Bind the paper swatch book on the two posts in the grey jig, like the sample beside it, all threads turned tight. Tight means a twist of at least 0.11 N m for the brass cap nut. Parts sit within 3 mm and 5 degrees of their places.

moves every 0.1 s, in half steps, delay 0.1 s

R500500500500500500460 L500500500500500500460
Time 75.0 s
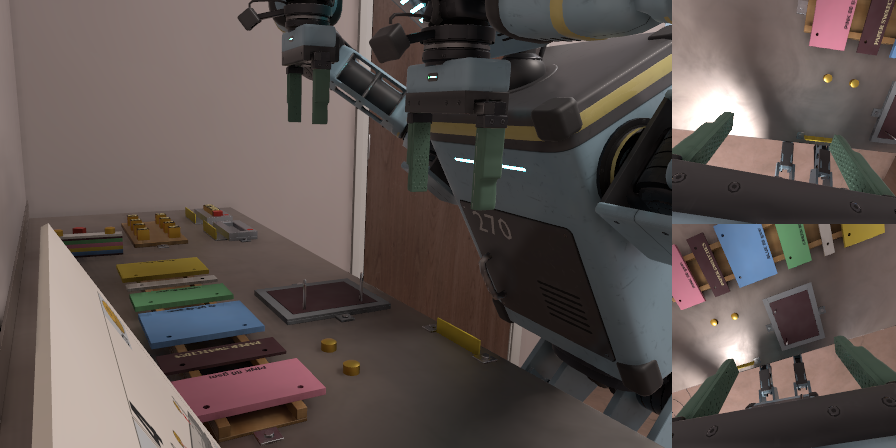C511 R490504463500600500466500594110e491469537 L529520390500600500466500594110e579483334

R492512499498500499460 L486508508502500501460
R479530494496498499460 L464522516504498501460
R460552491494496498460 L441538527504496501460
R447568486493496497460 L424548537506496502460
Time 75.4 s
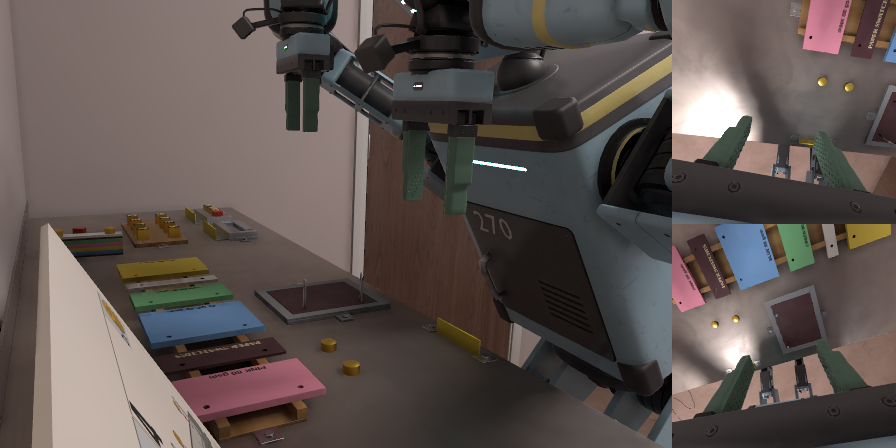C511 R487508462500600498465502594064e490471537 L524523393499600502465498594064e576483335

R444574485493496497460e478544502 L415552543507496505460
R444576485493496497460e480542501 L413554542507496505460
R444576485493496497472e480546501 L415554543509498505472
R443578487491496496500e480550501 L413554542509498505500
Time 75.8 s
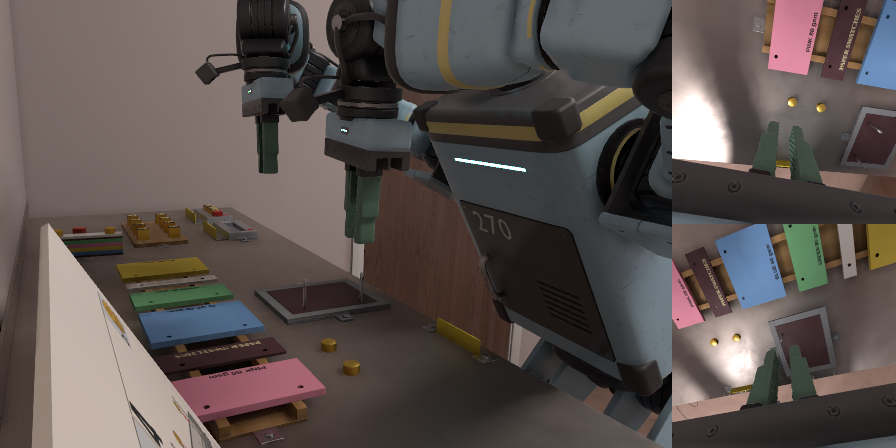C511 R475525459503600493462508592007e485481538 L506534402497600507463493592007e561486341

R444578485491496496500e482550497 L412554541507496505500
R444576485493496497500e485546494 L413554542507496505500
R444576485493496497500 L413554542509496505500
R444576485492498499500 L413552542509496505500e445532548
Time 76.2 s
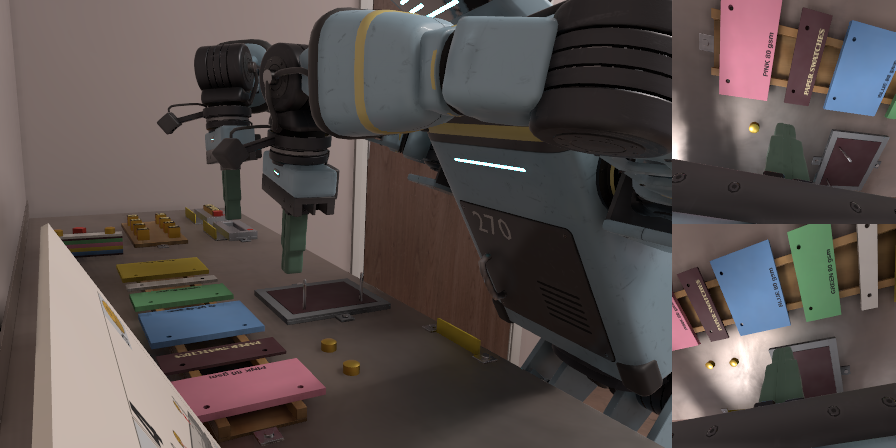C511 R462542456507599487460515590000e481492537 L487546411495599513461486591000e547492350

R447578486492498499500 L416556541507496505500e448532551
R455580489493496497500e494526493 L424562537507496505500e453538551
R471572493e494542489 L445562526e467538537
R487552495 L472554511e482532519
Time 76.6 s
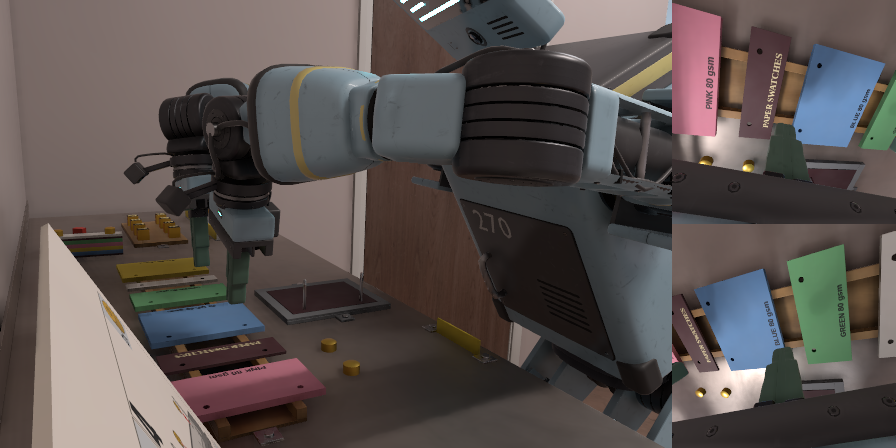C511 R452559454509598482458520588000e478500534 L470559420492598518458480589000e536500361

R497532497 L492538503e494522504
R500510500 Le501508498
hold
hold
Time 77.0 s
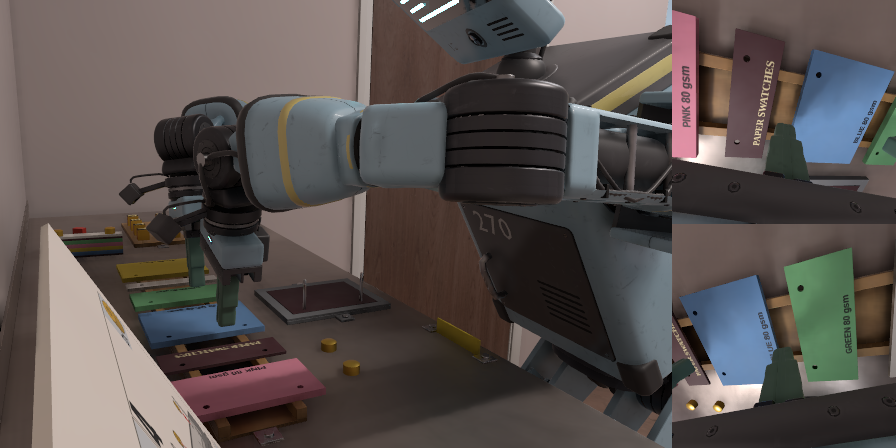C511 R451565453509598482458520588000e477506533 L468565421491598518458480589000e533505363

R496502499 L496504499
R488520491 L484514496502498501500
R482538485497502501500 L474526494502496501500
R485538488 L479530494
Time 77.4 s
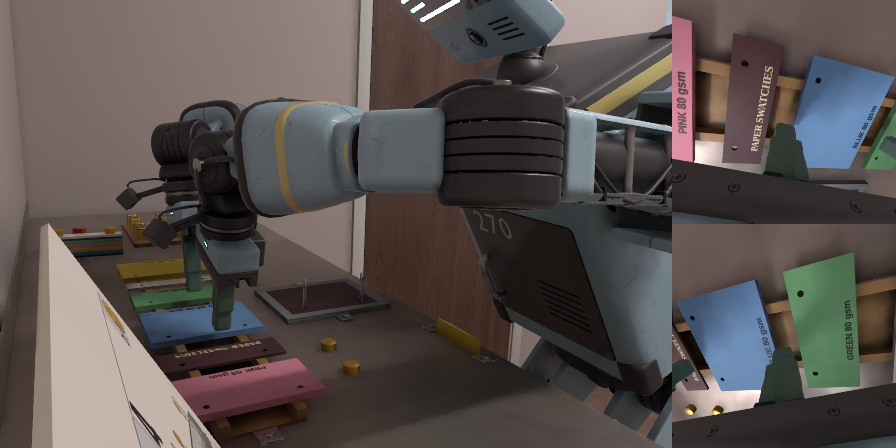C511 R449568452509598482458520589000e477507532 L466567420491598519457479588000e533506364

R495528496500500500500 L492526499
R501514496 L499514504
R505504493 L497504507
R504498491 L495500509
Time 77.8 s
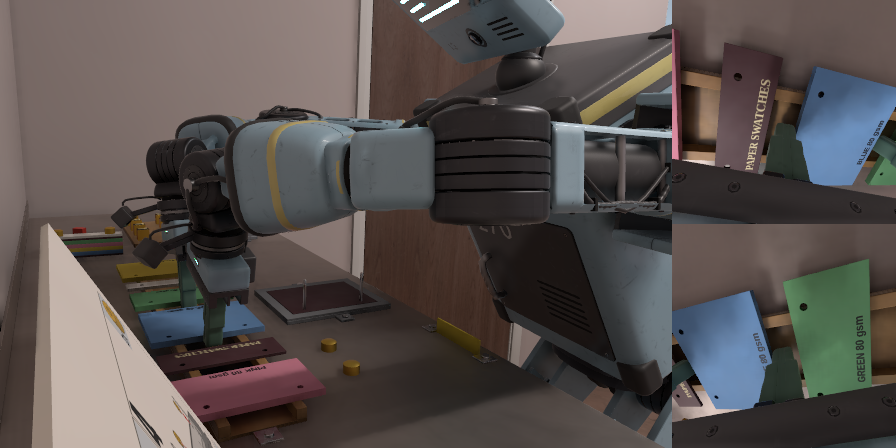C511 R448573450509598481459521589000e477511529 L464572421491598519457479588000e531510366

R504494491 L496494509
R505470493 L496470509e497478507
R510444497 L500444511
R527428514 L519426529
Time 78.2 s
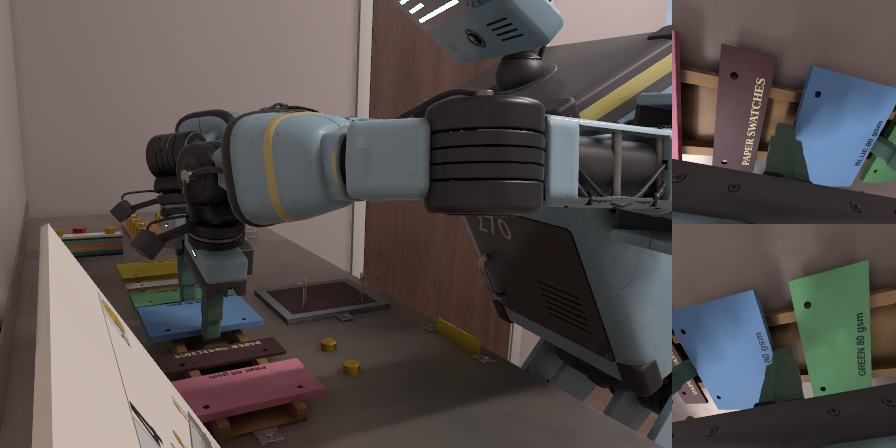C511 R448569450508598482459520589000e477510529 L463568421491598518456480588000e531508367

R544428536e508460552 L539428549
R562454556e513470578 L557454571
R576484570e517486590 L569482584
R582498576e524500595 L575496591
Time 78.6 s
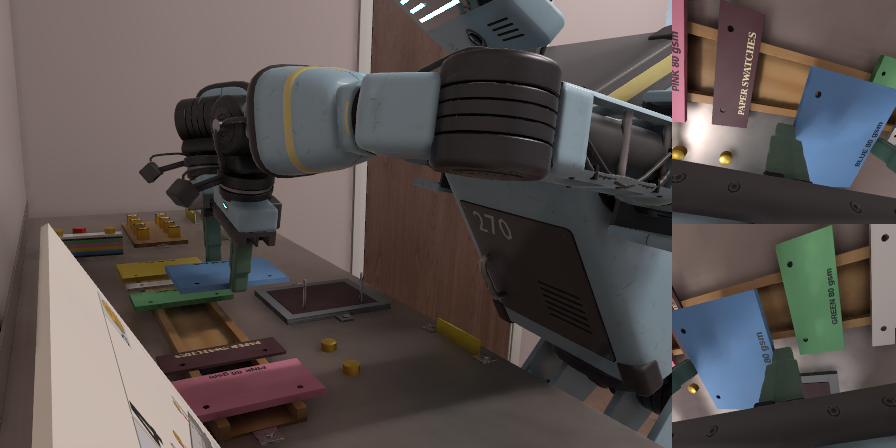C511 R458558460508598482459520589000e479502540 L473557431491598518456480588000e532500367

R581498574e527502592 L577496591
R583500574e535502588 L577498589e495490513
R583500574e542504587 L575498589e487484534
R580502571e543508578 L573500588e486478542
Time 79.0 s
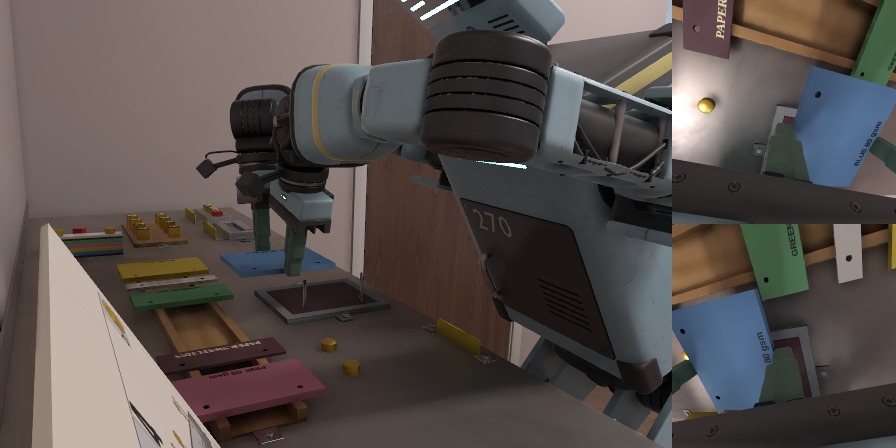C511 R475557478507598482459520589000e485502560 L490556449491598517456480588000e531496370

R571502566e543510572 L567500581e487484540
R550508543 L544506558e489496530
R531518520 L523516535e492500521
R516514504 L508514518
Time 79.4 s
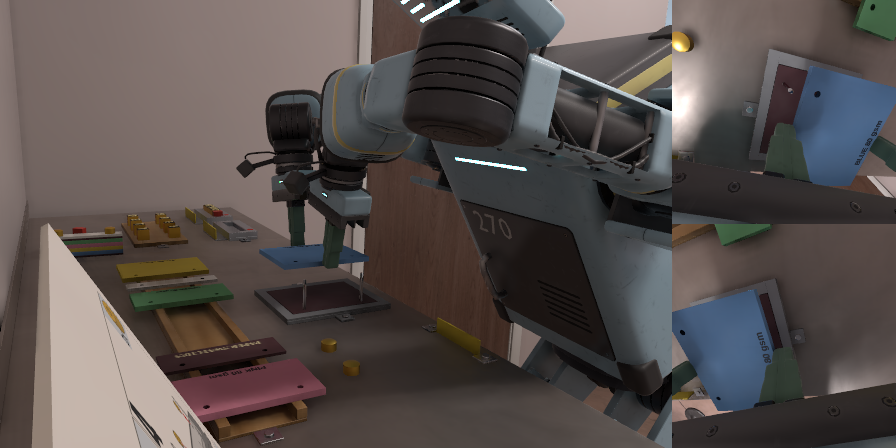C511 R487559490507598482459520589000e494504575 L502558462491598517456481588000e528493378

hold
R505500493
hold
hold
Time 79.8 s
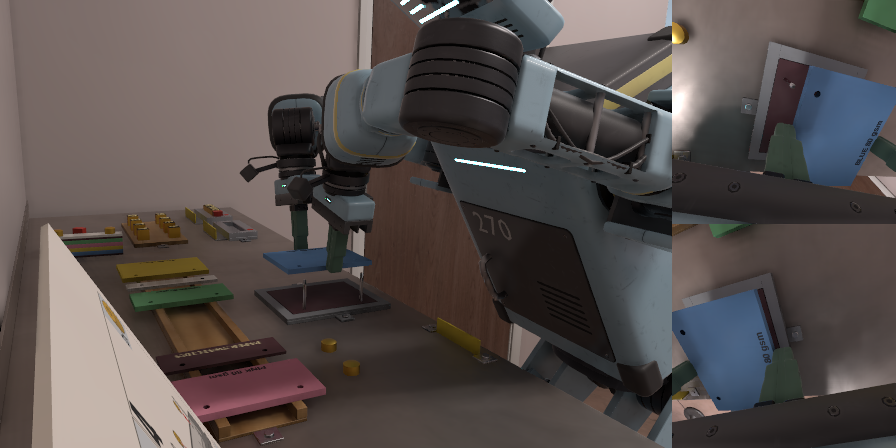C511 R488561491508598482459519589000e495505577 L503559462492598517456481588000e528493380

R511500483 L501500496
R516502474 L507500488
R516504470 L508500486
R514502473 L507500488
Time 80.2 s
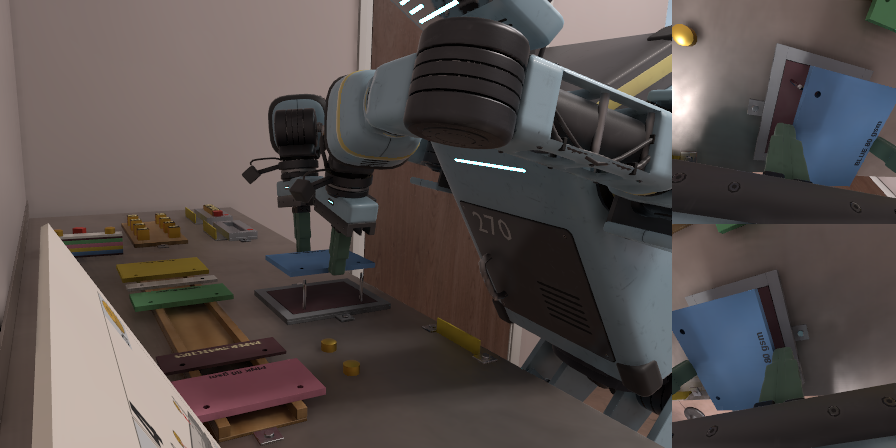C511 R490561488508598482459519589000e493505575 L504560460492598517457481588000e529493377

R511500483 L503500497
hold
hold
hold
hold
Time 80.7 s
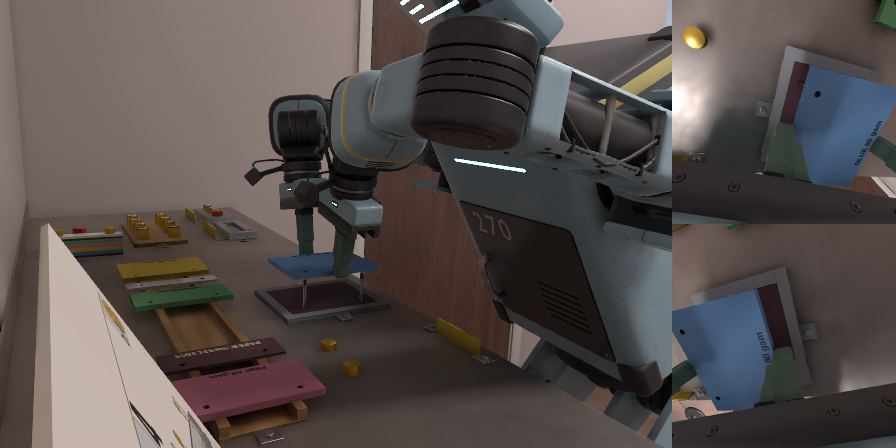C511 R491561487508598482459519589000e492505573 L505560458492598517457481588000e530493375

R505502493 L497500507
R503504493 L497502507
R503506493 L497506507
R505508493 L497508507
R505510493 L497510507
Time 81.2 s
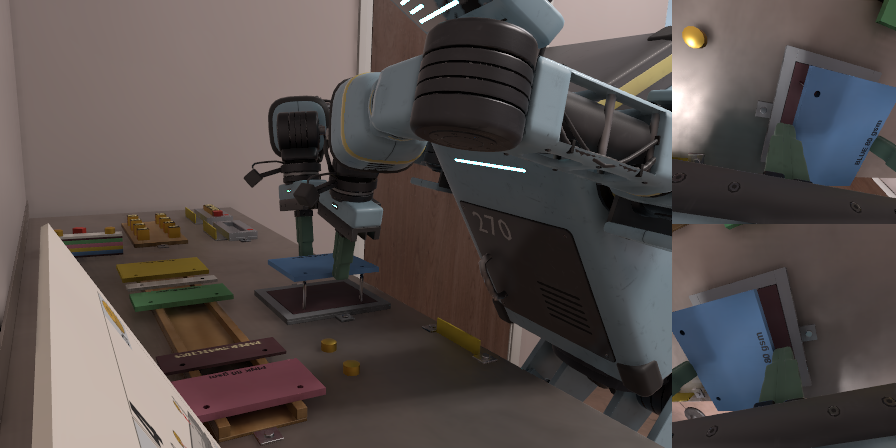C511 R491562486508598482459519589000e492505573 L506561458492598517456481588000e529494375

R505512493 L497510507
R505512493 L497510507
R505510493 L497508507
R505510493 L497508507
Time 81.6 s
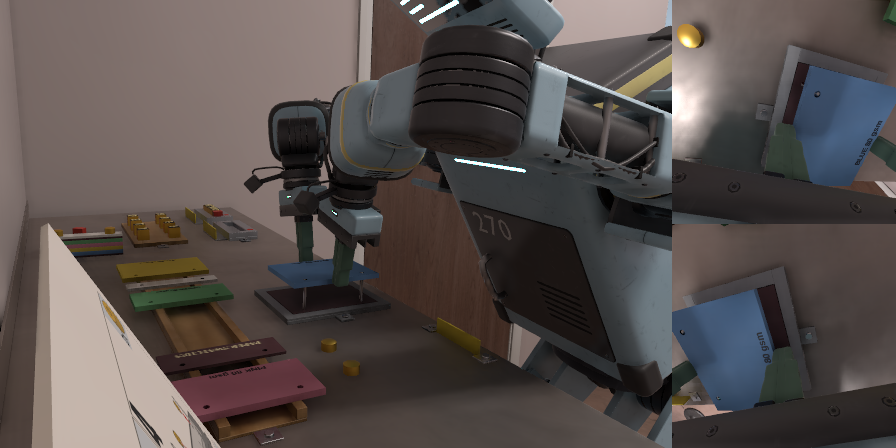C511 R491565486508598482459519589000e491506573 L506564458492598517456481588000e529495375

R505512493 L497510507
R505512493 L497510507
R505510493 L497510507
R505510493 L497508507
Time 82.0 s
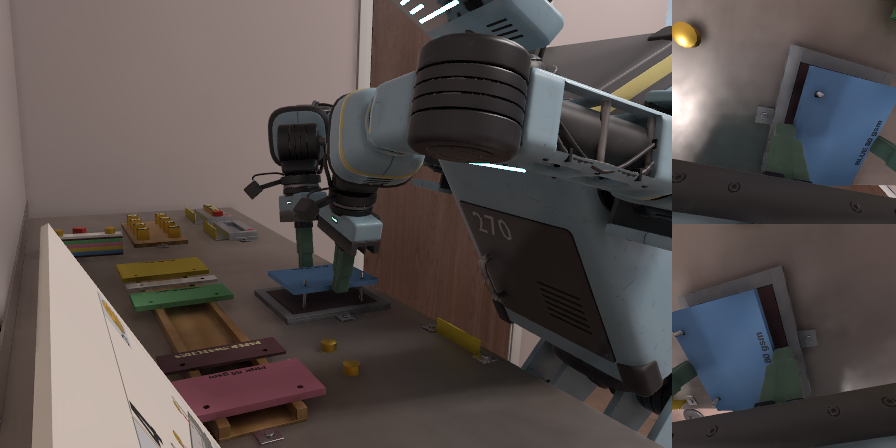C511 R491567486508598482459519589000e491508572 L505566458492598517456481588000e529497375

R505510493e499498497 L497508507
R505510493 L497510507
R505510493 L497510507
R505512493 L497510507
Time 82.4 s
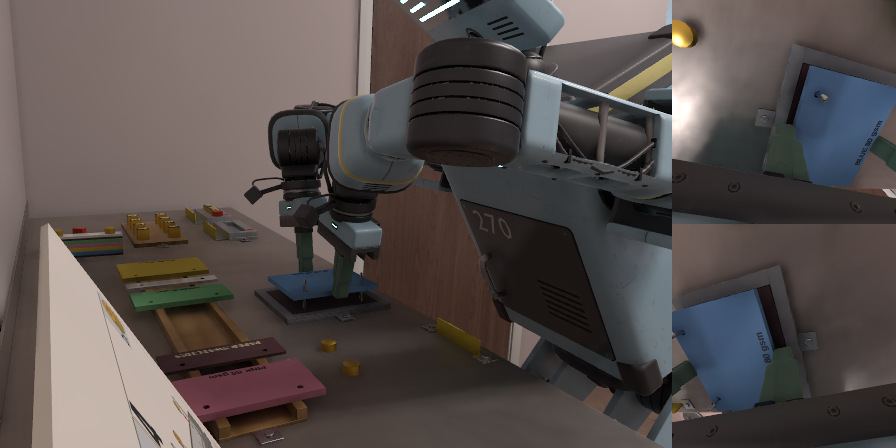C511 R491569486508598482459519589000e491507572 L505568458491598517456481588000e528497375

R505512493 L497508507
R505512493 L497510507
R503510493 L497510507
R503510493 L497510507
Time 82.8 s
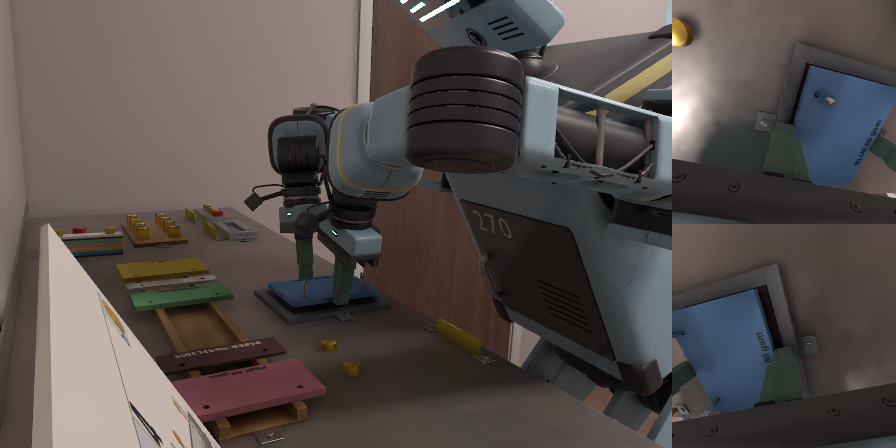C511 R491572486508598482459519589000e491509572 L506571458492598517456481588000e528499375

R505510493 L497508507
L497504507
R500500500500500500500 L500500500500500500500
hold
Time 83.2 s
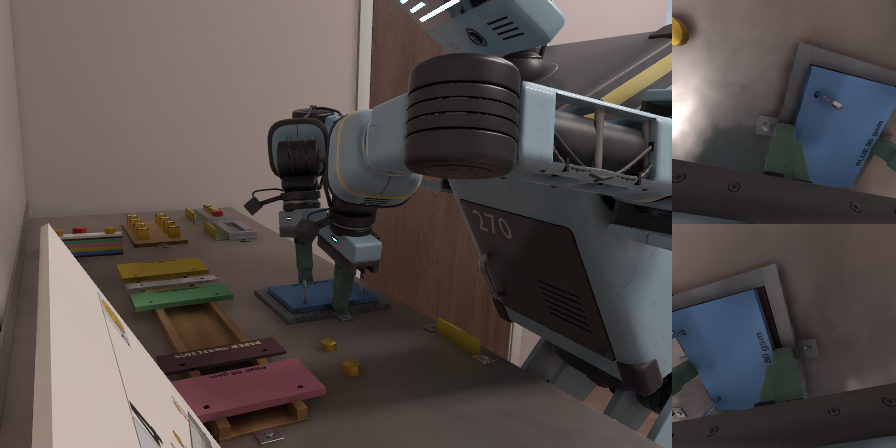C511 R491574486508598482459520589000e491510572 L506573458491598517456481588000e528500376

L499498502
hold
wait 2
R499476504 L501476496
R495450509500500500540 L504452491502500501540
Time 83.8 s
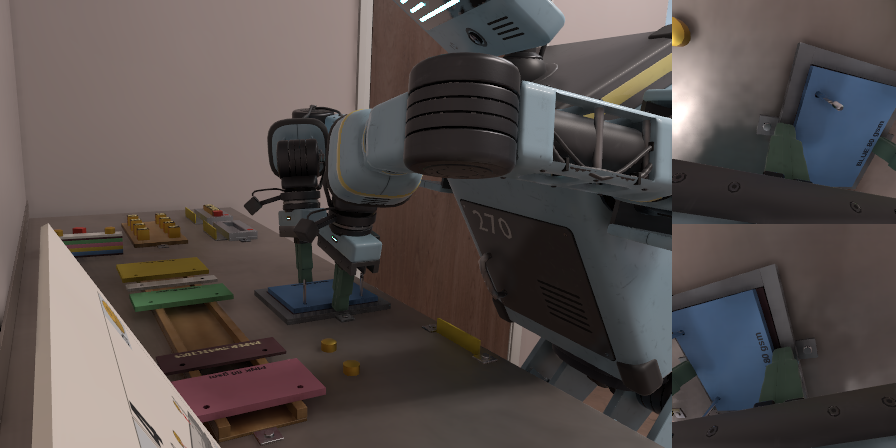C511 R490574486508598483458519589000e491510572 L506573457492598516456482588000e528500376

R481430510500500500540 L500430483500500500540
R464424510502500501540 L494422472498500499540
R434448516506500502540 L479446443496500499540
R407482520507500503540e494486489 L469480418493500495540e529492453
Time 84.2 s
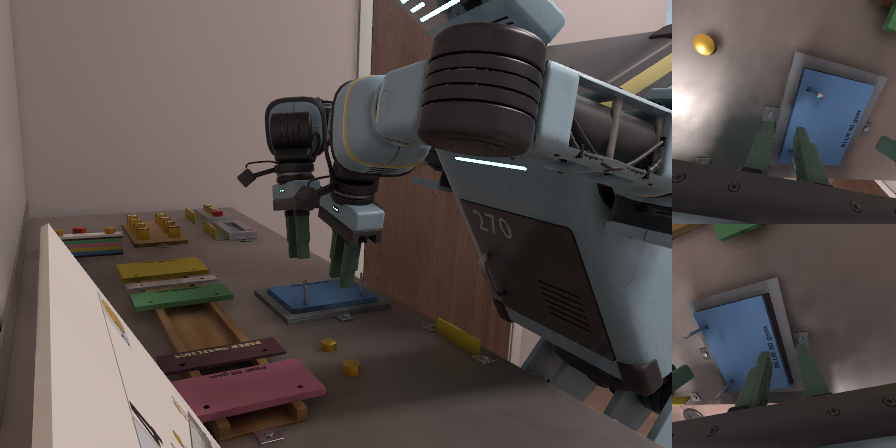C511 R486560489507598483458519589036e493505574 L505559454491598516456481588030e531494371

R396502520509500504540 L464498405491500495540e529500453
R393504521509500504540 L462500402493500497535e531502452
R395504524509500504531 L465502401493500497500
R395502524509500505500 L464502403493500497500
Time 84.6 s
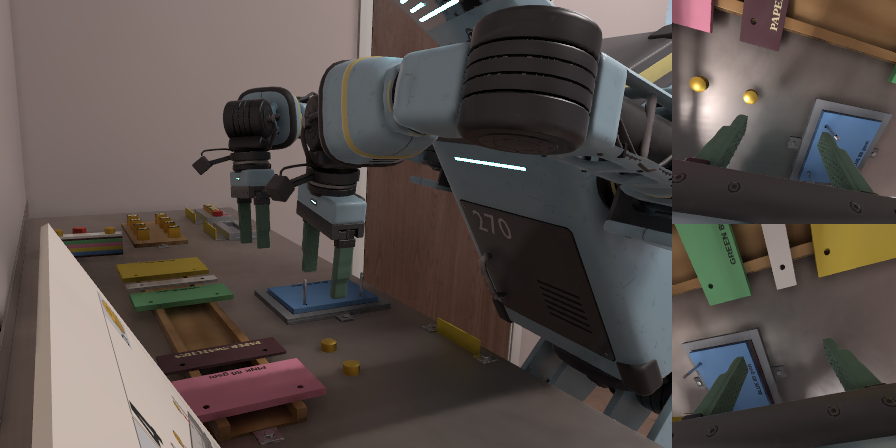C511 R464558493505599489458512590094e490503570 L498557434494599512456487589088e538493360

R393504523511500506500 L464504403493500495500
R395506522511500506500 L464502403491500495500
R400518520509500505500e477500455 L464502403491500496500e519500479
R414530518507500505500 L465506405493500497500
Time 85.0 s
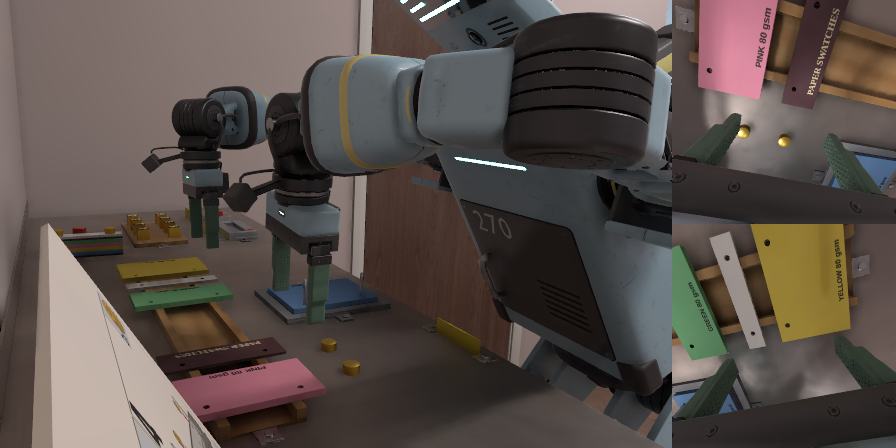C511 R441559498503600496458505591110e486504562 L490557413497600506456493590094e543496353

R446540512505500504500 L468516411493500497500
R477544504 L473532424493500497500
R493530502 L484540453
L494538483
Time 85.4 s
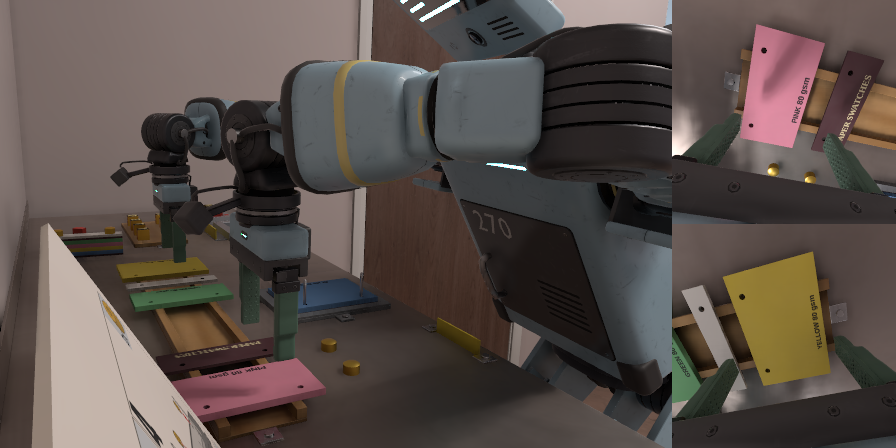C511 R429566501501600499458501591110e483506556 L483561394500600501456499590094e546498349

L499524497
hold
hold
hold
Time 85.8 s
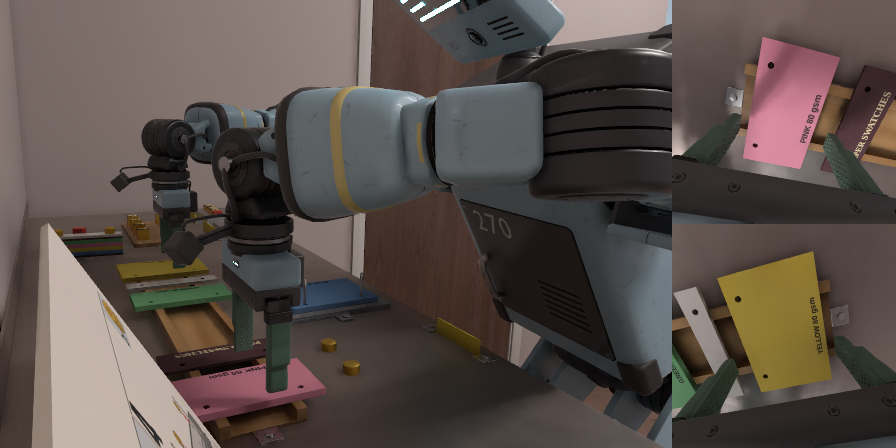C511 R429568501500600500458501591110e483507556 L482566391500600501456499590094e546501349

R489506496
R477514493502498501500
R478520491
R486522492
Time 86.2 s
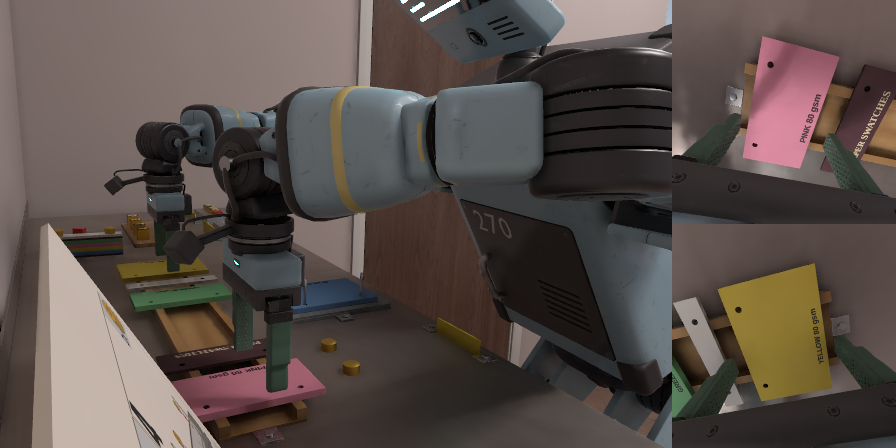C511 R426570500500600500457500590110e482508553 L482566391500600501456499590094e546501349

R493514497
hold
hold
R500500500500500500479
hold
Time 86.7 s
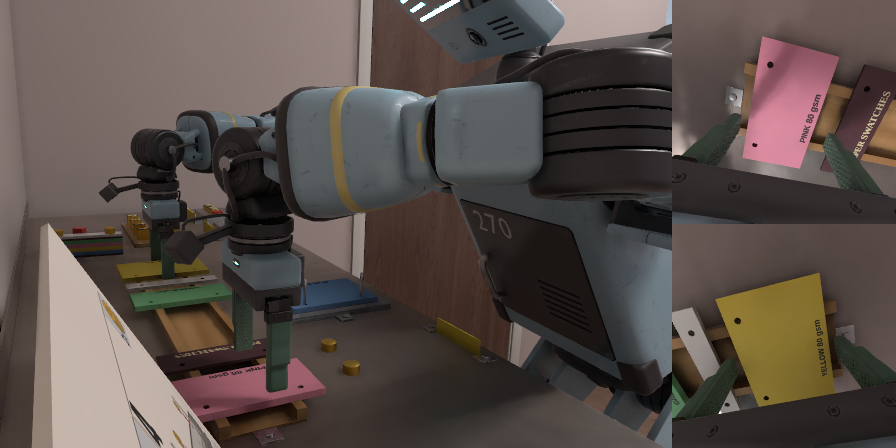C511 R424572500500600500457500590110e481509551 L482566391500600501456499590094e546501349

R500502500
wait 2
R500502500500500500493
R500500500500500500504
hold
R500496500
R500476500
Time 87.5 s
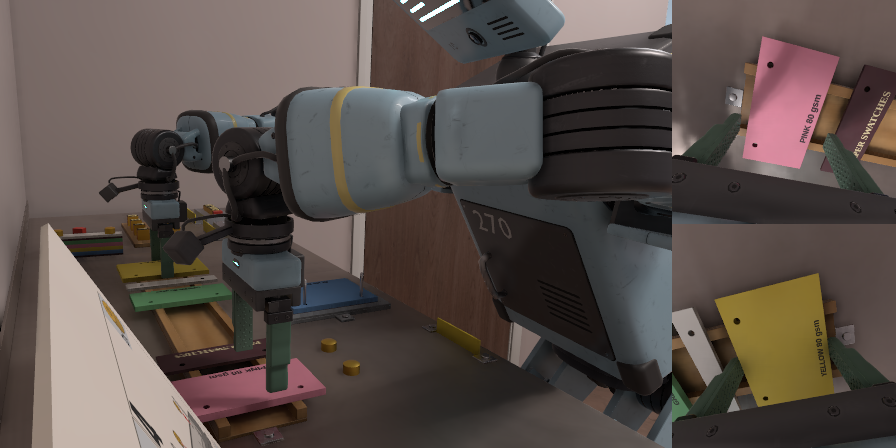C511 R424572500500600500457500590095e481509551 L482566391500600501456499590094e546501349

R503450499
R523434491
R547432484
R571454476e513472528
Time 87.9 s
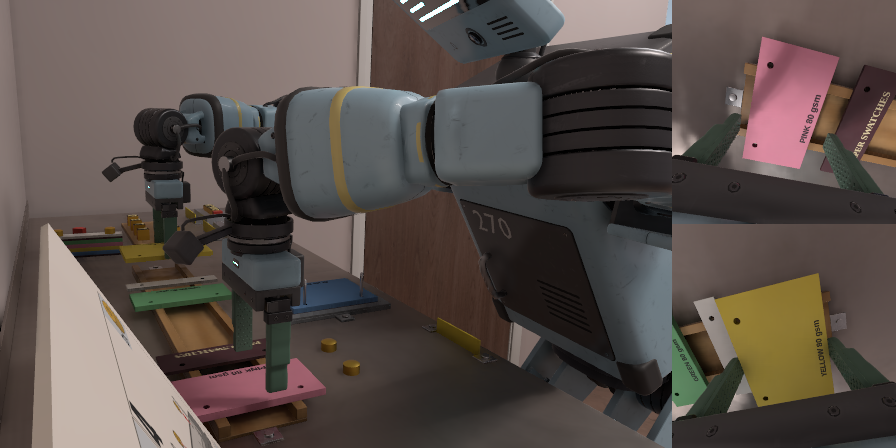C511 R428561498500600500457500590095e481505552 L482566391500600501456499590094e546501349

R588482471e515482529
R595498470e512490524
R596500468
R596500468
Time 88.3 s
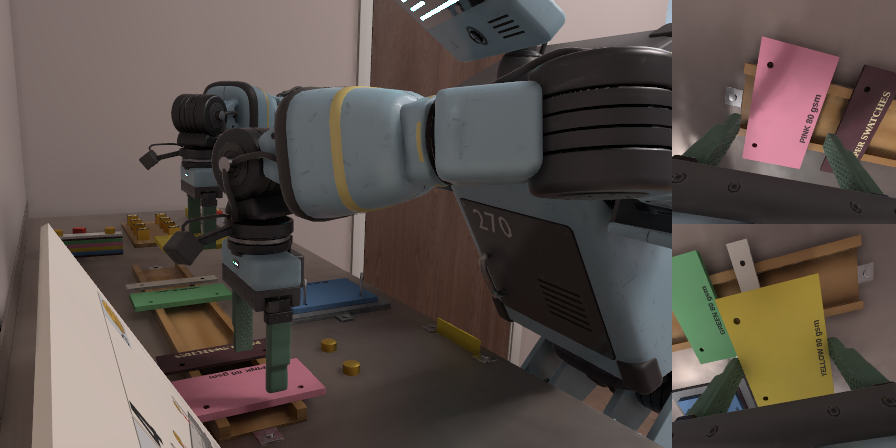C511 R447557492499600500457499590095e484501558 L482567391500600501456499590094e546501349

R596498466 L500498500
R596500466
R596500468e499486491
R598500469
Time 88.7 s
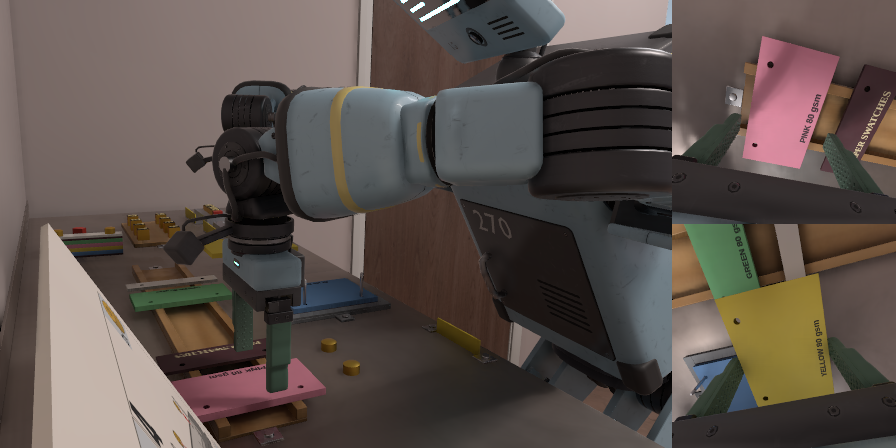C511 R468557485499600500457500590095e485500560 L482566391500600501456499590094e546501349

R596500468501502498500
R591498468
R584500470
R562504479
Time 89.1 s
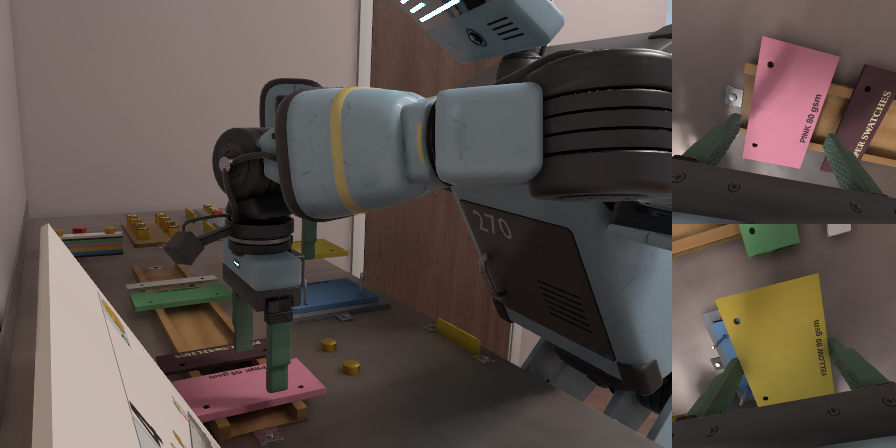C511 R488557478500600500458499591095e484497555 L482566391500600501456499590094e546501349

R539508487
R517512494
R505514498
R502510501
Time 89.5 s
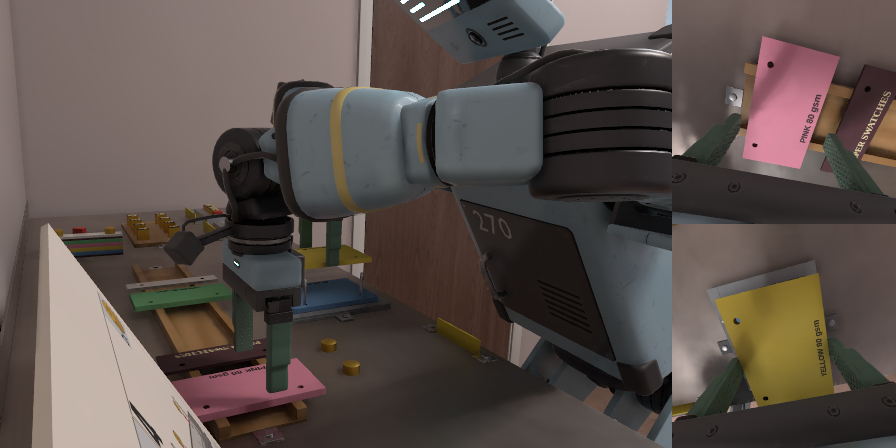C511 R496559475500600500458500591095e482497550 L482566391500600501456499590094e546501349

hold
hold
R498500499
R499500497
R504500489e498490489
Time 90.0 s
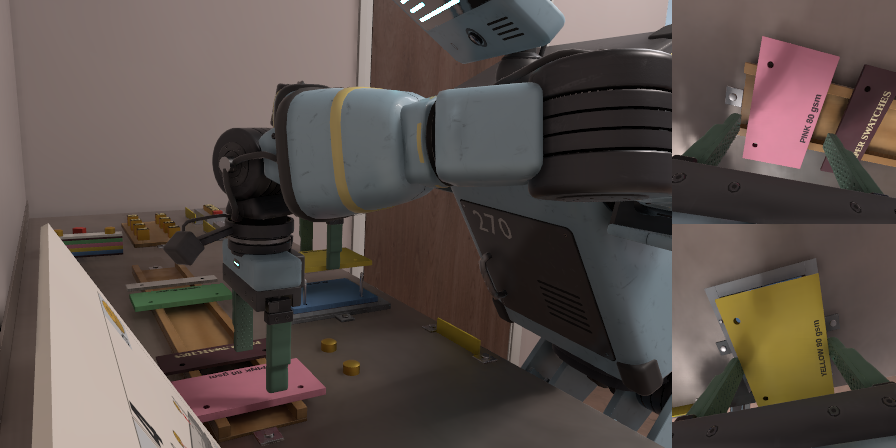C511 R496560475500600500458500591095e482498550 L482566391500600501456499590094e546501349

R510502478500498500500
R512502475
R509502478
R504502489
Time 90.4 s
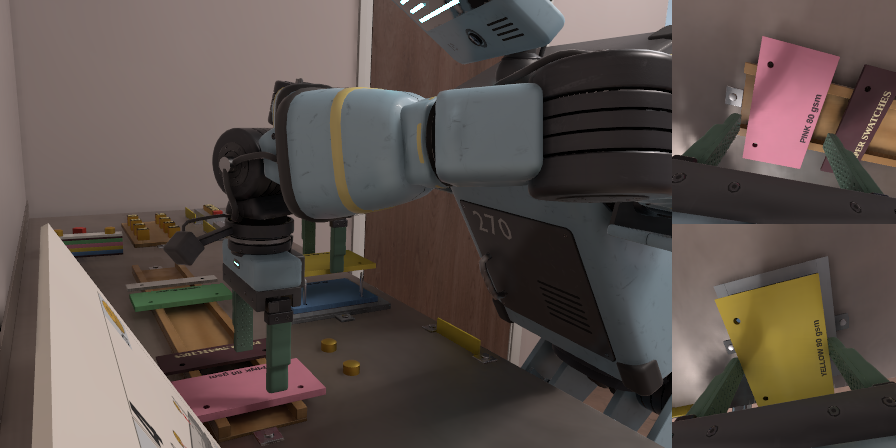C511 R498560472500600501457500590095e481497546 L482566391500600501456499590094e546502349

hold
hold
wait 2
R500500500
R502504501
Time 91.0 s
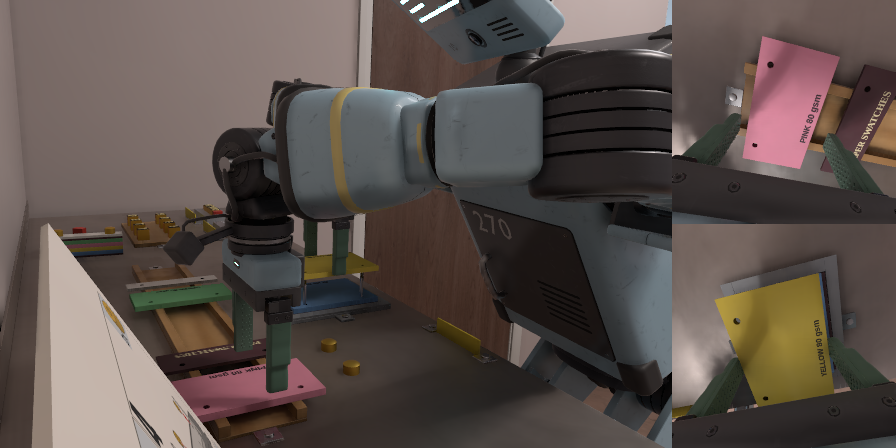C511 R498561470500600500457500590095e481497544 L482566391500600501456499590094e546501349

R502508501
R500510500
R500512500
R500512500
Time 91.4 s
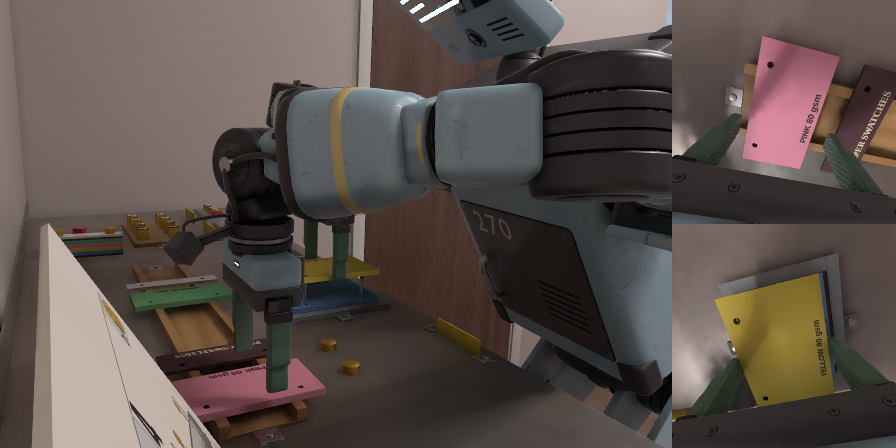C511 R498562470500600500457500590095e480498544 L482566391500600501456499590094e546502349

R500510500
R500510500
R500510500
R500510500
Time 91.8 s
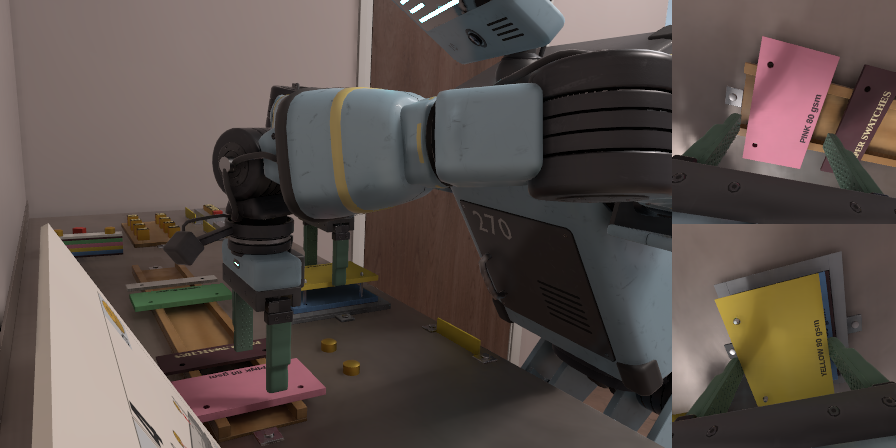C511 R498565470500600500457500590095e480499544 L482566391500600501456499590094e546502349

R500512500
R500512500
R500510500
R500510500
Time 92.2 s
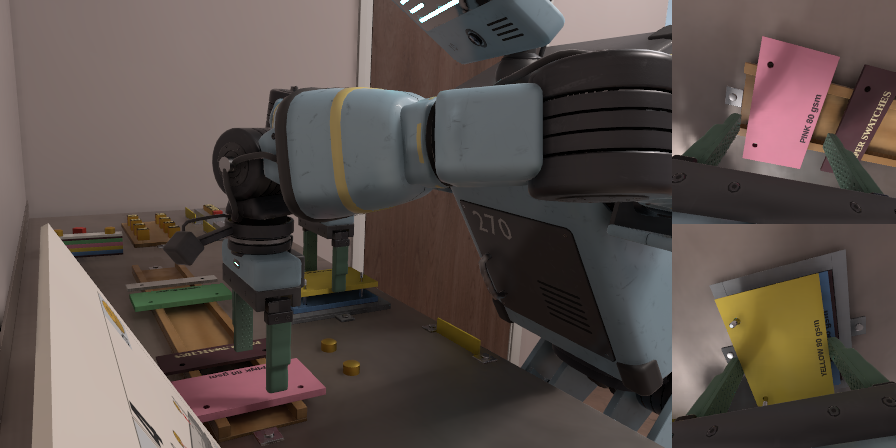C511 R498567470500600500457500590095e480501544 L482566391500600501456499590094e546502349

R500512500
R500510500
R500510500
R500510500500500500512
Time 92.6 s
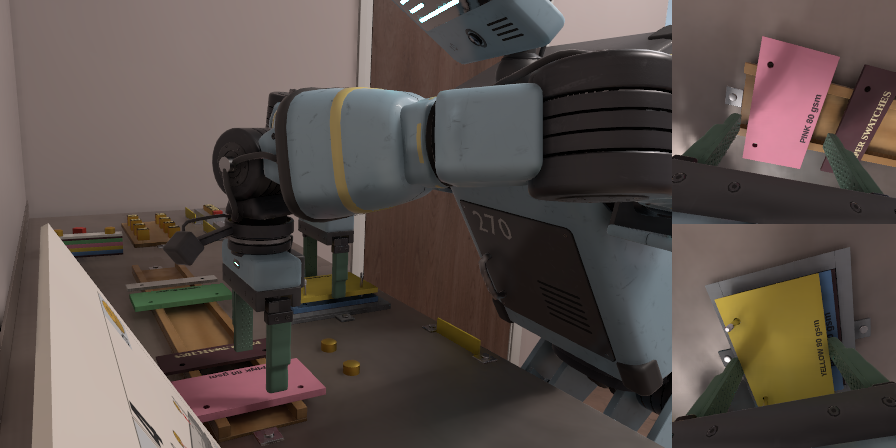C511 R498570470500600500457500590095e479502543 L482566391500600501456499590094e546502349

R500508500
R500504500
R500502500
hold
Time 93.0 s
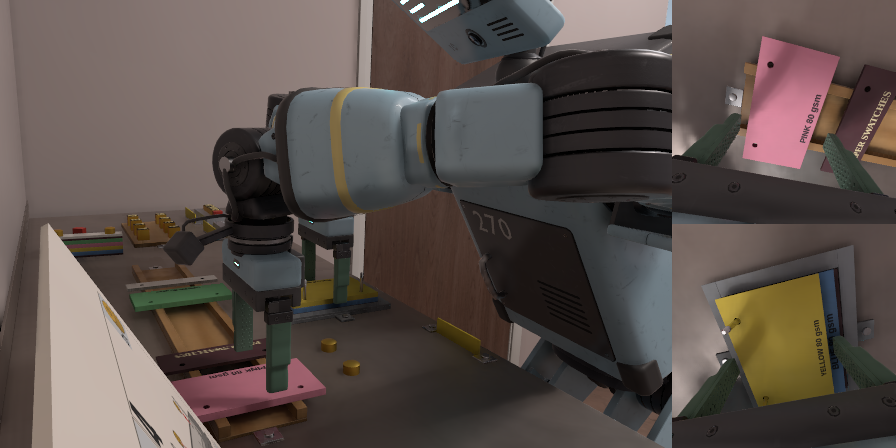C511 R498571470500600500457500590107e479503543 L482566391500600501456499590094e546502349

hold
R500474500 L494508493
R496448500499500502471e506466507 L485518488e492504505
R477436500e510460514 L485524488498502499500
R451438500 L489522494498502499478
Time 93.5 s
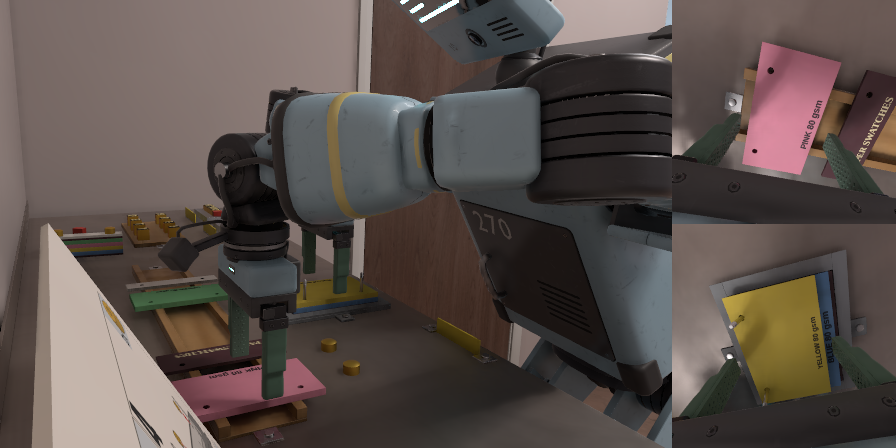C511 R498566470500600500457500590097e480500544 L480568390500600501456499590094e545502349

R425458501 L494516498500500500500
R405482502
R398496504
R395498501500498500500e498504495
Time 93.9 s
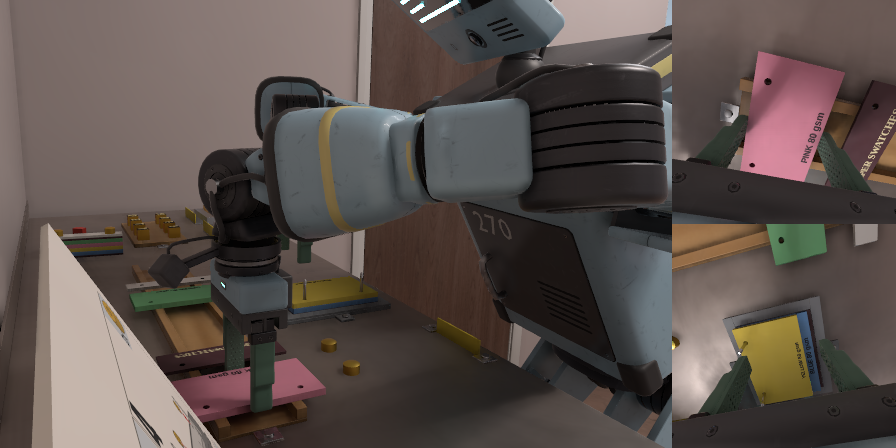C511 R483557471500600500457500590078e481497547 L479571389500600500456500590079e544504350

R397496499e497500490
R397496501e495506485 L500496500500500500504
R399498502e493510478 L500476500
R403498502e495504474 L500450504
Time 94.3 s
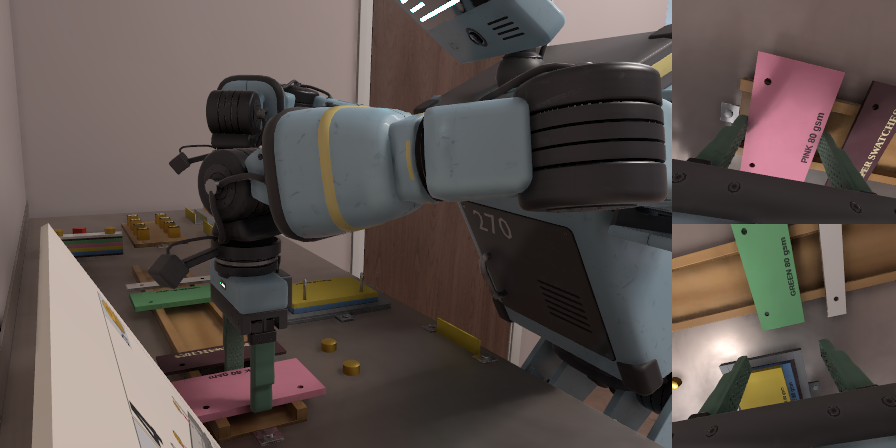C511 R460556471500600500456500590078e480499545 L479571389500600500456500590079e544503350

R425498501 L505434526
R449498500499500502500 L509430550
R474500501 L514456576500500500500
L518482593e476480534
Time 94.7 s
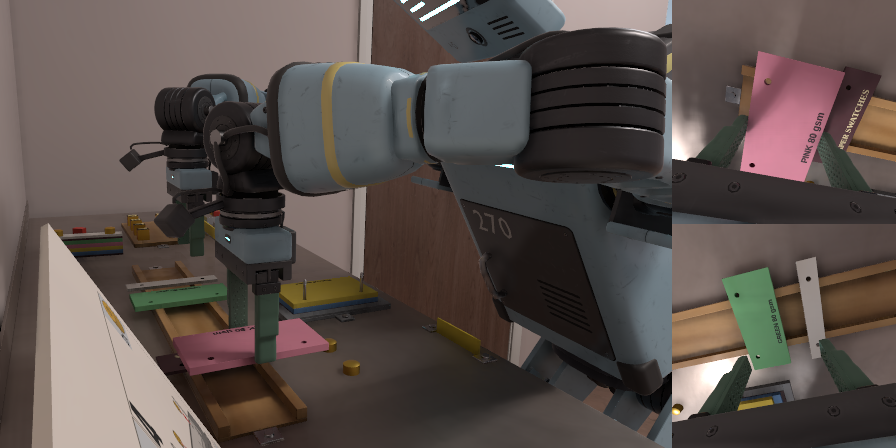C511 R443555472500600500456500590078e479500539 L480558395500600500456500590079e544497352

L521496598e472484541
L522498600e471490542
L521500602e469492548
L519498601e469490553
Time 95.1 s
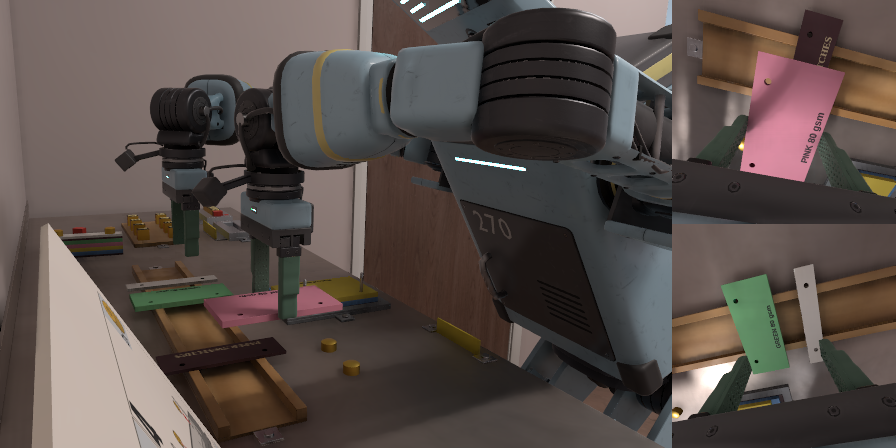C511 R442555472500600500456500590078e479500539 L485556416500600500456500590079e538494360

L520498600e469490559
L520500600
L520500600
L520498600
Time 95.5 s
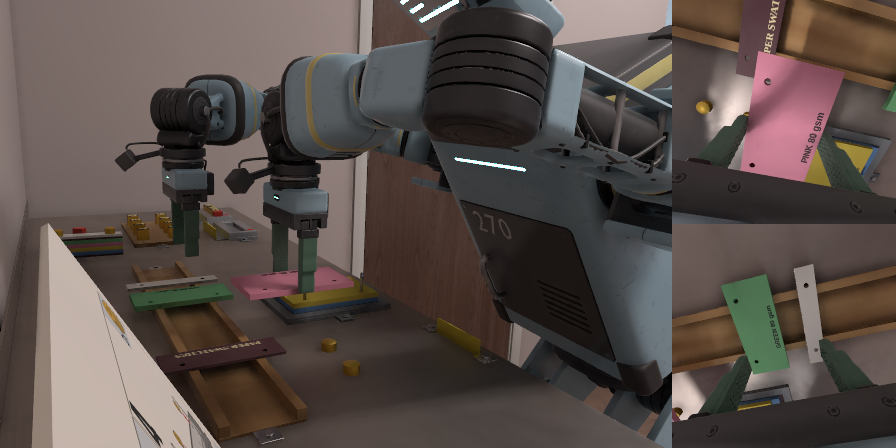C511 R442555472500600500456500590078e479500539 L489556438500600500456500590079e530492374

L522498600502500501500e477496572
L520500600e482490576
L519500597
L518500588
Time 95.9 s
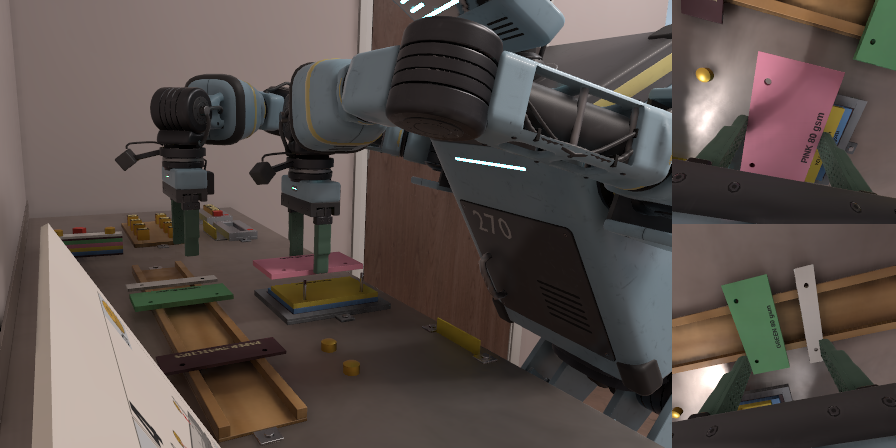C511 R442555472500600500456500590078e479500539 L494556460500600500456500590079e525491390

L514504565
L508506540e492518531
L506512519e493524512
L502516507e495522502
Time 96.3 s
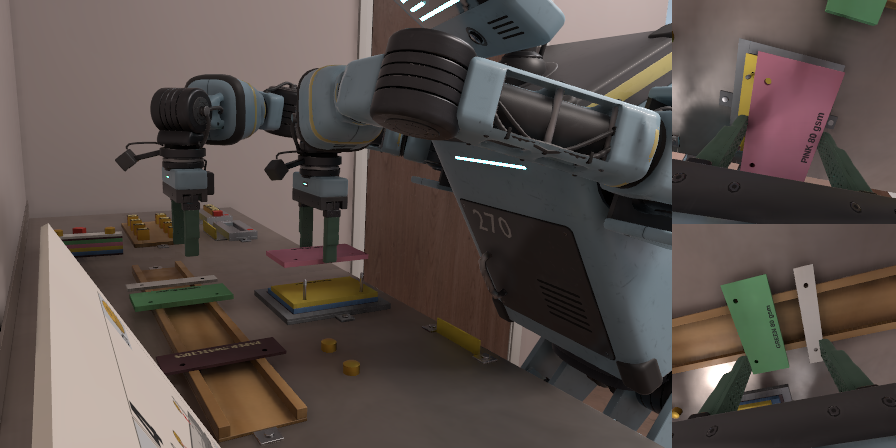C511 R442555472500600500456500590078e479500539 L497557474500600500456500590079e523493402

Le497516497
hold
L501500498
hold
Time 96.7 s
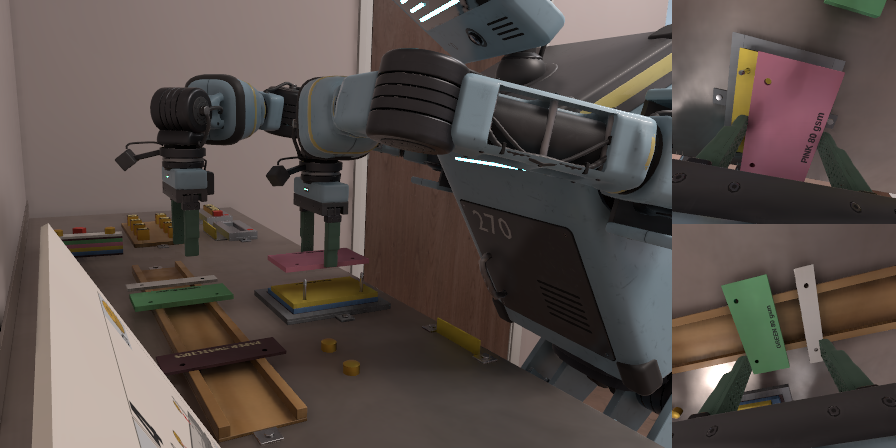C511 R442555472500600500456500590078e479500539 L497559475500600500456500590079e522496403

L501500498
L508502486
L513504473
L515504467
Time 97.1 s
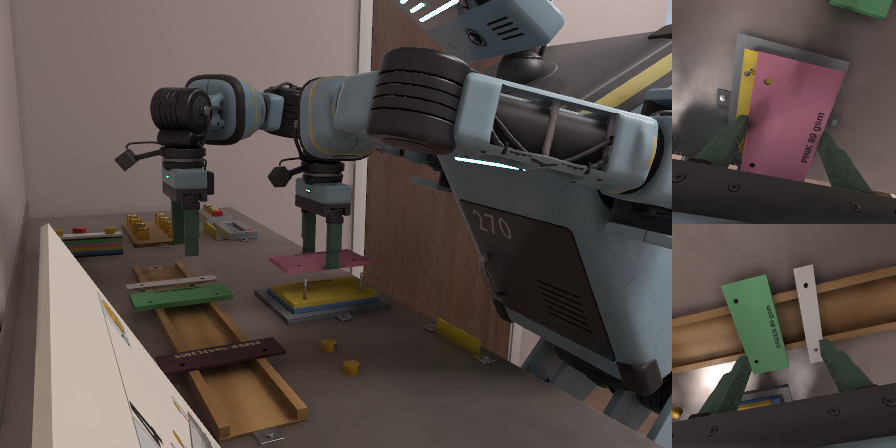C511 R442555472500600500456500590078e479500539 L498559473500600500456500590079e522496401

L515504472
L508502484
hold
L500500500
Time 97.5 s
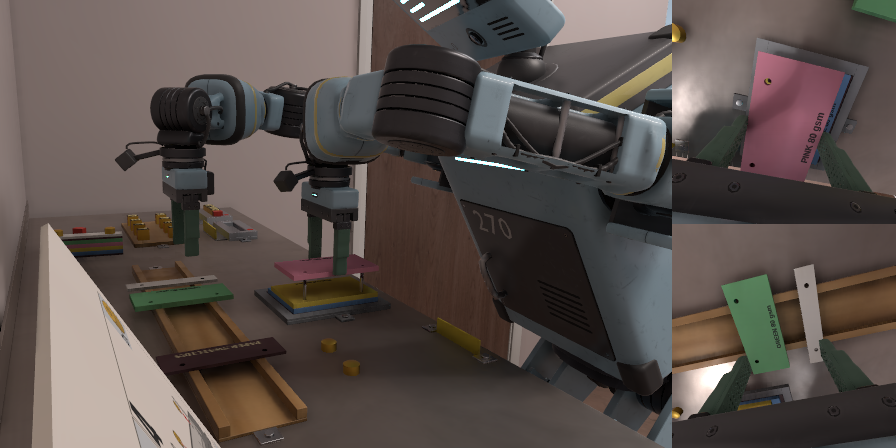C511 R442555472500600500456500590078e479500539 L500560468500600500456500590079e523496395

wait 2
L502500501
L501502503499502502500
L501506503
L500510500
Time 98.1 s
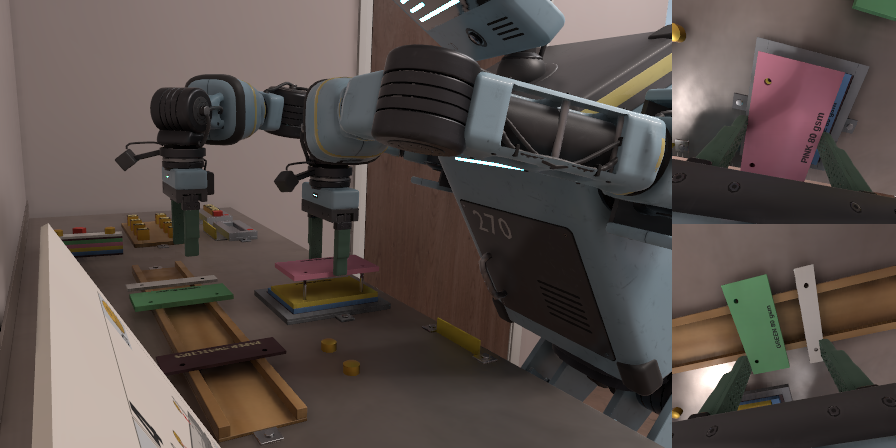C511 R442555472500600500456500590078e479500539 L501560468500600500457500590079e523496395

L501510498
L500510500
L500510500
L500512500
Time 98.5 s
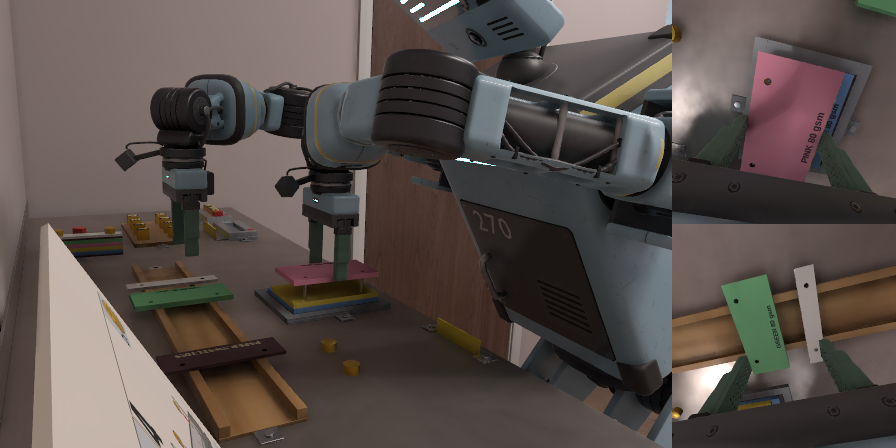C511 R442555472500600500456500590078e479500539 L501562468499600500457500590079e523498395

L500512500
L500510500
L500510500
L500512500e499500504
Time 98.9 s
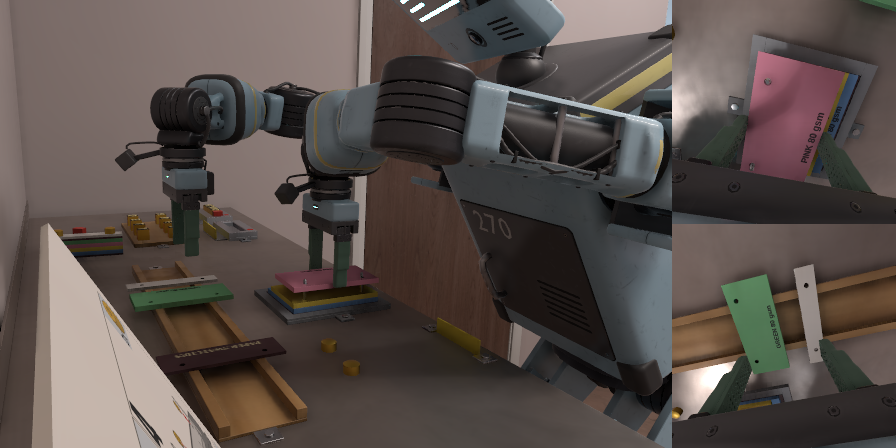C511 R442555472500600500456500590078e479500539 L501565468499600500457500590079e522499395

L500512500
L500510500
L502512501500500500512
L500508500
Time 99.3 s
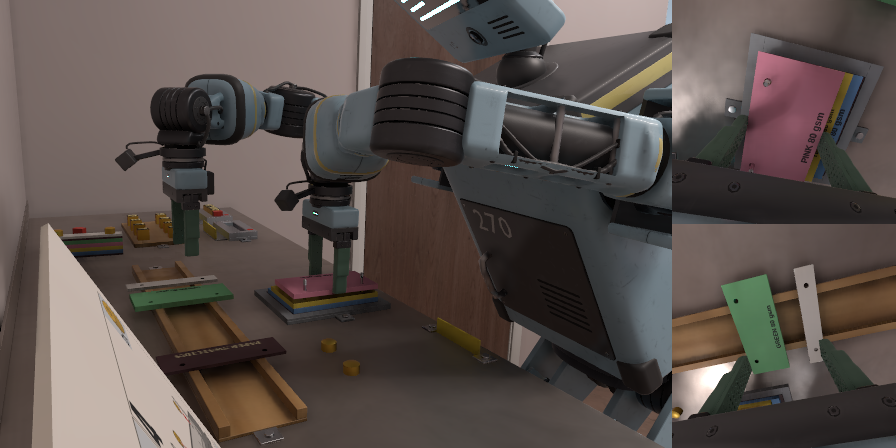C511 R442555472500600500456500590078e479500539 L501567468499600500457500590079e522500395

L500504500
L500502500
hold
hold
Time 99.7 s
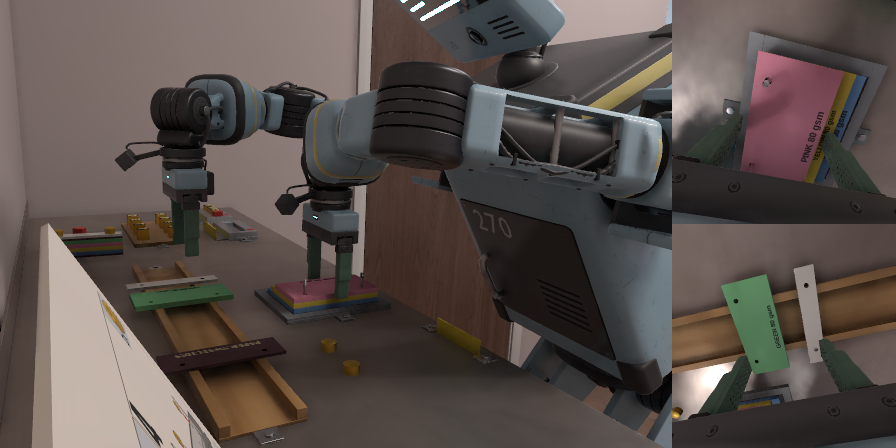C511 R442555472500600500456500590078e479500539 L501569469499600500457500590091e522500396

L500496500
L500474500
L498450495500500500471
L485446471
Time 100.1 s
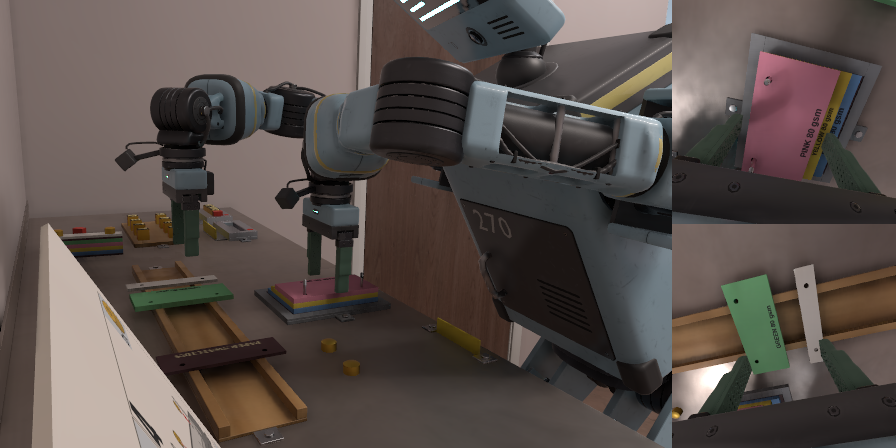C511 R442555472500600500456500590078e479500539 L501565468499600500457500590091e522499395

L471452442
L462474421e515490444
R500502496 L455492410e516498442
R506508483 L454502408499498497500e518504441
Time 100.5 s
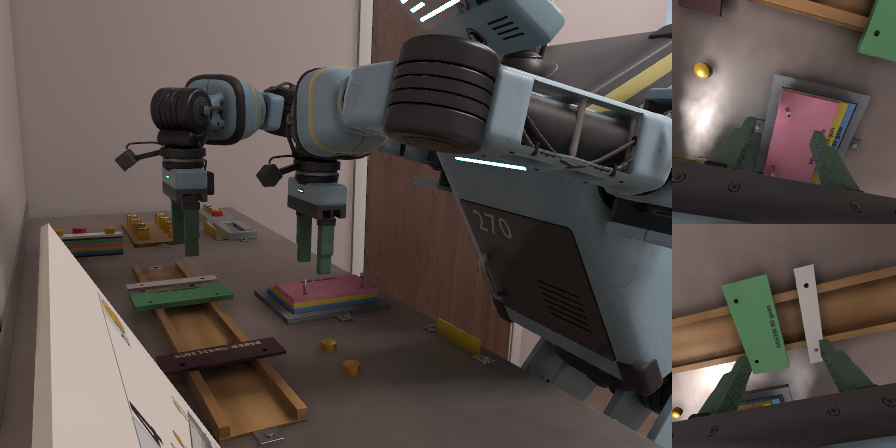C511 R442555472500600500456500590078e479500539 L494557455499600500457500590062e525495386

R513516471 L454502408
R517536466 L454504408
R515548467 L455502406
R510548480 L455502406
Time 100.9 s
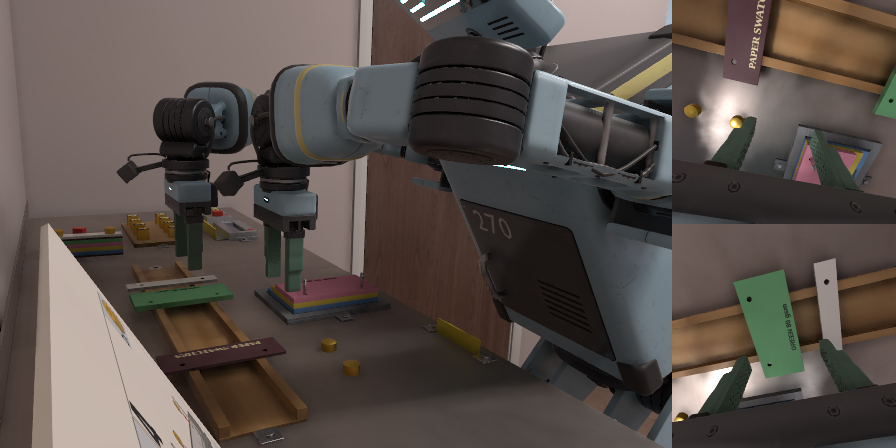C511 R445561465500600500456500590078e478501535 L484557435500600500456500590062e529497374

R503534493 L454504408
R501518498 L459520418e513514473
R500506500 L466536431e507518481
L480544458e502522490
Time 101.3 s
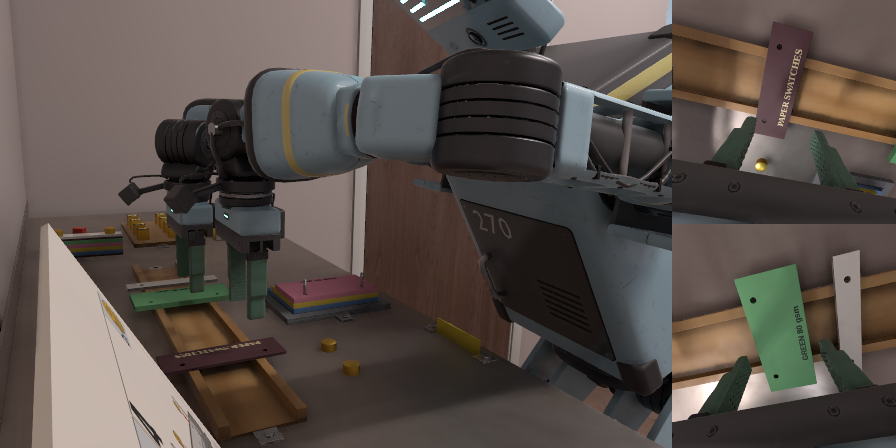C511 R446567464500600500456500590078e477505533 L474560416500600500456500590062e532500366

L493542485
L499526497
hold
hold
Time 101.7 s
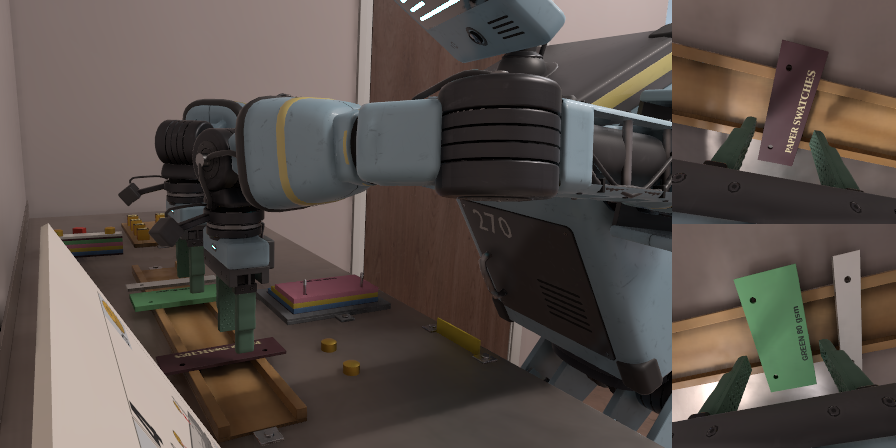C511 R446567464500600500456500590078e478505533 L472567412500600500456500590062e532504365

hold
R493508497
R484516492500502500500
R484524492
R489522494
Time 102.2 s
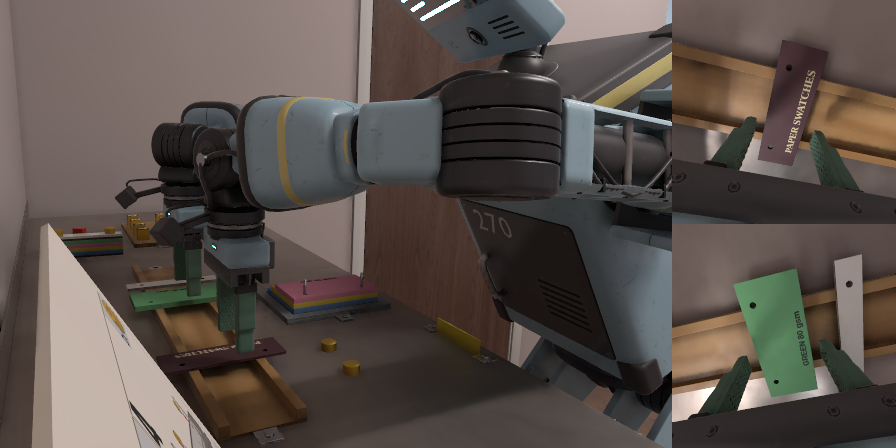C511 R444569463500600500457500590078e477506532 L472567412500600500456500590062e533504365

R495514496
hold
hold
R500500500500500500478
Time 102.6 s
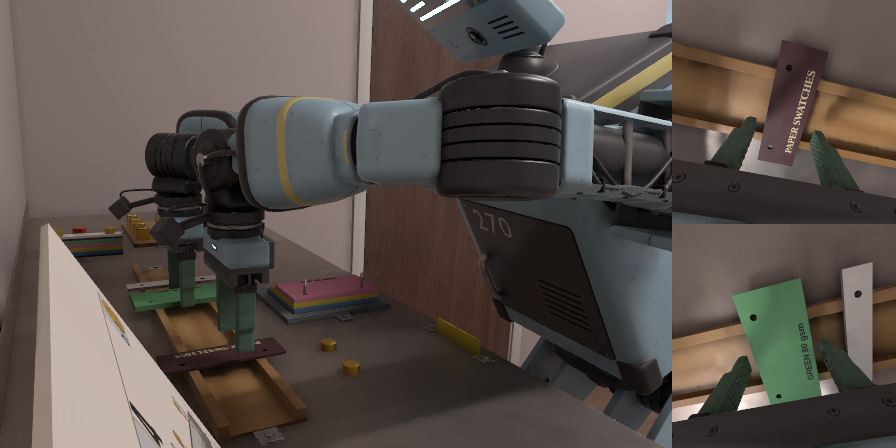C511 R443572462500600500457500590078e477508530 L472567412500600500456500590062e533504365

hold
hold
R500502500
hold
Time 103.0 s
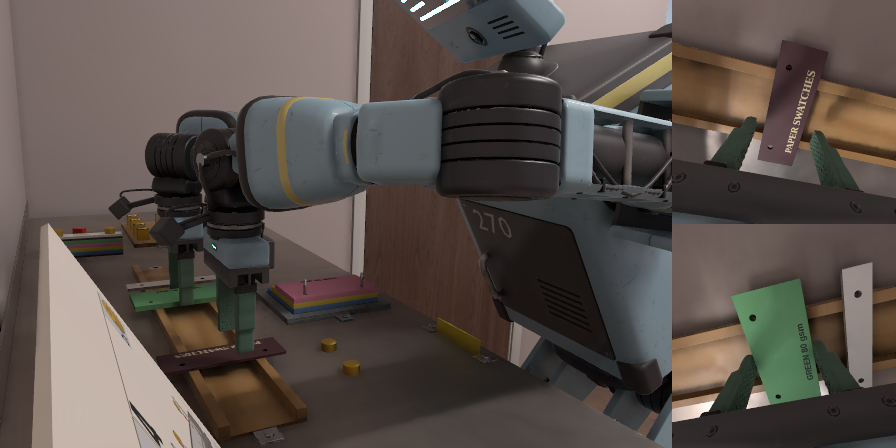C511 R443572462500600500457500590063e477508530 L472567412500600500456500590062e532504365

hold
R500500500
hold
R500496500
R500472500
R504446501
R529434502
R558434505e506460528
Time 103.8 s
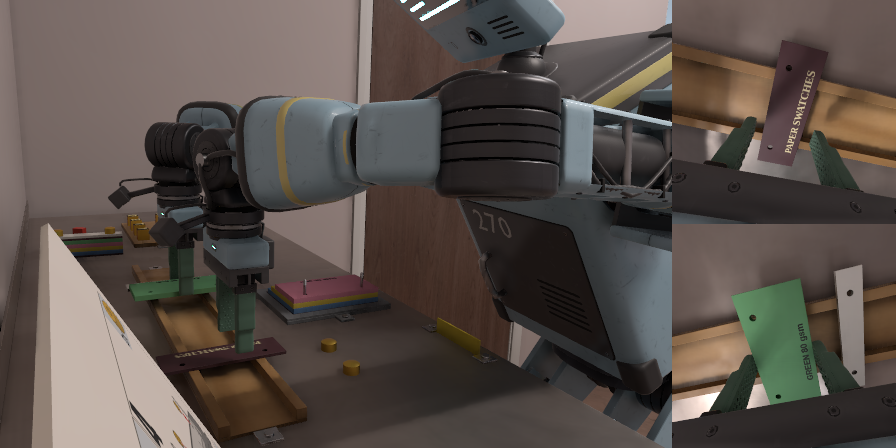C511 R443566462500600500457500590063e477505530 L472567412500600500456500590062e532504365

R583460508e509466531
R599486510501500498500
R603500509
R606500508
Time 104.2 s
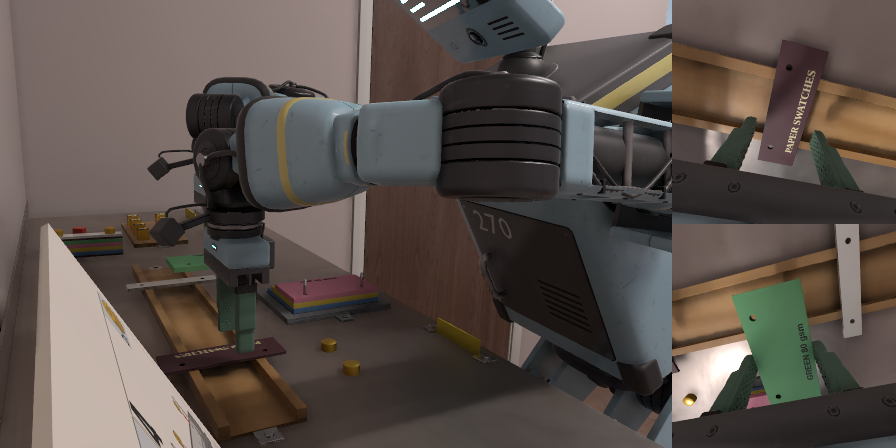C511 R459557463499600500457500590063e479499538 L472567412500600500456500590062e532504365

R606502508
R606502508e505486510
R604500508e504484501
R598500507e502488494
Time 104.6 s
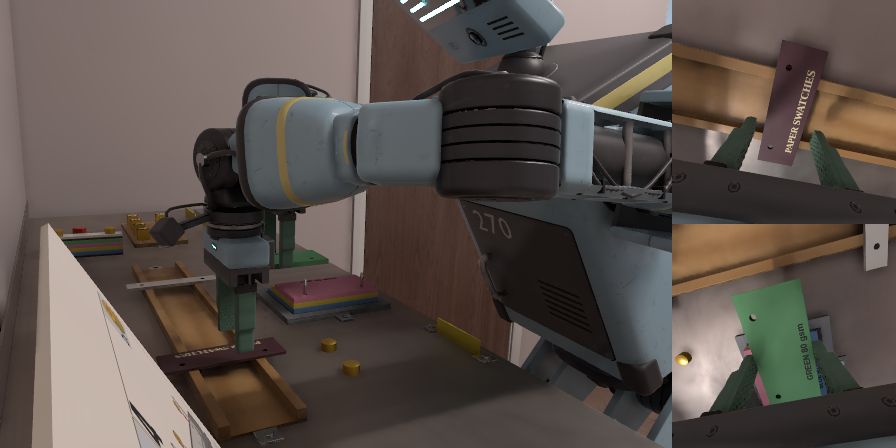C511 R482558465499600500457500590063e480497542 L472567412500600500456500590062e532504365

R573506506e501492492
R546508503e499498491
R523512500
R509516499
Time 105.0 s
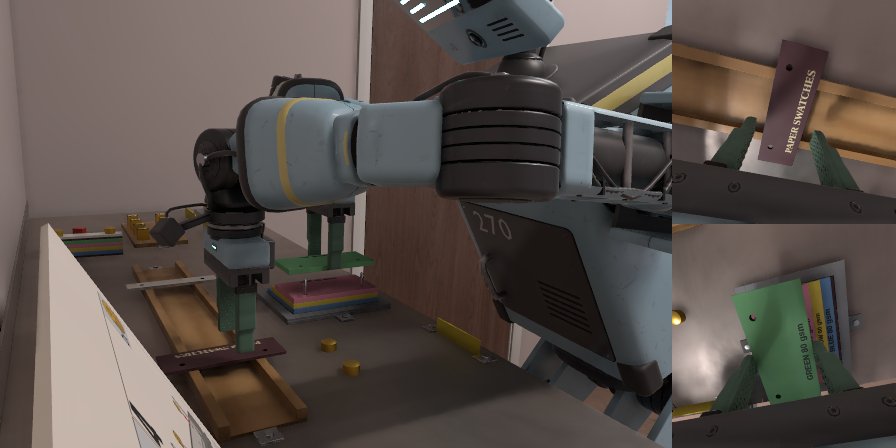C511 R499558466500600500457500590063e480495541 L472567412500600500456500590062e532504365

R502512501
hold
hold
hold
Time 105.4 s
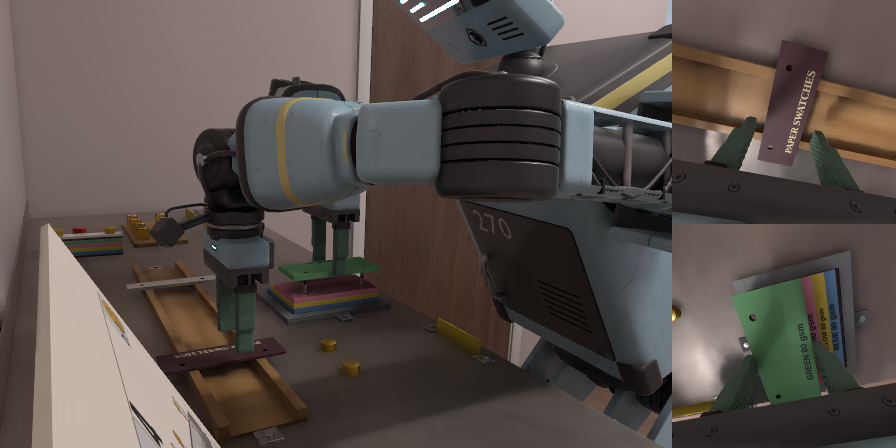C511 R500561467500600500457500590063e480496540 L472567412500600500456500590062e532504365

hold
R498502499
R500504500
R500508500
R500512500
R500512500
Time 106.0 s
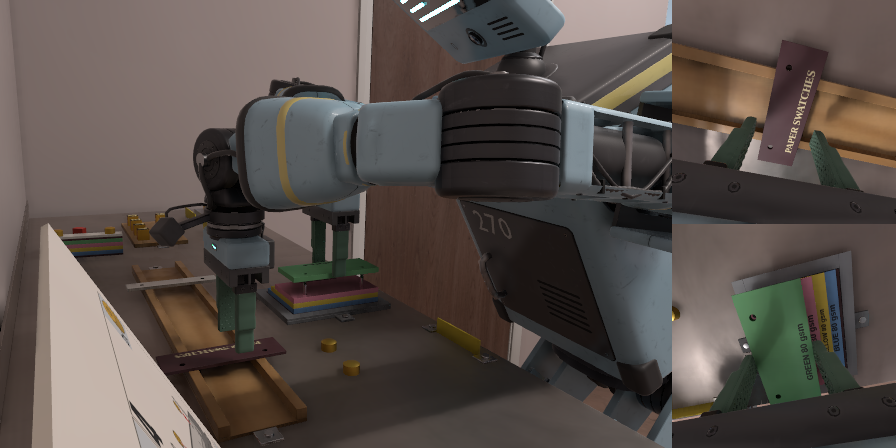C511 R500562467500600500457500590063e480497540 L472567412500600500456500590062e532504365

R500510500
R500510500
R500512500
R500512500
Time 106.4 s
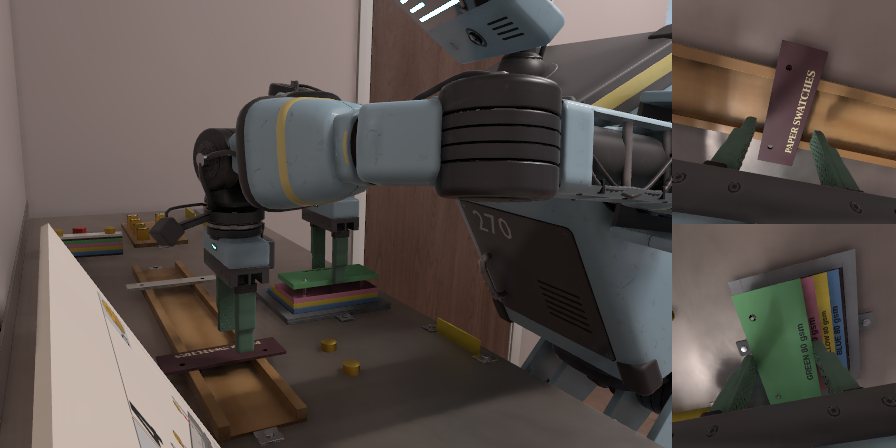C511 R500564467500600500457500590063e479498540 L472567412500600500456500590062e532504365

R500510500
R500510500
R500510500502500501512
R500506500
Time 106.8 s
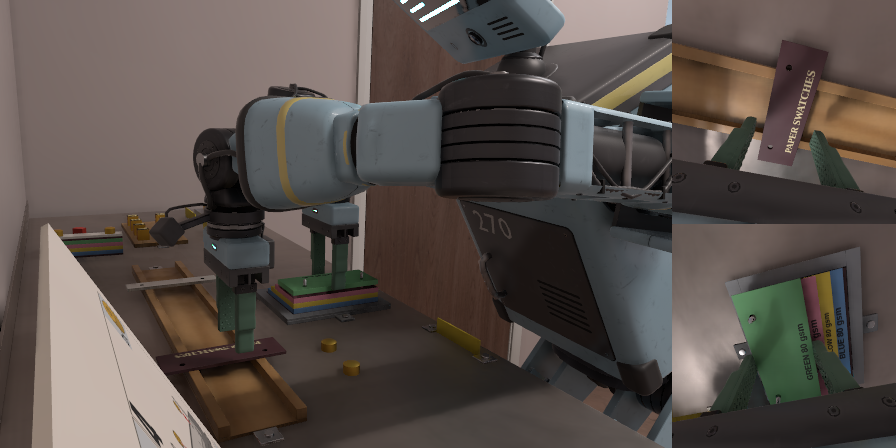C511 R500567467500600500457500590063e479500540 L472567412500600500456500590062e532504365

R500502500
hold
hold
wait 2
R500476500 L491510496
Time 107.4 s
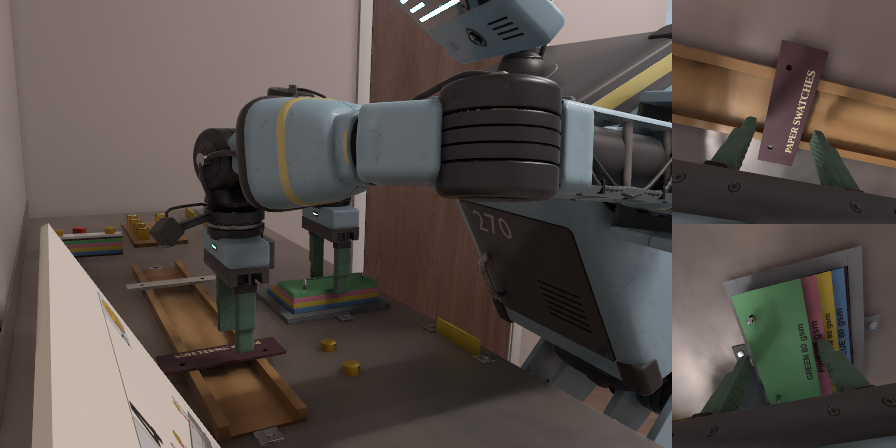C511 R500568467500600500457500590075e479500539 L472567412500600500456500590062e532504365

R490452503500500500465 L481518493
R460452508 L483522494
R429466518e510488536 L487520495500502500478
R410482523498500499500e510496540 L493512497
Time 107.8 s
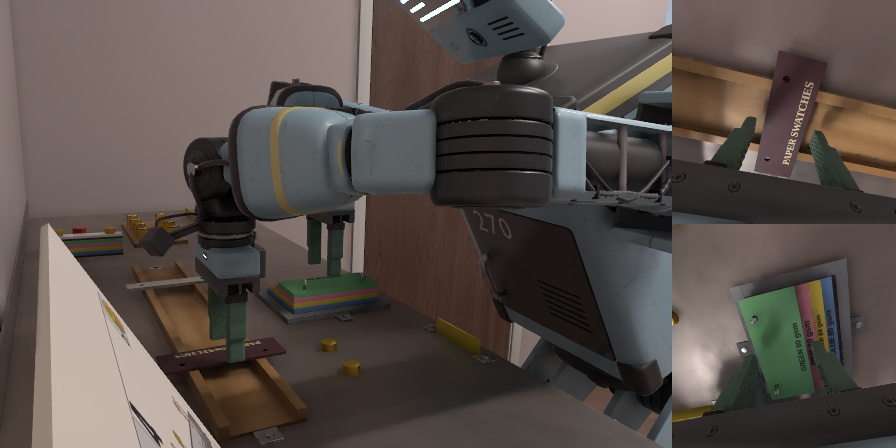C511 R496560467500600500457499590054e480497542 L470570411500600500456500590062e531507366

R403494525 L498504499
R401502524 L500502500
R401502524
R401502524
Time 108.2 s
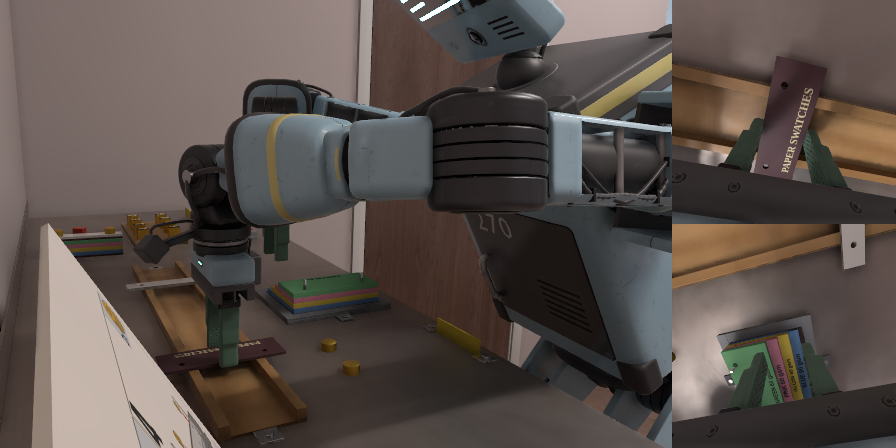C511 R476558473500600500457500590040e482498549 L469572411500600500457500590047e531507367

R402502522 L500496500
R402502522499502502500e498500493 L500476500
R402504522 L503452503
R410518522 L514436520
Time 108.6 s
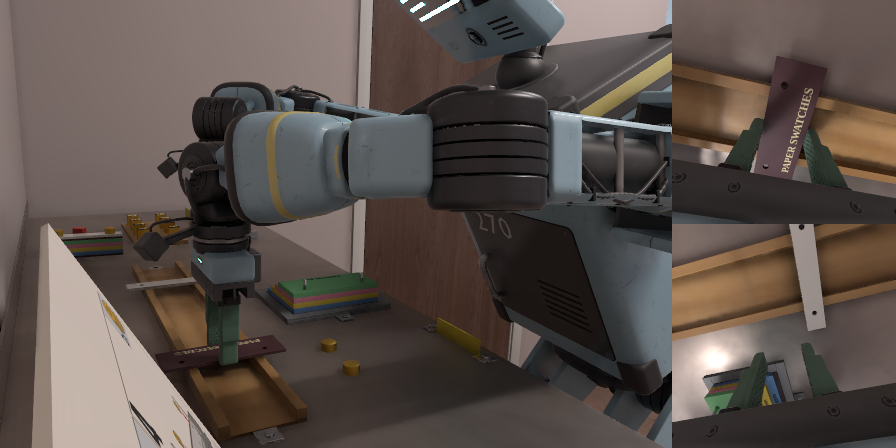C511 R454558478501600500457500590040e481500550 L468570411500600500457500590047e531506366

R426536519 L525432542e501458509
R455544511 L537456566e498462516
R484542502 L547484580
R496524499 L552498584
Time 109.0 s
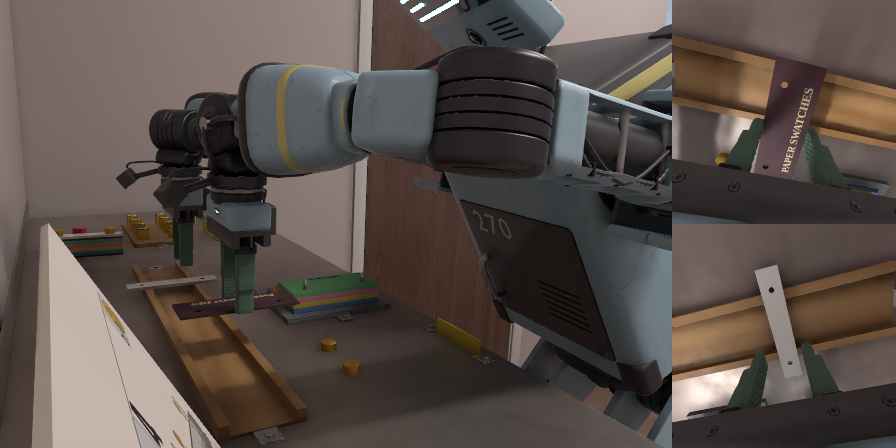C511 R438565482501600500458500591040e480504546 L474557419500600500457500590047e531499368

R500508500 L553500586
L553500586
L553500586e484490541
L551500586e485488546
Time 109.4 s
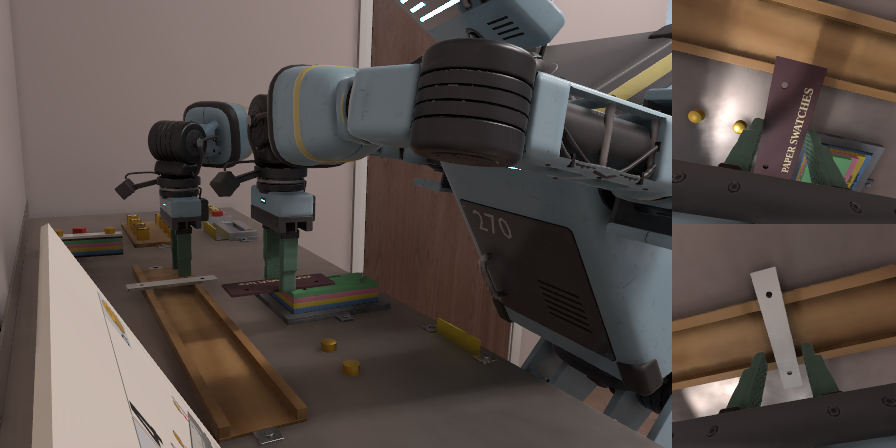C511 R438568482500600500458500591040e480506546 L485557438500600499457500590047e529497374

L551502586502498501500e486488548
L550502583
L546500575
L532502555
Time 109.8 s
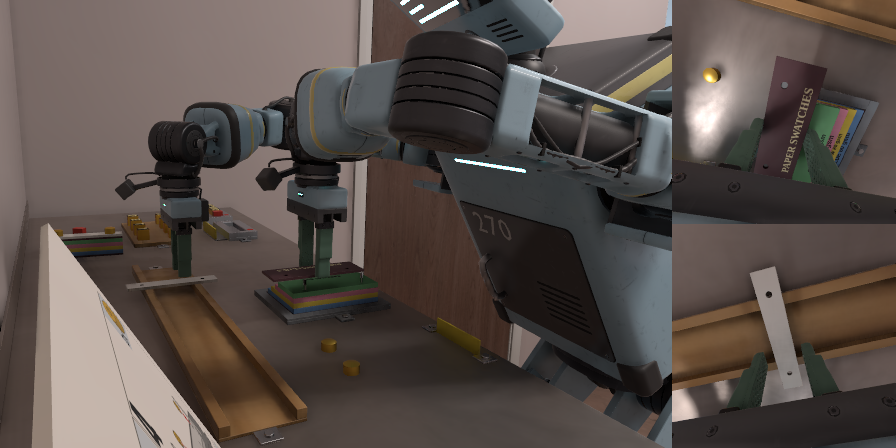C511 R438568482500600500458500591040e480506546 L497558456500600500456500590047e525495385

L521510534
L510514514
L503516503
hold
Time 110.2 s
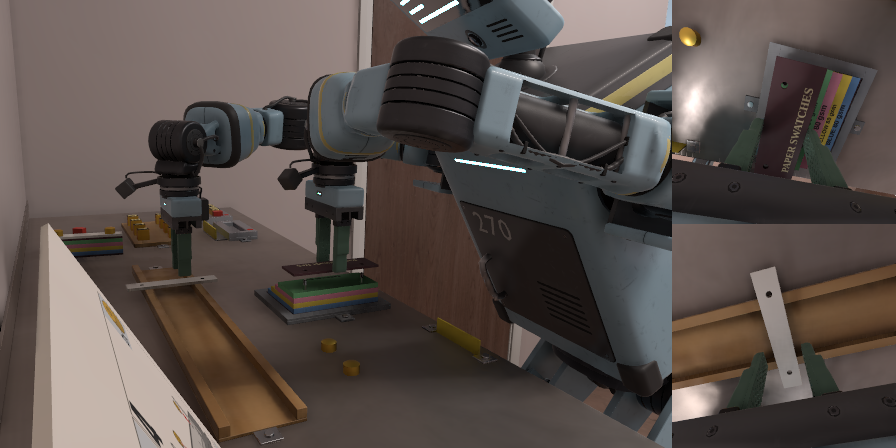C511 R438568482500600500458500591040e480506546 L502559465500600500456500590047e524495391

hold
L500500500
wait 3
L500502500
L500506500
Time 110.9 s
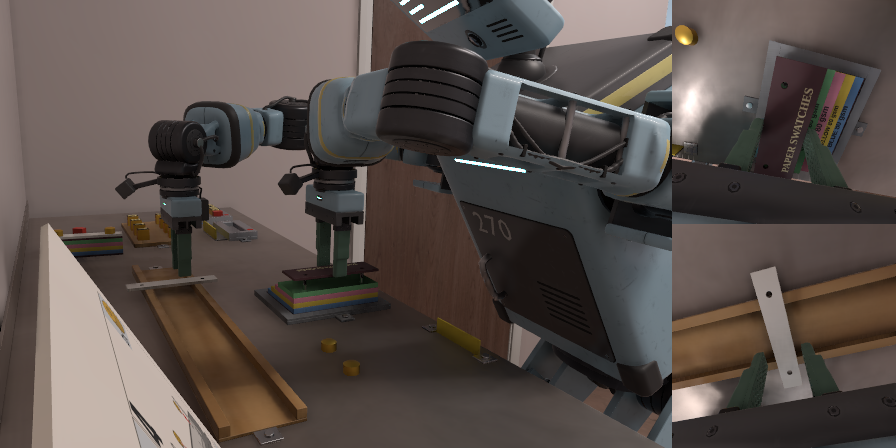C511 R438568482500600500458500591040e480506546 L502560465500600500456500590047e524496391

L500510500
L500512500
L500512500
L500512500
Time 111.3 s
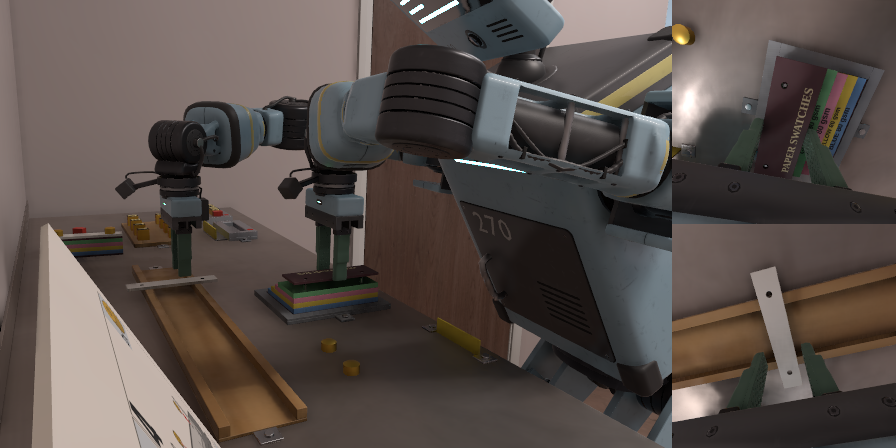C511 R438568482500600500458500591040e480506546 L502562465500600500456500590047e523497391

L500512500
L500510500500502500512
L500506500
hold
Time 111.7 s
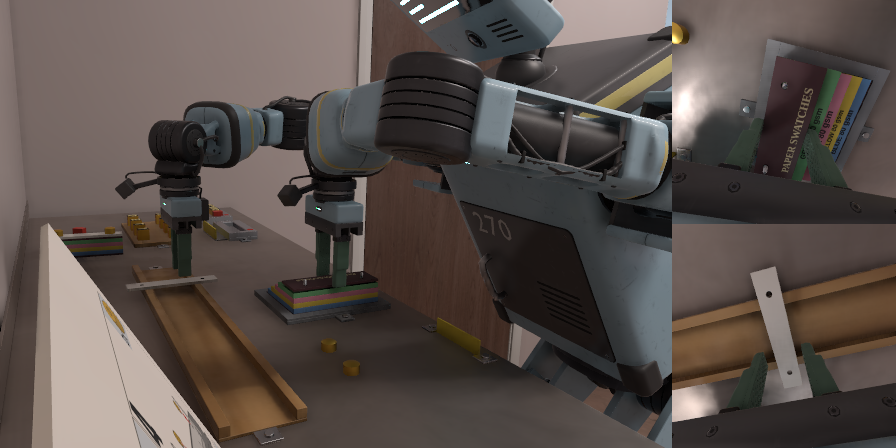C511 R438568482500600500458500591040e480506546 L502565465500600500457500590052e523498391

hold
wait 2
R491510495 L500474494500500500479
R483518489 L503450482500498500500e512466481
R482520491 L512456447500490500500
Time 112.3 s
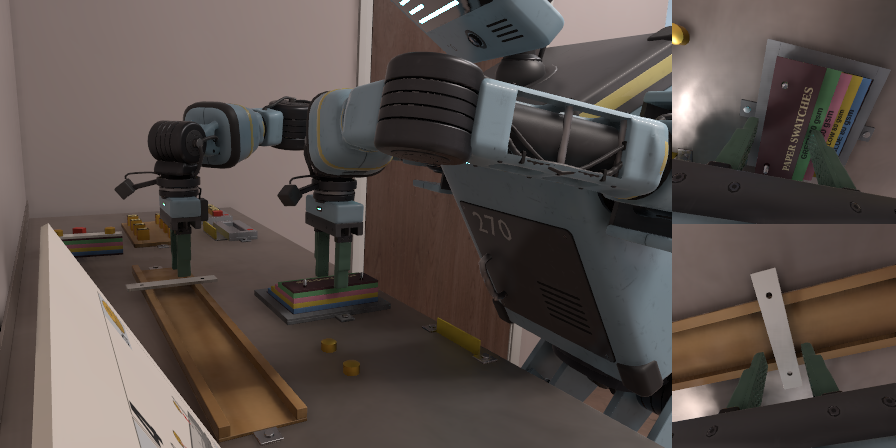C511 R437569482500600500458500591040e479507546 L502563464500600500457500590051e523498391

R488518493500500500478 L518476415501484498500
R495514496 L522490397501482498500
R496504499 L524494393500482500500
L525498396498482499500e553490407
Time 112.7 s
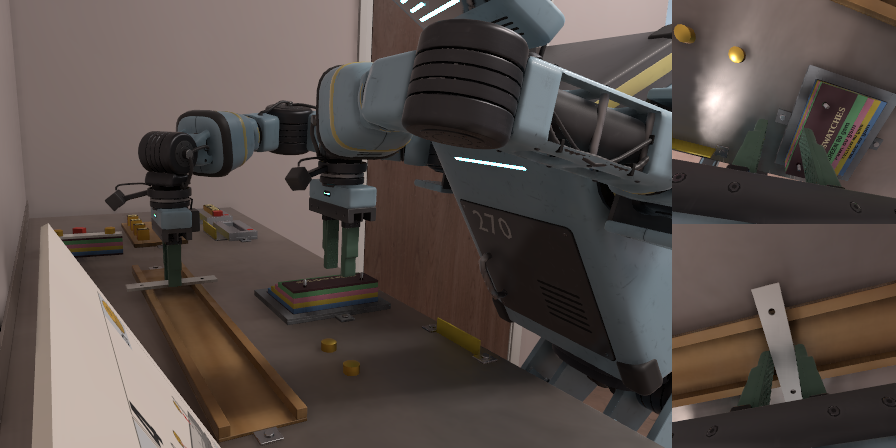C511 R434572480500600500458500591025e479508542 L505556448500600500448499586038e529493375

L523498395499482497500
L522498393499482497500
R500496500500500500504 L524498393500484500500
R500472500 L523498395500484500500
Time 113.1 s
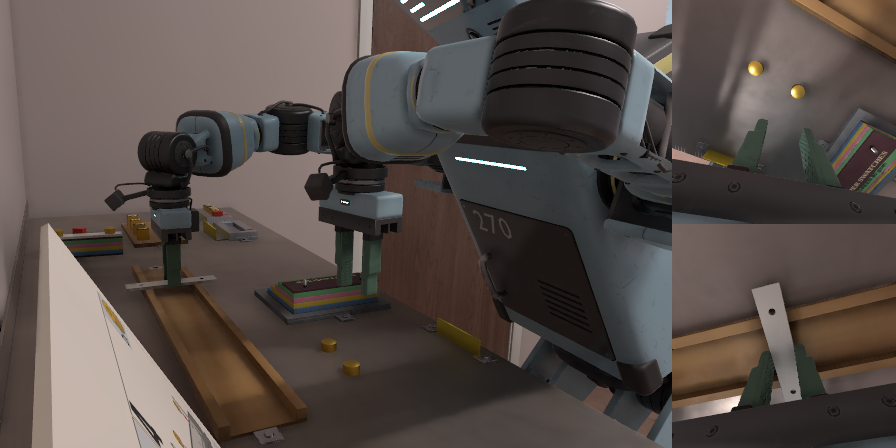C511 R434572480500600500458500591025e479508542 L510556425500600500437500578038e542493355

R505446498 L523498395498482499500e580504430
R529434492 L524498393498482499500e584506438
R557436485 L524496393500482500500e588510444
R583460480 L524498393500482500500
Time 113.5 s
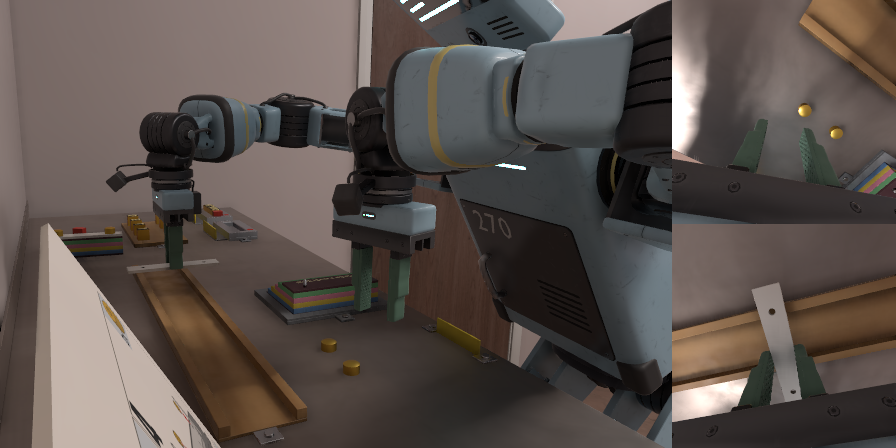C511 R437563480500600499458500591025e479504543 L515555402500600500427500569038e560495339

R597486475 L523498395498484499500
R602500475e505490510 L522498397499484497500
R602502473501498498500e503486499 L521498401500484500500
R605502472 L518498419500486500500
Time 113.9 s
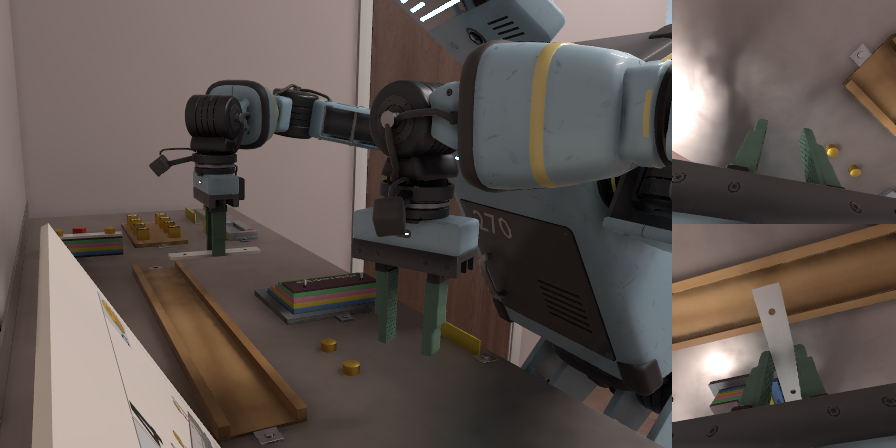C511 R456558474499600500458500591025e481500547 L520555378500600500419500559038e579499329

R607502472 L513500443498490499500
R602500473 L504498472
R602502473
R600502474e496482464
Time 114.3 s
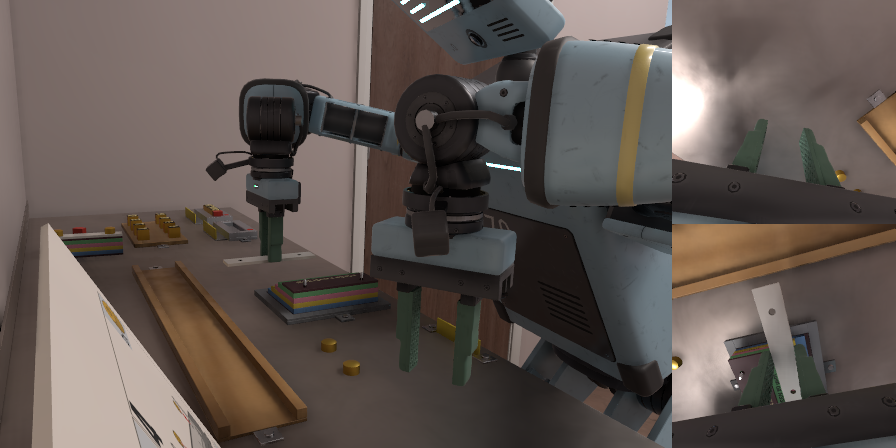C511 R479558468500600500457500590025e481498545 L523555365500600500415500553038e589502326

R595502476 L500500500
R572504480
R547508488
R521512495
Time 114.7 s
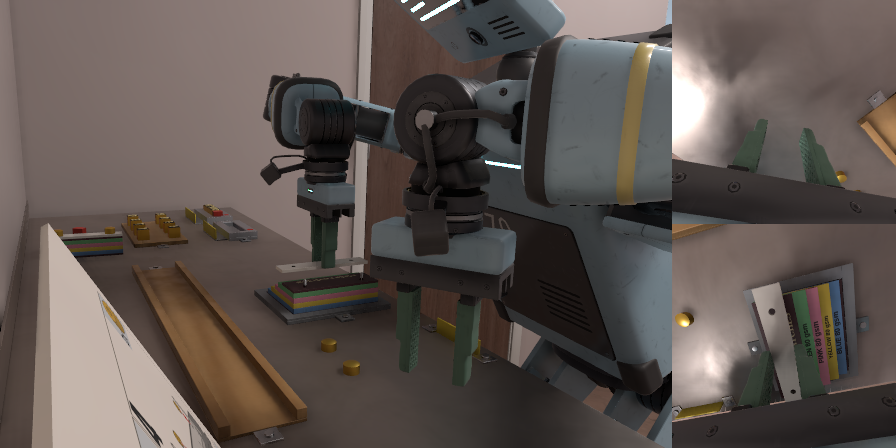C511 R499558463500600500457500590025e480495537 L523555365500600500415500553038e589501326

R507516498
hold
hold
hold
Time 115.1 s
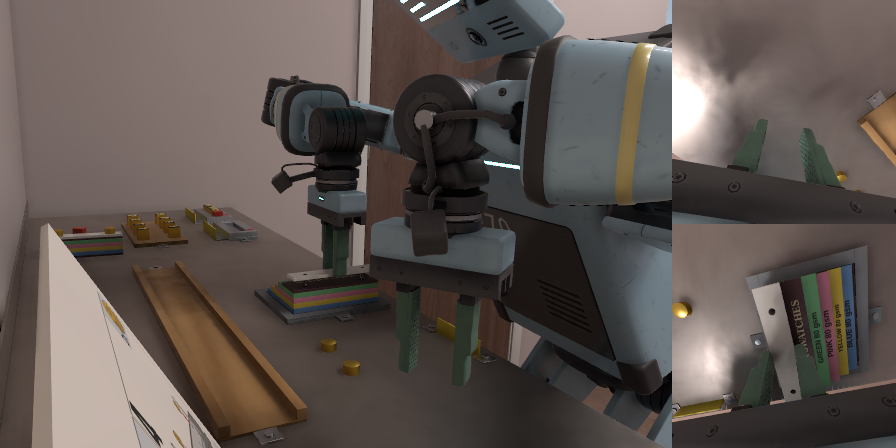C511 R502561462500600500457500590025e479496535 L523555365500600500415500553038e589501326

R500502500
hold
R500506500
R500510500
R500512500
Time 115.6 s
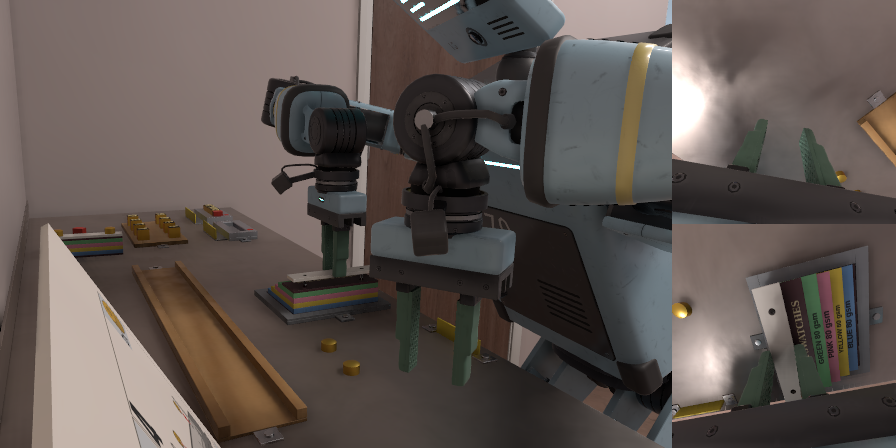C511 R502562462500600500457500590025e479497535 L523555365500600500415500553038e589501326

R500510500
R500510500
R500510500
R500508500
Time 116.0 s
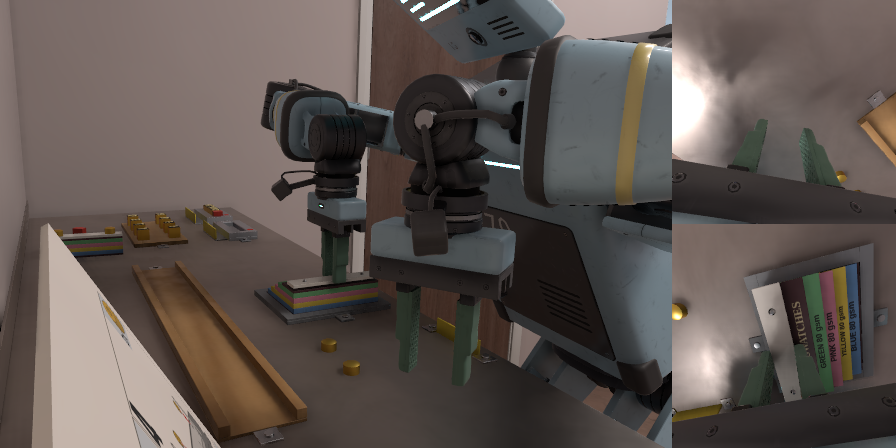C511 R502564462500600500457500590025e479498535 L523555365500600500415500553038e589501326

hold
R500500500
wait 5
R500500500501500503500
R502498501500498504500
R503498499499498504500
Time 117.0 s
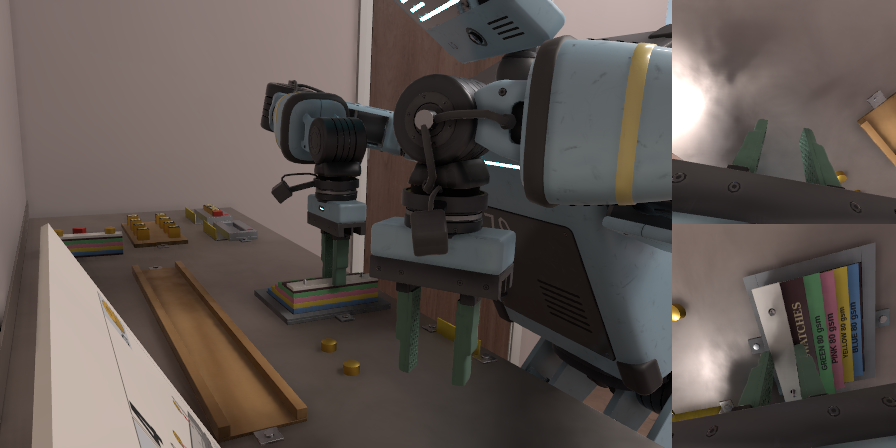C511 R502565462500600500457500590025e479498534 L523555365500600500415500553038e589501326

R501502498499498504500
R500504500
R500506500
R500504500
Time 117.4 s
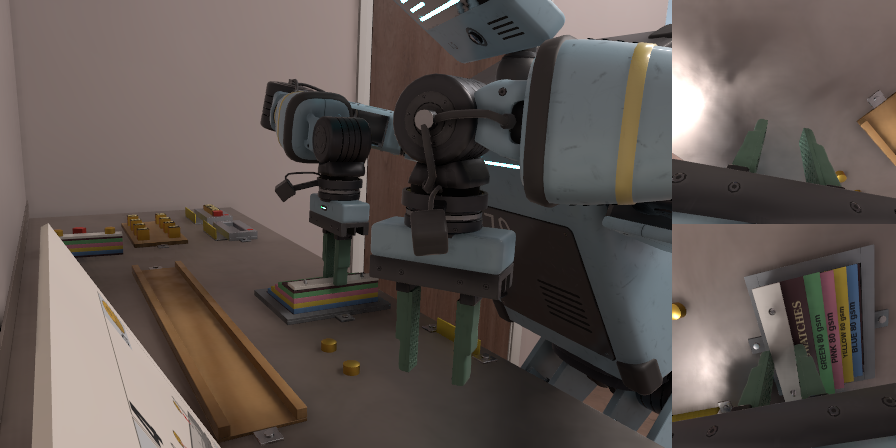C511 R502565462498600499456499590025e479498534 L523555365500600500415500553038e589501326

R500500500500500500500
hold
hold
hold
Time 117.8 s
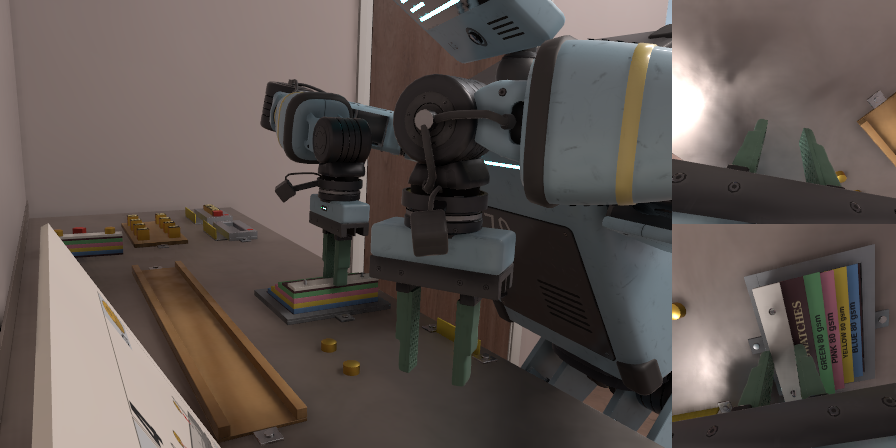C511 R502565462498600499456499590025e479498534 L523555365500600500415500553038e589501326

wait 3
R500498500499500502500
R497496501497500501500
R497498501497500501500
R500504500
R500506500
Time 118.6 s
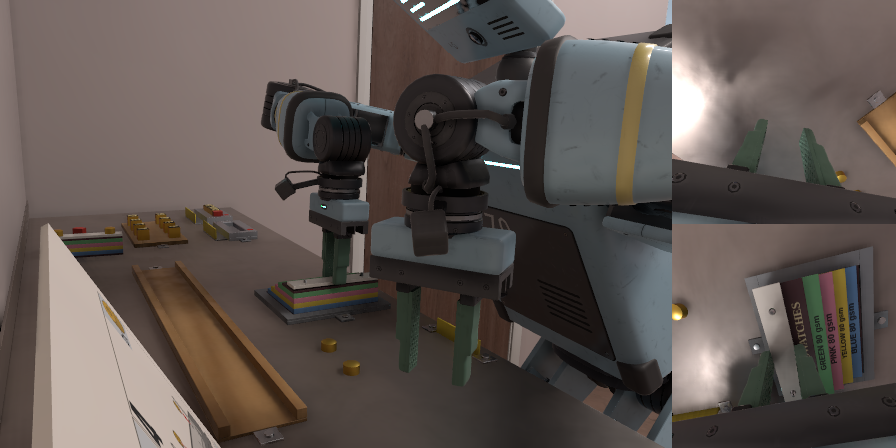C511 R502564462497600498456500590025e479498535 L523555365500600500415500553038e589501326

hold
hold
hold
R500498500499498502500
hold
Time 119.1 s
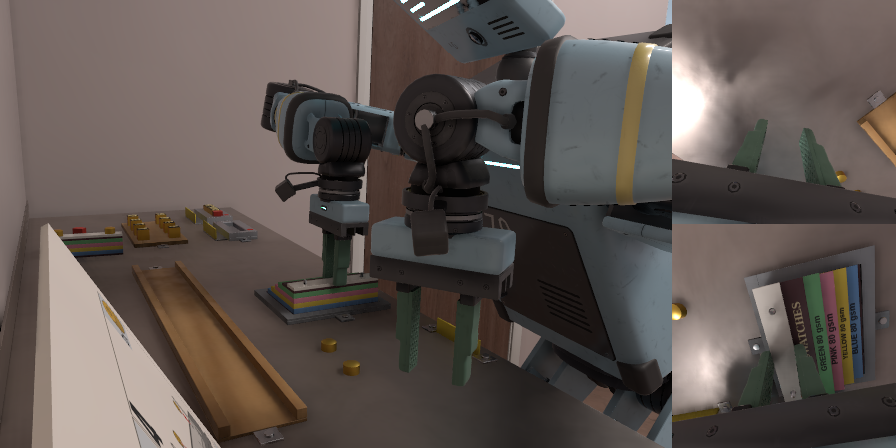C511 R502565462497600498456500590025e479498535 L523555365500600500415500553038e589501326

R498500499499498502500
R498504499
R500504500
hold
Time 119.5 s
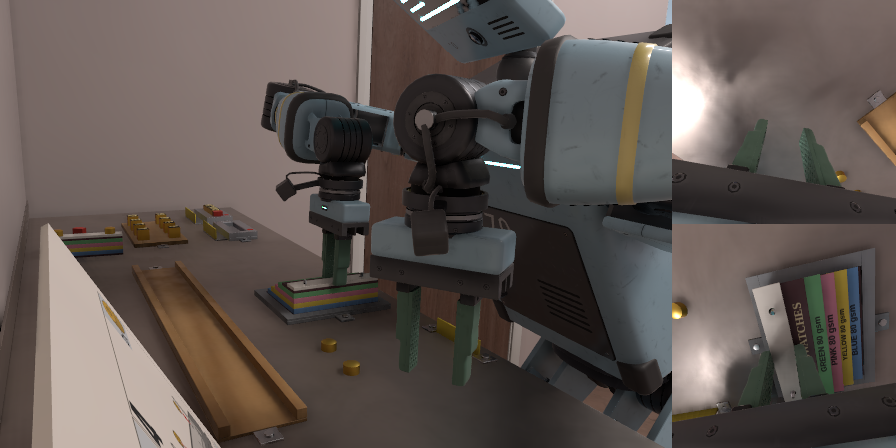C511 R502565462496600498455500589025e479498535 L523555365500600500415500553038e589501326

hold
R500502500499500502512
hold
hold
R500500500500500500500
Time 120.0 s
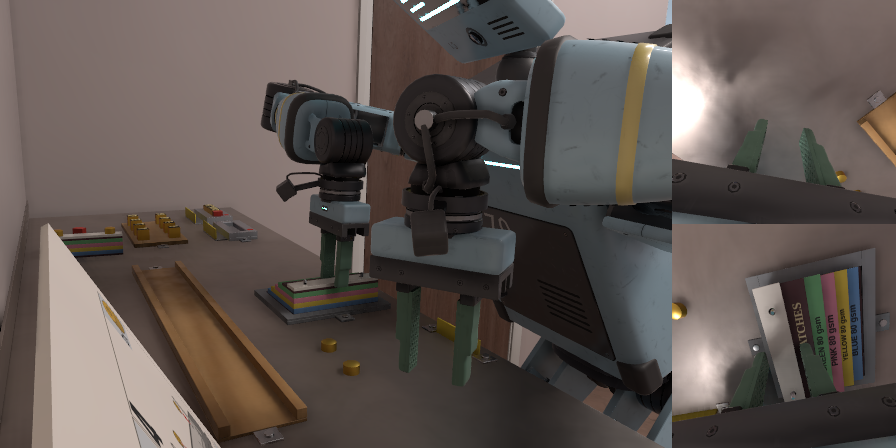C511 R502565462496600498455500589037e479498535 L523555365500600500415500553038e589501326

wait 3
R500498500
R501488498
R500468489500498500500
R498458476500492500500
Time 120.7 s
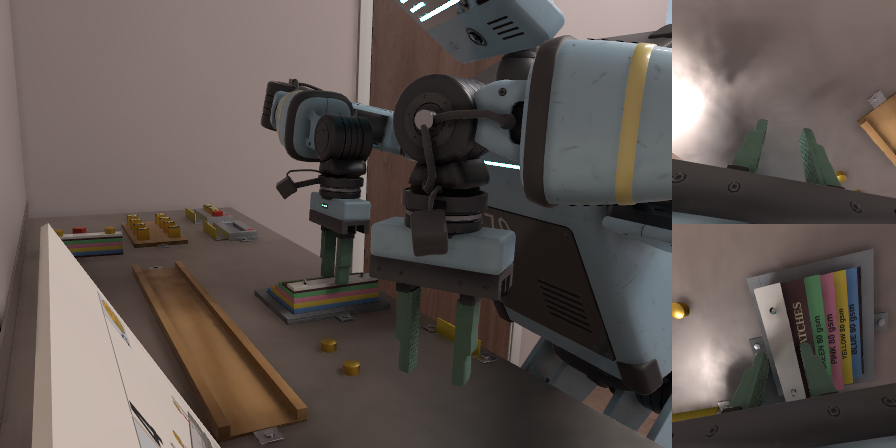C511 R502563462496600498455500589037e479498535 L523555365500600500415500553038e589501326

R496470454501478498500
R493488435503466499500
R492498424503462499500e501500425
R491502422501464498500e504500427
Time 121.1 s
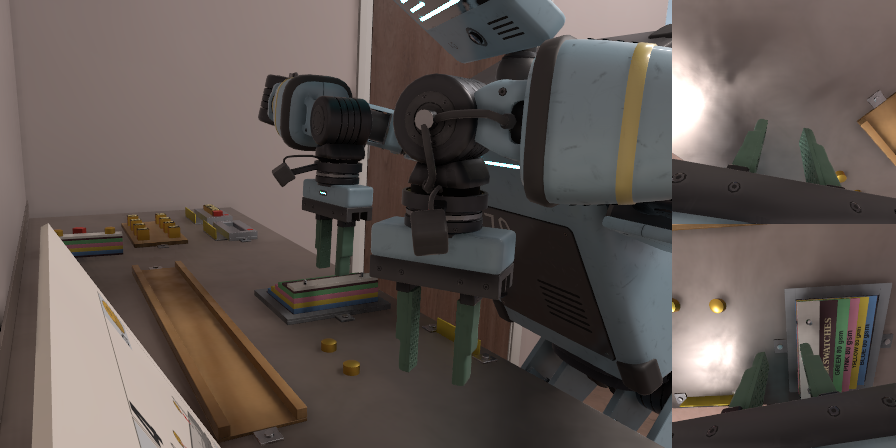C511 R501557451497600498439499579037e479495526 L523555365500600500415500553038e589501326

R492502420501464498500
R491502422501462498500
R493504422501462498500
R494512427501464498500
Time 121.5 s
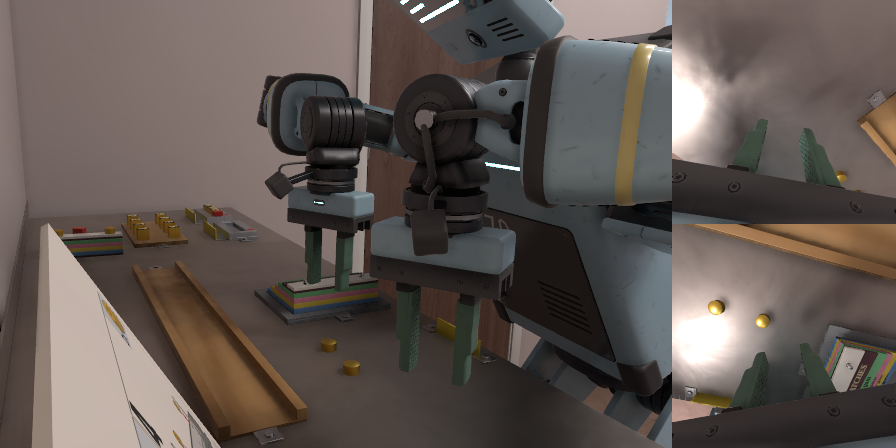C511 R499558433499600499419500558037e480497510 L523555365500600500415500553038e589502326

R494530438500470500500
R494544453500478500500
R495552474500488500500
R497546490
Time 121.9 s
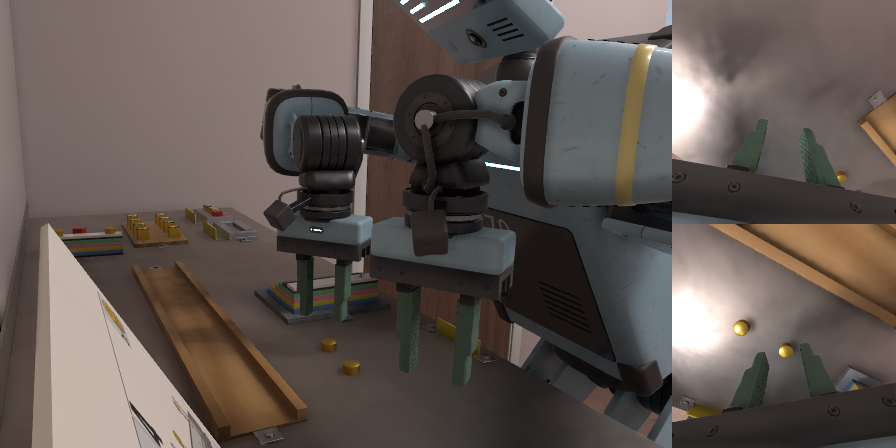C511 R498565421500600500409500541037e483502497 L523555365500600500415500553038e589502326

R499524497
hold
hold
R507510515
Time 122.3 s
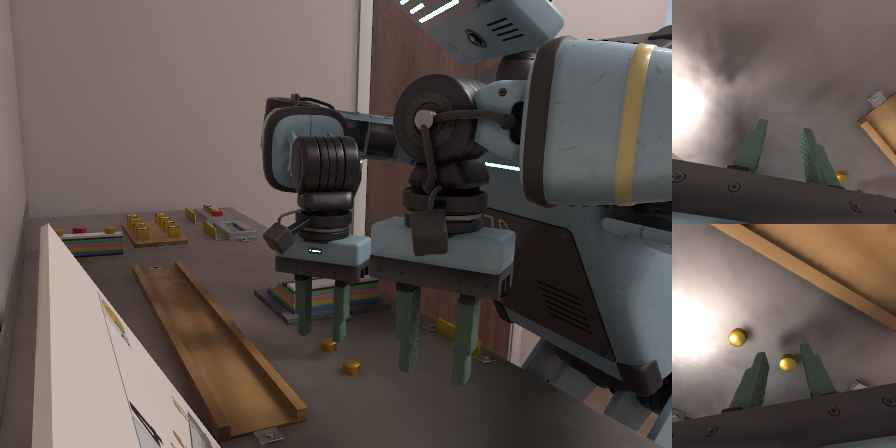C511 R498570420500600500409500540037e483506495 L523555365500600500415500553038e589502326

R513520527
R512526526
R507526515
R503518508
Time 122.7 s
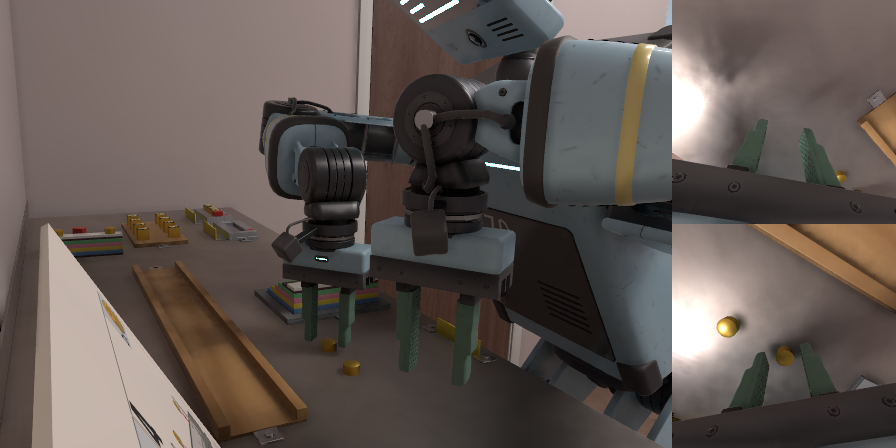C511 R500574425500600500409500540037e482507498 L523555365500600500415500553038e589502326

hold
hold
R500500500500500500476
hold
R500502500
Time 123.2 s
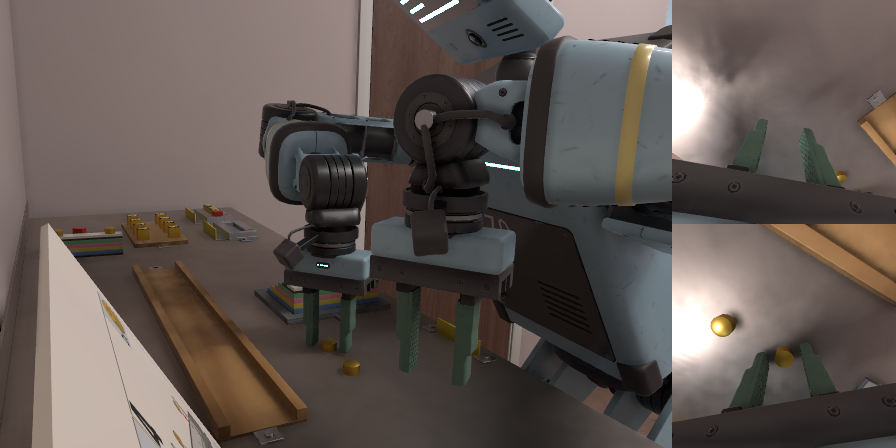C511 R500576425500600500409500540036e481509499 L523555365500600500415500553038e589502326

hold
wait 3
R500500500500500500504
R500496500
R500474500e502478501
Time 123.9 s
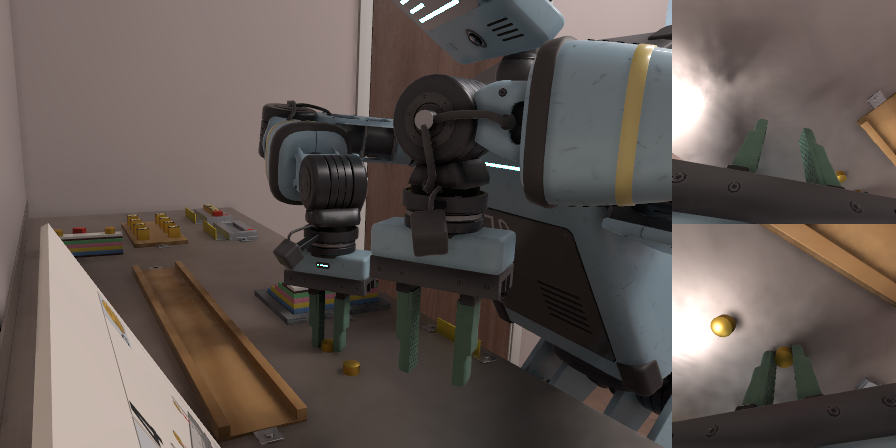C511 R500576425500600500409500540020e481509499 L523555365500600500415500553038e589502326

R499448502
R499424508
R495414518500498500500
R485434546500486500500
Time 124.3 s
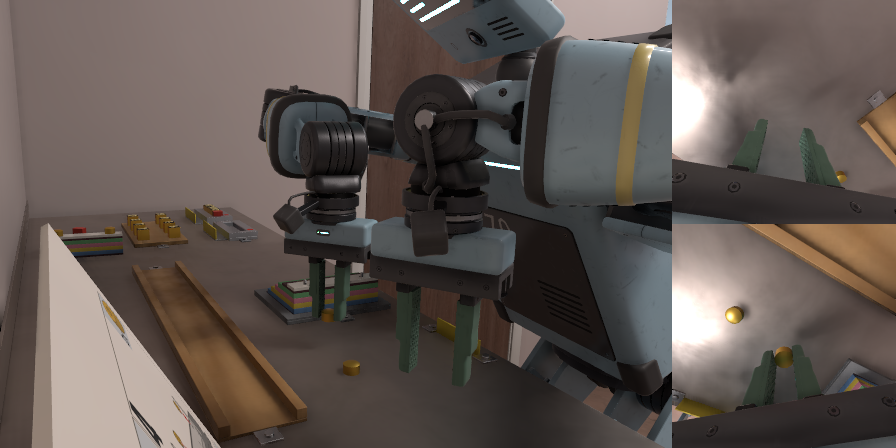C511 R500563427500600500408500540020e481502500 L523555365500600500415500553038e589501326

R474464574500474500500
R468484590500470500500e485492589
R467492592502470501500e490494595
R473498575503474499500
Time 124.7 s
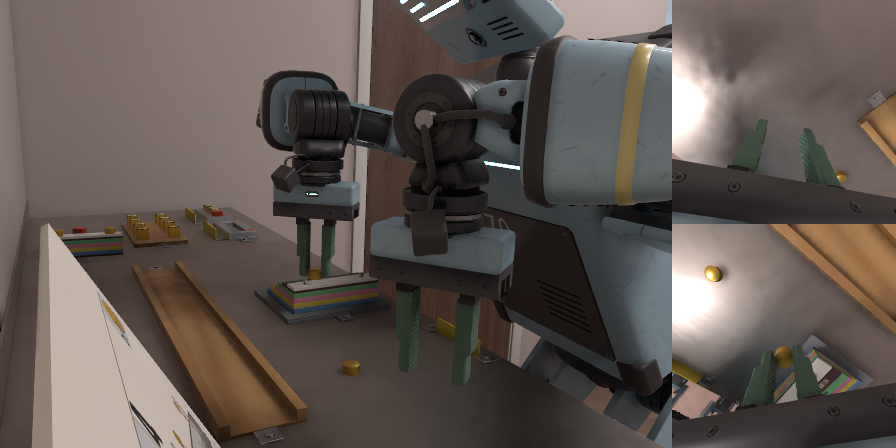C511 R494555443499600499403500523020e479498516 L523555365500600500415500553038e589501326

R482506553503482499500
R491516529500490500500
R496522511
hold
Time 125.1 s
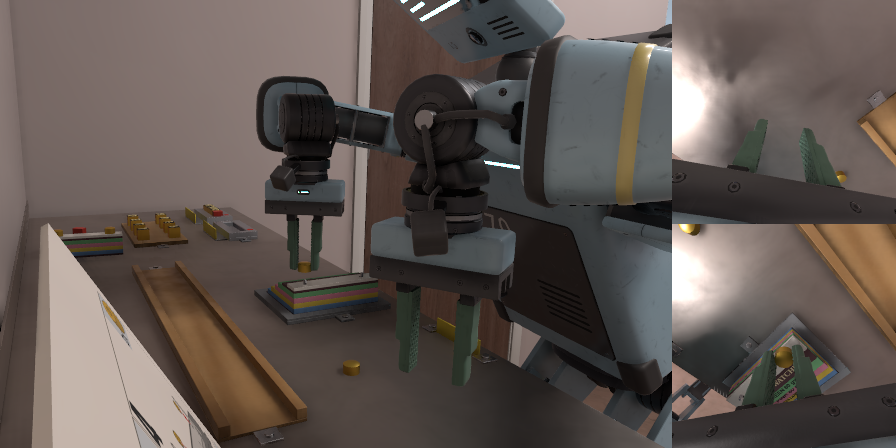C511 R491558453500600499401500511020e478499529 L523555365500600500415500553038e589501326

R500504500
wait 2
R499502502
R500504506
R501506509
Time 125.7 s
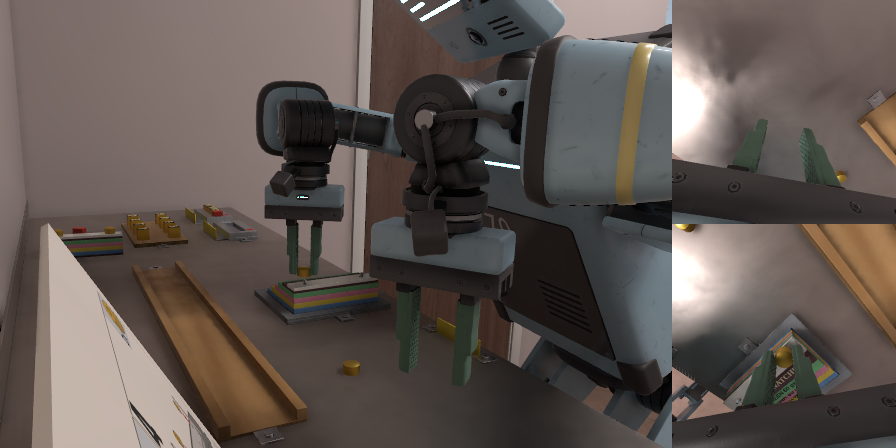C511 R490559453500600499401500511020e478500529 L523555365500600500415500553038e589501326

R501506509
R501506509
R501504509
R501506509
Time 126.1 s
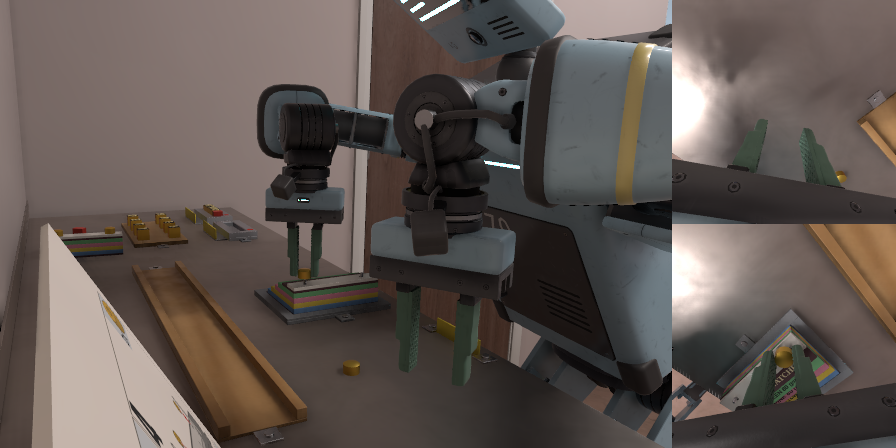C511 R491560455500600499401500511020e478501531 L523555365500600500415500553038e589501326

R500510504
R502510501
R500510500
R500506500
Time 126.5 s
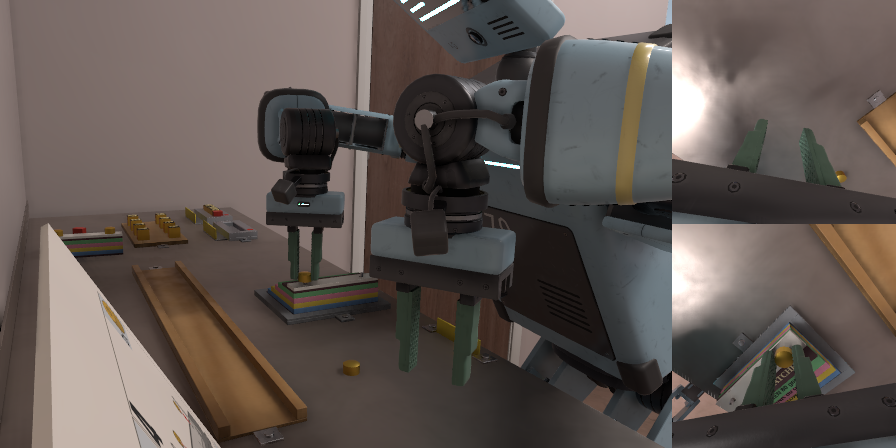C511 R491562456500600499401500511020e478502532 L523555365500600500415500553038e589501326

R500500500
hold
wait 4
R500500500500548500500
R500500500500598500500
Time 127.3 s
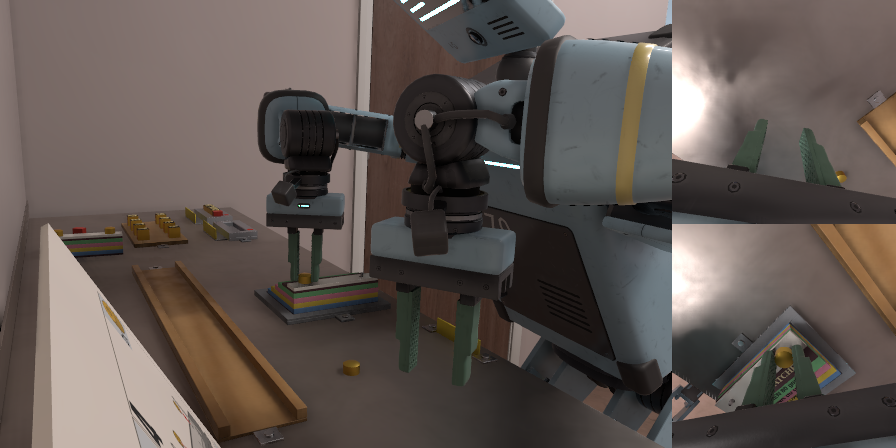C511 R491562457500600499401500511020e478503532 L523555365500600500415500553038e589501326

R500500500502614501500e501488498
R500500500502614501500
R500500500500614500500
R500500500500610500500e501492498
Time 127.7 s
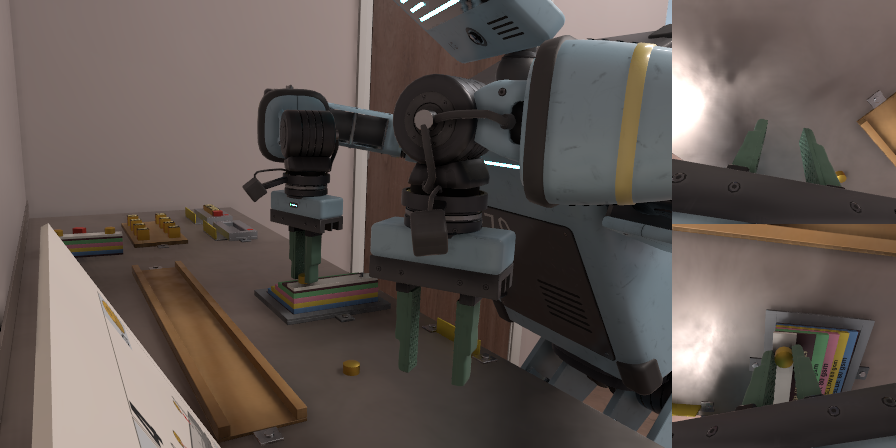C511 R491562457499600500438499578020e478501532 L523555365500600500415500553038e589501326

R501500498500582500500
R501500498500554500500
R501500498500542500500
R501500498500538500500
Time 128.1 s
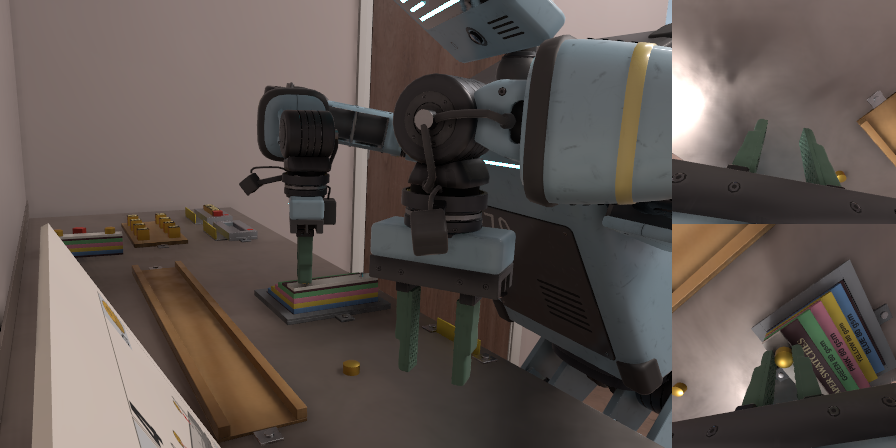C511 R491562457500600501497499600020e478500531 L523555365500600500415500553038e589501326

R501500498500536500500e502490501
R501500498500542500500
R501500498500570500500
R501500498500598500500
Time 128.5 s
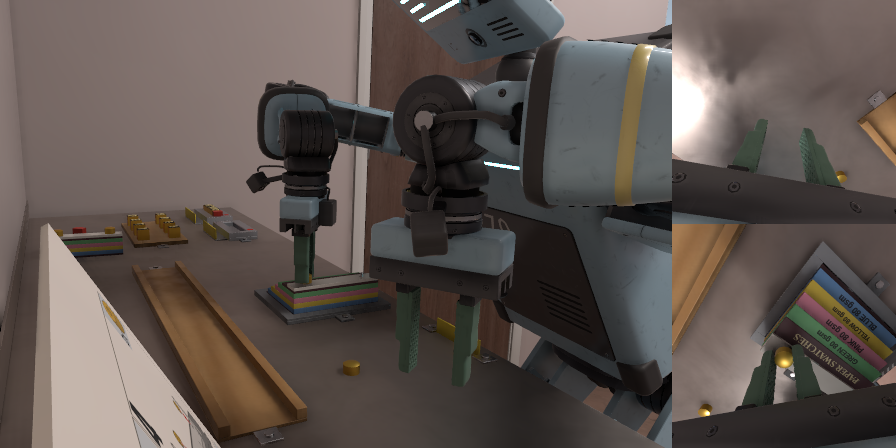C511 R491562457500600501527499596020e478498531 L523555365500600500415500553038e589502326

R501500498499612502500e503486499
R501500498499610502500
R501500498500582500500
R501500498500554500500
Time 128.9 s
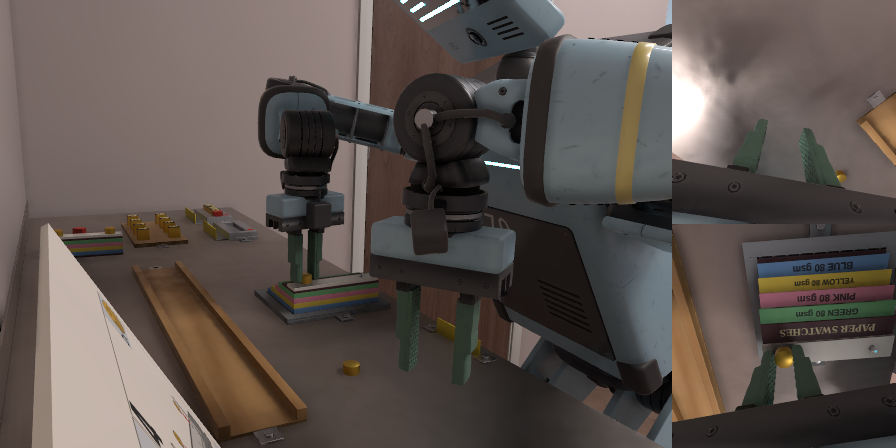C511 R491562457500600501587500549020e479496531 L523554365500600500415500553038e589501326

R501500498500540500500
R501500498500538500500
R499500497500538500500e502490501
R499500497500544500500
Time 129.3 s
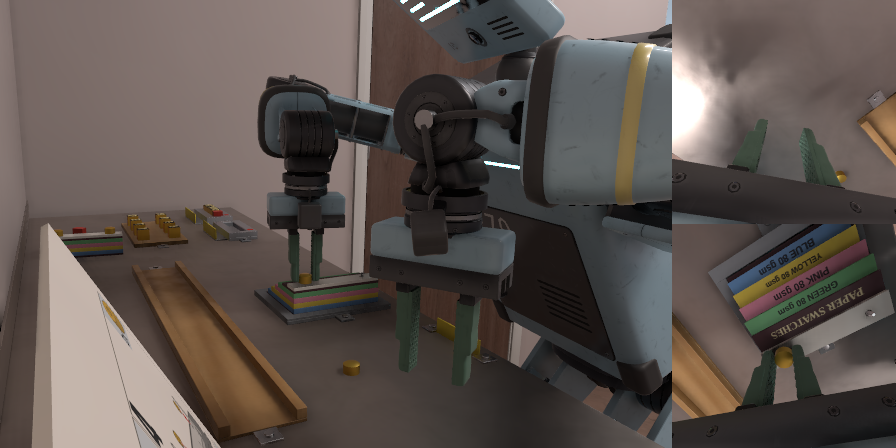C511 R491562457500600501599500515020e479496531 L523555365500600500415500553038e589501326

R499500497500570500500
R501500498499598502500
R499500497499612502500e503486497
R499500497499614502500
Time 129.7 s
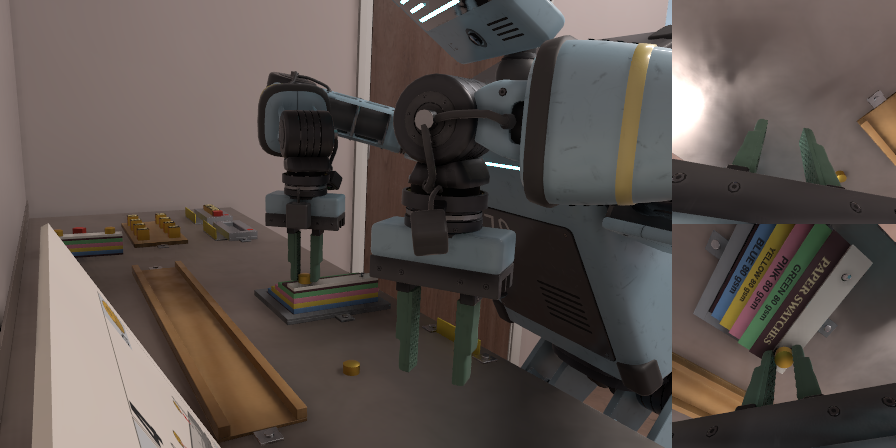C511 R491562457501600501593500464020e479494531 L523555365500600500415500553038e589502326

R499500497499616502500e504482500
R499500497500610500500
R499500497500582500500
R499500497500554500500
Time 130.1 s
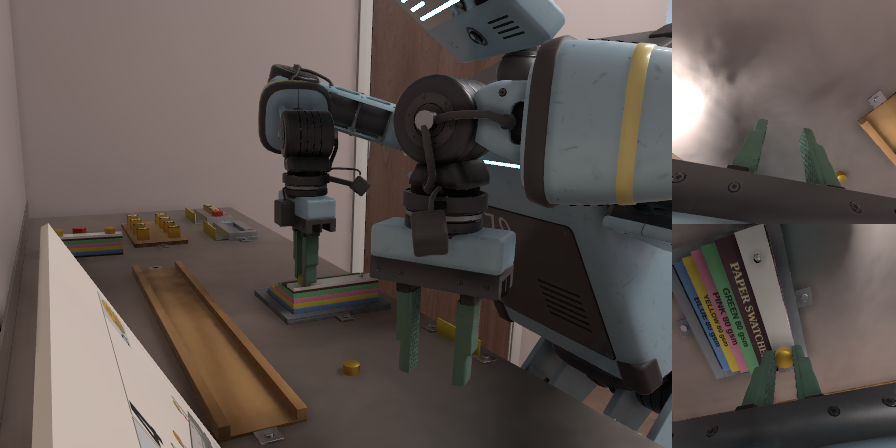C511 R491563457501600500534500406020e480491531 L523555365500600500415500553038e589501326

R498500499499542502500
R498500499499538502500e504490495
R498500499500538500500
R498500499500542500500
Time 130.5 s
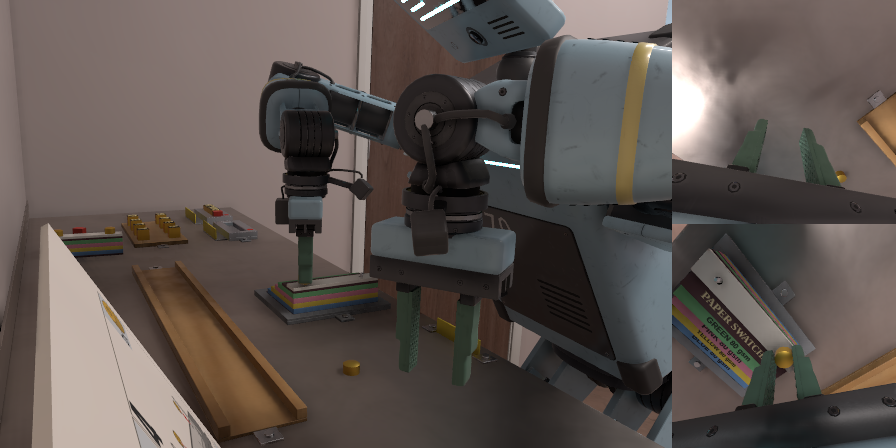C511 R491563457501600500498500400020e481489531 L523555365500600500415500553038e589501326

R498502499502570501500
R501502498502598501500e506480489
R500502500500612500500
R500502500500606500500
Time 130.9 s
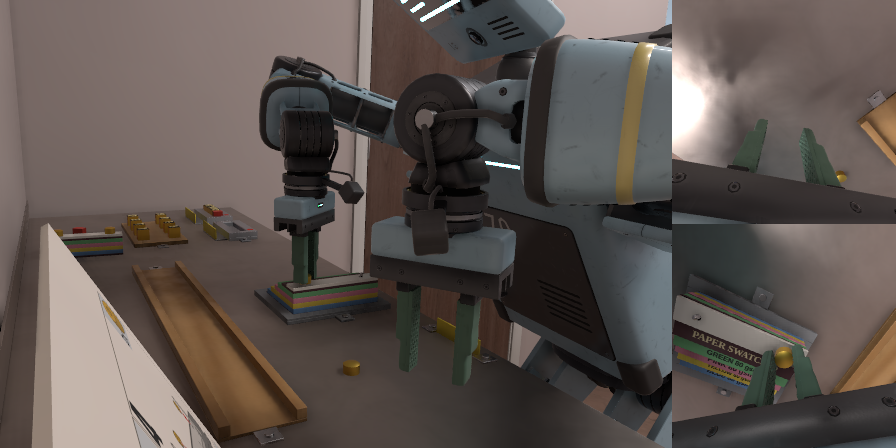C511 R491563457500600500448500415020e481486530 L523554365500600500415500553038e589501326

R500502500500568500500
hold
hold
R500500500500500500500
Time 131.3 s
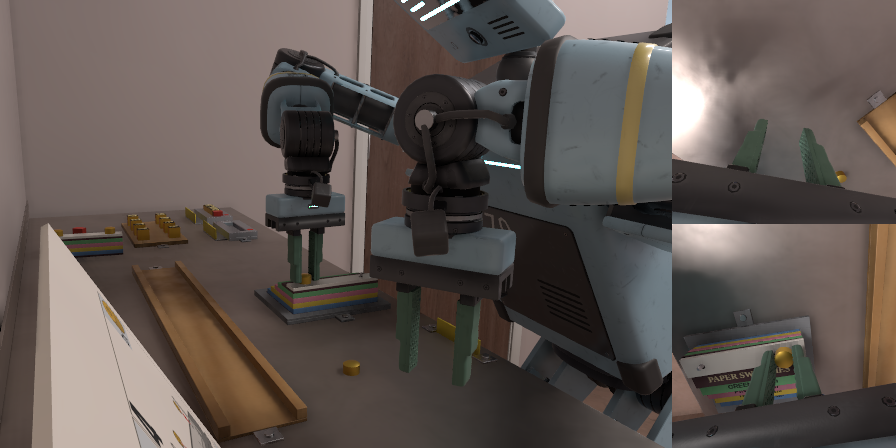C511 R491563456500600499413500451020e482484529 L523555365500600500415500553038e589501326

hold
R500502500500492500511
R500502500502450501500
R500500500502406501500e496512500
R500500500500388500500
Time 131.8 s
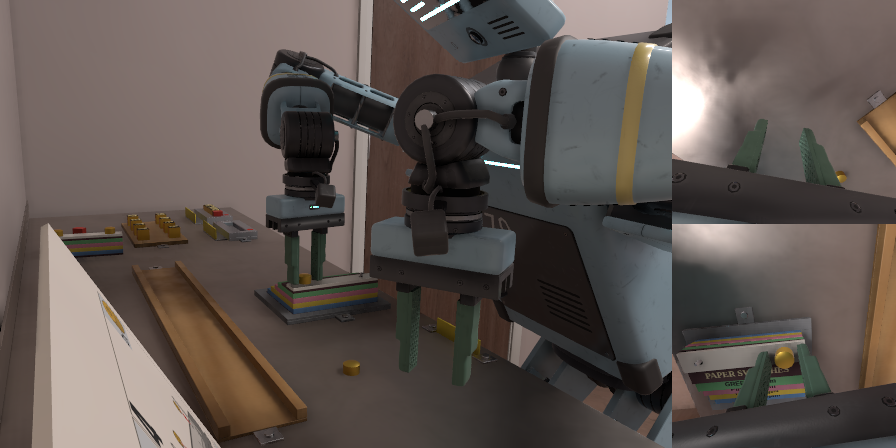C511 R491563456500600500421500438031e482485529 L523555365500600500415500553038e589501326

R500500500500384500500
R500502500500384500500e495516502
R500502500500384500500
R500502500500384500500
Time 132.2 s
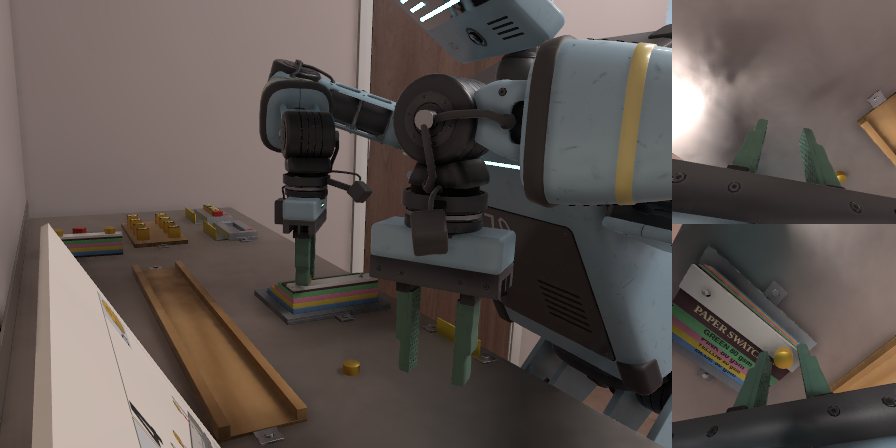C511 R491563456500600500496500400031e481489530 L523555365500600500415500553038e589501326

R499502502501384498500e496518500
R500502500501382498500
R500500500500384500500e497512503
R500500500498384499500
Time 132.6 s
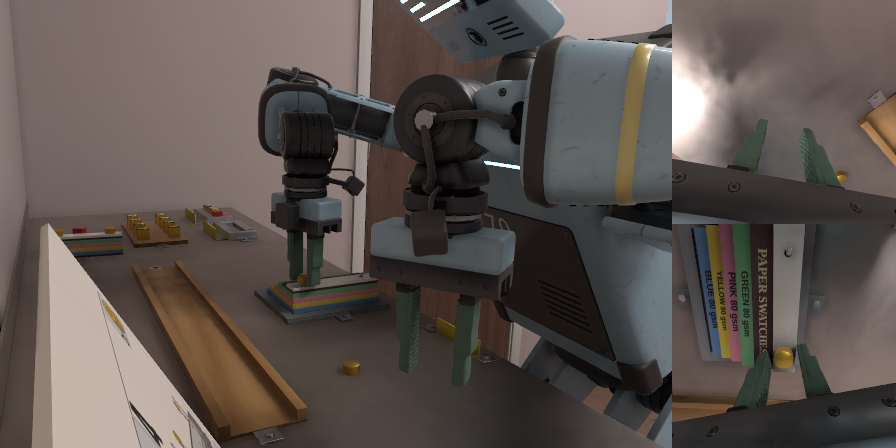C511 R491563457500600501575500433031e480493530 L523555365500600500415500553038e589501326

R500500500500384500500e497514503
R500502500500384500500
R500500500500384500500e498510499
R500500500500384500500
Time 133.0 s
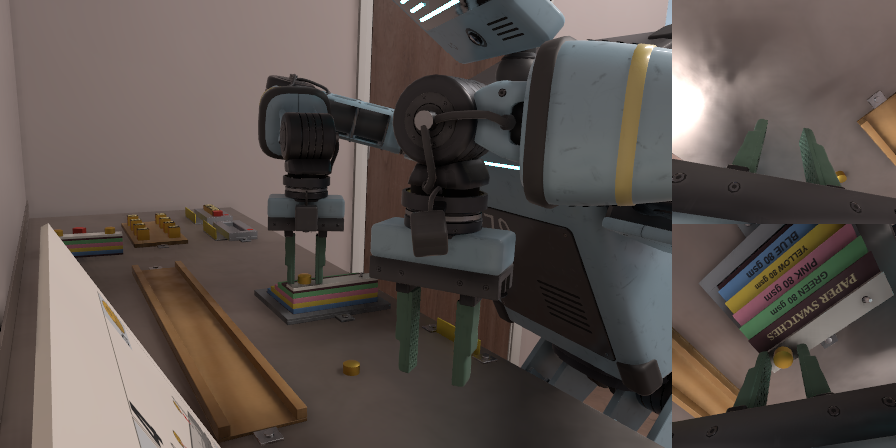C511 R491563457500600500599500515031e479496531 L523555365500600500415500553038e589502326

R500500500501382498500e498510499
R500502500501384498500
R500498500498384499500e499510504
R500498500500384500500
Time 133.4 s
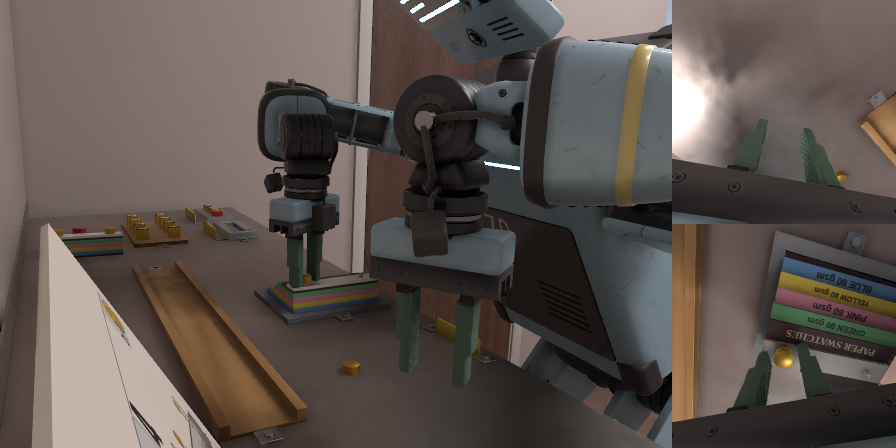C511 R491563457500600500551500586031e478498531 L523555365500600500415500553038e589502326

R500500500500384500500e498508499
R500502500501384498500
R500500500500382500500
R500502500500382500500e499508497
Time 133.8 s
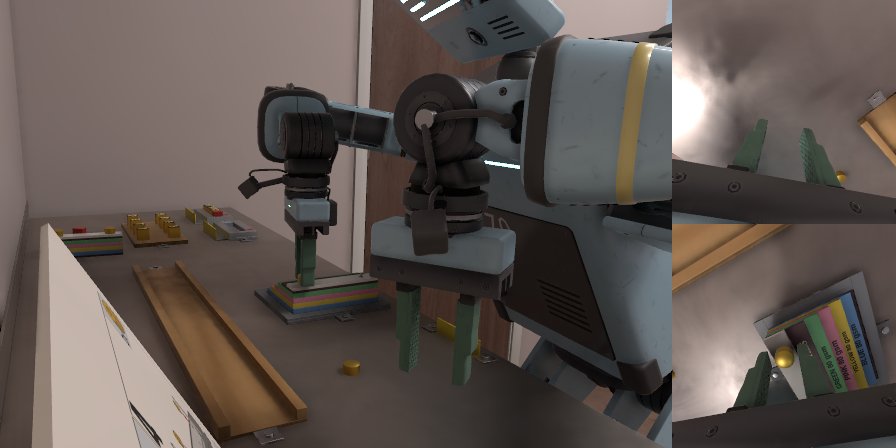C511 R491563457500600500467500594031e478501532 L523555365500600500415500553038e589501326

R500500500500384500500
R500498500500386500500
R500500500500400500482e499504502
R500502500500482500500
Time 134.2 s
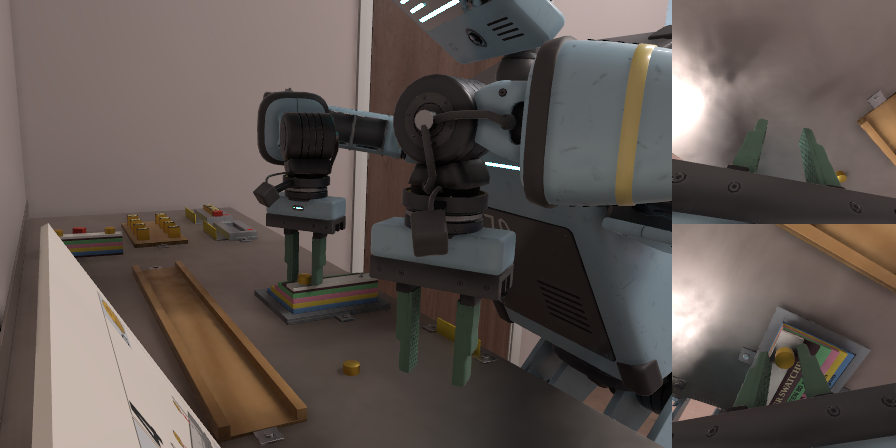C511 R491563457500600500406500534031e478503532 L523555365500600500415500553038e589502326

R500500500500570500500
R501500498500610500500e501490496
R501500498500616500500
R501500498500618500500
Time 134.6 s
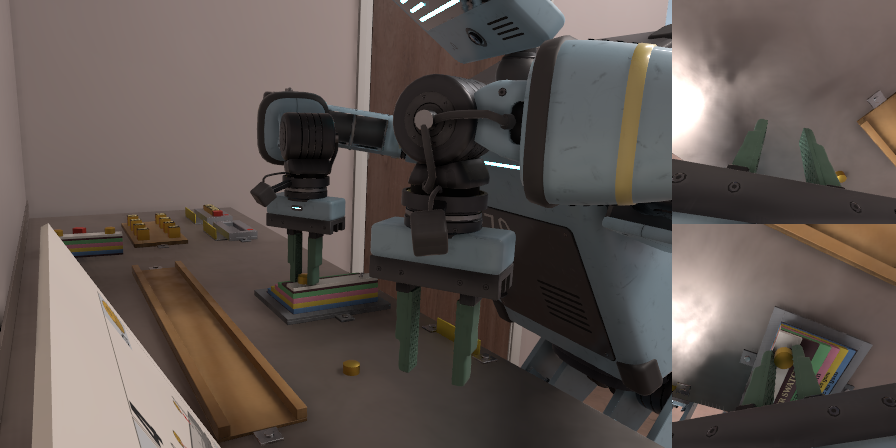C511 R491563457500600500419500559020e478502532 L523555365500600500415500553038e589501326

R500500500500618500504e501490498
R501500498500618500500
R501500498500618500500
R501500498500618500500e503486499
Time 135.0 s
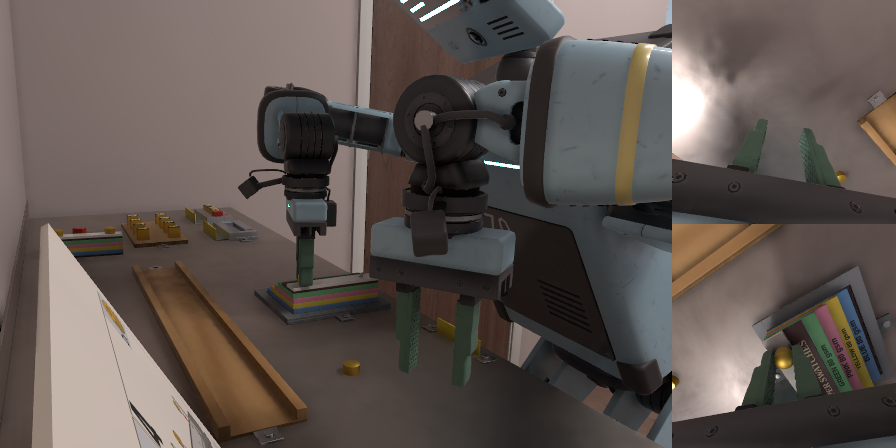C511 R491563457500600500495500600020e478500532 L523555365500600500415500553038e589501326

R501500498500618500500
R501500498500618500500
R501500498500616500500e503486499
R501500498500616500500
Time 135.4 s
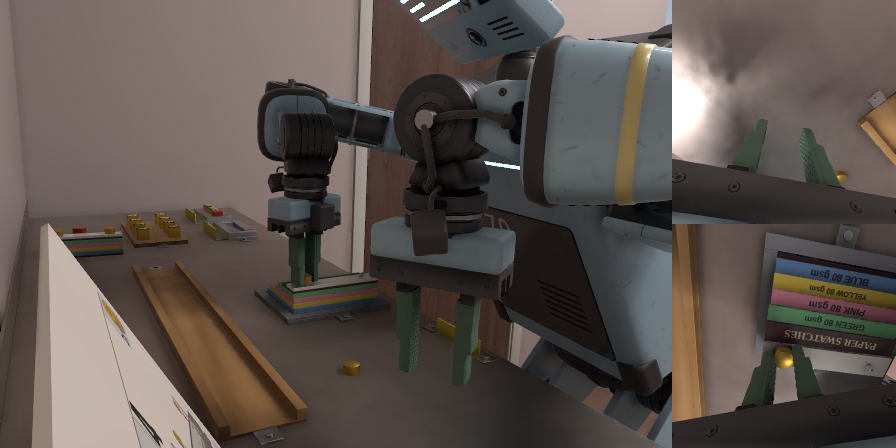C511 R491563457500600500575500567020e478498531 L523555365500600500415500553038e589501326

R501500498502618501500
R501500498502618501500e503486493
R501500498499616502500
R501502498499616502500
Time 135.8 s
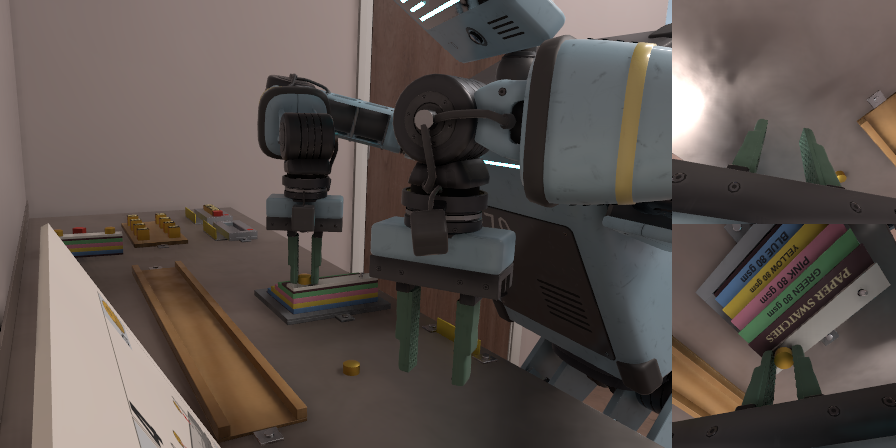C511 R491563457500600501599500484020e479495531 L523555365500600500415500553038e589501326

R501502498500618500500e504486495
R501502498500618500500
R501502498499618502500
R500502500499618502500e506480496
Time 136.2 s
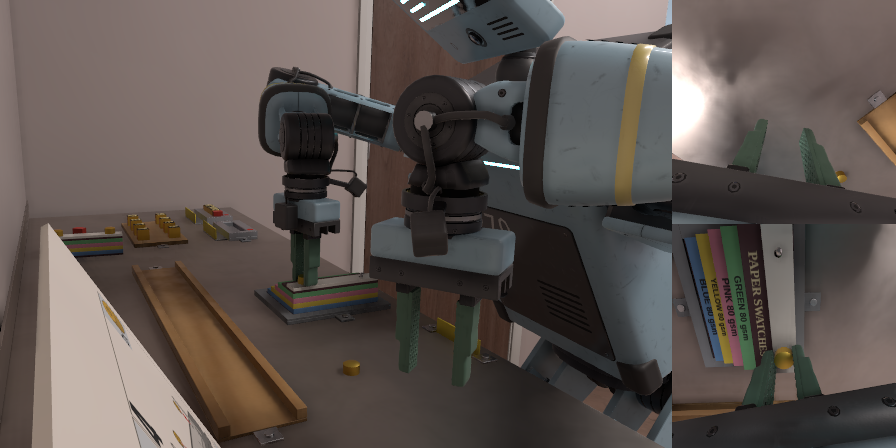C511 R491563457500600500550500414020e480492530 L523555365500600500415500553038e589502326

R500502500500618500500
R500502500500618500500
R500502500500618500500
R500502500500616500500e507478492
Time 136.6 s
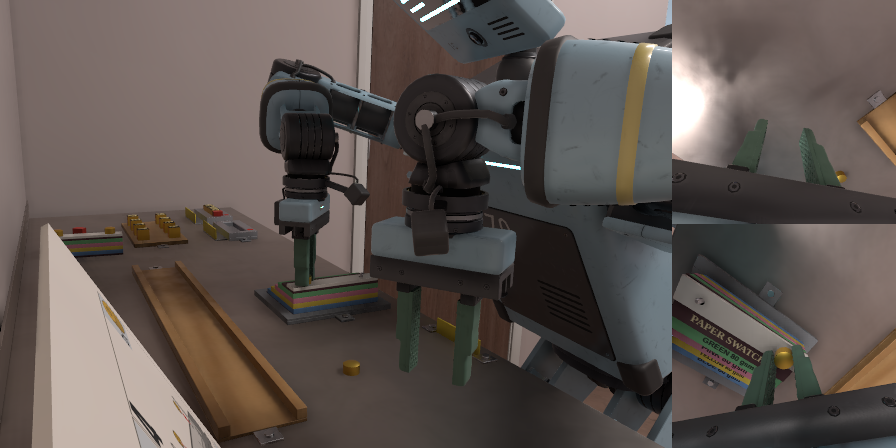C511 R491563457500600500464500407020e481488530 L523555365500600500415500553038e589501326

R500502500500610500500
R500502500500568500500
R500502500500524500500
hold
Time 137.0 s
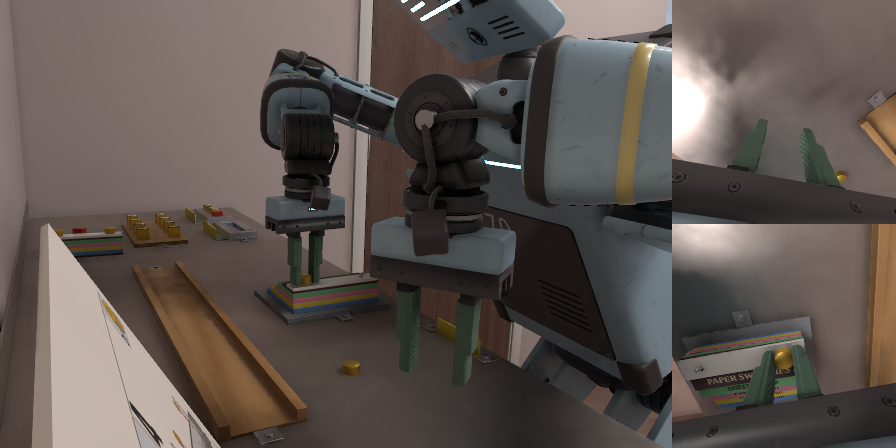C511 R491563457500600500411500454020e482484529 L523555365500600500415500553038e589501326

hold
R500502500500450500511
R500502500500400500500
R500500500500382500500e495516502
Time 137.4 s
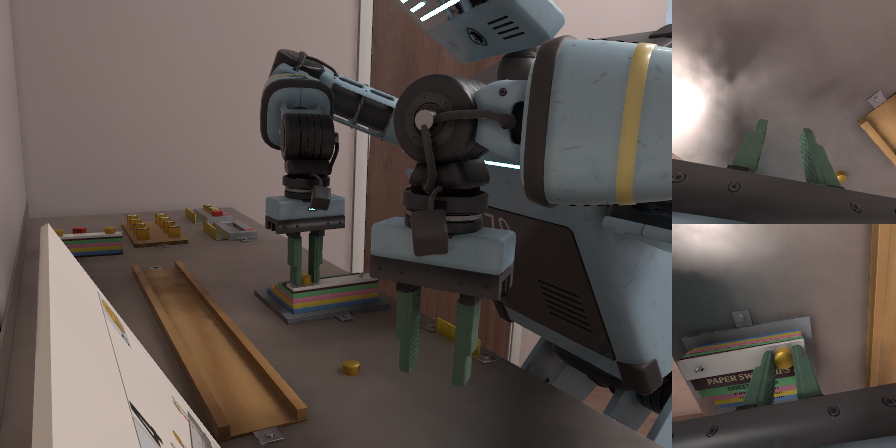C511 R491563457500600500417500444021e482485529 L523555365500600500415500553038e589501326

R500498500500382500500
R500498500500384500500
R500500500500382500500
R500500500500382500500e496516499
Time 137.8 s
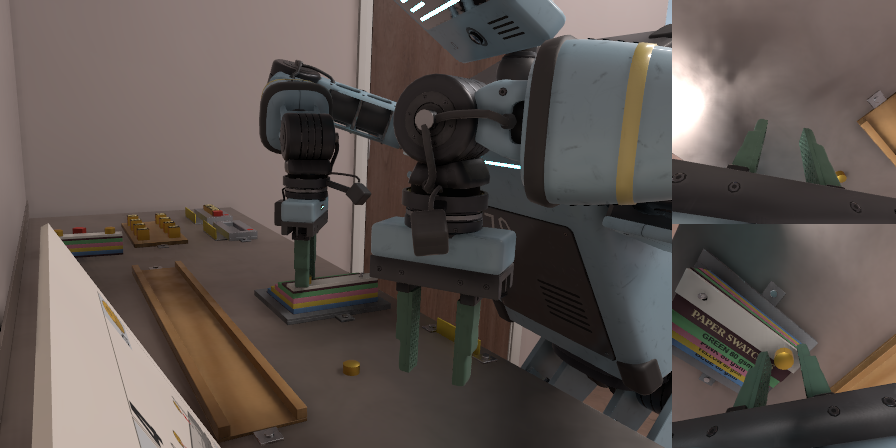C511 R491563457500600500492500400031e480489530 L523555365500600500415500553038e589501326

R500500500500384500500
R500498500500382500500e497512503
R500500500500382500500
R500500500501382498500
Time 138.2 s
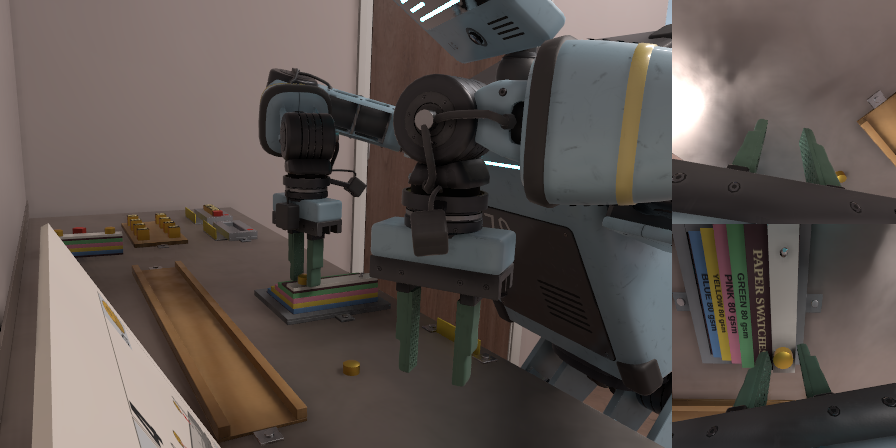C511 R491563457500600500572500431031e480493531 L523554365500600500415500553038e589501326

R500502500501384498500e497512501
R498500499500384500500
R500500500500382500500
R500498500498382499500e499508504
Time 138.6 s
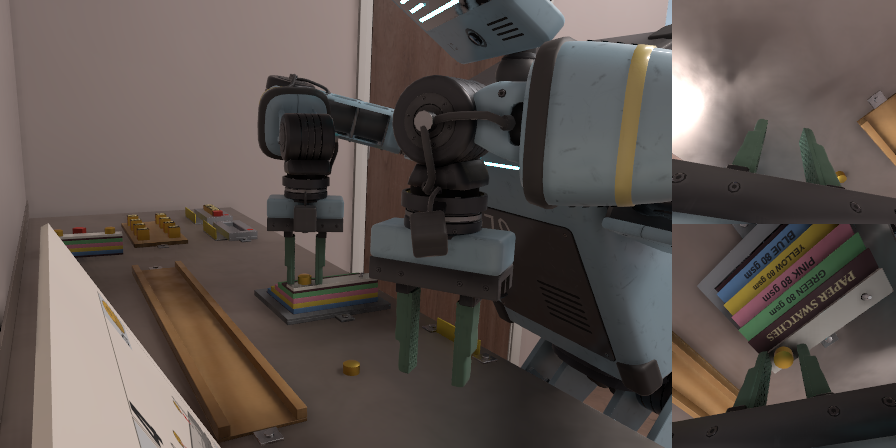C511 R491563457500600501599500512031e479496531 L523555365500600500415500553038e589502326

R500500500501382498500
R500500500500384500500
R500502500500384500500e498512499
R500500500500382500500
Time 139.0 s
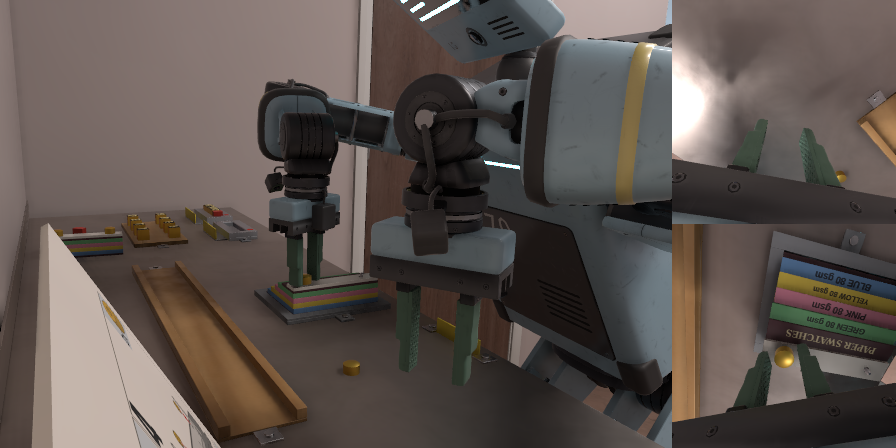C511 R491563456500600500553500585031e478499531 L523555365500600500415500553038e589501326

R500500500501382498500e498508499
R500500500501382498500
R500500500500384500500
R500500500500384500500e499506504
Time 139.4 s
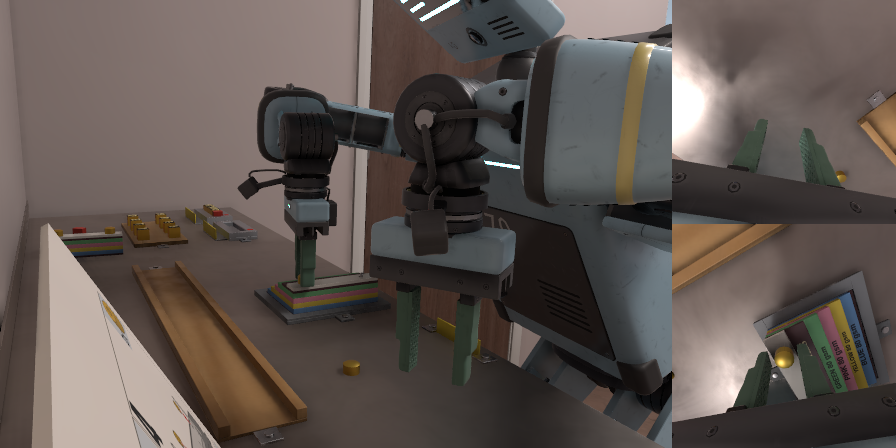C511 R491563457500600500467500594031e478501531 L523555365500600500415500553038e589501326

R500500500500382500500
R500500500500382500500
R500500500501398498482e499504502
R500500500501480498500
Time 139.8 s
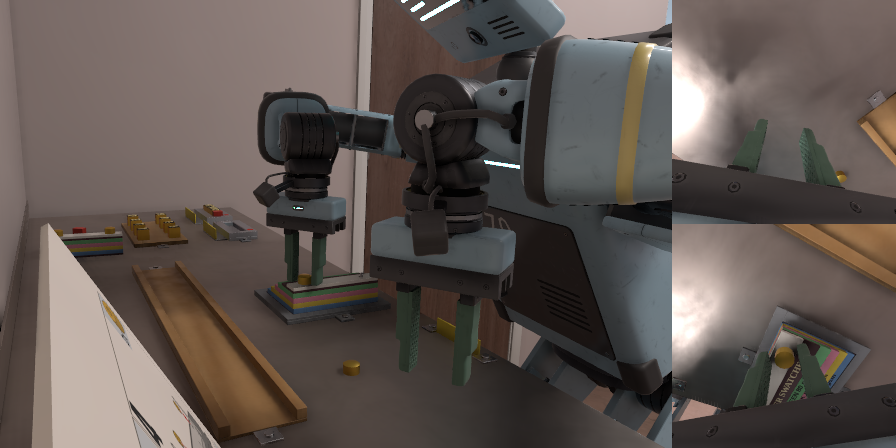C511 R491563457500600500406499534031e478503532 L523555365500600500415500553038e589501326

R500500500500568500500
R502502501500610500500
R502502501500618500500e501488498
R502502501500618500500
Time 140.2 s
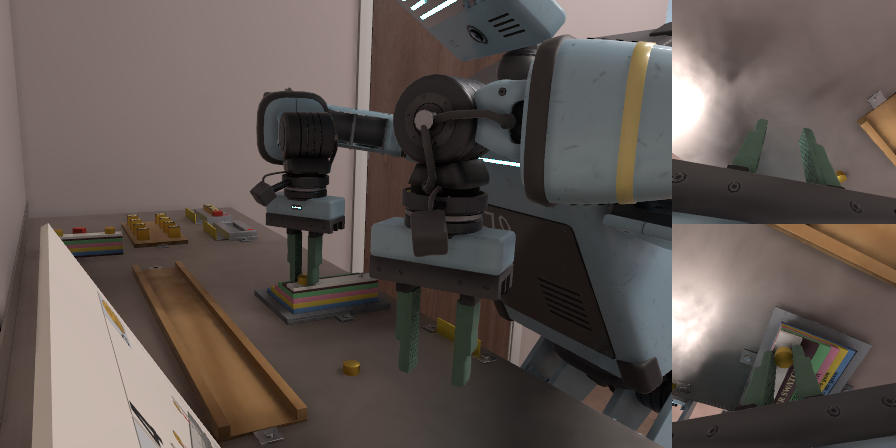C511 R491563457500600500419500558020e478502532 L523555365500600500415500553038e589501326

R503502499502618501504
R503502499502618501500
R502504501500618500500e503486499
R502504501500618500500
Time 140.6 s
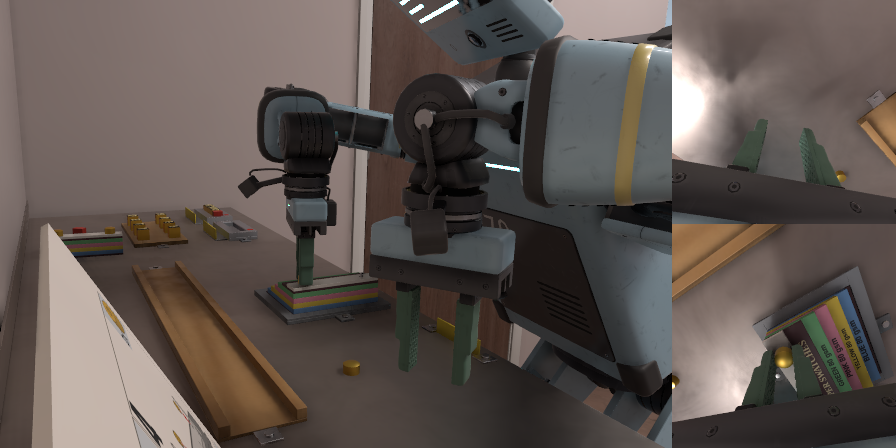C511 R491563457500600501495499600020e478500531 L523554365500600500415500553038e589502326

R503502499500616500500
R501502498500618500500
R501504498500618500500e502490494
R501504498500616500500
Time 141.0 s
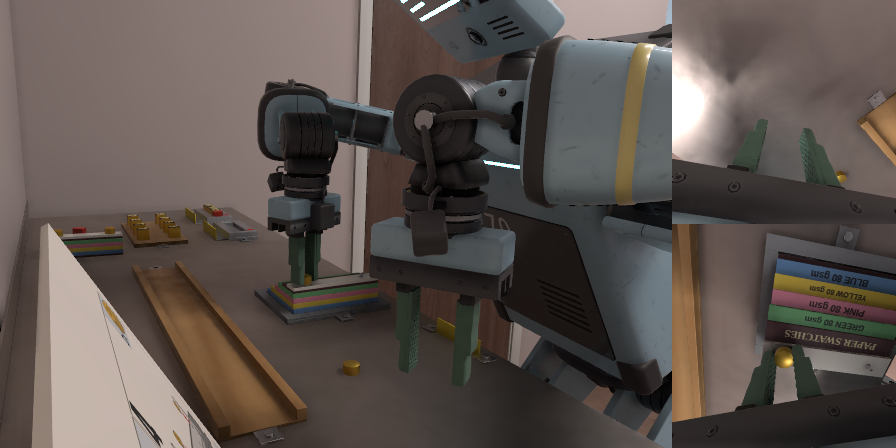C511 R491563457500600500574500567020e478498532 L523555365500600500415500553038e589501326

R501504498500616500500
R501504498500618500500e503486497
R501504498500618500500
R501504498500618500500
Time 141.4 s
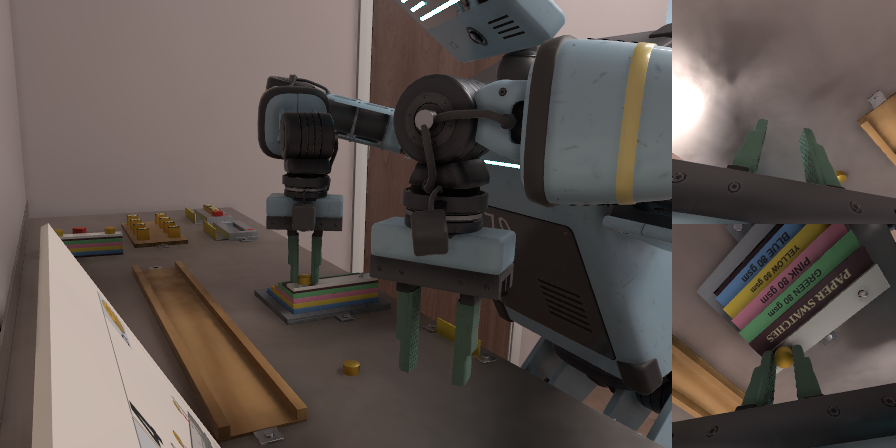C511 R491563457500600500599500485020e479495531 L523555365500600500415500553038e589501326

R501504498500618500500e504484495
R499504497502616501500
R499504497502618501500
R499504497499618502500
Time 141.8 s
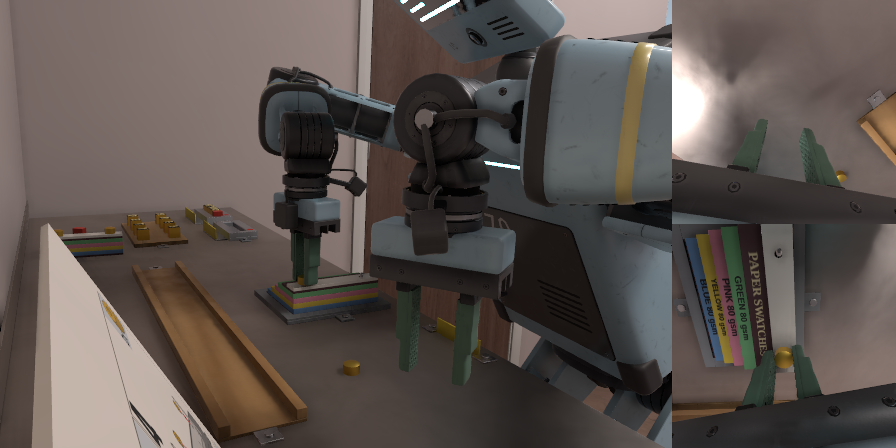C511 R491563457500600500550500414020e480492530 L523554365500600500415500553038e589501326

R498504499499618502500e505482498
R498504499500616500500
R498504499500612500500
R498504499500586500500
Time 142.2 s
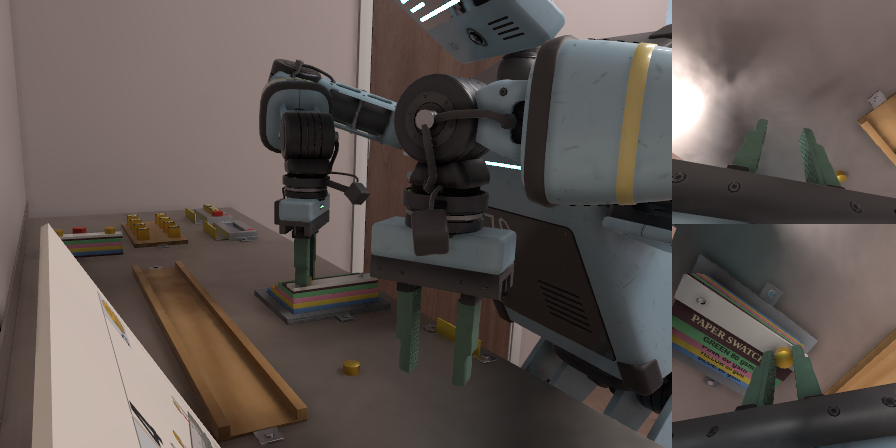C511 R491563457500600500465500406020e481488530 L523555365500600500415500553038e589501326

R500504500502556501500
R500504500502542501500
R500504500500538500500e504488495
R500504500500538500500
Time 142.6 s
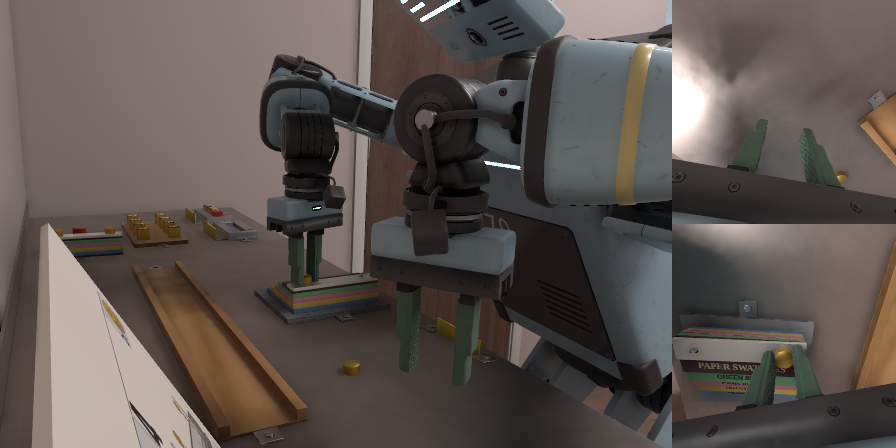C511 R491563457500600501424500435020e481487529 L523555365500600500415500553038e589501326

R500504500500536500500
R500504500500522500500
hold
hold
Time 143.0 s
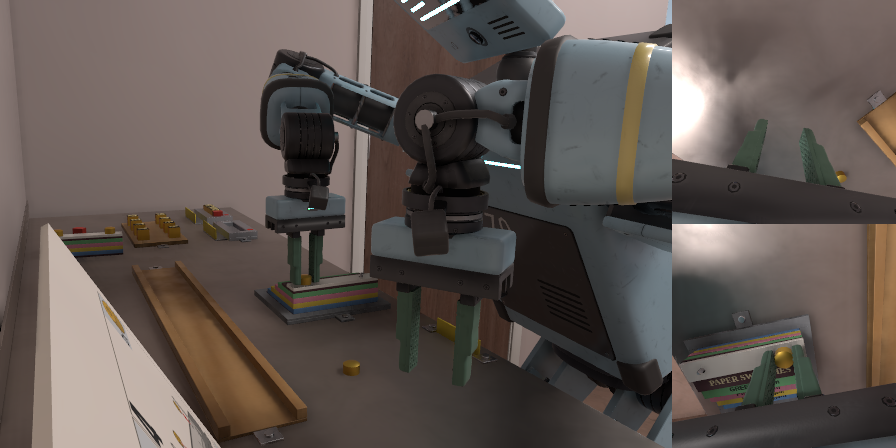C511 R491563457500600500410500456020e482485529 L523555365500600500415500553038e589501326

R500500500500500500500
hold
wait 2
R500502500500452500511
R500502500500404500500
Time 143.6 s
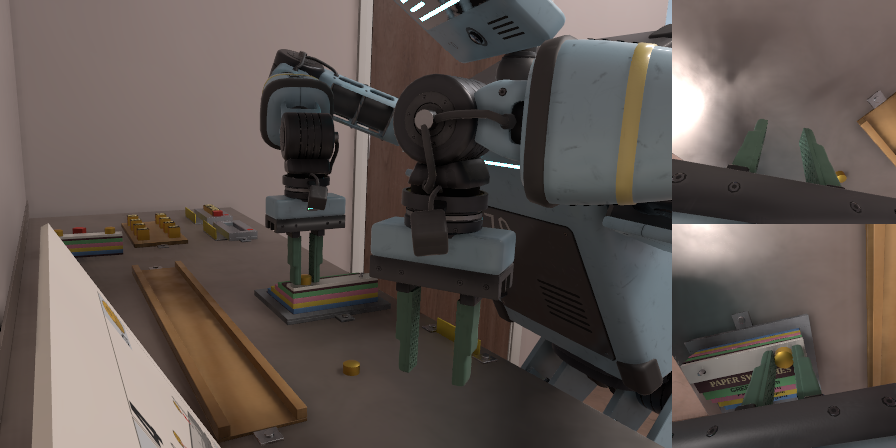C511 R491563457500600500412500452020e482485529 L523555365500600500415500553038e589501326

R500502500500386500500e494518504
R500500500500384500500
R500500500500382500500
R500500500501382498500e494518504
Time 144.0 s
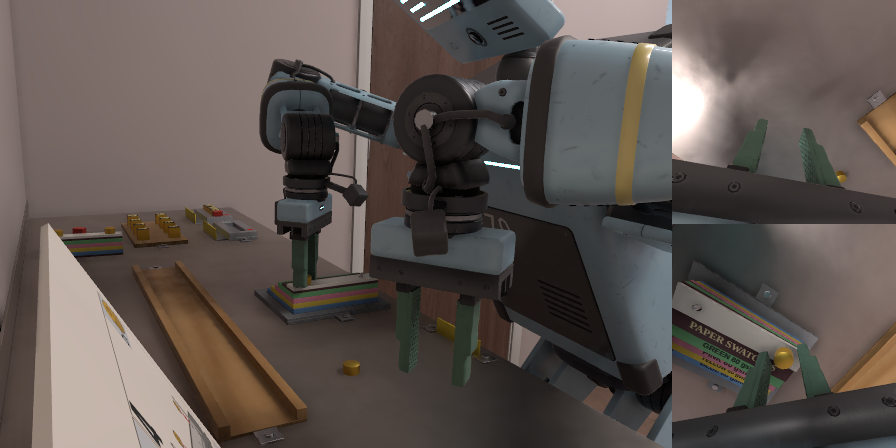C511 R491564457500600500479500402031e481489530 L523555365500600500415500553038e589501326

R500502500501382498500
R500500500500382500500e497512503
R500500500500384500500
R500498500498382499500e499508504
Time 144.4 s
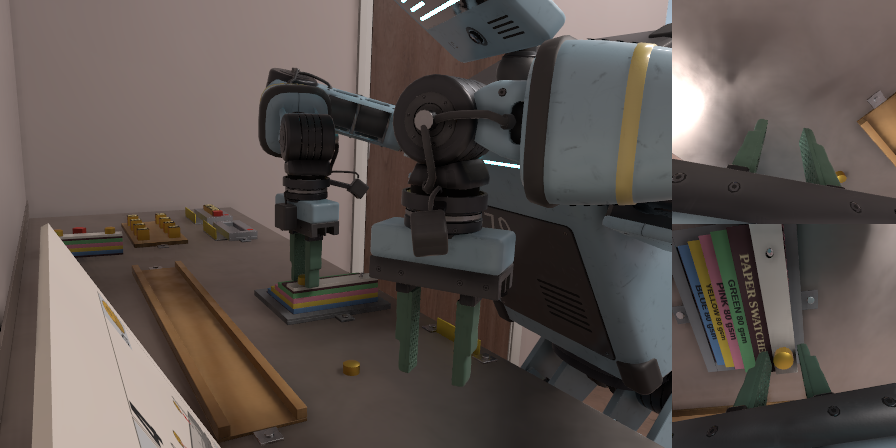C511 R491564457500600501563501422031e480492530 L523555365500600500415500553038e589501326

R500500500499384497500
R500502500500384500500
R500502500500382500500
R500500500500382500500e498510499
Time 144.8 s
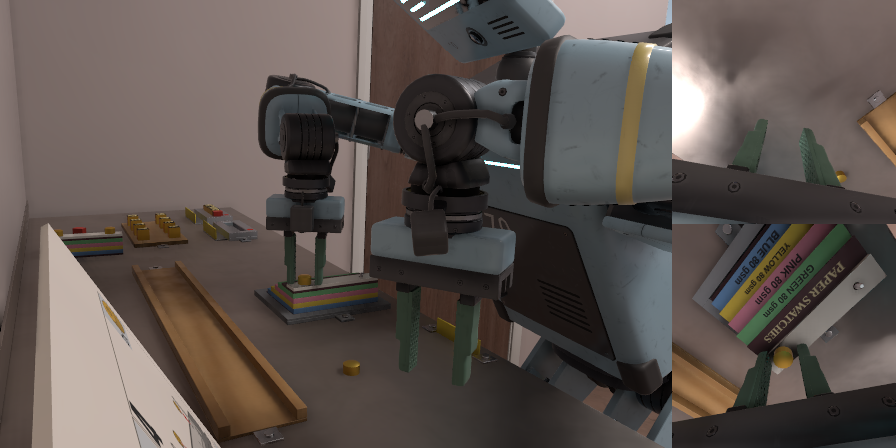C511 R491564457500600500600500499031e479495531 L523555365500600500415500553038e589501326

R500500500500382500500
R500500500500382500500
R500500500501382498500e498510499
R500500500501382498500
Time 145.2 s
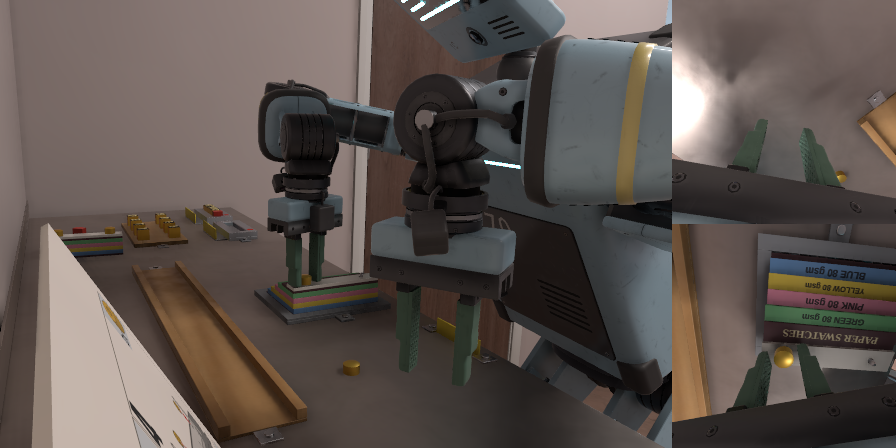C511 R491564457500600500563500578031e478498531 L523555365500600500415500553038e589501326

R500500500500384500500
R500500500500382500500e497506501
R500500500500382500500
R500500500501384498500
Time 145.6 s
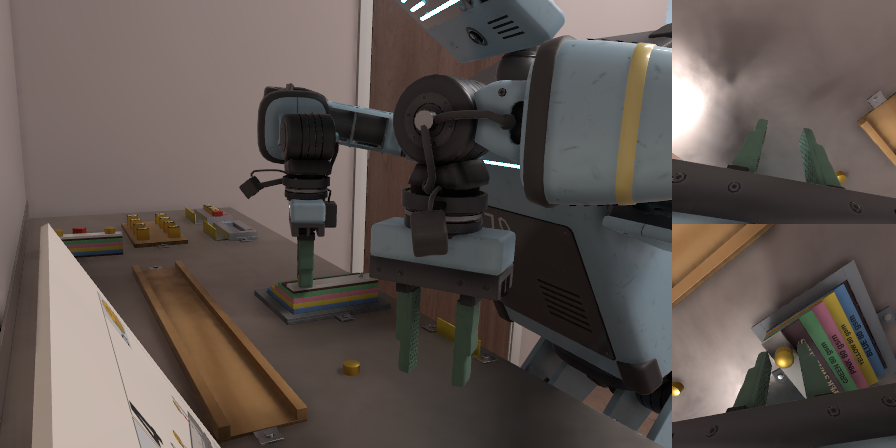C511 R491564457500600500480500598031e478500531 L523555365500600500415500553038e589501326

R500500500501382498500e499506504
R500500500500382500500
R500500500500382500500
R500502500501394498482
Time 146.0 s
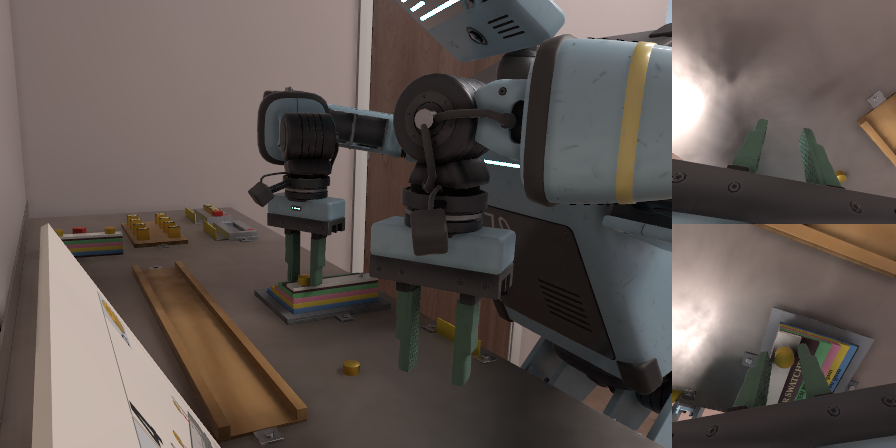C511 R491563457500600500411499546031e478502532 L523555365500600500415500553038e589501326

R500500500500472500500e500498500
R500500500500562500500
R500500500500608500500
R500500500499614502500e502486501
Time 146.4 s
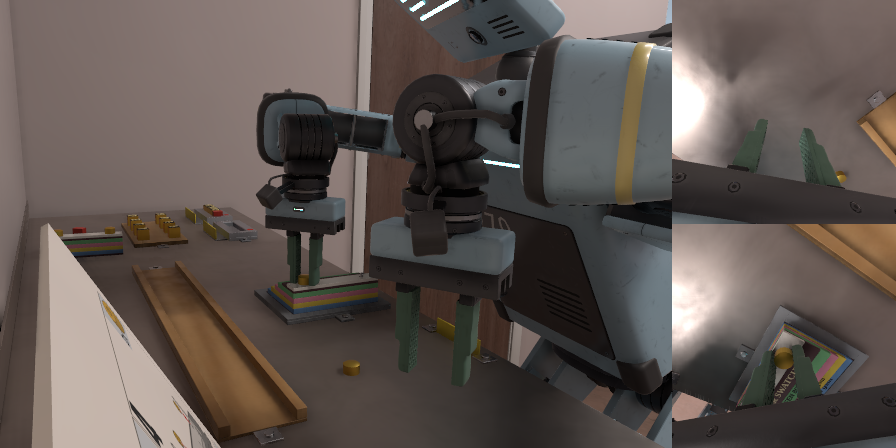C511 R491564457500600500412500547020e478503532 L523555365500600500415500553038e589501326

R500500500499588502500
R501500498500558500504
R501500498500542500500
R501500498500538500500
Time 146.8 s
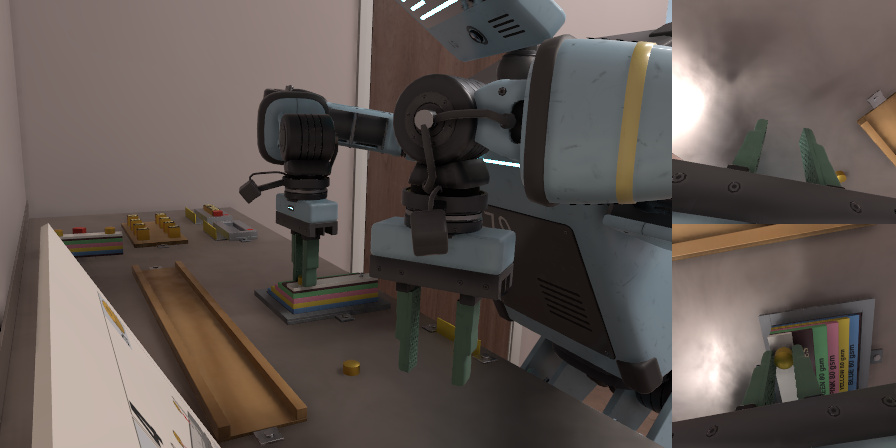C511 R491564457500600500453500588020e478501532 L523555365500600500415500553038e589501326

R501500498500538500500
R501500498500540500500
R501500498500564500500
R501500498500596500500e501488498
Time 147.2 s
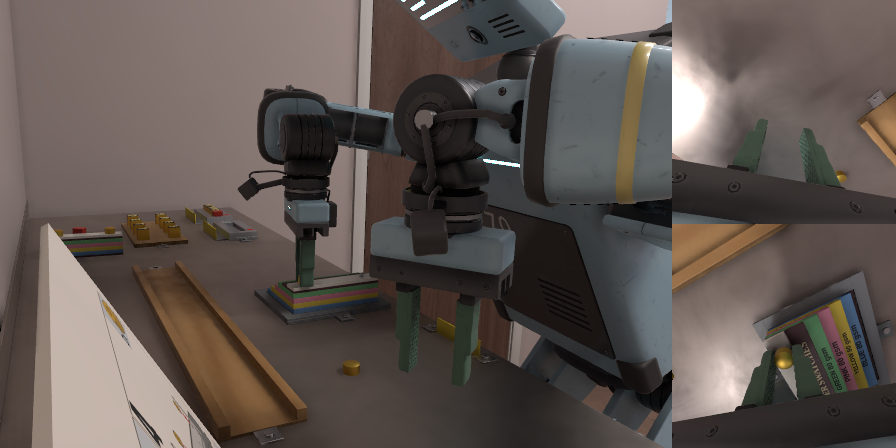C511 R491564457500600500484500599020e478501532 L523555365500600500415500553038e589501326

R501500498500612500500
R501500498500616500500
R501500498500616500500e503486499
R501500498500616500500
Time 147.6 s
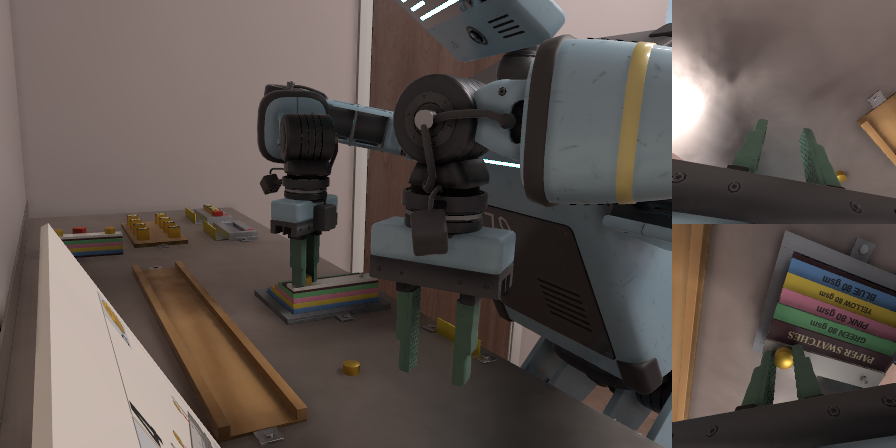C511 R491564457500600500563500578020e478499532 L523555365500600500415500553038e589501326

R501500498500618500500
R501500498500618500500e503484497
R501500498500618500500
R501500498500618500500
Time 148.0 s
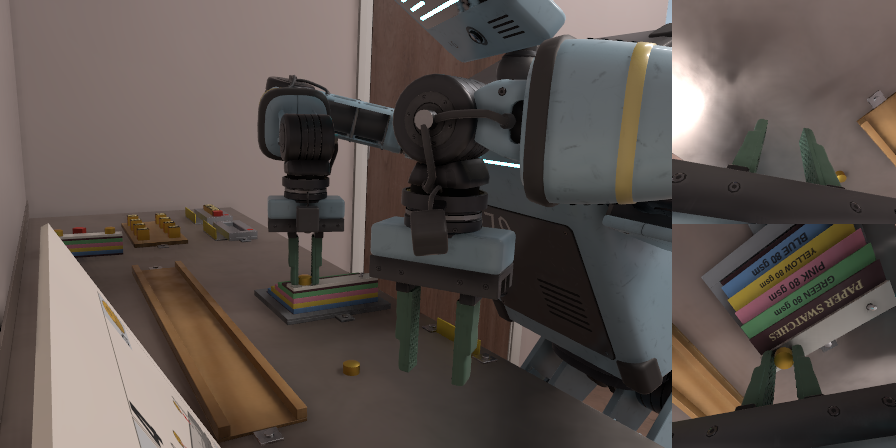C511 R491564457500600500600500500020e479496531 L523555365500600500415500553038e589501326

R501500498500616500500
R501500498502614501500e504482495
R501500498502590501500
R499500497500560500500
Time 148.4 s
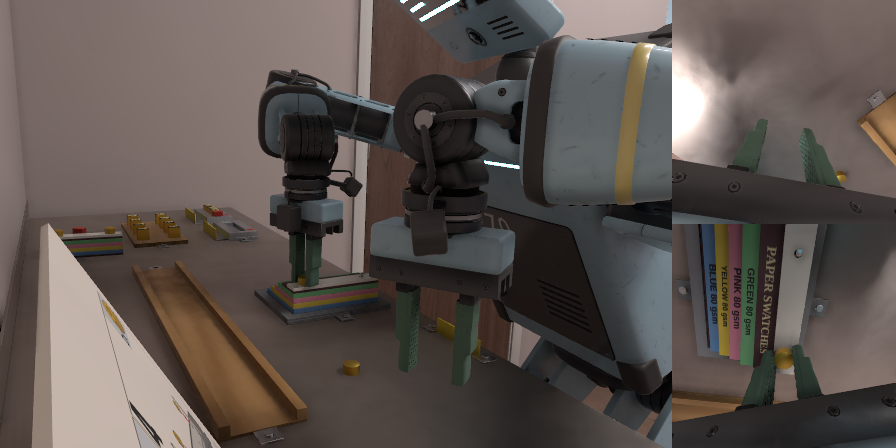C511 R491564457500600500566500425020e479493531 L523555365500600500415500553038e589501326

R498500499500542500500
R498500499499538502500
R498500499499538502500
R499500497500540500500
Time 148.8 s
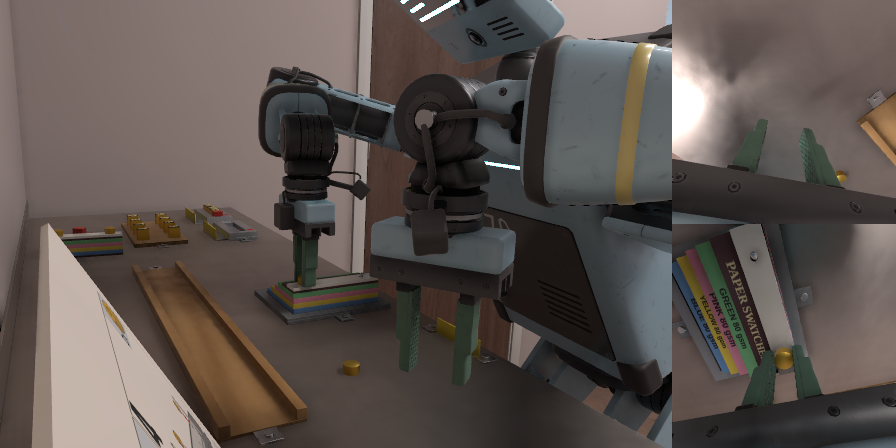C511 R491564457500600500538500407020e480492531 L523555365500600500415500553038e589501326

R499500497500562500500
R500500500500594500500e504486495
R500500500502612501500
R500500500502616501500
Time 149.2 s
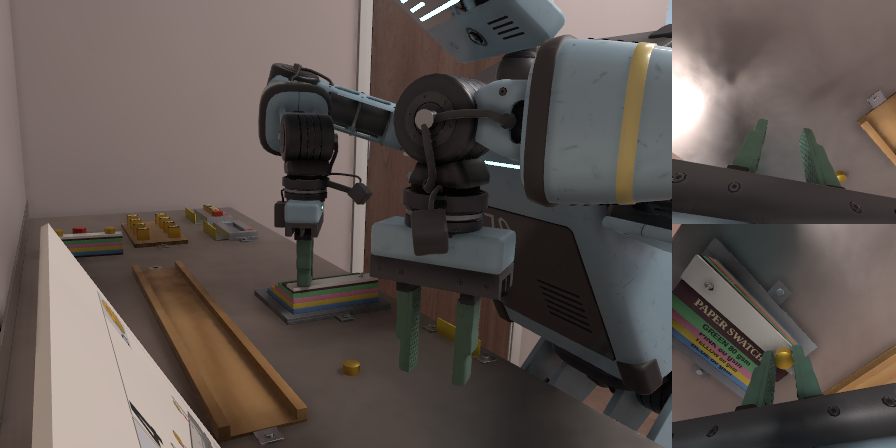C511 R491564457500600500482500402020e480490530 L523554365500600500415500553038e589501326

R500500500500616500500e507480494
R500500500500616500500
R500500500502582501500
R500500500502534501500
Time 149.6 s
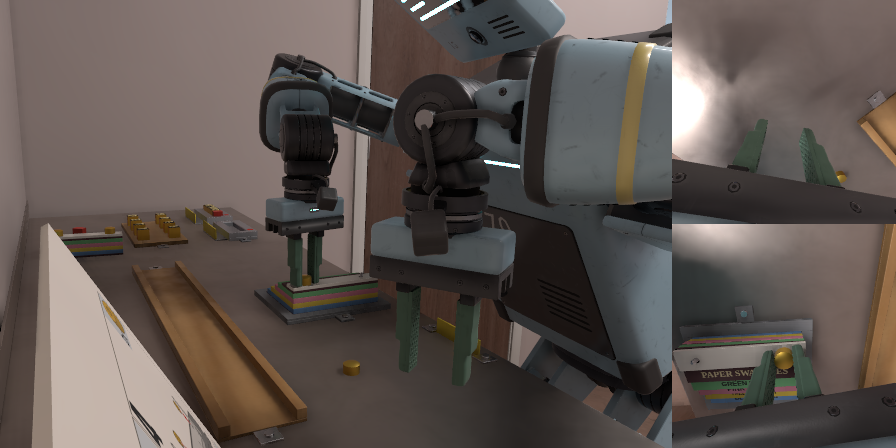C511 R491564457500600500414500448020e481486529 L523555365500600500415500553038e589501326

R500500500500508500500
hold
R500500500500498500511
R500500500500468500500
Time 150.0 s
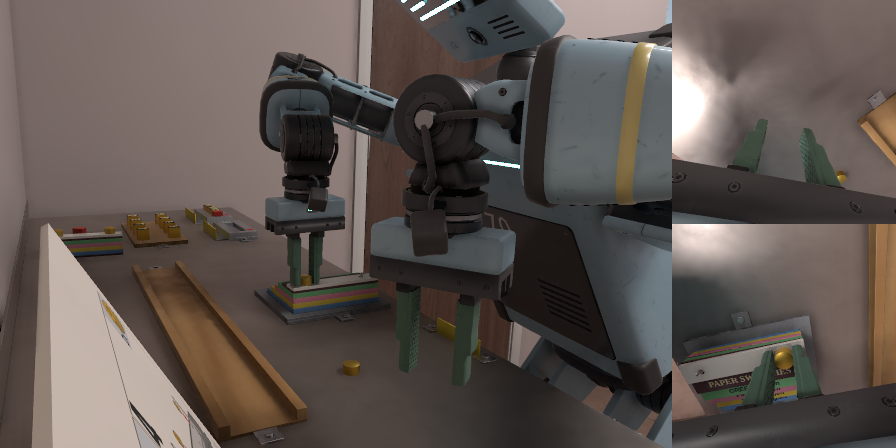C511 R491564457500600500411500455020e482486529 L523555365500600500415500553038e589501326

R500500500500424500500
R500500500500400500500e496512505
R500500500498394499500
R500498500500394500500
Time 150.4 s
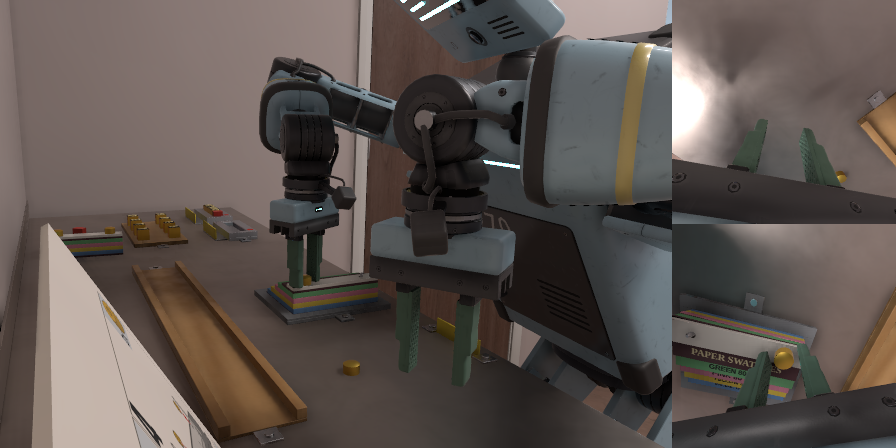C511 R491564457500600500449500414031e481488529 L523555365500600500415500553038e589501326

R500498500500394500500e496512505
R501498498500394500500
R500498500500394500500
R500500500500394500500e497514503
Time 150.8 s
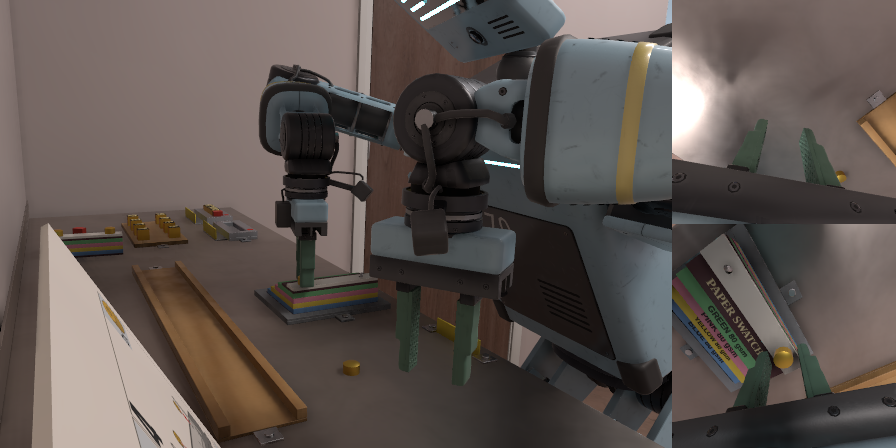C511 R491563456500600500527500404031e480491530 L523555365500600500415500553038e589501326

R500500500500394500500
R500498500500392500500e498510499
R500498500500394500500
R500500500500394500500
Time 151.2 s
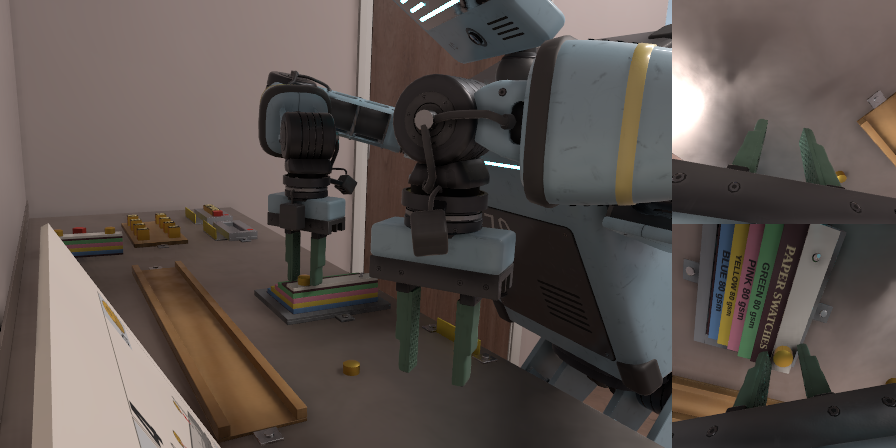C511 R491563456500600500588500453031e479494531 L523555365500600500415500553038e589501326

R500502500501394498500e497510501
R500500500501394498500
R500500500500394500500
R500500500500394500500e497512501
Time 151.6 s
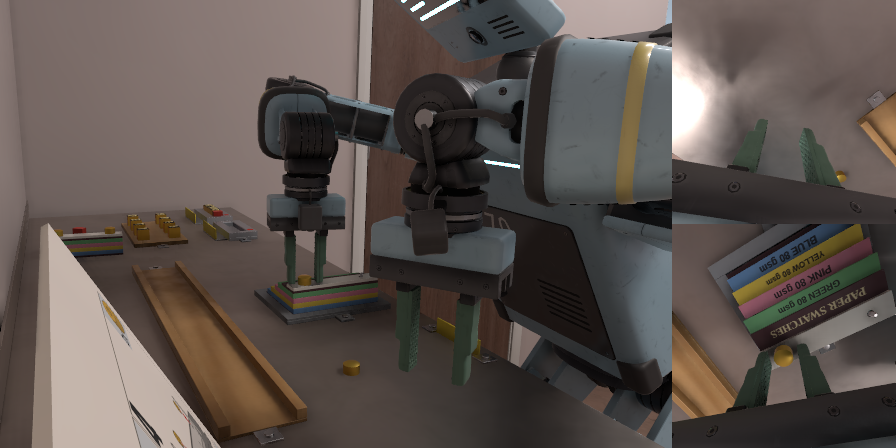C511 R491563456500600500595500531031e479496531 L523555365500600500415500553038e589501326

R500500500500394500500
R500500500500392500500e499504502
R500502500500396500482
R500500500500458500500
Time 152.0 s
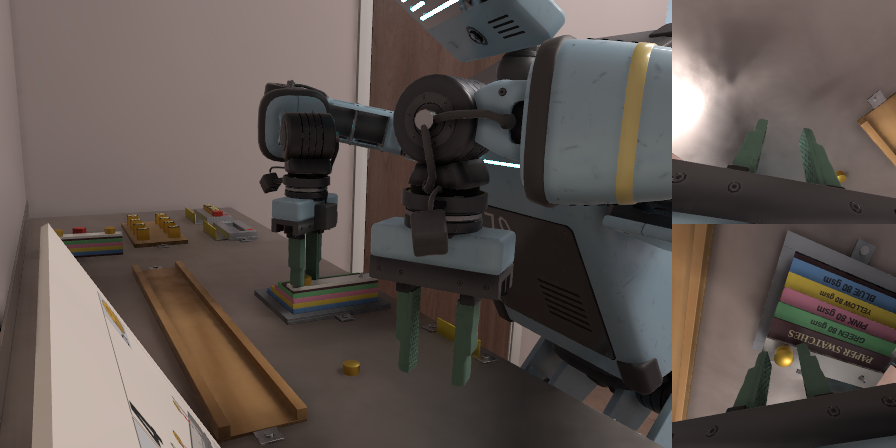C511 R491563457499600500543500590031e478499531 L523555365500600500415500553038e589501326

R500500500500544500500
R500500500500594500500e502490501
R500500500500606500500
R500500500500606500500
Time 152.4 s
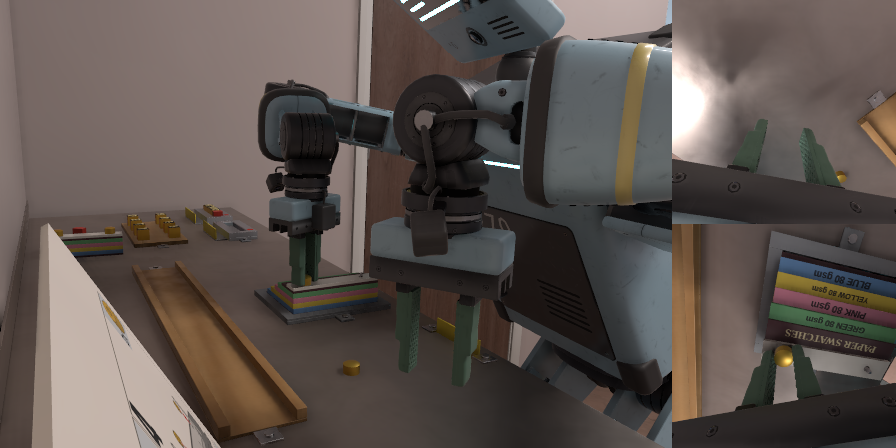C511 R491563457500600500571500571020e478498531 L523555365500600500415500553038e589501326

R500500500500606500504e503486499
R500500500500606500500
R500500500500606500500
R500500500500608500500
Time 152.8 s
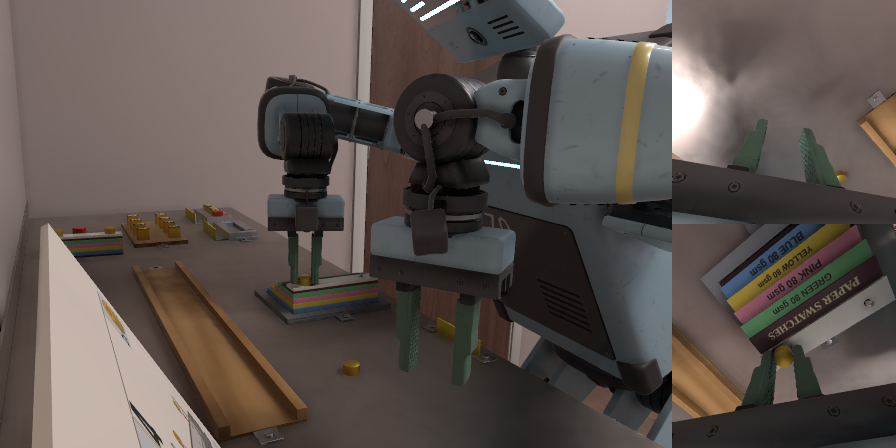C511 R491563457500600500600500498020e479496531 L523555365500600500415500553038e589501326

R502500501500606500500e504484495
R502500501500606500500
R502500501500606500500
R500500500500608500500
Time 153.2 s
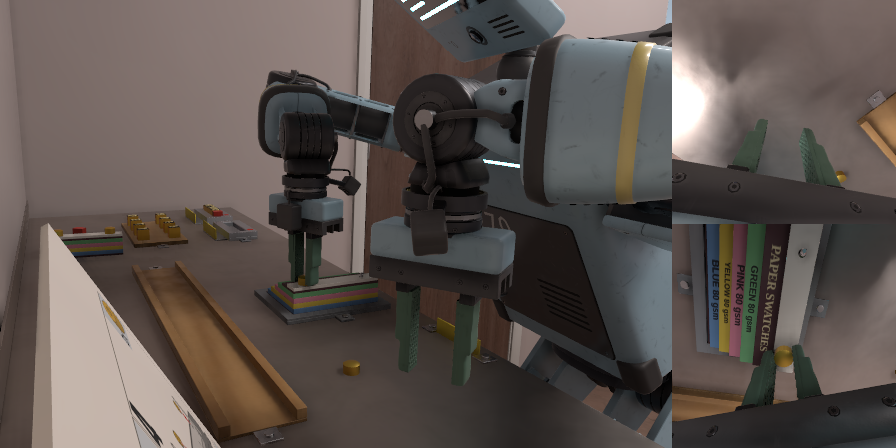C511 R491563457500600500568500427020e479493531 L523555365500600500415500553038e589501326

R500500500500606500500e506480496
R500500500500586500500
R501500498502558501500
R500500500500492500500 L500500500
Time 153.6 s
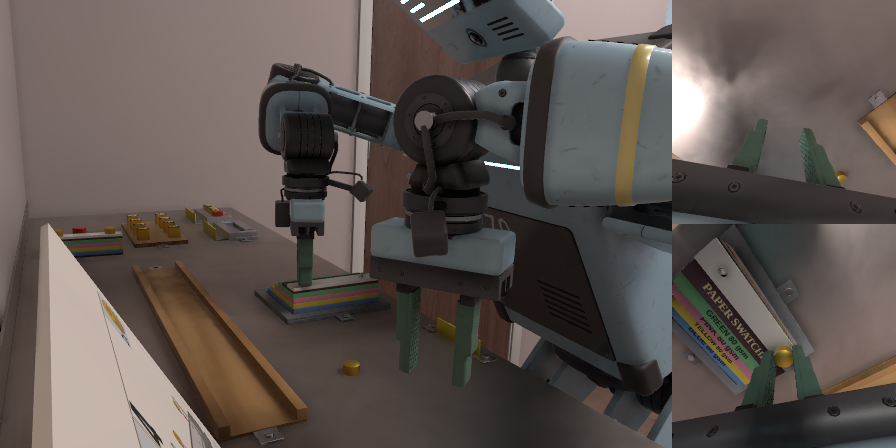C511 R491563457500600500505500400020e480490531 L523555365500600500415500553038e589502326

hold
hold
hold
hold
R500500500500526500500
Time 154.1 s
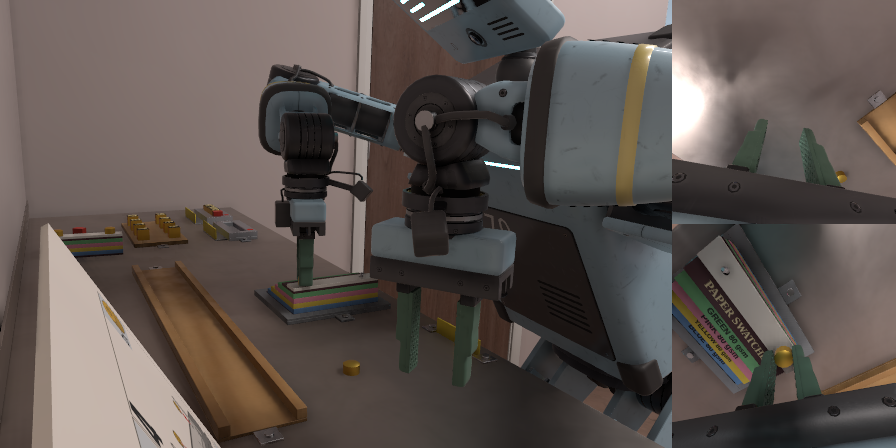C511 R491563457500600500513500401020e480491531 L523555365500600500415500553038e589502326

R498500499500550500500
R500500500500554500500e504488495
R500500500500544500500
R500500500500526500500
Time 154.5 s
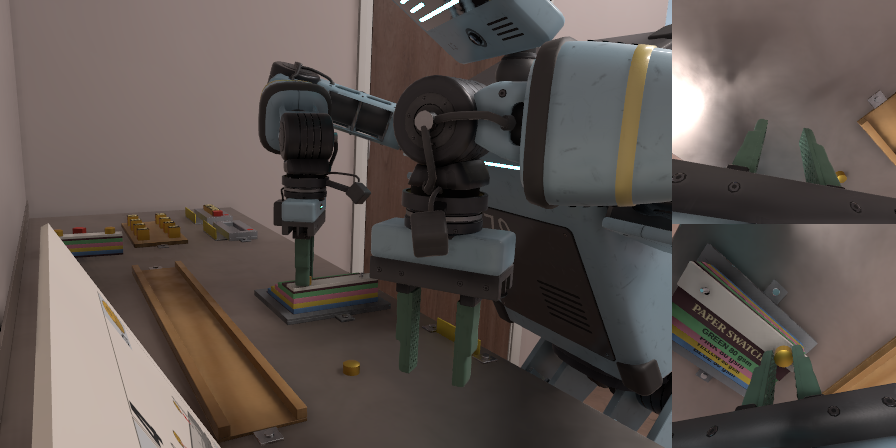C511 R491563457500600500481500402020e480490530 L523555365500600500415500553038e589502326

hold
hold
R501500498500500500514 L490502522
L478504545
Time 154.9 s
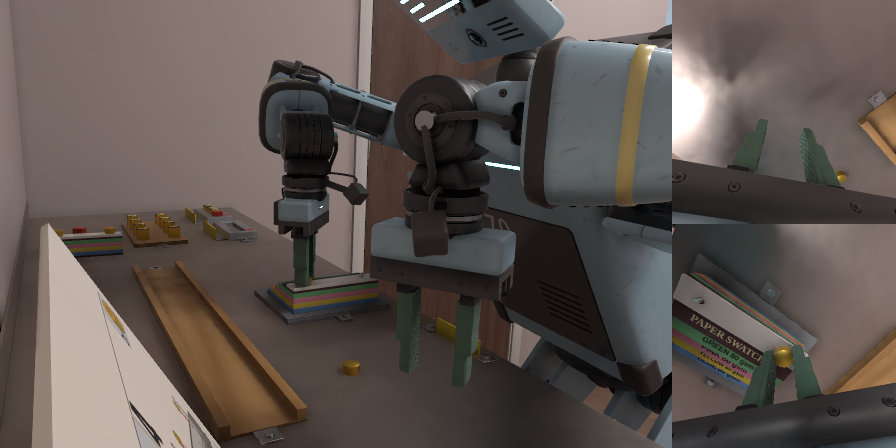C511 R491563457500600500475500403020e481489530 L523555366500600500415500553038e589502326

L468506567
L462506578
R499498502 L459506585e416480534
R499492504500500500526 L458508587
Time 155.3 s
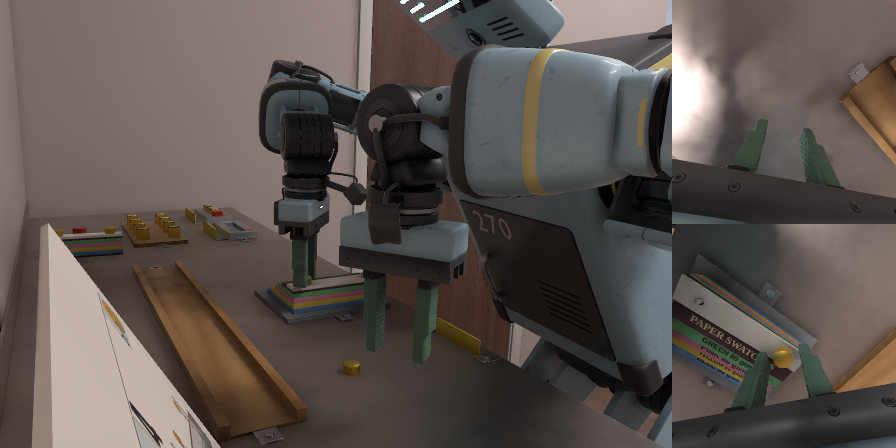C511 R491563456500600500474500403034e481489530 L516556381500600500415501553038e576500330

R495474513 L458508587
R489460530 L460512583
R476466562 L467532571
R466482590 L475552555e449518534
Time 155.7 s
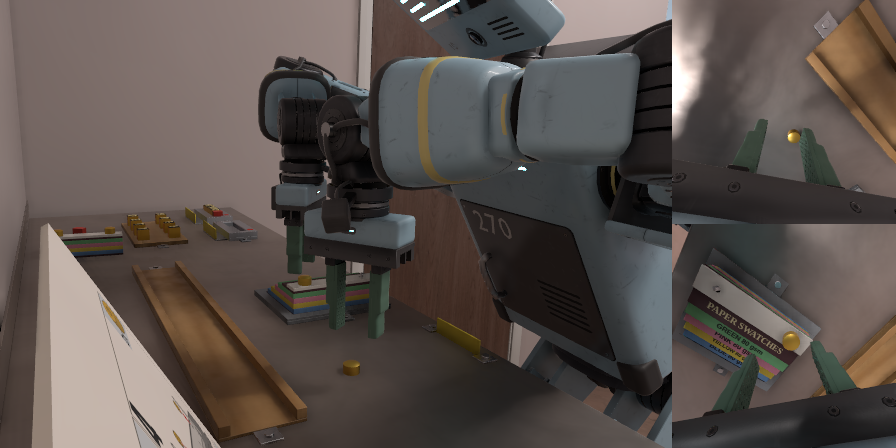C511 R489557461500600500475500403060e482487534 L507559399501600500415501553038e558497339

R461490603 L487554529e469520520
R458490604 L495542509e486514508
R458490604 L500524500e498510499
R461492603
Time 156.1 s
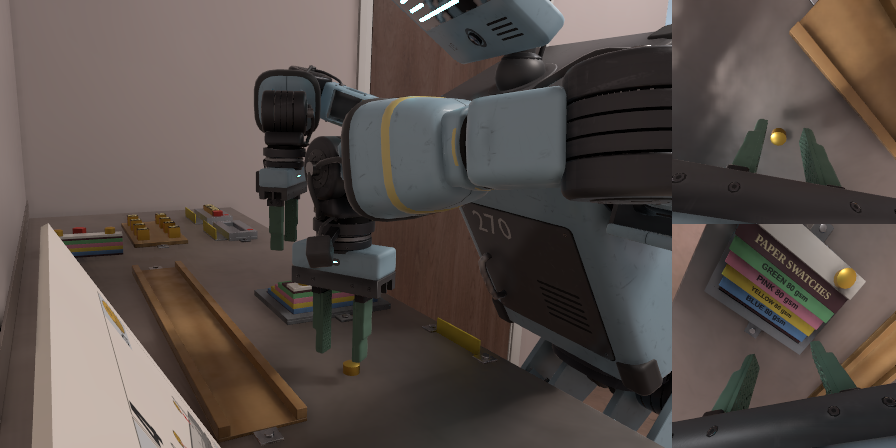C511 R480555484500600499474500403060e487489557 L504569405501600500415501553038e550501344

R461490603e546520586
R463490597e547520578
R470492578e538520557
R479496554e527512536
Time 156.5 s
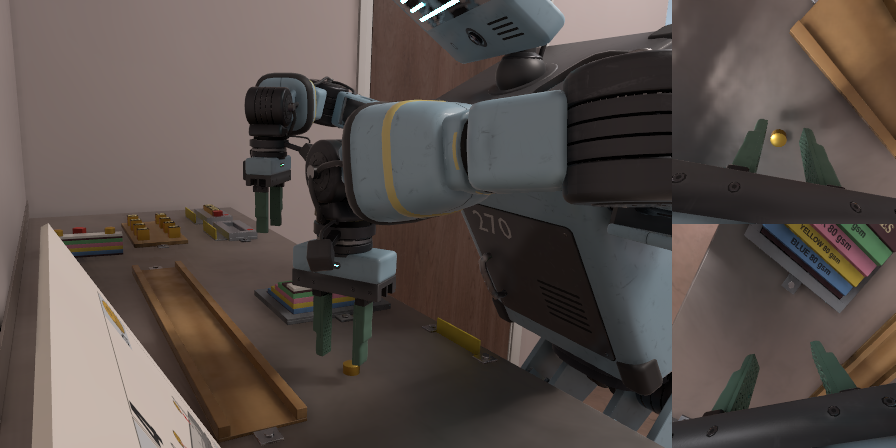C511 R472553506500600499474499403060e497494576 L504569405500600500415500553038e550502344

R487498527e514504518
Re502506505
hold
hold
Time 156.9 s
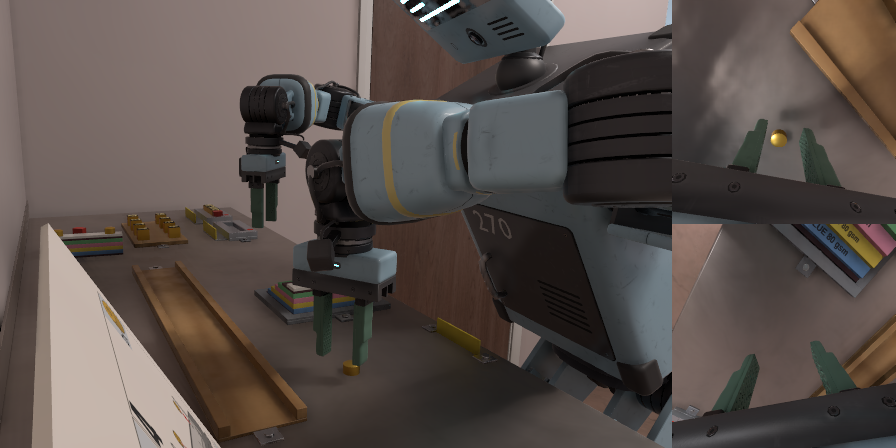C511 R470552511500600500475500403060e500496581 L504569405500600500415500553038e550502344

L510510512500500500497
L519520522500500500497
L516526521
L510526514
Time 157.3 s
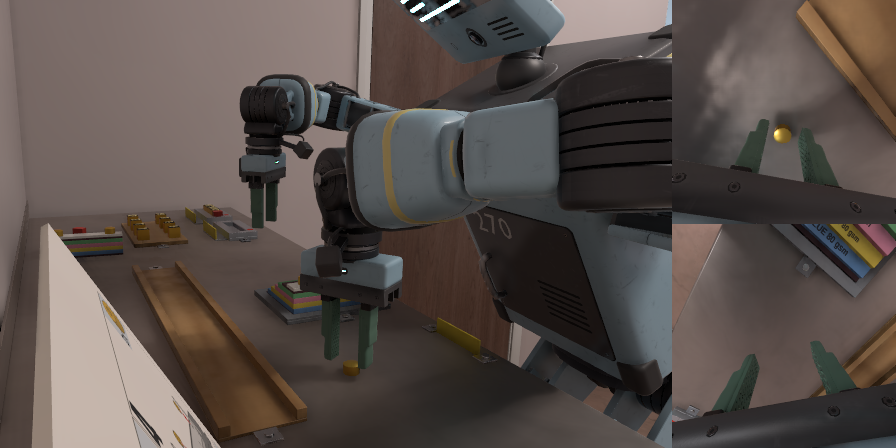C511 R470552511500600500474500403060e500496581 L507572408500600500415500553035e549503345

L505518508
hold
L500500500
L500500500500500500478
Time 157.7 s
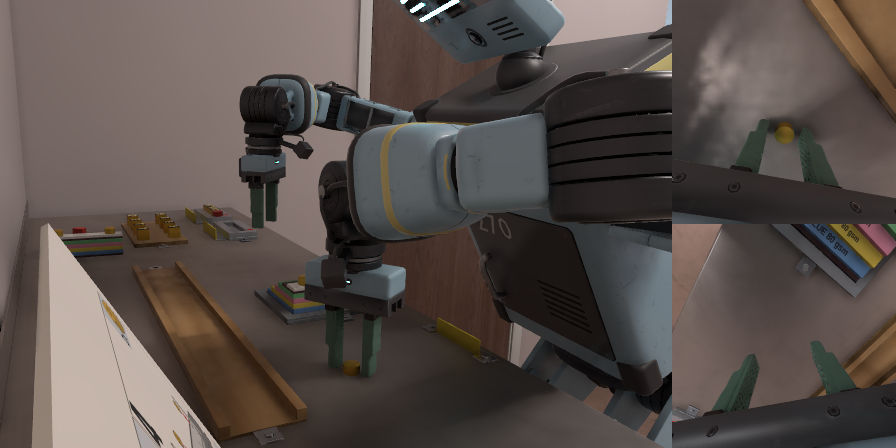C511 R470552511500600500474500403060e500496581 L508575409500600500415500553035e548505346

hold
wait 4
L500500500500500500504
hold
L500496500
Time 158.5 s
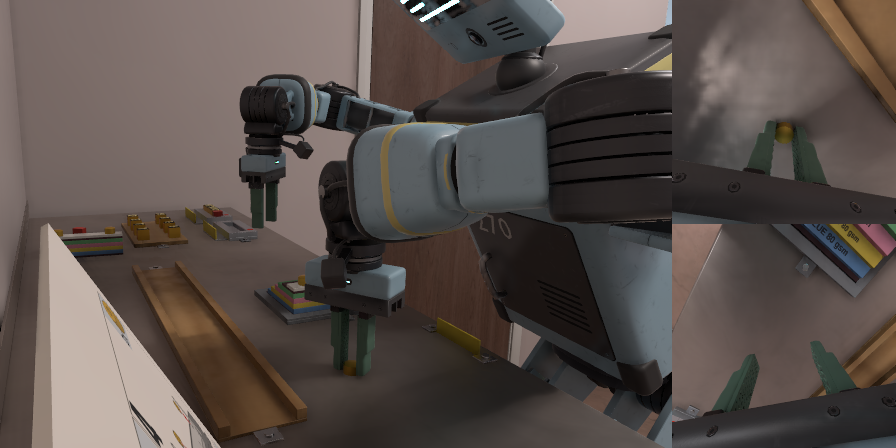C511 R470552511500600500474500403060e500496581 L508575409500600500415500553020e548505346

L498474499
L499446502
L500422511e503456508
L502414524500498500500e495450518
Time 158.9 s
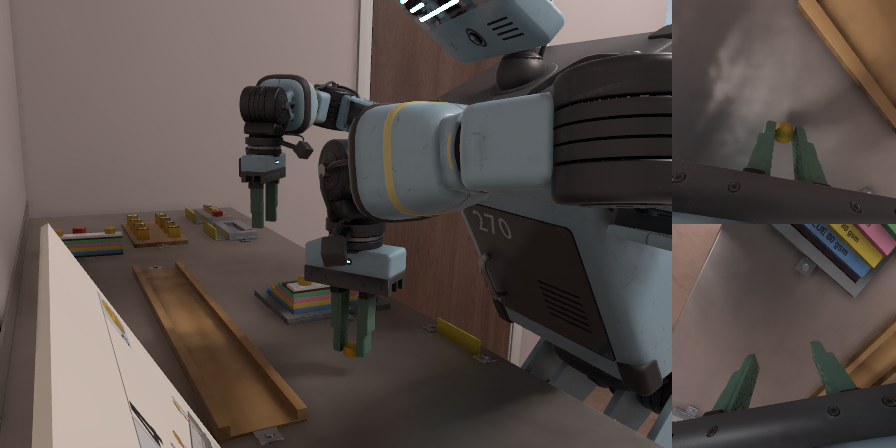C511 R470552511500600500474500403060e500496581 L508567410500600500415500553020e549502345

L504436557500494500500e476458536
L509468589500490500500
L510486604500488500500
L509496606500488500500
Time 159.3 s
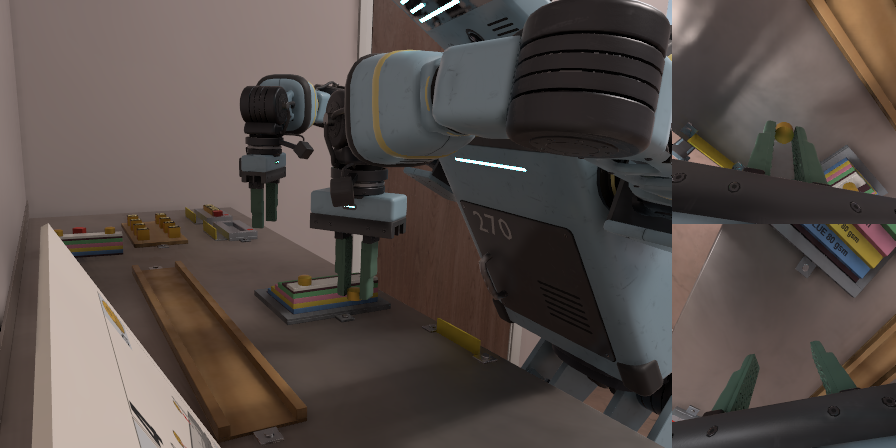C511 R470552511500600500474500403060e500497581 L509555424500600499412500548020e544493353

L510498604502488501500
L510496604502488501500e455486585
L510496604500488500500e461480592
L510498602500488500500
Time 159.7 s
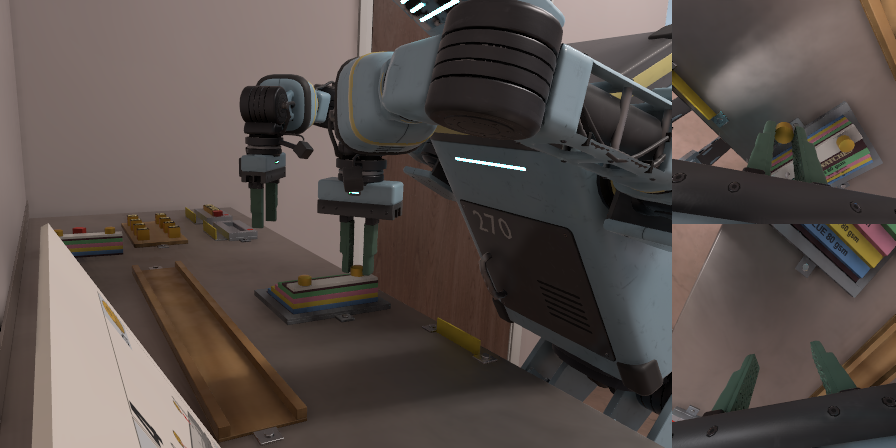C511 R470552511500600500474500403060e500496581 L512555447500600499408501540020e532490371

L508502585502490501500
L505506560502494501500
L503516531
L502522511
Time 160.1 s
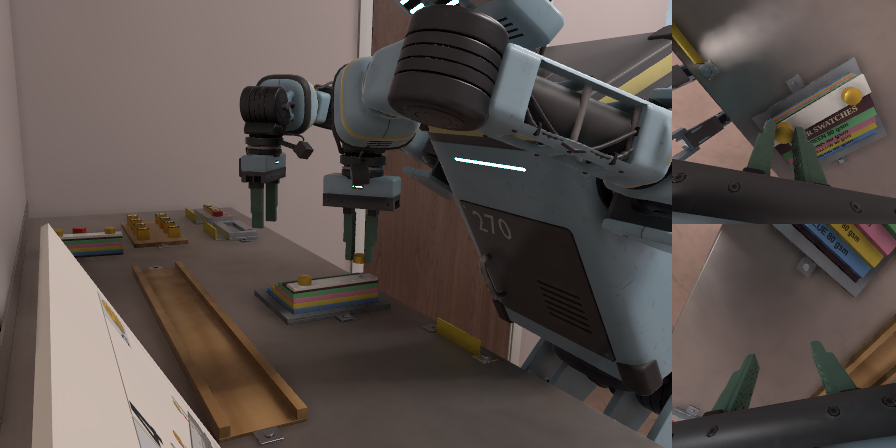C511 R470552511500600500474500403060e500497581 L513556464501600500406501534020e526489388

L501514503
hold
L500500500
hold
hold
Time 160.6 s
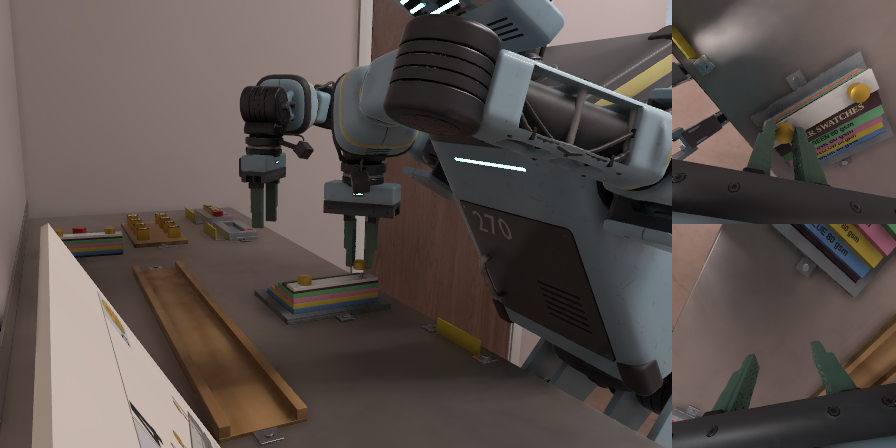C511 R470552511500600500474500403060e500497581 L513558464500600500406500534020e525491389

L500502504
L503504508
L505506510
L503506510
L503506508
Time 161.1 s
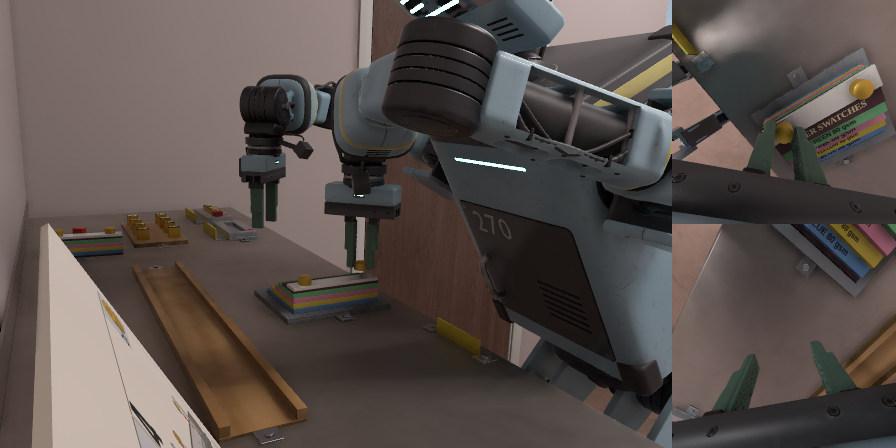C511 R470552511500600500474500403060e500497581 L514559466501600500406501534020e525491391

L503506508
L502508507
L501510503
L500510500
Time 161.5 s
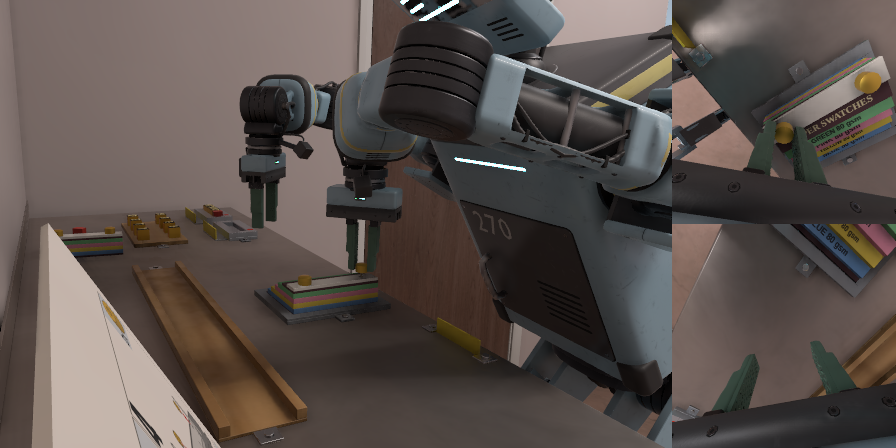C511 R470552511500600500474500403060e500497581 L515560467501600500406501534020e524492392

L500508500
hold
L500500500
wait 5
L500500500500548500500
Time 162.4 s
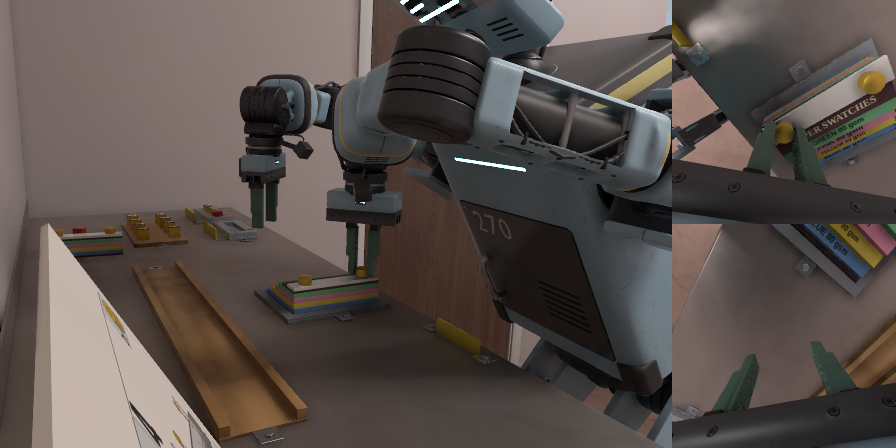C511 R470552511500600500474500403060e500497581 L515562468501600500406501534020e524493393

L500500500500596500500
L500500500498612499500
L500500500498614499500e497514497
L500500500498616499500
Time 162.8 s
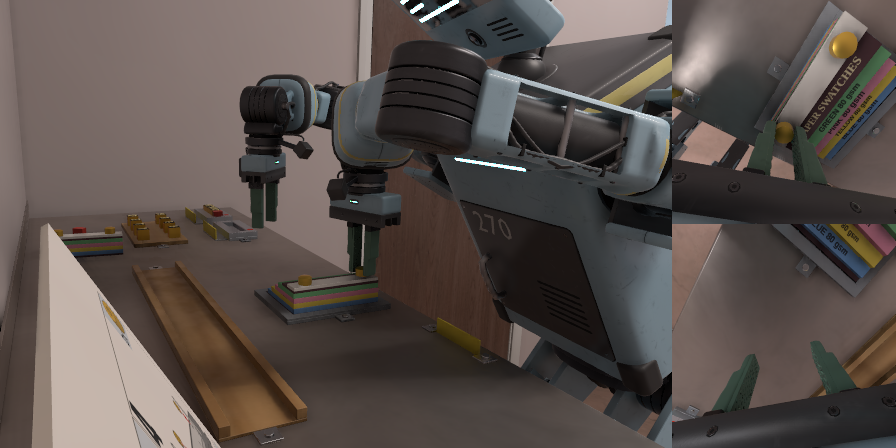C511 R470552511500600500474500403060e500497581 L515562468500600500439501579020e523496392

L501500498498616499500
L501500498498614499500e497514497
L500502500498614499500
L500502500498616499500
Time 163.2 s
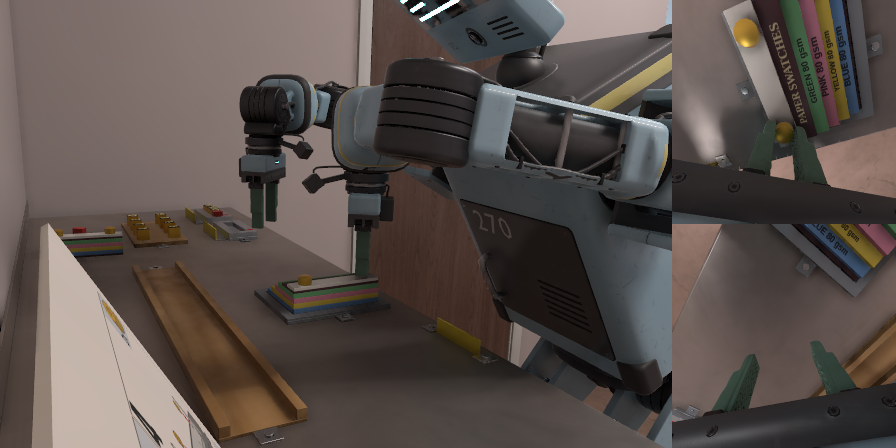C511 R470552511500600500474500403060e500496581 L515562467500600500521501598020e523500391

L500502500498614499500e498512499
L500502500498614499500
L500502500498614499500
L500502500498616499500e499510497
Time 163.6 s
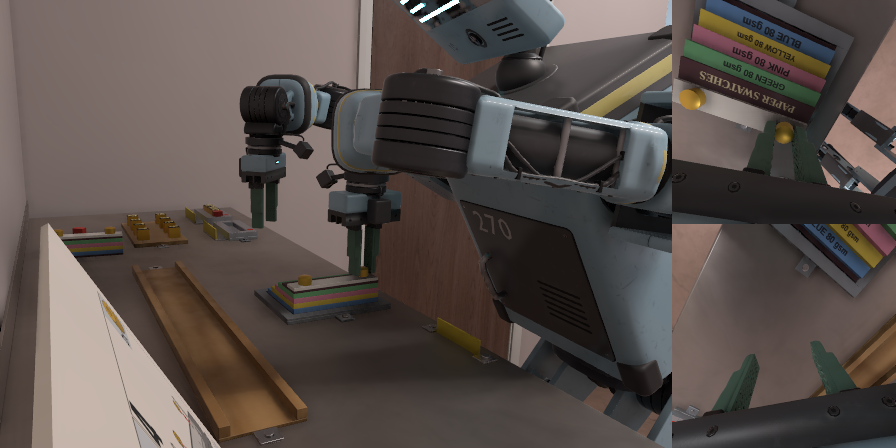C511 R470552511500600500474500403060e500497581 L515562467499600500588501547020e522503391

L500502500498616499500
L500502500498616499500
L500502500498616499500e500508496
L500502500499616497500
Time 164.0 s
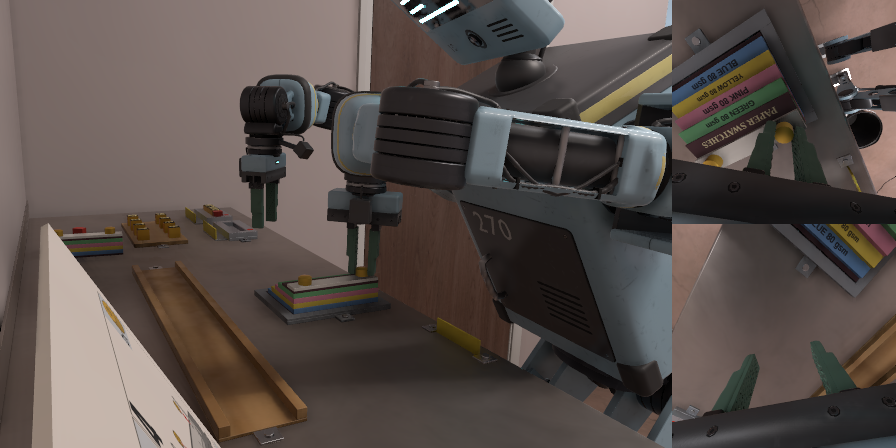C511 R470552511500600500474500403060e500497581 L514562467499600500593501463020e522506391

L500502500499614497500
L500502500498614499500e499506502
L502502501500614500500
L502502501498616499500
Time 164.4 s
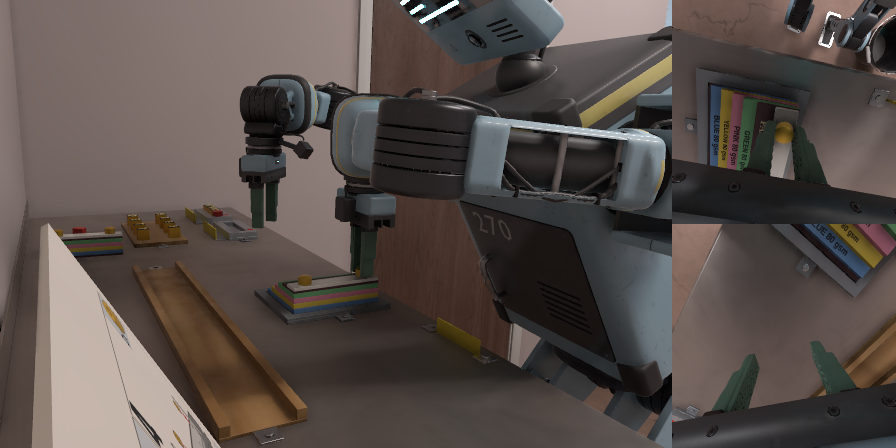C511 R470552511500600500474500403060e500497581 L514562467499600500532500405020e522507391

L502502501499616497500e499506502
L502502501499616497500
L502502501501614498500
L502502501501616498500
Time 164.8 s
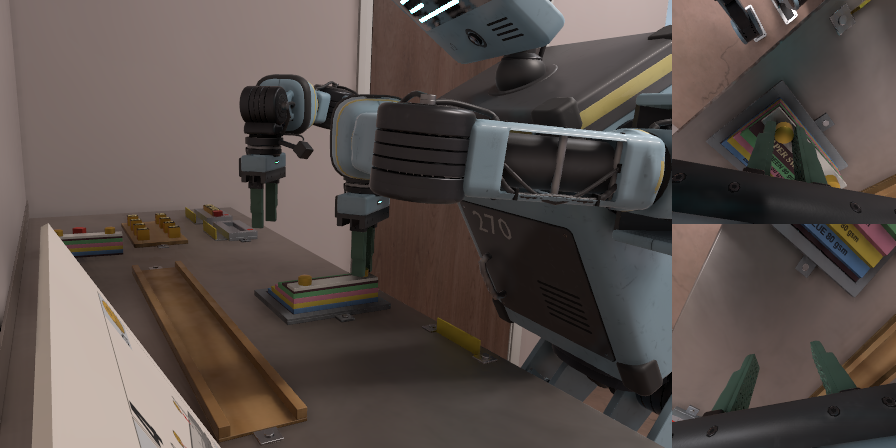C511 R470552511500600500474500403060e500497581 L514562467500600500447500415020e522509391

L502502501498608499500e499504502
L502502501498566499500
L502502501501524498500
hold
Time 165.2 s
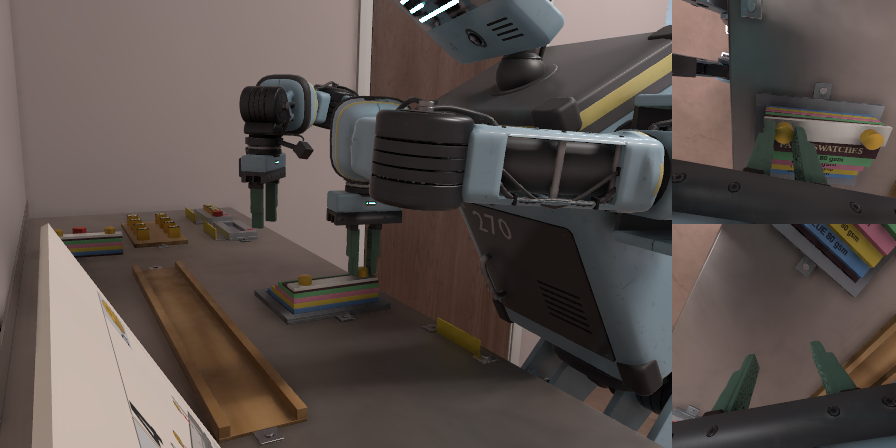C511 R470552511500600500474500403060e500497581 L514562467500600499404500471020e522510391

hold
L500500500500500500500
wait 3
L500500500500454500511
L500502500499408502500
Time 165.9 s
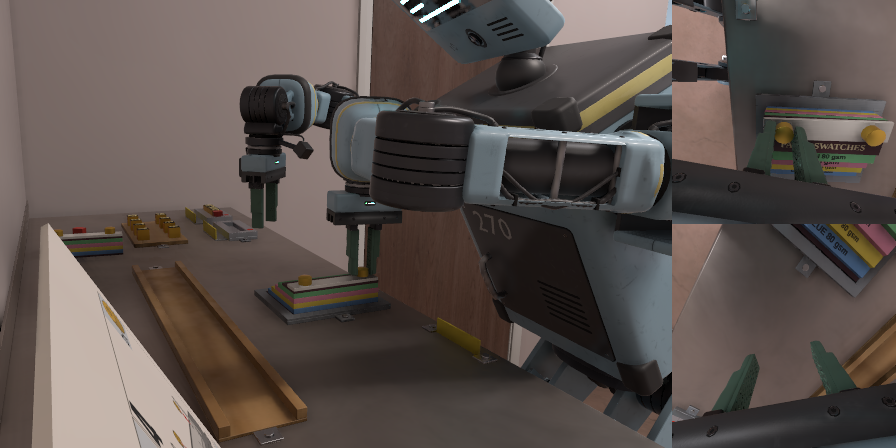C511 R470552511500600500474500403060e500497581 L514562467500600500404500473020e522510391

L502502501499392502500e501490498
L500500500502388501500
L500500500502384501500
L500502500500382500500
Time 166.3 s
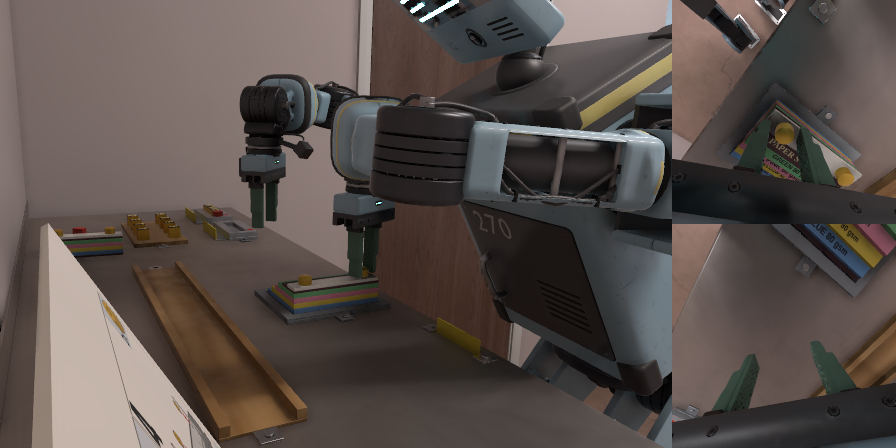C511 R470552511500600500474500403060e500496581 L515562468500600500449500414031e522509391

L500500500500384500500e500488504
L500500500500384500500
L501500498499382502500
L501502498502384501500e501488496
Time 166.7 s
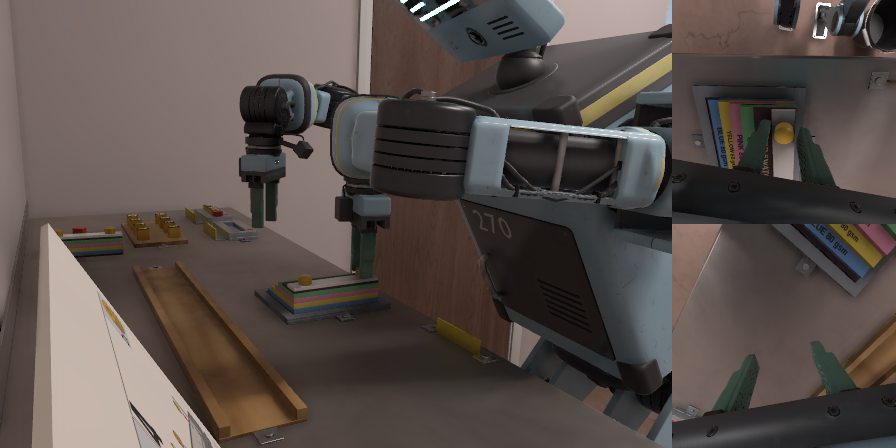C511 R470552511500600500474500403060e500496581 L515562468500600500534500406031e522508391

L500500500502384501500
L500498500500384500500
L500500500500384500500
L500500500500384500500e501486503
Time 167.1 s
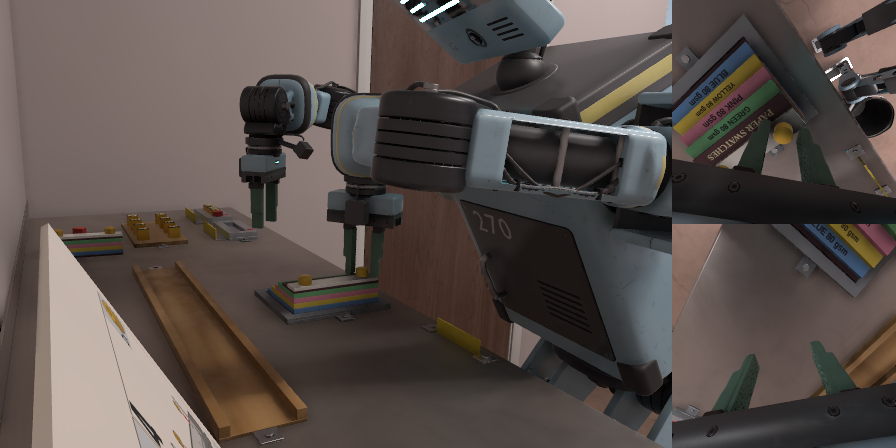C511 R470552511500600500474500403060e500497581 L515562467500600500594500467031e522506391

L500500500502384501500
L500500500501382503500
L500500500500382500500
L500500500500384500500e502484501
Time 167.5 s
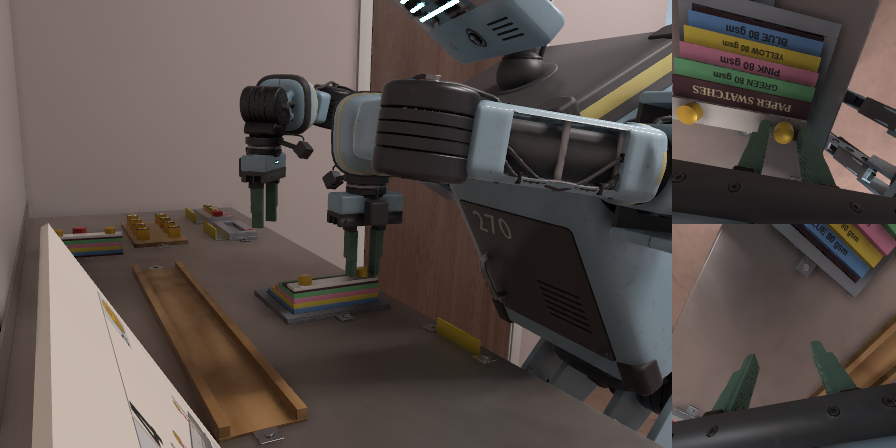C511 R470552511500600500474500403060e500497581 L515562467499600500585501552031e522503391

L498500499502384501500
L500500500502384501500
L500500500502382501500e501486503
L500500500500384500500
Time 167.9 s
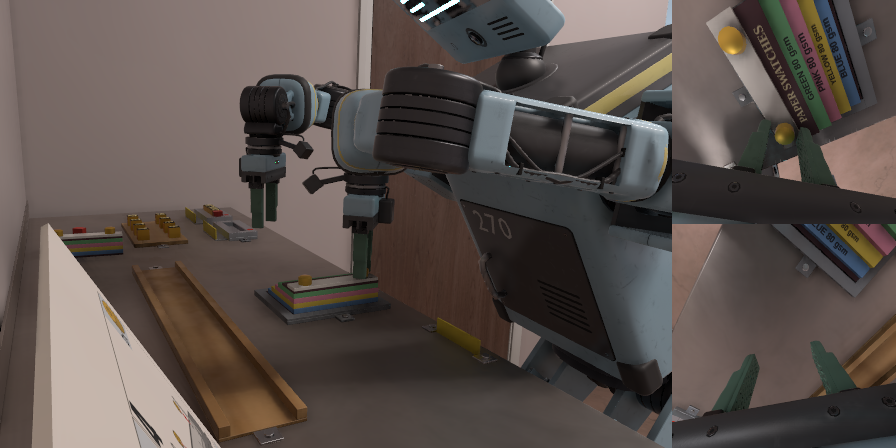C511 R470552511500600500474500403060e500496581 L515562467500600500514500599031e523501391

L500500500500384500500e503482503
L500500500502384501500
L500498500502382501500e504480500
L500498500502388501482
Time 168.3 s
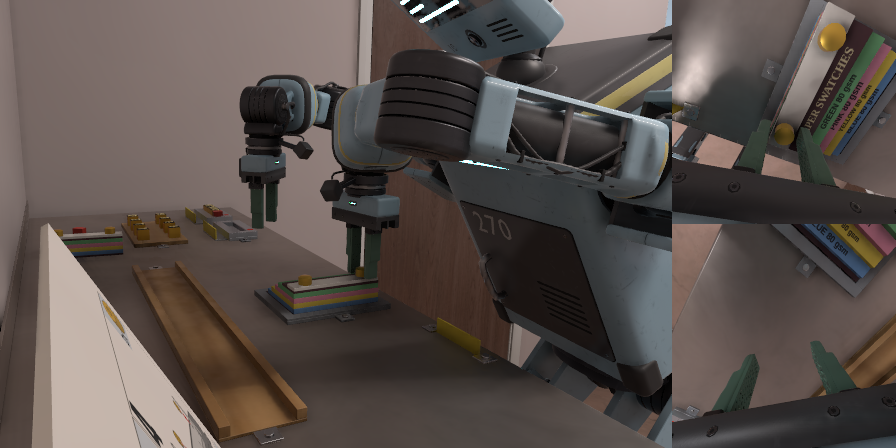C511 R470552511500600500474500403060e500497581 L515562467500600500433500574031e523497392

L500500500500464500500
L500502500498558499500e499504497
L500502500498606499500
L500502500498618499500
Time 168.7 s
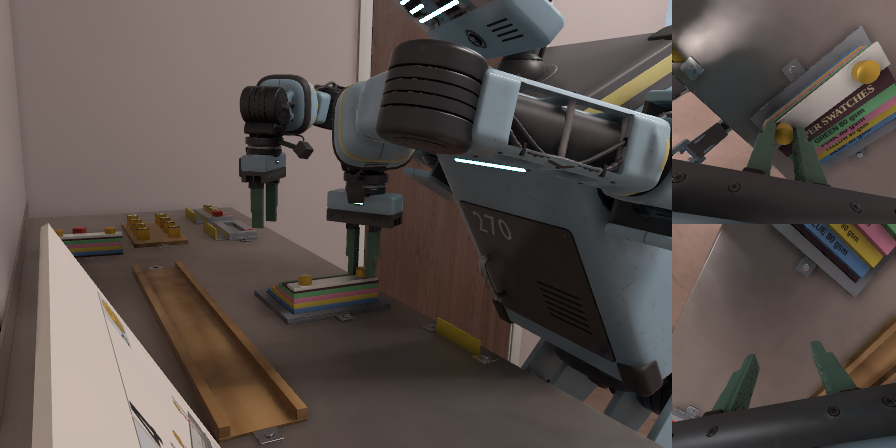C511 R470552511500600500474500403060e500497581 L515562467500600500416500555020e524496392

L502502501499616497500
L502502501499616497504e496516499
L503502499498618499500
L503502499498618499500
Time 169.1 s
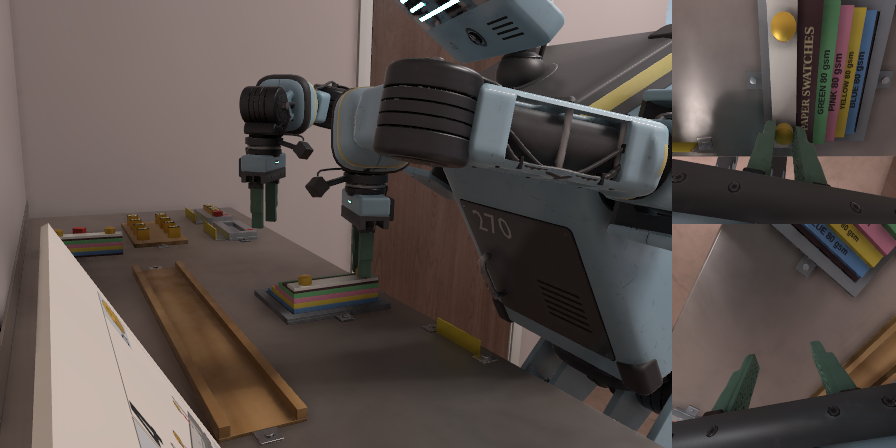C511 R470552511500600500474500403060e500497581 L514562468500600500490500599020e523500391

L503502499498618499500e498512499
L503502499498618499500
L503502499498618499500
L501502498496618499500
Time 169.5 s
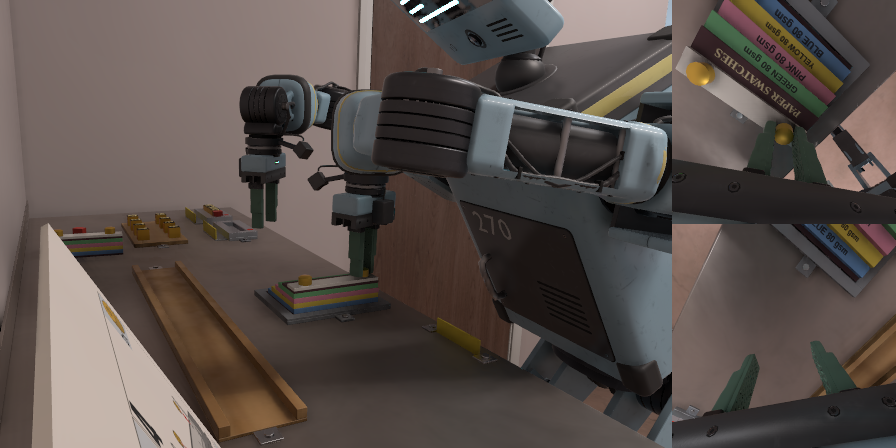C511 R470552511500600500474500403060e500497581 L514562468499600501570500571020e522503391

L501502498496618499500e499506504
L501502498498616499500
L501502498498590499500
L501502498498558499500
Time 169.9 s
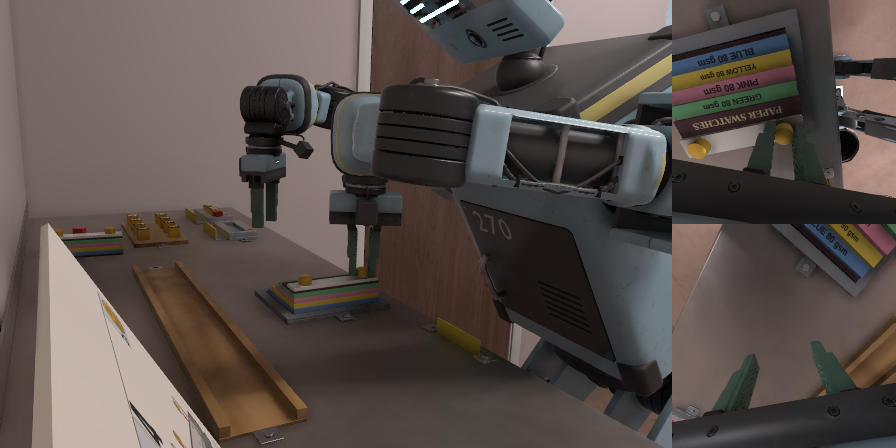C511 R470552511500600500474500403060e500497581 L515562468500600500599500490020e522505391

L501502498500542500500
L501502498500538500500
L501502498498538499500
L501502498498538499500
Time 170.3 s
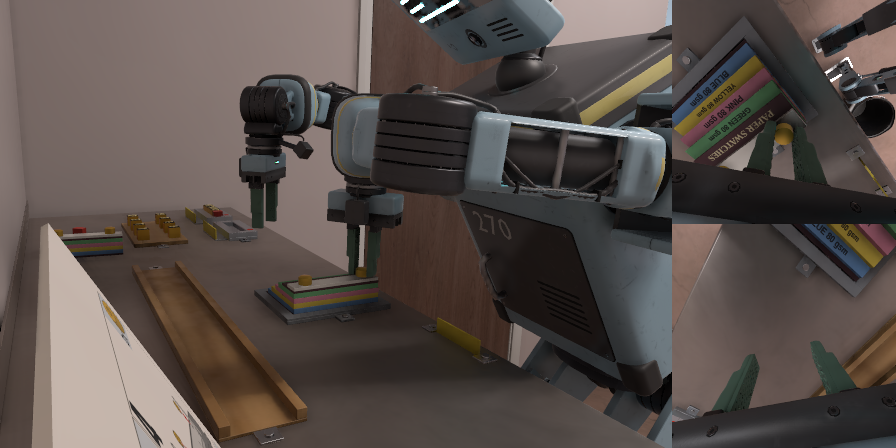C511 R470552511500600500474500403060e500497581 L515562468499600500589501454020e522507391

L499502497500560500500e501500498
L499502497498594499500
L499502497498612499500
L499502497498616499500
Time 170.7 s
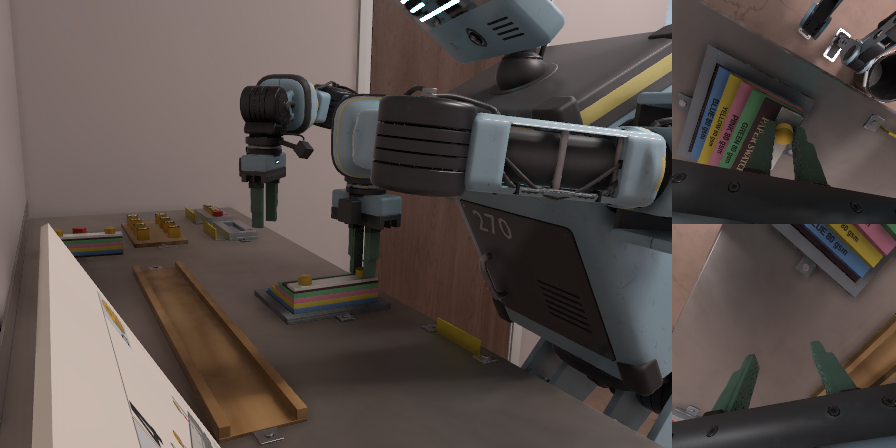C511 R470552511500600500474500403060e500496581 L515562468499600500556500417020e522507391

L500502500498618499500e499504502
L500502500498616499500
L500502500498594499500
L500502500498562499500
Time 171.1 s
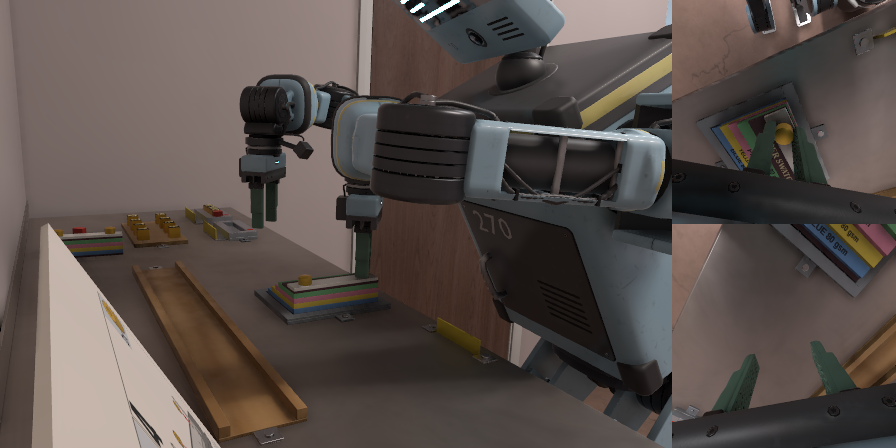C511 R470552511500600500474500403060e500497581 L515562467499600500472500404020e522509391

L500502500500544500500
L500502500500540500500
L500502500500538500500
L500502500500538500500
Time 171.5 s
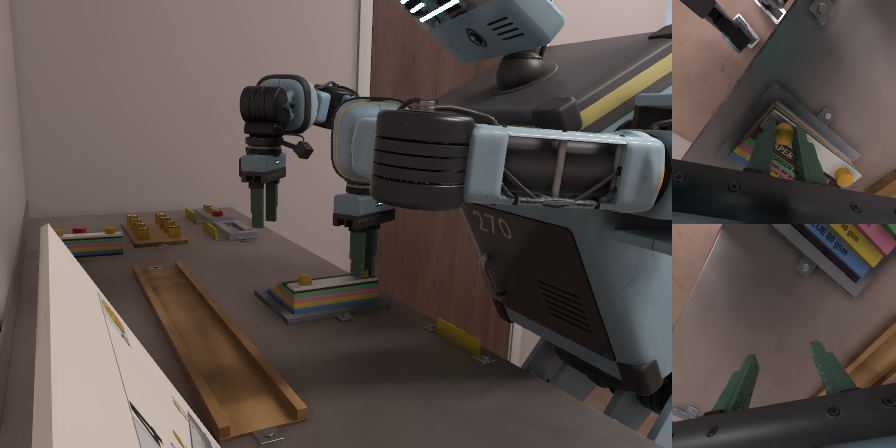C511 R470552511500600500474500403060e500496581 L515562467499600500437499423020e522510391

L500502500498558499500e499498502
L500502500498590499500
L500502500498580499500
L500502500500538500500
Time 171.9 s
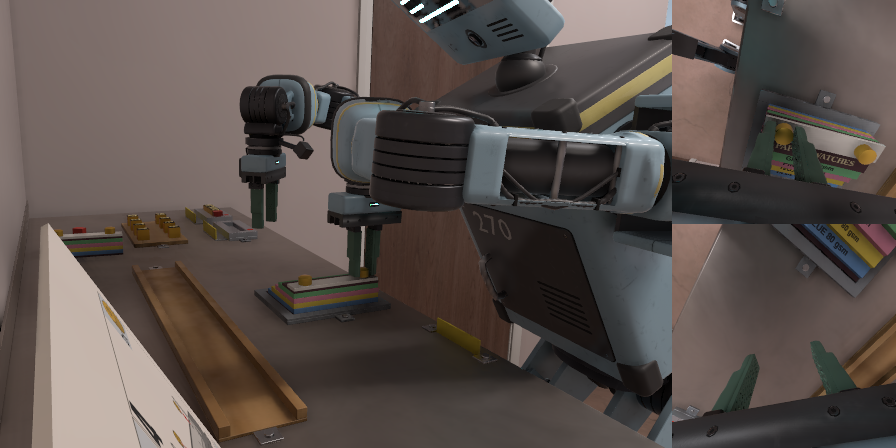C511 R470552511500600500474500403060e500497581 L515562467499600500408499460020e522510391

hold
hold
L502502501500450500511e501494498
L500502500502400501500
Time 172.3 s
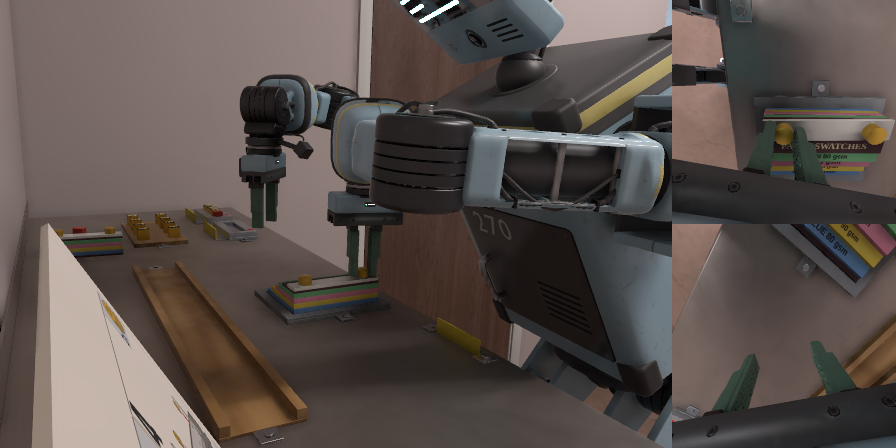C511 R470552511500600500474500403060e500497581 L514562467499600500403499476020e522511391

L499502502502382501500
L500500500502382501500e501492498
L500498500500382500500
L500498500500382500500
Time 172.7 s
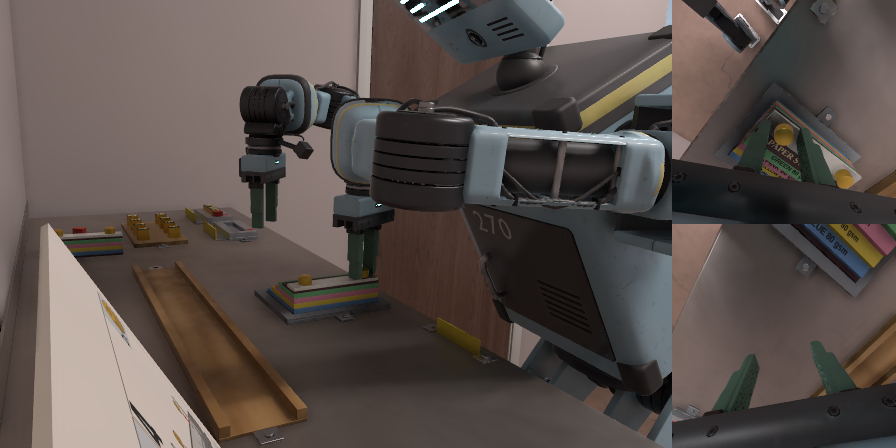C511 R470552511500600500474500403060e500497581 L515563467500600500450500413031e522510391

L500500500502382501500e501492498
L500500500502382501500
L500500500500382500500
L500500500500384500500e500488504
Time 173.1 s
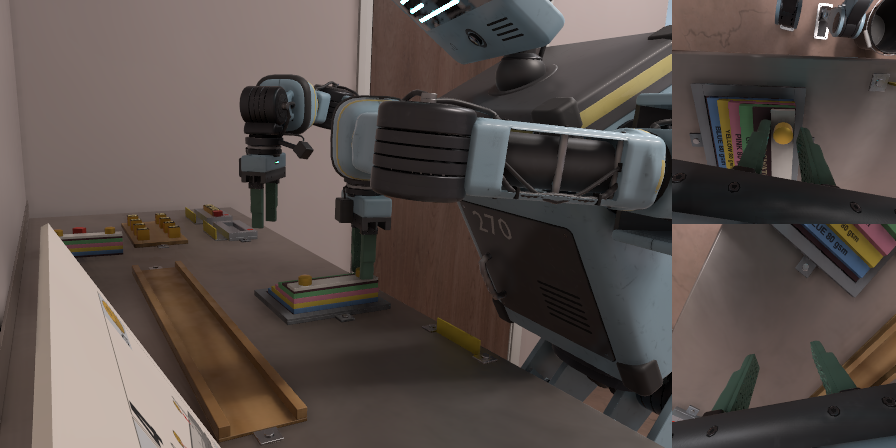C511 R470552511500600500474500403060e500497581 L515562467500600500536500407031e522508390

L500500500500384500500
L500500500500384500500
L500500500502382501500e501488503
L500500500501382503500
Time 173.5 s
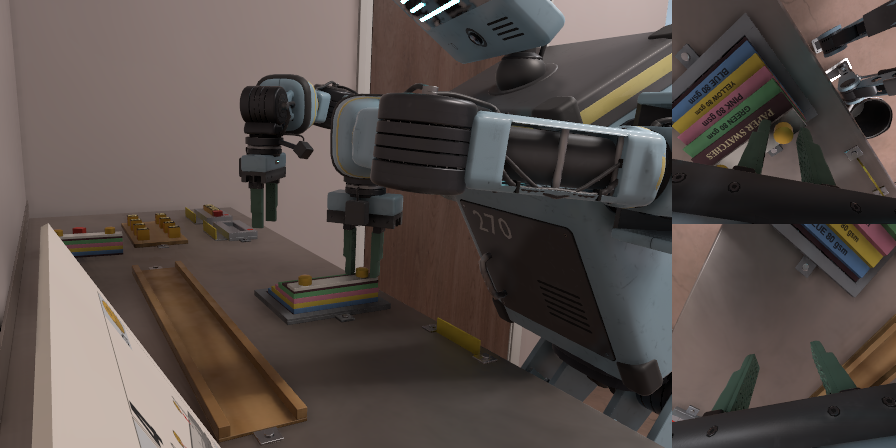C511 R470552511500600500474500403060e500496581 L515562467500600500595500469031e522506391

L500500500500382500500
L500500500500382500500e500488504
L500498500502384501500
L500498500502382501500
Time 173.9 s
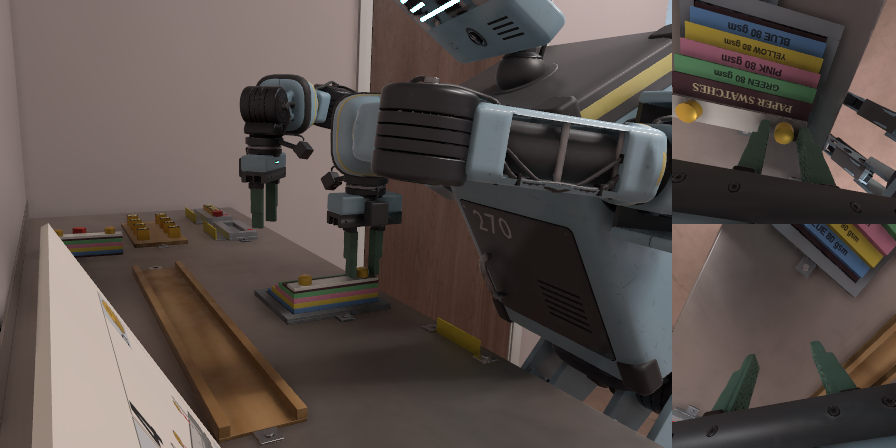C511 R470552511500600500474500403060e500497581 L515562467500600499584500554031e522503391

L498500499500382500500e503482499
L500502500500384500500
L500500500502382501500
L500500500502382501500
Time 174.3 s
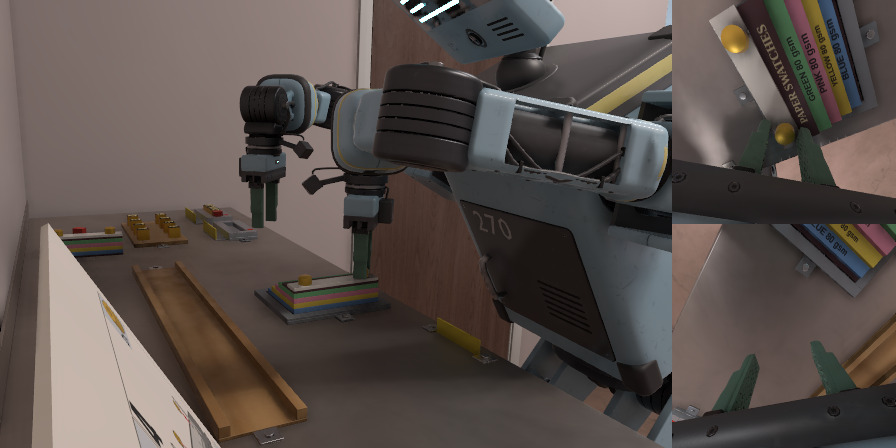C511 R470552511500600500474500403060e500497581 L515562467500600500511500599031e523500391

L500500500500384500500e503482503
L500500500500382500500
L500498500501382503500
L500500500501400503482e504482501
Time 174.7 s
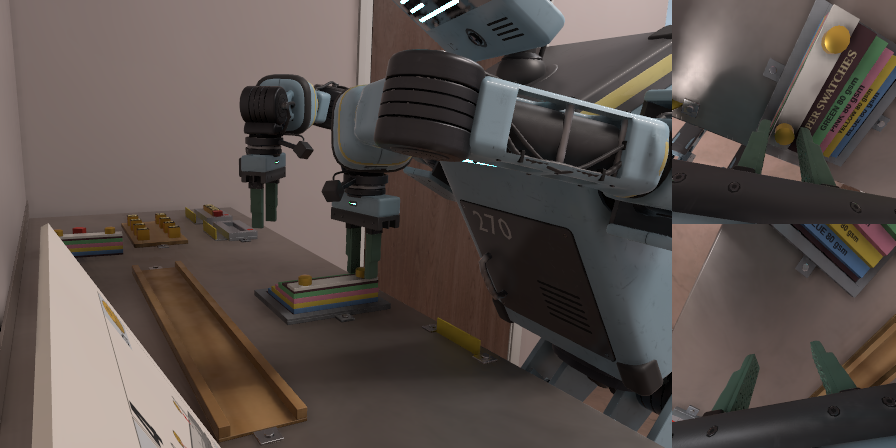C511 R470552511500600500474500403060e500497581 L515562467500600500430500571031e523497392

L500500500500482500500
L500500500499570497500
L500500500499610497500
L500500500500616500500e498516495
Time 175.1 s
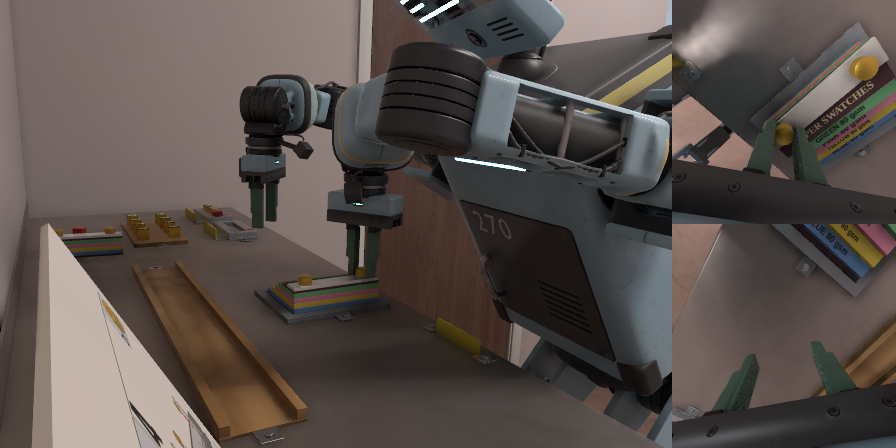C511 R470552511500600500474500403060e500497581 L515562467500600500419500559020e523497392

L500500500500618500500
L502500501498618499504
L503500499498618499500e498512499
L503500499498616499500
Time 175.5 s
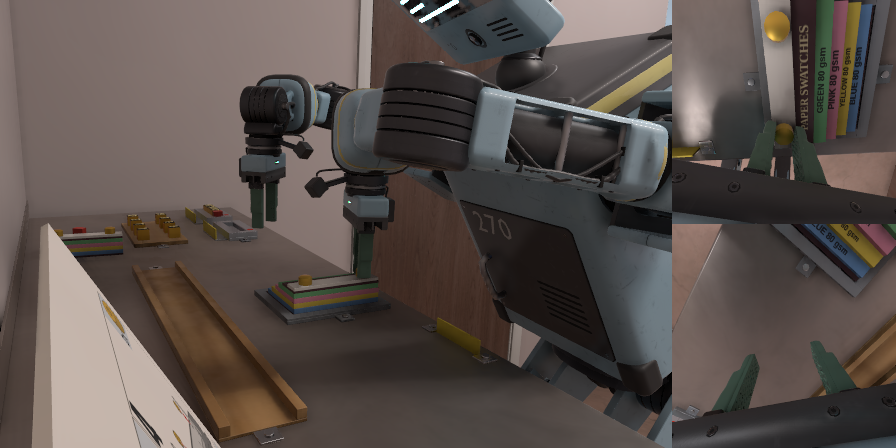C511 R470552511500600500474500403060e500497581 L514562468499600500495500600020e523501391

L501500498498618499500
L501500498496618499500e499506504
L501500498496618499500
L501500498498618499500
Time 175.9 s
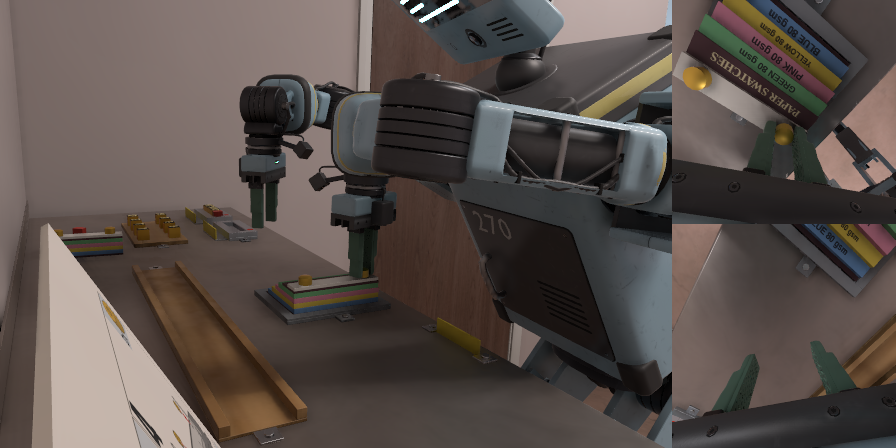C511 R470552511500600500474500403060e500497581 L514562468500600500574500567020e522503391

L501500498498616499500
L501500498498616499500e499504502
L501502498498618499500
L501502498498618499500
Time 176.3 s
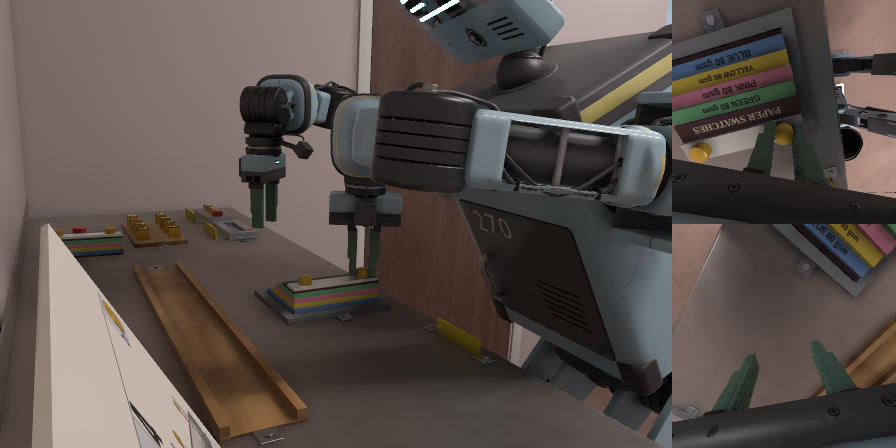C511 R470552511500600500474500403060e500496581 L515562468500600500599500485020e522506391

L499502497498616499500
L499502497498618499500e499504502
L499502497498618499500
L499502497498618499500
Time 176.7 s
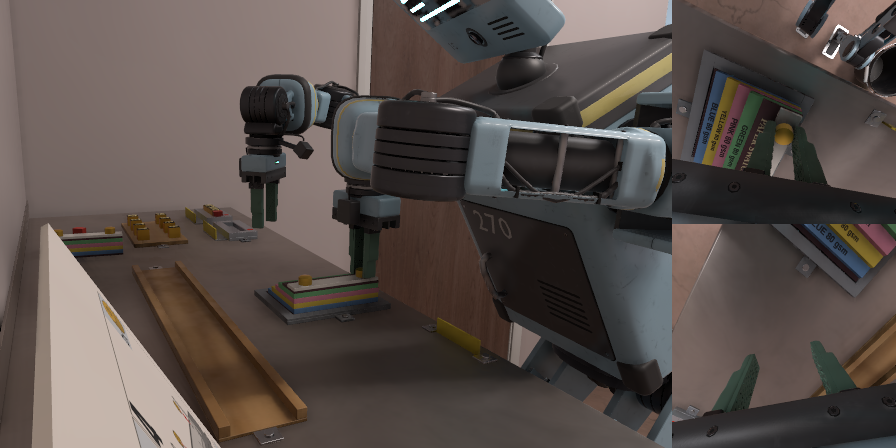C511 R470552511500600500474500403060e500496581 L515562468500600500550500414020e522508391

L498502499498616499500
L498502499498618499500e499504502
L498502499498618499500
L500502500498618499500
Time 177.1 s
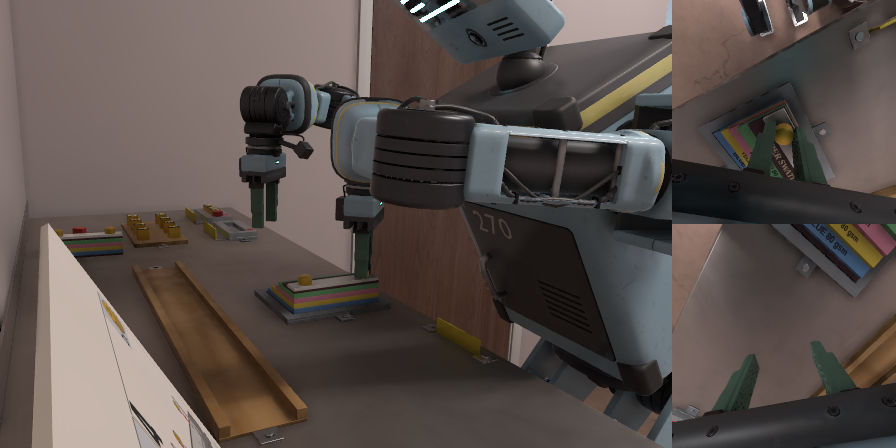C511 R470552511500600500474500403060e500497581 L515562467500600500465500406020e522510391

L500502500500616500500e500504500
L500502500500610500500
L500502500500570500500
hold
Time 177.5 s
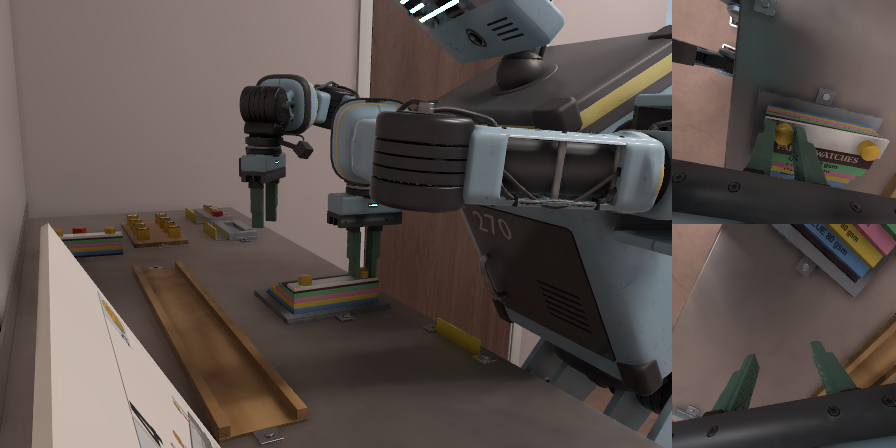C511 R470552511500600500474500403060e500497581 L515563467500600500406500466020e522510391

hold
L500502500500500500500
hold
hold
L500502500500450500511
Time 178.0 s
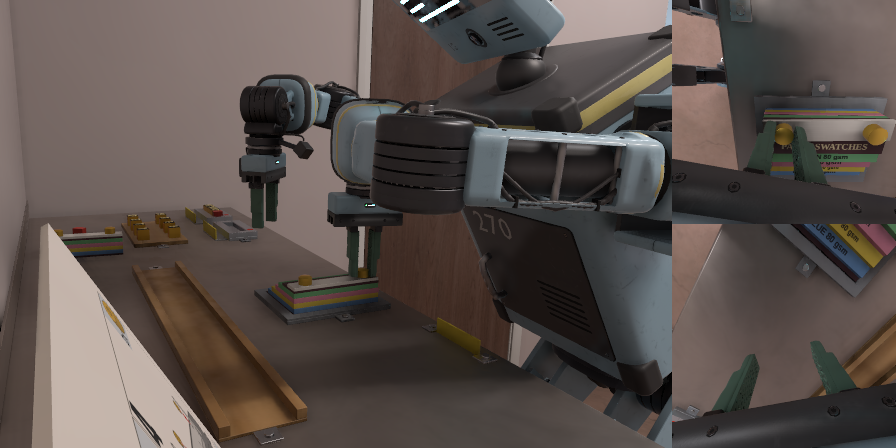C511 R470552511500600500474500403060e500497581 L515563467500600500403500477020e522511391

L500502500500400500500e500494500
L500500500500382500500
L499498502502382501500
L499498502501382503500e501492498
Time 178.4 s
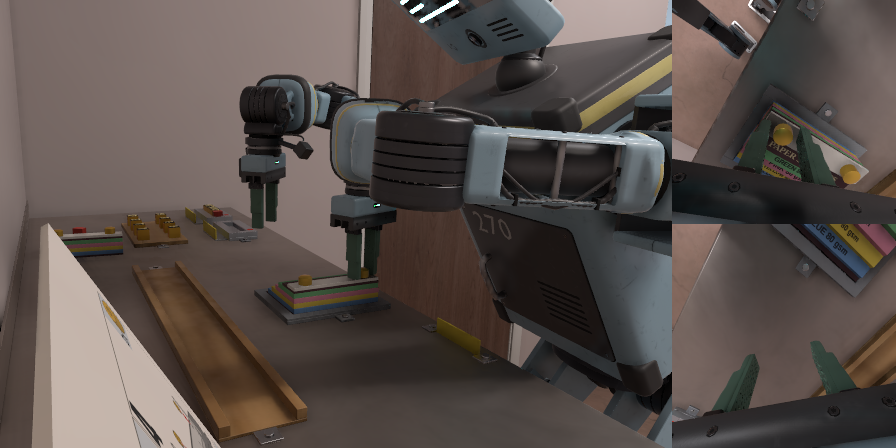C511 R470552511500600500474500403060e500497581 L515563467500600500440500420031e522510391

L500500500499382502500
L500500500500382500500e501488498
L500500500502382501500
L500498500502382501500
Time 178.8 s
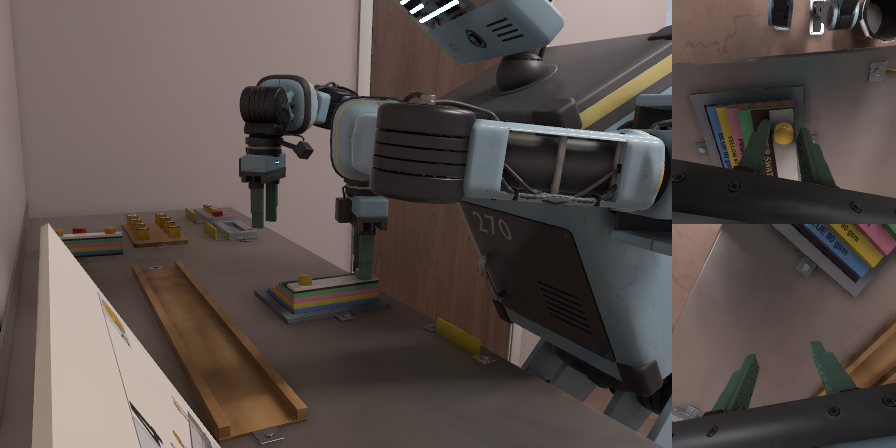C511 R470552511500600500474500403060e500497581 L514563467500600500526500403031e522508391

L502498501500384500500e501488503
L500500500500384500500
L500500500502382501500
L500502500502382501500e501492498
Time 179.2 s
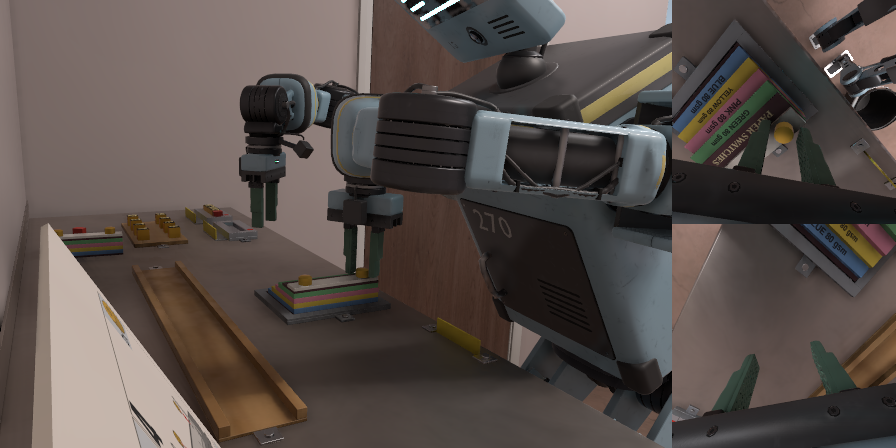C511 R470552511500600500474500403060e500496581 L515562467500600500591500459031e522506391

L500500500500384500500
L500500500500382500500
L500498500500382500500e502484501
L500500500502382501500
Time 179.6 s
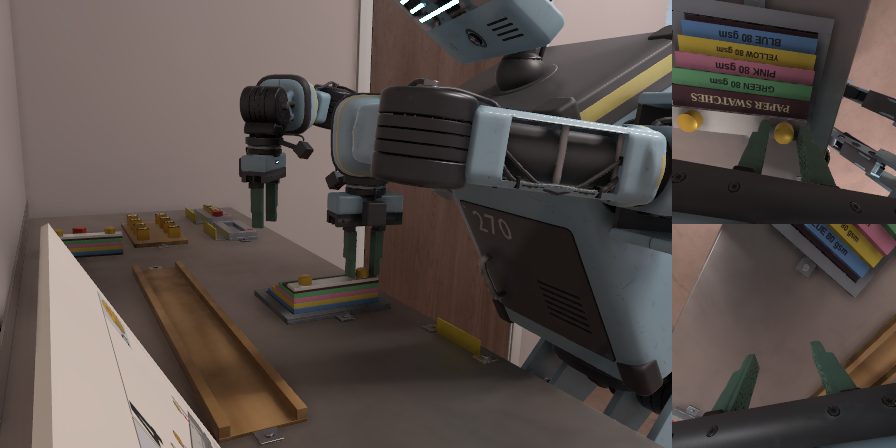C511 R470552511500600500474500403060e500497581 L515563467500600500589500545031e522505391

L500500500502384501500
L500500500500382500500e502484501
L498500499500382500500
L500500500502382501500
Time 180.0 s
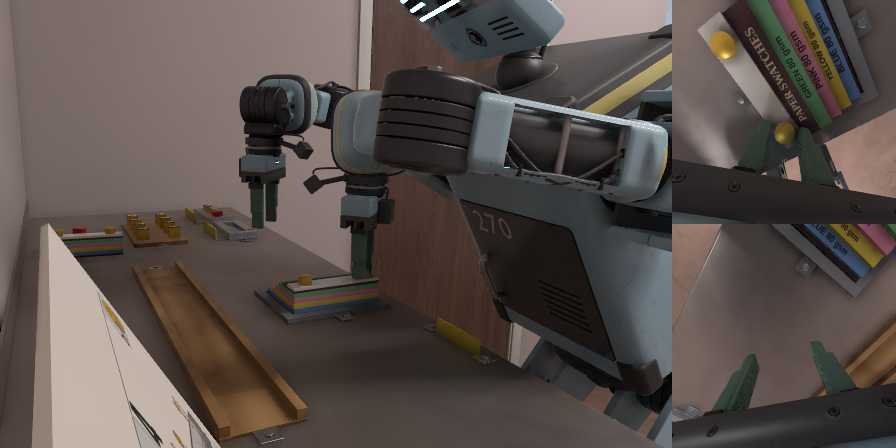C511 R470552511500600500474500403060e500496581 L515562467500600500521500598031e523502391

L500500500502384501500e500488500
L500500500500384500500
L500500500500382500500e503482503
L500500500502382501500
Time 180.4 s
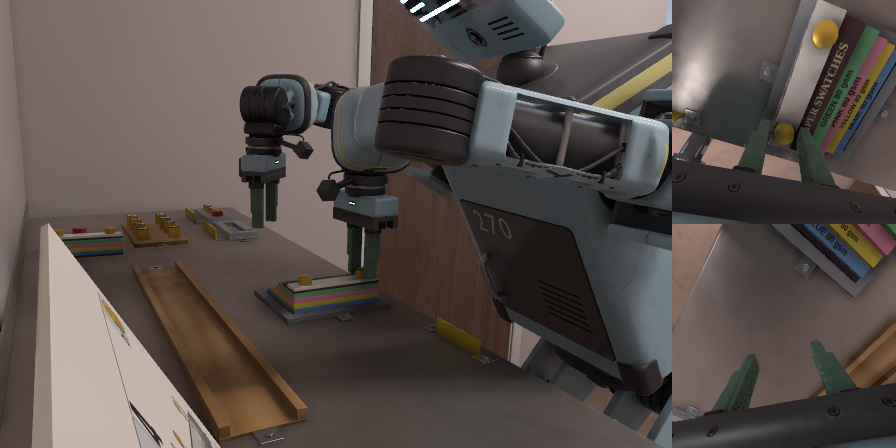C511 R470552511500600500474500403060e500496581 L515563467500600500438500578031e523499391

L500498500501398503482
L500500500500480500500e502490501
L500500500498570499500
L500500500498610499500
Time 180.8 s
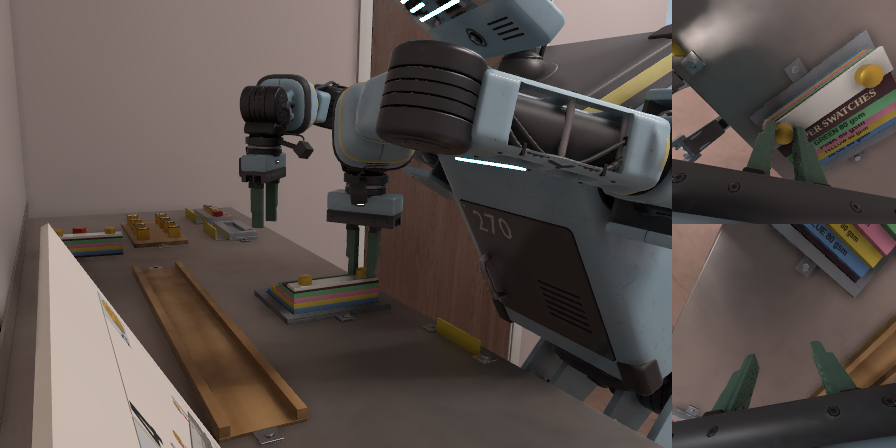C511 R470552511500600500474500403060e500496581 L515562467500600500413500549020e524496392

L500500500498618499500
L500500500499618497500
L500500500499618497504e498512499
L501500498498618499500
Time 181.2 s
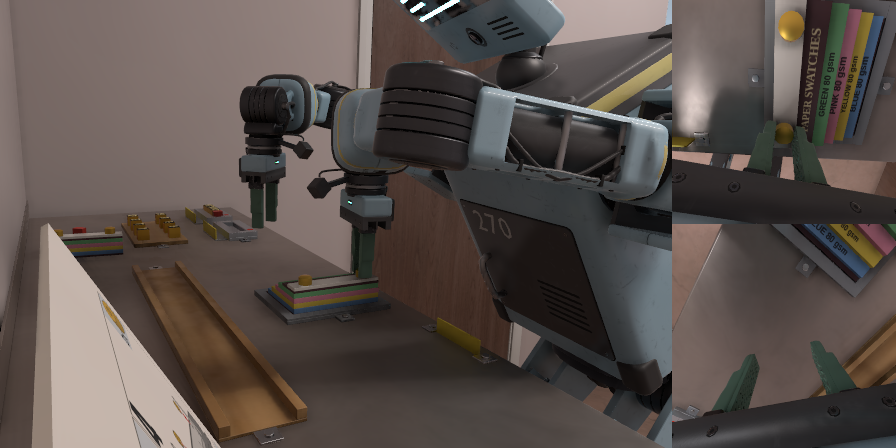C511 R470552511500600500474500403060e500496581 L514562468500600500483500599020e523500391

L501502498498618499500
L501502498498618499500
L501502498498616499500e499510497
L501502498498616499500
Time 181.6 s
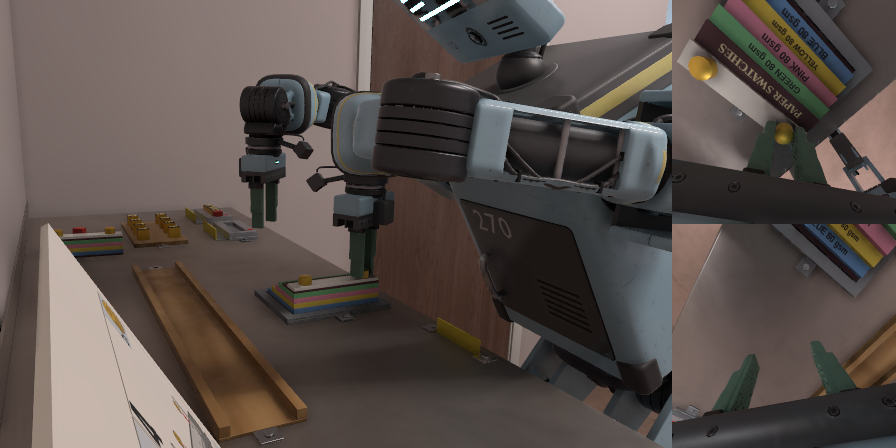C511 R470552511500600500474500403060e500496581 L514562468500600500566500575020e522503391

L501502498498618499500
L501502498498618499500e499508504
L501502498498618499500
L501502498498618499500
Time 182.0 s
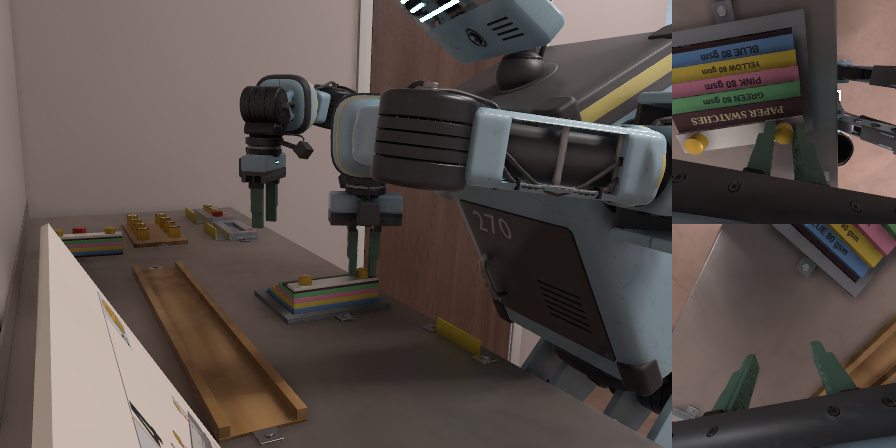C511 R470552511500600500474500403060e500496581 L515562468500600500600500496020e522505391

L501502498498618499500
L501502498498618499500e499504502
L501502498498616499500
L501502498498616499500
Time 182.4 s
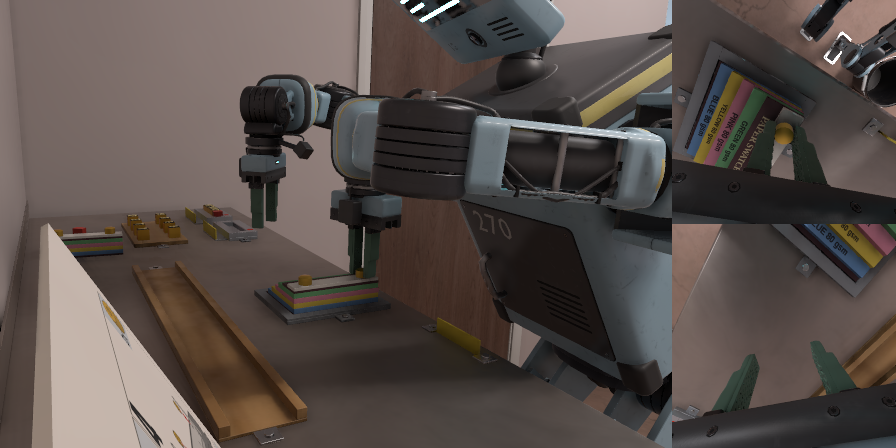C511 R470552511500600500474500403060e500497581 L515562468500600500560500420020e522508391

L501502498498618499500
L500502500498618499500e499502502
L500502500498618499500
L500502500498616499500
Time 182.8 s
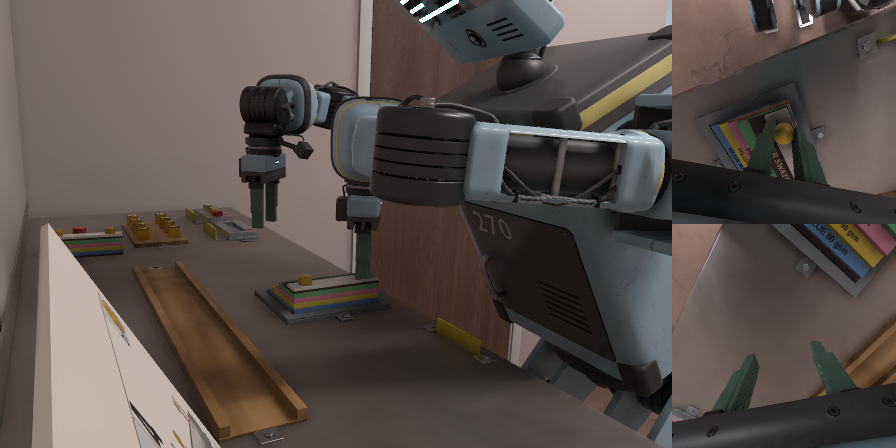C511 R470552511500600500474500403060e500497581 L515562467500600500476500403020e522509391

L500502500498618499500
L500502500498618499500e500502500
L500502500500610500500
L500502500500568500500
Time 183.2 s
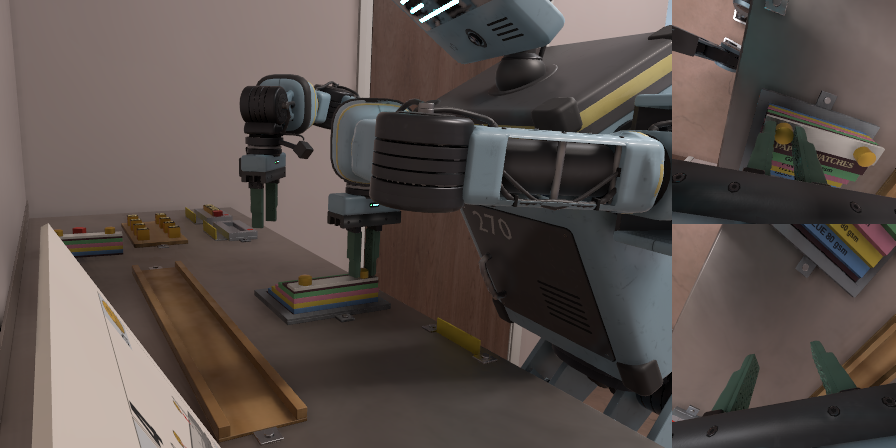C511 R470552511500600500474500403060e500497581 L515562467500600500410499457020e522510391

hold
hold
L500502500500500500500
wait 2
L500502500500454500511
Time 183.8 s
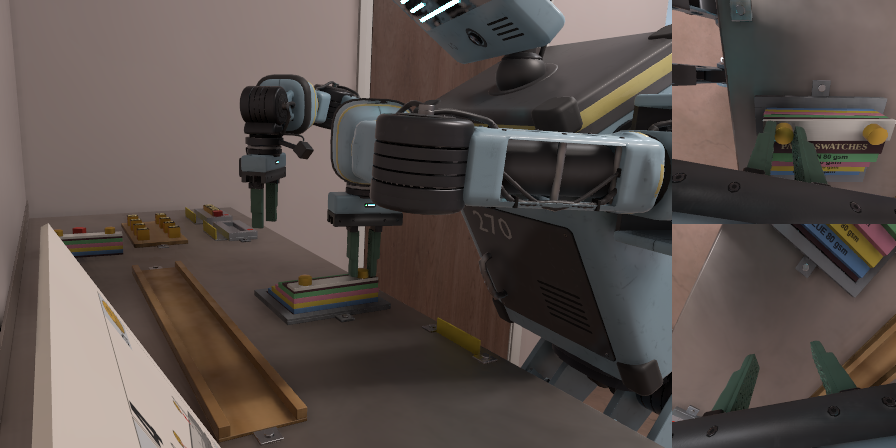C511 R470552511500600500474500403060e500497581 L514562467499600500403499477020e522511391

L500502500500410500500e500494500
L500500500500394500500
L500498500502392501500
L499498502502392501500e501494498
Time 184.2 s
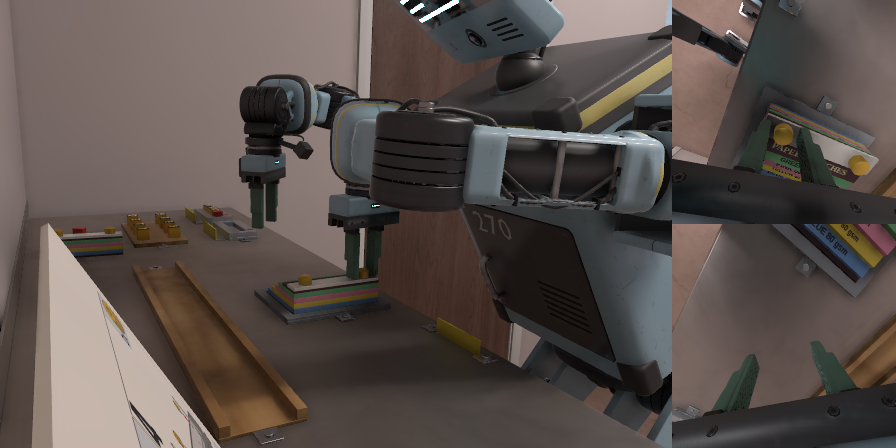C511 R470552511500600500474500403060e500497581 L515563467500600500428500431031e522510391

L500500500500392500500
L500500500499394502500
L500500500499394502500e501490498
L500498500500394500500
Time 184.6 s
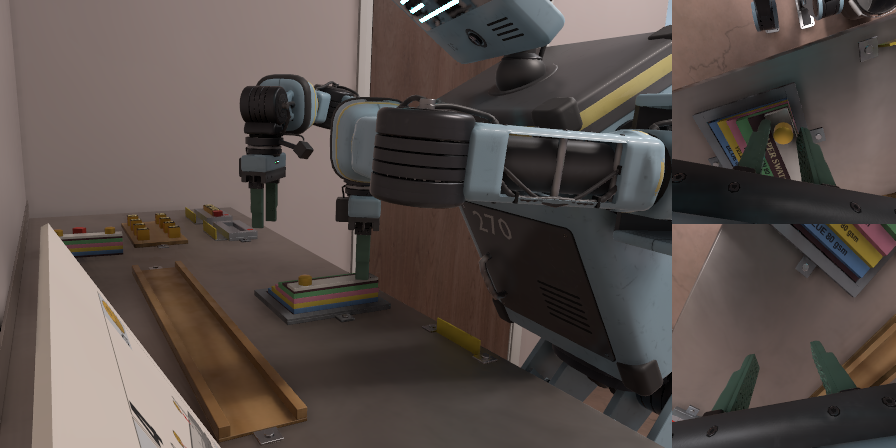C511 R470552511500600500474500403060e500497581 L515563467500600500501500400031e522509391

L500498500502394501500
L500500500502394501500e501492498
L500500500502394501500
L500500500500394500500
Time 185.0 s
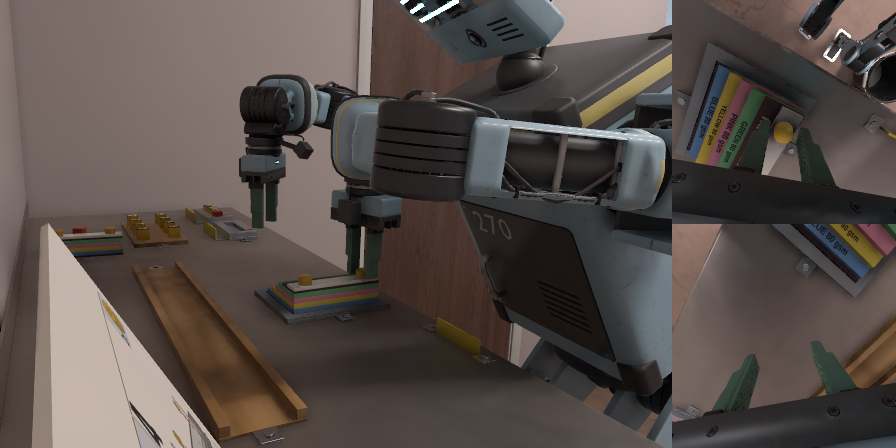C511 R470552511500600500474500403060e500497581 L515562467500600500573500431031e522507391

L500500500500394500500e501486503
L500500500500394500500
L500500500502392501500
L500500500502394501500
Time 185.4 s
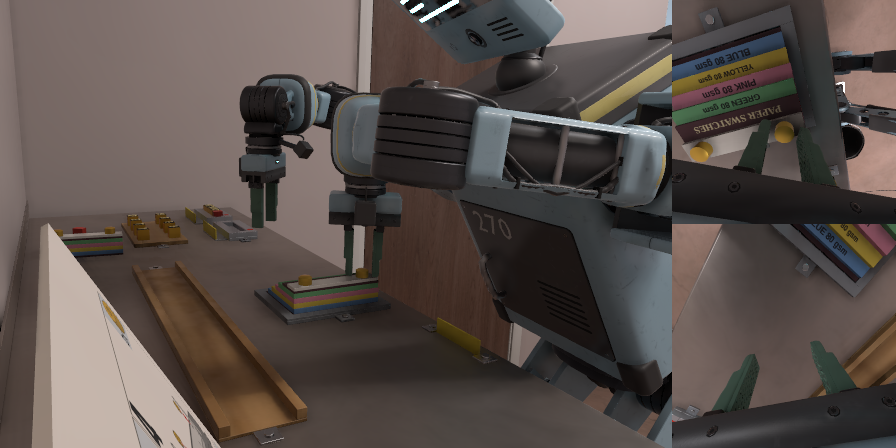C511 R470552511500600500474500403060e500497581 L515562467500600500600500505031e522505391

L500500500500394500500e501486503
L500500500500394500500
L500500500502408501482
L500500500500482500500
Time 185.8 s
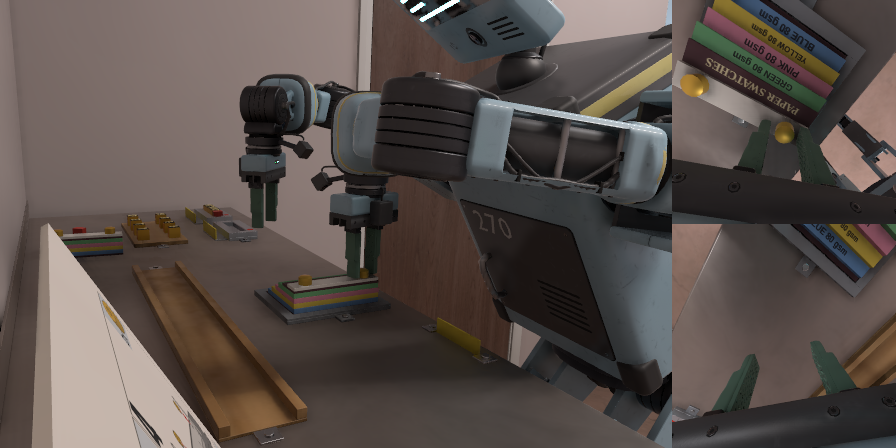C511 R470552511500600500474500403060e500496581 L515562467500600500565500576031e522503391

L500500500498564499500e499504504
L500500500498600499500
L500500500500606500500
L500500500500608500500e500510496
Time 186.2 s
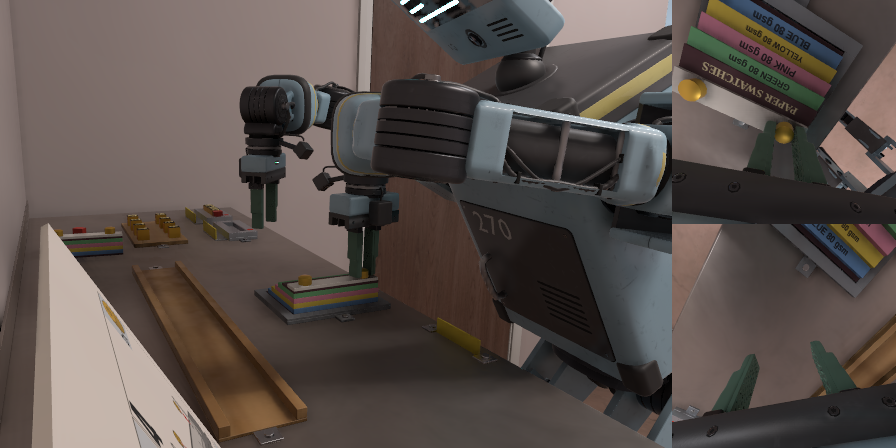C511 R470552511500600500474500403060e500497581 L515562467500600499582500557020e522504391

L500500500498606499504
L500500500498606499500
L500500500498608499500e499504502
L502500501501606498500
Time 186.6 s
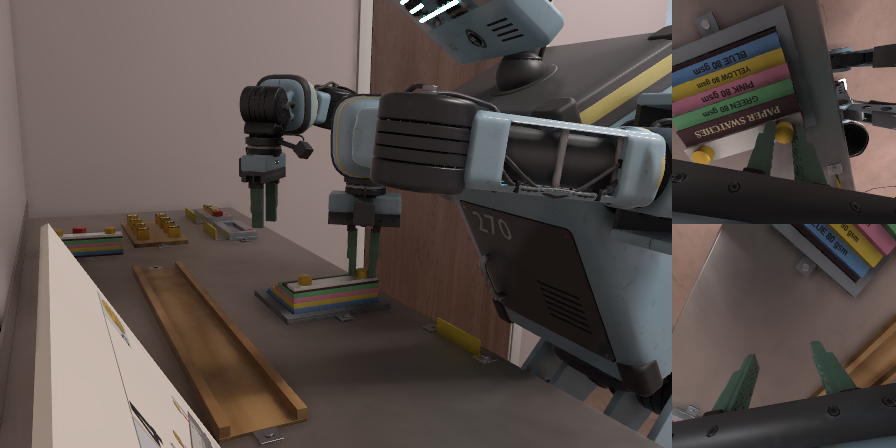C511 R470552511500600500474500403060e500497581 L514562467499600500598501480020e522507391

L502500501499606497500
L502500501498606499500e499506502
L502500501498606499500
L502500501499606497500
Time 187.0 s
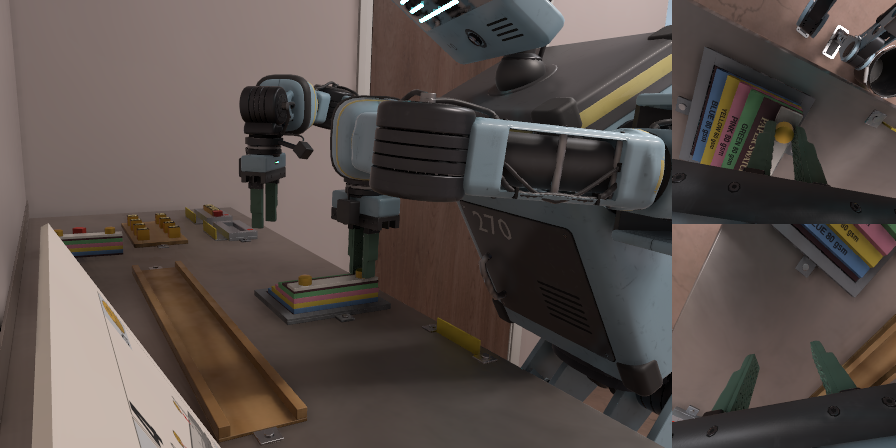C511 R470552511500600500474500403060e500497581 L514562467499600500553500415020e522508391

L502502501499606497500e499504502
L501502498498606499500
L501502498500606500500
L501502498498608499500
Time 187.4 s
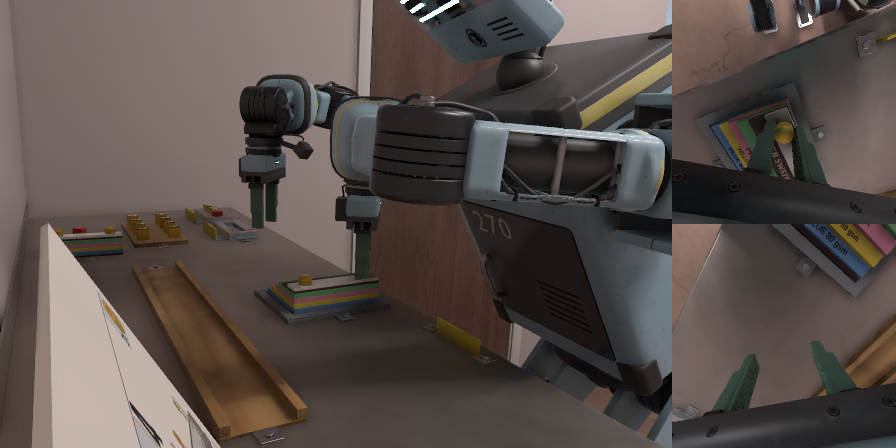C511 R470552511500600500474500403060e500497581 L514562468500600500476500403020e522509391

L500500500500478500500e500498500
hold
hold
hold
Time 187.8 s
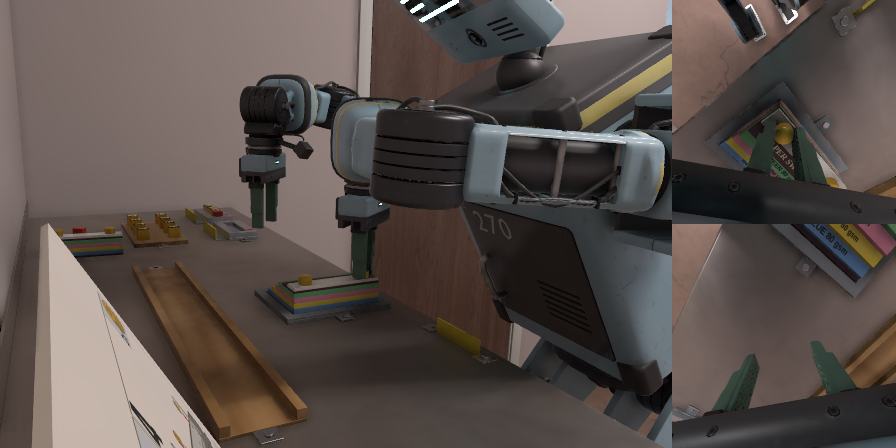C511 R470552511500600500474500403060e500497581 L515563467500600500463500407020e522510391

hold
L498500499500526500500
L498500499500550500500
L500500500500554500500
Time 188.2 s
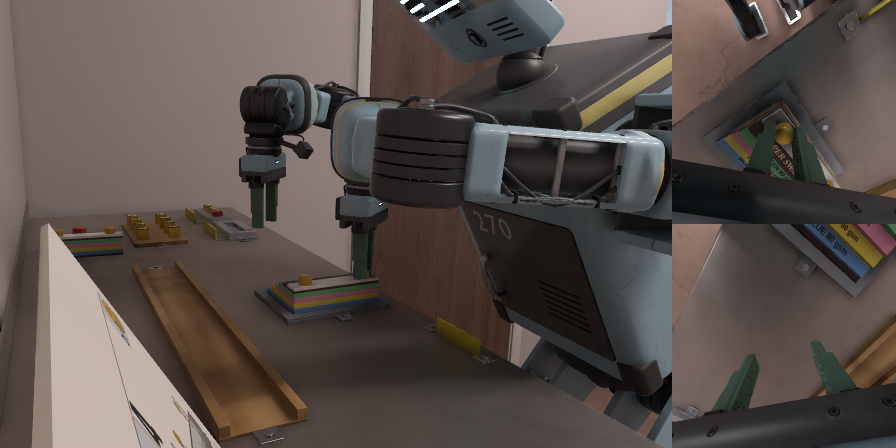C511 R470552511500600500474500403060e500497581 L515563467500600500459500409020e522510391

L500500500500544500500
L500500500500526500500
hold
hold
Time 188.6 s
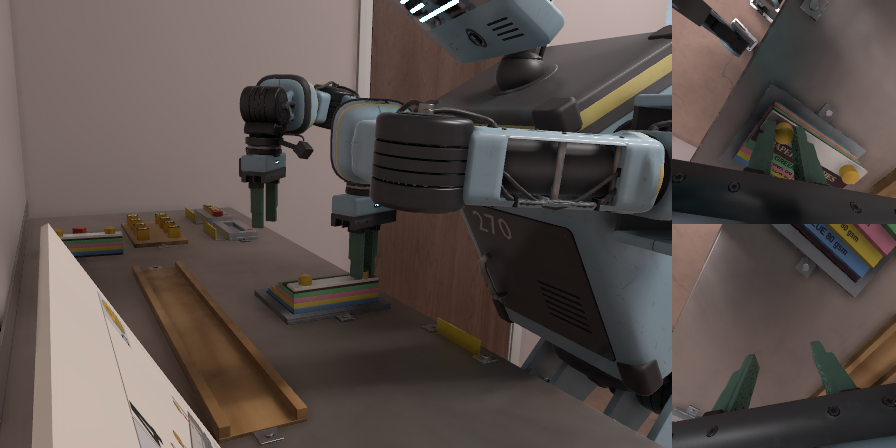C511 R470552511500600500474500403060e500497581 L515563467500600500433500426020e522511391

L500500500500500500514
hold
hold
hold
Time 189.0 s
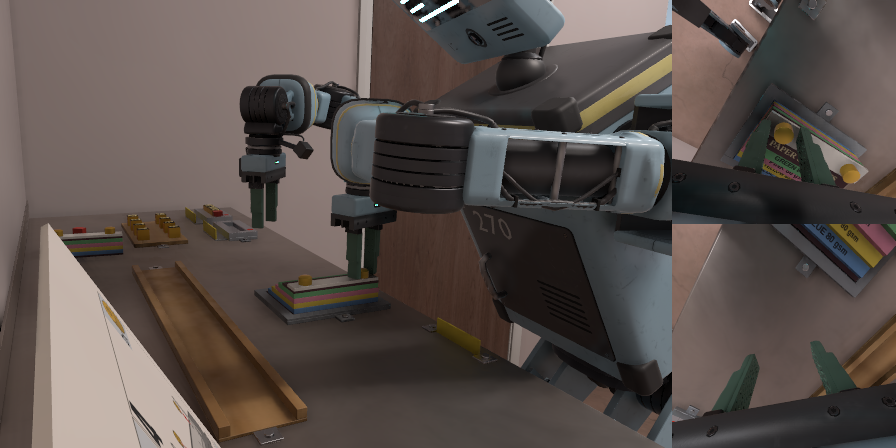C511 R470552511500600500474500403060e500497581 L515563467500600500433500426034e522511391

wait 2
L500498500
L500496500
L500492500500500500526
L501474496
L504452489
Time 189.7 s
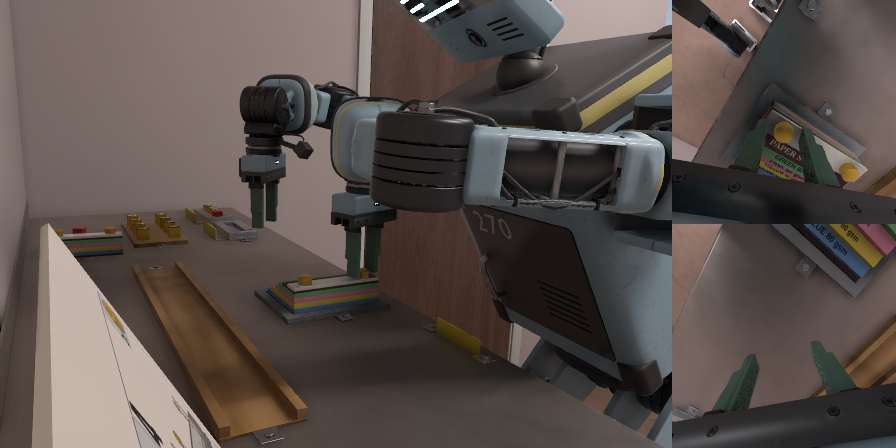C511 R470552511500600500474500403060e500497581 L515562467500600500433500426043e522510391

L513436471e510458474
L523432455
L521444457
L514462469
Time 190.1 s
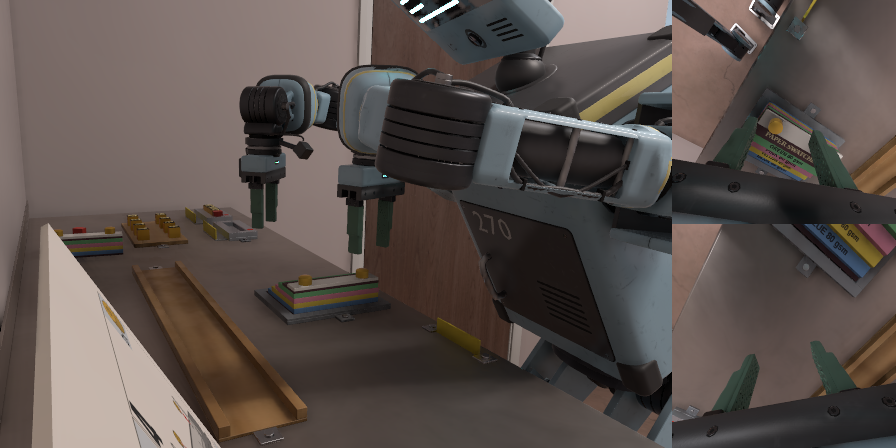C511 R470552511500600500474500403060e500497581 L517549461499600500433499426060e524503385

L508482486
hold
L500500500
hold
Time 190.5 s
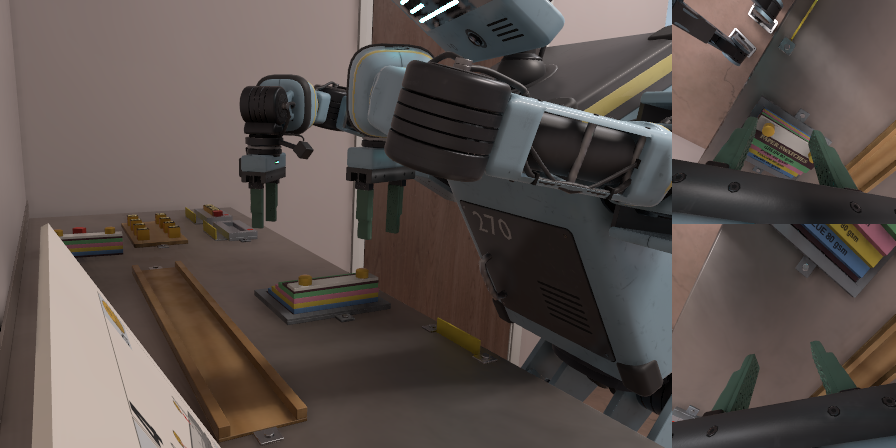C511 R470552511500600500474500403060e500497581 L520544457499600500433499426060e525500381

hold
hold
hold
hold
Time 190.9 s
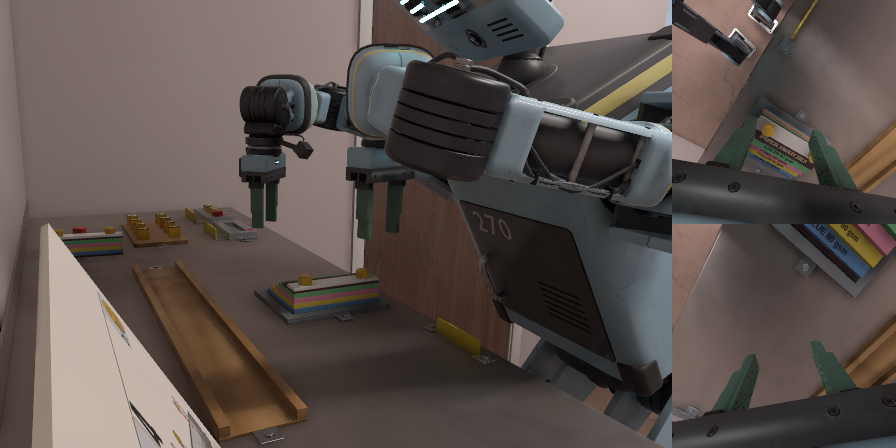C511 R470552511500600500474500403060e500497581 L519544457499600500433499426060e525500381

hold
hold
hold
hold
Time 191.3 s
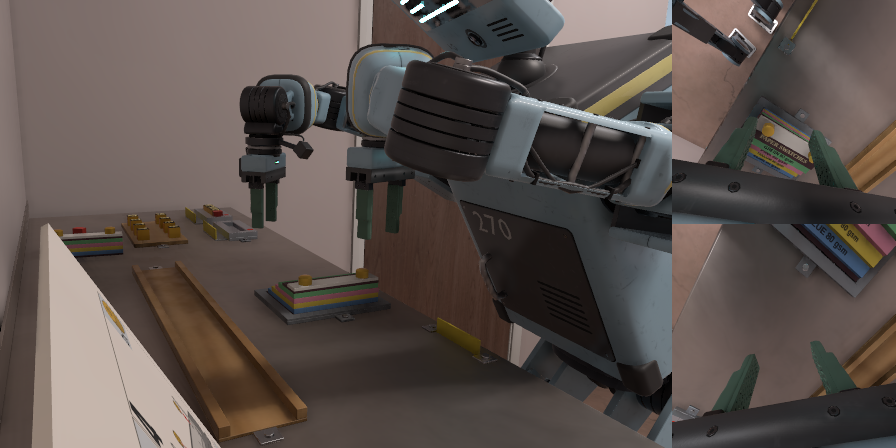C511 R470552511500600500474500403060e500497581 L519544457499600500433499426060e525500381

done
